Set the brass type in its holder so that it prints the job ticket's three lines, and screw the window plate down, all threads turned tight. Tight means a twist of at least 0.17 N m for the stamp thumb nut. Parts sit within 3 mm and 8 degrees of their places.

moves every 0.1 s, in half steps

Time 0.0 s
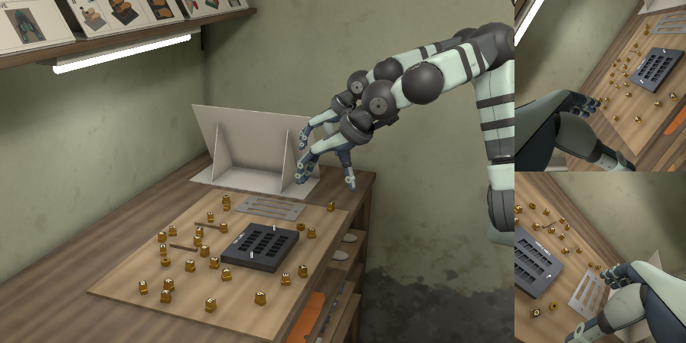C521 R543615590501600501413500550080t513490603i518589604m503590605r489590602e631549590 L536600498500600500587500450081t513510603i518411604m503411605r489410602e613538513

R503498500 L503498500
Lm500501500
Li498500500m500516499r500509501
Li497500500m500537488r500536496
Li496500500m501547468r502553473
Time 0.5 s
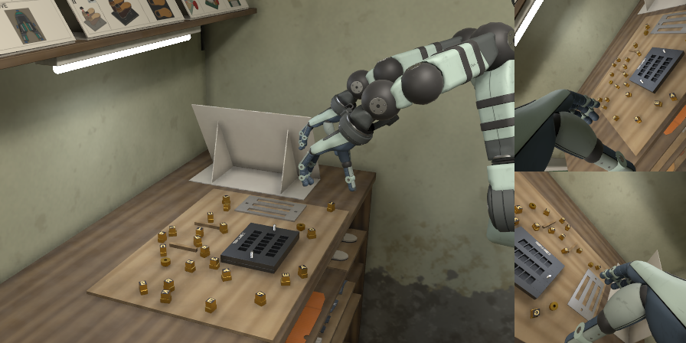C521 R543615590501600501413500550080t513490603i518589604m503590605r489590602e631549590 L536600498500600500587500450073t513510603i515411604m503439599r489435601e613538512

Li497500500m502535463r502543457
Lm501515474r502520463
Lm501504489
Lm500501495r500501494
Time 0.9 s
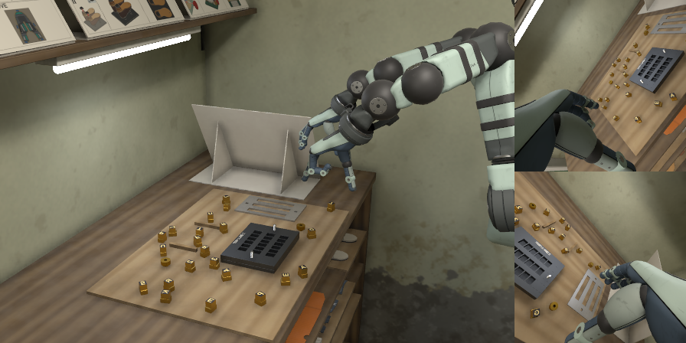C521 R543615590501600501413500550080t513490603i518589604m503590605r489590602e631549590 L536600498500600500587500450061t513511603i513411604m505464566r491467560e613538512

Lm500500496r500500496
Rm500499500 Lr500499496
Ri498500500m500484499r500491501
Ri496500500m500463488r500464495
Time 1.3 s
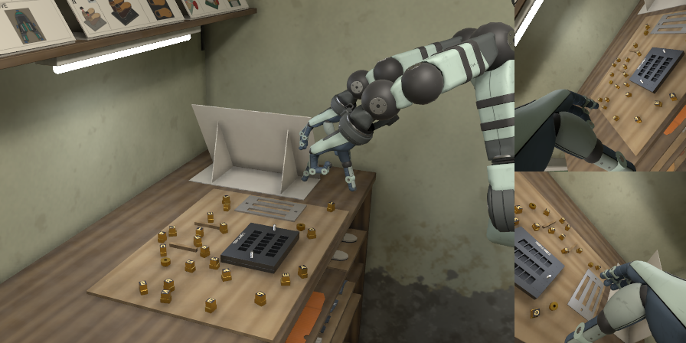C521 R543615590501600501413500550080t513490603i517589604m503579605r489584603e631549590 L536600498500600500587500450061t513511603i513411604m505463563r491466555e613538512

Ri496500500m501453468r502447473
Ri497500500m502465463r502457456
Rm501485474r502481464
Rm501496489r501496482
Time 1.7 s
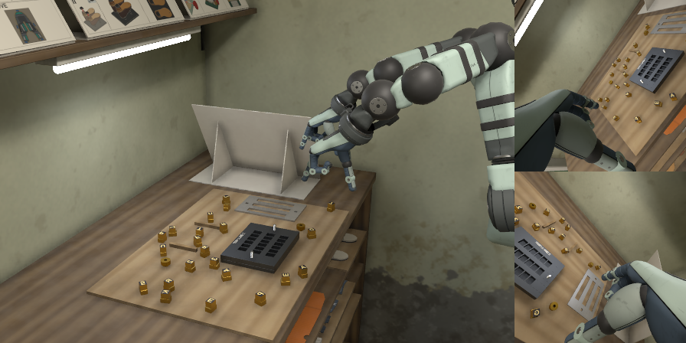C521 R543615590501600501413500550061t513490603i513589604m505537567r491533561e631549590 L536600498500600500587500450061t513511603i513411604m505463563r491466555e613538512

Rm500499495r500499494
Rm500500496r500500495
R504486501
R504468501r500501498
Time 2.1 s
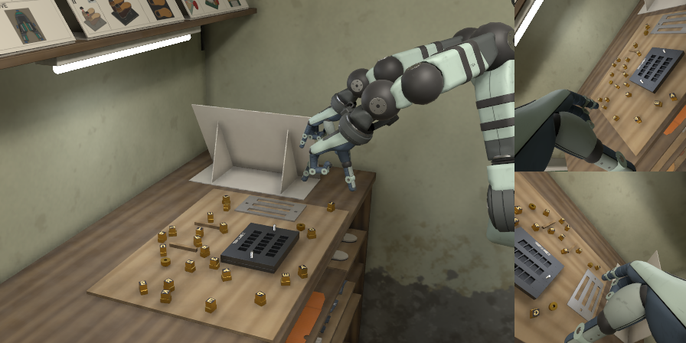C521 R543613591501600501413500550061t513489603i513589604m505537563r491533556e632549590 L536600498500600500587500450061t513511603i513411604m505463563r491466555e613538512

R503442503
R503420506
R510416534493508502500
R518428577485518505500
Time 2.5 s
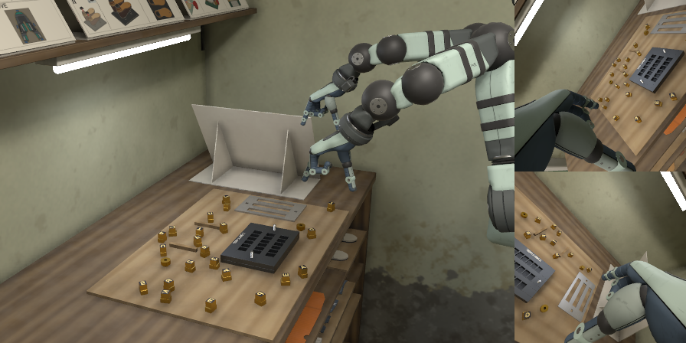C521 R544597595500600497415501553061t513489603i513589604m505537563r491534555e635546588 L536600498500600500587500450061t513511603i513411604m505463563r491466555e613538512

R524452615478526506500
R527480635475530506500
R529498639475532509500
R528500636475532512500
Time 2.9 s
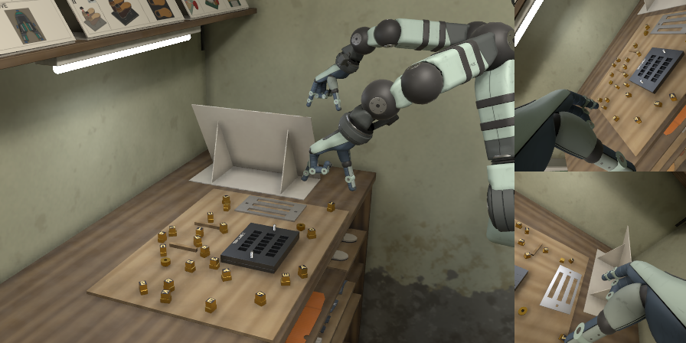C521 R549594623491598480429507570061t513489603i513589604m505537563r492534555e640547602 L536600499500600500587500450061t513511603i513411604m505463563r491466555e613538512

R530498632476532514500
R531498633476532514500
R531500633478532515500
R528502633479532516500
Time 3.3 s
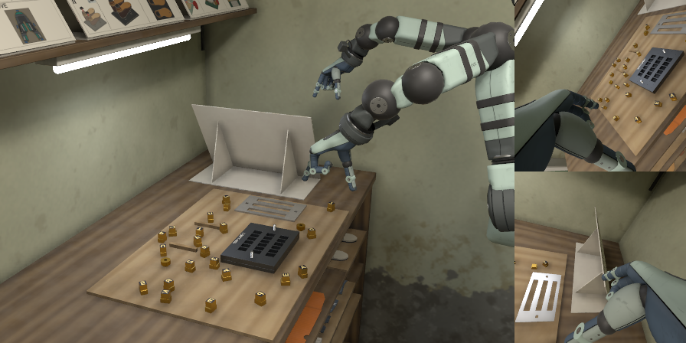C521 R554593651475591468446514583061t513489603i513589604m505537563r491534555e645552617 L537600499500600500587500450061t513511603i513411604m505463563r491466555e613538512

R530502632481532518500
R530500632481532518500
R528500622482530519500
R526502610485528519500
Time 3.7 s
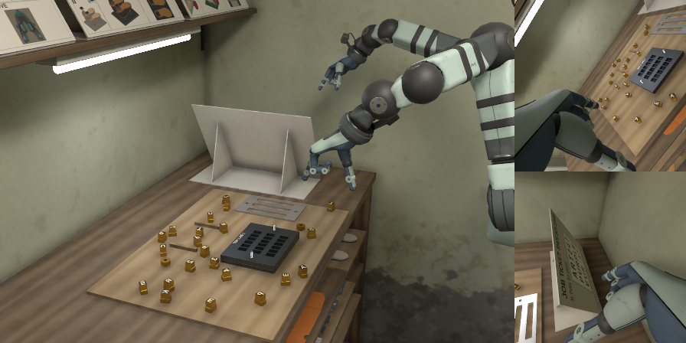C521 R559594678455581463463521591061t513489603i513589604m505537563r492534555e645561627 L537600499500600500587500450061t513511603i513411604m505463563r491466555e613538512

R523500590488522516500
R518500569492518512500
R511500543495512509500e469540507
R506498525497508506500e475530504
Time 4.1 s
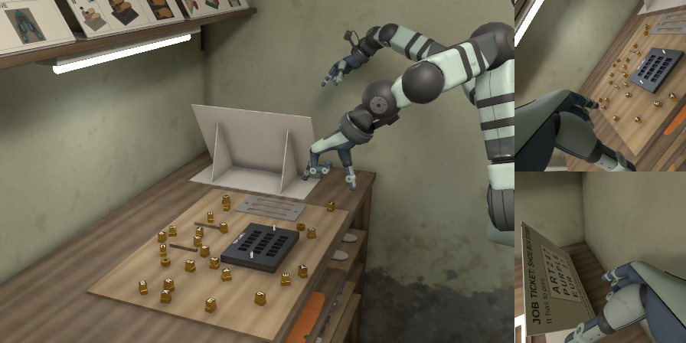C521 R562594692445575464472524593061t513489603i513589604m505537563r492534555e641569631 L537600499500600500587500450061t513511603i513411604m505463563r491466555e613538512

R505498510
hold
hold
hold
L501500499
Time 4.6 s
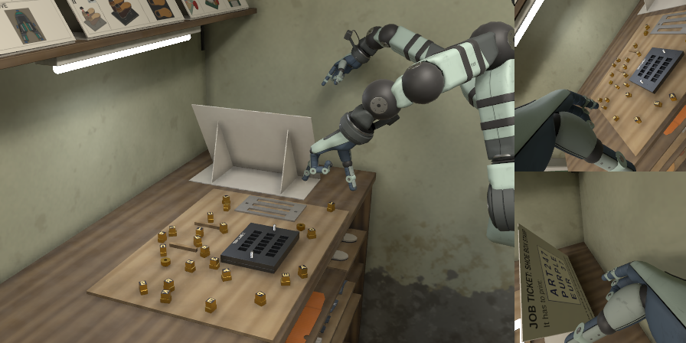C521 R562594693444575465473524593061t513489603i513589604m505537563r492534555e639571631 L537600499500600500587500450061t513511603i513411604m505463563r491466555e613538512

hold
hold
R503498494
R504498493
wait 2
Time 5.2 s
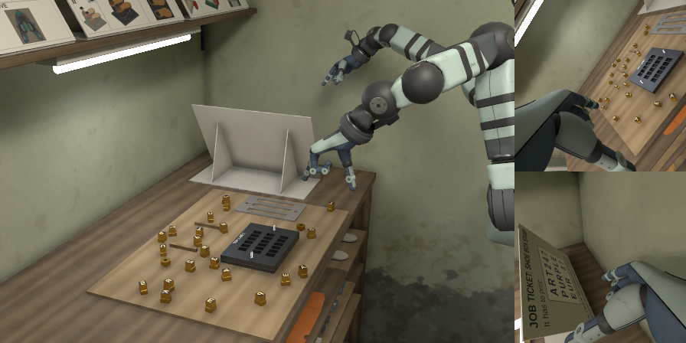C521 R562594693444575465473523593061t513489603i513589604m505537563r492534555e640570631 L537600499500600500587500450061t513511603i513411604m505463563r491466555e613538513

hold
B501501500
B506504502
B516509505
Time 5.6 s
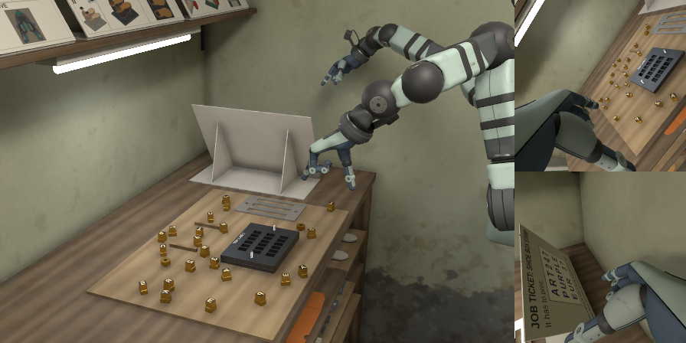C521 R561593692444575464472523593061t513489603i513589604m505537563r491534555e639570631 L536600498499600500587501451061t513511603i513411604m505463563r491466555e612538512

B526515509
B536521512
B543525514
B548528515
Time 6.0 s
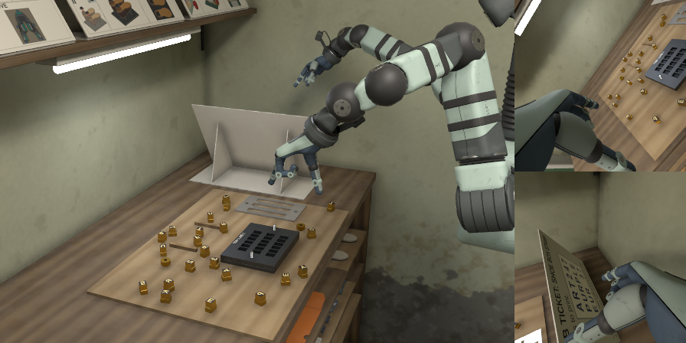C521 R535594688446575462469524592061t513489603i513589604m505537563r492534555e618571630 L517600493500600500589500454061t513511603i513411604m505463563r491466555e596538510

B551530517
B551530517
B549529516
B544526514
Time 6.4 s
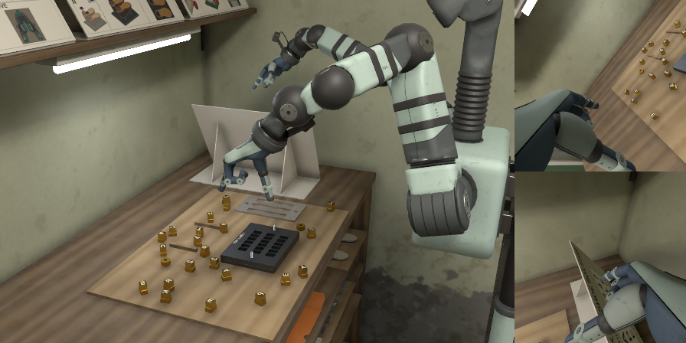C521 R502594681448575460465524590061t513489603i513589604m505537563r492534555e589570627 L494600485500600500591500458061t513511603i513411604m505463563r491466555e572538506

B538522513
B530517510
B520512506
B509506503
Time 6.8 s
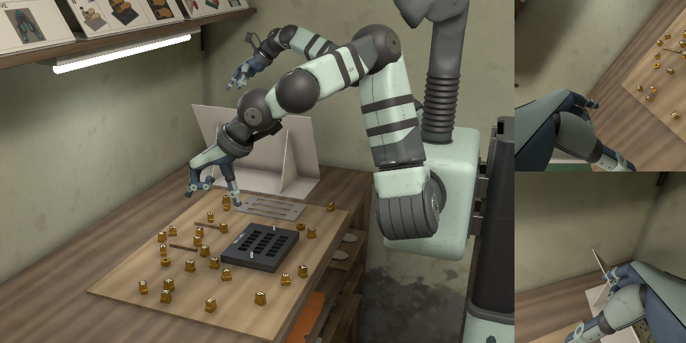C521 R484594676449575459462524590061t513489603i513589604m505537563r492534555e571570624 L481601480500600500592500461061t513511603i513411604m505463563r491466555e558538503

hold
hold
hold
hold
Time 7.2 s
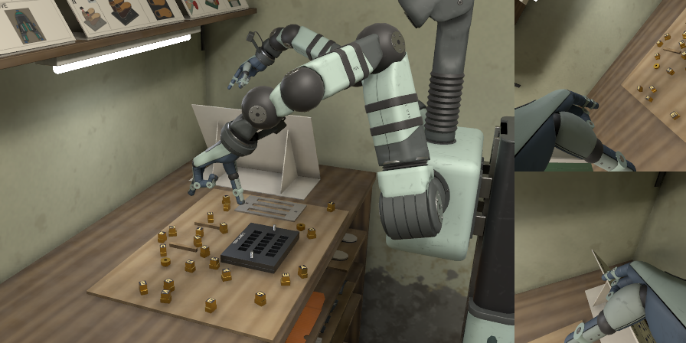C521 R486593676448575458462523589061t513489603i513589604m505537563r492534555e570570624 L483600480499600500592501461061t513511603i513411604m505463563r491466555e557538503

hold
hold
hold
hold
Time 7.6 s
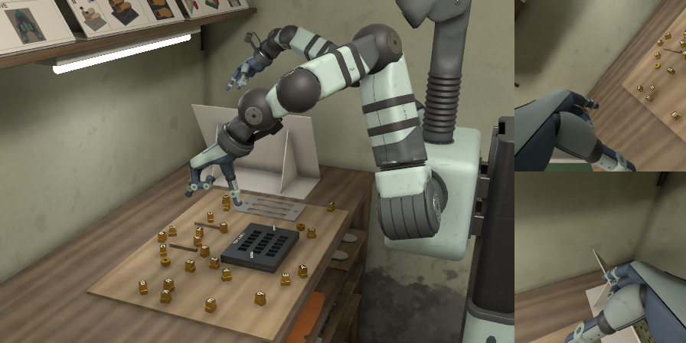C521 R485593676448575458462524589061t513489603i513589604m505537563r492534555e570570624 L482600480500600500592500461061t513511603i513411604m505463563r491466555e557538503

hold
hold
L499504499
L493512499499502499500
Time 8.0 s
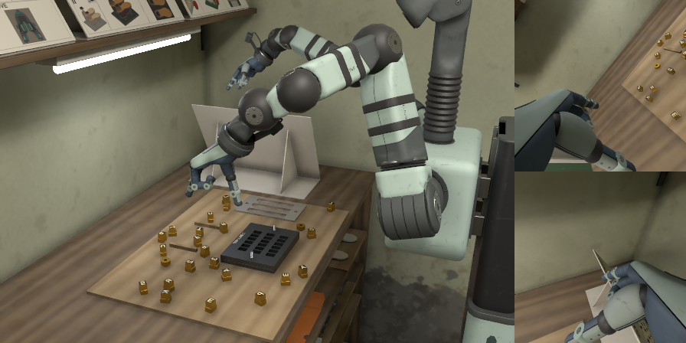C521 R485594676448575458462524589061t513489603i513589604m505537563r491534555e570570624 L482601480500600500592500461061t513511603i513411604m505463563r491466555e556538503

L487524502498504496500e481502491
L478538506497506494500e473502485
L469552509496508493500e464504483
L464566515494510492500e454508479
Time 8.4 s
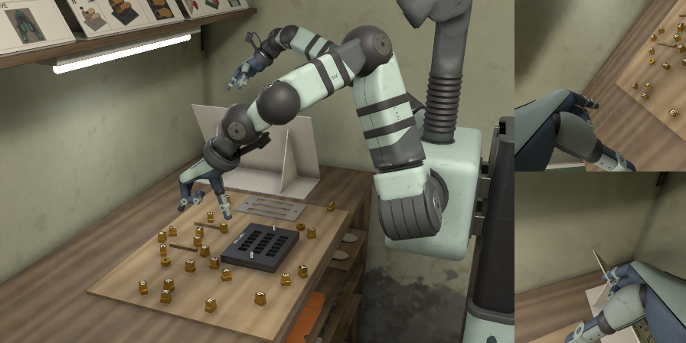C521 R485593676448575458462523589061t513489603i513589604m505537563r492534555e570570624 L476610482505600497590495456061t513511603i513411604m505463563r491466555e551539500

L461578524494512492500e447510475
L461588532494514492500e441514472
L462594541496516493500e437520468
L465594549497516494500e437526465
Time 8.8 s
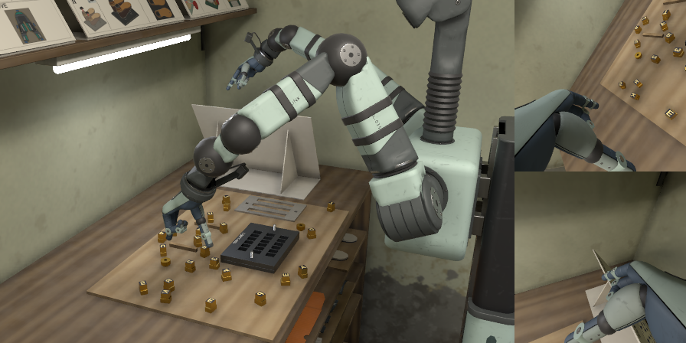C521 R485594676448575458462524589061t513489603i513589604m505537563r491534555e570570624 L468629490510599492584487447061t513511603i513411604m505463563r491466555e540541494

L469592556500516497500e437530462
L474586563500516500500e437532462
L475578567501516501500e438536461
L478566570504514504500e442540459
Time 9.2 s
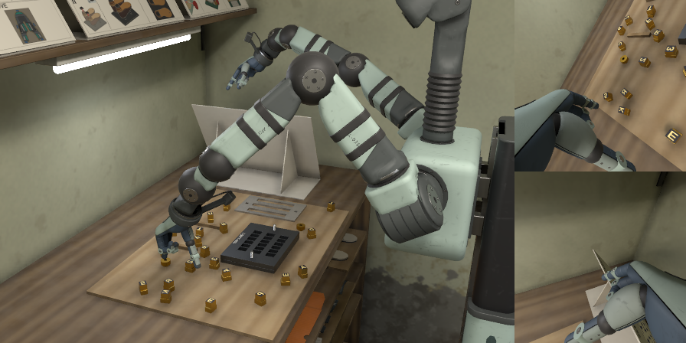C521 R485593676448575458462523589061t513489603i513589604m505537563r492534555e570570624 L461647504510599491577486437061t513511603i513411604m505463563r491466555e527548486

L482552568506510505500e448542459
L484538564507506507500e455542460
L482526557509504508500e458542463
L483516547507502507500e464540466
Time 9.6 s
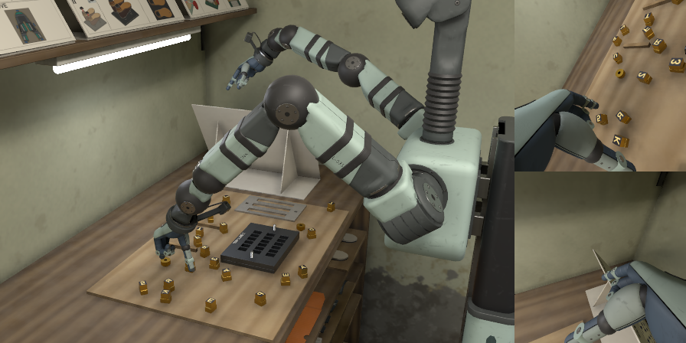C521 R485593676448575458462524589061t513489603i513589604m505537563r491534555e570570624 L456655518506600496574493433061t513511603i513411604m505463563r491466555e517556477

L483506539506500508500e469536468
L485500530506498508500e475534471
L487498520504496507500e481530477
L489496512e485524483
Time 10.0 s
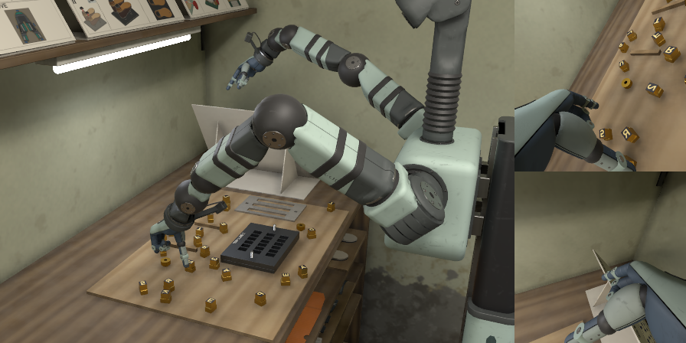C521 R485593676448575458462523589061t513489603i513589604m505537563r491534555e570570624 L453656524501600499576499435061t513511603i513411604m505463563r491466555e512563470

L493494507503498503500e488518489
L497496503e493512493
hold
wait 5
L504498498
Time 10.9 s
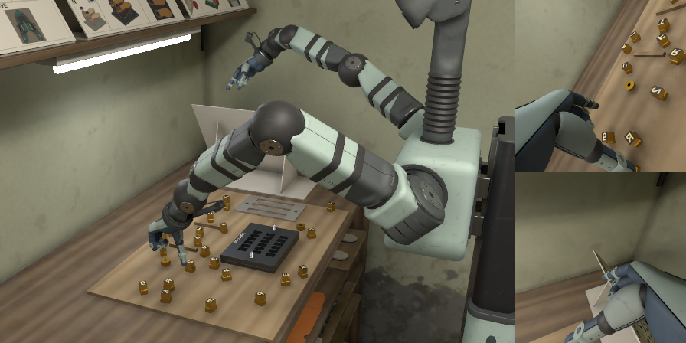C521 R485593676448575458462524589061t513489603i513589604m505537563r492534555e570570624 L452655524500600500576500435061t513511603i513411604m505463563r491466555e511565468

hold
hold
L501498499
R503500494t500501500i500499500 L500500497t500499500i500501500
R497506483503494497500t500505501i500496501 L496512496t500496501i500504501
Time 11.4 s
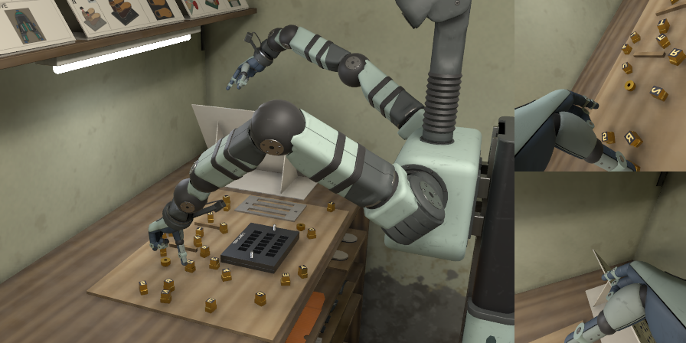C521 R485594676449575458462524589060t513490603i513588604m505537563r492534555e570570624 L452655524500600500576500435060t513510603i513412604m505463563r491466555e511565468

R489512468507484493500t500508501i500493501 L493528493500498500500t500492501i500507501
R476522447511474488500t500510501i500491501 L494544495t500490501i500509501
R467530430515468484500t500510500i500490500 L497550497t500489500i500510500
R459538412519460482500t500510500i500490500 L501540499t500489500i500510500
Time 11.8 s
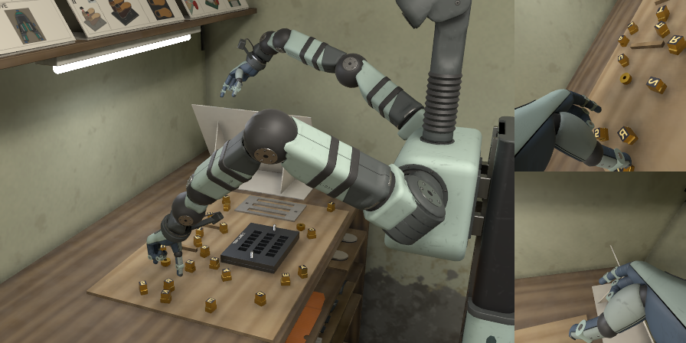C521 R480598666462582457449521583044t513501605i513578605m505537563r492534555e567570621 L451664524500600500577500436044t513499605i513422605m505463563r491466555e508570469

R454544400525452482500t500511500i500489500 L503524497t500489500i500511500
R453548395528450482500t500510500i500490500m500500499r500500499 L503510497t500490500i500511500m500500499
R453552395528450485500t500501500i500499500r501500500 Lt500499500i500501500
R453554395528450488500t500501500i500499500r500500501 Lt500499500i500501500
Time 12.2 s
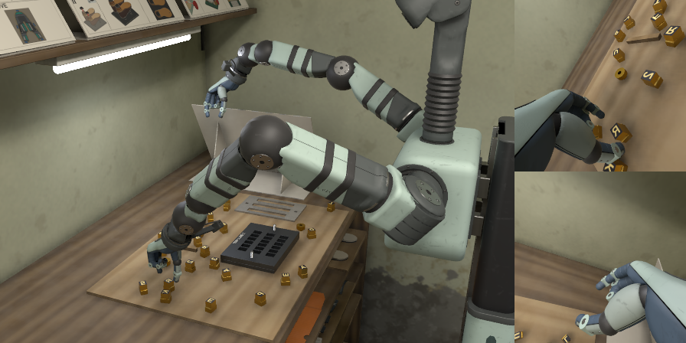C521 R470609645488593465425515564028t513511605i513567605m505537562r492534555e560570612 L451667523500600500577500436028t513489605i513434605m505463562r491466555e507571470

R454556397531450491500t500509499i500490499r500500499 Lt500489499i500512499m500500499r500500499
R456558395531452493500t501523496i502475495m500500497r500500498 Lt500501500i500501500m500500501r501500500
R457560397530452495500t500499500i500502500m500500501r499500500 L503498500t500502500m500500501
R458564398530454498500m500500501r500500501 Lr500500501
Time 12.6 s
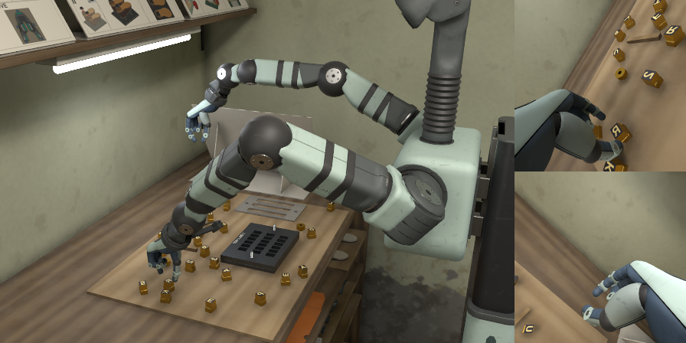C521 R460622624504599485407509535008t513524603i514553603m505537561r492534554e552573602 L451667523500600500577500436025t513487604i513435605m505463562r492466555e507571470

R460570402530454500500 Lt500501500
R462576406528456505500
R465580412527458506500
R471586420524462506500
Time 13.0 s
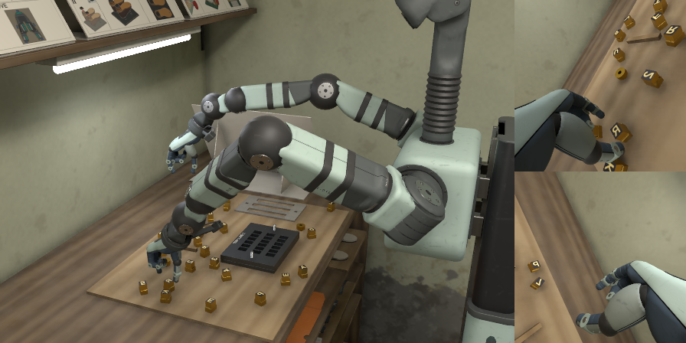C521 R451638604504600509400503504027t513512604i513567605m505537562r492534555e546579591 L451667523500600500577500436027t513488604i513433605m505463563r492466556e507571470

R474592429521466506500
R481596447516474507500
R490592466509484505500
R497574486504492504500
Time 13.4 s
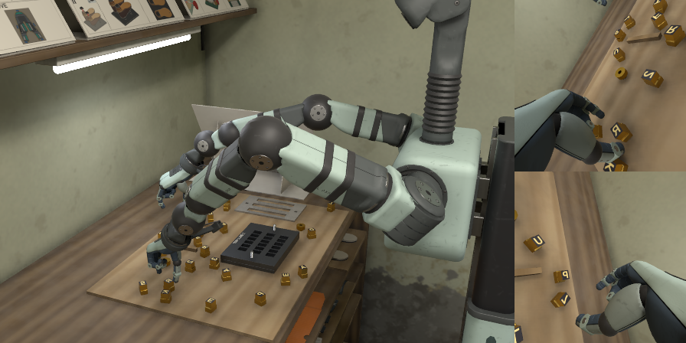C521 R446658593497598521401501485028t513511604i513567605m505537562r492534555e541591585 L450667523500600500577500436027t513488604i513433605m505463563r492466556e507571470

R501558496
R504538501
R507522501
R504506501
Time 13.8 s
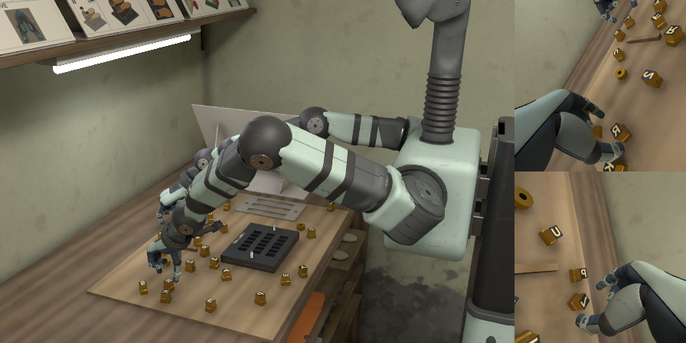C521 R445667592496598522401500483028t513511604i513567605m505537562r492534555e540597585 L451667523500600500577500436027t513488604i513433605m505463563r492466556e507571470

hold
hold
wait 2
R506498503 L503498503
R507496504
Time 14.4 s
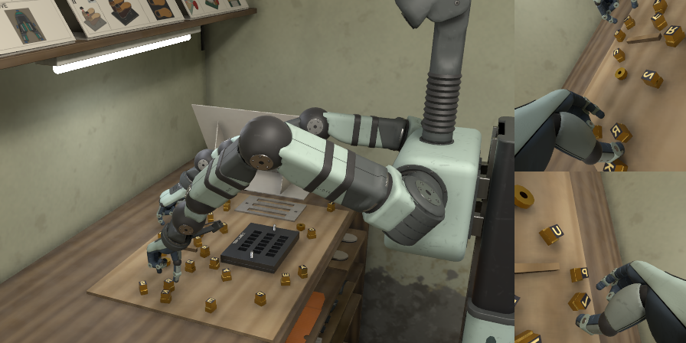C521 R445668592496598522401500483028t513511604i513567605m505537562r492534555e540597585 L451667523500600500577500436027t513488604i513433605m505463563r492466556e507571470

hold
hold
hold
R503506503t500503500i500498500 L504504501t500497500i500502500
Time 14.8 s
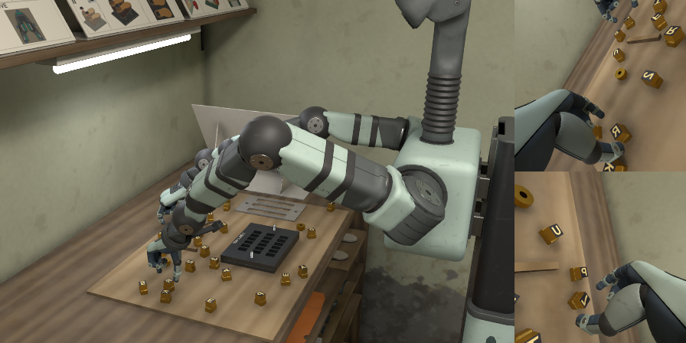C521 R445668593496598521401500484028t513511604i513567605m505537562r492534555e540597585 L451667524500600500577500436027t513488604i513433605m505463563r492466556e507571470

R500512503500502500500t500506500i500495500 L503510503t500494500i500505500
R499516501499504499500 L503514503
R499514501t500505500i500496500 L501516501t500495500i500504500
R503514500t500504500i500496500 L503514500t500496500i500504500
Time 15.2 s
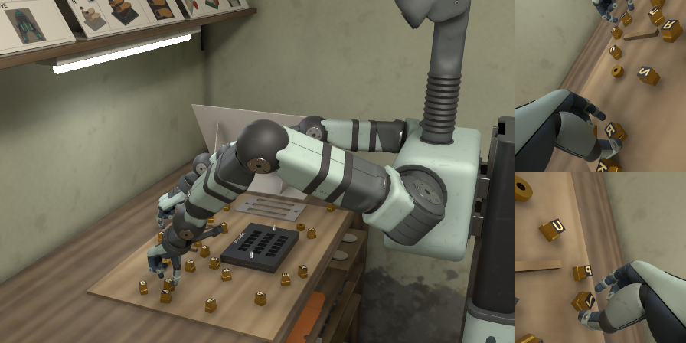C521 R444671593497598521401501485019t513517604i513562605m505537562r492534555e539603584 L451671524500600500577500436019t513482605i513438605m505463563r492466556e506573471

R504512501t500504500i500496500 L503512500t500496500i500504500
R506508503t500504500i500496500 L504508501t499496500i499504500
R506504503t500504500i500496500 L504504501t499496500i499504500
Rt500504500i500496500 Lt500496500i500504500
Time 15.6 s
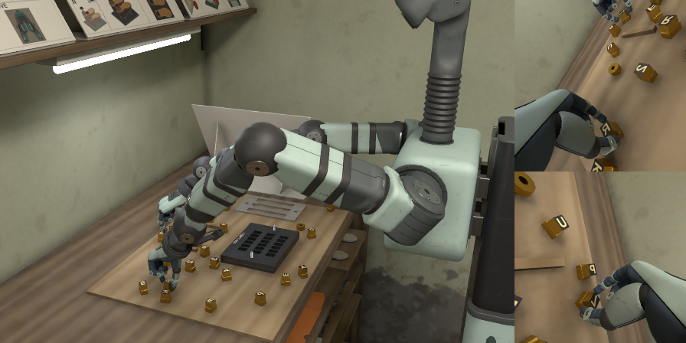C521 R444673593497598521401500485012t513522605i513557605m505537562r492534555e539605584 L451672524500600500577500436012t512478605i513443605m505463563r492466556e505575471

Rt500504500i500496500 L503500500t500496500i500505500
R506498500t500504500i500496500 Lt500496500i500505500
Rt500504500i500496500 Lt500495500i500505500
Rt500505500i500496500 Lt500497500i500505500
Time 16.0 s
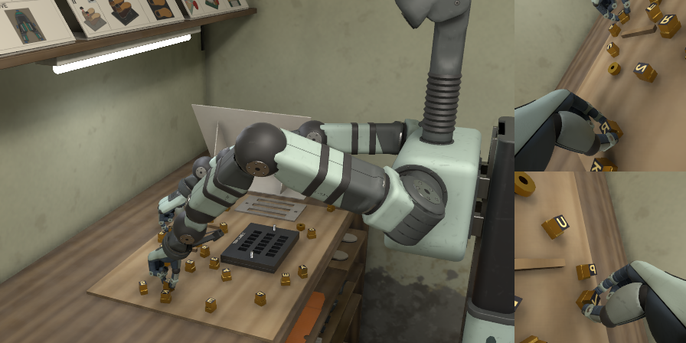C521 R444673593497598521401500485007t513526605i513553605m505537562r492534555e539606584 L451673524500600500577500436006t512474605i513447606m505463563r492466556e505575471

R507494501t499500500 Lt500496499i500504499m500500499
R507480501t500504499i500496499 Lt501492497i501507497m500500497r500500498
R507460501500498500500t501508497i501493497m500500497r500500498
R514442494500486500500i501494498 Lt501491498i502508498m500500497r500500497
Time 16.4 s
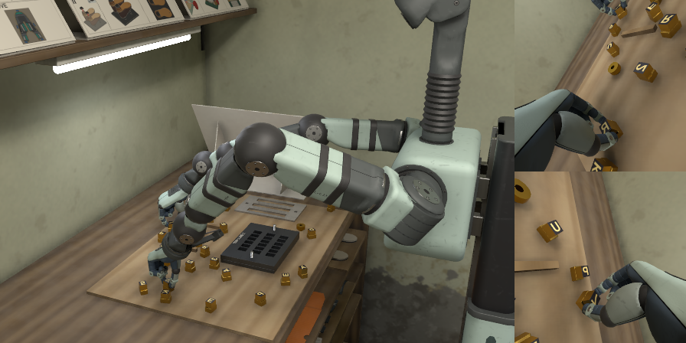C521 R444668593497598521401501484005t513527604i513552605m505537561r492534554e539601584 L451673524500600500577500436005t513473604i513448605m505463560r492466554e505575471

R526436486499470499500t501509498i501492498r500500497 Lm500500497
R542448479497448497500t500508498m500500497 Li501509498r500500498
R553468473496430496500r500500498
R558486467497420494500m500500497r500500498e517482549 Lm500500497r500500498
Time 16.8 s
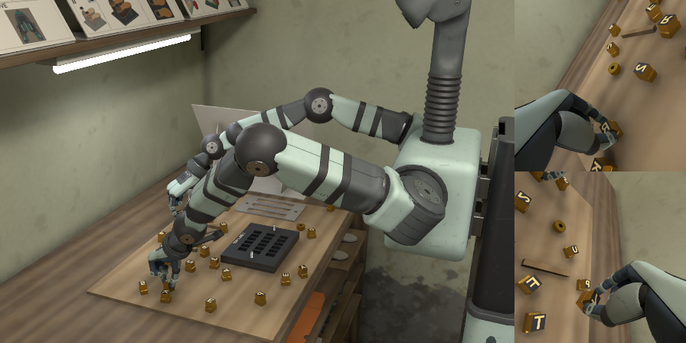C521 R453659588492598517416503446005t513527604i513552606m505537557r492534552e543586591 L451673524500600500577500436005t513474605i513449606m505463557r492466552e505575471

R560494468497418494500
R560498468498416493500m500500498r500500498 Lr500500498
R560500468500416494500
R558500467501418493500
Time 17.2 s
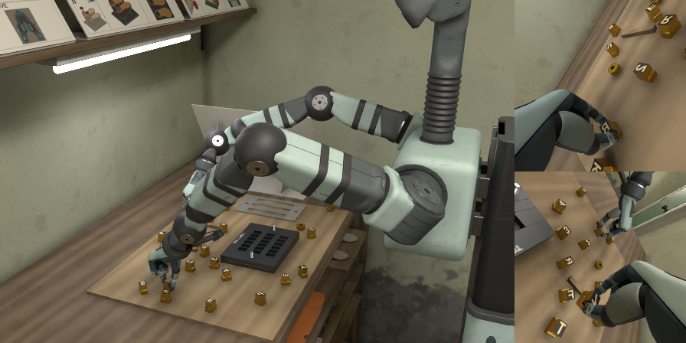C521 R465659580488599510462505407005t513527604i513552606m505537555r492534550e545587598 L451673524500600500577500436005t513474605i513449606m505463555r492466550e505575471

R560500468503418494500m500500499r500501499 Lm500500499r500499499
R561500467503418494500
R560500468503418494500
R558500467505418494500
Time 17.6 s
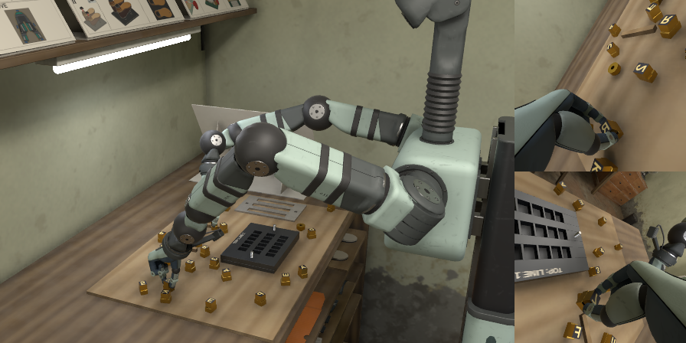C521 R476659573488599505522508403005t513527604i513552606m505537554r492535549e543593597 L451673524500600500577500436005t513474605i513449606m505463554r492465549e505575471

R560502466507418496500
R561500464506418497500
R560500466507420498500
R556500470507426498500
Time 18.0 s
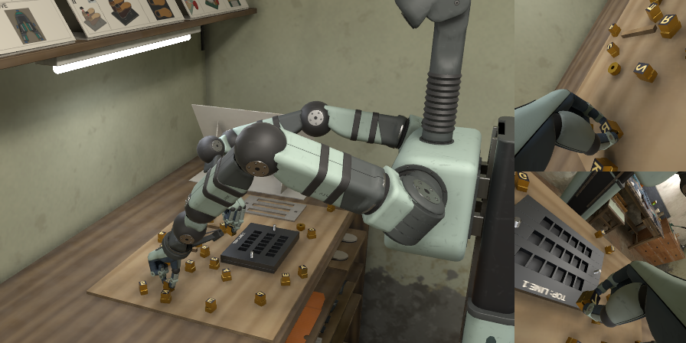C521 R488659566487599503572511432005t513527604i513552606m505537554r492535549e541595590 L451673524500600500577500436005t513474605i513449606m505463554r492465549e505575471

R550502473506434500500
R542504479504448501500
R531504485503462500500
R521506492501478499500
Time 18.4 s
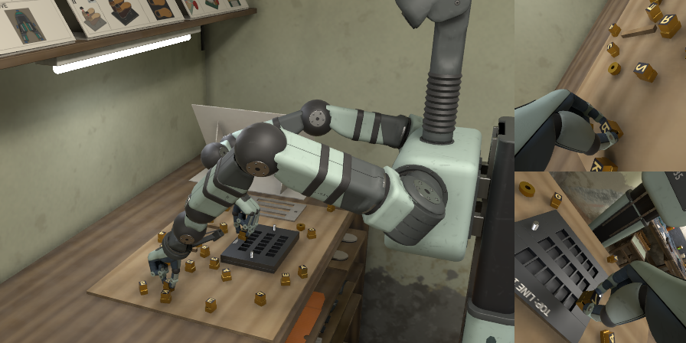C521 R495660562487599501591512462005t513527604i513552606m505537554r492535549e541592584 L451673524500600500577500436005t513474605i513449606m505463554r492465549e505575471

R511508497501490499500
hold
hold
hold
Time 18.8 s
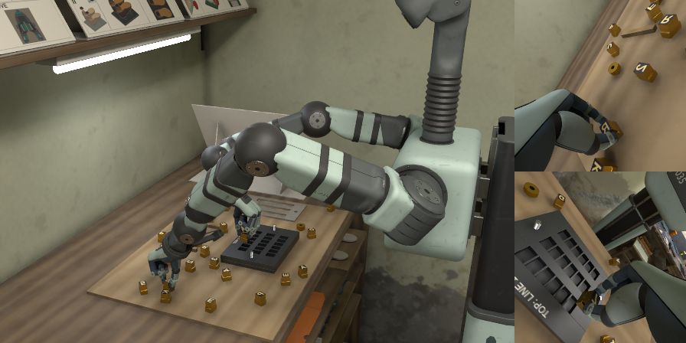C521 R495661562487599501592512464005t513527604i513552606m505537554r492535549e540593582 L451673524500600500577500436005t513474605i513449606m505463554r492465549e505575471

R497508503505504494500
R492518506510506490500
R496518504507504493500 L501498501
R501514501
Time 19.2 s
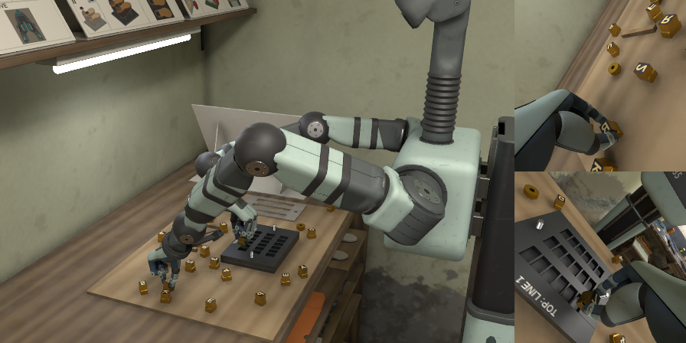C521 R493664562493600506592509462005t513527604i513552606m505537554r492535549e539599582 L451673524500600500577500436005t513474605i513449606m505463554r492465549e505575471

R504512501
R506514500
R504510501
R504508501
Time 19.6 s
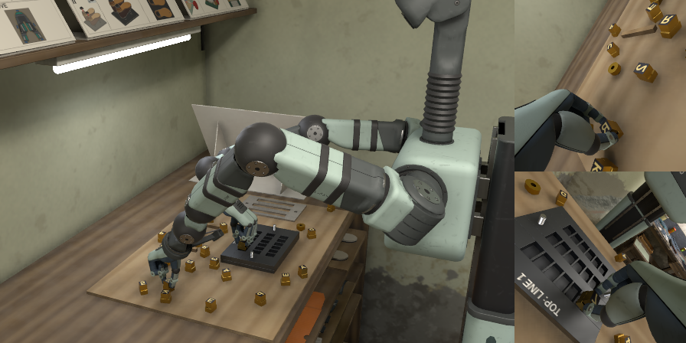C521 R494667562492600506592509462005t513527604i513552606m505537554r492535549e539601581 L451673524500600500577500436005t513474605i513449606m505463554r492465549e505575471

R506504500
R507500496
R507498496
R506500497499500499500
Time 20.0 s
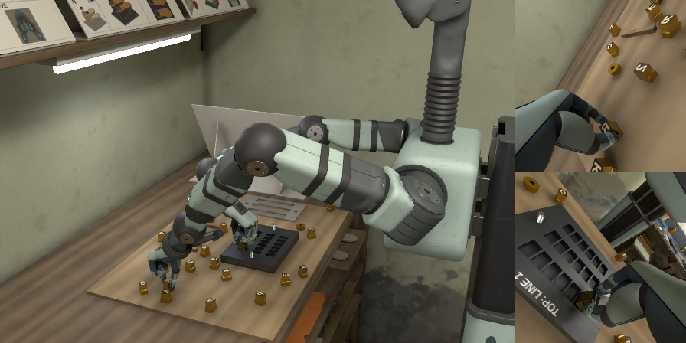C521 R494668561492600506592509462005t512527604i513552606m505537554r492535549e539601581 L451673524500600500577500436005t513474605i513449606m505463554r492465549e505575471

R506502503490502496500
R503502508480502495500
R502506513474502495500
R502508513476502494500
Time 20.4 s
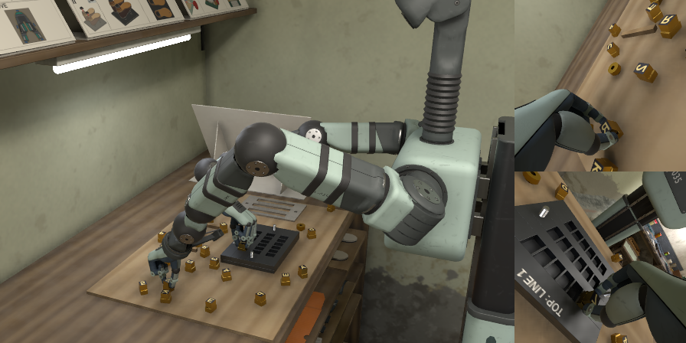C521 R494669562496600492592500460005t512527604i513552605m505537554r492535549e539606585 L451673524500600500577500436005t513474605i513449606m505463554r492465549e505575471

R502506510484500496500
R504504504
R504502501500500500500
Rt502508498r500501499
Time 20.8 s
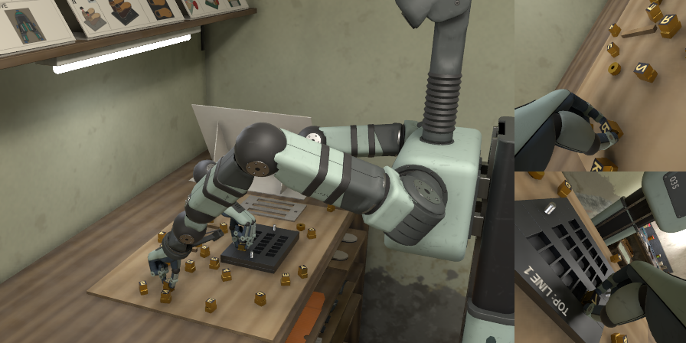C521 R493670563498599487592497460005t512527604i513552606m505537554r492535549e540610586 L451673524500600500577500436005t513474605i513449606m505463554r492465549e505575471

hold
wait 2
Rt502506499i501494498
R504496501t500502500i500498500e499494499
Rt500499500i500501500
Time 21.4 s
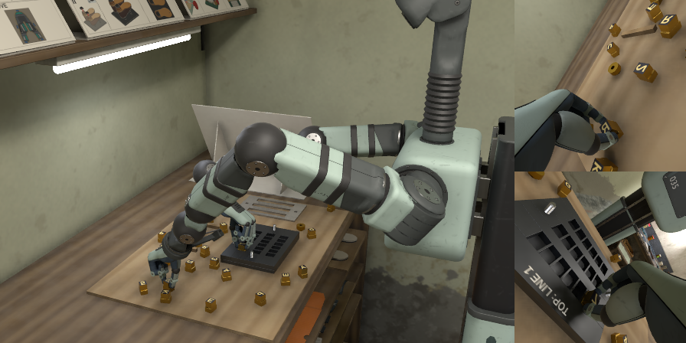C521 R493670563498599487592497460005t512527605i513553606m505537554r492536548e540609586 L451673524500600500577500436005t513474605i513449606m505463554r492465549e505575471

R506494500 L503494500
R506484500t500499500 L503478500
R504474501t500499500i500501500 L506458503
R503466506499504501500t500497500i500503500 L519438512501500499500
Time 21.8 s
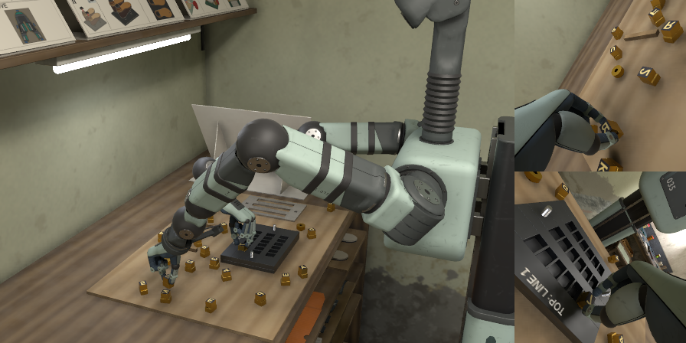C521 R493667563498599487592497460007t512525605i513554606m505537554r492536548e540606586 L451669524500600500577500436005t513474605i513449606m505463554r492465549e506572470

R499466510499512501500t500494500i500506500m500500502r500499502 L538430524500496497500
R485474522499530501500t501491500i500508500m500500504r500499504 L569448546500492494500
R470484535499550501500t501489500i500510500m500500503r500499505 L598474565501488493500
R459492547499566504500m500500505r500499505 L611492574503486491500e516476548
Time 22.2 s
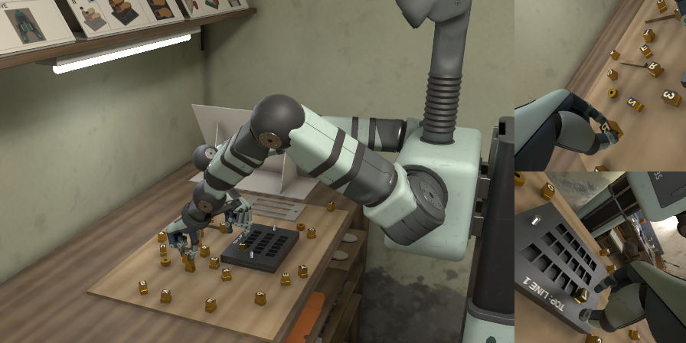C521 R489662567494599487581497441020t513517605i513563606m505537557r492535551e541603591 L464658533504600502580498440005t513474605i513449606m505463554r492465549e512562474

R452496551499576504500m500500504 L613498576503486491500
R448496553499580504500m500500504 L614498571504486490500
R446498551500580506500r500500501 L614498571504486490500
R446498551502580507500 L616498573503486491500
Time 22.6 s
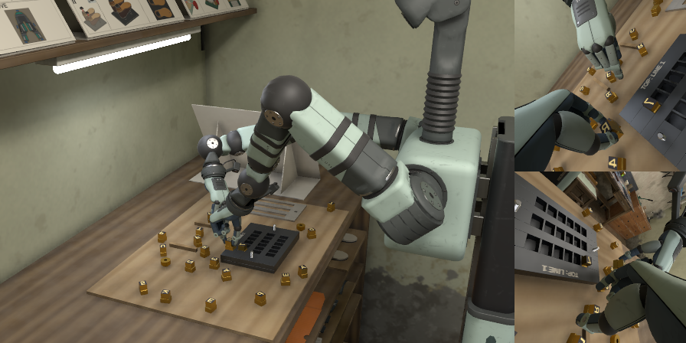C521 R477662578485599493536499407027t513512605i513567606m505537562r492534555e543601600 L488658549510599505585494448005t513474605i513449606m505463554r492465549e517557488

R448498550502578507500 L613498573503486491500
R453502547503572506500 L603498566505486491500
R459506538502564504500 L592500556504488493500
R468518525502546504500 L572504543503492494500
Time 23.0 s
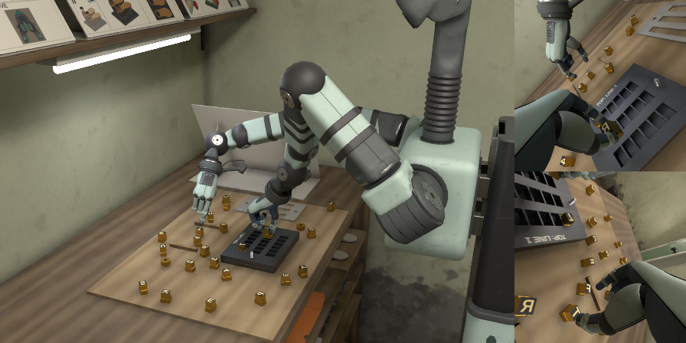C521 R466663589481598504483501401027t513512605i513567606m505537562r492534555e546596605 L510658563515598508590490457005t513474605i513449606m505463554r492465549e526555505

R481526515503528503500 L552508532503494494500
R493526504501512501500 L527512517
R500516500500504500500 L510514504
R503508497
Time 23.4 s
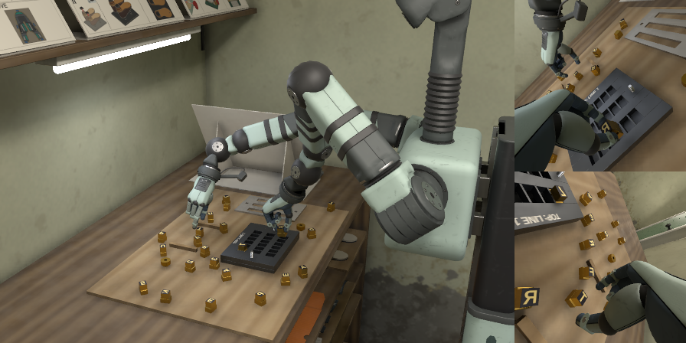C521 R463668591481598507470501404027t513512605i513567606m505537562r492534555e545599605 L517661568517598510590488459005t513474605i513449606m505463554r492465549e528556512

hold
hold
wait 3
R503498497 L500500497
R501498496
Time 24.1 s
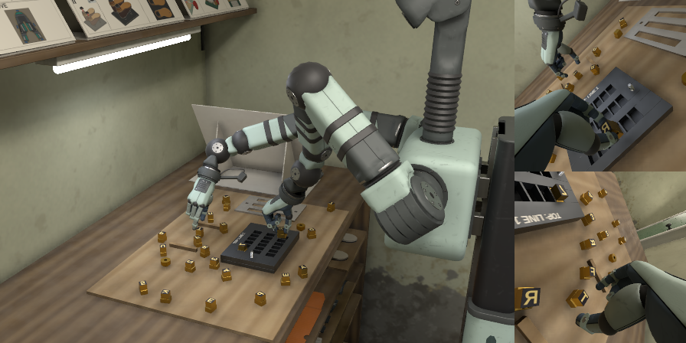C521 R463668591481598507471501404027t513512605i513567606m505537562r492534555e545599605 L517661568517598510590488459005t513474605i513449606m505463554r492465549e528557512

hold
hold
hold
Le481512494
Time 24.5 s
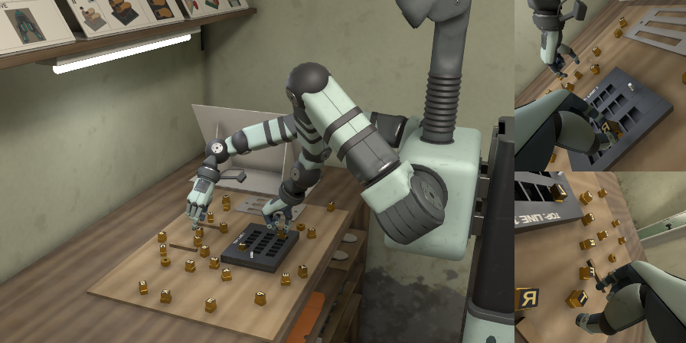C521 R463668591481598507471501404027t513512605i513567606m505537562r492534555e545599605 L517661568517598510590488459005t513474605i513449606m505463554r492465549e528557512

Le460528484
Le447540478
R503500497 L500498497501498501500e447548478
Le448552479
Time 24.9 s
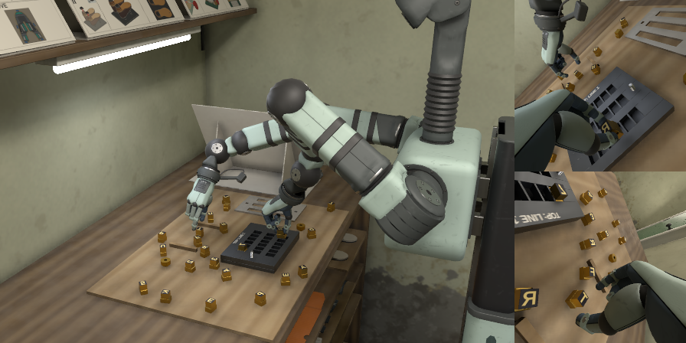C521 R463668591481598507471501404027t513512605i513567606m505537562r492534555e545599605 L517661567517598510591488460005t513474605i513449606m505463554r492465549e519564507

Rt500503500i500497500 L500500500e459546486
R507502496t500505500i500495500 L494504500502498504500e479530499
R508510494500502500500t500505500i500494500 L493508502503496508500e495516509
R508514494t500505500i500493500 L497510500
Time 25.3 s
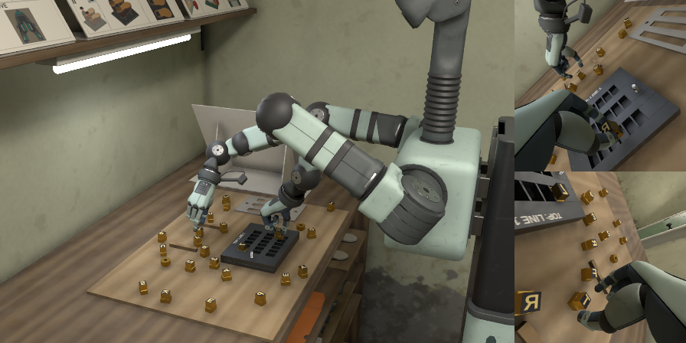C521 R464670590481598507470501405020t513516605i513562606m505537562r492534555e545599605 L515663568514598512592492461005t513474605i513449606m505463554r492465549e514570507

R507514496499502501500t500505500i500493500 L501514499
R507514496t500505500i500493500 L501514499
R504512498t499505500i500493500 L501512499
R504508498t499505500i500493500 L501510499
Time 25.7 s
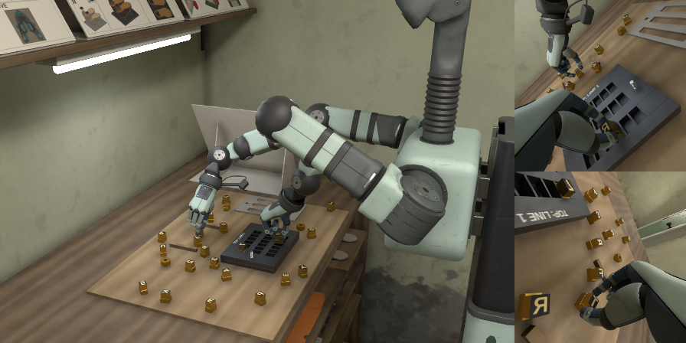C521 R464673590480598507469500405010t513522605i513553606m505537562r492534555e545600605 L515666568513598512592492461005t513474605i513449606m505463554r492465549e513572508

R503502497t500505500i501493500 L501506499
Rt500506500i501492500 L500502497
Rt500503499i500495498 L497500497
Rt501507498i501491497m500500498r500500499 L496500496
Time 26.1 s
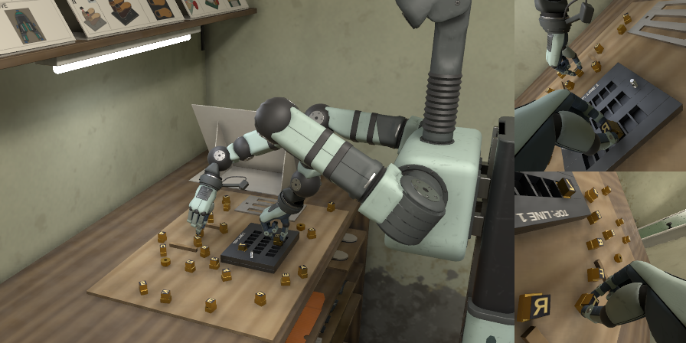C521 R464673590480598507469500405007t512523605i513549606m505537562r492534555e545600605 L515667568513598512592492461005t513474605i513449606m505463554r492465549e513573508

Rt501509497i502491496m500500497r500500497 L497500497499500504500
Rt501511497i502491497 L504502501493498513500
Rm500500497 L510506504489498520500t499490497i501507498r500499499
Rt501510498r500500498 L511508505487498523500
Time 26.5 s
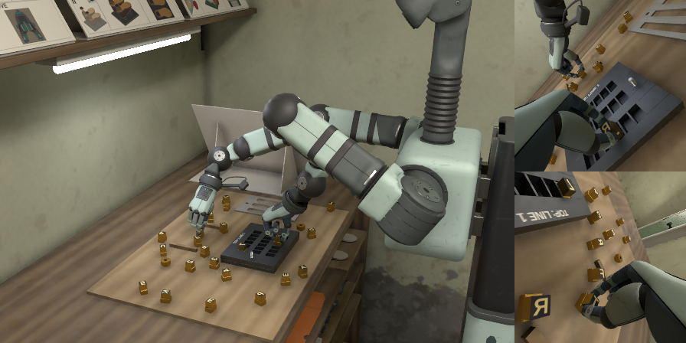C521 R464673590480598507469500405006t513524605i514549606m505537559r492534552e545600605 L515667568503600507593499462006t513474605i513449606m505463554r492465548e517572514

L510510504489500520500
Ri501490497m500500497r500500498 L507510501495500511500
L503506497
Rr500501498
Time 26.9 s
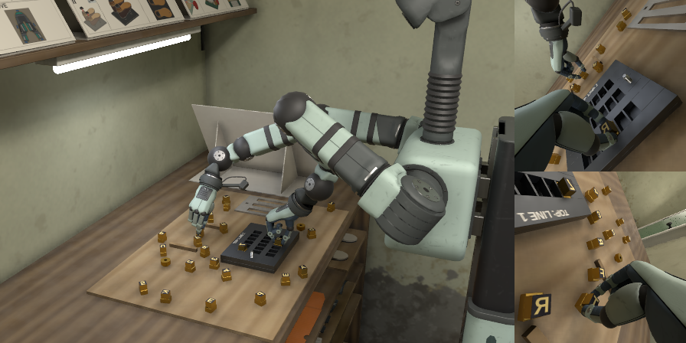C521 R464673590480598507469500405006t513524605i514549606m505537556r492534550e545600605 L516669568496600502593505462005t512473605i513449606m505463554r492464548e522573522

hold
hold
Rm500500499r500501499 Lt501495499i501505499
L501496499t500499500i500501500
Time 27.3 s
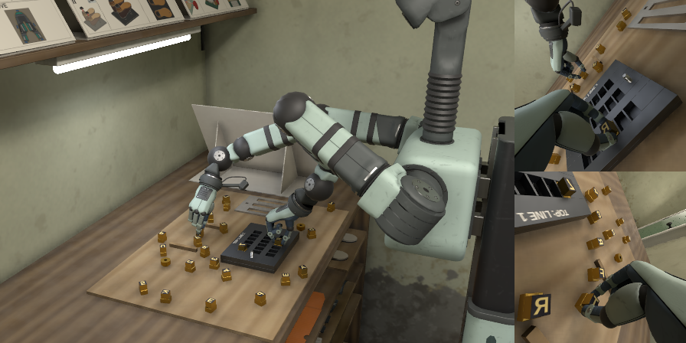C521 R464673590480598507469500405006t513524605i514549606m505537555r492535548e545600605 L516669568496600502593504462006t512474605i513448606m505463554r492464548e522573522

Lt500501500i500499500
R504496498 L501494499
R504480498 L501486499t500501500
R504462498501502501500 L501476499t500501500i500499500
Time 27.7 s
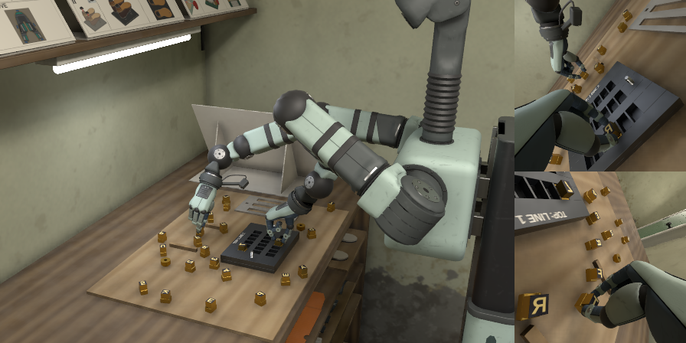C521 R464671590480598507469500405006t513524605i514549606m505537555r492536548e545599605 L516667568496600503593504462008t511476605i513447606m505463554r492464548e523572522

R514444502501512499500 L497468494499502501500t500504500i499496500
R530440509501526496500 L485466489496506502500t501507500i500493500m500500502r500501503
R549450515500548494500e543398524 L458474480494512503500t501509499i500491499m500502504r500502505
R564470519501566493500e553400522 L434484471492520503500t501510499i500490499m500500506r500502505
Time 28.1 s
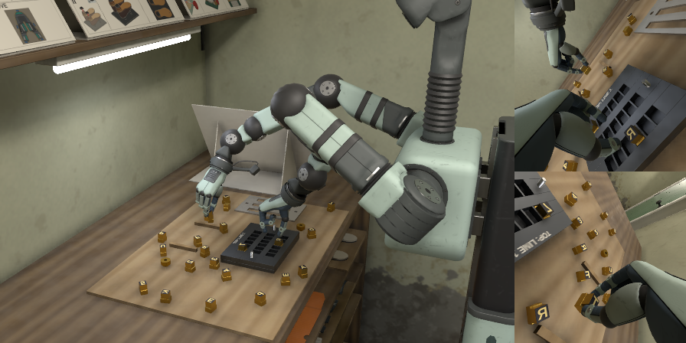C521 R472660593486598512445502417006t513524605i514549606m505537555r492536548e551581608 L509662566495600499590505456019t512483605i513439605m505464557r492466552e521568515

R570486513501574490500 L408494463490528505500m500500505r500501504
R567496502500576489500 L390498463488534507500t500504500m500499504r500500503
R560498488498578490500 L380500467486540509500i500498500
R557498480497578492500 L380500473485542510500e459526418
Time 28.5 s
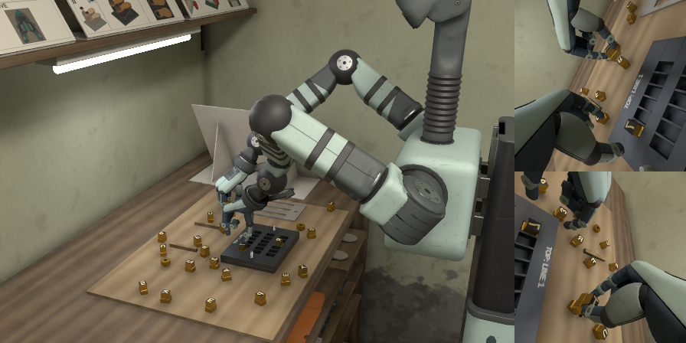C521 R486659593500599515409507460006t513524605i514549606m505537555r492536548e560565608 L486661558489599492575503434028t512489604i513433605m505463562r492466555e510569496

R553498467494578492500 L379500483485544513500
R548498457493578493500 L380500494485546516500
R541500451494572495500 L380500508486550517500
R532502448494564495500 L383500519488550519500
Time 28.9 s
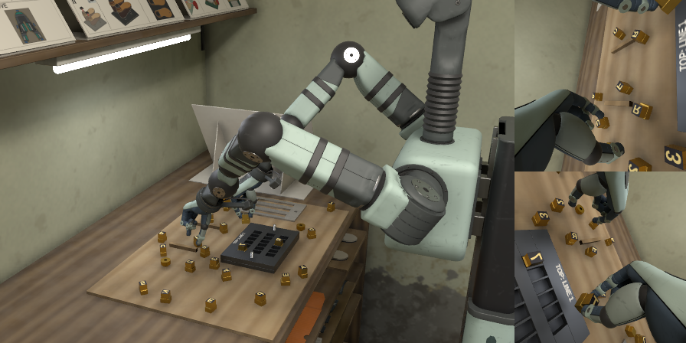C521 R495660584511599508401510513006t513524605i514549606m505537555r492536548e560559598 L459661558474596488548502412028t512489604i513433605m505463562r492466555e505575488

R524504454494552497500 L395502530491546519500
R516508463496540499500 L412506538492542517500
R511510477496522499500 L442518533495532514500
R507512493499508499500 L468528522497518509500
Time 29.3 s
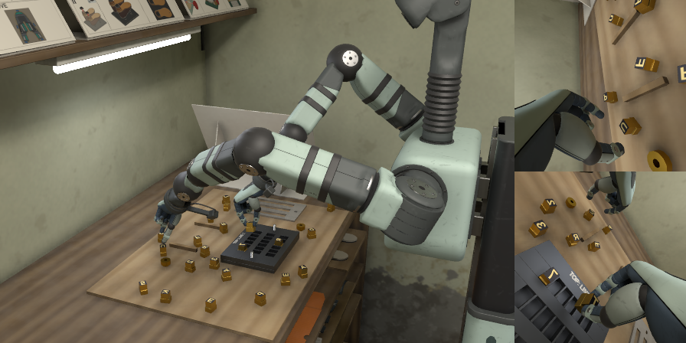C521 R498661577513599502407512536006t513524605i514549606m505537555r492536548e557559589 L441664564461592491523500403028t512489604i513433605m505463562r492466555e503584495

R504508498t502510497i501491497 L488526510499508504500
R503502500 L500518506
L503508500
L503502500
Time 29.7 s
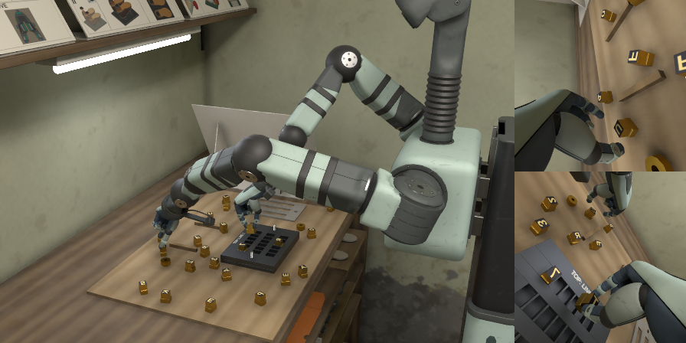C521 R498662577513599502407512536006t513525605i513549606m505537555r492536548e557560588 L440668566460591492521500402028t512489604i513433605m505463562r492466555e503588498

hold
hold
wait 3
R501498501 L506498500
hold
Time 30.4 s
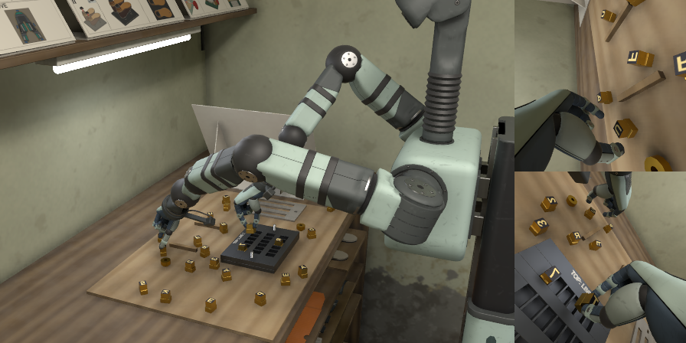C521 R498662578513599502407512536006t513525605i513550606m505537555r492536548e557560588 L440668566460591492521500402028t512489604i513433605m505463562r492466555e503588498

hold
hold
R506502500499500501500 L504500498t500496500i500503500
R508504500500500503500 L506504497t500494500i500505500
R506508500500500503500 L507508496499502499500
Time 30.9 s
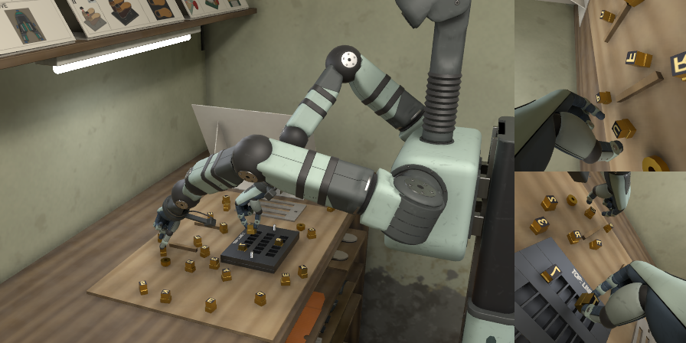C521 R499663578512599502407511536006t513525605i513550606m505537555r492536548e557560589 L441668565460591492521500402022t512485604i513436605m505463562r492466555e503588497

R503512500 L506514497t500496500i500505500
R503514500 L503514497t500496500i500505500
R503514500 L504514498t500496500
R503510500 L503508500t500496500i500504500
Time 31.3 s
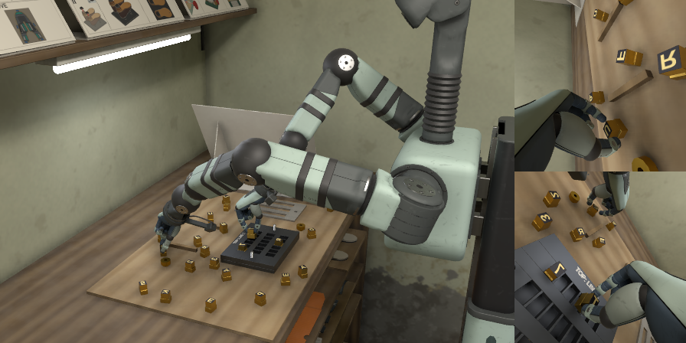C521 R499666578512599502407511536006t513525605i513550606m505537555r492536548e555562589 L441672565461592492520500402015t512480604i513441605m505463562r492466555e502590498

R503506500 L503504500t500496500i500504500
R501502501 Lt500496500i500504500
R500500506 Lt500496500i500505500
R500500506 Lt500496500i500505500
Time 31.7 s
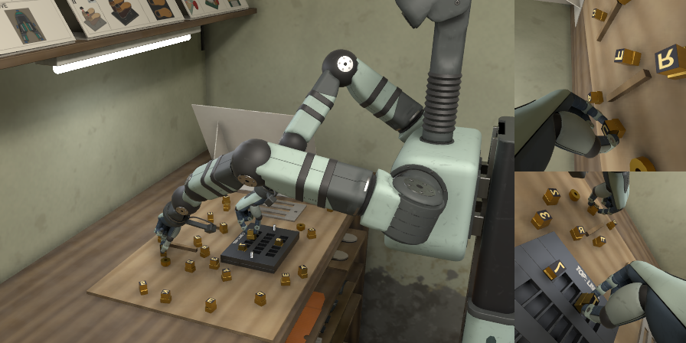C521 R499667578512599502407511536006t513525605i513549606m505537555r492536548e555562589 L441672565460591492520500402008t513476605i513446605m505463562r492466555e502591498

R502500504501500501500 Lt500496500i500505500
R501502499510500504500 Lt500498500i501505500
R504504493521502506500t500509498i501490497 Lt500497499i500504499
R505508489526502508500 Lt501493498i501507498m500500497r500500498
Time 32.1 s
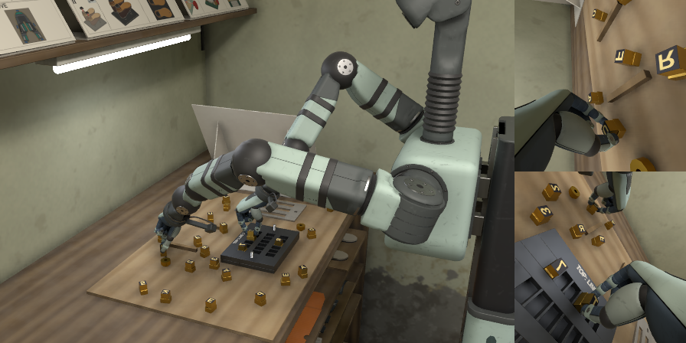C521 R499668578509599512407504537006t513524605i513549606m505537555r492536548e553563584 L441672565460591492520500402007t512475605i513449606m505463562r492466555e502591498

R505510489524502506500e480524454 Lt501492498
R504510493516500504500e482526484 Lt501491498i501508498r500500497
R503508497e486520503 Lm500500497
Lr500500498
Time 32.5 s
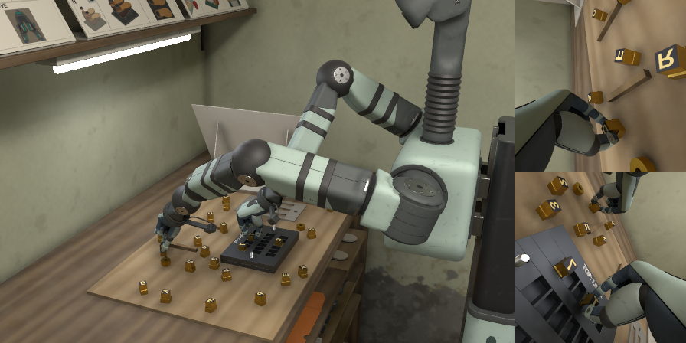C521 R499670577507598521407498537006t513524605i513549606m505537555r492536548e550567578 L441672565461592492520500402006t513474605i513449606m505463558r492466552e502591498

Lm500500497r500500498
hold
Lm500500498r500500498
Rt500507498i501493498
Rt500502499i500498499
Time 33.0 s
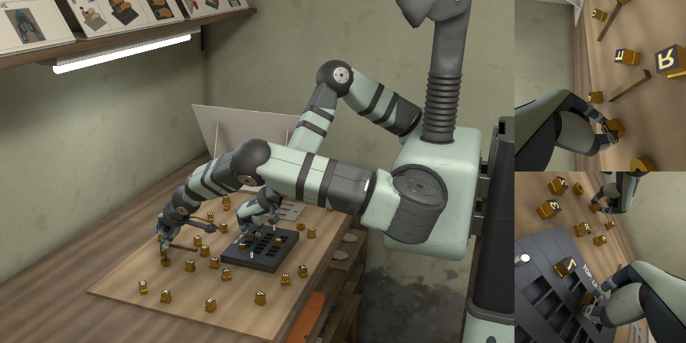C521 R499670577507598521407498537006t513524605i513549606m505537555r492536548e550567578 L441672565461591492520500402006t513474605i513449606m505463555r492466549e502591498

Rt500499500i500501500e496508516 Lm500500499r500499499
R503496500
R503494503t500499500i500501500e498508517 L503496500
R501486501t500499500e502500516 L503480500
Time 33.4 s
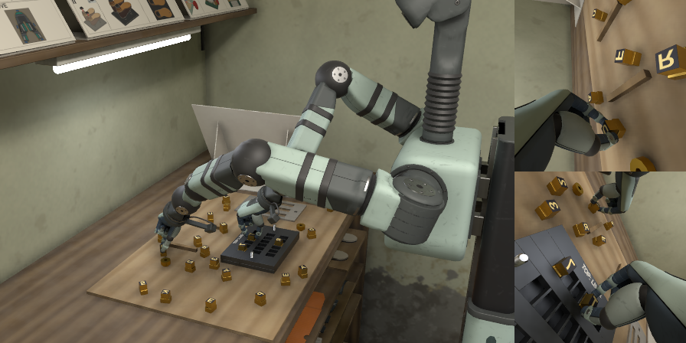C521 R499669577507598521407498537009t513522605i513551606m505537555r492536548e550568581 L441672565461592492520500402006t513474605i513449606m505463554r492465549e502590498

R501476501t500497500i499503500 L506462500500502500500
R502466504500498500500t500495500i499507500m500500502r500499502 L516442501500510500500e504470484
R500466514501494499500t500492500i500511499r500499504 L533434500499524499500
R493474540504484498500t500491500i500511499m500498504r500498505 L560448504497546497500
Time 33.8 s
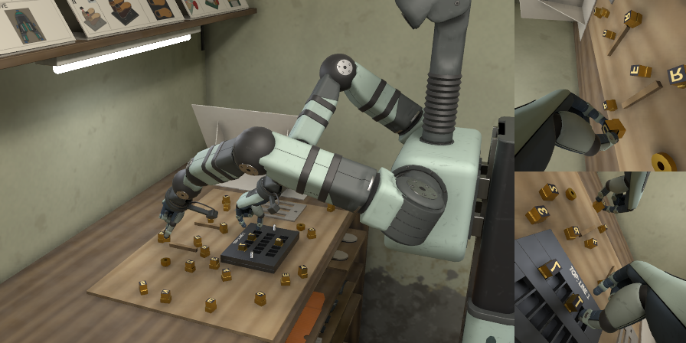C521 R498663579507597522406499534019t513516605i513559606m505537556r492535551e553564584 L446660565460592496507499400006t513474605i513449606m505463554r492465549e503583494

R484484567506474500500t500491499i500510499m500498504r500499504e519486553 L584472504496566496500
R476492593507464498500t500495500m500500505r500500503e524492571 L595490507494574495500
R471496607508458497500t500498500r500500502 L596496508494578495500
R471498613508454500500t500501500 L599498508494578495500
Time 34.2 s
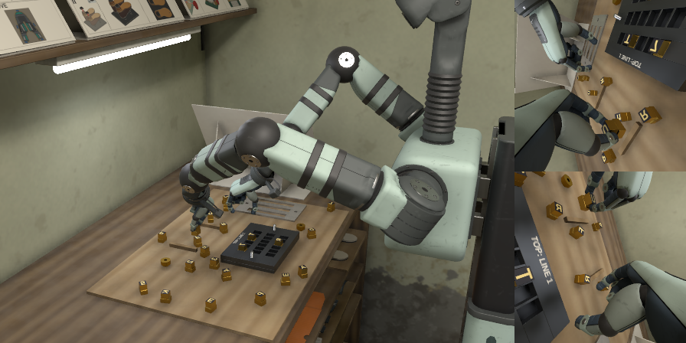C521 R492662599502596528400500507029t512510605i512567605m505536562r492534555e558562598 L465658567466593513455496411006t513474605i513449606m505463554r492465549e504578490

R474500613510454501500t500502500 L599498508494578497500
R474498613510454501500 L599498508493578499500
R472498611510454501500 L599498508493580499500
R472498611511454502500 L598498507493580499500
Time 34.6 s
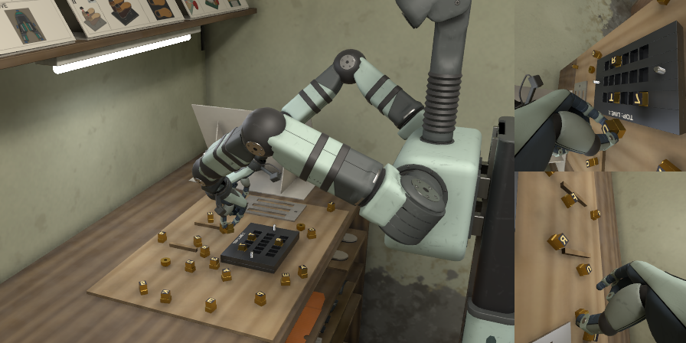C521 R486662623491594533403500474027t513511605i512567605m505536562r492534555e565566615 L487658570478594525413492451006t513474605i513449606m505463554r492465549e507575495

R472500608511456502500 L595500507494578500500
R476502598509458503500 L596500508494576500500
R480508586507464504500 L595500507493576502500
R486518558504476504500 L588498506494570503500
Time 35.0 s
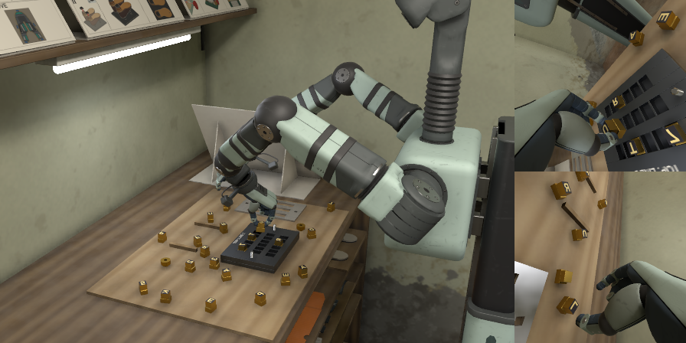C521 R480663644480592535415501448027t513512605i512567605m505536562r492534555e566576625 L507658572492595529401490506006t513474605i513449606m505463554r492465549e513572507

R493528531503486503500 L578500505497562503500
R499524510 L562502501497550503500
R500516500 L544504500499536501500
R501506496 L525506499500520500500e506508517
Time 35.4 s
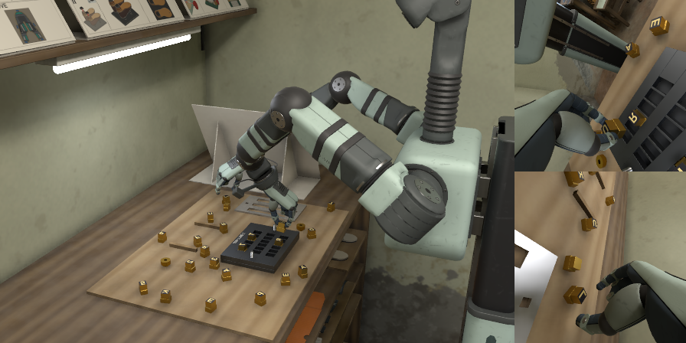C521 R480668646478591534417501444027t513512605i512567605m505536562r492534555e565583627 L519659573500596529408488538006t513474605i513449606m505463554r492465549e521570517

L513510498500508500500e499510507
hold
hold
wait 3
R501498496 L500498497
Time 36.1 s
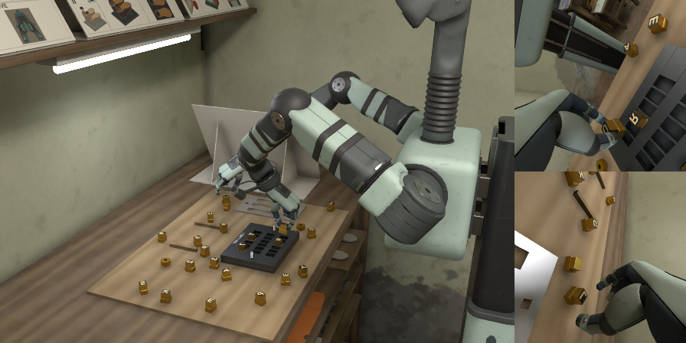C521 R480668646478591534417500444027t513512605i512567605m505536562r492534555e565583627 L520660573500596528409489539006t513474605i513449606m505463554r492465549e521571518

L498500496
hold
R501496496
hold
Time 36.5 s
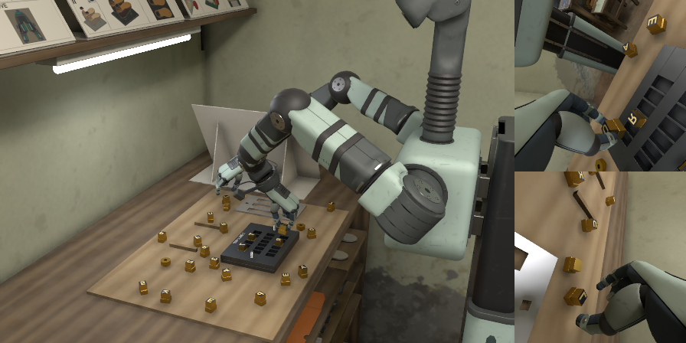C521 R480668646478591534417500444027t513512605i512567605m505536562r492534555e565583627 L519661573500596528409489539006t513474605i513449606m505463554r492465549e521571518

hold
R501502496t500503500i500497500 L497502497499502501500
R501506493t500505500i500495500 L494508500494504503500
R503512491500498500500t500505500 L496512499
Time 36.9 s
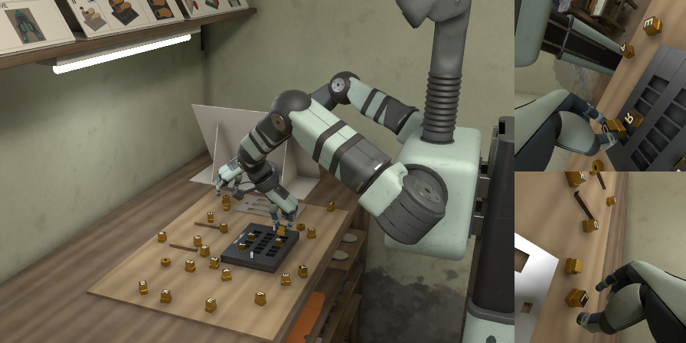C521 R479669645477591534417500444023t513515605i512564605m505536562r492534555e564583627 L518662573500597526410489541006t513474605i513449606m505463554r492465549e521572519

R504514493t500505500i500496500 L499514499
R503514494t500504500i500496500 L500514497
R501512496t500504500i500496500 L503514497
R501508496t500505500i500496500 L503510497
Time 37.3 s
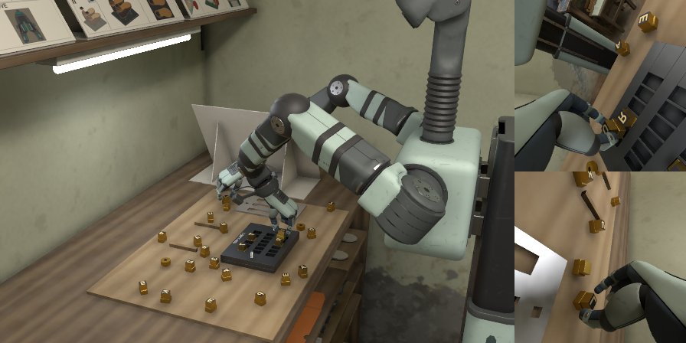C521 R480673645477591534417501444016t513519605i513559605m505536562r492534555e563585627 L518665573500597526410489541006t513474605i513449606m505463554r492465549e521574521

Rt500505500i500496500 L501506499
R503500497t500505500i500496500 L501502499
Rt500505500i500496500 L504500498
Rt500505500i500496500 L507500498
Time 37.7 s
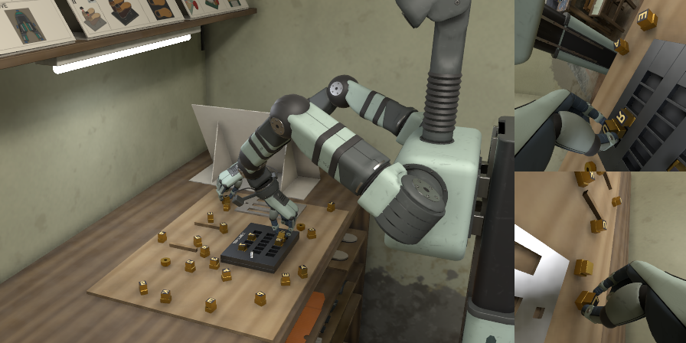C521 R480673645477591534417500444008t513525605i513555605m505536562r492534555e563585627 L519666573499597526410488541006t513474605i513449606m505463554r492465549e521574521

Rt500505500i500496500 L507500498501500499500
Rt500501500i501495500 L501500496505500491500
Rt500504499i501497499 L496504493511500483500
R500498497t500508497i501493497m500500498r500500498 L491508492513498477500
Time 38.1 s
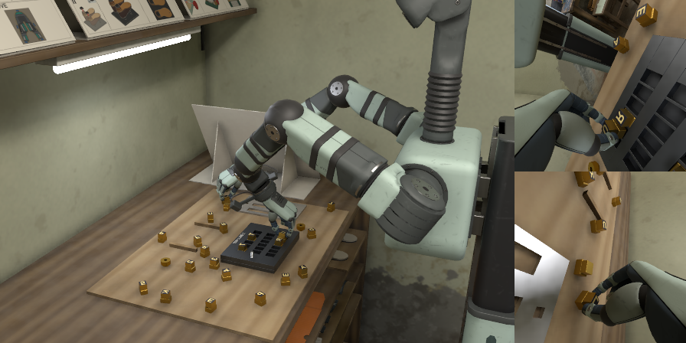C521 R480673645477591534417500444005t513526605i513553605m505536562r492534555e563585627 L518667573508595531409494541006t513474605i513449606m505463554r492465549e518577519

Ri501494498m500500497 L491510492513498477500
Rt501509497i501493498r500500497 L494508495508500486500
Rt501508498m500500497 L500508497
Rr500500498
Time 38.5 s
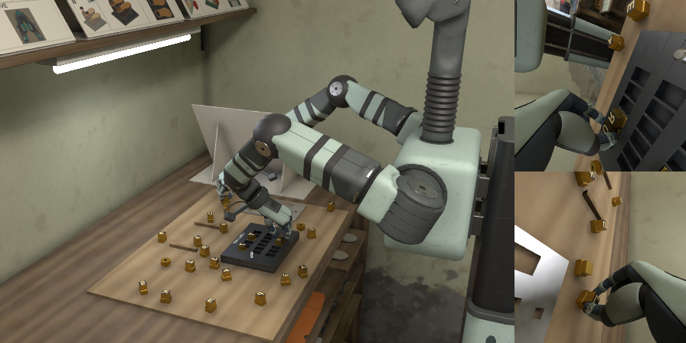C521 R480673645477591534417500444004t513528604i513553605m505537558r492534552e563585627 L518669573516592535409500540006t513474605i513449606m505463554r492465549e512583515

Rm500500497r500500498
hold
Rm500500498r500501498
R500494497 Lt500494499i501506498
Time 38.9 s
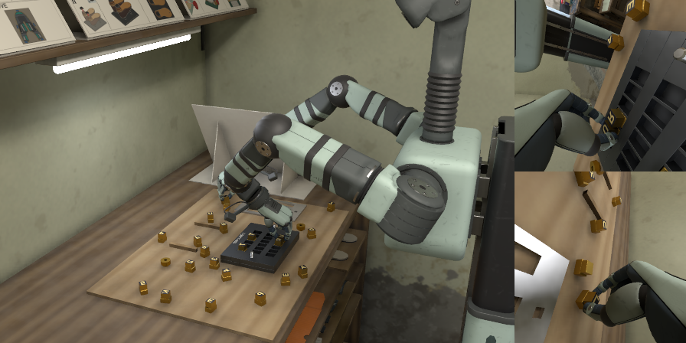C521 R480673645477591534417500444004t513528604i513553605m506537555r492534550e563585627 L518669573516592535409500540006t513474605i513449606m505463554r492465549e512583516

R501478499 Lt500498499i500502499
R503460494500498500500m500501499r500501499 L501496499t500501500i500499500
R508440483500490500500
R513432466500476497500 L501492496t500501500i500499500
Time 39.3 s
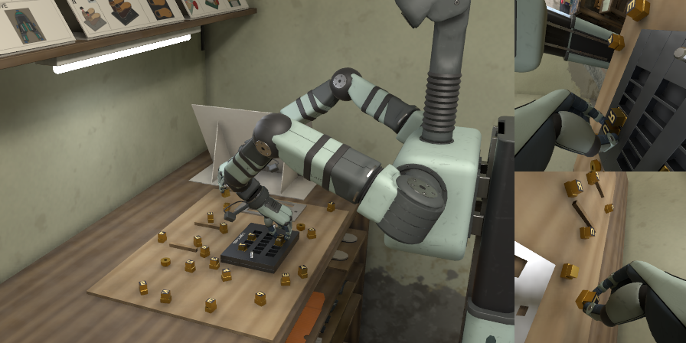C521 R480664643476591533420500440005t513528604i513553605m506537554r492535548e565580626 L517669573516592535409500540008t513476605i513447606m505463554r492465549e512583516

R522448438500452494500e516472498 L501484496t500501500i500499500
R530474413500434494500 L501476496t500503500i499497500
R535490401500424494500 L496470493500496500500t500506500i499493500m500500502r500501502
R535496398501422493500 L488466486499492501500t500508500i500491500m500502503r500501504
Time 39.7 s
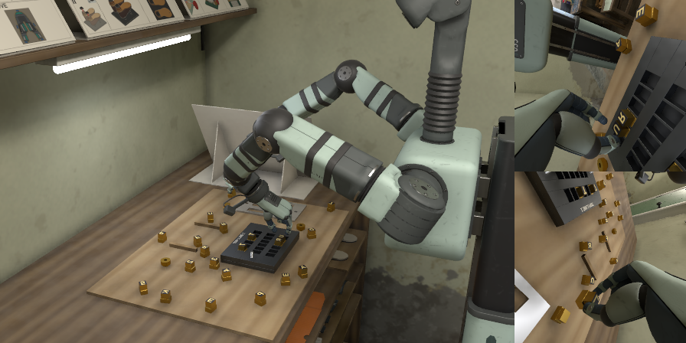C521 R486659625467593519458503409005t513528604i513553605m506538554r492536548e567575625 L517663572515592535408500539014t513480605i512443606m505463555r492466550e513580514

R533498397503422491500 L471474464496482502500t500510500i500490500m500501506r500501505
R533498397503422491500 L450484442493468502500t500508500i500492500r500500504
R533498397504420493500 L434492422490456502500i500495499m500499504r500500503
R533498397505422494500 L424496412489450503500
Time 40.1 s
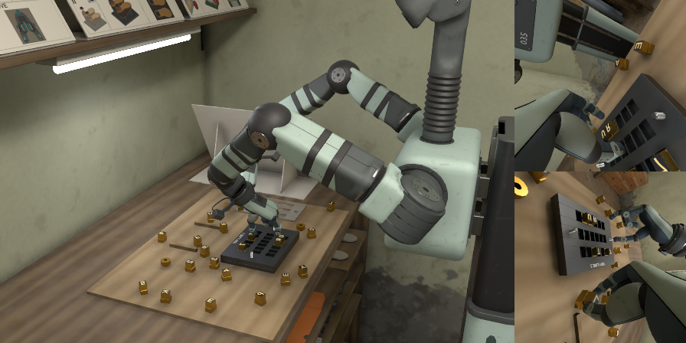C521 R493659603467594502515507401005t513528604i513553605m506538554r492536548e561574618 L505661559505594532401500514027t512489605i512434605m505464561r492466555e510574503

R533500397504422496500 L419498411487448502500
R533500397504422496500 L421500412486448500500m500500501e482498423
R532500398507422496500 L427502417486452500500e484504430
R532498398507424498500 L435506429489458500500
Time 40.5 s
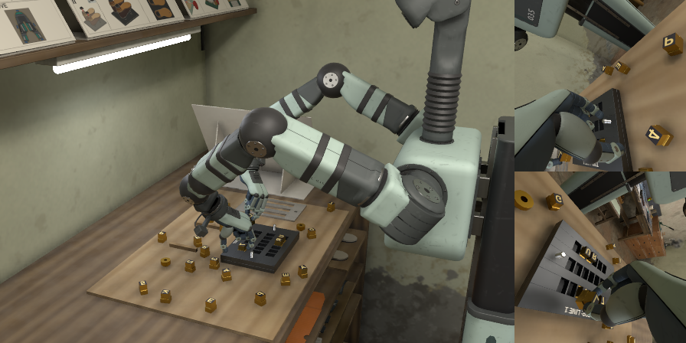C521 R500659581473596488567509426005t513528604i513553605m506538554r492536548e553573605 L488661541494597523403500477028t513489605i512433605m505464562r492466555e506572486

R532500407506430500500 L456518450494470500500
R529502420506438500500 L475528471497482500500
R522506438506452500500 L491526489
R516510457503466500500 L499516499
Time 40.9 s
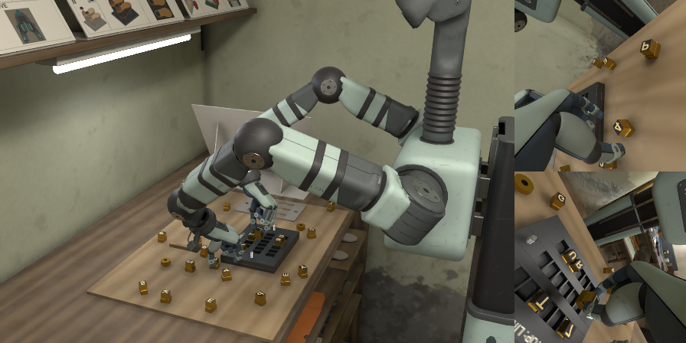C521 R505660565480596482591512460005t513528604i513553605m506538554r492536548e548573588 L483666535492598520406499466028t513489605i512433605m505464562r492466555e504575481

R512512478500482500500 L503508503499500501500
R507514493
Rt502508498
R501502501
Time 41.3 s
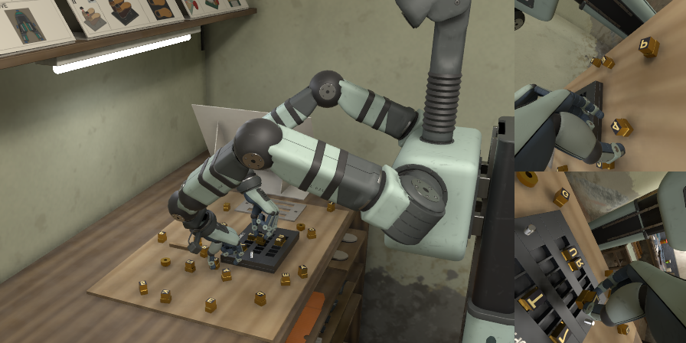C521 R505662563481596481593511464005t513528604i513553605m506538554r492536548e547574585 L483667535492598520406499466028t513489605i512433605m505464562r492466555e504576482

hold
hold
hold
hold
R504498504 L503498503
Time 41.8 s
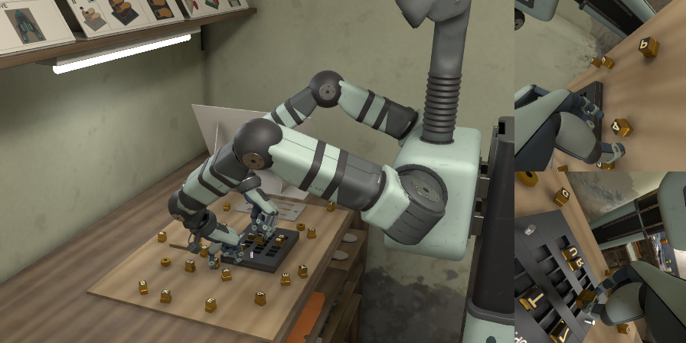C521 R505662563481596481593511464005t514528605i513553605m506538554r492536548e547574585 L483667535492598520406499466028t513489605i512433605m505464562r492466555e504576482

L504498504
hold
hold
hold
R501502501501496501500 L504502498500502500500t500496499i500503500
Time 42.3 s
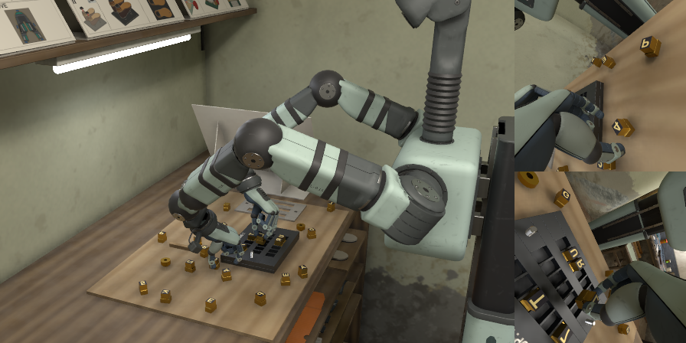C521 R505662563481596481593511464005t514528605i513553605m506538554r492536548e547574585 L483667536492598520406499466028t513489605i512433605m505464562r492466555e504576482

R499504504504494501500 L506508497500504500500t500494499i500505500
R500508503 L507512496t500495500
R501512501 L507514498500502500500t500496500i500504500
R503514500 L506514500t500497500i500505500
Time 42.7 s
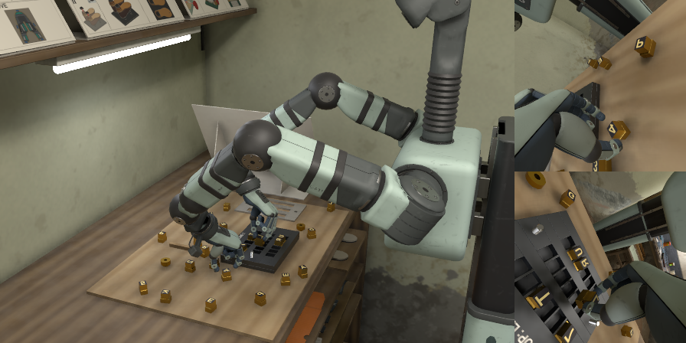C521 R505664564481596482594512467005t514528605i513553605m506538554r492536548e546576584 L484670535492598520405499468020t513484604i512438605m505464562r492466555e504577483

R504514501 L503512500t500496500
R504510501 L503510500i500504500
R503506500 Lt500496500i500504500
R504504498 L503500500t500496500i500504500
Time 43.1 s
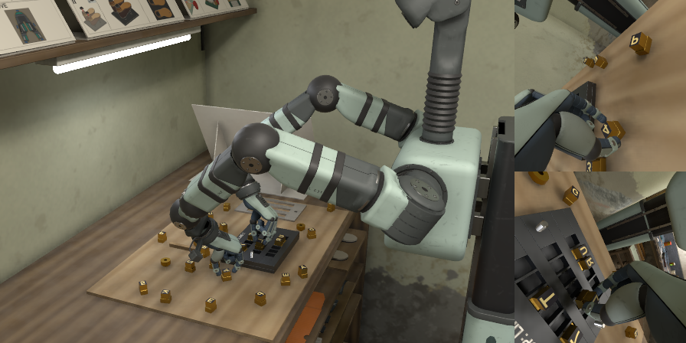C521 R505667564481596482594512467005t514528605i513553605m506538554r492536548e545577584 L484672535492598520405499468014t513480604i513443605m506464562r492466555e503579483

R506500497 Lt500496500i500504500
R505498494 Lt500496500i501504500
R505500494497500500500 Lt500496500i501504500
R504502501489500498500t500507498 Lt499496500i500504500
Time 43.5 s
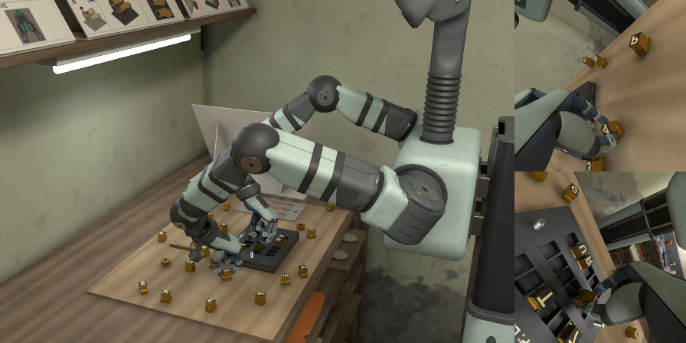C521 R505667563481596482593512467005t514528605i513553605m506538554r492536548e545577583 L484672535492598520405499468007t513475604i513447605m506464562r492466555e503578483

R502504507480500495500 Lt499500500i500501500
R500508511474502492500 Lt500496499i500504499m500500499
R500510514474502492500 Lt501493498i501507498m500500497r500500498
R502510510484502496500 Li501506498
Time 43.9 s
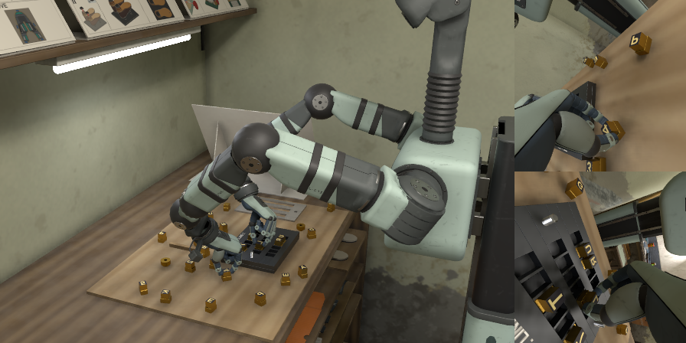C521 R505669564485593466594502465005t514527605i513552605m506538554r492536548e544585594 L484672535492598520405499468006t512475604i513448605m506464561r492466555e503578483

R503508503494500500500 Lt501492498i501507498m500500497r500500497
Lm500500497
Lr500500498
Lm500500497r500500498
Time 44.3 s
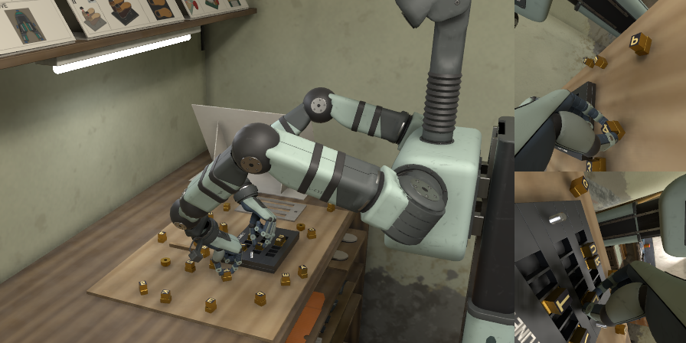C521 R505670564485592464594501465005t514527605i513552605m506538554r492536548e544587596 L484672535492598520405499468005t513474604i513449605m506463557r492466552e503578483

hold
Rt500506499i500495499 Lt501493498m500500498r500499498
Rt500502500i500498500
R503498500t500499500i501500500
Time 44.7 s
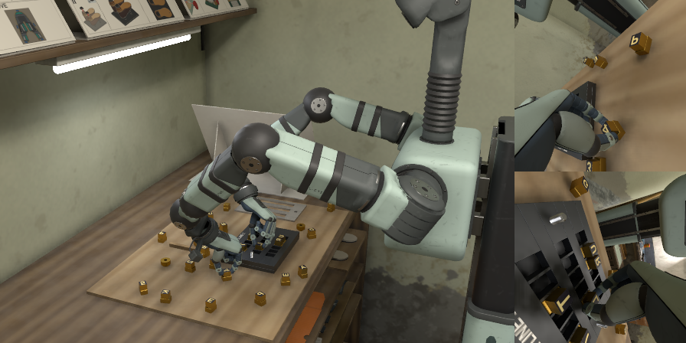C521 R505670565485592464594501465006t514527605i513553605m506537554r492536548e544587596 L484672535492598520405499468005t513474604i513449605m506463555r492465549e503578483

R503496500i501500500
R503494500t500499500i500501500 Lm500499499r500499499
R503486500t500499500
R503476500t500497500i500503500 L503496500
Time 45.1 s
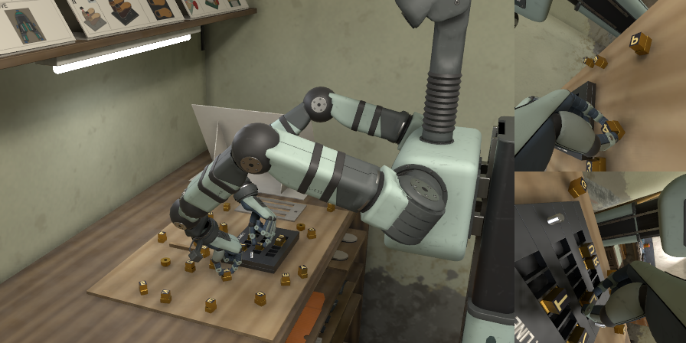C521 R505669564485592464594501465008t514525605i513554606m506537554r492536548e544586596 L484672535492598520405499468006t513474604i513449605m506463554r492464549e503578483

R508468497500504500500t500492500i500507500m500500502r500499502 L503484500
R517464488501512499500t499490500i499510500m500499505r500499504 L504466501499502501500
R536472468507528496500t499489500i499511500m500500505r500499505e522438491 L506448508499506501500
R556484449511544494500i499507500m500500505r500499504e529422475 L511438521496514502500
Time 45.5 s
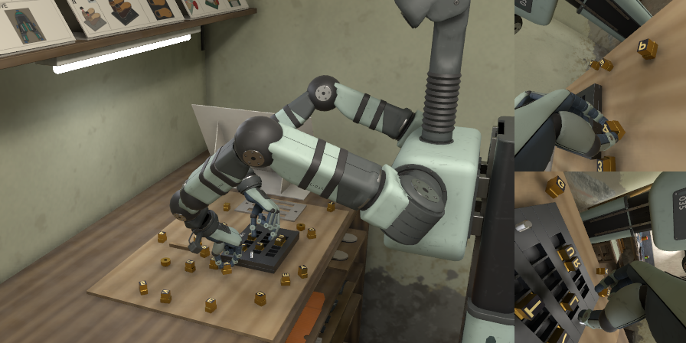C521 R508662561483593468589501455022t513516605i513564606m506537559r492534552e548577595 L484666536492598520405498470006t513474604i513448605m506462554r492464548e505574483

R576492431512560490500i500503500r500499503 L520448546492530503500
R582496424512570487500m500500502 L529468574489548506500
R580502429511566488500 L534486589486556509500
R570506440508558488500 L536496591488558510500
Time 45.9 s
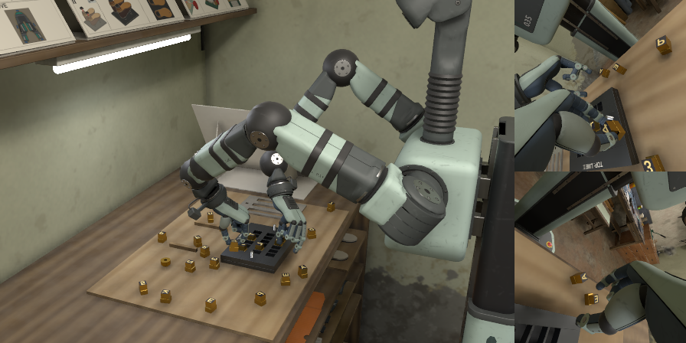C521 R523662547479597486559501419028t512511605i513567606m506537562r492533555e556561587 L489658549493599514400493501006t513474604i513448605m506462554r492464548e510573500

R550518456505542491500 L534502581489552509500
R530526471503526494500m500500501 L529504568492546509500
R514526485500512497500 L522506553495536509500
R505520494 L515510536497526506500
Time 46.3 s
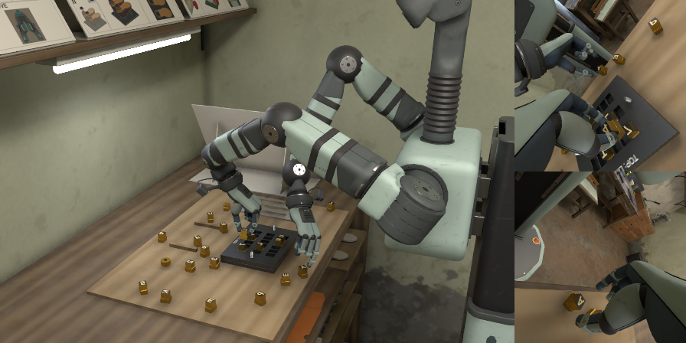C521 R531667540481598493540501408028t512511605i513567606m506537562r492533555e556560584 L494659564491599510407488535006t513474604i513448605m506462554r492464548e517578519

L509512517499512504500
L504512504
L503506497501500501500
hold
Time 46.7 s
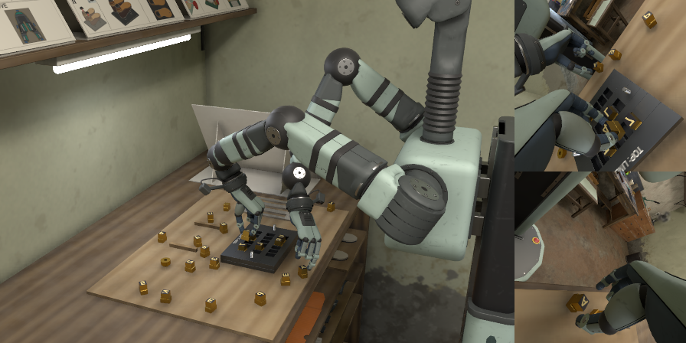C521 R531668540481598493540501408028t512511605i513567606m506537563r492533555e555561583 L495662566490599510409487540006t513474604i513448605m506462554r492464548e518580522

hold
hold
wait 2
R500500497 L500500497
hold
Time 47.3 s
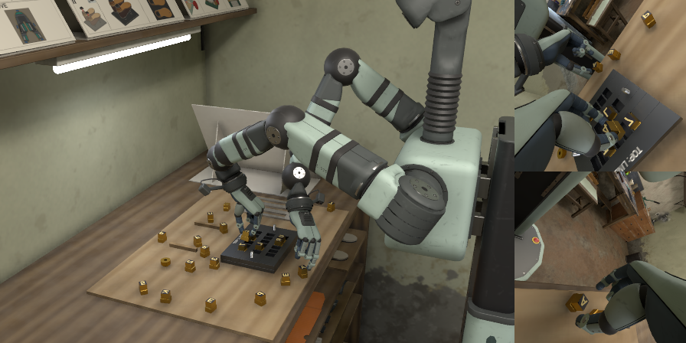C521 R531668540481598493540501408028t512511605i513567606m506537563r492533555e555561583 L495662566490599510409486540006t513474604i513448605m506462554r492464548e518580522

hold
L503498497
hold
Rt500502500i500498500
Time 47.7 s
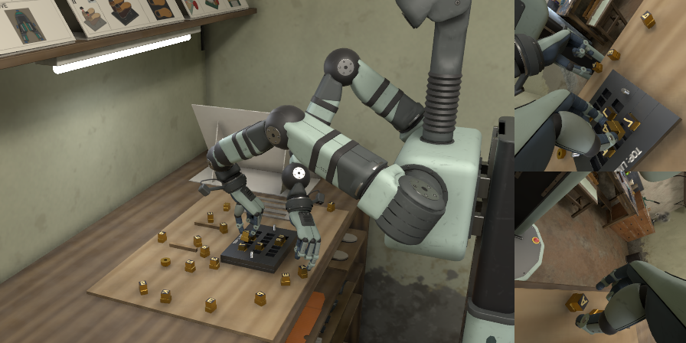C521 R531668540481598493540501408028t512511605i513567606m506537563r492533555e555561583 L495662566490599510409486540006t513474604i513448605m506462554r492464548e518580522

R503502500t500505500i500495500 L501504499499500499500
R503508500i500495500 L501510499498500496500
R503514500t500506500i500494500 L501514499
R501516501t500506500i500494500 L501512499
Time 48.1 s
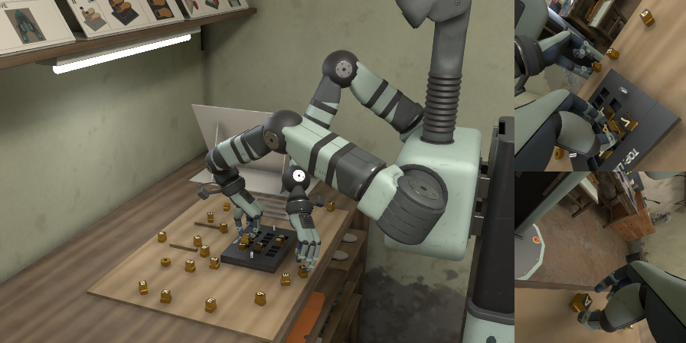C521 R531670540481598493540501408019t513517605i513561606m506537563r492533555e554562583 L495664566492599509409489540006t513474604i513448605m506462554r492464548e517583522

R503514500t500506500i500494500 L503510500
R503512500t500506499i500494499 L504508498
R503508500t500506499i500494499 L506504500
R501506499t500505500i500495500 L506500500
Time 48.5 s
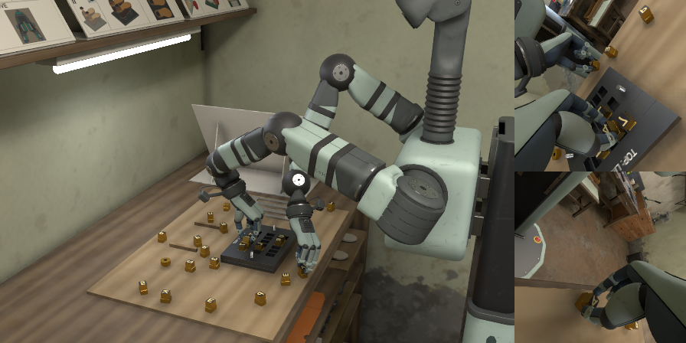C521 R531673540481598493540501408008t513524604i513553605m506537563r492533555e552564583 L495666566492599510409488540006t513474604i513448605m506462554r492464548e517584523

R501502499t500504500 L507500501
Rt500499500i500496500 L508500500
Rt500503499i500497499 L503500497505500491500
Rt500508498i501493498m500500498r500501498 L497502494511500480500
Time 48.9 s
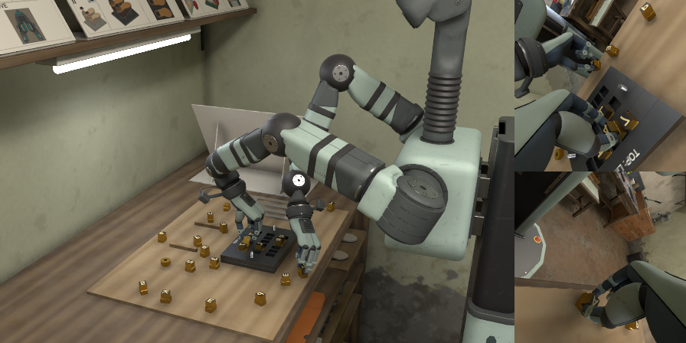C521 R531673541481598493540501408007t513524605i513551605m506537563r492533555e552564583 L496666566496599512409491540006t513474604i513449605m506462554r492464548e517584522

Rt501509498m500500497r500500497 L491508492512500476500
Rt501509498 L491510492512500478500
Ri501493498m500500497r500500498 L496510496509498487500
Rr500500498 L500508497
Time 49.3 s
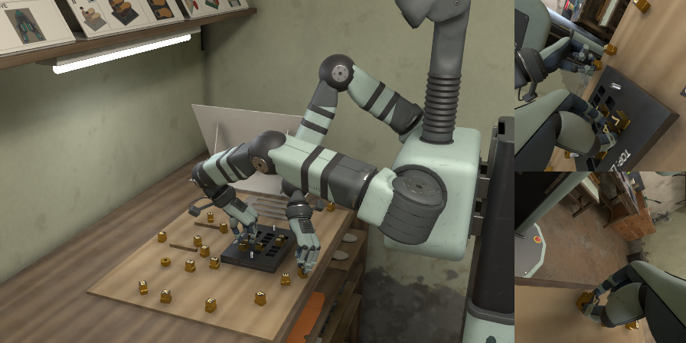C521 R531673540481598493540501408006t513526605i513551605m506537559r492534552e552564583 L494668566509598519408500539006t513474604i513449605m506462554r492464548e511592517

Rm500500497r500500498 L501504499500500500500
hold
Rm500500497r500501498 Lt499493498i501507498
hold
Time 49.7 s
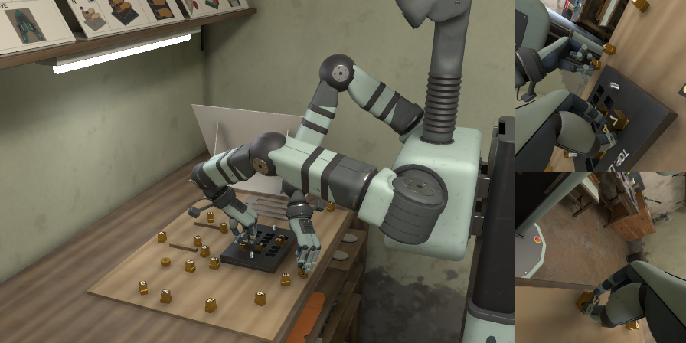C521 R531673540481598493540501408006t513526605i513551605m506537556r492534549e552564583 L494669566508598519408500539006t512474604i513449605m506462554r492464548e511593517

Lt500494499i501505499
L504498498t500498500i500502500
Rm500500499r499501499 L504496498t501500500i500500499
Lt501501500i500499500
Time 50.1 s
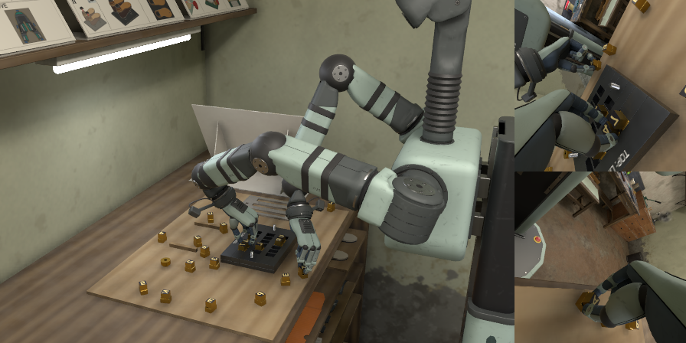C521 R531673540481598493540501408006t513526605i513551605m506537555r491535548e552564583 L494669566508598519408500539008t513476605i513448605m506462554r492464548e511593517

L501494499
L501484499t500501500i500499500
L501474499t500503500i500497500
L504470496499494501500t500507500i500493500m500500502r500501502
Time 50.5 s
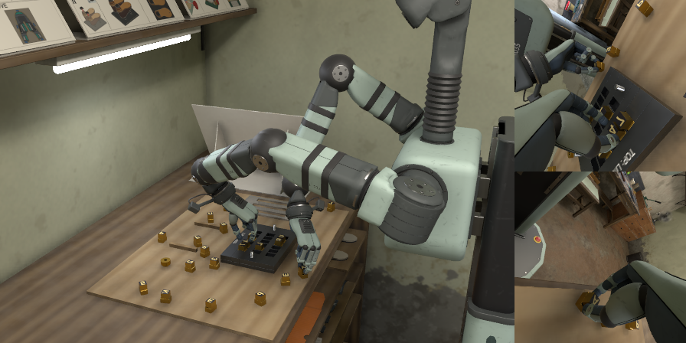C521 R531673540481598493540501408006t513526605i513551605m506537554r491536548e552564583 L494665565508598519408500539011t513478605i513446605m506462554r492464548e511591517

R503496500 L505470489497484500500t500509500i500490500r500501504
R503482500 L506476476493466502500t500510500i500489500m500501506r500501505
R500464500 L507486463489448503500m500501506r500501504
R496446507500496500500 L511492453484434502500r500501503
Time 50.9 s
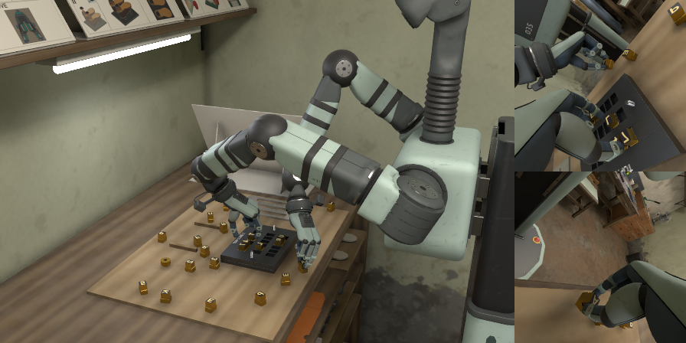C521 R531668541481598493540501408006t513526605i513551605m506537554r491536548e554562584 L495661560502599514401500510026t513488605i513434606m506464560r492466554e510582510

R489438523501488499500 L512494446483424501500m499500503
R471450552506474497500 L512496443483418498500e481466406
R453472579510462495500 L509496443483418495500r500500501
R444490592513454495500 L507498443483418492500
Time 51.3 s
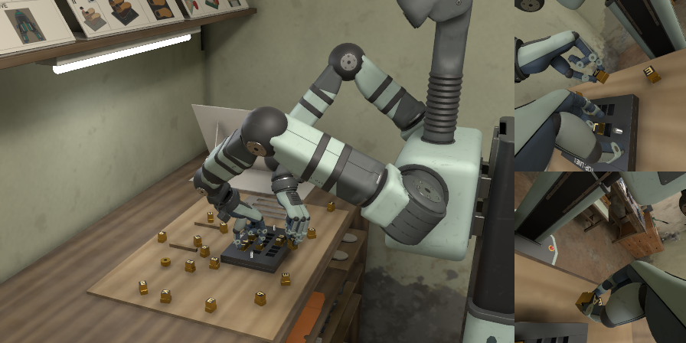C521 R523659553485599494559504419006t513526605i513551605m506537554r491536548e557558587 L497661547499600502412500452028t513489605i513433606m505464562r492466555e507573490

R442498597511452497500 L505498445483418489500
R447500595513452498500 L508498445487418488500
R449500595514452500500 L509498443488418486500
R453500585513456501500 L509498440492418485500
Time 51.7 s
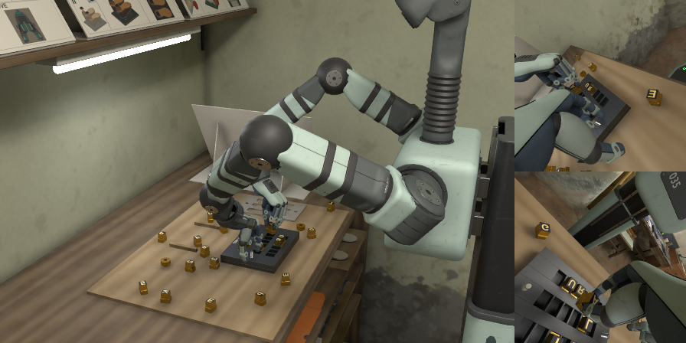C521 R511659574488599498583509446006t513526605i513551605m506537554r491536548e551567588 L499661535511599495457500410028t513489605i513433606m505464562r492466556e507571469

R459502576510462501500 L507498440494418483500
R469506559507470501500 L508498442495418482500
R479510543506478503500 L508498442498418482500e535522396
R491514522504488501500 L509498440501418484500e543532392
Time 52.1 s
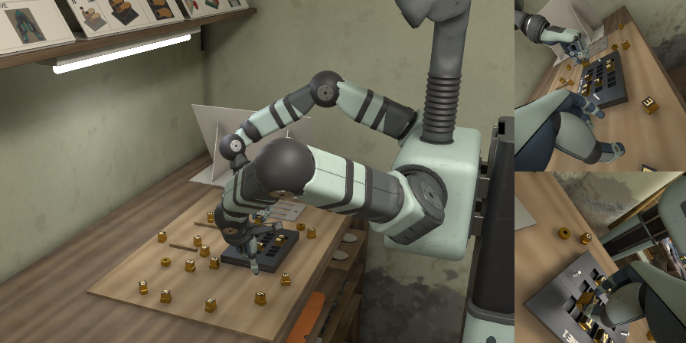C521 R504661585488599500593511464006t513526605i513551605m506537554r491536548e547575589 L501661523525597505517501401028t513489605i513433606m505464562r492466556e513574446

R499512507 L508500439504420484500
R503506500 L508504442505426486500
R503502500 L508508450505434489500
L509518467505452491500
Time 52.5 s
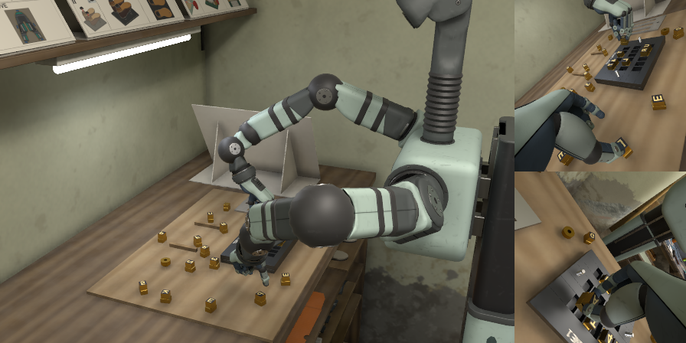C521 R504662585488599500593511465006t513526605i513551605m506537554r491536548e546577589 L502662512528593523564501423028t513489605i513433606m505464562r492466556e525583425

L506526481504470496500
L504526490501486499500
L501518496
L501508499
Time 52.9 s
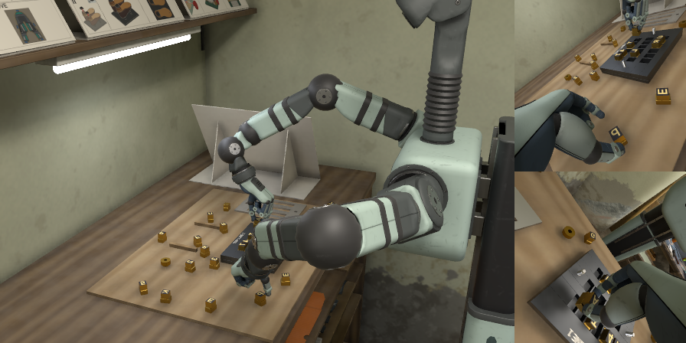C521 R504662585488599500593511465006t513526605i513551605m506537554r491536548e546577589 L502667510527592527571500429028t513489605i513433606m505464562r492466556e527589421

hold
hold
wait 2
R504498501 L503498503
hold
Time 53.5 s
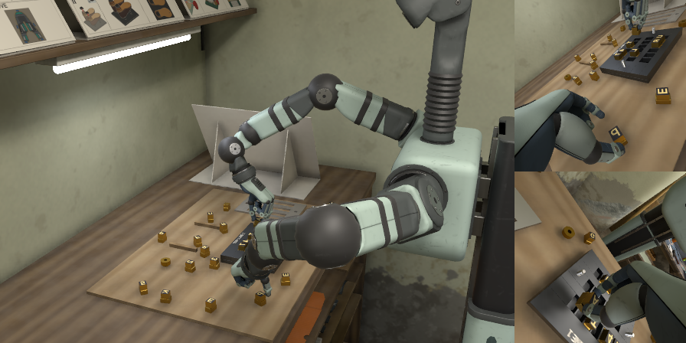C521 R504662585488599500593511465006t513526605i513551605m506537554r491536548e546577589 L502667510527593527571500429028t513489605i513433606m505464562r492466556e527589421

hold
hold
R501508501501502501500 L504502501t500496500i500503500
R500514503503502500500 L507508504t500495500i500505500
R500516503 L507514504t500495500
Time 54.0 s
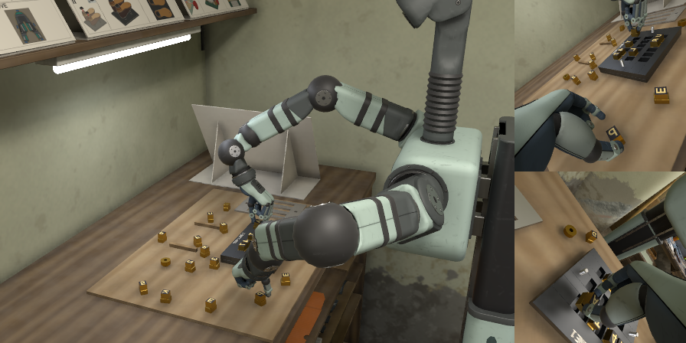C521 R504664586488599502592512464006t513526605i513551605m506537554r491536548e545578589 L503669511527592527571500429023t513485605i513437606m505464562r492466556e526589421

R501514501 L506516503497500500500t500495500i500505500
R503512500 L504514501t500496500i500505500
R504508501 L504512501t500495500i500505500
R504502498 L504508501t500495500i500506500
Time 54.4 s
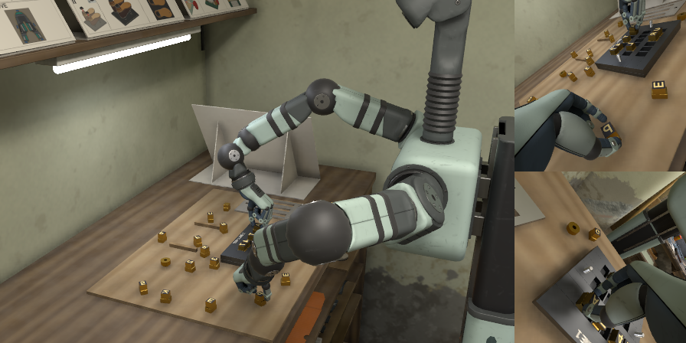C521 R504667586488599502593512464006t513526605i513551605m506537554r491536548e545580588 L503672511527593526571500429015t513480605i513442606m505464562r492466556e524589423

R504500496 L503504500t500495500i500506500
R504500496 Lt500495500i500506500
R506500497497500500500 Lt500495500i500506500
R504500501489502498500 Lt499495500i500506500
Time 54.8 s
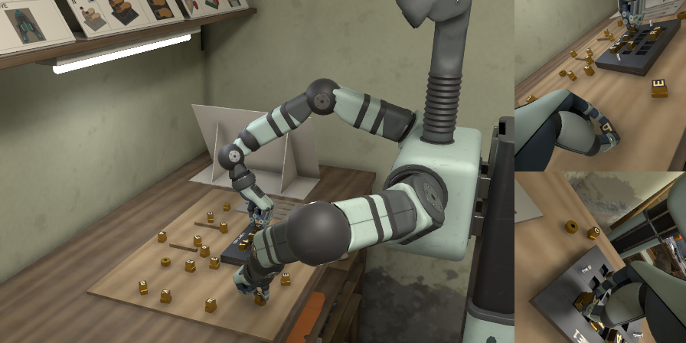C521 R504667585488599500593511464006t513526605i513551605m506537554r491536548e545580588 L503673511527593526571500429007t513475605i513448606m505464562r492466556e524589423

R503504508480502495500 Lt500498499i500503499
R500508514476502494500 Lt500494498i501507497m500500499r500500499
R500510514476500494500 Lt500492497i501508497m501500497r500500497
R500508508484500496500 Lt501491498i501508498
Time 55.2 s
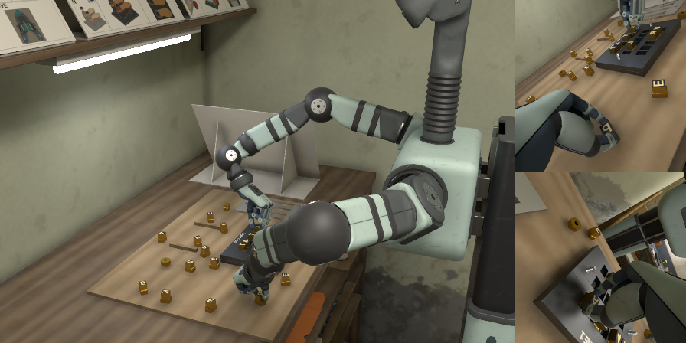C521 R504669587493598484592500462006t513526605i513551605m506537554r491536548e545588599 L503673511527593526571500429006t512475604i513450605m505463561r492466554e524590423

R503506503 Lm500500497
R503502500 Lm500500497r500500498
Lr500500498
hold
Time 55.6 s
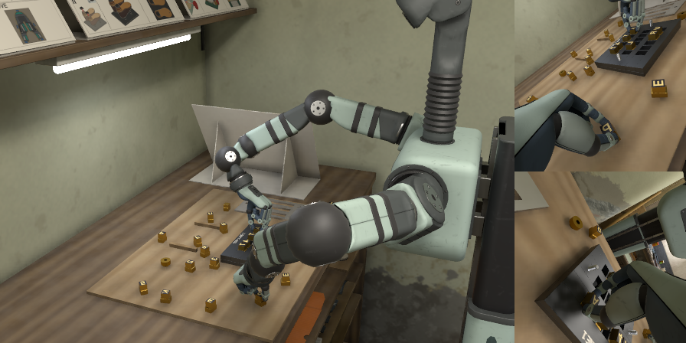C521 R504670586493598483592500462006t513526605i513551605m506537554r491536548e545590600 L504673511527593526571500429006t513475605i513449606m506463558r492466551e524590423

Lm500500497r500500498
Rt501506498i501495498 L501496501
Rt500502500i500498500 L503480500
Rt500499500i500501500 L503462503m500499499r500499499
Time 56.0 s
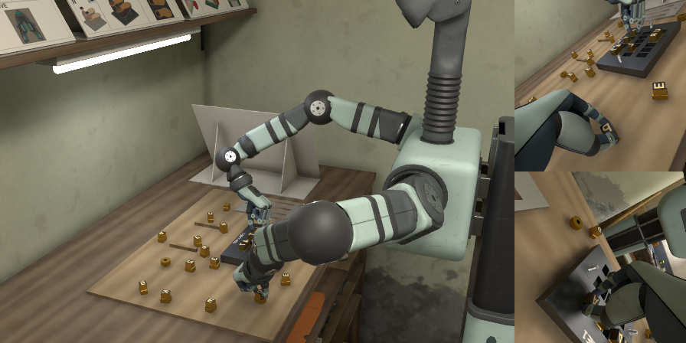C521 R504670587493598483592500462007t513525605i513552606m506537554r491536548e545590600 L503670511527593526571500429006t513475605i513449606m506463555r492466550e525589423

R504496501 L503444514501498499500
R504494501t500499500i500501500 L502434530500494497500
R503486500t500499500 L502448565500486494500
R501476501t500497500i500503500 L502472600501480490500r500499499
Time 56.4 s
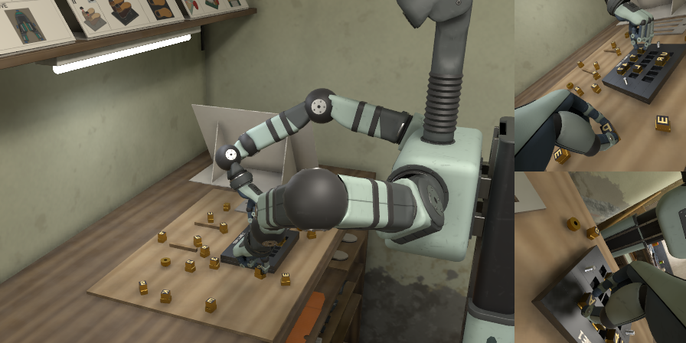C521 R504668586493598483592500462009t512524605i513553606m506537554r491536548e545589600 L503659521528592528576498435006t513475605i513449606m506462555r492465549e523579429

R499470504497504500500t500494500i500506500m500500502r500499502 L505492620504478487500
R493468507497508500500t500492500i500509500m500499504r500499504 L504498622505478489500
R478474515493522504500t500490500i500511500r501498505 L505498620505476489500e455478639
R460484523488538507500m499500505r501499505 L505498617507476490500
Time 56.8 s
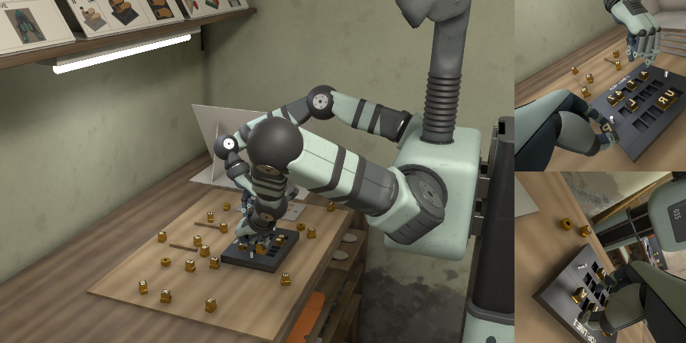C521 R500662588489597481587500451023t512514605i513564606m506536558r492534552e547587604 L504659546530588535585492448006t513475605i513449606m506462555r492464548e510569459

R444494533485550510500m499500504 L505500609507478490500
R433498539485558513500r500500502 L504502595505480491500
R436502536486556515500m500500502 L504506572504484493500
R446508529489550515500 L503510549503490497500
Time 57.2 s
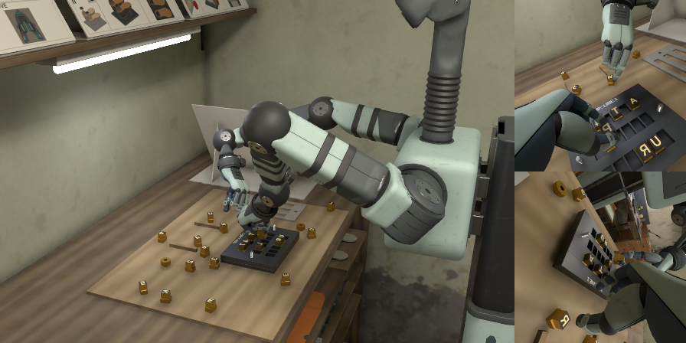C521 R485663596472593478562500421027t512512605i513567606m505536562r492534555e549597613 L504660565531585542590488459006t513475605i513449606m506462555r492464548e508569482

R465518517493534510500 L501512523501494499500
R482528508497518506500 L502512504
R493524502499508504500
R500516497
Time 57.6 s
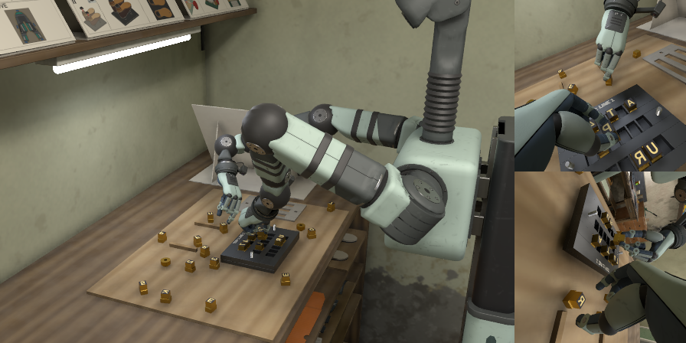C521 R481668598465592480551500414027t512511605i513567606m505536562r492534555e550603614 L504662567530585543591488460006t513475605i513449606m506462555r492464548e507570486

R504506498
L501498499
hold
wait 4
R504498496 L501500499
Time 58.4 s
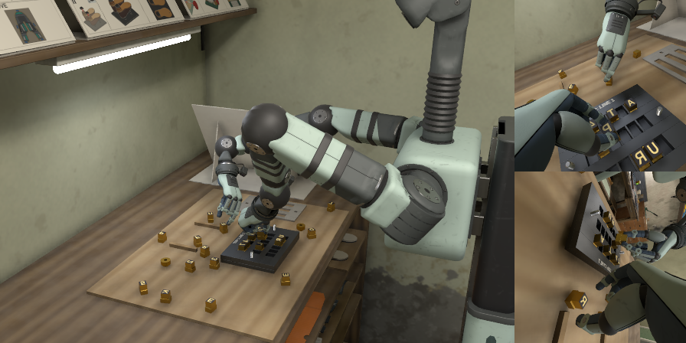C521 R481668598465591480551501414027t512511605i513567606m505536562r492534555e550603614 L504662567530585543591488460006t513475605i513449606m506462555r492464548e507570486

hold
hold
hold
R504502498t500504500i500496500 L503504497
R504506498t500505500i500495500 L504512496500500503500
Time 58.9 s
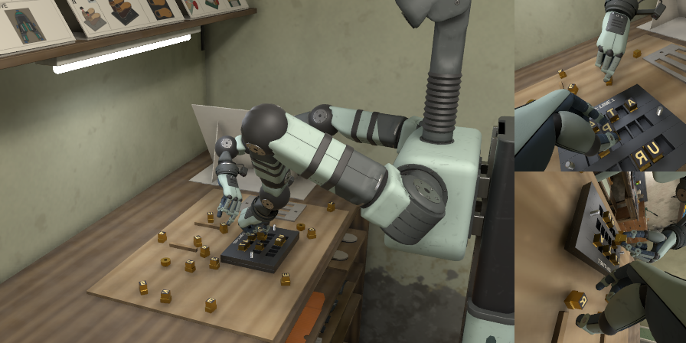C521 R481668598465591480551501414026t512512605i513566606m505536562r492534555e550603614 L504663567530585543591488460006t513475605i513449606m506462555r492464548e507571486

R504510498t500505500i500494500 L504516496
R504512498499500499500t500505500i500494500 L504514498
R503514500t500505500i500494500 L503510500
R503514497t500505500i500494500 L501506499
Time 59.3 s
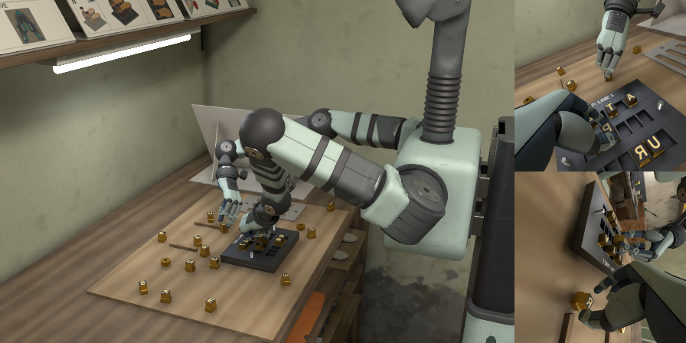C521 R481671598466592479551499414016t513518605i513559606m505536562r492534555e549606614 L504666567529586543591489460006t513475605i513449606m506462555r492464548e506573487

R503508497t500505500i500494500 L500504497
R504504498t500506500i500494500 L497502497
Rt500506500i500493500 L496500496
Rt500506500i500493500 L497500497499500501500
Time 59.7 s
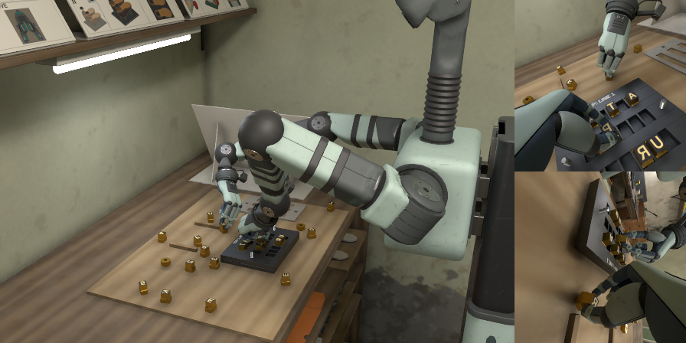C521 R481673598466592479551499414007t513524605i513552606m505536562r492534555e549608613 L503667566529586543591489460006t513475605i513449606m506462555r492464548e506574487

Rt500503499i500496499 L503500500495500509500
Rt500507498i501493497m500500499r500500499 L509502503491500519500
Rt501509497i502492496m500500497r500500497 L511504505487500523500
Rt501511497i502491497 L511506505487498523500
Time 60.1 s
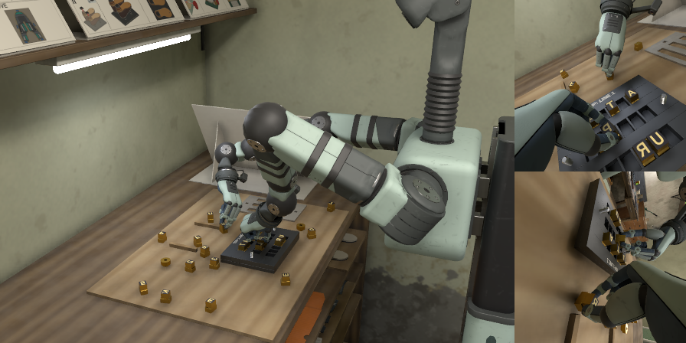C521 R481673598466592479551499414006t512525605i513550606m505537561r492534554e549608613 L504668567520591537592496461006t513475605i513450606m506462555r492464548e509571495

Rm500500497 L509508503492498514500
Rm500500497r500500498 L506508500
hold
hold
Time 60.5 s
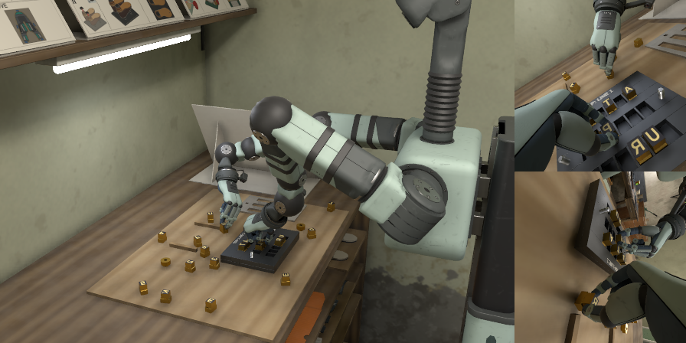C521 R481673598466592479551499414005t513526605i514550606m505537558r492534551e549608613 L505669567514593534592500462006t513475605i513450606m506462555r492464548e511571500

Ri501490497m500500497r500501498
hold
L501500499t500494499i501506498
L501498499t500498499i500502499
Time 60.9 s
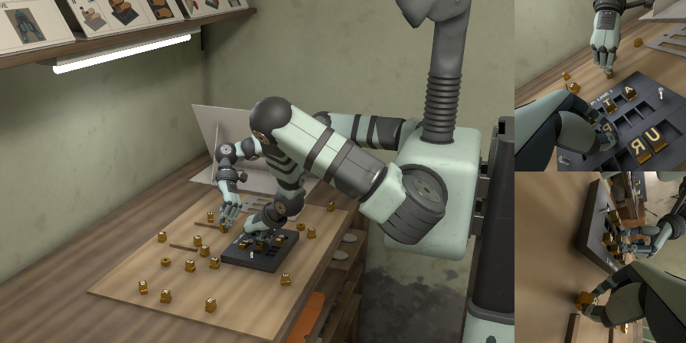C521 R481673598466592479551499414005t513525605i514550606m505537555r492535549e549608613 L505669567514593534592500462006t513475605i513450606m506462555r492464548e511571500

R503494497m500501499r500501499 Lt500500499i500499500
R504478496 L501496499t500501500
R504458496501502501500 L501494499i500499500
R507442493503516500500 L503484500t500501500i500499500
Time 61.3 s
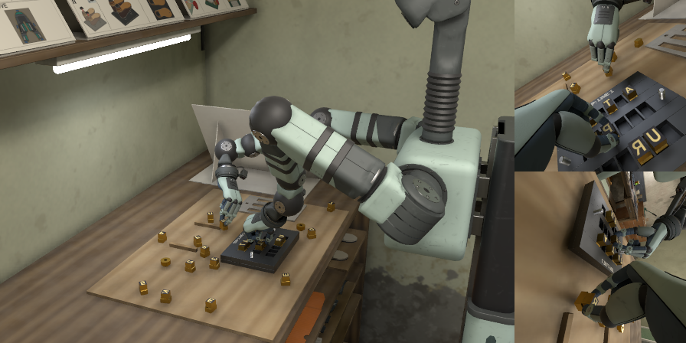C521 R481669598465592480551500414006t513525605i514550606m505538554r492536548e550604614 L504669567514593534592500462009t513477605i513448606m506462555r492464548e511570500

R514436488504534498500 L503476497t500503500i499497500
R521450481503556497500 L501468493500498500500t500505500i499493500m500500502r500501502
R526472475503574497500 L497466486499492501500t500508500i500490500r500501504
R527488474504584496500e545408504 L486474465494478503500t500510500i500489500m500502504r500501505
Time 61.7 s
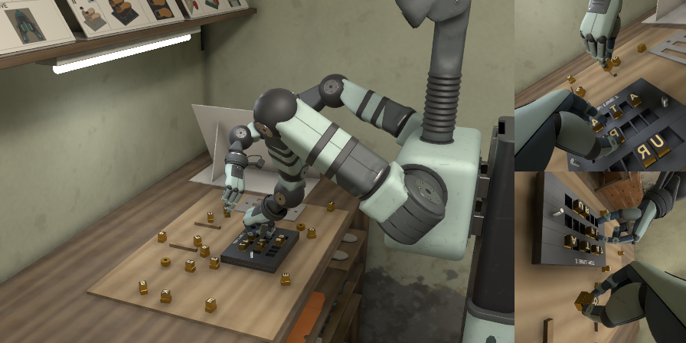C521 R484659595462593496514502401006t513525605i514550606m505538554r492536548e557580617 L504663566513593534593501464017t513481605i512441606m506462556r492465550e513566498

R526494475503586494500 L477484443490464502500t500509500i500491500m500500503r500501505
R525498474503586494500 L466492422486450500500t500505500m500500505
R522498474503586494500 L459496407483440503500t500501500m500500504e519484518
R520498475501588493500 L456498401482438502500r500500501e515490514
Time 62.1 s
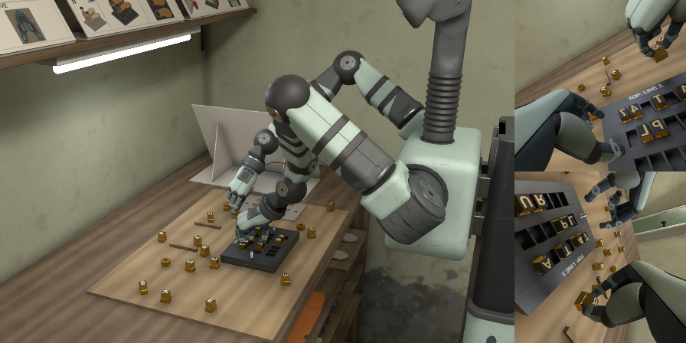C521 R489659591472594520452505412006t513525605i514550606m505538554r492536548e565566615 L497661550501596528600500498029t513489605i512433606m506463561r492466555e518560500

R520498475500588494500 L454498400482436499500e509494508
R522498477498588493500 L454498400481434496500
R522498477498586493500 L454500400483436495500
R521500478497586494500 L454500400483436492500
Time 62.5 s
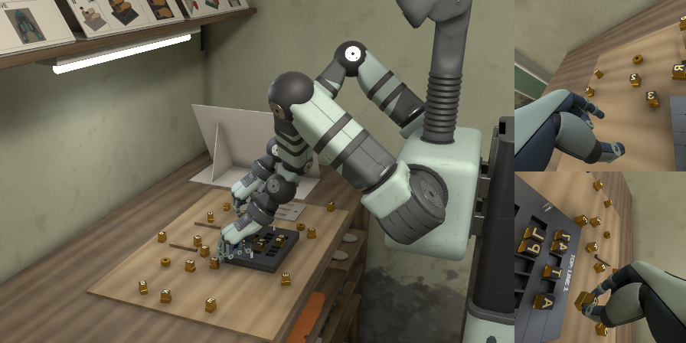C521 R495659587494595531409508459006t513525605i514550606m505538554r492536548e563559602 L487661529494599514590500543028t513489605i512433606m506463562r492466555e519559500

R521500478496588496500 L454500402484436491500
R521500481496582496500t502510497 L457502411487442491500
R518502484496572496500 L463506422490450490500
R515504490496558496500 L474516443493464493500
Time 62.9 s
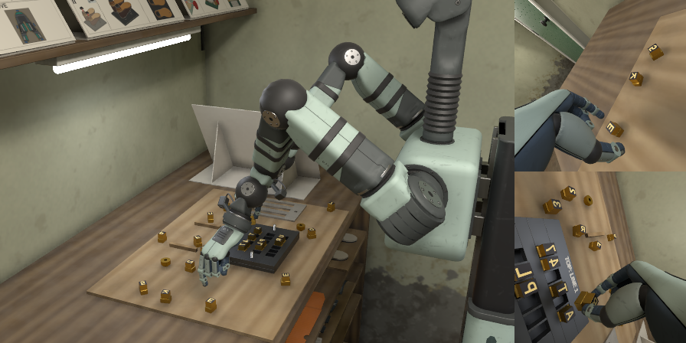C521 R499659583514595526402510516006t513526605i514550606m505538554r492536548e557558587 L478662509498600503564499577028t513489605i512433606m506463562r492466555e515562496

R512508493496544499500 L486526465496478496500
R508510497497526500500 L495524485497490497500
R506512500500510500500 L500518497
R503508500
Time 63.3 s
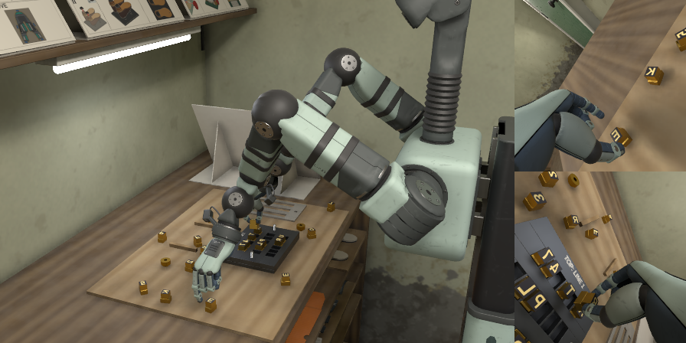C521 R500662582520596521408511537006t513526605i514550606m505538554r492536548e555561583 L476667504500600500555500583028t513489605i512433606m506463562r492466555e512567496

R503504500 L503502500
L503498500
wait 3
R501498501
L503498503
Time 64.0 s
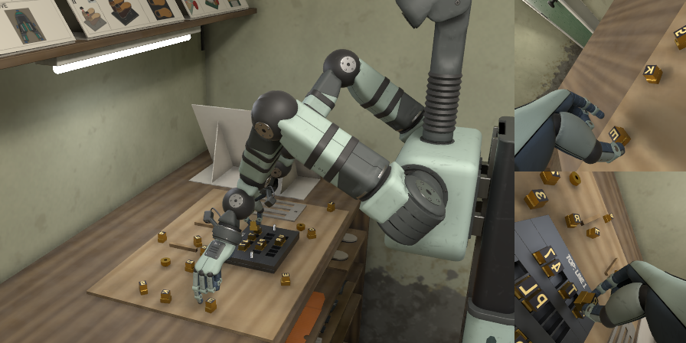C521 R500662582520596521408511536006t513526605i514550606m505538554r492536548e554561582 L476667504500600500555500583028t513489605i512433606m506463562r492466555e512567496

R501498501
hold
hold
R504506498501500501500 L504504498500496500500t500498500i500502500
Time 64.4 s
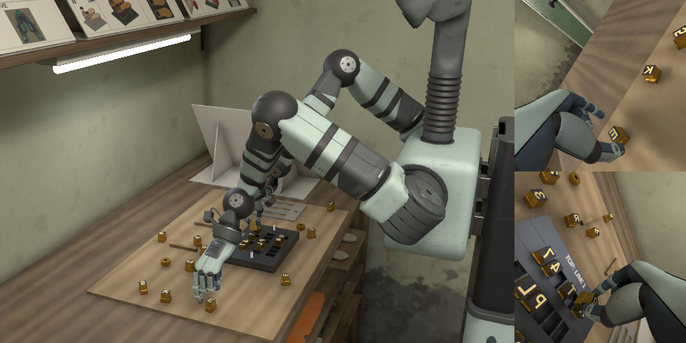C521 R500662582520596521408511537006t513526605i514550606m505538554r492536548e554561582 L476667505500600500555500583028t513488605i512433606m506463562r492466555e512567496

R504514498503500503500 L506508497t500495500i500506500
R504516498 L506512497501496501500
R503514500 L504516498501496501500t500495499i500507499
R504512501 L504516498t500495499i500508499
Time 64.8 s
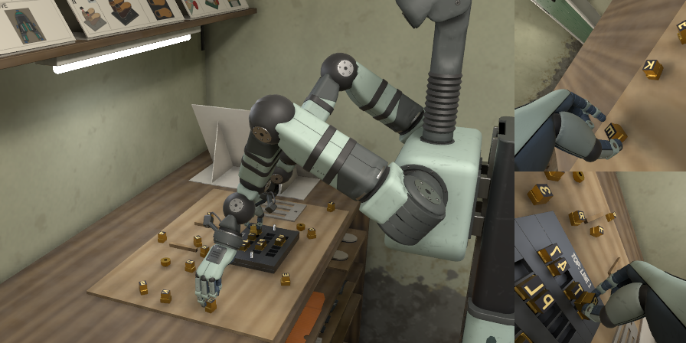C521 R501666582519596522407510537006t513526605i514550606m505538554r492536548e553563581 L476670504500600501552499585019t513483604i512440605m506463562r492466555e511569497

R501508501 L503512500t500496500i500507500
R501502501 L503508500t500497500i500505500
R502500504 L503504500t500497500i501505500
R500500506 Lt500496500i501506500
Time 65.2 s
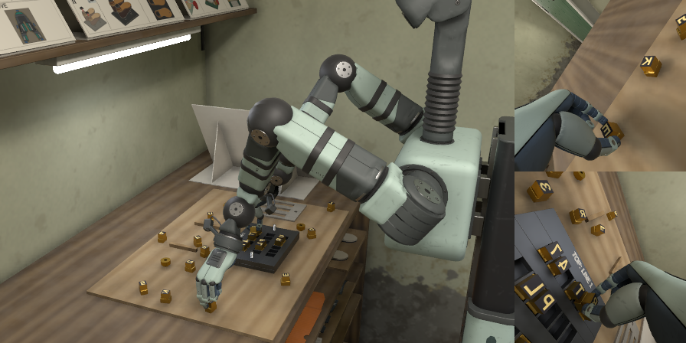C521 R500667582519596522407510537006t513526605i514550606m505538554r492536548e552564581 L476672504500600501552499585011t513479604i513447605m506463562r492466555e510570497

R500500506503500500500 Lt500496500i501505500
R503502500511500502500 Lt500496500i501506500
R505506491520502505500e483522468 Lt499500500i500502500
R505508489526502508500e478534465 Lt500496499i500506498m500500499r500500499
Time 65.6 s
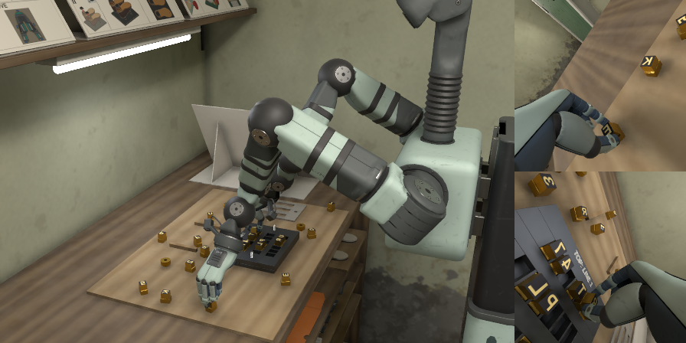C521 R501668582517593532408504538006t514525605i514550606m505538554r492536548e551566578 L477672504500600501552499585008t513478605i513450606m506463562r492466555e510570497

R505510489524500506500e478538468 Lt500493498i501508497m500500497r500500497
R505510494514500505500t500510498e482532484 Lt501492498
R504510498e489522500 Lt501491498i501507498m500500497
Re493514504 Lm500500497r500500498
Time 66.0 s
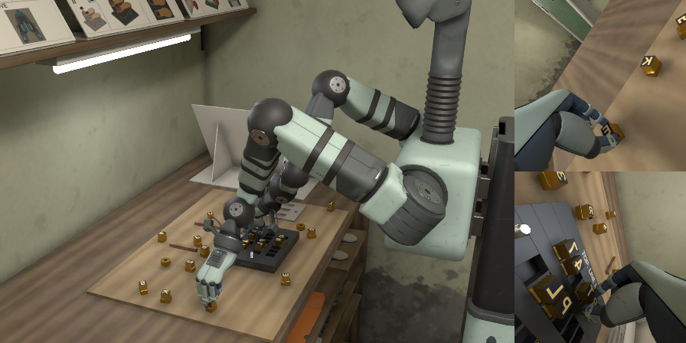C521 R501670581514590540408498538006t513525605i514550606m505538554r492536548e547572574 L476672504500600501552499585007t513477604i513451606m506463559r492466553e510570497

Lr500500498
R504500501500500500500 Lm500500497r500500498
hold
Rt501507498i501493498 Li502508497m500500498r500499498
Rt500502499i500497499
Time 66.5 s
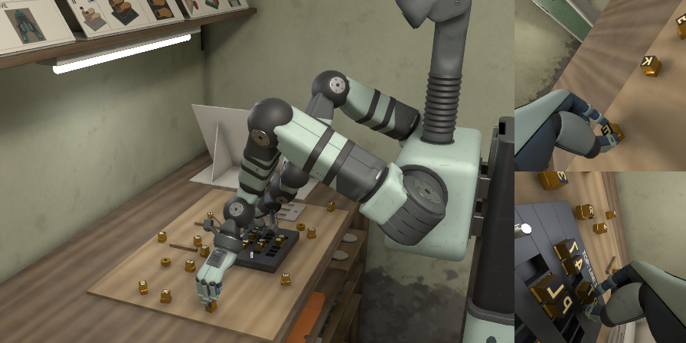C521 R501670581514590540408498538006t513525605i514550606m505538554r492536548e547572574 L476672504500600501552499585007t513476604i513451606m506463555r492466550e510570497

R501498501t500499500i500500499e495508511
Ri500501500e495510517
R503494503t500499500 L501496501
R504486501t500499500i500501500e502498510 L503480500
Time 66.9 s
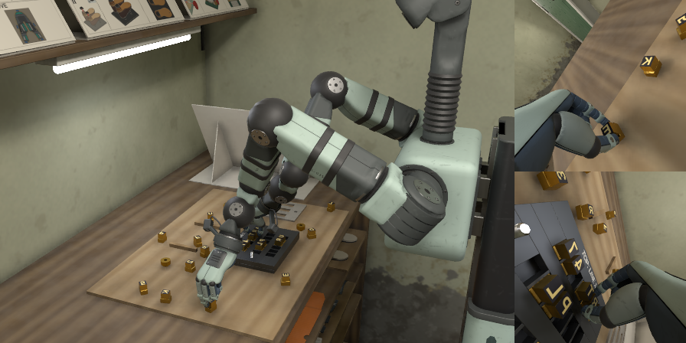C521 R501669581515590540408498538009t513524605i513552606m505538554r492536548e547573576 L476672504500600501552499585007t513476604i514451605m506463555r492465549e510570497

R501474501t500497500i500502500e505490510 L504462501
R497468506499504501500t500494500i500507500m500500502r500499502 L509444511500508500500e517466485
R492466514494510503500t500492500i499509500r500499504 L514436526503520500500i500508498m500499499r500499499
R473474535485524508500t500491499i499510499m500498504r500499505 L526450554506540500500
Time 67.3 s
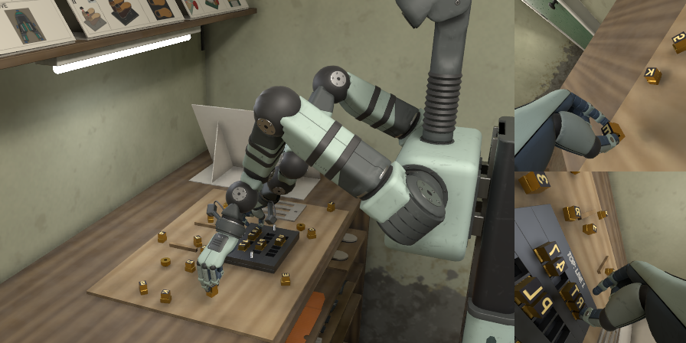C521 R500664582515591538409498541017t513518605i513558606m505538555r492535550e548570579 L478662507500600502558498581007t513476604i514451606m506463555r492465549e514563494

R455484554475540512500t500492499i499509499m500500505r500499504 L537472578507558501500
R440494573468552519500t500496500m500500505r500499503 L543488592510568501500
R431496583467558527500i500503500m500500504r500500502 L543496595511570500500
R429498584469562534500 L543498592510570498500
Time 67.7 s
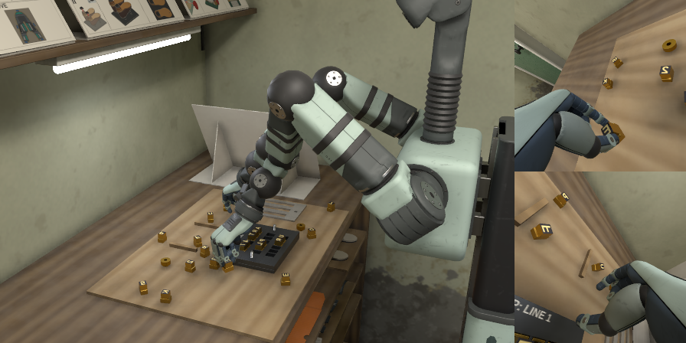C521 R487662595511599513429499571028t513511605i512567605m505537561r492534555e548574590 L485658525502600508589495546007t513476604i513451606m506462554r492464548e519557496

R433498583473562535500 L544498591508570497500
R439502574478556535500 L544498591510570495500
R448506564484550532500 L541498588510570495500e485512486
R463516545491536524500 L537500581508564494500
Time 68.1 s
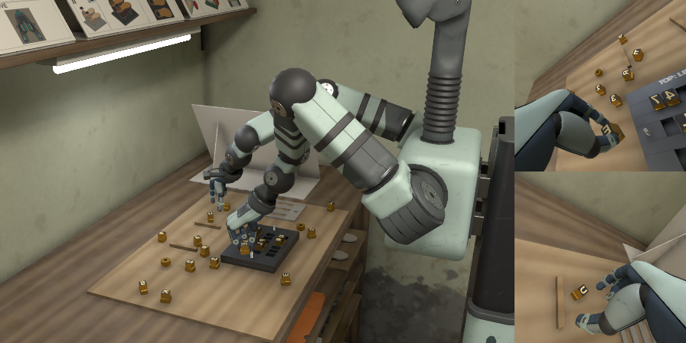C521 R473663611488599496465499594027t513512605i513567605m505537562r492534555e545583596 L494658545509599511599491495007t513476604i513451606m506462554r492464548e519557496

R478526526496522516500 L531502573508556494500
R490524510499510510500 L526506557505544494500
R499518504 L520510540503530497500
R503508500500500500500 L513514521501516499500
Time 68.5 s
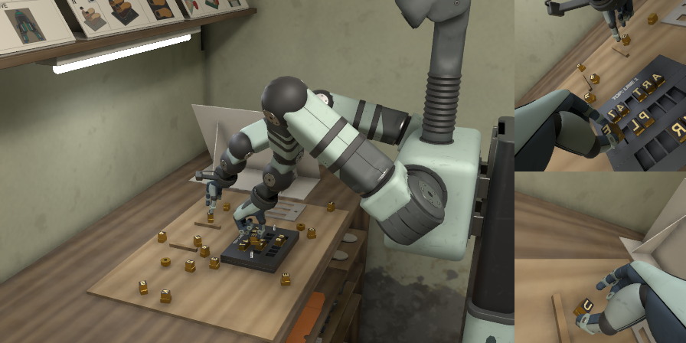C521 R469667615479598496475499597027t513512605i513567605m505537562r492534555e544589596 L500660557517598510592488463007t513476604i513451606m506462554r492464548e516560496

L506514505
hold
hold
hold
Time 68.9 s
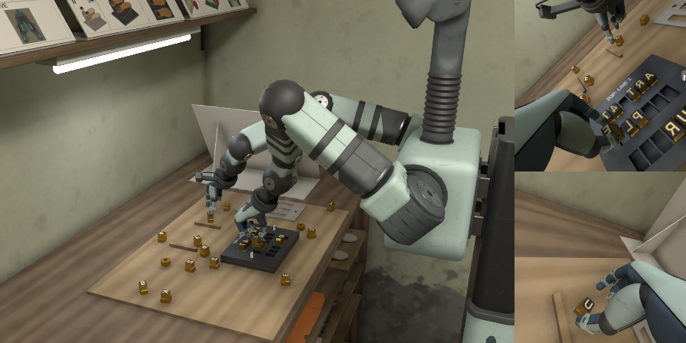C521 R469668615480598496475499597027t513512605i513567605m505537562r492534555e543589595 L500662558517598510591488460007t513476604i513451606m506462554r492464548e515562496

hold
hold
hold
L501500499
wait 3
R504502501500506500500t500504500i500497500 L504504498503500503500
R506506503499510501500t500506500i500495500 L504510498504498504500
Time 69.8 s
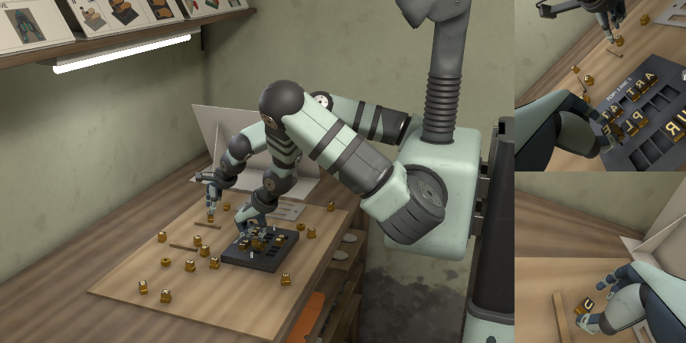C521 R469668615480598496476499597026t513512605i513566605m505537562r492534555e543590595 L500662558516598511591489460007t513476604i513451606m506462554r492464548e515562496

R504512501499510501500t500506500i500495500 L504514498
R504516501500508500500t500505500i500495500 L503514500
R504516501500506500500t500505499i500495500 L503510500
R504512501t500505499i500495500 L500506500
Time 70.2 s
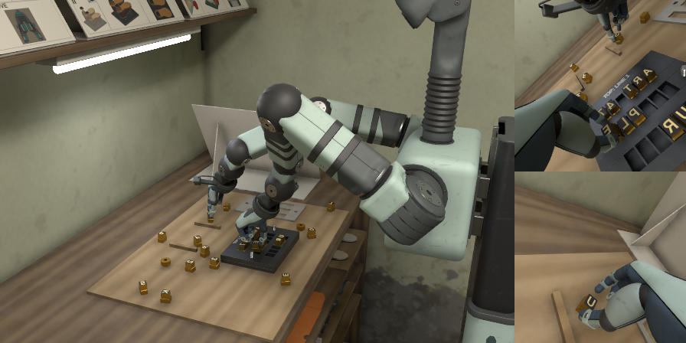C521 R469671615479598497482500598017t513519605i513560605m505537562r492534555e542593593 L500665558515598512592490461007t513476604i513451606m506462554r492464548e514564498

R503508500t500505500i500495500 L499502499
R503504500i500495500 L497500497
Rt500503500i500495500 L497500497
Rt499504500i500495500 L500500497499500501500
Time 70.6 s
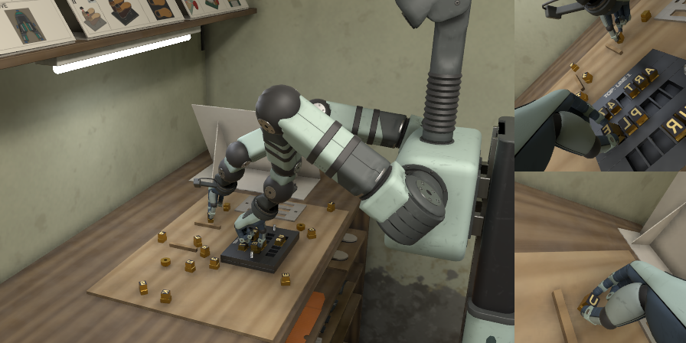C521 R469673615479598497482500598009t513523605i513554605m505537562r492534555e542594593 L500666558515598512592490461007t513476604i513451606m506462554r492464548e514565497

Rt500505500i501495500 L504500501495500511500t502492498
Rt500502500i501495500 L510502504489498520500
Rt500503499i500496499 L513506507487498523500
Rt501507497i501493497m500500498r500500498 L513508507488500522500
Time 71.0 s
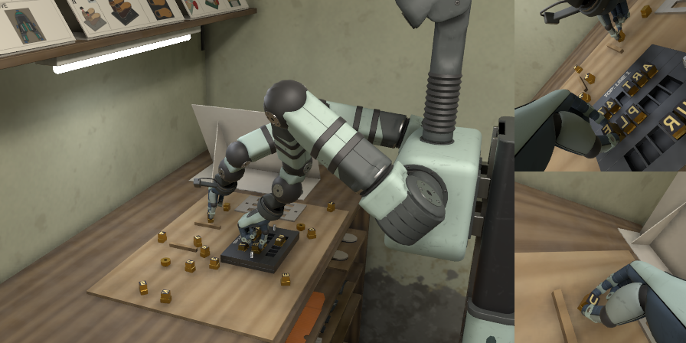C521 R469673615479598497482500598006t513525605i513551606m505537562r492534555e542594593 L500667558504600506593498462007t514476604i513451606m506462554r492464548e518564507

Rm500500497 L509508503492500514500
Rt501509498i501492498r500500497 L504508498
Rm500500497 L503506497
Rr500500498
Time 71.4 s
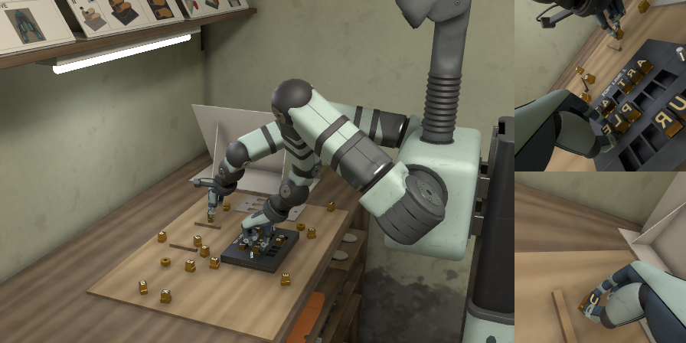C521 R469673615479598497482500598005t513526604i513551606m505537559r492534552e542594593 L501669558498600502593503462007t513476604i513451606m506462554r492464548e521565513

Rm500500497r500500498
hold
Rm500500497r500500498
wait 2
R504498498m500501499r500501499
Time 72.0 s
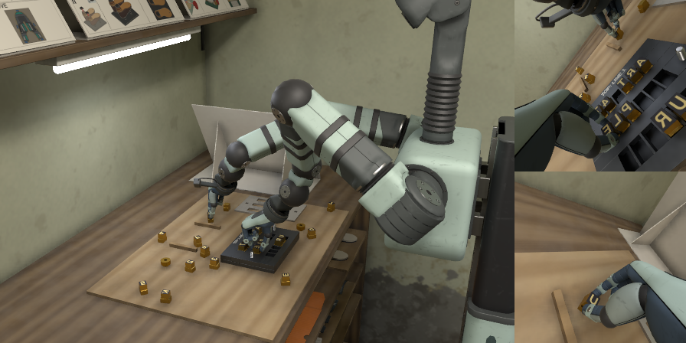C521 R469673615479598497482500598005t513526605i513551606m505537554r492534549e542594593 L501669558498600502593503462007t513476604i513451606m506462554r492464548e521565513

hold
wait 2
Lt500496499i501505498
R504496498 L503498500t499500500i500501500
R504480498 L503496500t500501500i500499500
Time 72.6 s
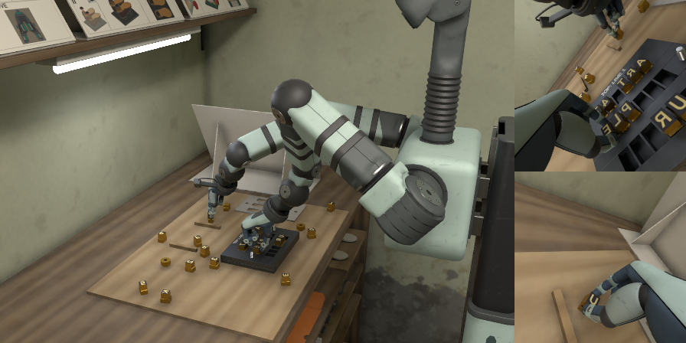C521 R470673615479598497482500598006t513526605i513551606m505538554r492535549e542594594 L501669558498600502593503462008t513476604i513450606m506462554r492464548e521565513

R504462498 L501492499
R512444490499492501500 L501484499t501501500i500499500
R526436478499482501500 L501476499t501501500
R547450462496468504500 L497470497t500505500i499495500
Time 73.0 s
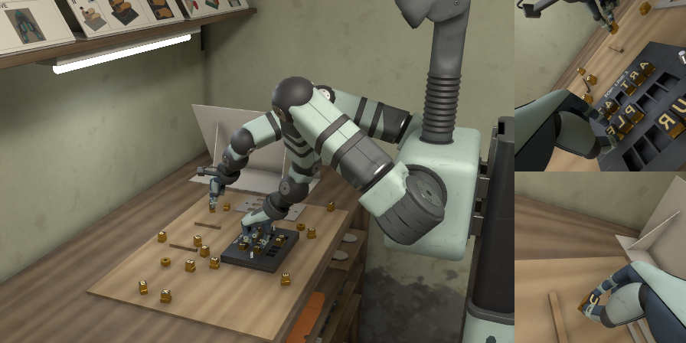C521 R472662613479598495476500597006t513526605i513551606m505538554r492535549e546584597 L501666558498600502593503462010t514478604i513449606m506462554r492464548e522563511

R565472446493454504500e556440575 L489468495t499508500i499489499m500501504r500501503
R576488434490446505500e561454579 L461474486500498500500t499510500i499487499m500500504r500501504
R580494429490442505500e562466574 L431484474499498499500t499511500i500488499m499501506r500501505
R581498425489440503500 L411496466498496496500t500507500m499500505r500501504
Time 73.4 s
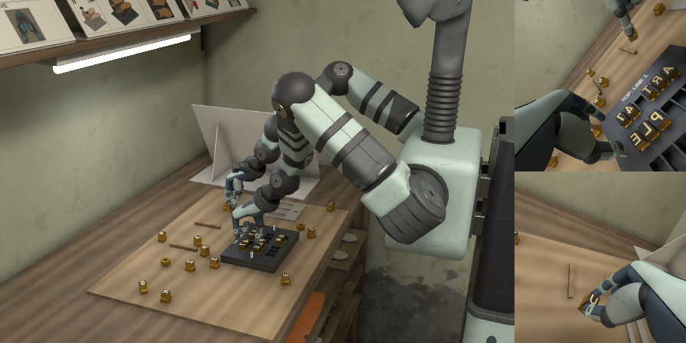C521 R487659600480596481443504582006t513526605i513551606m505538554r492535549e558572613 L493661556498600501593502463026t512488605i512436605m506463558r492465552e519560504

R582500424489438500500 L405504463t500502500r500501503
R578500428489442500500 L423514469499498499500t500499500m500500502
R572500438490448499500 L451524479t500498500r500500501
R558504450491458497500 L476526491t500498500
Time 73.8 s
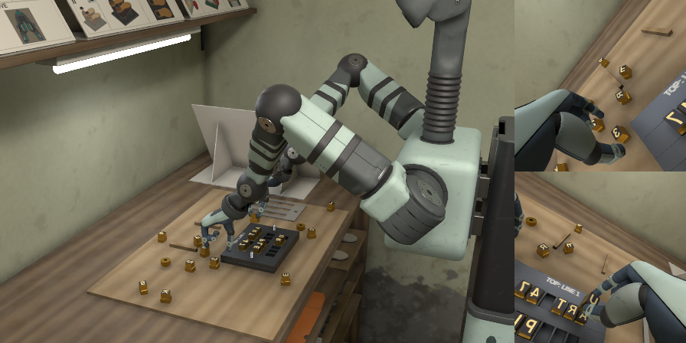C521 R504659584491594467414509551006t513526605i513551606m505538554r492535549e570570624 L477664549500600500593500464029t512490605i512433605m505463562r492466555e513565496

R543510463494468497500 L491522497
R526514478496480499500 L500512497500498500500
R510514490 L504504498
R503510497
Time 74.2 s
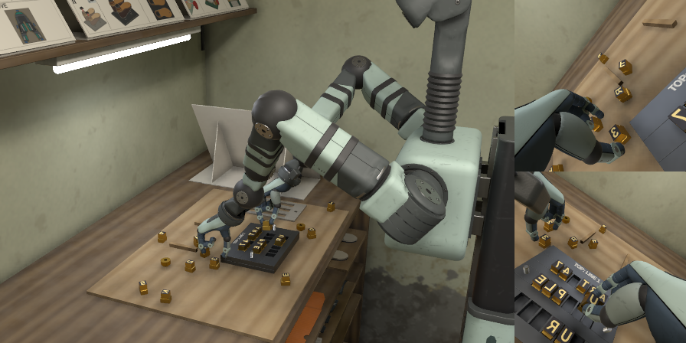C521 R510662579497593463407511536006t513526605i513551606m505538554r492535549e572573628 L475667549500600500594500465028t513489605i512433605m505463562r492466555e512567497

hold
hold
hold
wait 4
R503504494 L500504497t500498500i500502500
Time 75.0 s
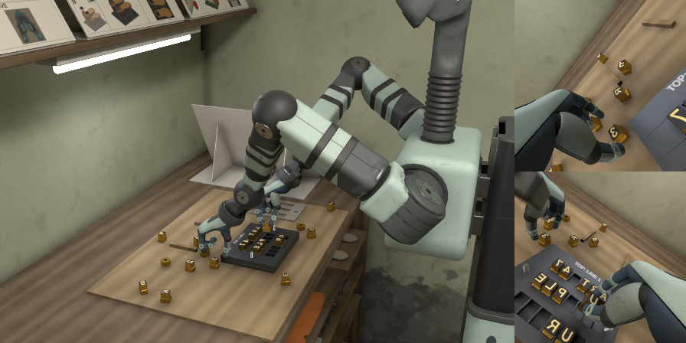C521 R510663579497593463408512536006t513526605i513551606m505538554r492535549e572573628 L476667549500600500594500465028t513489605i512433605m505463562r492466555e512567497

R505508494499500501500 L500508497t500495500i500505500
R504512496 L500512497499500499500
R503512497 L500514497t500496500i500505500
R501514499 L501514499t500496500i500505500
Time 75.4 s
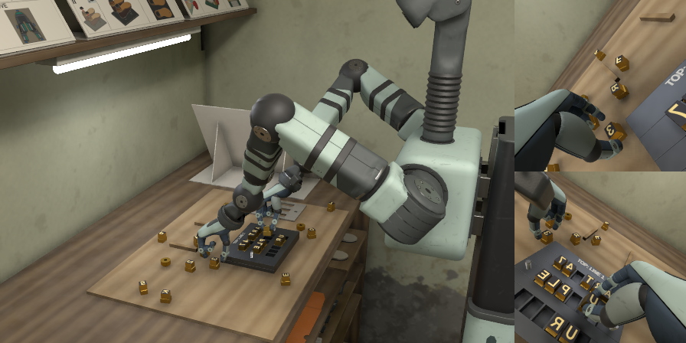C521 R510665578497593462408511536006t513526605i513551606m505538554r492535549e571575628 L475670549501600499594499465021t513484605i513438605m505463562r492466555e511569498

R501512499 L501512499t500496500
R501510499 L501508499t500496500i500504500
R503508500 L501504499t500496500i500504500
R501504501 L501502499t500496500i500504500
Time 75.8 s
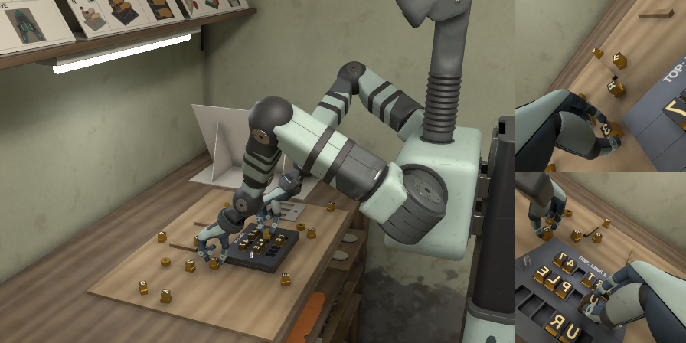C521 R510668579497593462407511536006t513526605i513551606m505538554r492535549e570576628 L475672549501600499594499465014t513479605i513443605m505463562r492466555e510570498

R500500503 Lt500495500i500504500
R499500504 Lt500495500i500504500
Lt499495500i500505500
R501502499510502504500 Lt500495500i501505500
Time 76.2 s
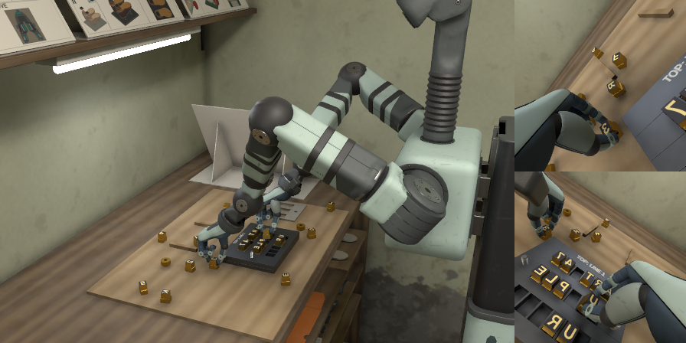C521 R510668579496593463408511537006t513526605i513551606m505538554r492535549e570577629 L475672549501600499594499465007t513474605i513447606m505463562r492466555e510570498

R503504491521502506500e468492467 Lt500499500i500502500
R504506487526502508500 Lt501495498i501504498
R502508486524502506500 Lt501492497i501507497m500500497r500500498
R502506489516500504500 Li501507498
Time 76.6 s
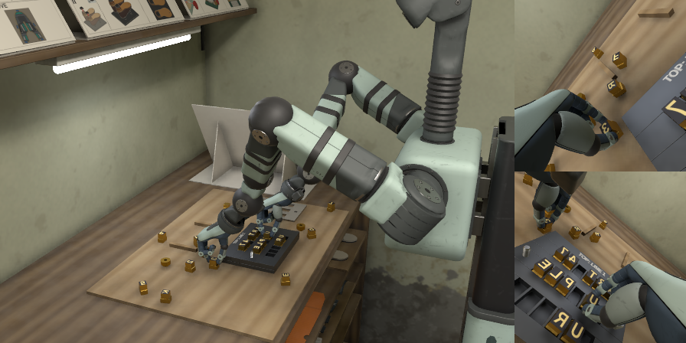C521 R510670578492598480408500538006t513526605i513551606m505538554r492535549e563574620 L475672548501600499594499465005t513473604i513448605m505463561r492466554e510570498

R503506494 Lr500500497
Li501507498m500500497
Lr500500498
Lm500500497r500500498
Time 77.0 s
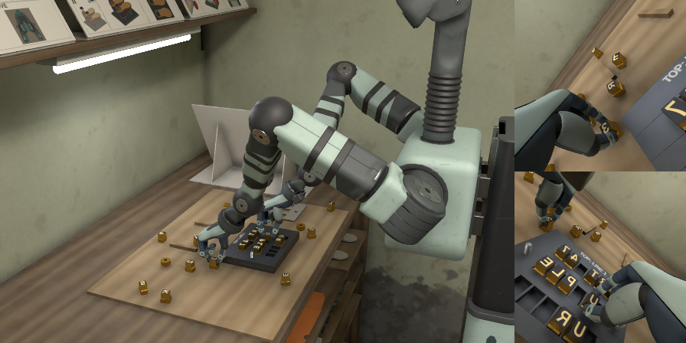C521 R510670578491598480408499538006t513526605i513551606m505538554r492535549e561574618 L475672549501600499594499465005t513473604i513448605m505463557r492466551e510570498

hold
Rt501506499i501494498 Lm500500498r500499498
Rt500502500i500498500
R501498499t500499500i500501500
hold
R501494499t500499500i500501500 Lm500500499r500499499
R501486499t500499500i500501500
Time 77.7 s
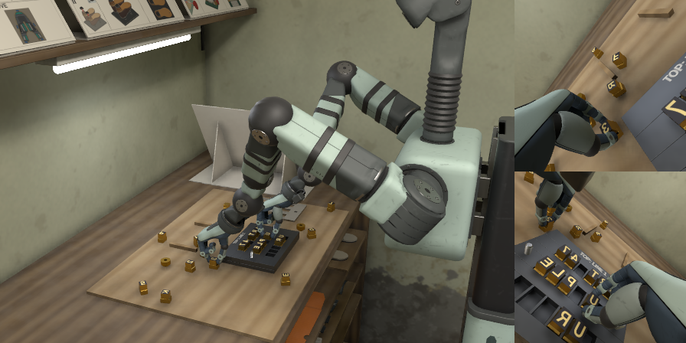C521 R510670578492598480408500538009t512524605i513552606m505538554r492535549e561574618 L475672549501600500594499465005t513473604i513448605m505463555r492465549e510570498

R503476500t500497500i499503500
R500468503500504500500t500494499i499507499m500500502r500499502
R496466510500510500500t501492499i500509499r500499504 L503496500
R485472530500524500500t500490500i500511500m500498504r500499505 L501482499e500498494
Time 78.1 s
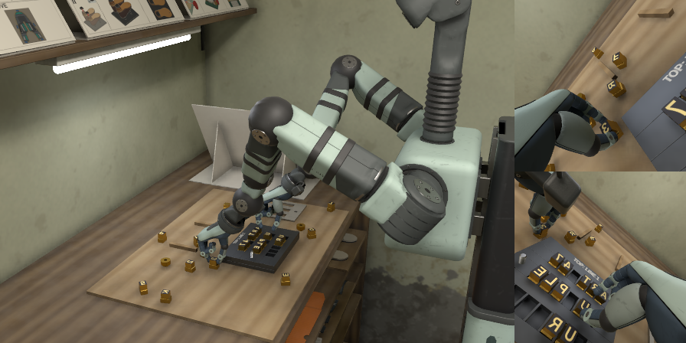C521 R510664579491598481409500541017t512519604i512558605m506538555r492534551e564570618 L475672549501600500594499465005t513473604i513448605m505463554r492464548e510570498

R473482552500540500500t500492500i500509500m500500503r500500504 L503466500e505484489
R463492572500554500500t500496500m500500505r500500503 L509448503e514470485
R457498583500564500500m500500504 L521438504501500499500
R456500588500568500500 L551448512504502493500
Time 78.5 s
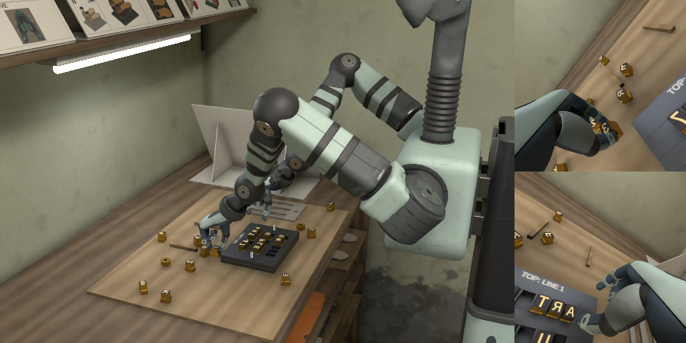C521 R502662594485598485430500572028t512512604i512567605m506537561r492534555e562569614 L477663549501600500594499465005t513473604i513448605m505463554r492464548e513564495

R455500586500568500500m500500502 L581466521508504488500
R455500586501568499500 L598484527509504487500
R456500588501568499500 L601496526508504486500
R455500589503568500500 L593500524507504487500
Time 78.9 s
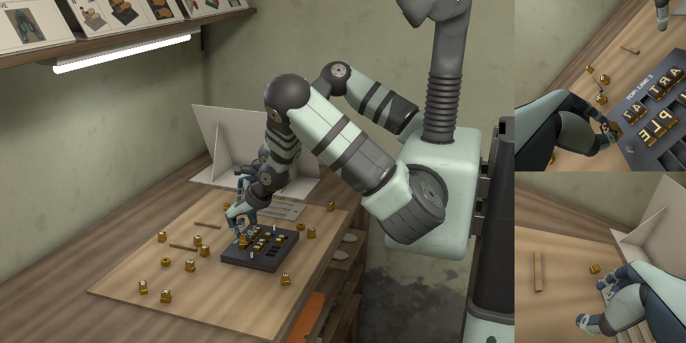C521 R491662613480598495474500597028t513512604i512567605m506537562r492534555e554574608 L496658555510599506592493462005t513473604i513448605m505463554r492464548e518559496

R456502588501568499500 L581502521507504490500
R461506576500560500500e450564442 L560506515505502491500
R468510563501550501500e453572434 L543510510504502493500
R475514545501536501500e464578445 L524512506
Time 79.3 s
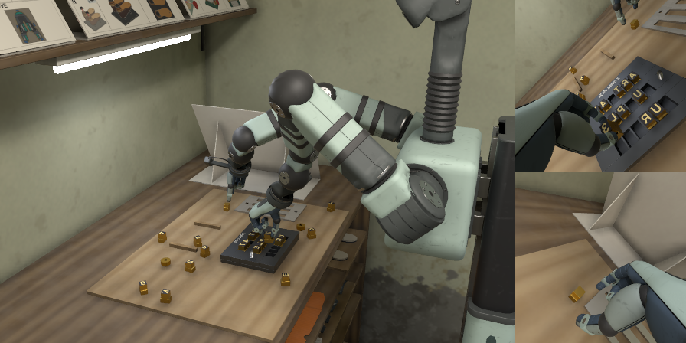C521 R483664630480598504518499598028t513512604i512567605m506537562r492534555e544587596 L510660559517598509591488460005t513473604i513448605m505463554r492464548e520558500

R485524525501520501500e473576461 L510514501
R496526513501510501500e485556478 L503508500
R500520506e493534488
R503510500
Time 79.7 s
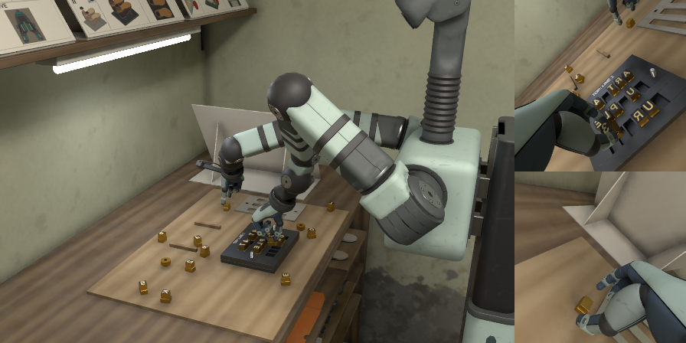C521 R480669634480598506528499596028t513512604i512567605m506537562r492534555e541598591 L511662559517598510591488460005t513473604i513448605m505463554r492464548e519560501

hold
hold
L501500499
hold
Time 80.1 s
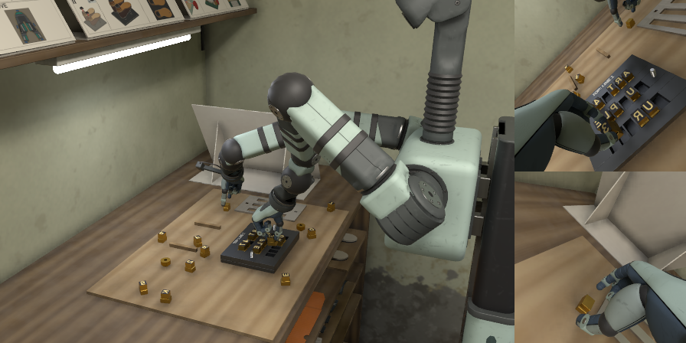C521 R480669633480598507528499596028t513512604i512567605m506537562r492534555e541598591 L511662559517598510591488460005t513473604i513448605m505463554r492464548e519560501

hold
R506498500
hold
R506498500
hold
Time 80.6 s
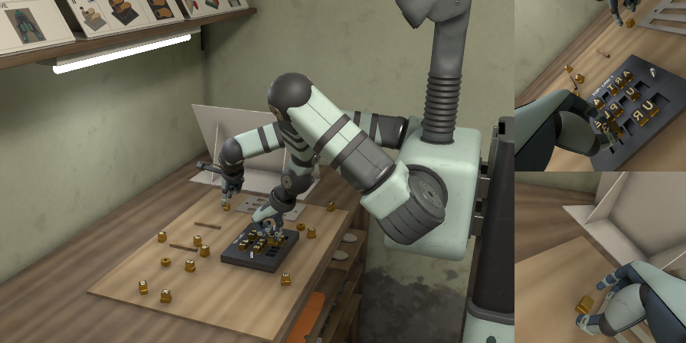C521 R480669634480598507528499596028t513512604i512567605m505537562r492534555e541597592 L511662559517598510591488460005t513473604i513448605m505463554r492464548e519560501

hold
R506498500t500501500i500499500 L506500497501498501500
R504500501500498500500t500504500i500496500 L508502497504496501500
R503506503t500505500i500495500 L507506498t502493498
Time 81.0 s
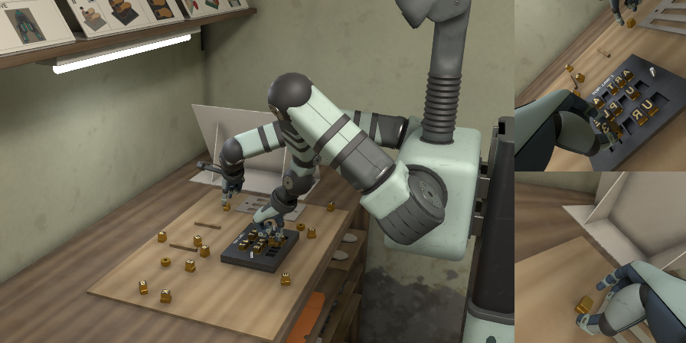C521 R480669634480598507527499596026t513513604i512566605m506537562r492534555e541597592 L511662559516598511591489461005t513473604i513448605m505463554r492464548e519560502

R504514501t500505500i500495500 L504512498500498500500
R504516501t500504500i500495500 L501514499
R504514501t500504500i500495500 L501514499
R506508500i500495500 L501512499
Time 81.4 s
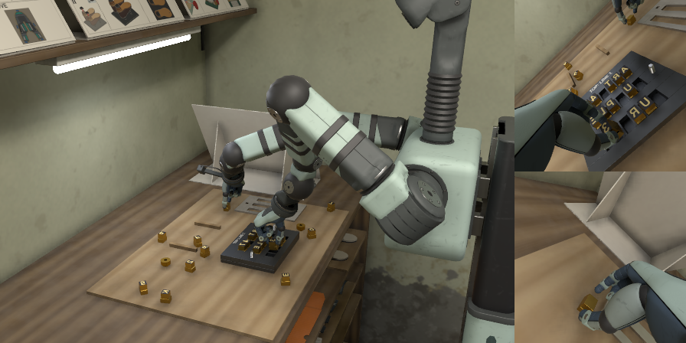C521 R480672635480598506527499596018t513518604i512560605m506537562r492534555e541599592 L512665559517598511592489462005t514473604i513448605m505463554r492464548e518562504

R504504498t500504500i500495500 L501508499
Rt500504500i500495500
Rt500504500i501495500 L497500497
Rt500504500i501495500 L496500496
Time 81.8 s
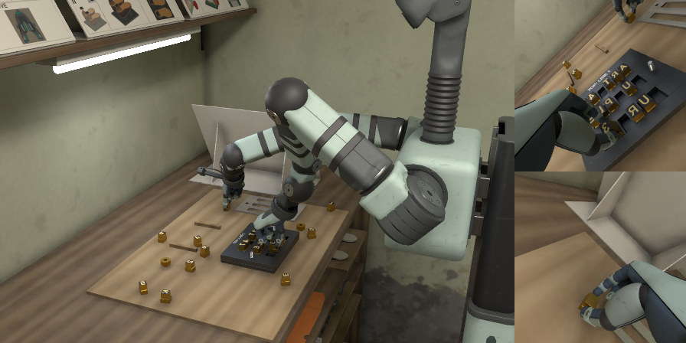C521 R480673635480598506527499596010t513522604i513554605m506537562r492534555e541600592 L511667558516598511592489462005t514473604i513448605m505463554r492464548e518563504

Rt500504500i501495500 L497500497500500503500
Rt500504500i500495500 L503500500496500510500
Rt500501499i500497499 L510502504491498519500
Rt500505498i501494497m500500498r500500499 L513506507487498523500
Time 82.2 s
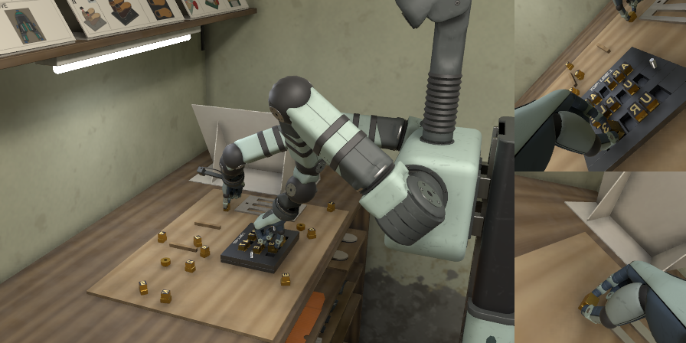C521 R480673634480598507527499596007t513524605i513551606m506537562r492534555e541600592 L511667558510599508593494462005t514474604i513448605m505463554r492464548e521562509

Rt500507498i501493497m500500497r500500497 L511508505487498523500
Rt501508498 L509508503492500514500t500493498
Rm500500497 L506506500
Rr500500498
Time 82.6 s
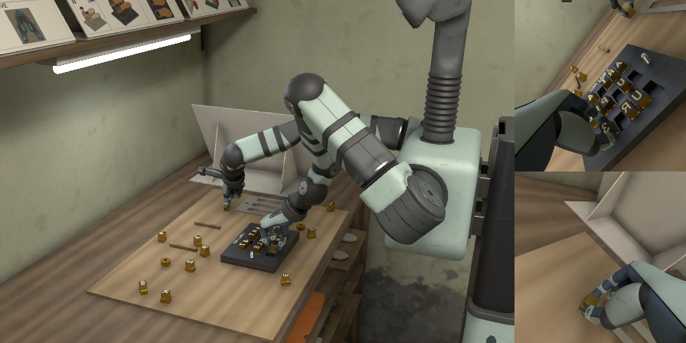C521 R481673635480598506527499596006t513525604i513550605m506537559r492534552e541600592 L512669559499600502593502463005t513473604i513448605m505463554r492464548e528563519

Rm500500497r500500498
L501500499
Rm500500497r500500498
Lt500495499i500505499
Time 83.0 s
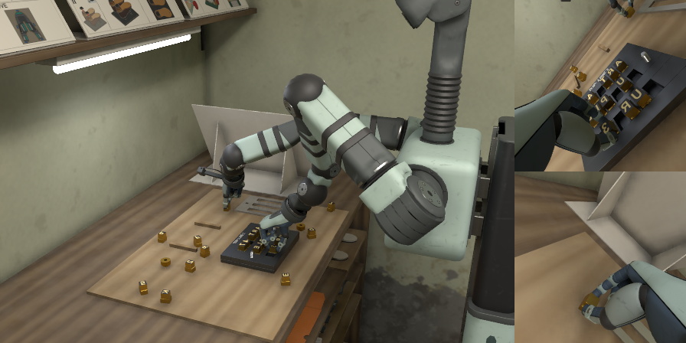C521 R480673635480598506527499596006t513525604i513550605m506537556r492534550e541600592 L512669559499600502593502463005t513473604i513448605m505463554r492464548e527564519

Lt500498500i500502500
R504494498m500500499r500501499 L501496499t500501500i501500500
R504480498 L501494499i501500500
R504462496500498500500 L501492499t500501500i500499500
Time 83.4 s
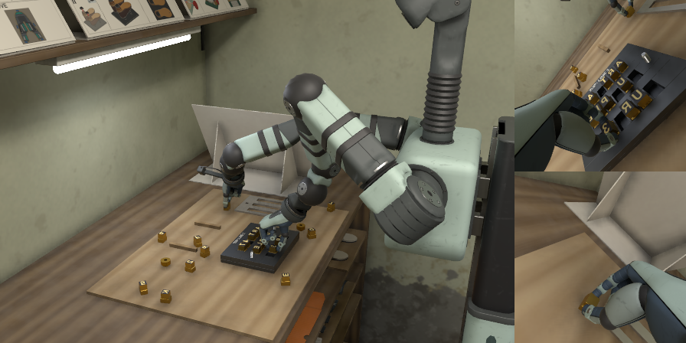C521 R480672635480598507527499596006t513525604i513550605m506537555r492535549e541599592 L512669559499600502593502463007t513475604i514447605m505463554r492464548e527563519

R509442487500492500500 L503486497t500501500
R517434473501484501500 L503476497t500503500i499497500
R528450452499472504500 L497472497t500507500i500493500m500500502r500501502
R536472435497460506500e541426550 L493470496t500510500i500490500m500500504r500501504
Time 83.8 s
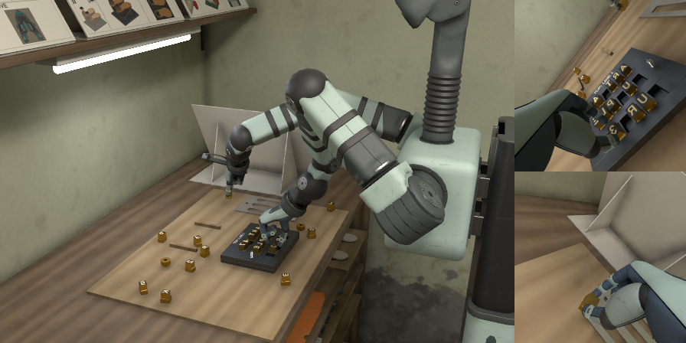C521 R483661629478598504515499599006t513525604i513550605m506537554r492535549e546583598 L512665559499600502593502463012t513478604i513444606m505463555r492465549e528560516

R540484422496452504500 L477474492t500510500i500490500m500500505r500502505
R544492412495446506500 L446482485500502500500m500500505r500501504e463498449
R548498402493440504500 L413490476500504500500m500500504r500501503
R550498396492438503500 L389496470499504499500r500500502
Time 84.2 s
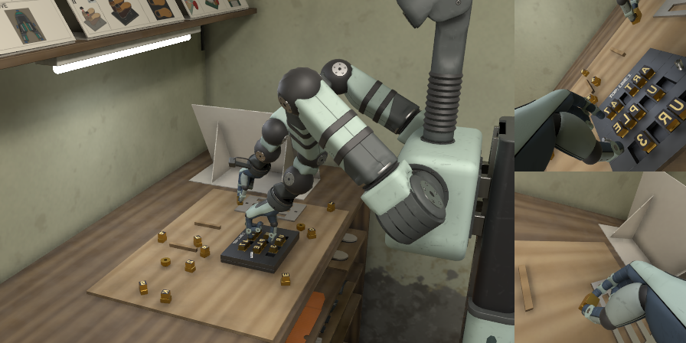C521 R493659611475597491476503597006t513525604i513550605m506537554r492535549e556570607 L501661556499600502592501462026t513487604i513434606m505463561r492466554e522559506

R552498398492438503500 L377498467499506499500t500501500i500499500
R552498401492440503500 L374498464500506500500m500500501
R552500401493440502500 L379500466500506500500
R551498402492438500500 L389502470
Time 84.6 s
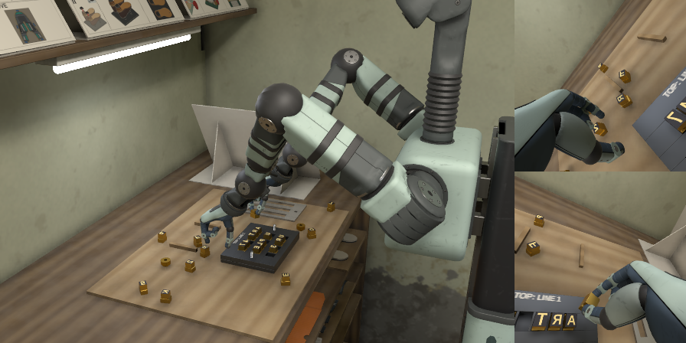C521 R503659589481595476436507577006t513525604i513550605m506537554r492535549e563565612 L474661549500600501591500458027t513488604i513433605m505463562r492466555e513564492

R548500405492440500500e518506531 L409510475499504501500
R542500414492446500500 L439522484
R537506428493454499500 L467528491500502500500
R528512447494466497500 L489524498
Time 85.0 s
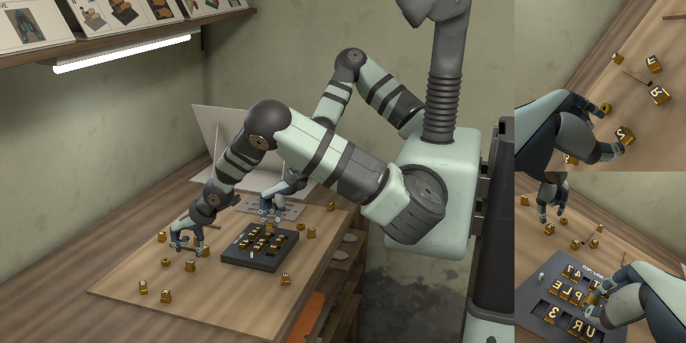C521 R513660570493594465411511545006t513525604i513550605m506537554r492535549e566566616 L459665545500600500590500456027t513488604i513433605m505463562r492466555e508570489

R519516465497480497500 L499514499
R509516484499490499500 L503506500
R504512496
R501506499
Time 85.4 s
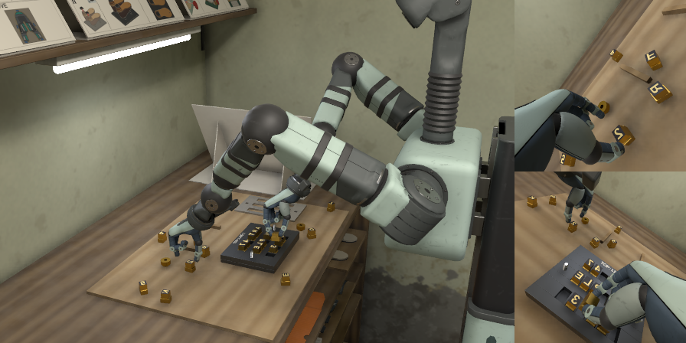C521 R515663565498593464407512536006t513525604i513550605m506537554r492535549e564568617 L459667545500600501590500456027t513488604i513433605m505463562r492466555e507571489

hold
hold
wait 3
R500500500
hold
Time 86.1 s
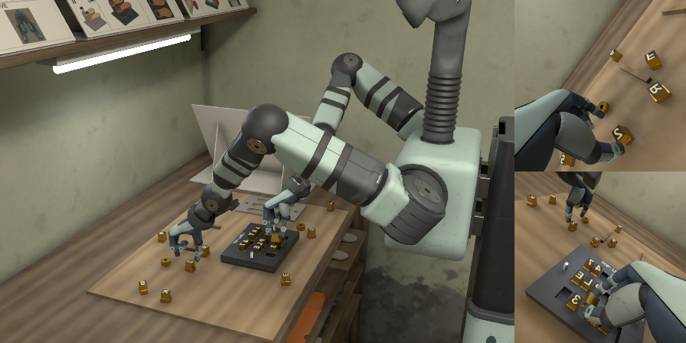C521 R515664565498593463408512536006t513525604i513550605m506537554r492535549e564569617 L459667545500600501590500456027t513488604i513433605m505463562r492466555e507571489

hold
hold
R504508501500502503500 L506502500t500497500i500503500
R506516503500502506500 L508508500499502501500t500495500i500505500
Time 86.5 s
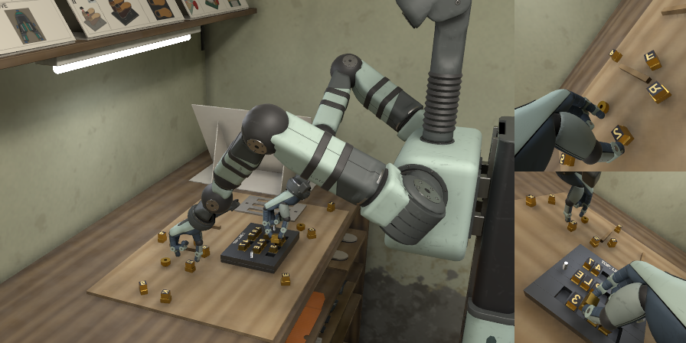C521 R515665566497593463408511537006t513525604i513550605m506537554r492535549e563569617 L460668545500600500590500456026t513487604i513435606m505463562r492466555e507571489

R504518501 L508514500t500495500
R501514501 L508516500t500495500i500505500
R500510500 L507514498t500496500i500505500
R501508499 L504512498t500496500i500506500
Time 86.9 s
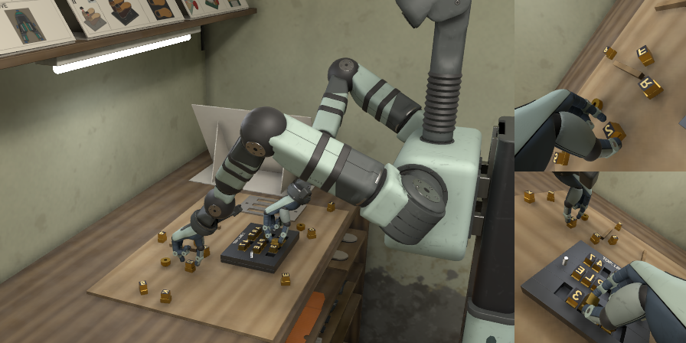C521 R515668566496593463408510537006t513525604i513550605m506537554r492535549e562572617 L461671545500600500589500455017t513481605i513441606m505463562r492466555e507573490

R501504501 L501508499500502500500t500496500i500506500
R502500504 L501504499t500496500i500506500
R500498506 L503502500500500500500t500496500i500506500
R499500504501500501500 L503500500t499495500i500506500
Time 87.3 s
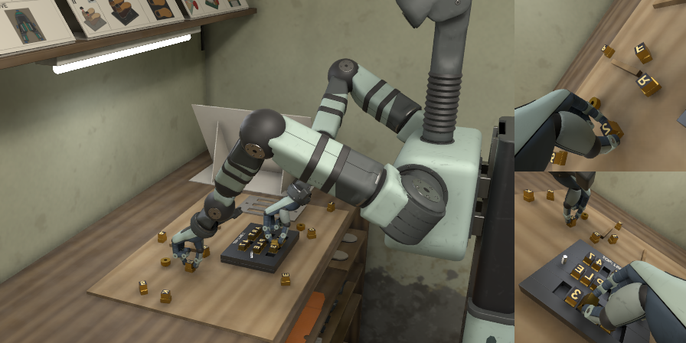C521 R515669567496593463408510537006t513524604i513550605m506537554r492535549e562573618 L461672545500600500589500455009t513477605i513448606m505463562r492466555e506574490

R501502499510500504500 Li500506500
R504504493520502505500t499507499r500501499 Lt500499500i500503500
R504506487526502508500 Lt501495499i501506498m500500499
R504508487524500506500 Lt501492498i501508497m500500497r500500498
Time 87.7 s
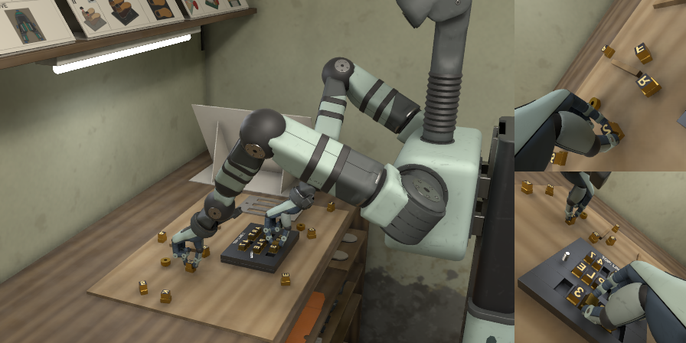C521 R515670566492597477408501538007t513524605i513550605m506537554r492536548e557570608 L461672545500600500589500455007t513476605i513450606m505463562r492466555e506574490

R503504491516500504500
R503500497 Lt501490497i502509497m500500497r500500497
Lt501491498m500500497
Lr500500498
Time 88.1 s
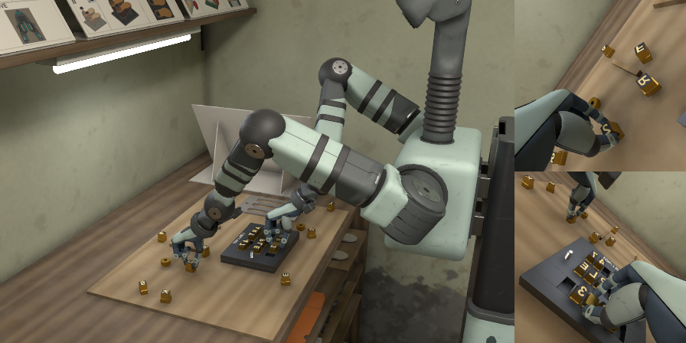C521 R515670565491598481408498538006t512524605i513550605m506537554r492536548e554569601 L461672545500600500589500455006t513475605i514450606m505463558r492466552e506574490

Lm500500497r500500498
hold
Rt501506498i501496499 Lm500500498r500499498
Rt500502500i500499500
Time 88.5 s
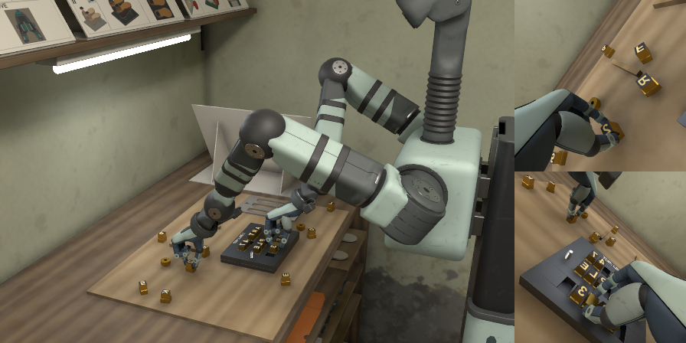C521 R515670565491598482408498538007t512524604i513550605m506537554r492536548e554569601 L461672545500600500589500455006t513476605i514450606m505463555r492466550e506574490

R501498499t500499500i500500499 L503496500
R501496499i500500499 L503480500
R503494500t500499500i500501500 L504462501m500500499r500499499
R503484500t500499500 L512442508501500499500
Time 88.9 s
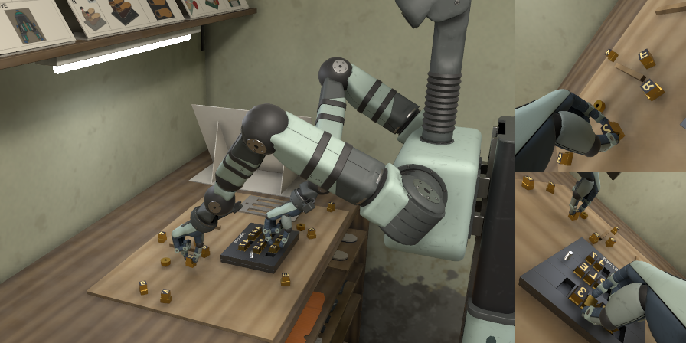C521 R515670565491598482408498538009t512523605i513552605m506537554r492536548e554569601 L461667545500600500589500454006t513476605i514450606m505463555r492465549e507571490

R504474501t500497500i499503500 L525434518501498496500e520466494
R507468504501496501500t500494500i499507500m500500502r500499503 L555448538504496493500
R513466515503492500500t501492500i500511501m500501503r500499504 L581472557505496489500
R527472542504480498500t501491500i500512501m500500504r500499505e555496587 L594490569507496487500
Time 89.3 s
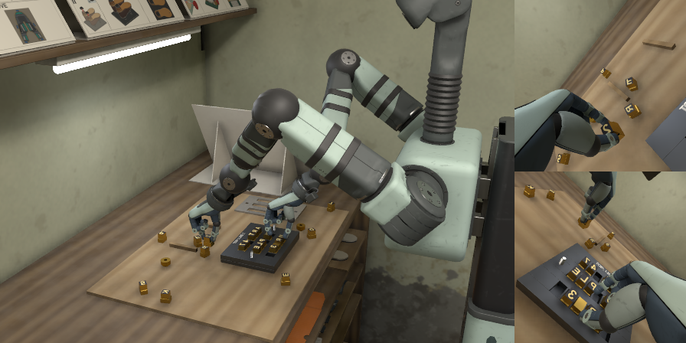C521 R516663567491598483406498534020t512516605i513560606m506538557r492535551e559564604 L474658554507600504590496457006t513476605i514450606m505463554r492464548e512565491

R543484571506466497500m499500505r500499504e586514633 L594496569507494487500
R555494590507456498500r500499503e622530650 L584500562505494489500
R561496596507452498500m500499503r500499502e652548642 L574500553505496489500
R565498597510450498500e674568625 L559504539505498491500
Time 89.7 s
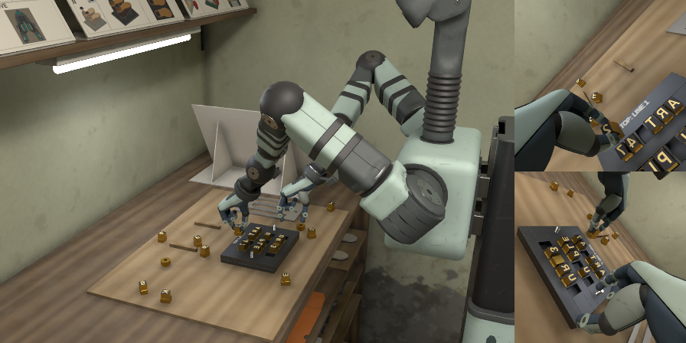C521 R528662586499599485400499503027t513511605i513566606m505537561r492534555e583570633 L491659568515599508591490460006t513476605i514450606m505463554r492464548e515564501

R568498600511446500500i500501500r500500501 L543508527504498493500
R571498602511444500500m500500501 L527512515
R573498607513444501500 L511514505t502491498i500508498
R573500607513444501500e630612510 L501510499
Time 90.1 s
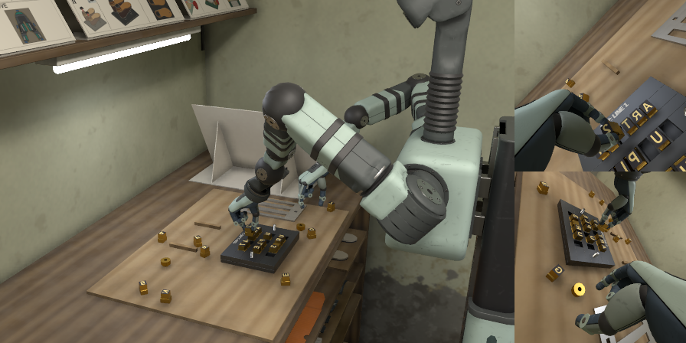C521 R543662608502600493407499462028t513511605i513567606m505536562r492534555e621588647 L496662571517598509591488460006t513475605i513450606m505463554r492464548e516565505

R574500605510442501500e595620498
R571500600510446501500
R567504590510452501500 L500500497
R552512570507462501500
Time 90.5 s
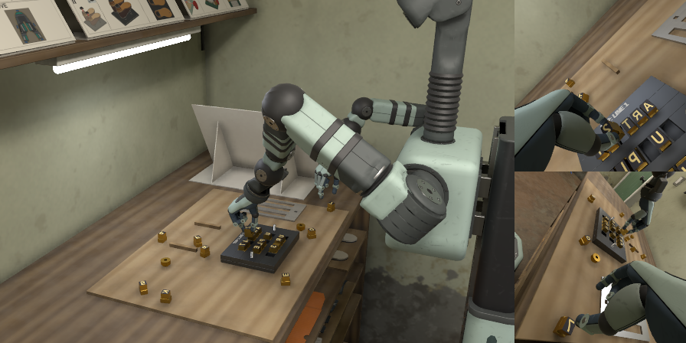C521 R557663628500600498428499431028t513511605i513567606m505537563r492534555e637609646 L495662571517598509591488460006t514475605i513450606m506463554r492464548e516566505

R535524547506476500500
R518526525504488498500
R509522508 Lt500492498i501510497
R504512501
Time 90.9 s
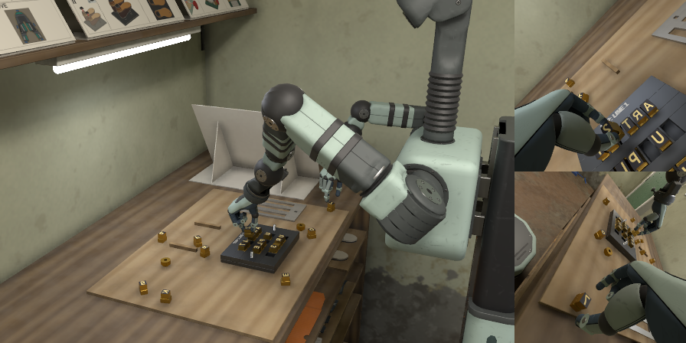C521 R560668633500600500434500425028t513511605i513567606m505537563r492534555e637610646 L495662571517598509591488460006t514475605i513450606m505463554r492464548e516566505

hold
hold
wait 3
R501496496 L500498497
hold
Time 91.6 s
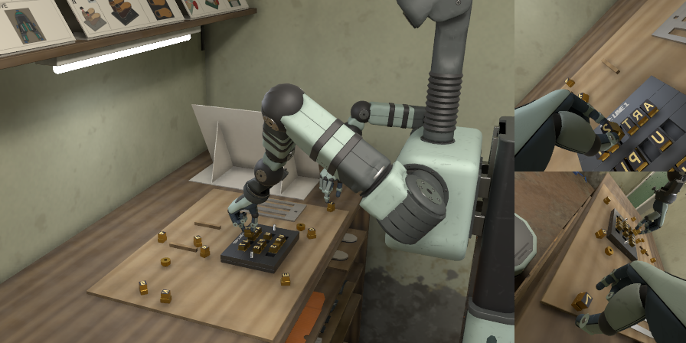C521 R560668633500600500434500425028t513511605i513567606m505537563r492534555e637610646 L495662571517598509591488460006t514475605i513450606m505463554r492464548e516566505

R500498497
hold
hold
R500502494501498501500t500503500i500497500 L501506496504504504500
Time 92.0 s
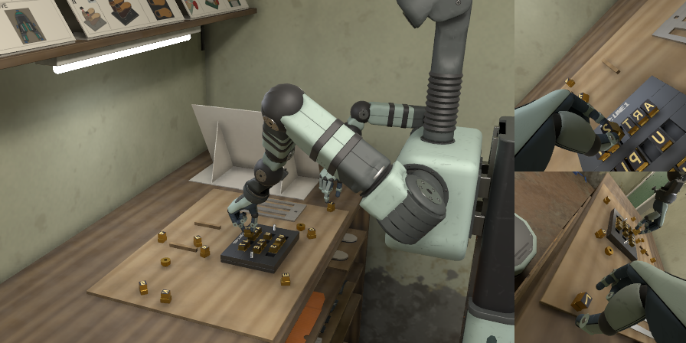C521 R560668633500600500434500425028t513511605i513567606m505537563r492534555e637610646 L495662571517598510591488460006t514475605i513450606m505463554r492464548e516566505

R498506490501496501500t500505500i500495500 L503512494507506504500
R498510490t500505500i500495500 L504514493506504503500
R498512493501498499500t500505500i500493500 L503514497
R500514494500498500500t500505500i500493500 L501510499
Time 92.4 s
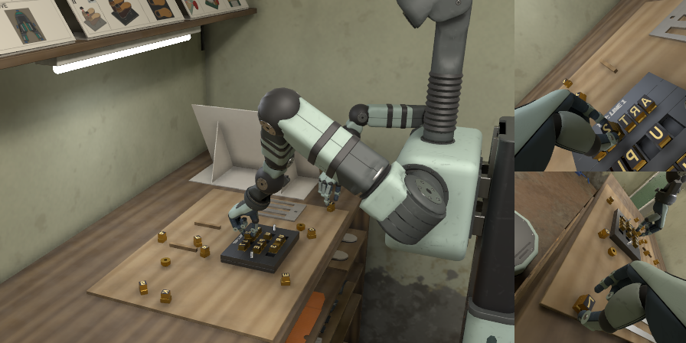C521 R559671632501600501436501423019t513517605i513560606m505537563r492534555e636609646 L495665570515598512590491457006t514475605i513450606m506463554r492464548e514568504

R500512497t500505500i500493500 L501506499
R503508497t499505500i500493500 L500504497
R501504499t499505500i500493500 L497502494
Rt500505500i501493500 L494500495
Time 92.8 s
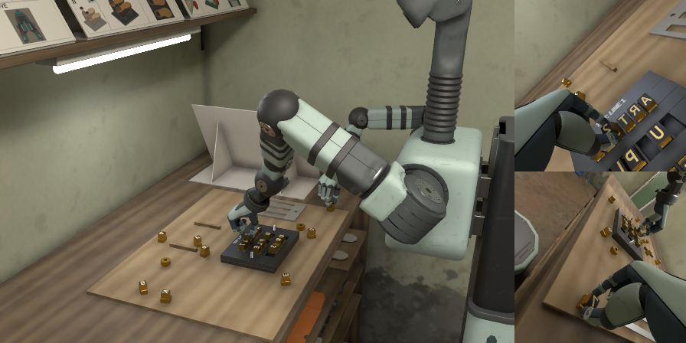C521 R559673632500600500436500423009t512523605i513552606m505537563r492534555e636609646 L495666570515598512590492457006t514475605i513450606m505463554r492464548e514568504

Rt500505500i501492500 L496500496499500501500t499492498i502510497
R503498497t500502499i500496499 L503500497495498511500
Rt501506498i501493497m500500499r500500499 L510502501491498519500
Rt501509497i502491496m500500497r500500497 L513506504488500522500
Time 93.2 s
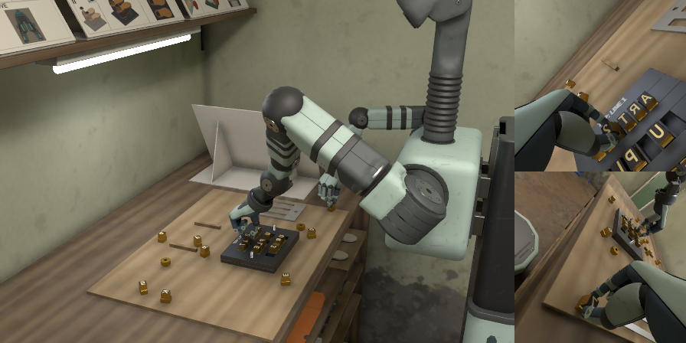C521 R559673631500600500436500423007t512523605i513548607m505537562r492534555e636609646 L495667570506600507591497458006t513476605i514451606m505463554r492464548e516568509

L511508505488500522500
Rt501511498i502490497m500500497 L507508501492500514500
Rm500500497r500500498 L504508498497500506500
L501506496
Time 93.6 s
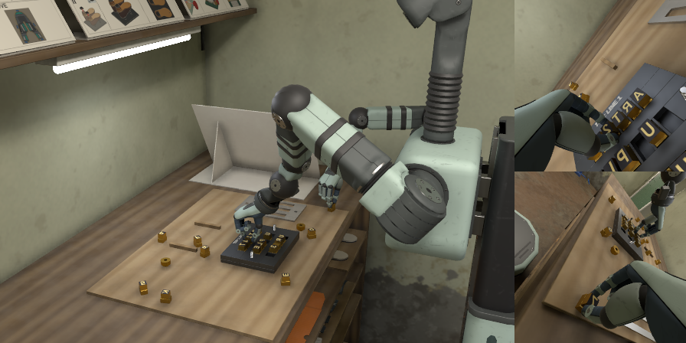C521 R559673631500600500436500423006t513524605i514549606m505537558r492534552e636609646 L496669571498600503591503458006t513475605i514450606m505463554r492464548e521569516

hold
Rm500500497r500500498 L503500497
hold
hold
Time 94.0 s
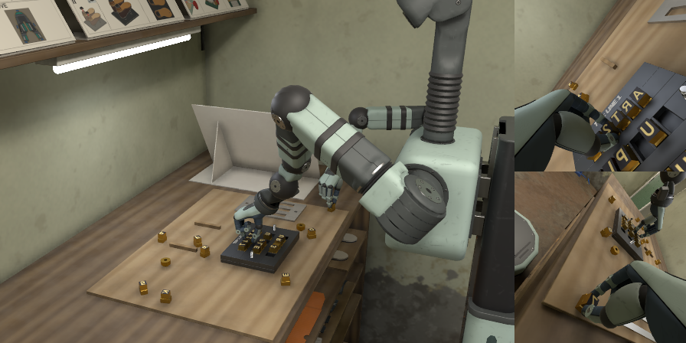C521 R559673631500600500436500423006t512524605i514549606m505537555r492534550e636609646 L496669571498600503591503458006t513475605i514450606m505463554r492464548e521569517

Rm500501499r500501499
Lt500496499i500505499
L503498497t500501500i500501500
R501488499r499501499 L503496497i500500499
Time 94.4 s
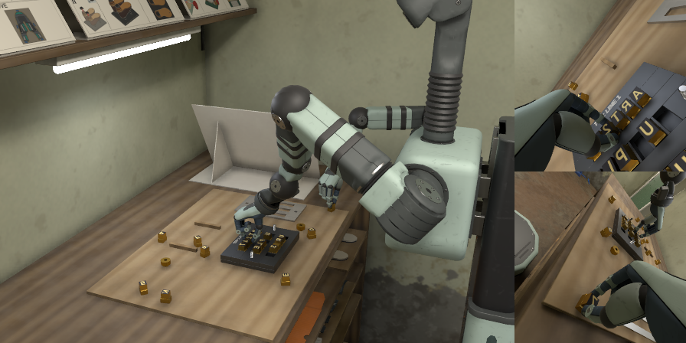C521 R559673631500600500436500423006t512524605i514549606m505538554r492535549e636609646 L496669571498600503591503458007t513476605i513449607m505463554r492464548e521569516

R503470497 Lt500501500i501500499
R497448489500504500500 L500490497t500501500
R486434474500510497500 L500480497t500502500i500499500
R469440449501522496500 L499470499499502501500t500505500i499495500
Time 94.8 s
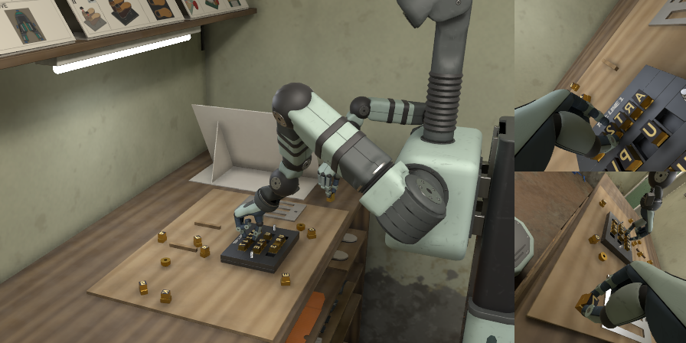C521 R557662628501600501432501427006t512524605i514549606m505538554r491536548e636608646 L496666571498600502591503458010t513478605i514448606m505463554r492464548e521568516

R448464418500538494500 L493466499499506501500t500507500i499490500m500500502r500501503
R432484398497548494500e447424510 L477470504494516503500t500509499i499489499m500500506r500502505
R428494389497552494500t503510498e412408506 L454480509488534507500t500509499i500490499r500502505
R428498386496552496500e380402494 L434490515483552512500t500507500i500493500m500500505r500501504
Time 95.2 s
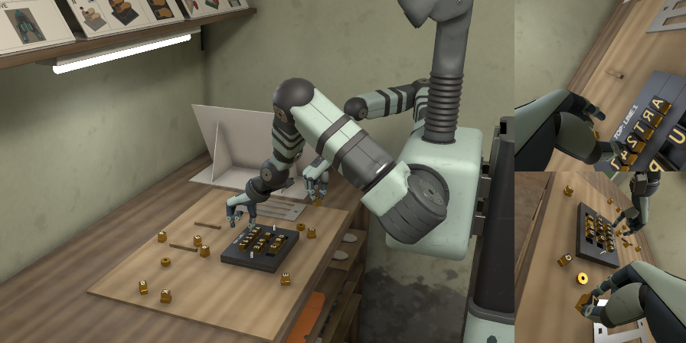C521 R544659608507600499411505455006t513524605i514549606m505538554r491536548e624592648 L489661572493600496581503442026t513488604i513436605m505463560r492466553e521565512

R427498385494552495500e352402477 L418496517481564515500t500503500i500496500m500500503
R427498385493554496500 L414500518481570520500t500500501
R430500385493554496500 L411500518484572523500t500499500r500500501
R431498386491552497500 L413500517487572526500t500499500
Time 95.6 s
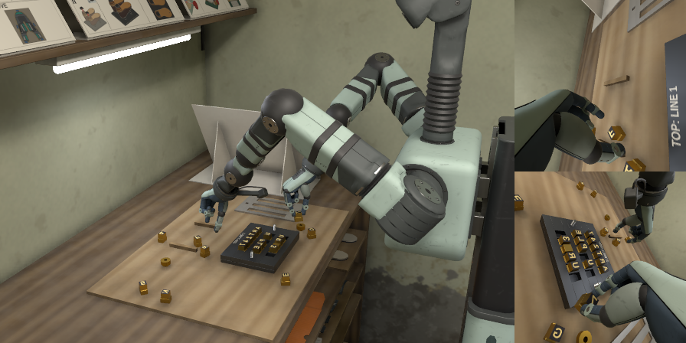C521 R528659584510599492401509492006t514524605i514549606m505538554r491536548e590572637 L469661577475596491542502409028t513489605i513433605m505463562r492467555e516569509

R433498385491552497500 L413498514491572527500
R437500389491550497500e371470366 L413500514495572528500
R443500400491546497500t500510497e401488374 L411500516498572528500
R455504419493538499500e430500396 L417502515501566528500
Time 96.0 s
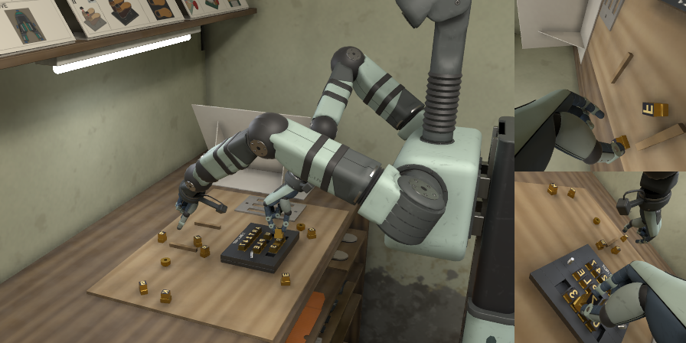C521 R515659563507599485404511526006t514524605i514549606m505538554r491536548e563563609 L449661580455589505490501400028t513489605i513433605m505463562r492467555e509580508

R468508443496528499500e452508425 L428506512505558524500
R480510462497518500500 L442510509506548520500
R491512483 L461520507505532515500
R500512497 L480526503503518508500
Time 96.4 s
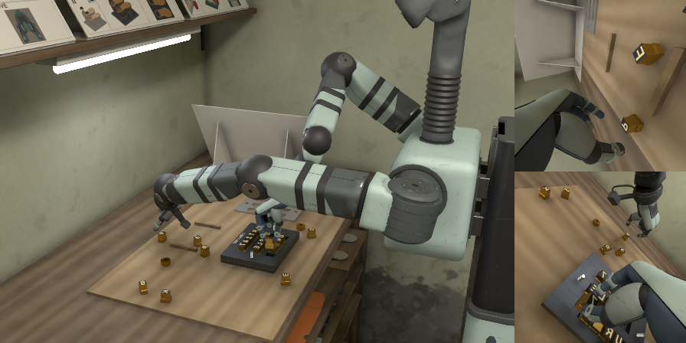C521 R510662556506598483407512536006t513524605i514549606m505538554r491536548e555565597 L438665583448582523460500408028t513489605i513433605m505463562r492467555e504602508

L496522502e500556503
L501512499e500526500
R503498500 Le501512501
hold
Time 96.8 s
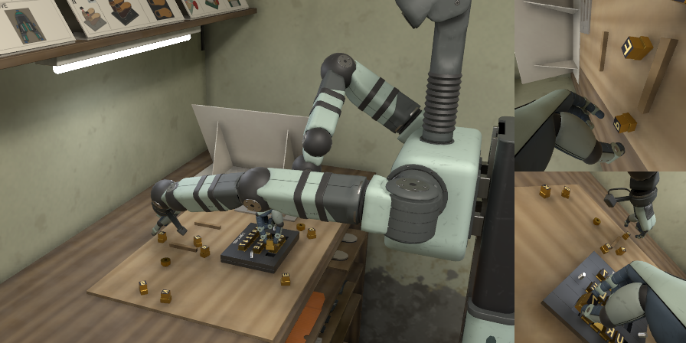C521 R511663556506598482407512536006t513524605i514549606m505538554r491536548e555566597 L437667583448582524459501409028t513489605i513433605m505463562r492467555e504609509

R500498500500502500500
hold
hold
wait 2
R504500501 L508496500
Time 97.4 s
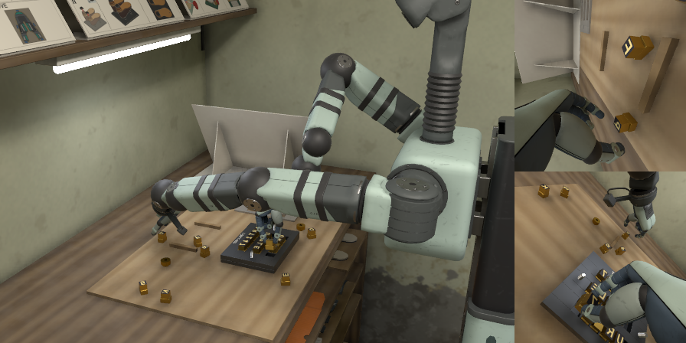C521 R511663556506598482408512537006t513524605i514549606m505538554r491536548e555566597 L437667583448582524459501409028t513489605i513433605m505463562r492467555e504609509

hold
hold
L506498497
hold
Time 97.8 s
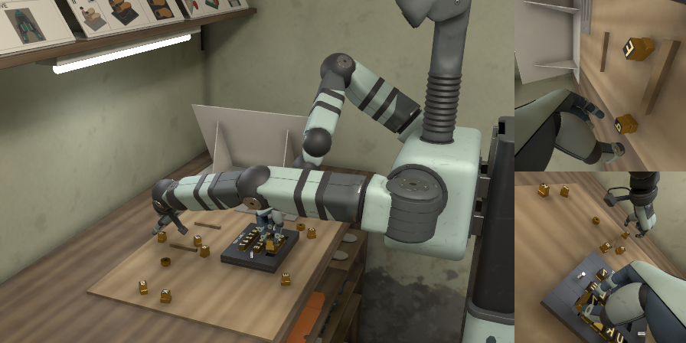C521 R511663557506598482408512537006t513524605i514549606m505538554r491536548e555566597 L438667583448582524459501409028t513489605i513433605m505463562r492467555e504608508

Lt500499500
R501504501 L506500497500500503500t500496500i500504500
R500512503503500500500 L508504497500498503500t500495500i500505500
R500518503 L508508497499496501500t500495500i500505500
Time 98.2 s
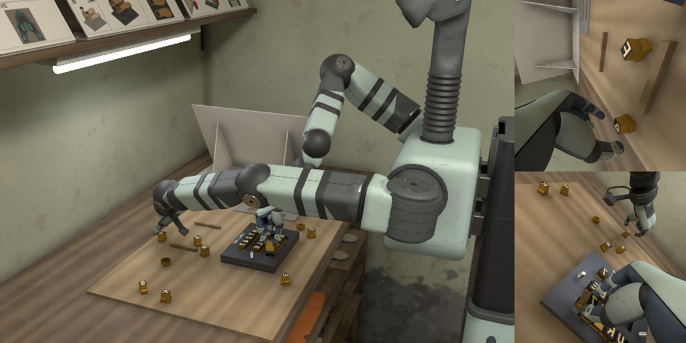C521 R511664557506598483408512537006t513524605i514549606m505538554r491536548e554567597 L438668583447581524459500409024t513486605i513436605m505463562r492467555e504606508

R501516501503500500500 L508512497499496501500t500495500i500505500
R503512500 L508514497t500496500i500505500
R503508500 L506514497t500496500i500505500
R501504501 L504510498t500495500i500505500
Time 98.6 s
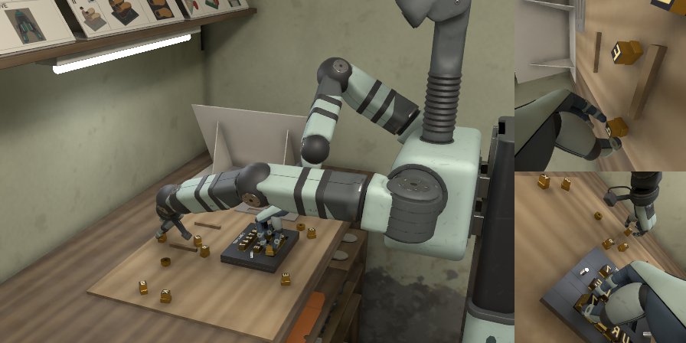C521 R511667557506599484408511537006t513524605i514549606m505538554r491536548e552568596 L438671582446581522461499408016t513481605i513442605m506463562r492467555e504607508

R500502503 L504504498t500495500i500505500
R500500506 L504502498t500495500i500505500
R500498506 L504500498t500495500i500505500
R501500501507500504500 Lt500495500i501505500
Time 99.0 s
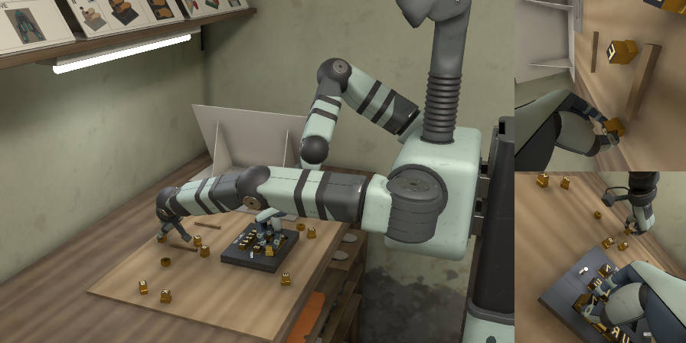C521 R510668558506599484408512537007t513524605i514549606m505538554r491536548e552569597 L439672582446581522461499408007t513475605i513447606m506463562r492467555e504608508

R503502494519502506500 Lt500499500i500502500
R505506489524502506500 Lt500494498i501505498r500500499
R505510486526502508500 Lt501492497i501507497m500500497r500500497
R504510490519500506500
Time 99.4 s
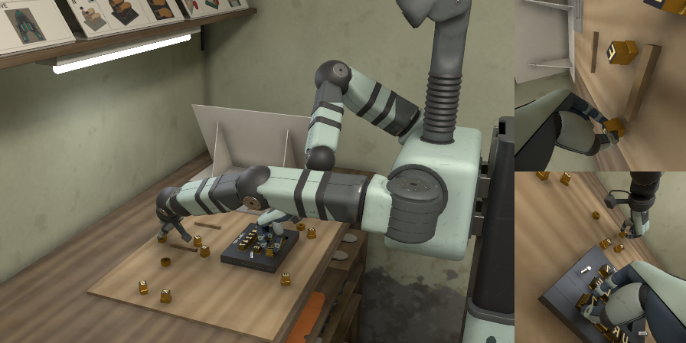C521 R511669557501600500408501539007t513524605i514548606m505538554r491536548e549568583 L438672582446581522461500408006t513474605i513449605m506463561r492466554e504608508

R504508496509500503500 Lt500492498i501508498
R504506501 Lm500500497r500500498
Lr500500498
hold
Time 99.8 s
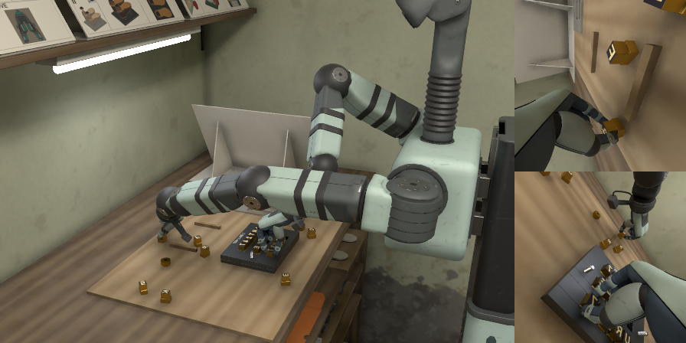C521 R511670556500600503408498539006t513524605i514548606m505538554r491536548e549569579 L439672582446581522461499408006t513474604i513449605m506463557r492466551e504608508

Lm500500497r500500498
hold
hold
Rt501507499i500493498 L504480498t501492498r500499499
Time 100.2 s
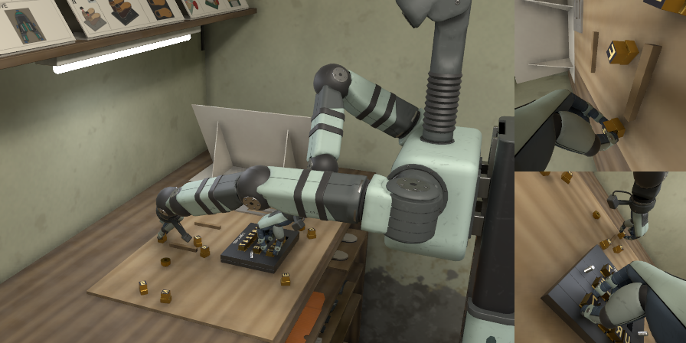C521 R511670556500600504408498539006t513524605i514549606m505538554r491536548e549569579 L439672582446581522461500408006t513474605i513449605m506463555r492466550e504608508

R503500500t500502500i500498500 L506460500
R503498500t500499500i500501500 L516440498499508501500
R504496501 L535436497497520500500
R504486501t500499500i500501500 L564448497496538499500r500499499
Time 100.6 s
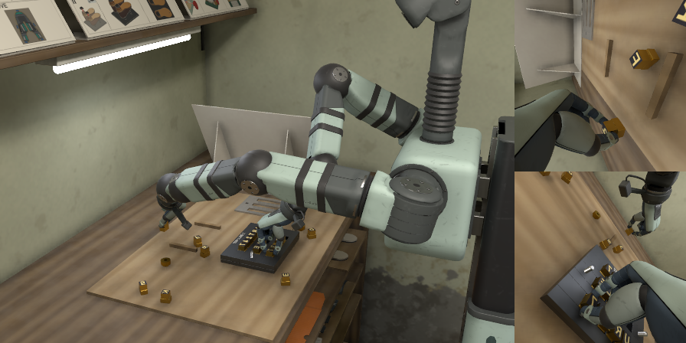C521 R511670557500600504408499539009t513522605i514550607m505538554r491536548e549569579 L442662582448581525455499411006t513474605i513449605m506463554r492466549e504597506

R503476500i500501500 L590470494493556496500
R503470497t500496499i500504499 L603486492491564497500
R504468493500496500500t500494499i500508499m500500502r500499503 L607494494493566499500
R512472473499484499500t500492499i499511499m500501503r500499504 L609498495492568500500
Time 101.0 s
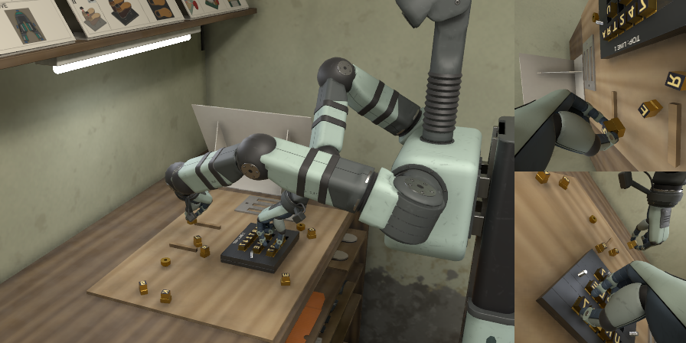C521 R511664556500600503407499538014t513519604i514554606m505538555r491535549e551565580 L462658581463584540422495438005t513474605i513449605m506463554r492465548e504589504

R522480450499472499500t500491500i499512500m500499505r500499505 L609498495492568500500
R527490430497462500500t499491500i499510500m500499506r501499504e501498493 L609500495492568500500
R531496420497456500500t500495500m500499504r501499503e497506489 L607500496492566503500
R530504421497456500500t500499500m500500503 L607498496493566504500
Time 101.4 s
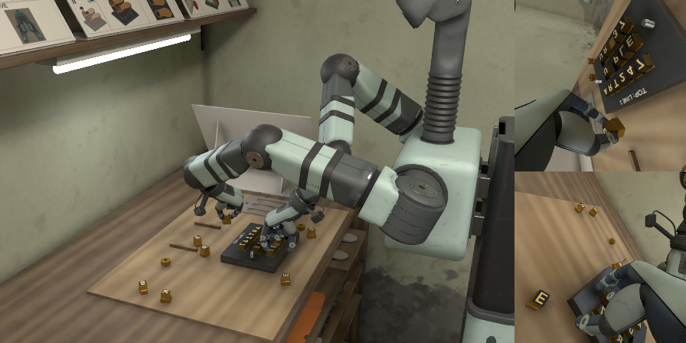C521 R516662542500600502401500513030t513509604i513566606m505537561r492534554e552563578 L485658581484586548402491483005t513474605i513449605m506463554r492465548e508585509

R526512434499462499500t500501500r500500501 L605498497493566504500
R517522456499476499500t500502500 L596500497493562504500
R509528478499488501500 L585502497494554503500
R504524493 L568506498497540503500
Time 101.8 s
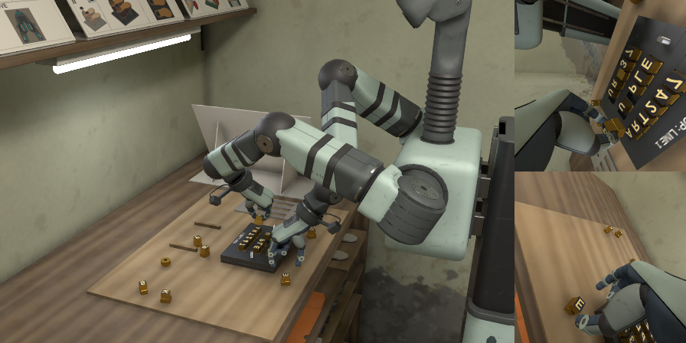C521 R519666532500600501400500493029t513511604i513567606m505537563r492534555e550566575 L505658580502588547405488528005t513474605i513449605m506463554r492465548e514582517

R503516497 L548510498497528503500
L527512498499516501500
L513514498
hold
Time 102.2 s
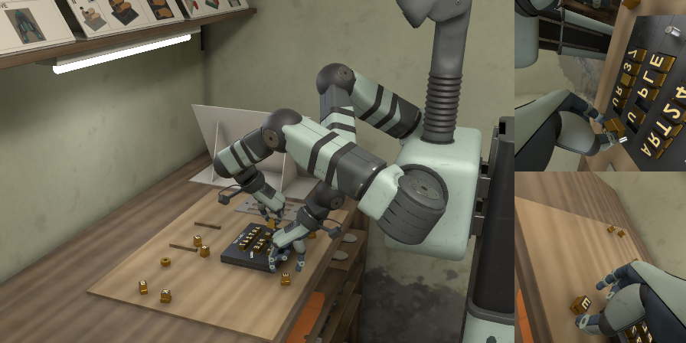C521 R519668532500600501400500493028t513511604i513567606m505537563r492534555e549568574 L512661580508589545409487541005t513474605i513449605m506463554r492465548e517582521

L501502499
R503500500
hold
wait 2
L500500500
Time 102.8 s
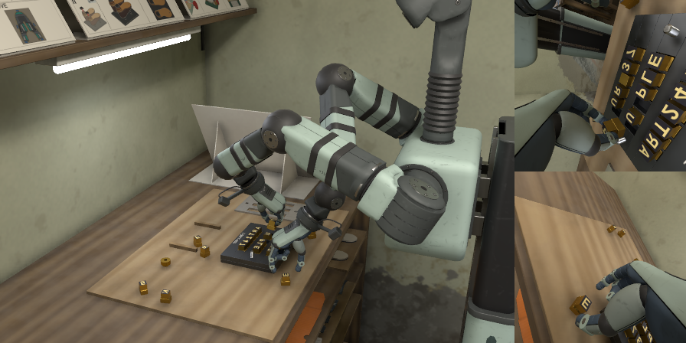C521 R519668532500600501400500493028t513511604i513567606m505537563r492534555e549568574 L512662580508589545409487540005t513474605i513449605m506463554r492465548e517582521

hold
L500500500
hold
hold
hold
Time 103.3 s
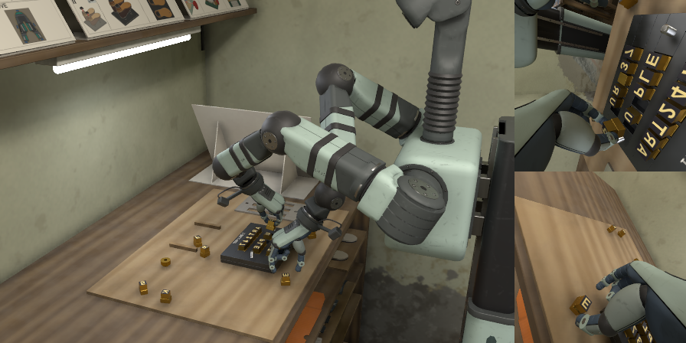C521 R519668532500600501400500493028t513511604i513567606m505537563r492534555e549568574 L511662580508589545409487540005t513474605i513449605m506463554r492465548e516583521

R501502499500502500500t500504500i500496500 L501504501496502502500
R500504500t500505500i500495500 L499512501
R501510501500504500500i500495500e490516507 L500516500496502502500
R500514500t500504500i500494499e486526509 L500514500
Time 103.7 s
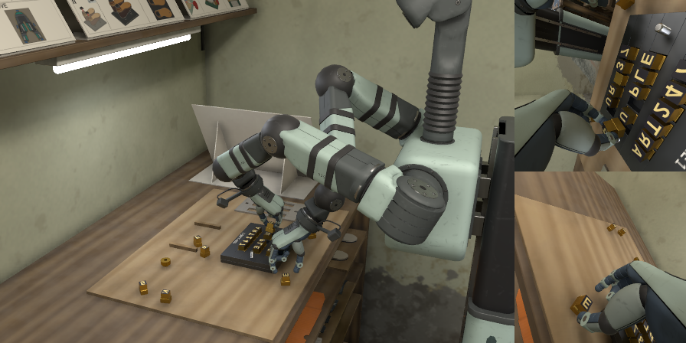C521 R519670532500600501400500494022t513515604i513563606m505537563r492534555e548570574 L511664580507590543410488542005t513474605i513449605m506463554r492465548e516585522

R501516499t500504500i500493499e485526510 L503512500
R503512500t500504500i500494500e488522510 L503508500
R503508500t500504500 L506504500
R503506500t500504500i500496500 L507500501
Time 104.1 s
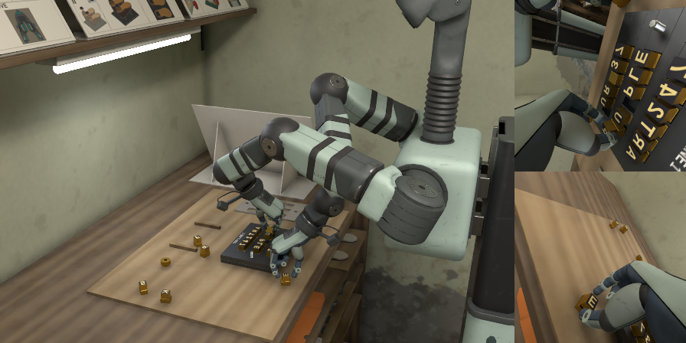C521 R519672532500600501400500495015t513519604i513556605m505537563r492534555e546574575 L511666581507590543410488542005t513474605i513449605m506463554r492465548e516587523

Rt499504500i500495500 L508498500
Rt499504500i500495500 L507498501501500499500
Rt500504500i501495500 L501502499507500490500
Rt500504500i501494500 L496504496511498480500
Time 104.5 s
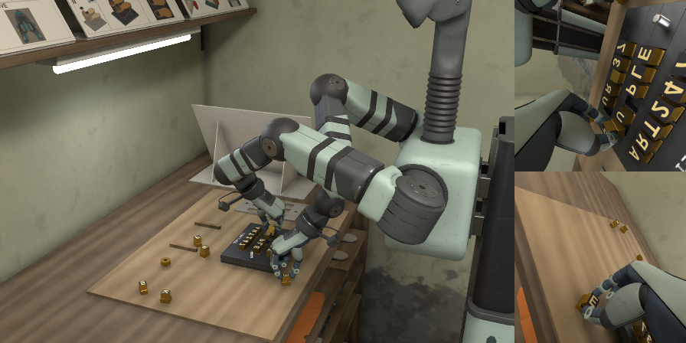C521 R519673532500600501400500495008t512523605i513551606m505537563r492534555e546574575 L512666581510589544410489542005t513474605i513449605m506463554r492465548e515588522

Rt500501500i500498500 L493508493513498477500
Rt501505499i501494498m500500499r500500499 L491510492512500478500
Rt501508498i501493497m500500497r500500497 L496510496507500487500
Rt501510497i501492497 L500508497
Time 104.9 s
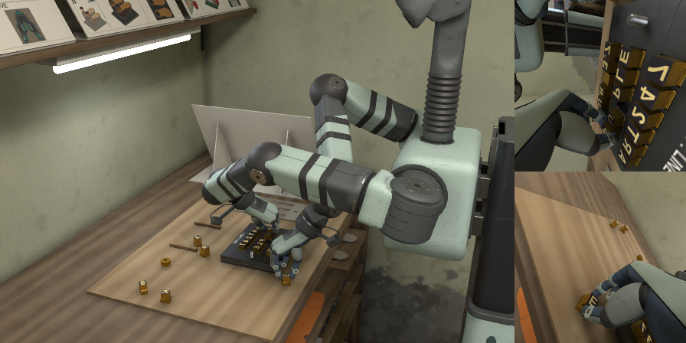C521 R519673532500600501400500495007t513524605i513549605m505537561r492534554e546574575 L510669580522583551409499541005t513474605i513449605m506463554r492465548e509599516

Rt501509498m500500497 L503504500
Ri501492498m500500497r500500498
Rr500500498
hold
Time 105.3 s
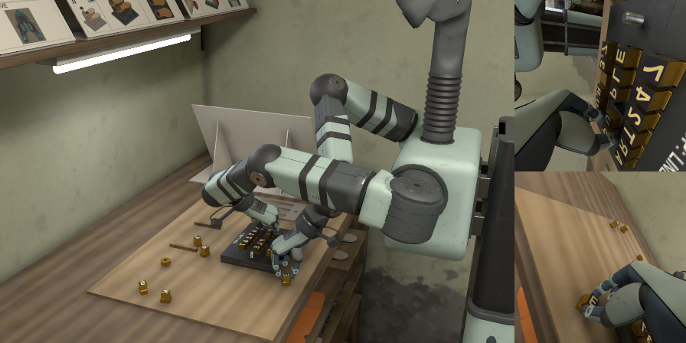C521 R519673532500600501400500495006t513524605i513550606m506537558r492534551e546574575 L510669580522583551409499541005t513474605i513449605m506463554r492465548e509599516

Rm500500497r500501498 Lt501494498i501506498
Lt500498500i500502500
L503496500t500501500i500499500
hold
R501496499m500500499r500501499 L503494500t500501500
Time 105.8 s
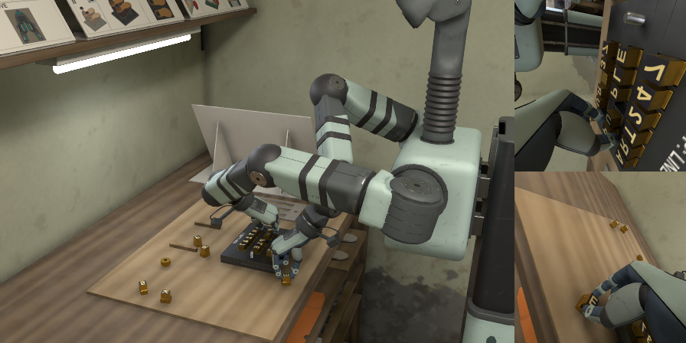C521 R519673532500600501400500495006t513524605i513549606m506537555r492535549e546574575 L510669580522583551409499541008t513475605i513447606m506463554r492465548e509599516

R503480500 L504484498t500501500i500499500
R501460501500498500500 L503474497t500503500i500497500
R503444511499486499500 L500470497500496500500t500506500i500493500m500500502r500501502
R502436521499468499500 L493468496500490500500t500509500i500491500m500500503r500501504
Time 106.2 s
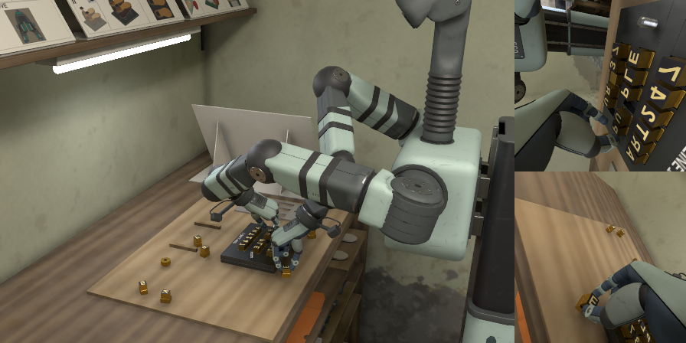C521 R519666532501600501400501491006t513524605i513550606m506537554r492536548e549569579 L510665580522583551408499540012t513478605i513444606m506463555r492465548e509596515

R503452535497444497500e539476625 L474476490497476500500t500510500i500489500m500500505r500501505
R504474545497428494500e550484631 L457484482494460503500m500500505r500501505
R502486551497420494500e549506626 L440492474492444503500m500500504
R503492549498416496500e542526613 L431496468492434500500
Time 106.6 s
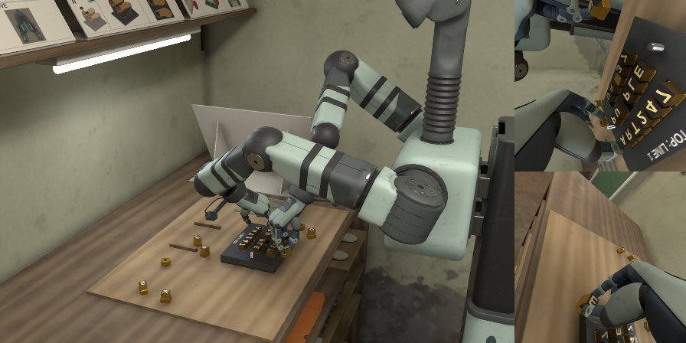C521 R520659541504600500416504446006t513524605i513550606m506537554r492536548e558565605 L501661577506585552401499513027t513487605i513433606m506463561r492466554e507587509

R503498549498414496500e530534585 L425498466490430499500m500500502r500500501
R503500549500414494500 L421498467490428499500
R503500549500414494500 L421498467490428499500
R504500548501414493500 L421498467491430497500
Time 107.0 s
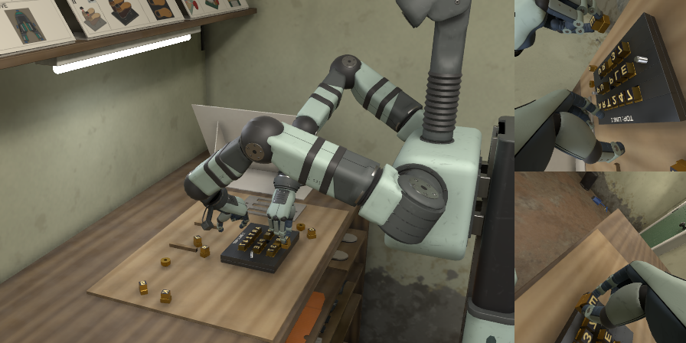C521 R520659552508600503464505407006t513525605i513550606m506537554r492536548e563570617 L483661570481589543408499461027t513488605i513433606m506463563r492466555e506580500

R504500548503414494500 L428502471493436496500
R506500547505414494500 L437508474494442495500
R507500545505414494500 L457516482496458496500
R507500545507414496500 L476524488497476500500
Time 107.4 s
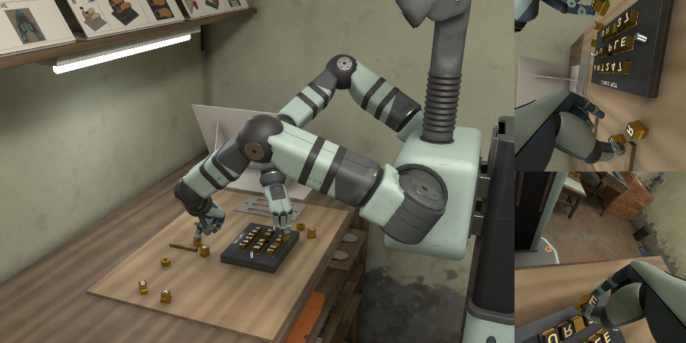C521 R521659562508599510527508404006t513525605i513550606m506537554r492536548e558568609 L469663564470591528432500427027t513488605i513433606m506463563r492466555e505578496

R509500546506416497500 L491524495499490501500
R509500546507416498500 L499516499
R508502544507422498500 L501508501
R507504537507430498500
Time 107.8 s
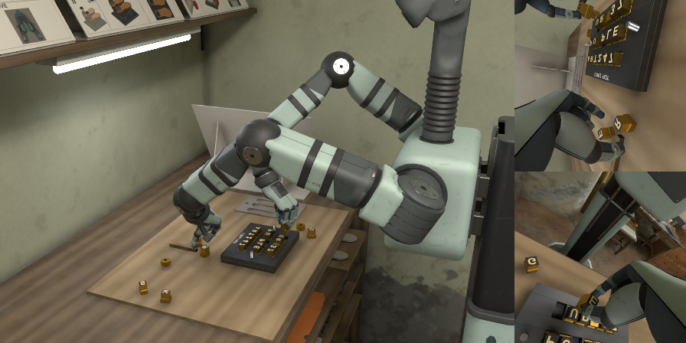C521 R522659573501598517577510437006t513525605i513550606m506537554r492536548e554564591 L467667563468591526435499424027t513488605i513433606m506463563r492466555e505581496

R507506531506444500500
R505508524504458501500
R503512514501476501500
R503514506
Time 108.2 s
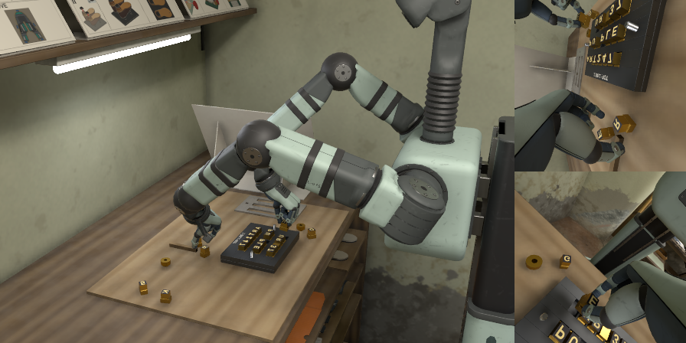C521 R522661578495598520593511464006t513525605i513550606m506537554r492536548e553563579 L467667563468591526435499424027t513488605i513433606m506463563r492466555e505581496

R503510503 L503498500
R503504500
hold
hold
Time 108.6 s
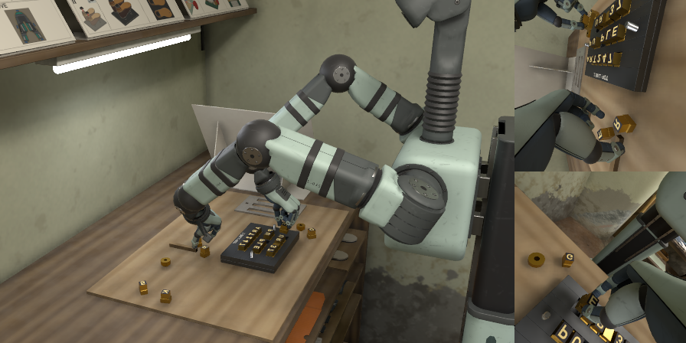C521 R522662578495598520593512465006t513525605i513550606m506537554r492536548e552564579 L467667563468591526435499424027t513488605i513433606m506463563r492466555e505581496

R501504499503502500500 L506502500t500498500i500502500
R501512499504504498500 L508508500t500495500i500505500
R501514499 L510514498
R503514500500502500500 L510514498499500501500t500495500i500506500
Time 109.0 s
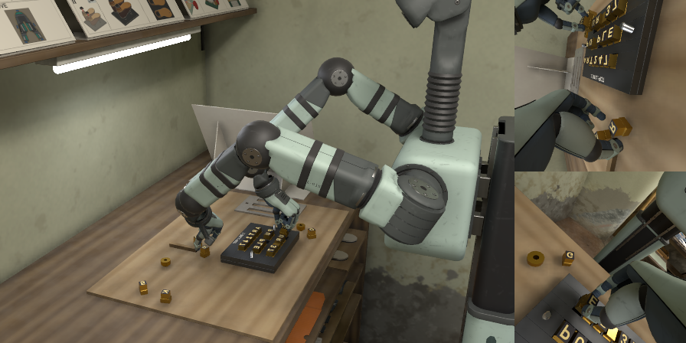C521 R522665578497598522592511463006t513525605i513550606m506537554r492536548e551565579 L468669563468591526435499424021t513484605i513437606m506463563r492466555e504581497

R503510500 L508514500t500495500i500506500
R503508500 L504512501t500495500i500506500
R503504497 L503508500t500495500i500506500
R504500496 L503504500t499495500i500506500
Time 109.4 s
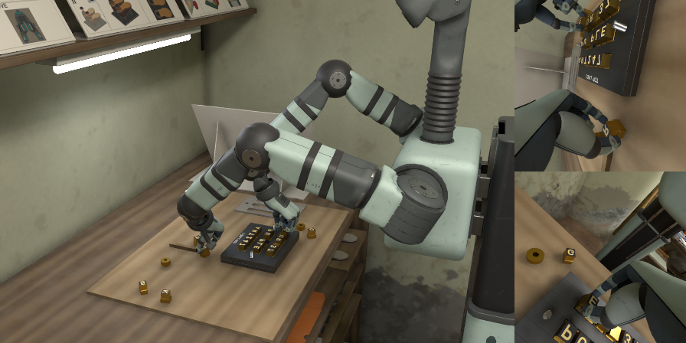C521 R522667577497598521592511463006t513525605i513550606m506537554r492536548e550567579 L469672563468591526435499424012t513479605i513445606m506463563r492466555e504582497

R505498494 Lt499495500i500507500
Lt499495500i500507500
R503500503489500498500 Lt500494500
R500502508479502494500 Lt501496499i501505498
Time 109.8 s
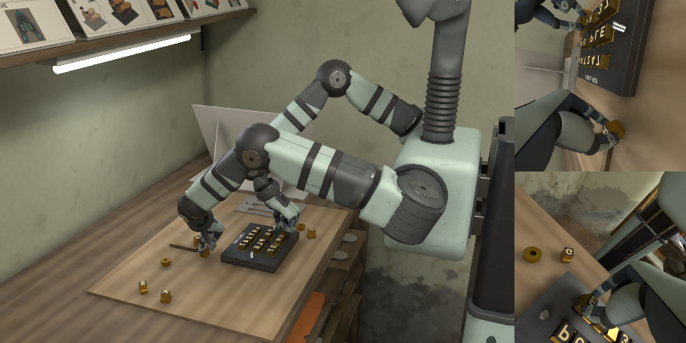C521 R522667577498599516592508462006t513524605i513549606m506537554r492536548e550567580 L469672563468591526435499424006t512475605i513449607m506463563r492466555e504583497

R499506513474502492500 Lt501492497i502509496m500500498r500500498
R499510513476502494500 Lt501492497m500500497
R500510508484500496500 Lt501490497i502510497r500500497
R503508503 Li501509498m500500497
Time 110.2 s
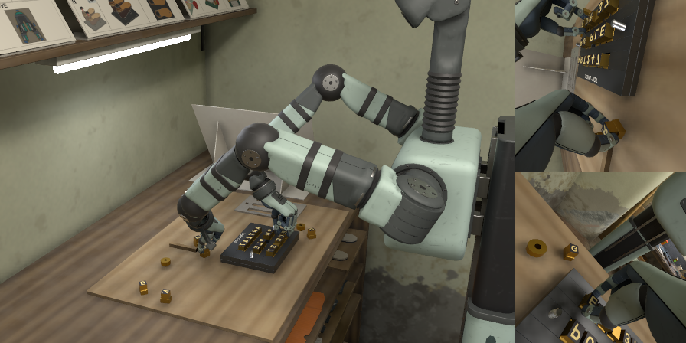C521 R521669579502600502592499461006t513524605i513549606m506537554r492536548e549571589 L469672563468591526435499424006t513475605i514450606m506463560r492466553e504583497

hold
Lm500500497r500500498
R501500499
hold
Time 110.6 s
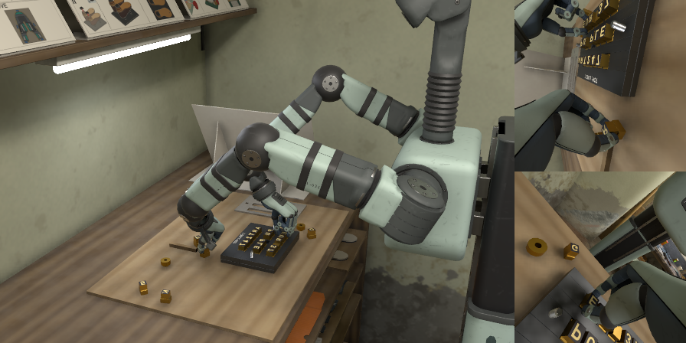C521 R522669579502600502592499461006t513524605i513549606m506537554r492536548e548572589 L469672563468591526435499424006t513475605i513450606m506463557r492466551e504583497

Rt500506498i501494498 Li501510497m500500498r500499498
R503498500t500502500i500498500
Rt500499500i500501500
R503496500
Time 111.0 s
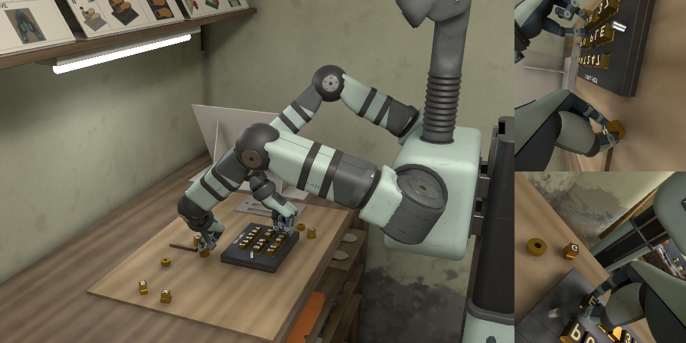C521 R522669578502600502592499461008t513523605i513550606m506537554r492536548e548572589 L469672563468591526435499424006t513475605i513450606m506463555r492465549e504583497

R503494500t500499500i500501500 L503496500m500499499r499499499
R503484500i500501500 L503480500
R501476501500502500500t500497500i499503500 L503462500500502500500
R502470504500508500500t500494499i499508499m500500502r500499502 L513444501497510500500
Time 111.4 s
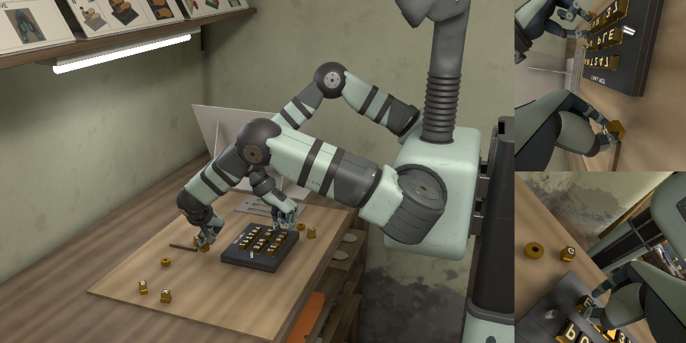C521 R521666579502600502592499460011t512521605i513553606m506537554r492536548e550570589 L469667563468591526434499425006t513475605i513450606m506462554r491464548e505580497

R502470507500516500500t500492499i499511499m500499504r500499504 L528438505496524499500
R502476516500534500500t500490500i500512500r500499505 L550450511493546499500
R499486524500552500500t500492500i500509500m500500502r500499504 L568470515489566500500
R497494533500570500500t500496500m500500504r500499503 L578486519487574502500
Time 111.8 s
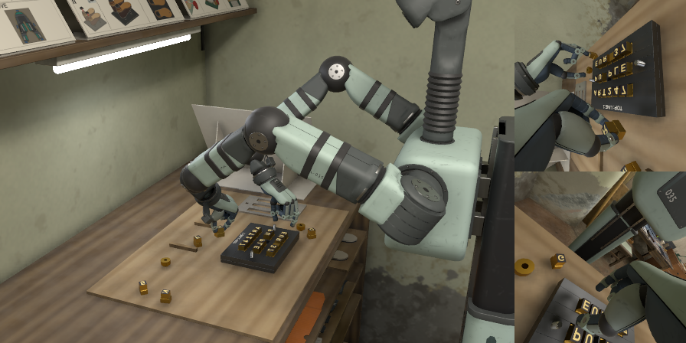C521 R521662582502600502576499435028t512511604i512566605m506536558r492534554e554568599 L481658565479593530411494454006t513475605i513450606m506462554r491464548e508575500

R497496538499580501500t500499500 L581496519489576503500
R498496540499584501500t500501500m500500503 L583498517490576505500
R498496537500584500500r500500501 L581498516490574505500
R497498535500584500500 L575500513492568506500
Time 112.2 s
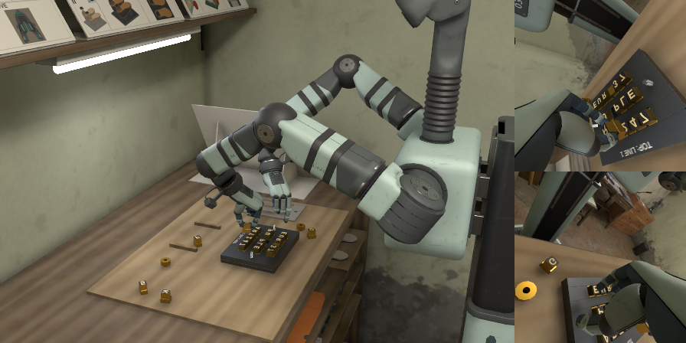C521 R520662590503600500524499403028t512511604i512567605m506536562r492533555e565570620 L498658569492595530401489508006t513475605i513450606m506462554r491464548e513576512

R497498535499586501500e572522578 L567502511493560507500
R497498535499586501500e574522570 L553506508495548506500
R497496535500584500500e571518556 L538510506496534504500
R497496535500584500500 L520512499499518501500
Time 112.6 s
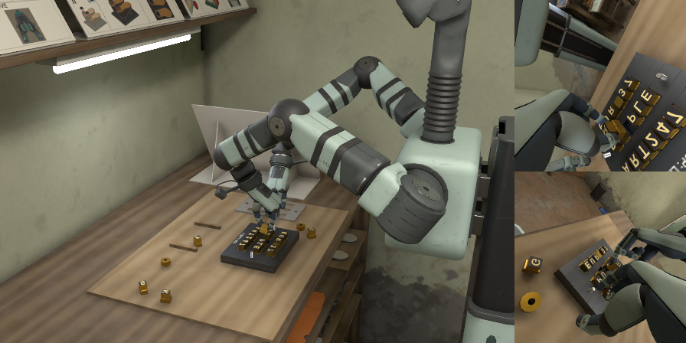C521 R519662598502600498462499408027t512511604i512567605m506536562r492533556e581574634 L508660572498596528409486539006t513475605i513450606m506462554r491464548e520577522

R495498534501584501500 L506512497
R495498534501584501500 L501508496
R497498533500584500500
R498498534500584500500
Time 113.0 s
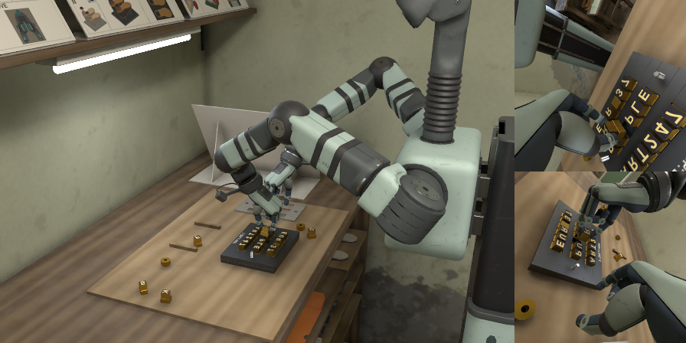C521 R518662606501600498415499448027t512511604i512567605m506536562r492533556e593575640 L508662572498596528409487540006t513475605i513450606m506462554r491464548e520578523

R497498535501586501500
R495498534501586501500
R495498531500584500500e480484487
R495498531500584500500e462476476
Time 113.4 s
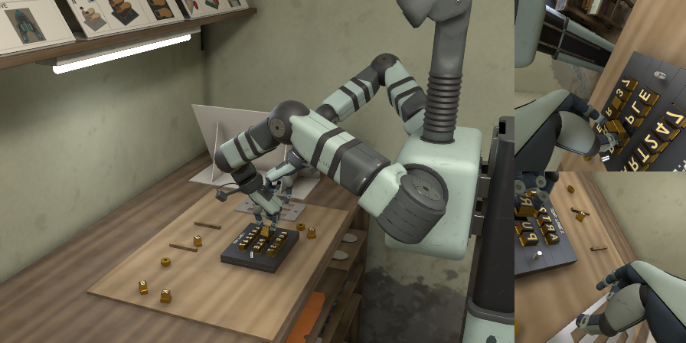C521 R517662613499600498400500508027t512511604i512567605m506536562r492533556e594573639 L508662572498596528409487540006t513475605i513450606m506462554r491464548e520578523

R495500531500586500500e442472462
R495498531500586500500
R495500531500584500500
R495498531500584500500
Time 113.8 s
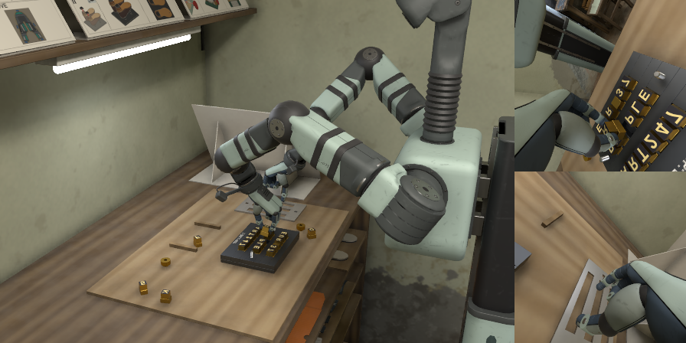C521 R516662621499600499424499564027t512511604i512567605m506536562r492533556e581566629 L508662571498596528409487540006t513475605i513450606m506462554r491464548e520578523

R498500531501586499500
R497500533501588499500
R497500533500586500500
R498502531499586499500e439520448
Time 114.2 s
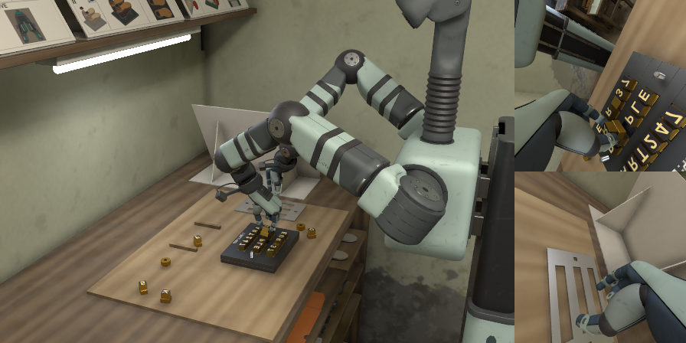C521 R515662629499600500477499597027t512511604i512567605m506536562r492533556e566567617 L508662571498596528409487540006t513475605i513450606m506462554r491464548e520578523

R498502531499584499500e439518437
R498506528501578499500e444522437
R497510524501566499500e450534451
R498520517500548500500e461540472
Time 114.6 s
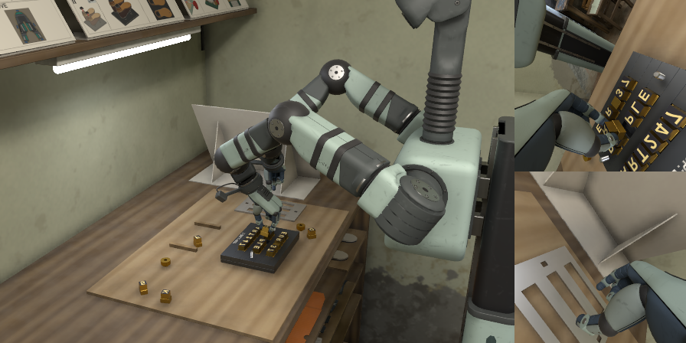C521 R514664635500600501530499595027t512511604i512567605m506536562r492533556e555571606 L508662571498596528409487540006t513475605i513450606m506462554r491464548e520578523

R500528511500530500500e470538483 L501498499
R503526506e480526487
R503518500500504500500e488516489
R503508497
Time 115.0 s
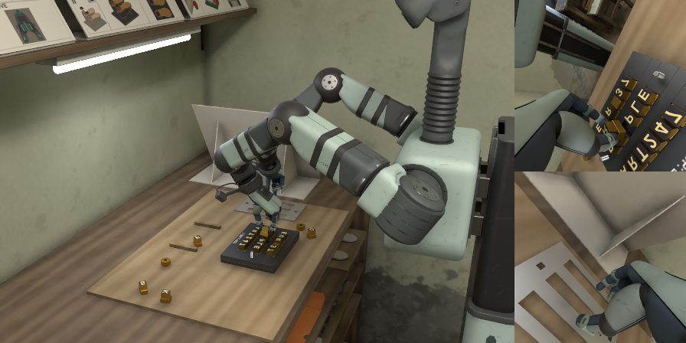C521 R514669637500600501539499592027t512511604i512567605m506536562r492533556e551576603 L508662572498596528409487540006t513475605i513450606m506462554r491464548e520578523

hold
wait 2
Ri500501500m500500501
Rt500495501i501507501m499501510r500499504
Rt500487501i503515501m498510528r499501520
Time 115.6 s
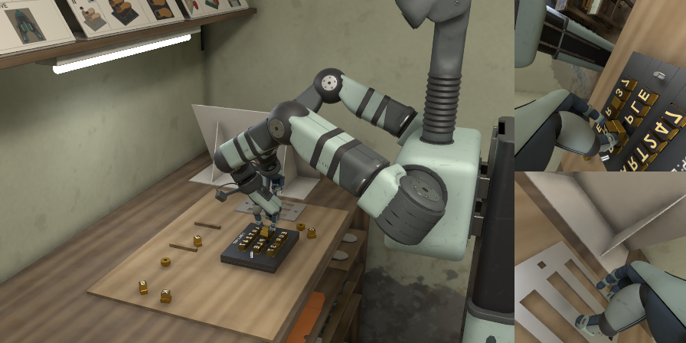C521 R514669636500600501539499592033t512508605i513571606m505536568r492533558e551576603 L508662572498596528409487540006t513475605i513450606m506462554r491464548e520578523

Rt500482500i504516500m498535540r498523542
Rt500484498i504514498m499546532r497552541
Ri503508498m500538514r499551524
Rm500523502r500530505
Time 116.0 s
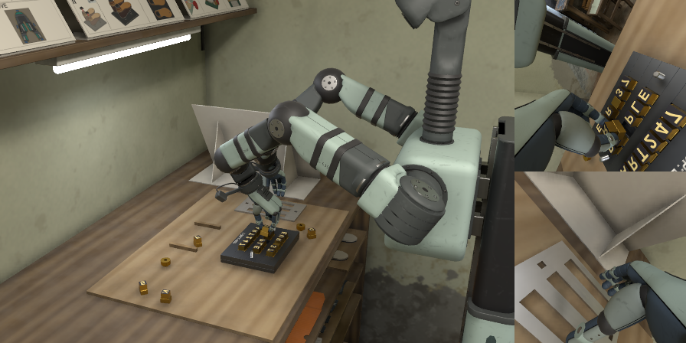C521 R514669636500600501539499592080t512491604i517588605m504581606r489580604e551576603 L508662572498596528409487540006t513475605i513450606m506462554r491464548e520578523

Rm500511499r500514498
Rr500507499
R501500499t500505501i500499500m500500499r500501499
R501504499t500508501i500495501m500495500r500495499
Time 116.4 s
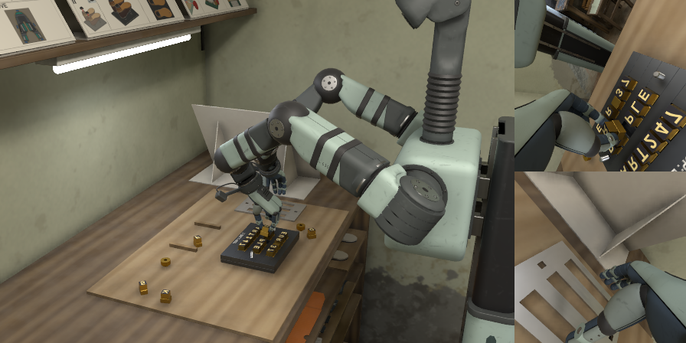C521 R514669637500600501539499592080t512493604i518588605m503588605r490587602e551576603 L508662572498596528409487540006t513475605i513450606m506462554r491464548e520578523

R501508501501500499500t500508501i500493501m500491500r500491500
R501508501t500505500i500493500m500495500r500496500
R501508499t500504500i500495500m500495500r500495500
R501510499t500501500i500499500m500499500
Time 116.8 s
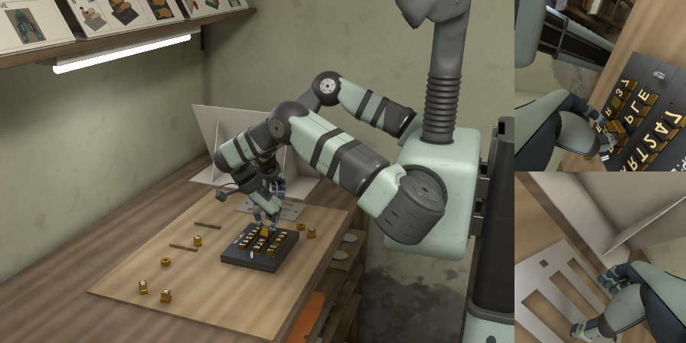C521 R514671637501600501539499592067t512500605i518580605m503580605r490579602e550578603 L508662572498596528409487540006t513475605i513450606m506462554r491464548e520578523

R501510499t501512501i500494501m500495500
R501510499t500501500i500498500m500499500
R501510499t500505500i500497500m500498500
R501510499t500495499i500501500
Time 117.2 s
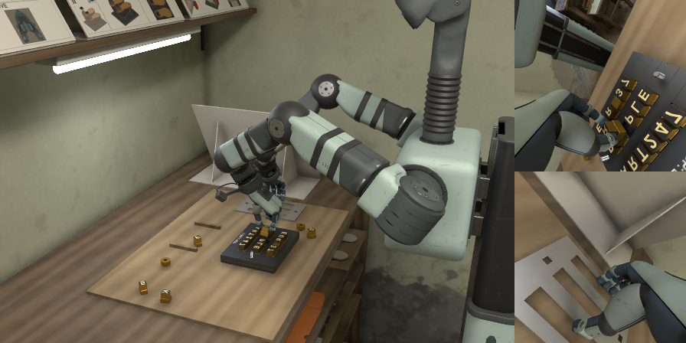C521 R514674637501600501539498592059t513505605i518576605m504578605r490578602e549580603 L508662572498596528409487540006t513475605i513450606m506462554r491464548e520578523

R503508497i500501500
R503508497
R501508499
R501506499
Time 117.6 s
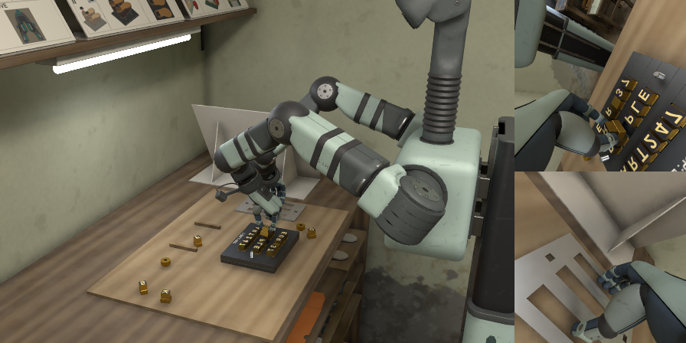C521 R514676637501600501539498592064t513501604i518577605m504578605r490578602e549582603 L508662572498596528409487540006t513475605i513450606m506462554r491464548e520578523

R501504499
R501498499
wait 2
R503498497
hold
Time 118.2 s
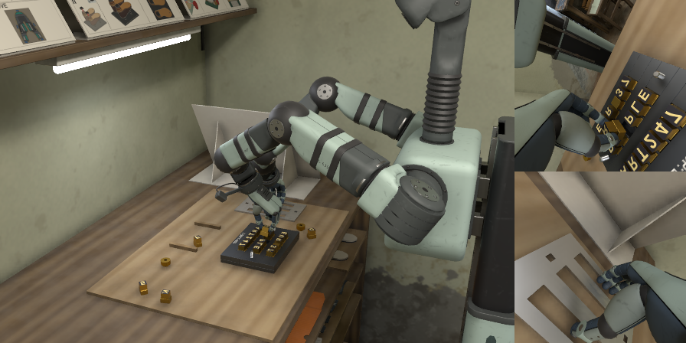C521 R514676637501600501539498592064t513501604i518578605m503577605r490578602e548582603 L508662572498596528409487540006t513475605i513450606m506462554r491464548e520578523

hold
R501496499t500503500i500499500m500499500r500498500
Rt500506500i500496500m500495500r500495500
R501496499t500506500i500496500r500495500
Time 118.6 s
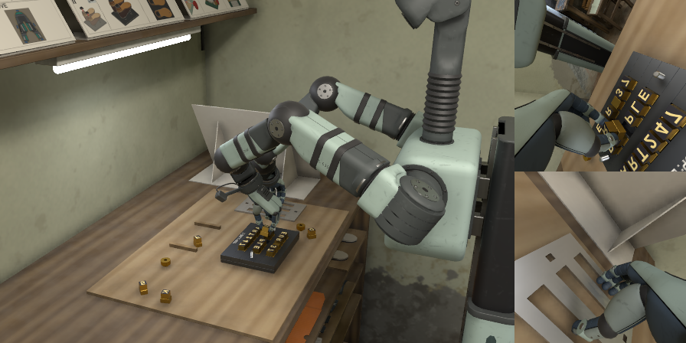C521 R514676637501600501539498592057t513505604i517575605m504575605r490575602e549581603 L508662572498596528409487540006t513475605i513450606m506462554r491464548e520578523

Rt500506500i500496500m500495500r500495500
Rt500505500i500496500m500495500r500495500
Rt500500501i500496500m500495500r500495500
Rt500499500i500495500m499500500r500495500 Lt501491498
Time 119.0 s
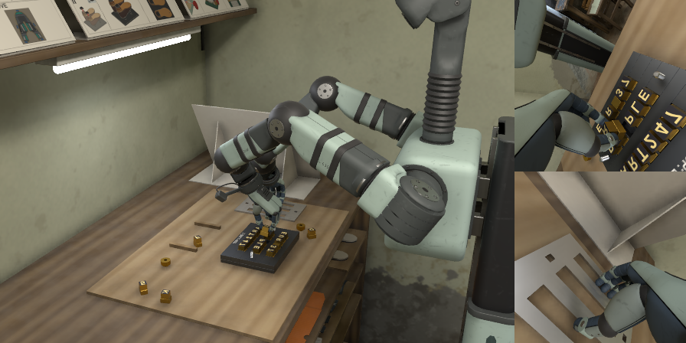C521 R514675637501600501539498592052t513506605i517571605m504570605r490569602e549581603 L508662571498596528409487540006t513475605i513450606m506462554r491464548e520578523

Rm500501500r500495500
Rt500507500m500498500r500497500
Rt500508500
R503498497t500508500i500497500m500496500r500499500
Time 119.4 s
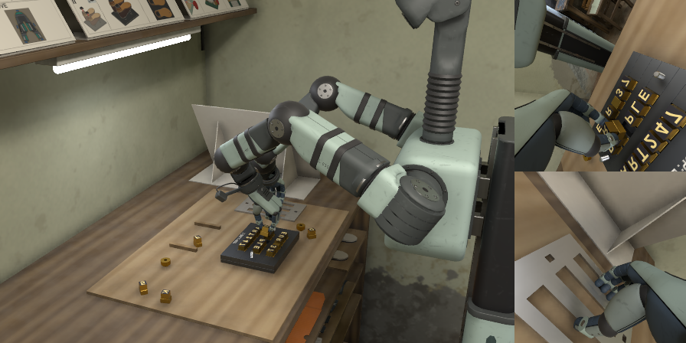C521 R514675637501600501539498592049t513508605i517570605m503570605r490565602e549581603 L508662571498596528409487540006t513475605i513450606m506462554r491464548e520578523

Ri500496500
Rt500507500i500495500m500496500r500498500
Rt500508499i500494499m500495499r500497500
Rt500509499i500494499m500494499r500496500
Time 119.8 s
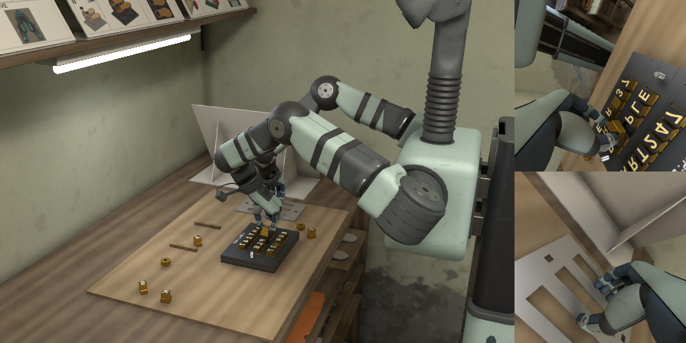C521 R514675637501600501539498592042t513512605i517566605m503568605r490563602e549581603 L508662571498596528409487540006t513475605i513450606m506462554r491464548e520578523

Ri500494499
Rt501511498
Rt501512498i500493499m500494499
Rt501514498
hold
Rt501516498i500491499m500493499
Rt501517497m500492499 L500506497497502497500
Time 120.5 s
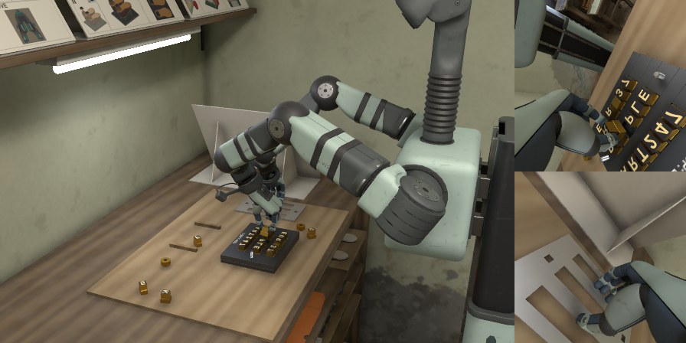C521 R514675637501600502539498592041t513512604i517565605m503568605r490560602e549581603 L508662571498596528409487540006t513475605i513450606m506462554r491464548e520578523

Rt501518497i500490499 L499514499497502494500
Rt501519496i500489498 L499516499
Rt501521496m500491498 L500514497
L503510497
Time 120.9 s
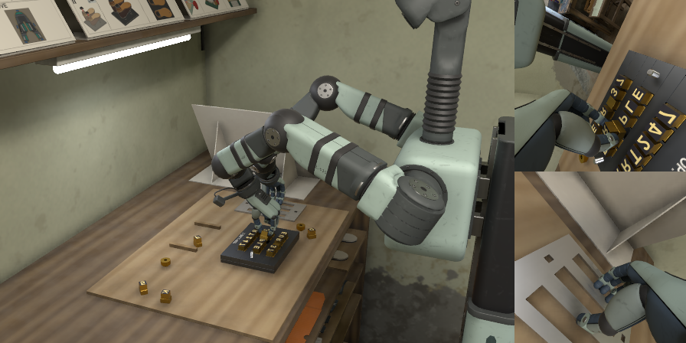C521 R514675637501600502539498592041t513513605i518565605m503568605r490560602e549581603 L507665571501596527409490541006t513475605i513450606m506462554r491464548e518582523

Rt502523495i500487498 L504508498
hold
Rt502525494i500486497m500490498 L506500500
Rt502526493i500485497 L507498501
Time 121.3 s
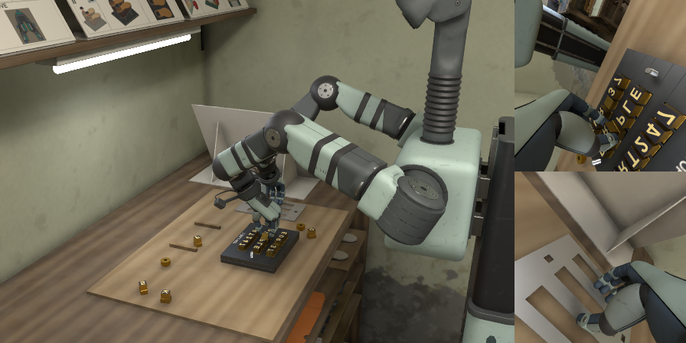C521 R514675637501600502539498592041t513513605i518565605m503568605r490560602e549581603 L508666571501596527409490541006t513475605i513450606m506462554r491464548e518583523

Rt502527493m500489498 L507500501500500497500
Rt502528492i500484496 L501502499504500490500
Rt502529491 L494504495511500483500
Rt502531491i499483496m500488497 L491508492513498477500
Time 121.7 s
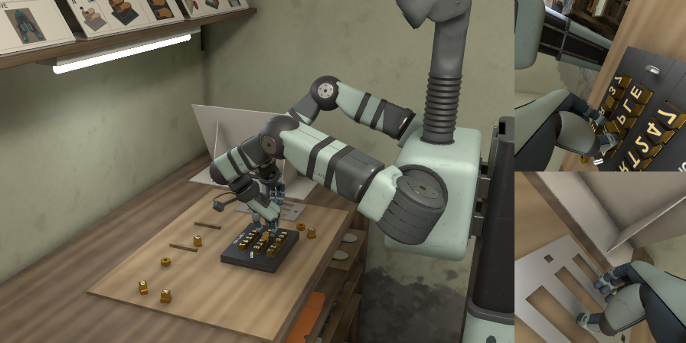C521 R514675637501600502539498592041t513513605i518565605m503568605r490560602e549581603 L508667572507595530409494541007t513476605i513451606m506462554r491464548e515587520

L491510492513498477500
Rt503532490i500481496 L494510495508500486500
Rt503533489m501487497 L500508497
Rt503534489i500480495
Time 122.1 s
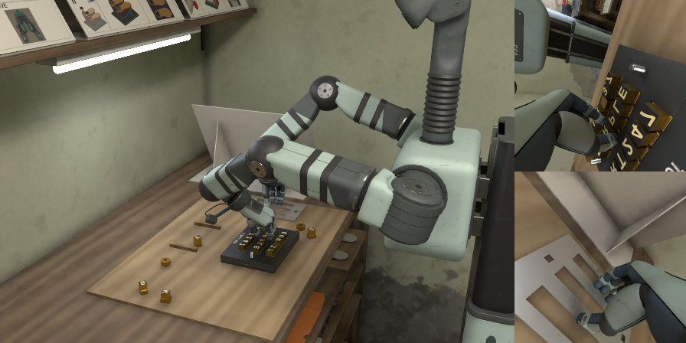C521 R514675637501600502539498592041t513513605i518565605m504568605r490560602e549581603 L507669571518592536408502540006t513475605i513450606m506462554r491464548e509594516

Rt503535488m500486497
Rt503536487i499479494
Rt503537486i499478494
Rt504538486m500485496 Lt500493499i501508498
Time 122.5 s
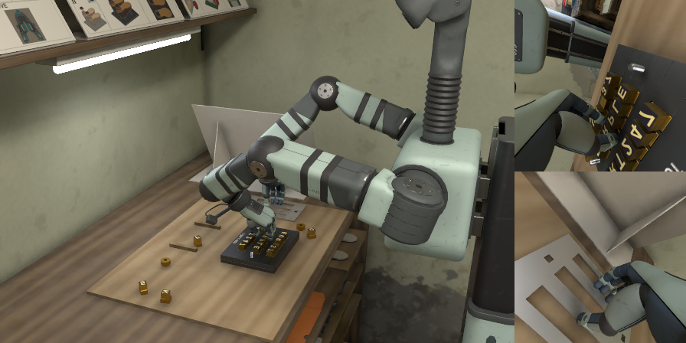C521 R514675637501600502539498592041t513513605i517565605m503568605r490560602e549581603 L507669571518592536408502540006t513475605i513450606m506462554r491464548e509595516

Rt504539485i500477494 Lt500498499i500503499
R501500499 Lt500501500i500499500
R501498499 L501496499
R501494499 L501494499t500501500i500499500
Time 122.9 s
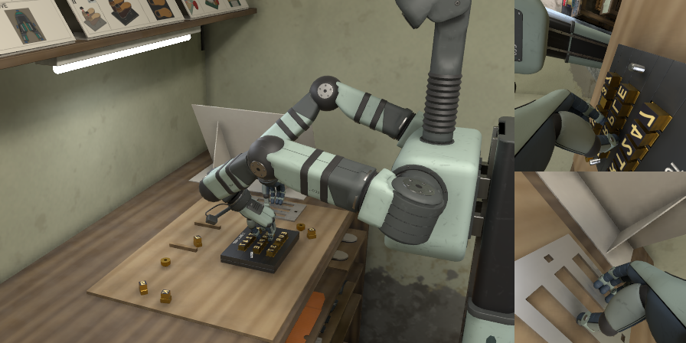C521 R514675637501600502539498592041t513513605i518565605m504568605r490560602e549581602 L507669571518592536408502540009t513477605i513449606m506462554r491464548e509595516

R501488499 L501484499
R503484500 L503474497t500503500i499497500
L503464497500498500500t500506500i499492499m500500502r500501502
R503490497 L498458496499494501500t500508500i500490499m500499503r500501504
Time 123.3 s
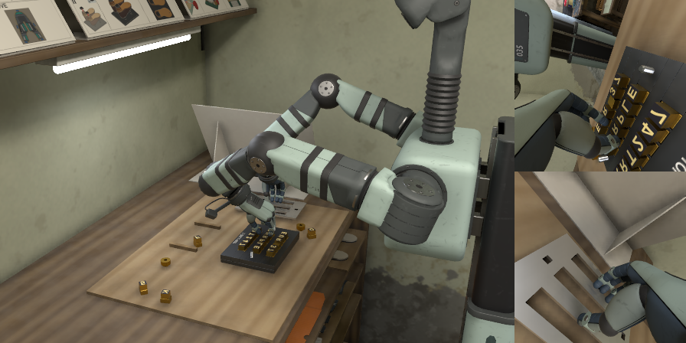C521 R514673637501600501539498592040t512513605i518565605m504568606r490560602e549580603 L507664571517592536408502540013t513480605i512446606m506462555r491465548e509591515

R501476499 L484462493494474503500t500509499i500489499m500501505r501501505
R501456496500498500500 L469472490489450503500t500509500i500491500m499500503r501501505
R501440482500488500500 L456482486483432503500t500505500m499501504
R497434459500472500500 L449490485480422501500t500501500m500501503
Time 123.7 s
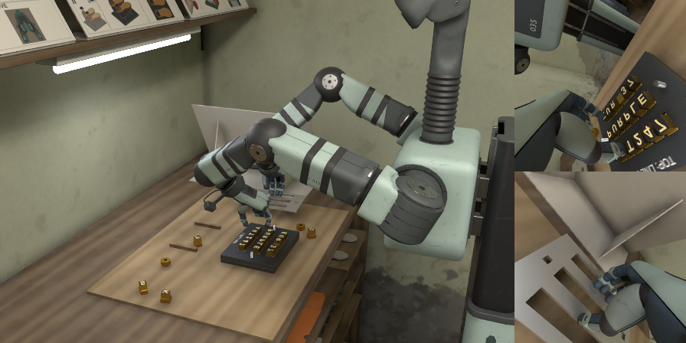C521 R514666636501600501536499593040t512513605i518565605m504568606r490560602e552574602 L500658570504595532400502508029t512490605i512434606m505462559r492466554e509583509

R495452427500452500500 L444494486480416498500m500501503
R492474400500434500500 L442498486479416496500r500500501
R489490386500424500500 L442498486481416494500
R489496386500422500500 L440498488483416492500
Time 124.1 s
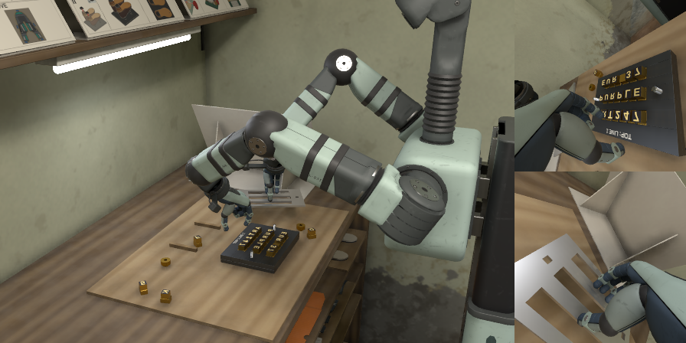C521 R512659617500600501492499600040t511513605i518565605m504568606r490560602e557562595 L487658566492598516415502448028t512489605i512433606m505464562r492466555e508578502

R489498386500424500500 L440498488484416488500
R491496387497424500500 L442498489487418485500
R491496387499422499500 L440498488488416483500
R492498388500424500500e504490484 L439498486491416483500
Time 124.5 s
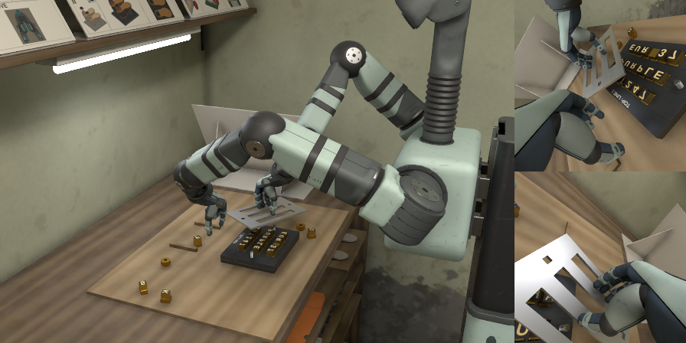C521 R509659593501600501439499579040t511513605i518565605m504568606r490560602e559557588 L474658563498600502461501408028t512489605i512433606m505464562r492466556e506577496

R492500397500430500500 L439500486495416482500
R493502411499440501500 L439500486498416482500
R494510434499454501500 L437500485501416482500e489514473
R499516455499470499500 L440498485504418481500
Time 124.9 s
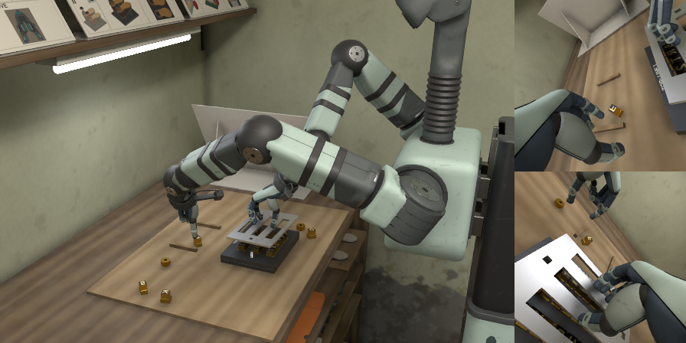C521 R507661574500600501411499545040t511513605i518565605m504568606r490560602e559556586 L460658560512599503523500403028t512489605i512433606m505464562r492466556e505578491

R501518476499484499500 L440498482506416481500
R501514493 L441498484511418483500
R501508501 L447500486512424487500
L454500487511432491500
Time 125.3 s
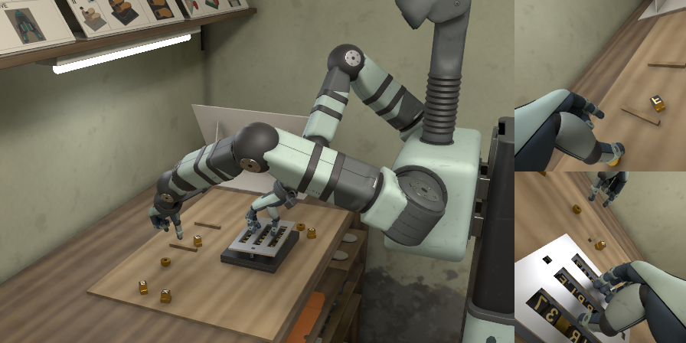C521 R507664570500600501408500538040t511513605i518565605m504568606r490560602e557559585 L448658557518596520574500432028t512489605i512433606m505463562r492466556e503579487

L466498490510446493500
L477498492507460496500
L484498493504474498500
L491498497503486500500
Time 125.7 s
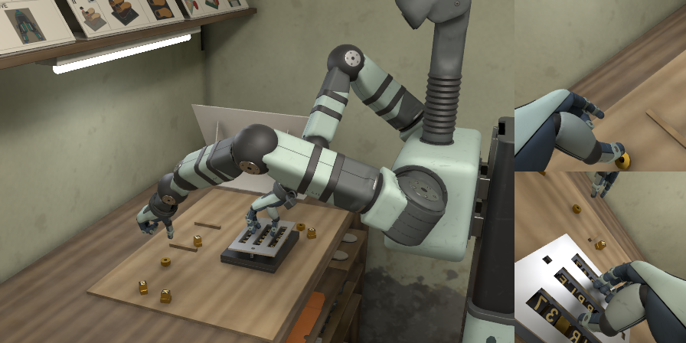C521 R507664571500600501408500538040t511513605i518565605m504568606r490560602e557559585 L441658556514594531591499459028t512489605i512433606m505463562r492466556e503580486

L499498499503494500500
L503498500
hold
hold
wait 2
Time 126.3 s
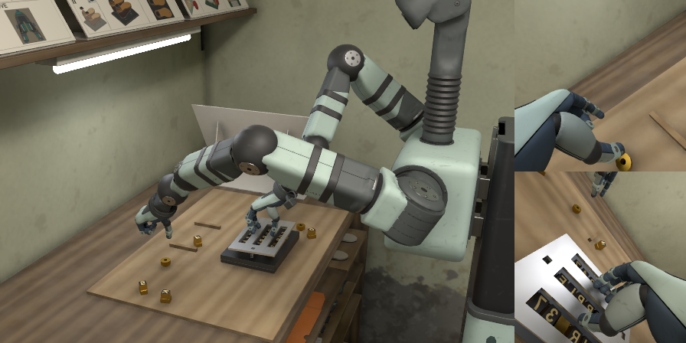C521 R507664571500600501408500538040t511513605i518565605m504568606r490560602e557559585 L441658556514594532592500461028t512489605i512433606m505463562r492466556e503580486

L504498501
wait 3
Li500499500m500500501
Lt500505501i502493501m500499510
Lt500513500i504485500m499490527
Lt500518499i505482499m499465539
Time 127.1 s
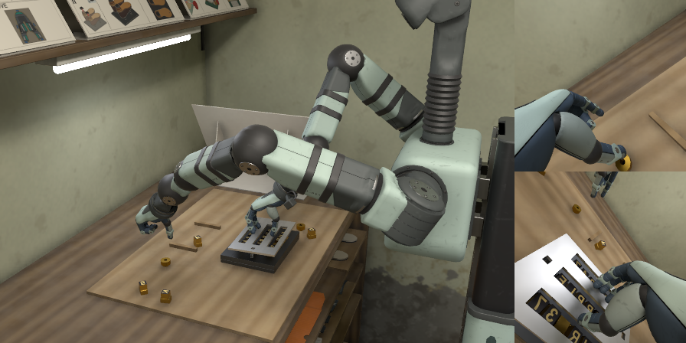C521 R507664571500600501408500538040t511513605i518565605m504568606r490560602e557559585 L441658556514594532592500461037t512494605i514425606m505463575r492466556e503580486

Lt500517498i505485498m500454531
Li504492498m501463515
Lm501477502
Lm501489499
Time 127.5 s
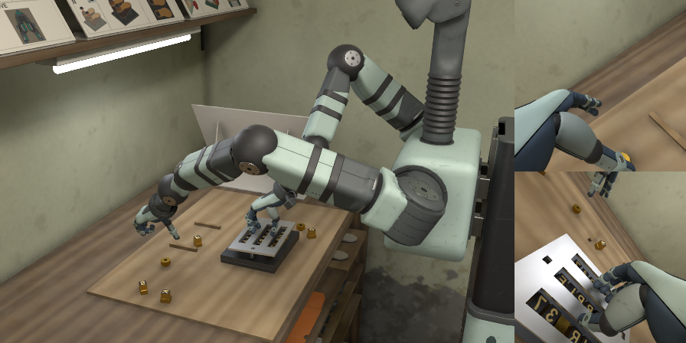C521 R507664571500600501408500538040t511513605i518565605m504568606r490560602e557559585 L441658556514594532592500461081t512510603i519413605m505416606r492466556e503580486

hold
R504498501501504501500
R504500501501508501500
R504500501501508501500
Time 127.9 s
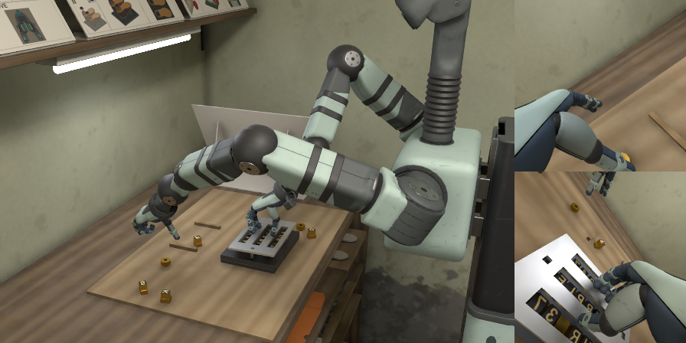C521 R507664571500600501409499541040t511513605i518565605m504568606r490560602e557559584 L441658556514594532592500461081t512511603i520413605m505411605r492466556e503580486

R503500503
R503500500
hold
R503498500
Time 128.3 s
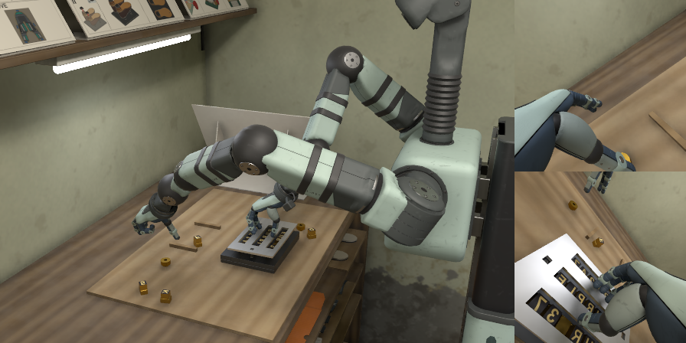C521 R507665571500600502410499543040t511513605i518565605m504568606r490560602e556559583 L441658556514594532592500461081t512511603i520413605m505411605r492466556e503580486

hold
hold
hold
R503496503
hold
R501498501
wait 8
R504498498
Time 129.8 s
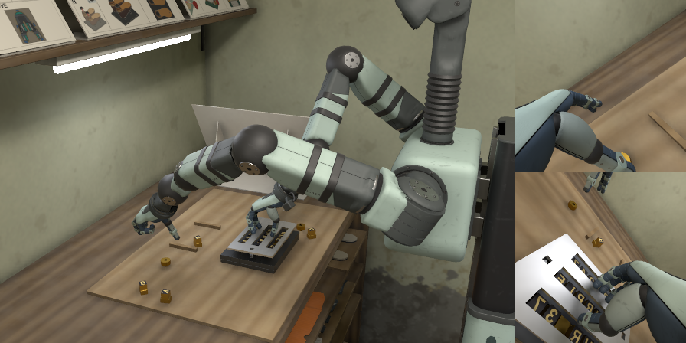C521 R507665571500600502410499543040t511513605i518565605m504568606r490560602e556559583 L441658556514594532592500461081t512511603i520413605m505411605r492466556e503580486

R504500498
hold
R503502500
hold
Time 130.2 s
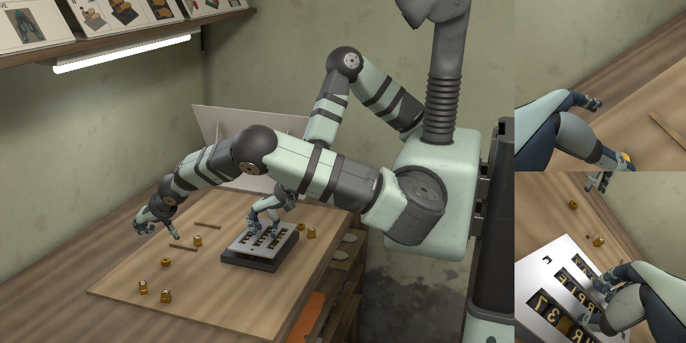C521 R507665571500600502410499543040t511513605i518565605m504568606r490560602e556560583 L441658556514594532592500461081t512511603i520413605m505411605r492466556e503580486

R501500501
hold
R503498500
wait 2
R503498500
R503500500
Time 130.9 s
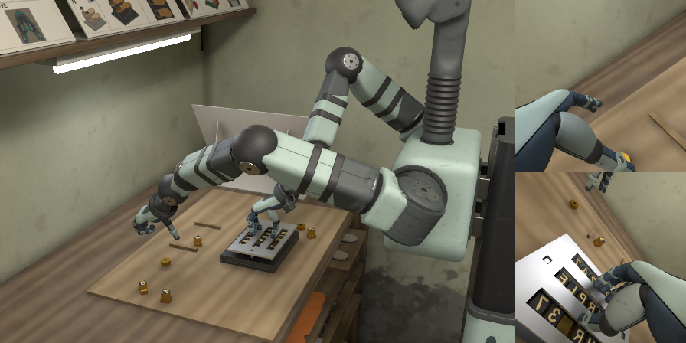C521 R507666571500600502410499543040t511514604i518565606m504568606r490560602e556560583 L441658556514594532592500461081t512511603i520413605m505411605r492466556e503580486

hold
R503500500
R503502500
hold
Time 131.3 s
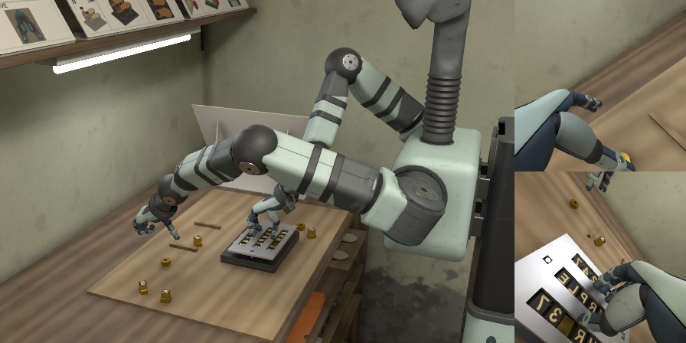C521 R507666571500600502410499543040t511514604i518565606m504568606r490560602e555560583 L441658556514594532592500461081t512511603i520413605m505411605r492466556e503580486

hold
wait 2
R503500500t505536487i499479494m499486496r500501500
Rt503519496i499491498m499494498r500507500
R501500501t501499500i499504500m499503499r500512500
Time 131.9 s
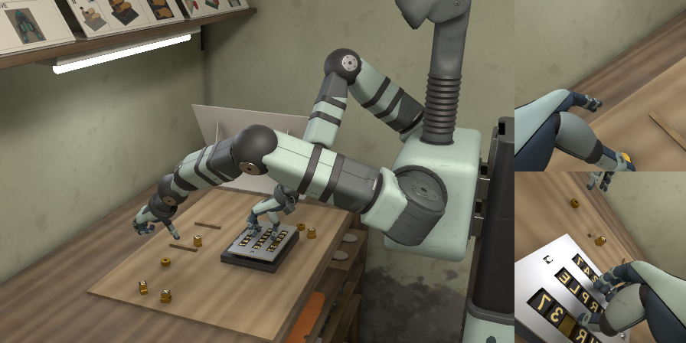C521 R507667571500600502410499543041t512514604i518566605m504569605r490564602e555561583 L441658556514594532592500461081t512511603i520413605m505411605r492466556e503580486

Rt501491500i499509500m499506500r500512500
Rt501489500i500510500m500506500r500508500
Rt500491500i500506500m500504500
hold
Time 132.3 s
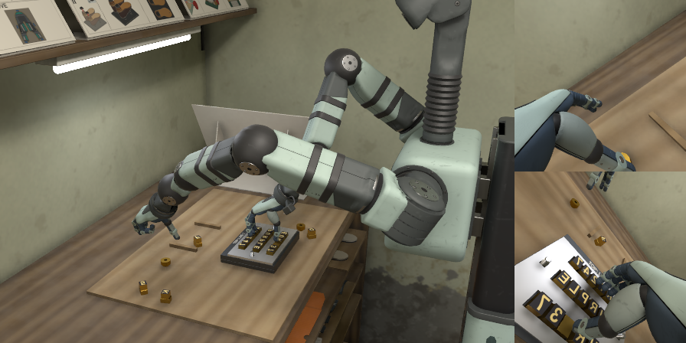C521 R507667571500600502410499543058t512504604i518575605m503575605r490574602e555561583 L441658556514594532592500461081t512511603i520413605m505411605r492466556e503580486

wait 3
R503498500
R503496500
hold
hold
R503496500
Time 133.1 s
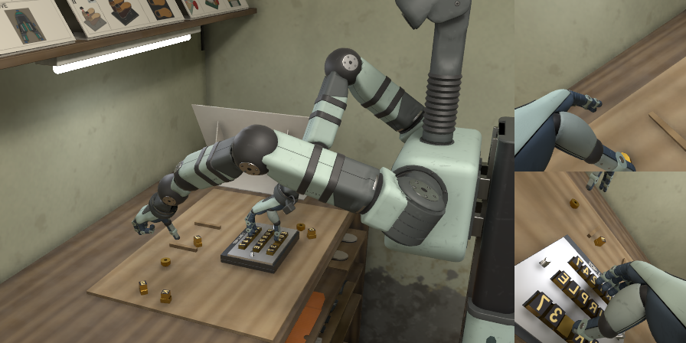C521 R507667571500600502410499543058t512504604i518575605m503575605r490574602e555561583 L441658556514594532592500461081t512511603i520413605m505411605r492466556e503580486

R503494500
R503488500
R504482501
R504476501
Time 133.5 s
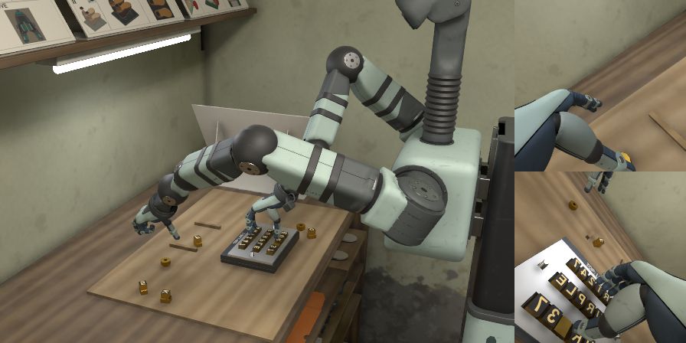C521 R507664571500600502410499543058t512504604i518575605m503575605r490574602e557559583 L441658556514594532592500461081t512511603i520413605m505411605r492466556e503580486

R503472500
R501478501
R501488501
hold
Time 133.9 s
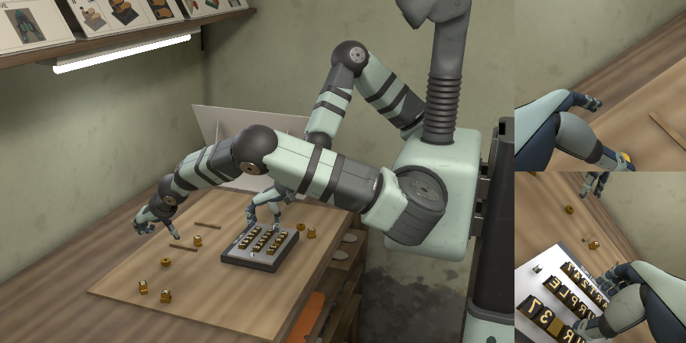C521 R507660571500600502410499543058t512504604i518575605m503575605r490574602e559556584 L441658556514594532592500461081t512511603i520413605m505411605r492466556e503580486

hold
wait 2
Rt500497500i501504500m500502500r500494499
Rt500492500i501509500m501507500r500477492
Rt500488499i502510499m502512500r501462472
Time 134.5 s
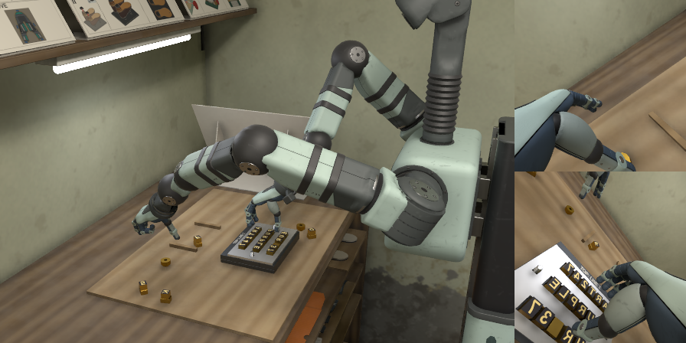C521 R507660571500600502410499543065t512501605i518579606m503577605r490565600e559556584 L441658556514594532592500461081t512511603i520413605m505411605r492466556e503580486

Rt501489499i502510499m502512500r502468460
Rm501508500r502484467
hold
Rt500499500r500499494
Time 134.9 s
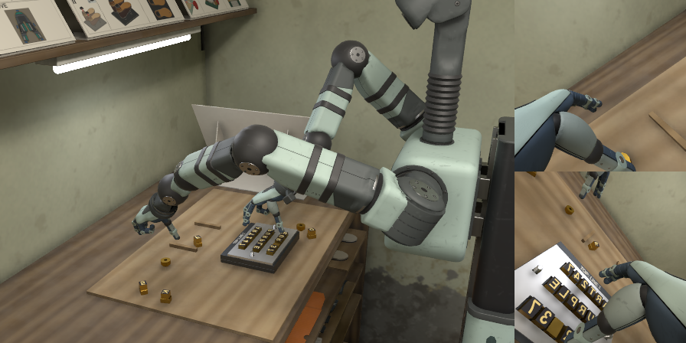C521 R507660571500600502410499543080t513490603i520589604m505589605r492534560e559556584 L441658556514594532592500461081t512511603i520413605m505411605r492466556e503580486

Rr500500495
hold
R509500508499496501500t500503501i500494501m500497500 L505498494t500497501i500503500m500504500
R522498523494488503500t500507501i500490501m500493500 L509498484t500493501i500506500m500508500
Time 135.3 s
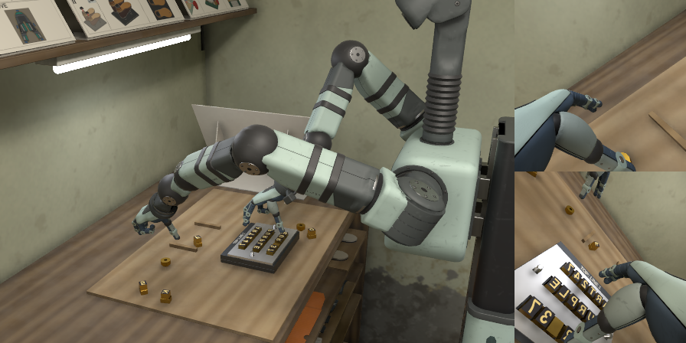C521 R508660571499600501409499542080t513490603i520587605m505589605r492534555e559556585 L441658555514594532592500461081t512510603i519415605m505412605r492466556e503580486

R538498544487478505500t500510501i500489501m500490500 L513508480499500501500t500490501i500508500m500510500
R552498562482470505500t500511500i500490500m500490500 L514528483t500489500i501508499m500511500
R565498577477464504500t500510500i500496500m500490500e595518677 L511542488t500490500i501508499m500511500
R572500587475458504500t500505500i500496500m500495500e630528671 L505540494t500495500i500503500m500505500
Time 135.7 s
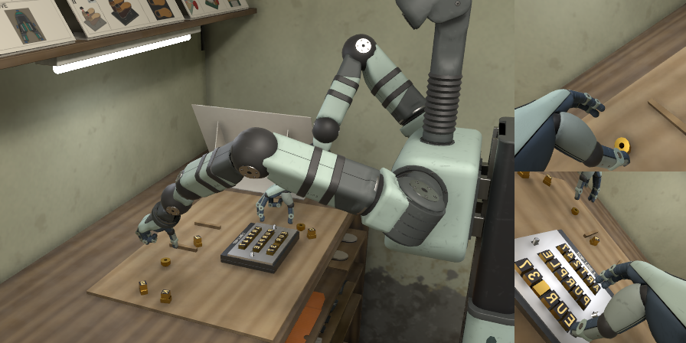C521 R518660583498599489403501523060t513503604i520575605m505576605r492534555e572556612 L443663551513594532592500461060t512497604i520425605m505425605r492466556e502581483

R575502587473456502500t500505500i500496500m500495500e645538644 L504528498t500495500i500504500m500505500
R572506581475456501500t500507500i500498500m500498500e637554612 L503516500t500496500i500502500m500501500
R560516567477460501500t500501500m500499500 L501508499t500499500i500500499
R538534541486474500500t500501500i500499500m500499500 Lt500499500i499500500
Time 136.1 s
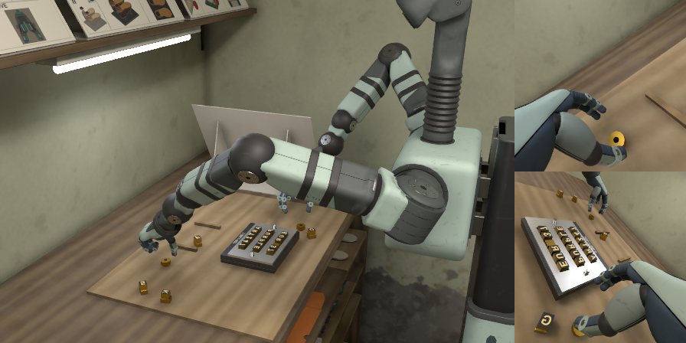C521 R532662599503595470400501492051t513509605i520572606m505572605r492534555e601566637 L443668552513594532592500461052t513493604i520429605m505428605r492466556e501584484

R518542519493488499500t500515499i499492500m500492499r500500499 L500502497t500495500i500503500m500503500r500500499
R504534504t500501500i500499500m500498500r500500501 Lt500499500i500501500m500500501r499500500
R501520499i500500499r500500501 Li500501500m500501500
Ri500503500 Lt500501500
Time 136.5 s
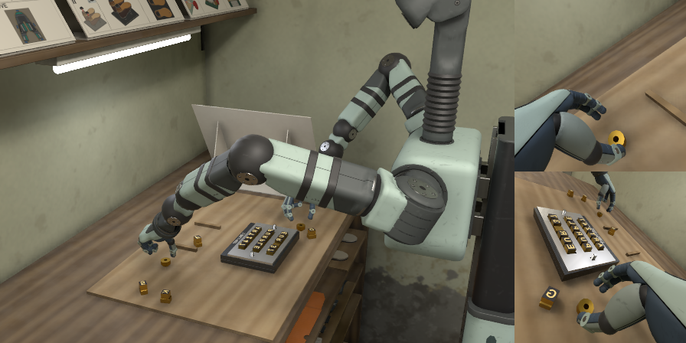C521 R534669601505594467401501486044t513512605i520569605m505569605r492533556e601572641 L443668551513594532592500461049t513491604i520430605m505429606r491466555e501584484

Rt500496500i500501500
R501498499 Lr501500500
hold
hold
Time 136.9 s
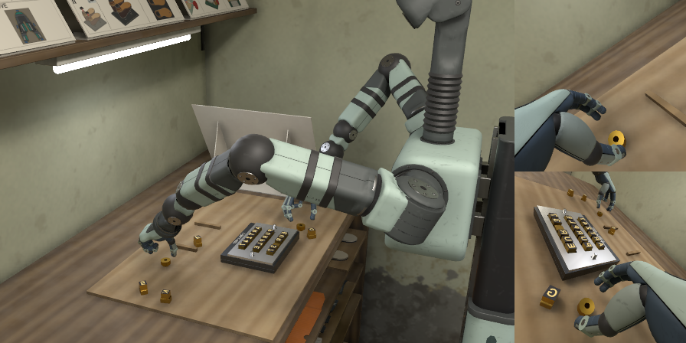C521 R535669601505594467401501486049t513509605i520570605m505570605r492534556e600573641 L443668551513594532592500461049t512491604i520430605m505430605r492466555e501584484

hold
L501500496
R500498497
hold
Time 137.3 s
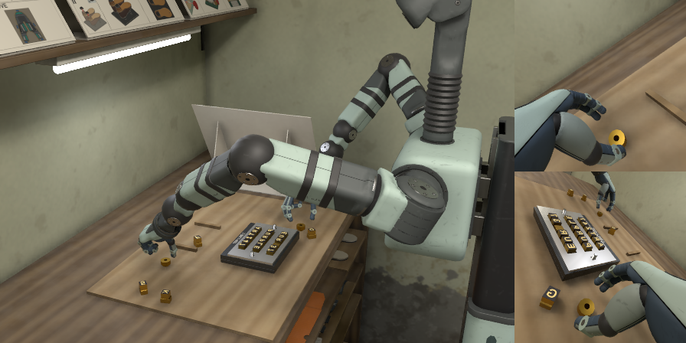C521 R534669601505594467401501486049t513508605i520570605m505570605r492534556e600573640 L443668551513594532592500461049t512491604i520430605m505430605r492466555e501584484

hold
hold
R501506499t500503500i500498500m500497500 L504506498t500498500i500503500m500502500
R501514499t500505500i500495500m500495500 L507514498t500495500i500505500m500505500
R500518500499502501500t500505500m500495500 L508518497i500505500
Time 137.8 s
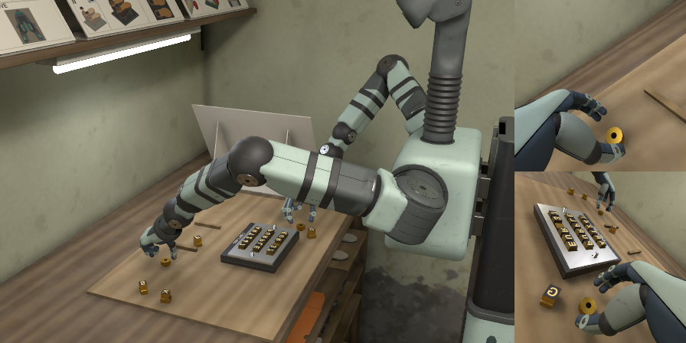C521 R534671601505594467401501487043t513512605i520567605m505567605r492534556e599574641 L444670551513594532592500461043t513489604i520433605m505433605r492466555e501585484

R500516500t500505500i500495500m500495500 L507518498t500495500i500505500m500505500
R503514500t500504500i500495500m500495500 L506516497t500496500i500505500m500505500
R501512499t500504500i500495500m500495500 L504512498t500496500i500505500m500505500
R501508499t500504500i500495500m500495500 L503508497t500496500i500505500m500505500
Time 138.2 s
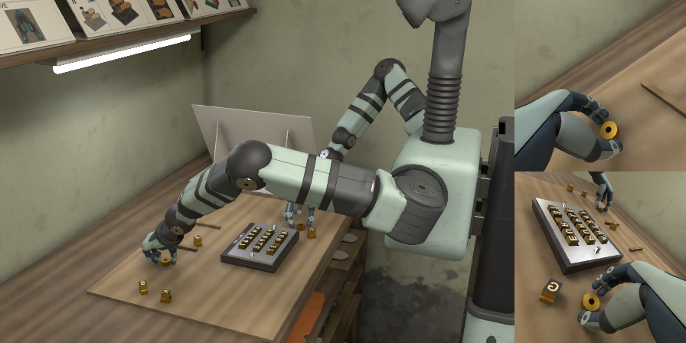C521 R534675601504594466401500487032t513516605i520561605m505561605r492534556e598576642 L444674551513594532592500461032t513484605i520439605m505439605r492466555e500587484

R501506499t500504500i500495500m500495500 L501504499t500496500i500504500m500505500
Rt500504500i500495500m500495500 Lt500496500i500504500m500505500
Rt500504500i500495500m500495500 Lt500496500i500504500m500505500
Rt500505500i500495500m500495500 Lt500496500i500504500m500505500
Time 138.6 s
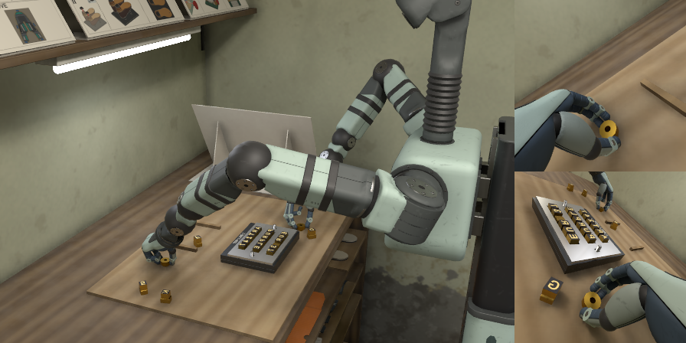C521 R534675601504594466401500487021t513521605i520555605m505555606r492534556e597577642 L444674551513594532592500461022t513480605i520444605m505445605r492466555e500587484

Rt500505500i500495500m500495500 Lt500495500i500504500m500505500
Rt499500500m500499500 Lt499500500i500505500m500501500
R501496499t500505498i500498499m500498498r500500499 L501496499t500498500i500501500m500501500
R503482497t500509498i499497499m500496498r500500497 L501482499t500493498i500501499m500503498r500500499
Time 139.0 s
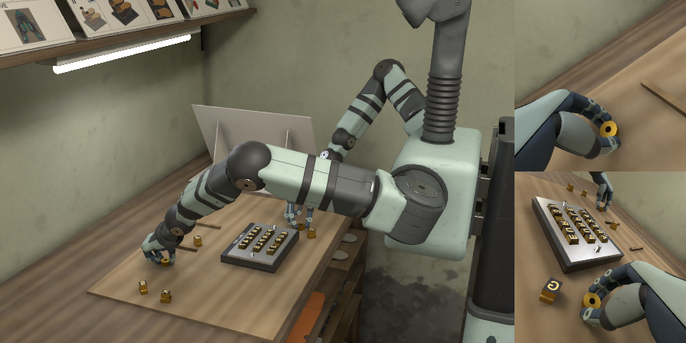C521 R534675601504594466401500487019t513521605i520553606m505553605r492534555e597577642 L444674551513594531592500461020t512479605i520447606m505447606r492466555e500587484

R503464497 L504462498t501491498r500500497
R498444496500502500500t501509498i499496499r500500497 L510438498t501493498i500502499m500504499
R490432490500510500500t501508498r500500498 L524428498i500504499
R465440476500530500500r500500498 L558440497r500500498e519448474
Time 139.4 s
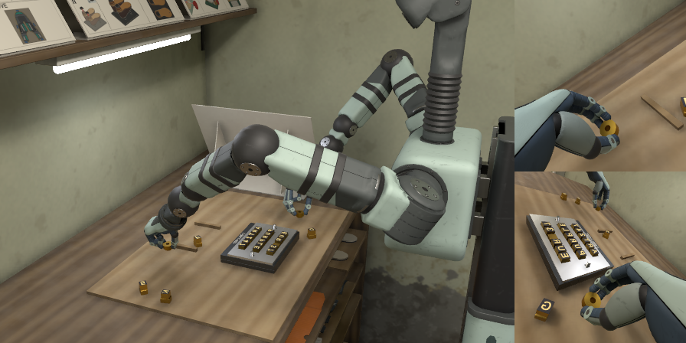C521 R532663600502594466400500493018t513522604i520554606m505553606r492534552e602570639 L448661551513594532592500461018t513478604i520446605m505447606r492466553e503579482

R441460461501548501500m500495498r500500498 L593462497t500494499e523448470
R432482456501554501500 L613482496r500499498e523454475
R438496458500550500500 L616494496t501493499e521462487
R452506466500538500500r500501498 L619498499e518468495
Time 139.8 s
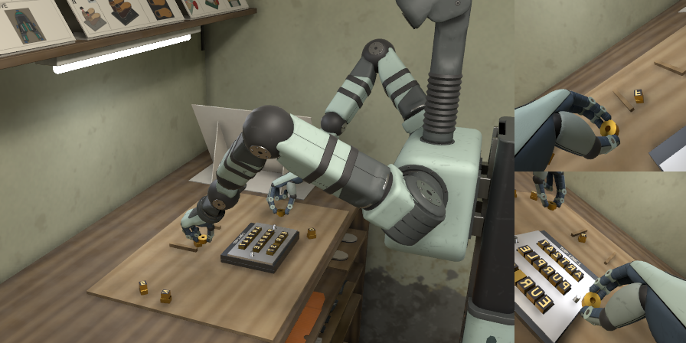C521 R518660592491594468404500529018t513522604i520553606m505553605r492534550e586561628 L471658551513594532592500462018t513478605i520447605m505447606r492465550e508569476

R468512476499528501500 L619498499t501492498r499499499e519470504
R485512489499516501500 L612498498m500504498e517474514
R498512496 L598502498r500500499e515480522
L574510500e506492525
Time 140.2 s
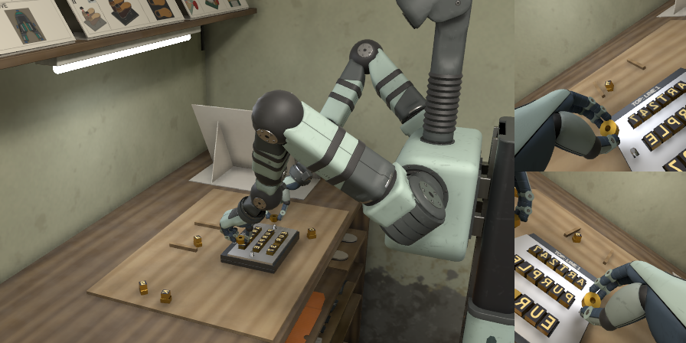C521 R515663590487594469408500539018t513522604i520553606m505553605r492535549e576561621 L493659551513594532592500462018t513478604i520447605m506447605r491465549e512563478

L548516501e499502524
L525516499i499504499r500500499e495508517
L510514498
hold
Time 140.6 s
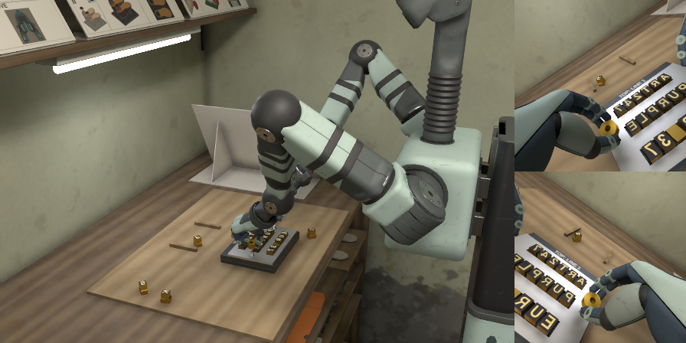C521 R515663590487594469408500538018t513522604i520553606m505553605r492535548e576561621 L498662551514594532592500462018t513478604i520447605m506447605r492465548e511563482

L501502499
hold
hold
L501502499499500501500
L504504498497500503500
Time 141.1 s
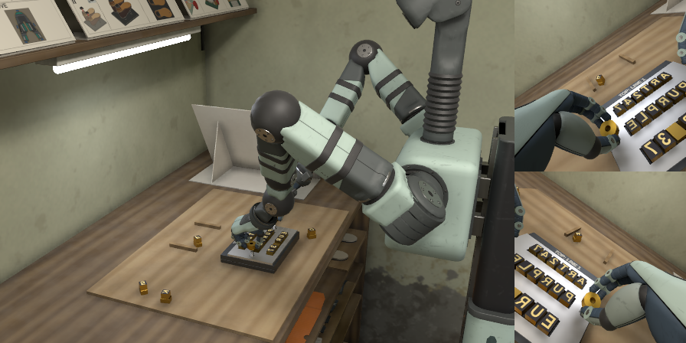C521 R515663590487594469408500538018t513522604i520553606m505553605r492535548e576561621 L498663551513594531592500462018t513478604i520447605m506447605r492465548e511564482

L504506498499500504500
L504506498
L501506499
L501504499
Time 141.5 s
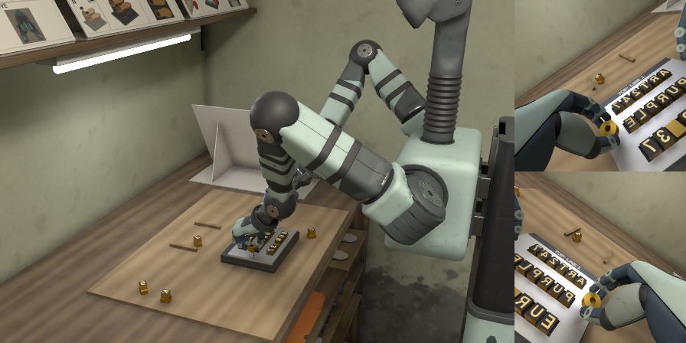C521 R515663590487594469408500538018t513522604i520553606m505553605r492535548e576561621 L498664551511594531592501462018t513478604i520447605m506447605r492465548e511565484

L501506499
L501508499
L501508499
L501506499
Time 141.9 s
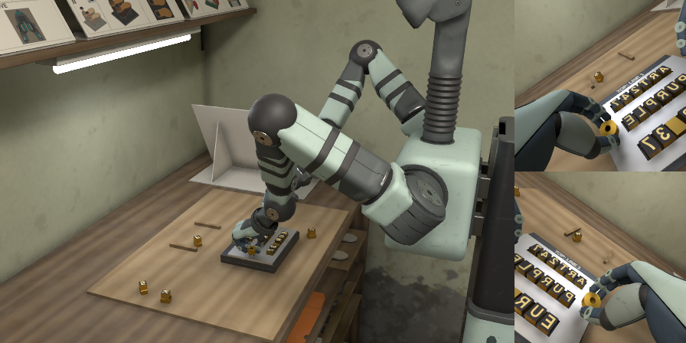C521 R515663590487594469408500538018t513522604i520553606m505553605r492535548e576561621 L498666551512594531592501462018t513478604i520447605m506447605r492465548e510566485

L503504500
L503504500
L501504499
L501498499
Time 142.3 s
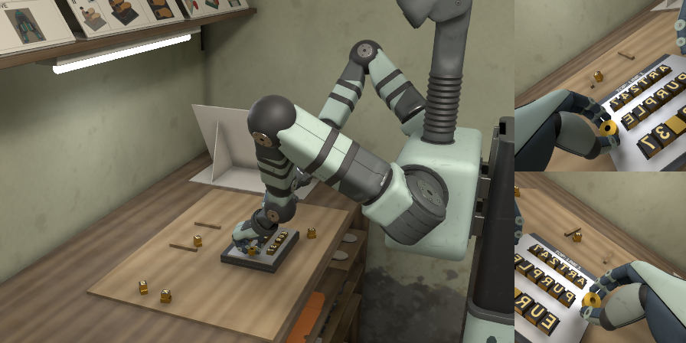C521 R515663590487594469408500538018t513522604i520553606m505553605r492535548e576561621 L498667551511594531592502462018t513478604i520447605m506448605r492465548e510566485

hold
hold
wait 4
R504504498
R504508498500502503500
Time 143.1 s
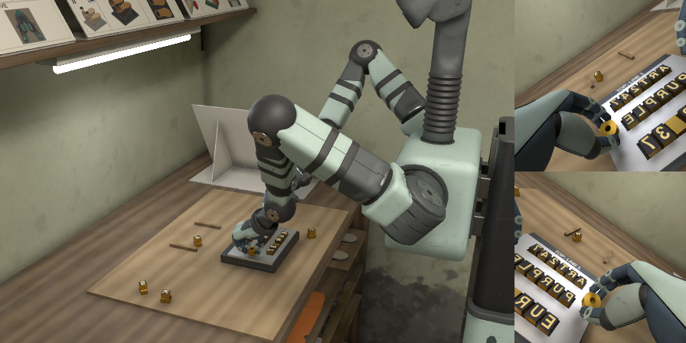C521 R515663590487594469408500538018t513522604i520553606m505553605r492535548e576561621 L498666551511594531592501462018t513478604i520447605m506448605r492465548e510566485

R504508498
R501506499
R501504499
R501504499
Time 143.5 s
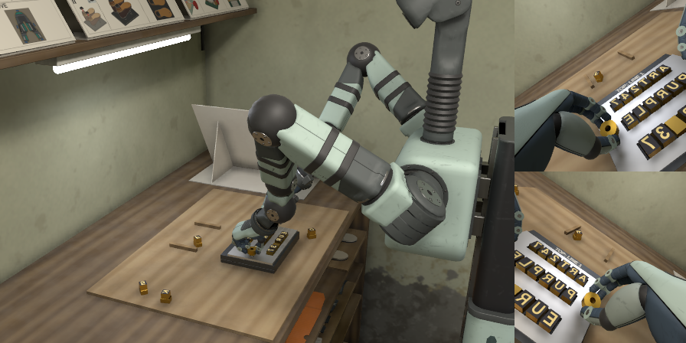C521 R515665590486594469408499539018t513522604i520553606m505553605r492535548e575563622 L498666551511594531592501462018t513478604i520447605m506448605r492465548e510566485

R501506499
R501508499
R501506499
R501506499
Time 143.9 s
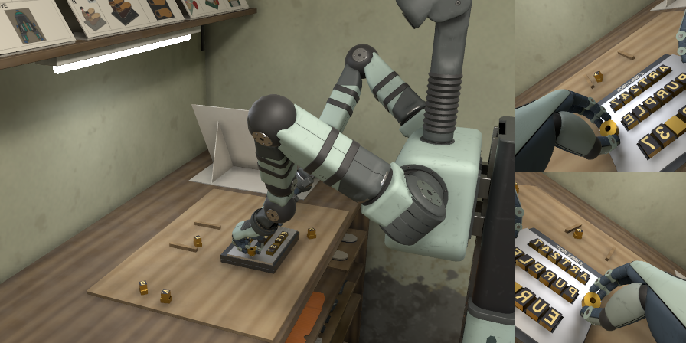C521 R515667590486594469408499539018t513522604i520553606m505553605r492535548e574564622 L498666551512594531592501462018t513478604i520447605m506448605r492465548e510566485

R501506499
R501504499
R501498499m500497499r500501500
hold
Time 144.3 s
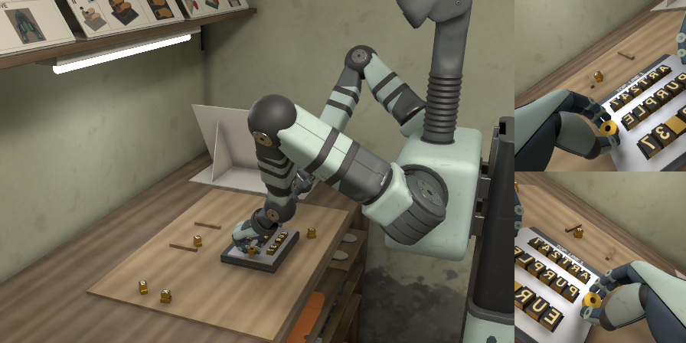C521 R515667590486594469408499539018t513522604i520553605m505553605r492535548e573564622 L498666551511594531592501462018t513478604i520447605m506448605r492465548e510566485

hold
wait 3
R503500500t500505499i500498499m500498499 L501498499501500499500t501495499i499502499m500502499
R504500498499498499500t500501500i500499500m500499500 L503500500503500497500t500499500i500501500m500501500
Rt500499500i500501500m500501500 Lt500501500i500499500m500499500
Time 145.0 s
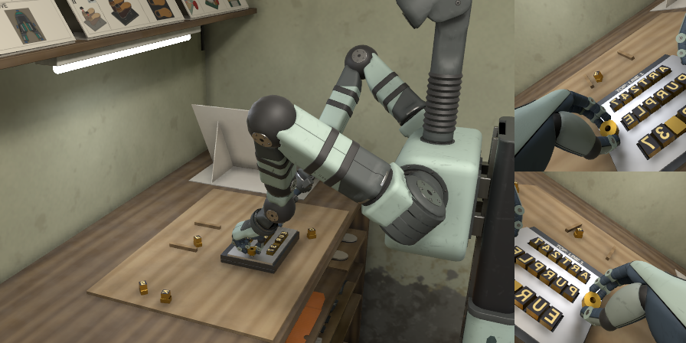C521 R515667590486594469408499539019t513522604i520554606m505554605r492535548e574564623 L498667551512594532592501462019t513478604i520446605m506447605r492465548e509567484

R501500499 L504500498
R487500499t500499500i500501500m500501500 L518500498t500501500i500499500m500499500
R473500499t500498500m500501500 L532500498t500501500i500499500m500499500
R469498495t500497500i500504500m500504500 L537500504500502497500t500504500i500497500m500497500
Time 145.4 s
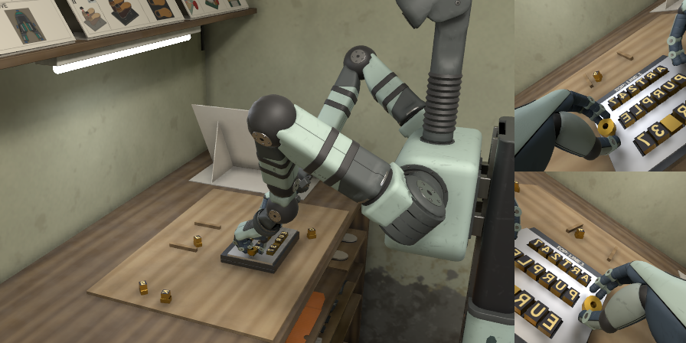C521 R513668589487594468408500538028t512514605i520555606m505555605r492535548e572565622 L500666551512594532593501462027t513480604i521441606m506439607r492465548e510566485

R480498487t501498499i500509500m500508500r500499503 L529502513t500506500i499495499m500497498r500501503
R523498475t500502499r500499504 L487502523t500505500i499495499r500501505
R561498470t500503499i500505500r500499505 L447502530t500502500i500496500m499504497
R552498488r500499504 L454498509i500499500m499502499r500500504
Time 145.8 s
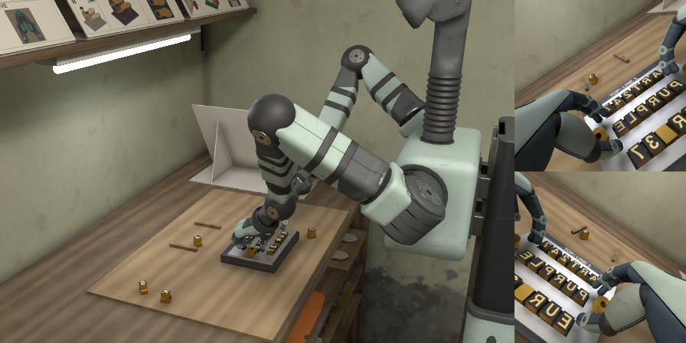C521 R516668585487594469408500538038t513513604i520563606m505564606r492534552e571564620 L497667555514594532592500461036t513485604i520436605m506436605r492466553e510567488

R519498512t500502500 L483498486m500501500
R511500524m499493498 L494498475m500500501
R514500524m499492498r500500501 L491498472t494497499
R519502521m499491498 L484498474t493495499
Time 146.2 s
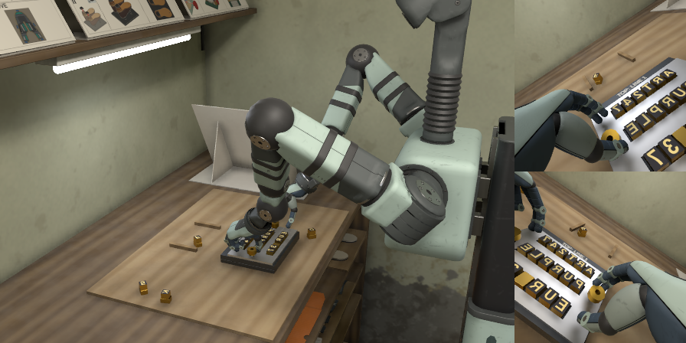C521 R519667588486594468408499538040t513515604i521568606m506568606r492534555e575564623 L495667552514594532592499461041t518490605i520436605m505436605r492466555e509568483

R516500521i499494499m499491498 L485498475t492492499
R480500528i498491499 L520496470t493489499
R443500529501500499500i498489498m500501500 L560496468t497490499
R452498510i499495499 L551498487t501498500
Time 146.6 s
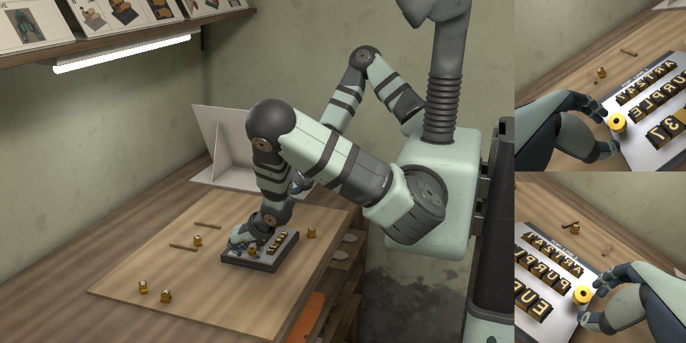C521 R515668594487594469408500538033t513515604i520562605m505560604r492534555e576565625 L499667546514594532592500461033t509482604i520436605m505436605r492466555e509566479

R483498486i500501500m501504501 L520498513t503502500
R496498475t501502500m500502501 L512500525t503503501i500506500
R493500472t504504501 L515500525i501507500
R484498474t506505501 L522500521i501508500
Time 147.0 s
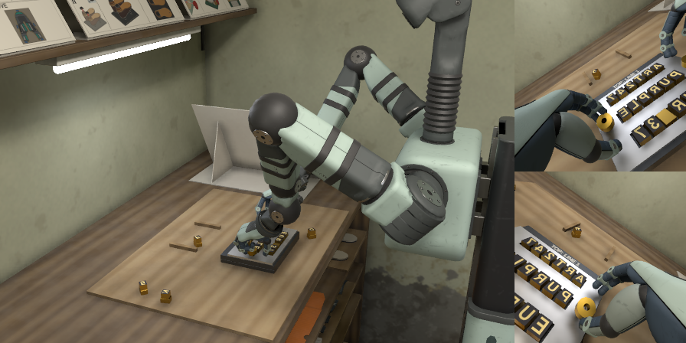C521 R512668591488594469408500538040t508510604i520563605m505563605r492534555e572565622 L501667550513594532592500462038t512484604i520434605m505434605r492466555e510565485

R485498475t507508501 L520500519m501504500
R522498471t507511500 L481502526m501507499
R561498470t504511499 L444502530i499499500m501510499
R553498490t500502499 L452498510i499498500m500504499
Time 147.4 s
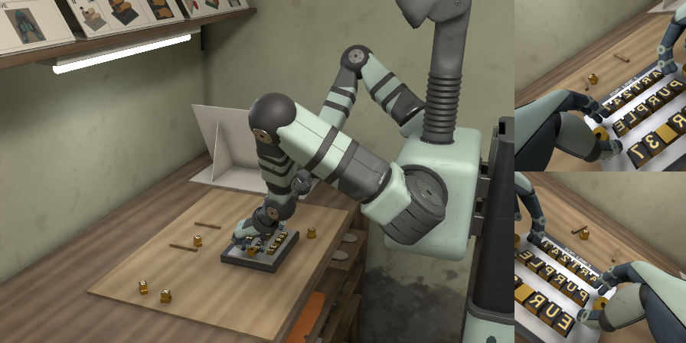C521 R516668585487594469408500538032t515518605i520563605m505563605r492534555e570563619 L497667555514594532592500461033t512485605i520440605m506437605r492466555e510567488

R522498512t498498500 L483498486i500497500m499500500
R511502524m500493498 L494498475
R512500525t498498500m499491498 L492498473t496495499i500499500e493506469
R519500523m499490498 L482498475t494494499m500499500e492508468
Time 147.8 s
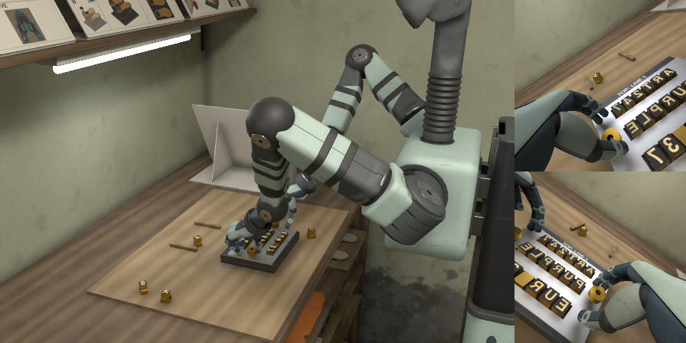C521 R519667588486594469408499538038t513516605i521567605m506567606r492534555e574564623 L495667552514594532592499461040t517490605i520437605m505437605r492466555e509567484

R516500521i499495500m499492498 L484498476t493492499e495506470
R481500526t500499500i498491500m500495499 L520496470t494489498e502496483
R443500529i498490500m500501500 L560496468t497489498e507488496
R452498510m500503501 L552498488t501498500e505492513
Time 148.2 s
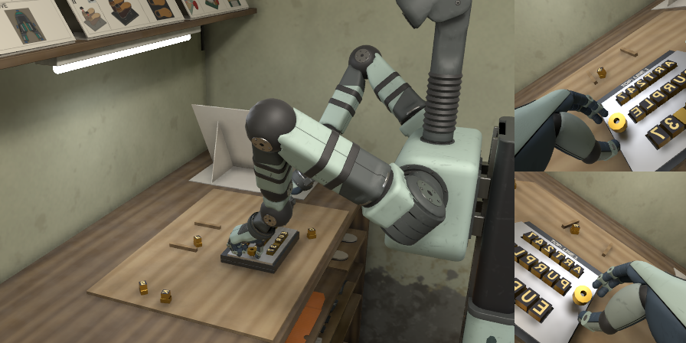C521 R515668594487594469408500538033t513516604i519562605m505560604r492534555e576565625 L499667546514594532592500461032t510482603i520437605m505437605r492466555e509566479

R483500486i501500500 L520500513t502502501
R496498475i501502500m500502501 L512500525t503504501i500505499
R495500470t505502500 L516500524i501507499
R485500472t507504500 L522500521i501507499
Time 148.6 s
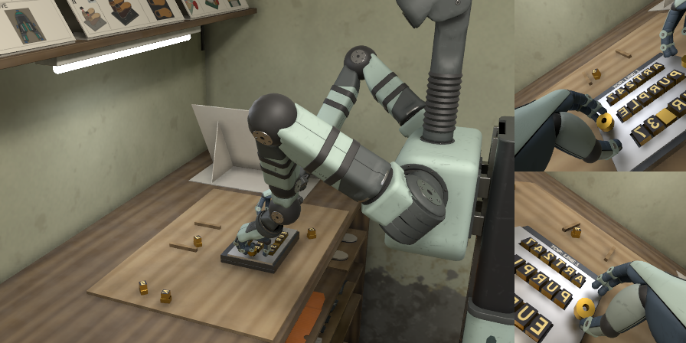C521 R512668591488594469408500538039t507510604i520562605m505563605r492534555e572565622 L502667550513594532592500462038t512484604i520433605m504433605r492466555e510566485

R485498475t509507501 L519500521i500507500m501504500
R522498471t508510500e494500495 L481500526i500505500m501508499
R561498470t504510500 L444500530i500500501m501510498
R553498490t499503500 L454498511i500497500m500504499
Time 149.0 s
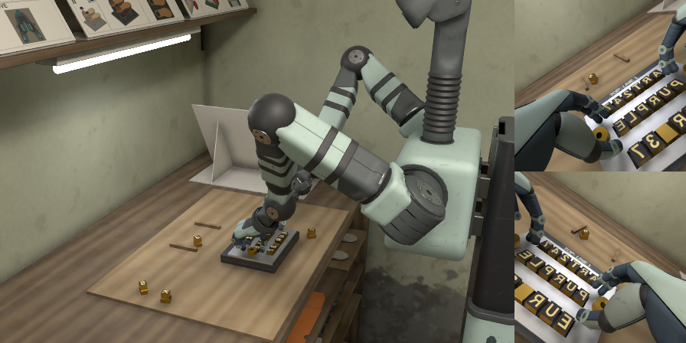C521 R516668585487594469408500538033t516517604i520563605m505563606r492534555e571564620 L497667555514594532592500461033t513485604i520440605m505438605r492466555e510567488

R522500512t497499500 L483498486m500499500
R509502522t497497500m500493498 L494498475t498497500
R512500525m499491498 L492498473
R519500523m499490498 L484498474t493494499
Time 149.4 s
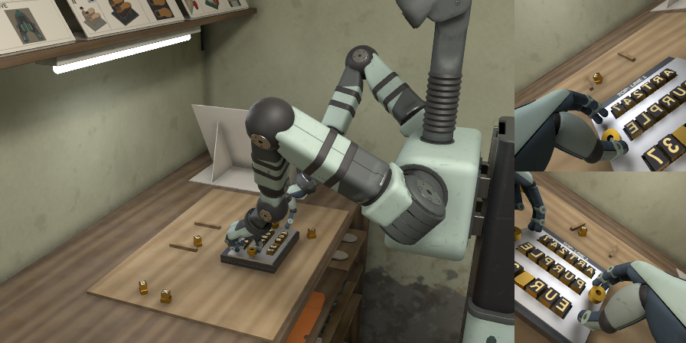C521 R519668588487594469408499538038t513516605i521567606m506568606r492534555e575565624 L495667552514594532592499461041t517490605i520437605m506437605r492466555e509567484

R523500519m499491498 L477498478t493492499
R519500509i498492499 L483498486t494489499
Ri498489499m500501500 Lt497489499
Ri498487499m500504501 Lt501496500
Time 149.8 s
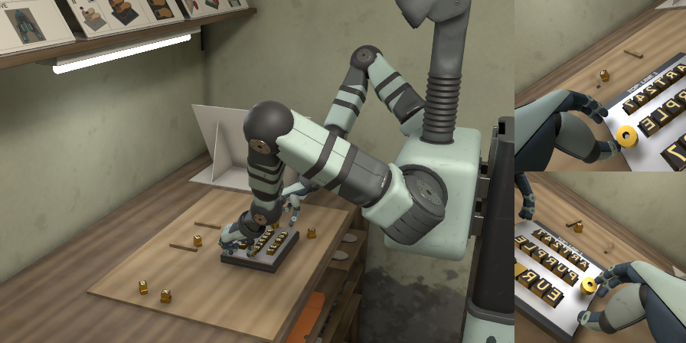C521 R521668591487594469408499539037t513516605i520571606m505559604r492534555e578565627 L492667549514594532592500461033t510482604i520437605m506437605r492466555e508568480

R507500498i498486499 Lt502502500
Ri499485499
Ri499485498 Lt503504500
Ri500486498
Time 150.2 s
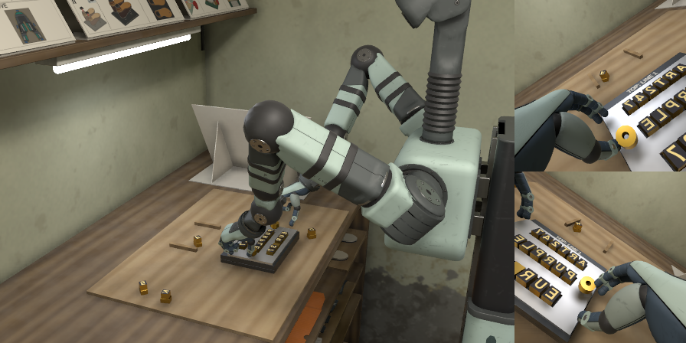C521 R521668592486594469408499539036t513515605i519566606m505563605r492534555e578565627 L492667549514594532592500461034t511483604i520437605m506437605r492466555e508568480

Ri500486497 Lt503503501
hold
L504496498t503502501
Ri501488498
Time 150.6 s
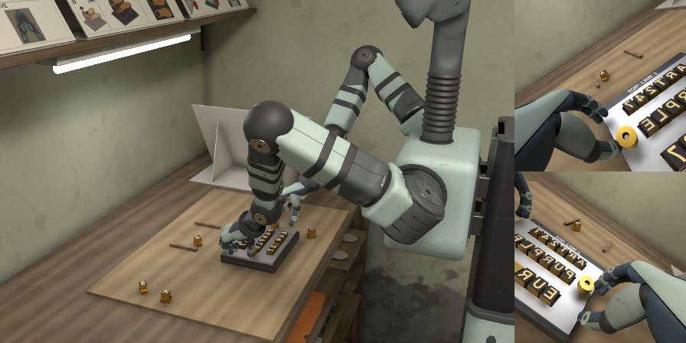C521 R521668592486594470408499539035t513515605i518564605m505563605r492534555e578565627 L492667549514594532592500461035t511485605i520437605m506437605r492466555e508568480

hold
Lt504501500
R482500499i501488498 L527498489
R445500515 L564498472
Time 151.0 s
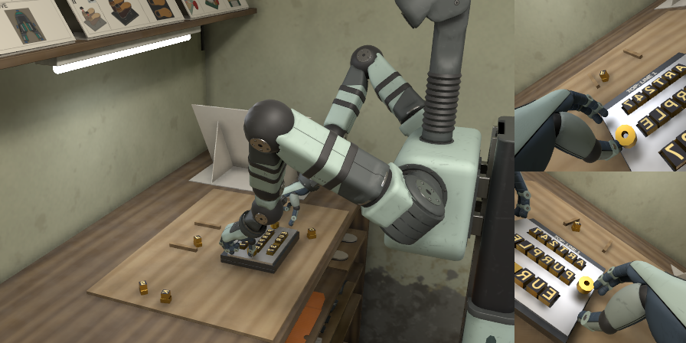C521 R520668593487594470408500539033t513515605i519559605m505563605r492534555e578565627 L494667549514594532592500461035t512484604i520437605m506437605r492466555e509567480

R441498510i501493499 L564498478
R470498494i501503501 L528500502t499500500
R492498479i500509502 L511502521t498499500i500506500
R495498473t503503500i500510502 L512500525i500509500
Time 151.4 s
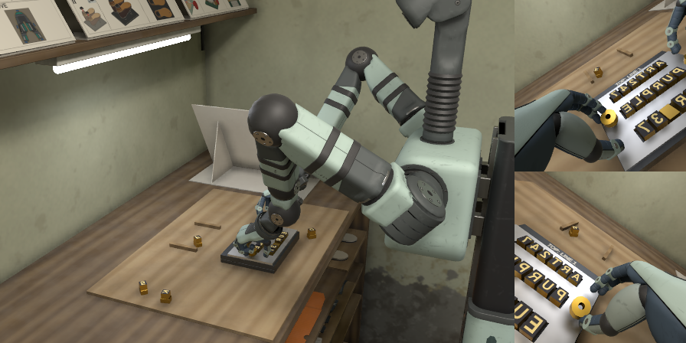C521 R512668593487594469408500538034t508513604i520556605m505563605r492534555e574566624 L501667548513594532592500462039t514485605i520431605m505437605r492466555e510565483

R488500472t506504500i500507501 L519500523i500509500
R481500474t508506500 L525500520i500509499
R505498474t508509500 L498502523m500507500
R550498470t505511500 L454502531i500501500m500510499
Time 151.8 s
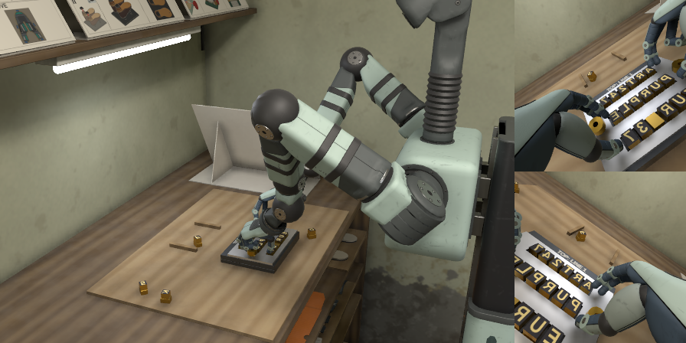C521 R511668587487594469408500538037t514513605i520563606m505563605r492534555e570565620 L503667553514594532592500461035t513485605i520441605m505432606r492466555e511565489

R560498480t501505500 L444500519i500497500m500508499
R533500503t498499500 L471498492m500501500
R512500519 L494498478i500497500
R512500525m499492499 L494498475t496497499m500498500
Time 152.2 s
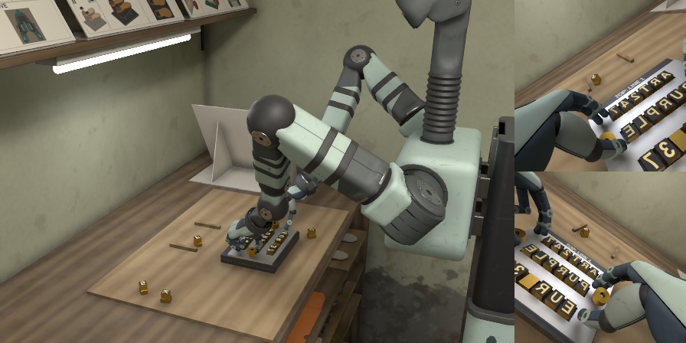C521 R518668587487594469408499538037t514517604i520563606m506570606r492534555e573564622 L496667554514594532592499461037t517488605i520438605m505438605r492466555e510567486

R516500524m499491498 L485498475t494496499
R522502521t499499500m500491498 L478498477t493494499m500499500
R497500524i498493499m500493498 L503496473t493491499e496504472
R453500533i498489499m500498500 L550496467t496489499
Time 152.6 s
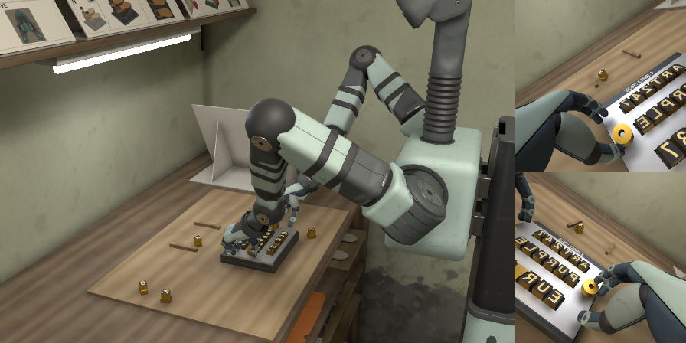C521 R520668591487594469408500538036t513516604i521568606m505560604r492534555e577565626 L494667549514594532592500461037t511486604i520437605m505437605r492466555e509567481

R444500522m500502501 L560498480t500496500
R473500494i500499500m500503501 L530500503t502501500
R494498478i500502500 L513500521t503503501
R496498472t503502500m500502500 L515500525i500507500
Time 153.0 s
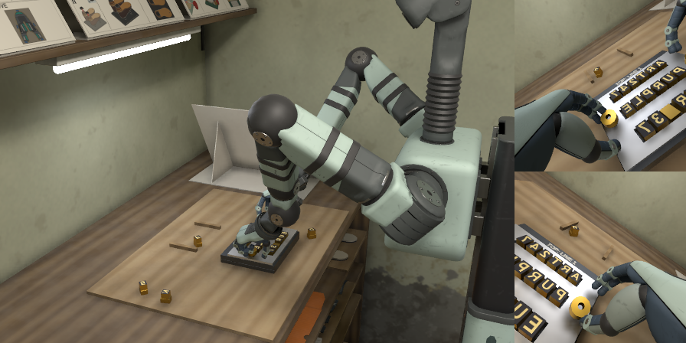C521 R512668593488594469408500538036t507513604i520562605m505562605r492534555e574566624 L501667548513594532592500462037t511484604i520431605m505437605r492466555e510565483

R489498473t507503500m500501500 L519500523i500508500
R481498474t509505500 L525500520i500508500
R505498472t509509500 L498500523m501507499
R550498467t506511500e501496499 L454502531i500501500m501510499
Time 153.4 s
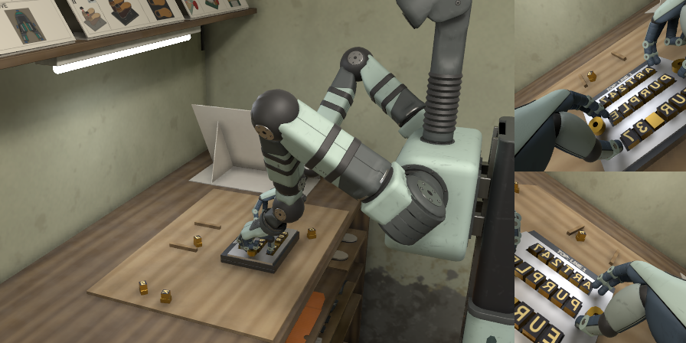C521 R511668587487594469408500538038t514513604i520563605m505563605r492534555e570565620 L503667553514594532592500461036t513485605i520440605m505433606r492466555e511565489

R560498480t501505500e513498509 L444500519i500498500m500507499
R531500505t498500500 L473498494i500497500m500501500
R512502519t497498500 L492498479m500499500
R512502525m499492498 L494498475t496496499m500498500
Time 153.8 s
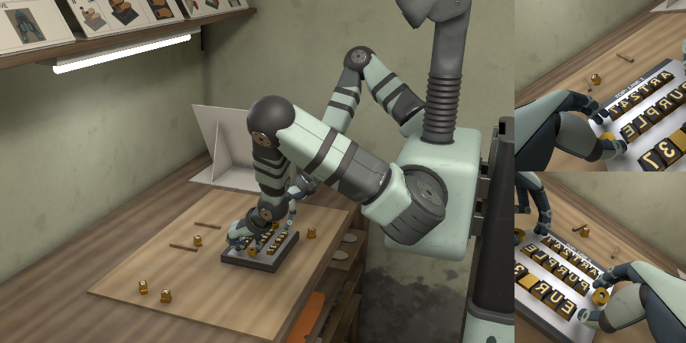C521 R518668587487594469408499538037t514517604i520564605m506569606r492534555e573565623 L496667554514594532592499461038t517488605i520438605m505438605r492466555e509567486

R516500524m499491498 L486498474
R523500522t499499500m499491498 L479498475t494493499
R497500524i499493500m499493499 L503496473t494490499
R453502530i498490500m500498500 L550496467t496489499
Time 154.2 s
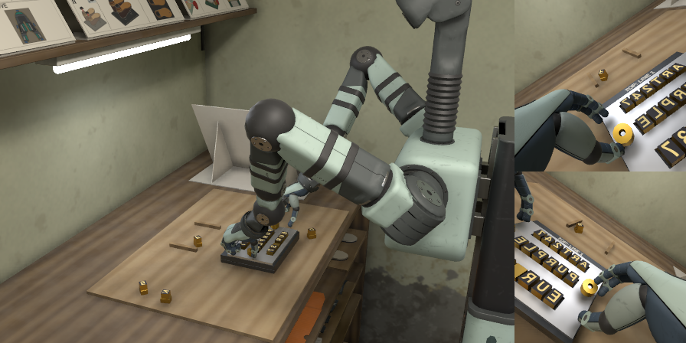C521 R520668591487594469408500538035t513516604i521567605m505560604r492534555e578566627 L494667548514594532592500461036t511486604i520437605m505437605r492466555e509567481

R444500519i499493500m500502501 L560498480t500496499
R472498495i500499500m500504501 L531500505t502501500
R495498479i500501500 L513500521t503503500
R495498473t504503500i500502500 L515500525t502503501i500507500
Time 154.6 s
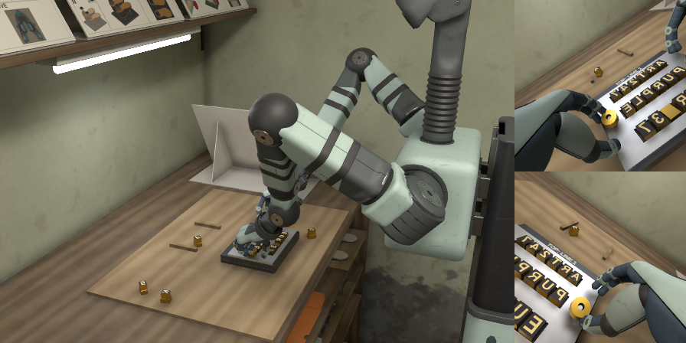C521 R512668593487594469408500538037t507513604i520562605m505563605r492534555e574566625 L501667548513594532592500462036t512483604i520431606m505437605r492466555e510565484

R488498472 L519500523i500508499
R481498474t508505501 L525500520i500508499
R506498473t509509501 L498502523m501507499
R550498467t507511500 L454502531i500501500m500510499
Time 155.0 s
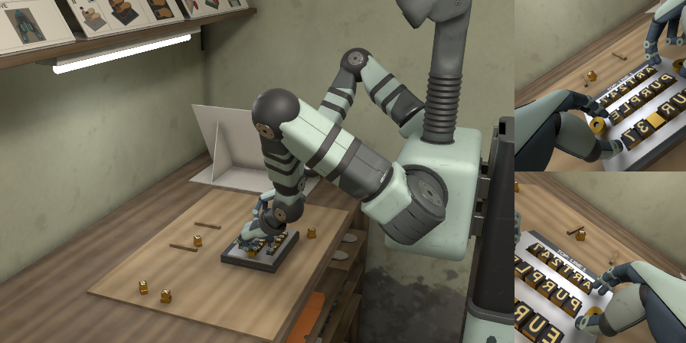C521 R511668587487594469408500538038t513512605i520563605m505563605r492534555e570566621 L502667553514594532592500461036t513485605i520440605m505433606r492466555e511565489

R560500480t502506500 L445500520i500498500
R531500505t498500500 L474498495i500497501m500501500
R513502521t496497500m500496499 L492498479m500498500
R512502525t497497500m499492499 L492498473t497497499
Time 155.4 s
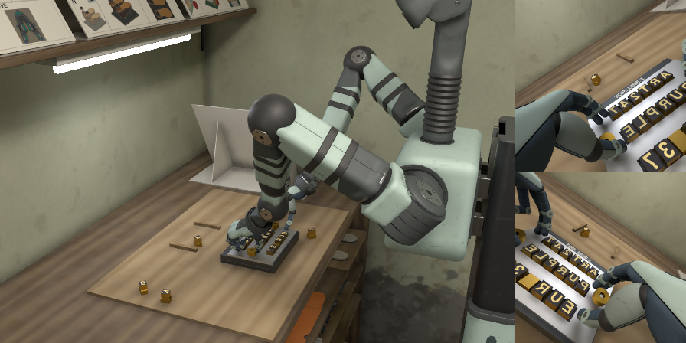C521 R518668587487594469408499538037t514517605i520564605m506570606r492534555e573565623 L496667554514594532592499461038t517488605i520437606m505438605r492466555e510566487

R516500524m499491498 L486498474t494495499
R522500521m500491499 L479498475t493493499
R520500513i499493499m500494498 L481498482t493490499
Ri498490499m500499500 Lt496489498
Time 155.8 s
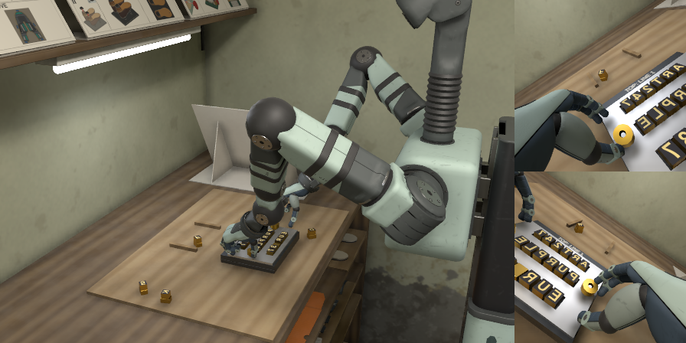C521 R521668591487594469408499538038t513515605i521571606m505560605r492534555e578566627 L492667549514594532592500461037t510487604i520437606m505437605r492466555e509567482

R508502500i499488499m500503501 L499498499t500494499
Ri499487499m500503501 Lt502501500
Ri499486499 Lt503503501
Ri499485498m500501500 Lt503503501
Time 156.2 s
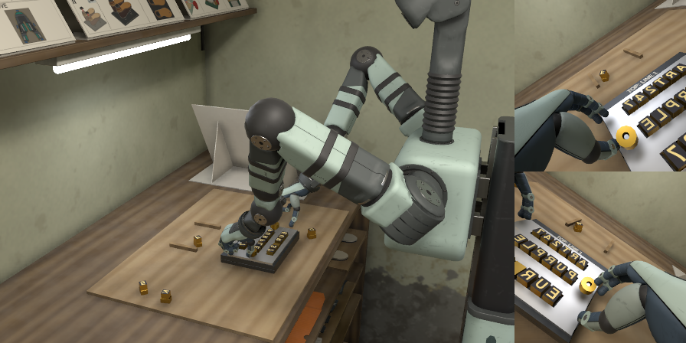C521 R521668591486594469408499539037t513515605i520569606m505563605r492534555e578566627 L492667549514594532592500461033t510482604i520437606m505437605r492466555e509567481

R507500496i499485498 Lt503503501
Ri500485498
Ri500486498 Lt503502500
Ri500486498
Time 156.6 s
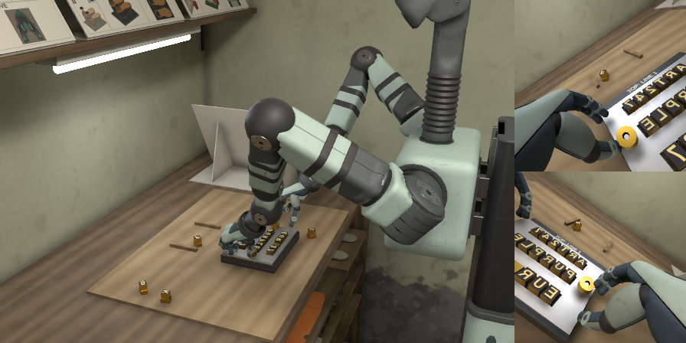C521 R521668592486594470408499539036t513515605i519565605m505563605r492534555e579566628 L492667549514594532592500461035t511484604i520437606m505437605r492466555e509567481

Lt504502500
Ri500487497 Lt504502501
R503500491i500487497 L506498497e496506499
R475500504i501487497 L535498486t504501501e500500497
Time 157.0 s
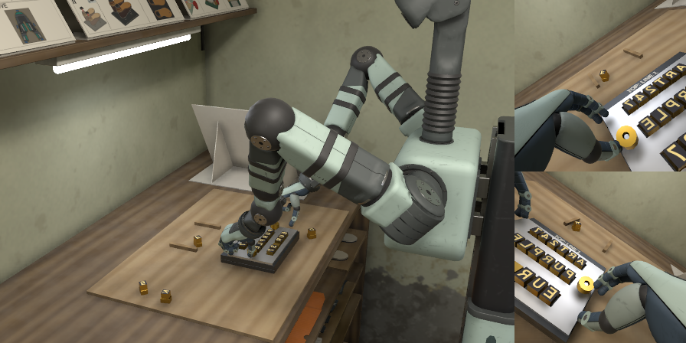C521 R521668592486594470408499539035t513515605i519563605m505563605r492534555e578566627 L492667549514594532592500461036t512485605i520437606m505437605r492466555e509567481

R441500516 L567498472e506492500
R446498507 L557498483t502500500
R477498489i500505502 L523500508t499499499
R494498478i500510503 L512502522t498499499i500506499
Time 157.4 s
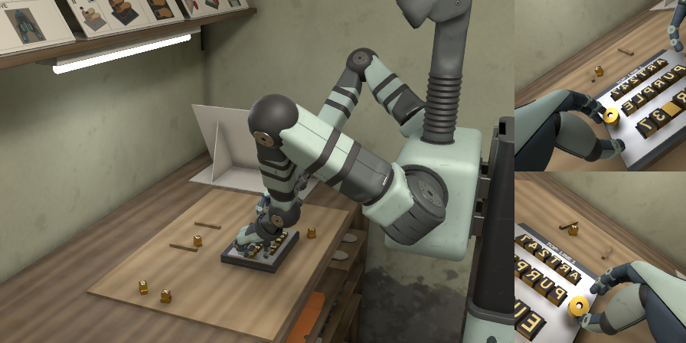C521 R513668593487594469408500538032t509513605i520553603m505563605r492534555e575567625 L501667547513594532592500462039t515486605i519431606m505437605r492466555e510565483

R495498473t504502500i500510502 L515500525i500508499
R488500472t507504500 L519500521i500509499
R482500475t509506500i500503500 L523500519t499500500i500508499m501504500
R512498473t509509500 L489500523m501508499
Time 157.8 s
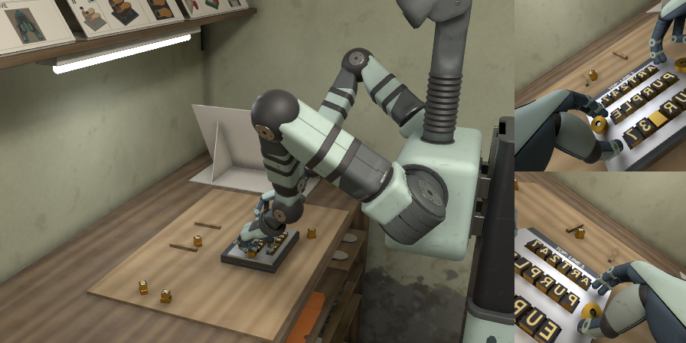C521 R511669589488594469407501538042t509508604i520563605m505563605r492534555e571566622 L503667552513594532592500461038t513485604i520439605m505429606r492466555e511565489

R553496467t508512500 L447502530i501500500m501511499
R556498478t502505500 L445500515i500497500m500506499
R526498505t498500500e518508522 L477498489m499500500
R512500519t497497500m500494499e522512529 L492498476t499499500i500495501m500498500
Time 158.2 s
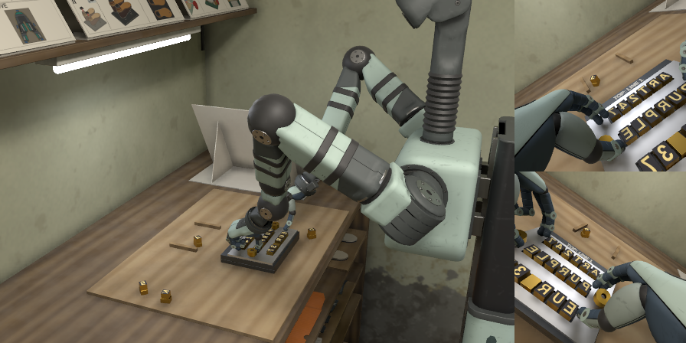C521 R518668586487594469408499538036t516518604i520563605m506570606r492534555e573565623 L496667555514594532592499461036t516487605i520439605m505439605r492466555e510567488

R512500525t497497500m499492498e523508525 L492498473t496497500m500498500
R519500523m499491498 L485498472t494495500i500499500
R522502523m499490498 L481498474t493493499
R491502530i497494499m500491498 L512498473t493490499
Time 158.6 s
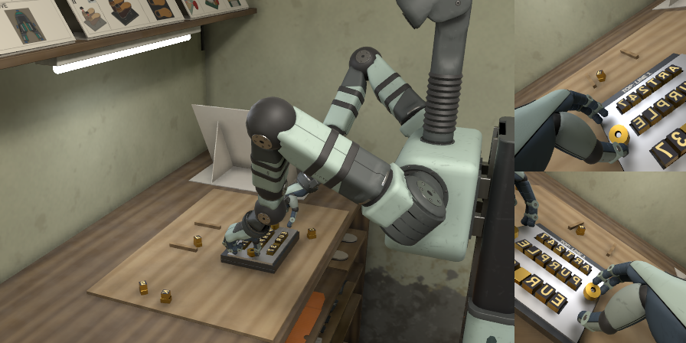C521 R520667590486594469408499538038t513515604i522569606m505563605r492534555e578566627 L493667549514594532592500461040t513490605i520437605m505437605r492466555e509567482

R449504534i497492499 L556498470t496490499
R447502519i498494500m500502501 L556498484t500498500
R478498491i500499500m500504501 L526498508t502502500
R496498475i500501500m500504501 L514500524t503503500i500505500
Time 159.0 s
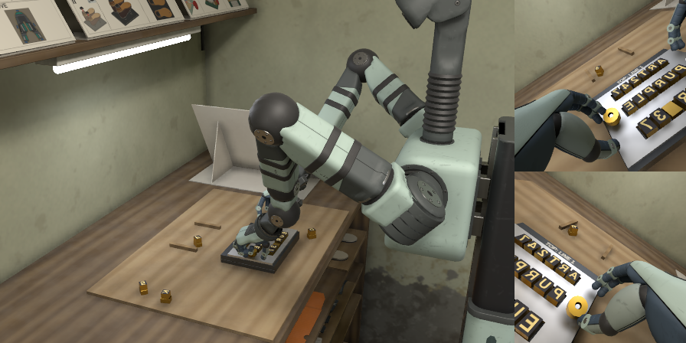C521 R512668593488594469408500538036t510512604i519561605m505561605r492534555e575567626 L501667546513594532592500462036t511482604i519432605m505437605r492466555e511565483

R493498472t503504500 L515500528i501507500
R488498475t506505500 L522500523i501508500
R482498475t510506500i500501500 L525500520i501508500
R501496482503496500500t514508501 L494500527m501505500
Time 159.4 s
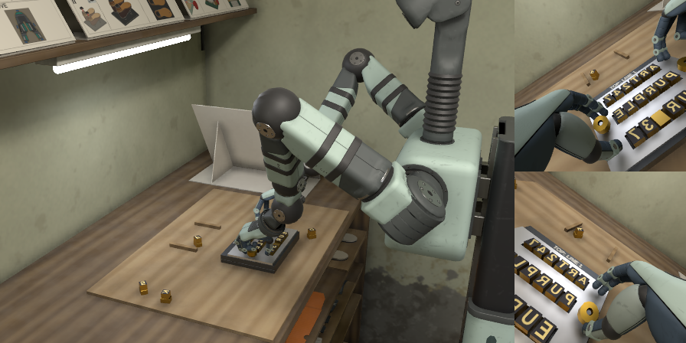C521 R511669590488595470407501538042t501508603i519563605m505563605r492534555e571567623 L503667551513594532592500462038t513484604i520437605m504429606r492466555e512564489

R528496493510486498500t518512501 L449502531i500502500m501510499
R528496499520470497500t516513500 L445500515i500498500
R513498498524452495500t504505500 L477500489m500501500
R503498497520446497500t496498500 L494500475i500496500m500499500
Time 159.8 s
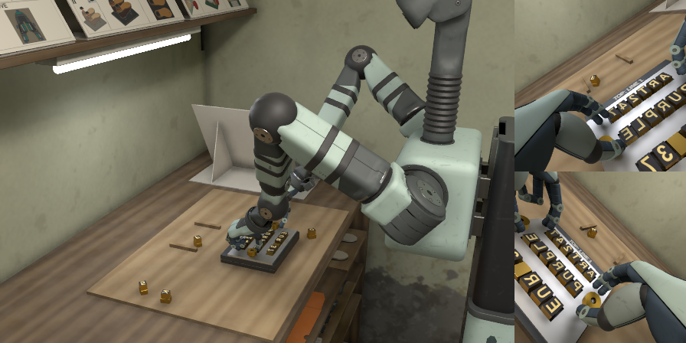C521 R515668589496598479401500517030t519520604i519563605m505563605r492534555e573565623 L496667555514594532592499461035t516487604i520439605m505438605r492466555e510566488

R500498497516450498500t494496500 L492500473t496498500m500498500
R500498497511468500500t495496500 L484498474t494496500
R500498497 L479498475t493494500
L500498486493494504500t491492499
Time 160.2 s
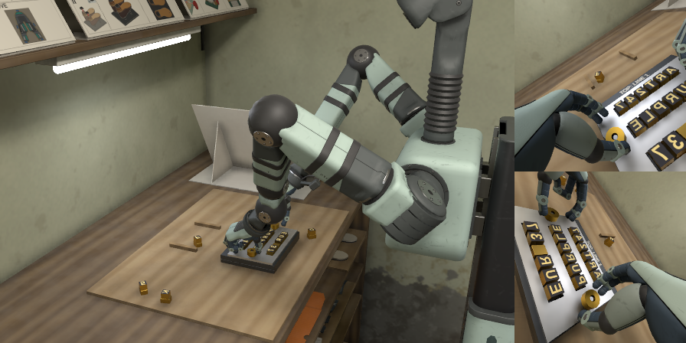C521 R516668590501599487400500492034t513516604i519563605m505563605r492534555e575565623 L494667550514594531592499461043t517492605i520437605m505437605r492466555e509566483

L531498502489484506500t491489499
L539498511482468505500t496490499
L524498509478452506500t500496499e561482628
L509496505478446506500t503501500
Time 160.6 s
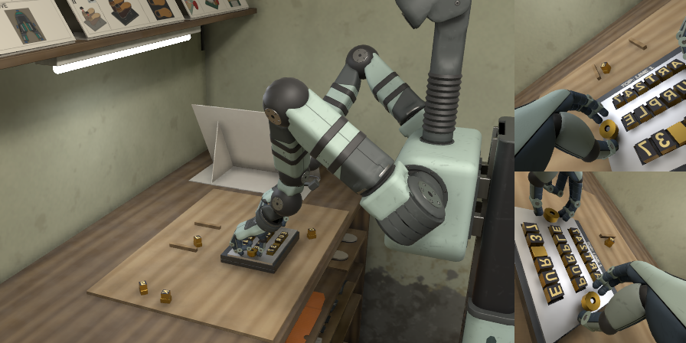C521 R515668589501599487400500493035t513516604i519563605m505563605r492534555e574564623 L498667551505597522598499482031t508481604i520437605m505437605r492466555e519561503

L503496500483450503500t504504500
L501498499490466502500
hold
hold
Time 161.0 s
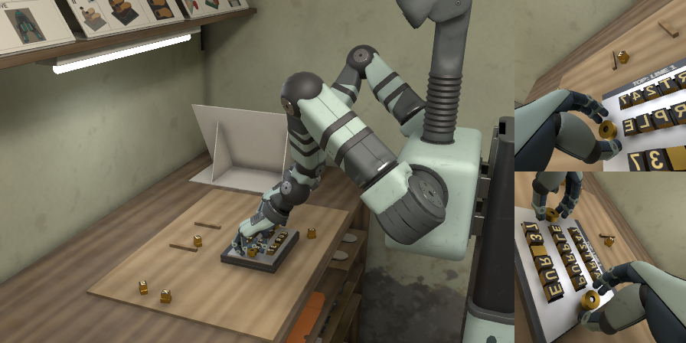C521 R515668589501599487400500493035t513516604i519563605m505563605r492534555e574564623 L499667551499599514600500507035t512484604i520437605m505437605r492466555e525562515

L501498496
Li500501500m500501500
Lt500496500i500504500m500504500
L500500497i500505500m500505500
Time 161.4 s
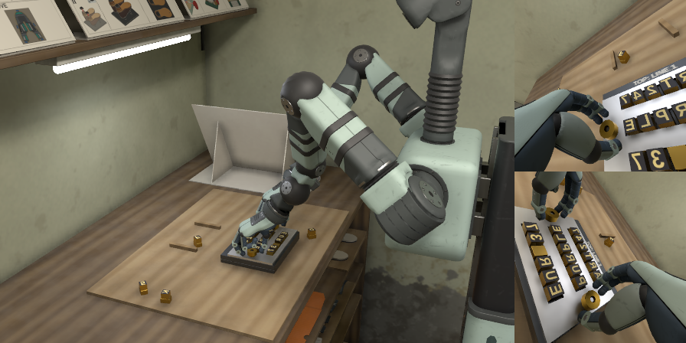C521 R515668589501599487400500493035t513516604i519563605m505563605r492534555e575565623 L499667551499599514600500507031t512483604i520439605m505439605r492466555e526562515

L500500497500502500500i500505500m500505500
Lt500497500i500505500m500505500
L501498496500502500500t500497500i500505500m500505500
L501498499500504500500i500505500m500505500
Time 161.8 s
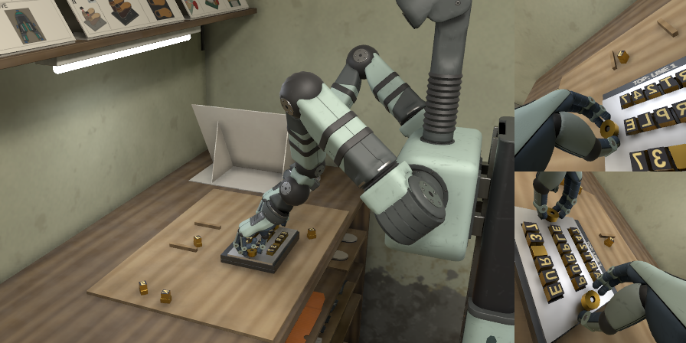C521 R515668589501599487400500493035t513516604i519563605m505563605r492534555e575565623 L498667551499599514600500506022t512479604i520445605m505445605r492466555e525562514

L501498499500506500500t500497500i500505500m500505500
L501498499500508500500t500497501i499500500m500500499
L501500499500514500500t501493499i499504499m500504498
L501500499500520500500t502482494i498510497m500509496r500500498
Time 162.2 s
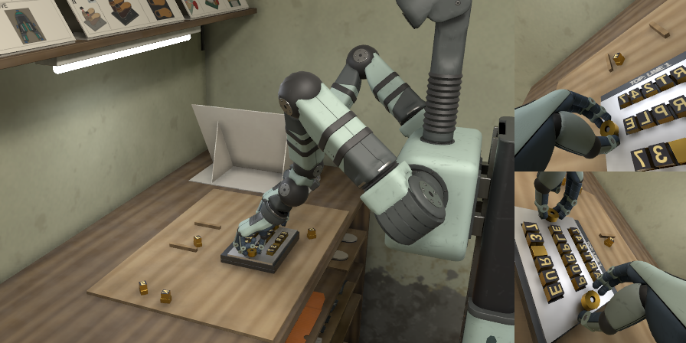C521 R515668589501599487400500493035t513516604i519563605m505563605r492534555e575565623 L498667551500599514600500497018t513477605i520447605m505446605r492466555e524561513

L501498499500524500500t503472488i498515494m499515494
L500498497500524500500t502478491i498512495m499512495r500500498
L500498497501524501500t500482494i498510496m500510496r500500498
L500498497501524501500r500500498
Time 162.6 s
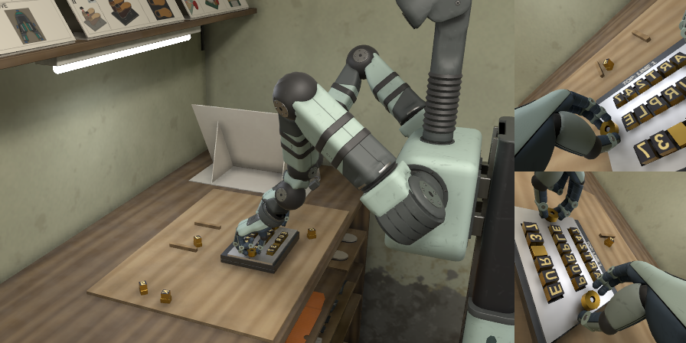C521 R515668589501599487400500493035t513516604i519563605m505563605r492534555e575565623 L498667551502599514598500479016t515477604i519448605m505448605r492466552e522561508

L501498499500526500500t498480493r500500498
L501498499500526500500t498476491i499512496m500510496r500500498
L501498499501526499500t497474489i499513495m499511495r500500498
L501498499501526499500t497473488i498514495r500500498
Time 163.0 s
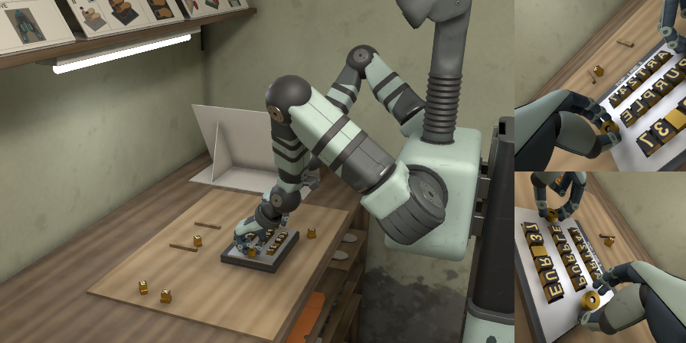C521 R515668589501599487400500493035t513516604i519563605m505563605r492534555e575565623 L498667551505599513592500461016t517476604i520448605m504449604r492466550e518561501

L501498499500526500500t496473488r500499498
L501498499500524500500r500499498
L501498499500524500500
L501498499500526500500t494474489r500499499
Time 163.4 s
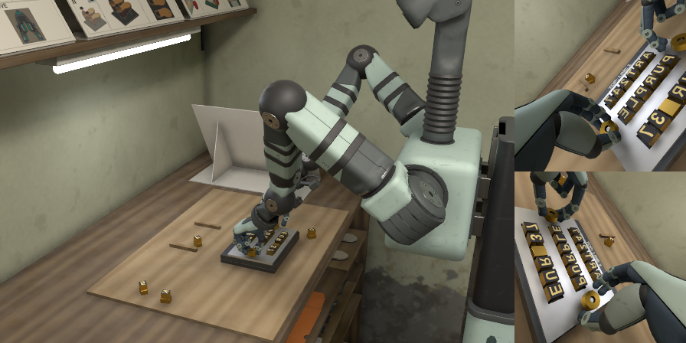C521 R515668589501599487400500493035t513516604i519563605m505563605r492534555e575565623 L498667551507599512584500446015t517476604i519447605m503449604r492465548e515562494

L501498499500522500500
L501498499501514499500
L501498499501510499500t492474489m501511495
L501498499500510500500
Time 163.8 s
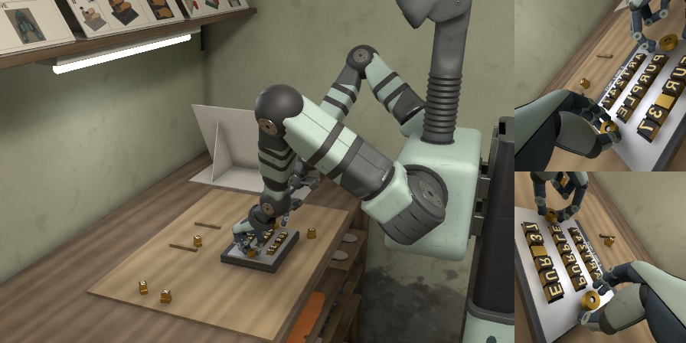C521 R515668589501599487400500493035t513516604i519563605m505563605r492534555e575565623 L498667551508599511578501438015t517476604i519447605m503449604r492464547e513563489

L501498499500510500500
L501498499500508500500t491474488
L501498499500506500500
Lt490474488
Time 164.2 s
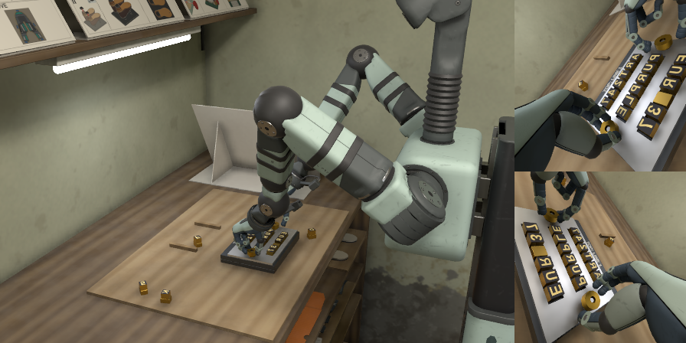C521 R515668589501599487400500493035t513516604i519563605m505563605r492534555e575565623 L498667551508599511575501434015t517476604i519447605m504449604r492464547e512563488

hold
Lt489474488
Lt492477491i499512496m501510496
Lt495490497i500505498m501504498
L501498499500500497500t500501500i499500500m499500500
L501498499500496497500i500499500m500499500
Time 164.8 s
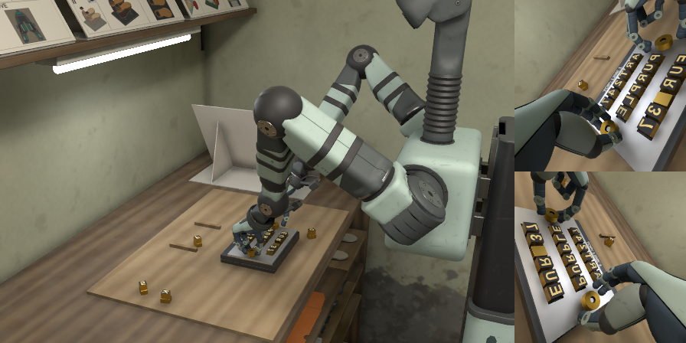C521 R515668589501599487400500493035t513516604i519563605m505563605r492534555e575565623 L498667551509599511576500435018t518478604i519446605m503448604r492464547e512563488

L501496499500492500500m500499500
L503496497501492501500t499500500i500499500m500498500
L503494497500492500500t499502500i500498500m500497500
L501490499500492500500t498505500i500494500m500493500r500501502
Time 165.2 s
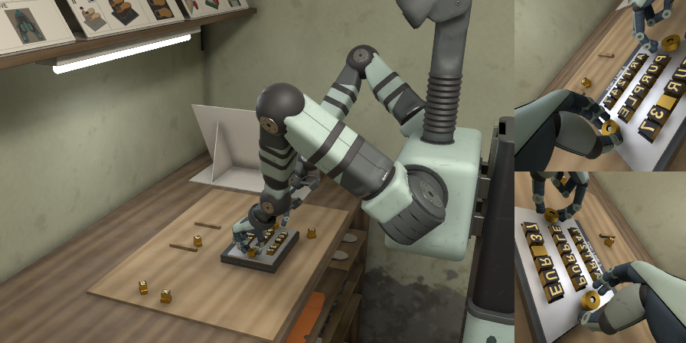C521 R515668589501599487400500493035t513516604i519563605m505563605r492534555e575565623 L498666551508599511580500440022t518479604i519444605m503445605r492464547e513562489

L503486500500494500500t496509500i500491500m501490501r500501504
L503482500t496508500i500491500m501490501r500502505
L501476499m501493500r500501505
L501470499r500501504
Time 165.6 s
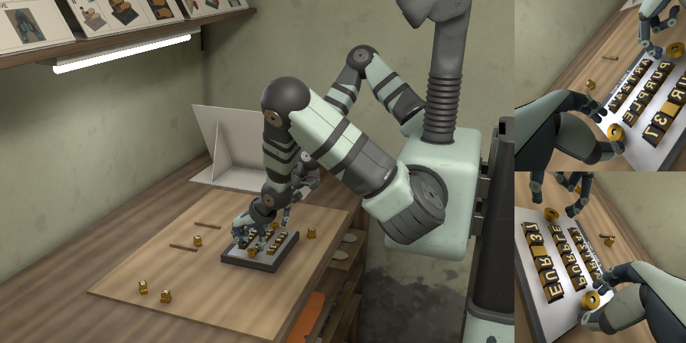C521 R515668589501599487400500493035t513516604i519563605m505563605r492534555e575565623 L498662551508599511581500442041t514487604i519434605m505434605r492466553e516559489

L501462499t499501500r500500503
L501448499e520474475
L501432499e527466468
L494424495e533464462
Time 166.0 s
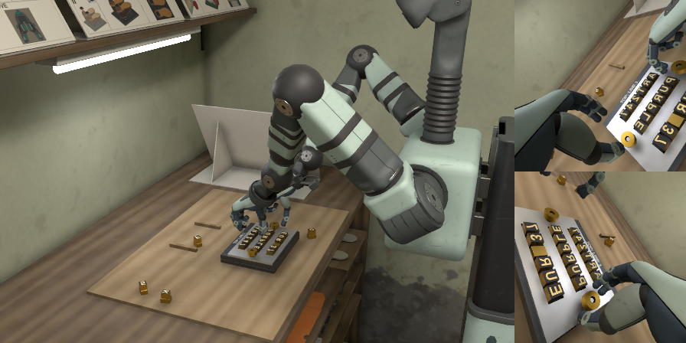C521 R515668589501599487400500493035t513516604i519563605m505563605r492534555e574564623 L498650551508599512581500442042t513488604i519434605m505434605r492466555e521553484

L484424491e530470459
L473446488m501500500e514486464
L466476484e499502475
L470494485e491510483
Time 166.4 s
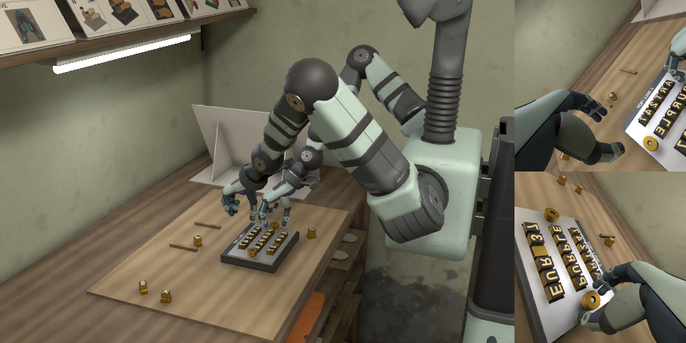C521 R515668589501599487400500493035t513516604i519563605m505563605r492534555e574565623 L492641548508599512581500441042t513488604i519434605m506434605r492466555e525549476

L481498491e491508492
L491498495e494504497
Le497504503
hold
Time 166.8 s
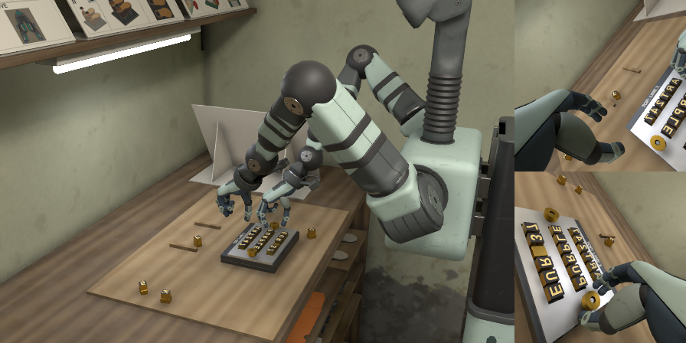C521 R515668589501599487400500493035t513516604i519563605m505563605r492534555e574565623 L490641547508599512581500441042t513488604i519434605m506434605r492466555e524550475

hold
R500498497t500501500m500499500
Rt500504500i500496500m500496500
R503498497499502501500t500505500m500495500
Ri500496500m500495500
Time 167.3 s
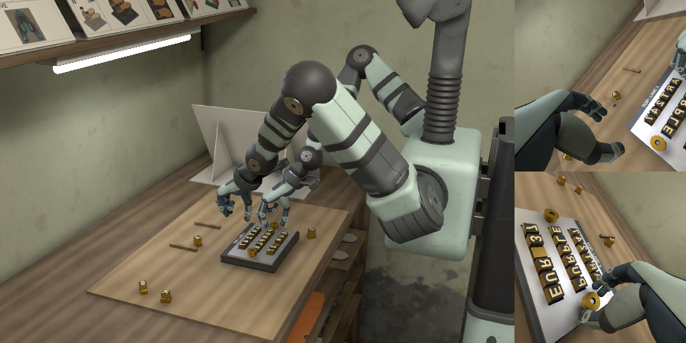C521 R515668589501599486400500493028t513519604i519560605m505560605r492534555e574564623 L490641547508599512581500441042t513488604i519434605m506434605r492466555e524550475

R501500499500502500500t500504500i500496500m500495500
R501500499500504500500i500496500m500495500
R501498499500506500500t499503500i500496500m500495500
R501498499500508500500t500499500i500496500m500495500
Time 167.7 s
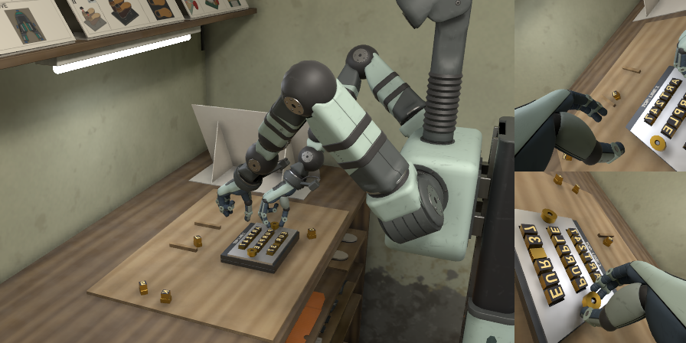C521 R515668589500599486400500496021t513521604i519556605m505554605r492534555e574564623 L490641547508599512581500441042t513488604i519434605m506434605r492466555e524550475

R501498499500514500500i500496500m500501500
R501500499500522500500i500496500m500501499
R504500498500524500500t500502500i500501500m500498499
R504498498500524500500t501513497i499496498m500492497r500500499
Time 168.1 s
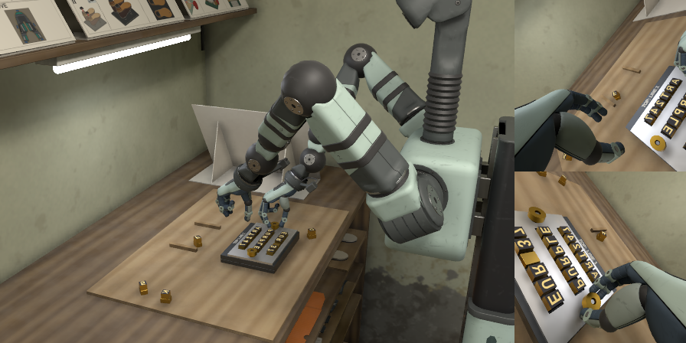C521 R515668589499599486400500510021t513520604i520553605m505554605r492534555e572563620 L490641547508599512581500441042t513488604i519434605m506434605r492466555e524550475

R503498500500526500500t502522493i499491497m500488496r500500497
R501500499500526500500t502518494i499492497
R501498499500524500500t502520493i499491497m499488495
R503498500500524500500r500500498
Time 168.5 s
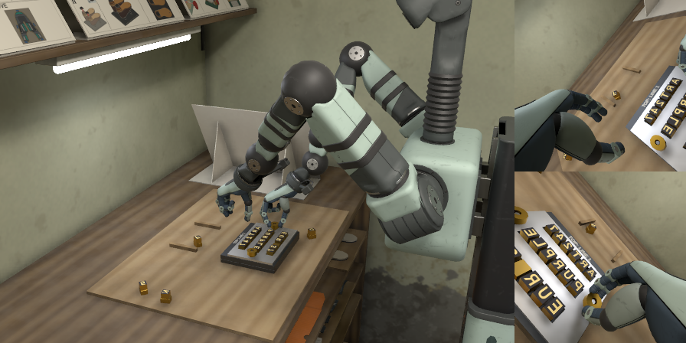C521 R515668589496599486404500528016t512523604i520552604m506553605r492534553e568561613 L490641547508599512581500441042t513488604i519434605m506434605r492466555e524550475

R503500500500524500500t503521493m499487494r500500498e479496470
R503498500500526500500t505523491i498491497m499485493r500500498
R504500498500526500500t506526489i498490496m499484492r500500498
R504500498500526500500t507528489i498489496m499483492r500500498
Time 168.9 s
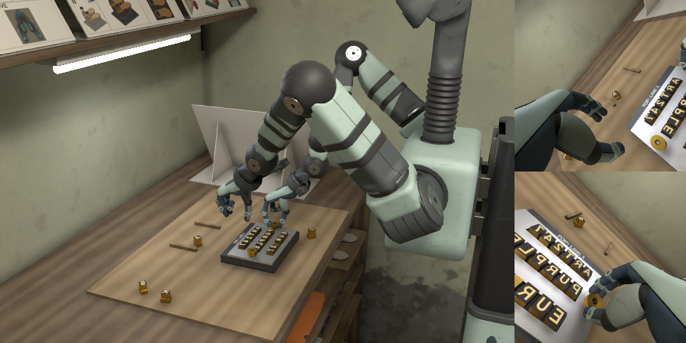C521 R515668589494599488411500545015t510524603i520551604m506554605r492534550e564559606 L490641547508599512581500441042t513488604i519434605m506434605r492466555e524550475

R504500498500526500500r500500498
R503500500500526500500t508526489m498481491r500501498
R504500498500526500500
R504500498500524500500t510527488
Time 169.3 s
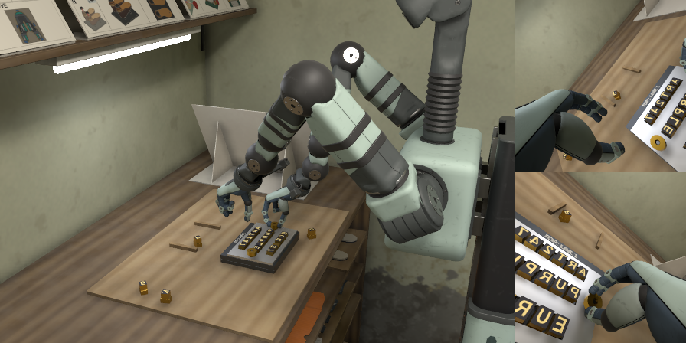C521 R515668589491599489421500561015t508525603i520550604m510554606r492535548e560559597 L490641547508599512581500441042t513488604i519434605m506434605r492466555e524550475

R504500498500514500500t511527489m494480490r500501499
R506500500500506500500
Rt513526489m494479489
hold
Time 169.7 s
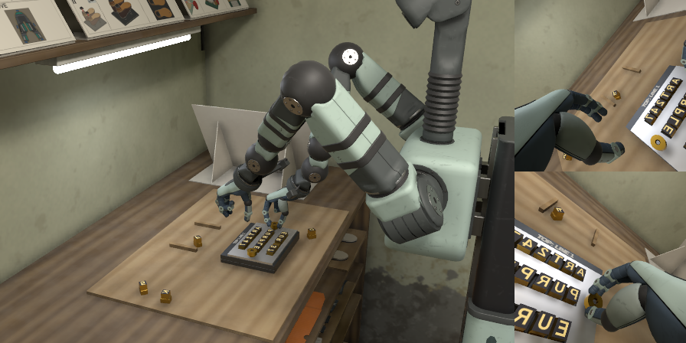C521 R515668589490599490425499566015t509525603i520550604m509555606r492535547e559559594 L490641547508599512581500441042t513488604i519434605m506434605r492466555e524550475

hold
R506500500499508499500
R506500500499516499500
R506500500500518500500t511527488r500501500
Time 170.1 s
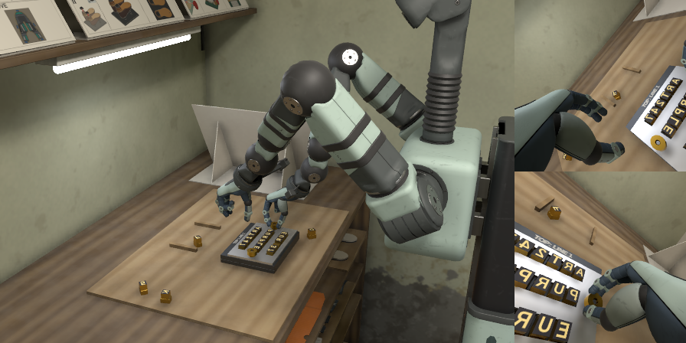C521 R515668589490599490428500570015t511525604i520550604m508555606r492536547e558559592 L490641547508599512581500441042t513488604i519434605m506434605r492466555e524550475

R507500498500518500500
R507500498499520499500
R503498500500496500500
hold
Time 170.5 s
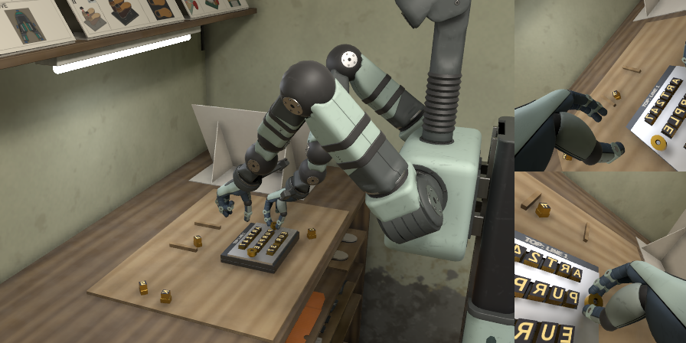C521 R515668589489599492434499575015t513525604i520550604m508555606r492536547e557559590 L490641547508599512581500441042t513488604i519434605m506434605r492466555e524550475

hold
hold
hold
R503498500500500500500t507520493i498493498m497484493
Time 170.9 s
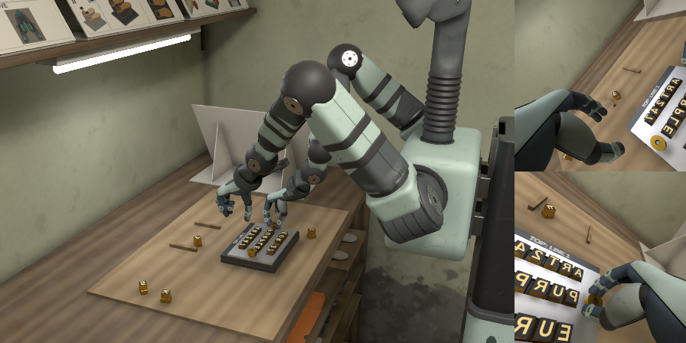C521 R515668589489599491431499573015t514525604i520550604m508554606r492536547e558559590 L490641547508599512581500441042t513488604i519434605m506434605r492466555e524550475

R503498500500498500500t502506498i500498499m499495498
R503498500499494501500t500499500i500501500m501500500
R504498501499492501500m501500500
R503496500500492500500t501499500i500501500m500501500
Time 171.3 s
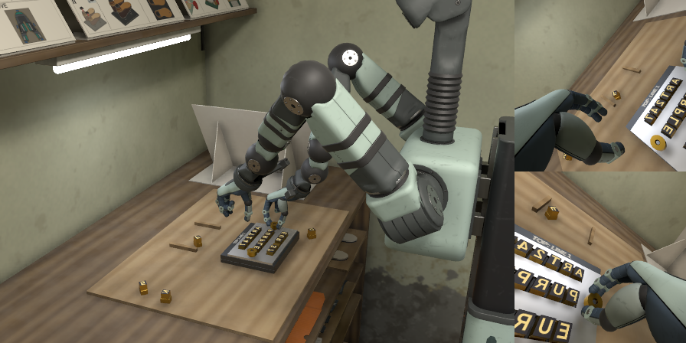C521 R515668589489599491428499570019t513523604i520552605m508556606r492536547e558559592 L490641547508599512581500441042t513488604i519434605m506434605r492466555e524550475

R503494500500492500500
R503490500500492500500t500497500i500503500m500503500
R501484501t500494500i500508500m499507499r500499503
R503478500500498500500t499491500i499512500m498509499r500498505
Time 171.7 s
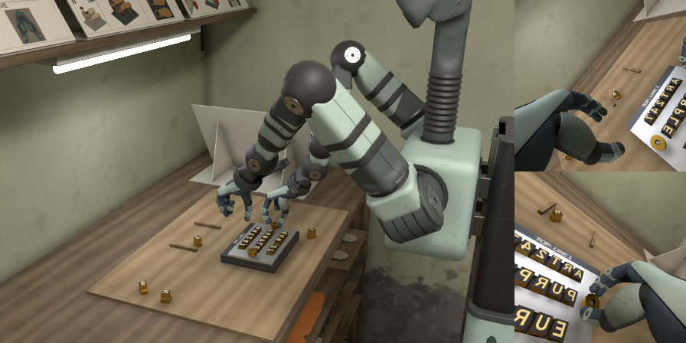C521 R515666589490599490425499566025t513520604i521556605m508560606r492536548e560557594 L490641547508599512581500441042t513488604i519434605m506434605r492466555e524550475

R501474499t499492500i499511500r500498506
R501468499
R501458501r500499503
R501440501r500500502
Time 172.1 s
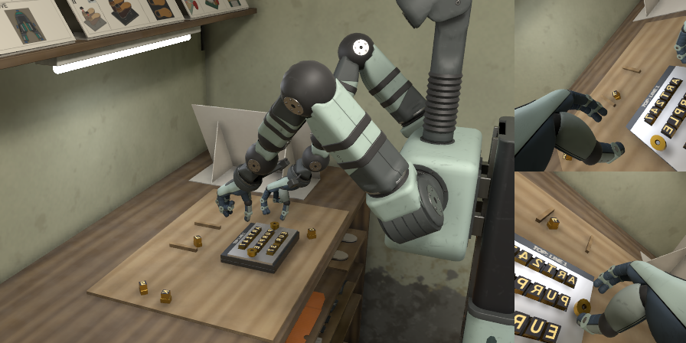C521 R515659589490599490425499566041t512513604i520566605m506566605r492534554e566552595 L490641547508599512581500441042t513488604i519434605m506434605r492466555e524550475

R501426501m499500500r500500502
R498420511
R492424523
R487450534
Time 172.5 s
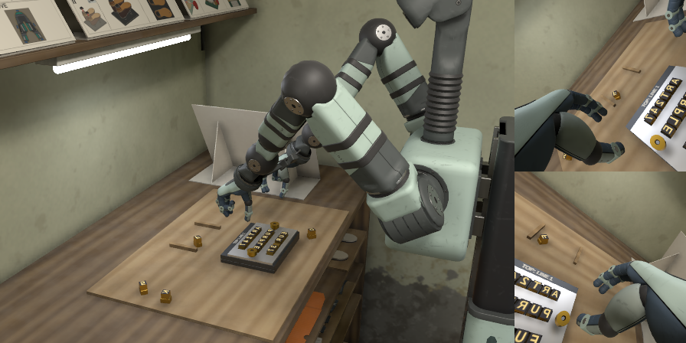C521 R514643591490599490425499566042t512512604i520566605m505566605r492534555e579544597 L490641547508599512581500441042t513488604i519434605m506434605r492466555e524550475

R484480540
R488496533
R494500519
R499498507
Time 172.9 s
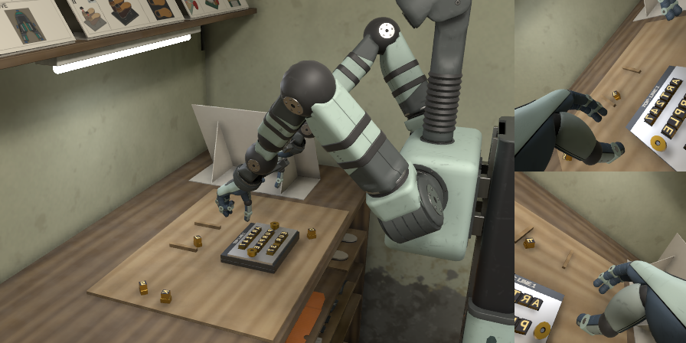C521 R511641598490599490425499566042t512512604i520566605m505566605r492534556e581545602 L490641547508599512581500441042t513488604i519434605m506434605r492466555e524550475

hold
hold
hold
hold
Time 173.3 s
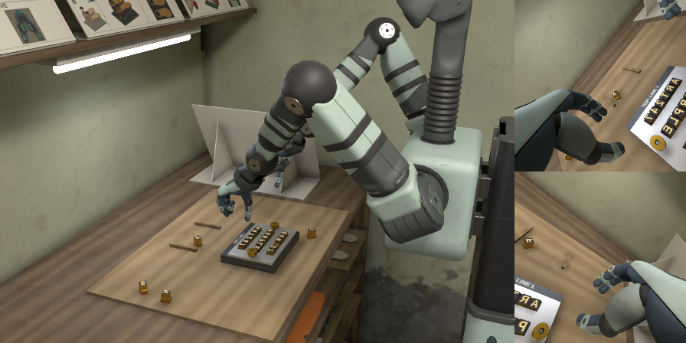C521 R511641598490599490425499566042t512512604i520566605m505566605r492534556e581545602 L490641547508599512581500441042t513488604i519434605m506434605r492466555e524550475

hold
hold
hold
hold
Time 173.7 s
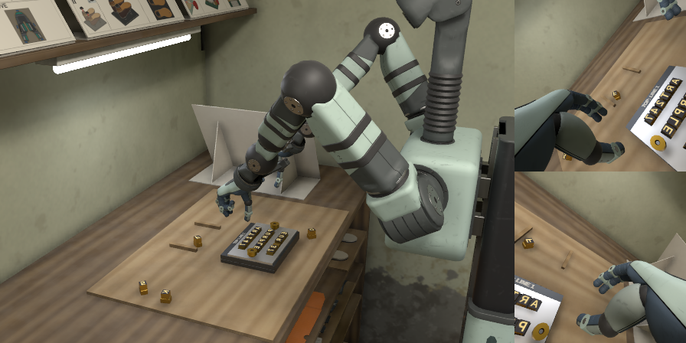C521 R511641598490599490425499566042t512512604i520566605m505566605r492534556e581545602 L490641547508599512581500441042t513488604i519434605m506434605r492466555e524550475

hold
hold
hold
hold
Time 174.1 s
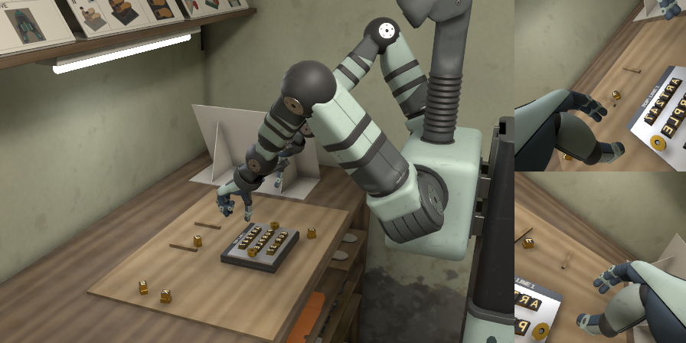C521 R511641598490599490425499566042t512512604i520566605m505566605r492534556e581545602 L490641547508599512581500441042t513488604i519434605m506434605r492466555e524550475

done
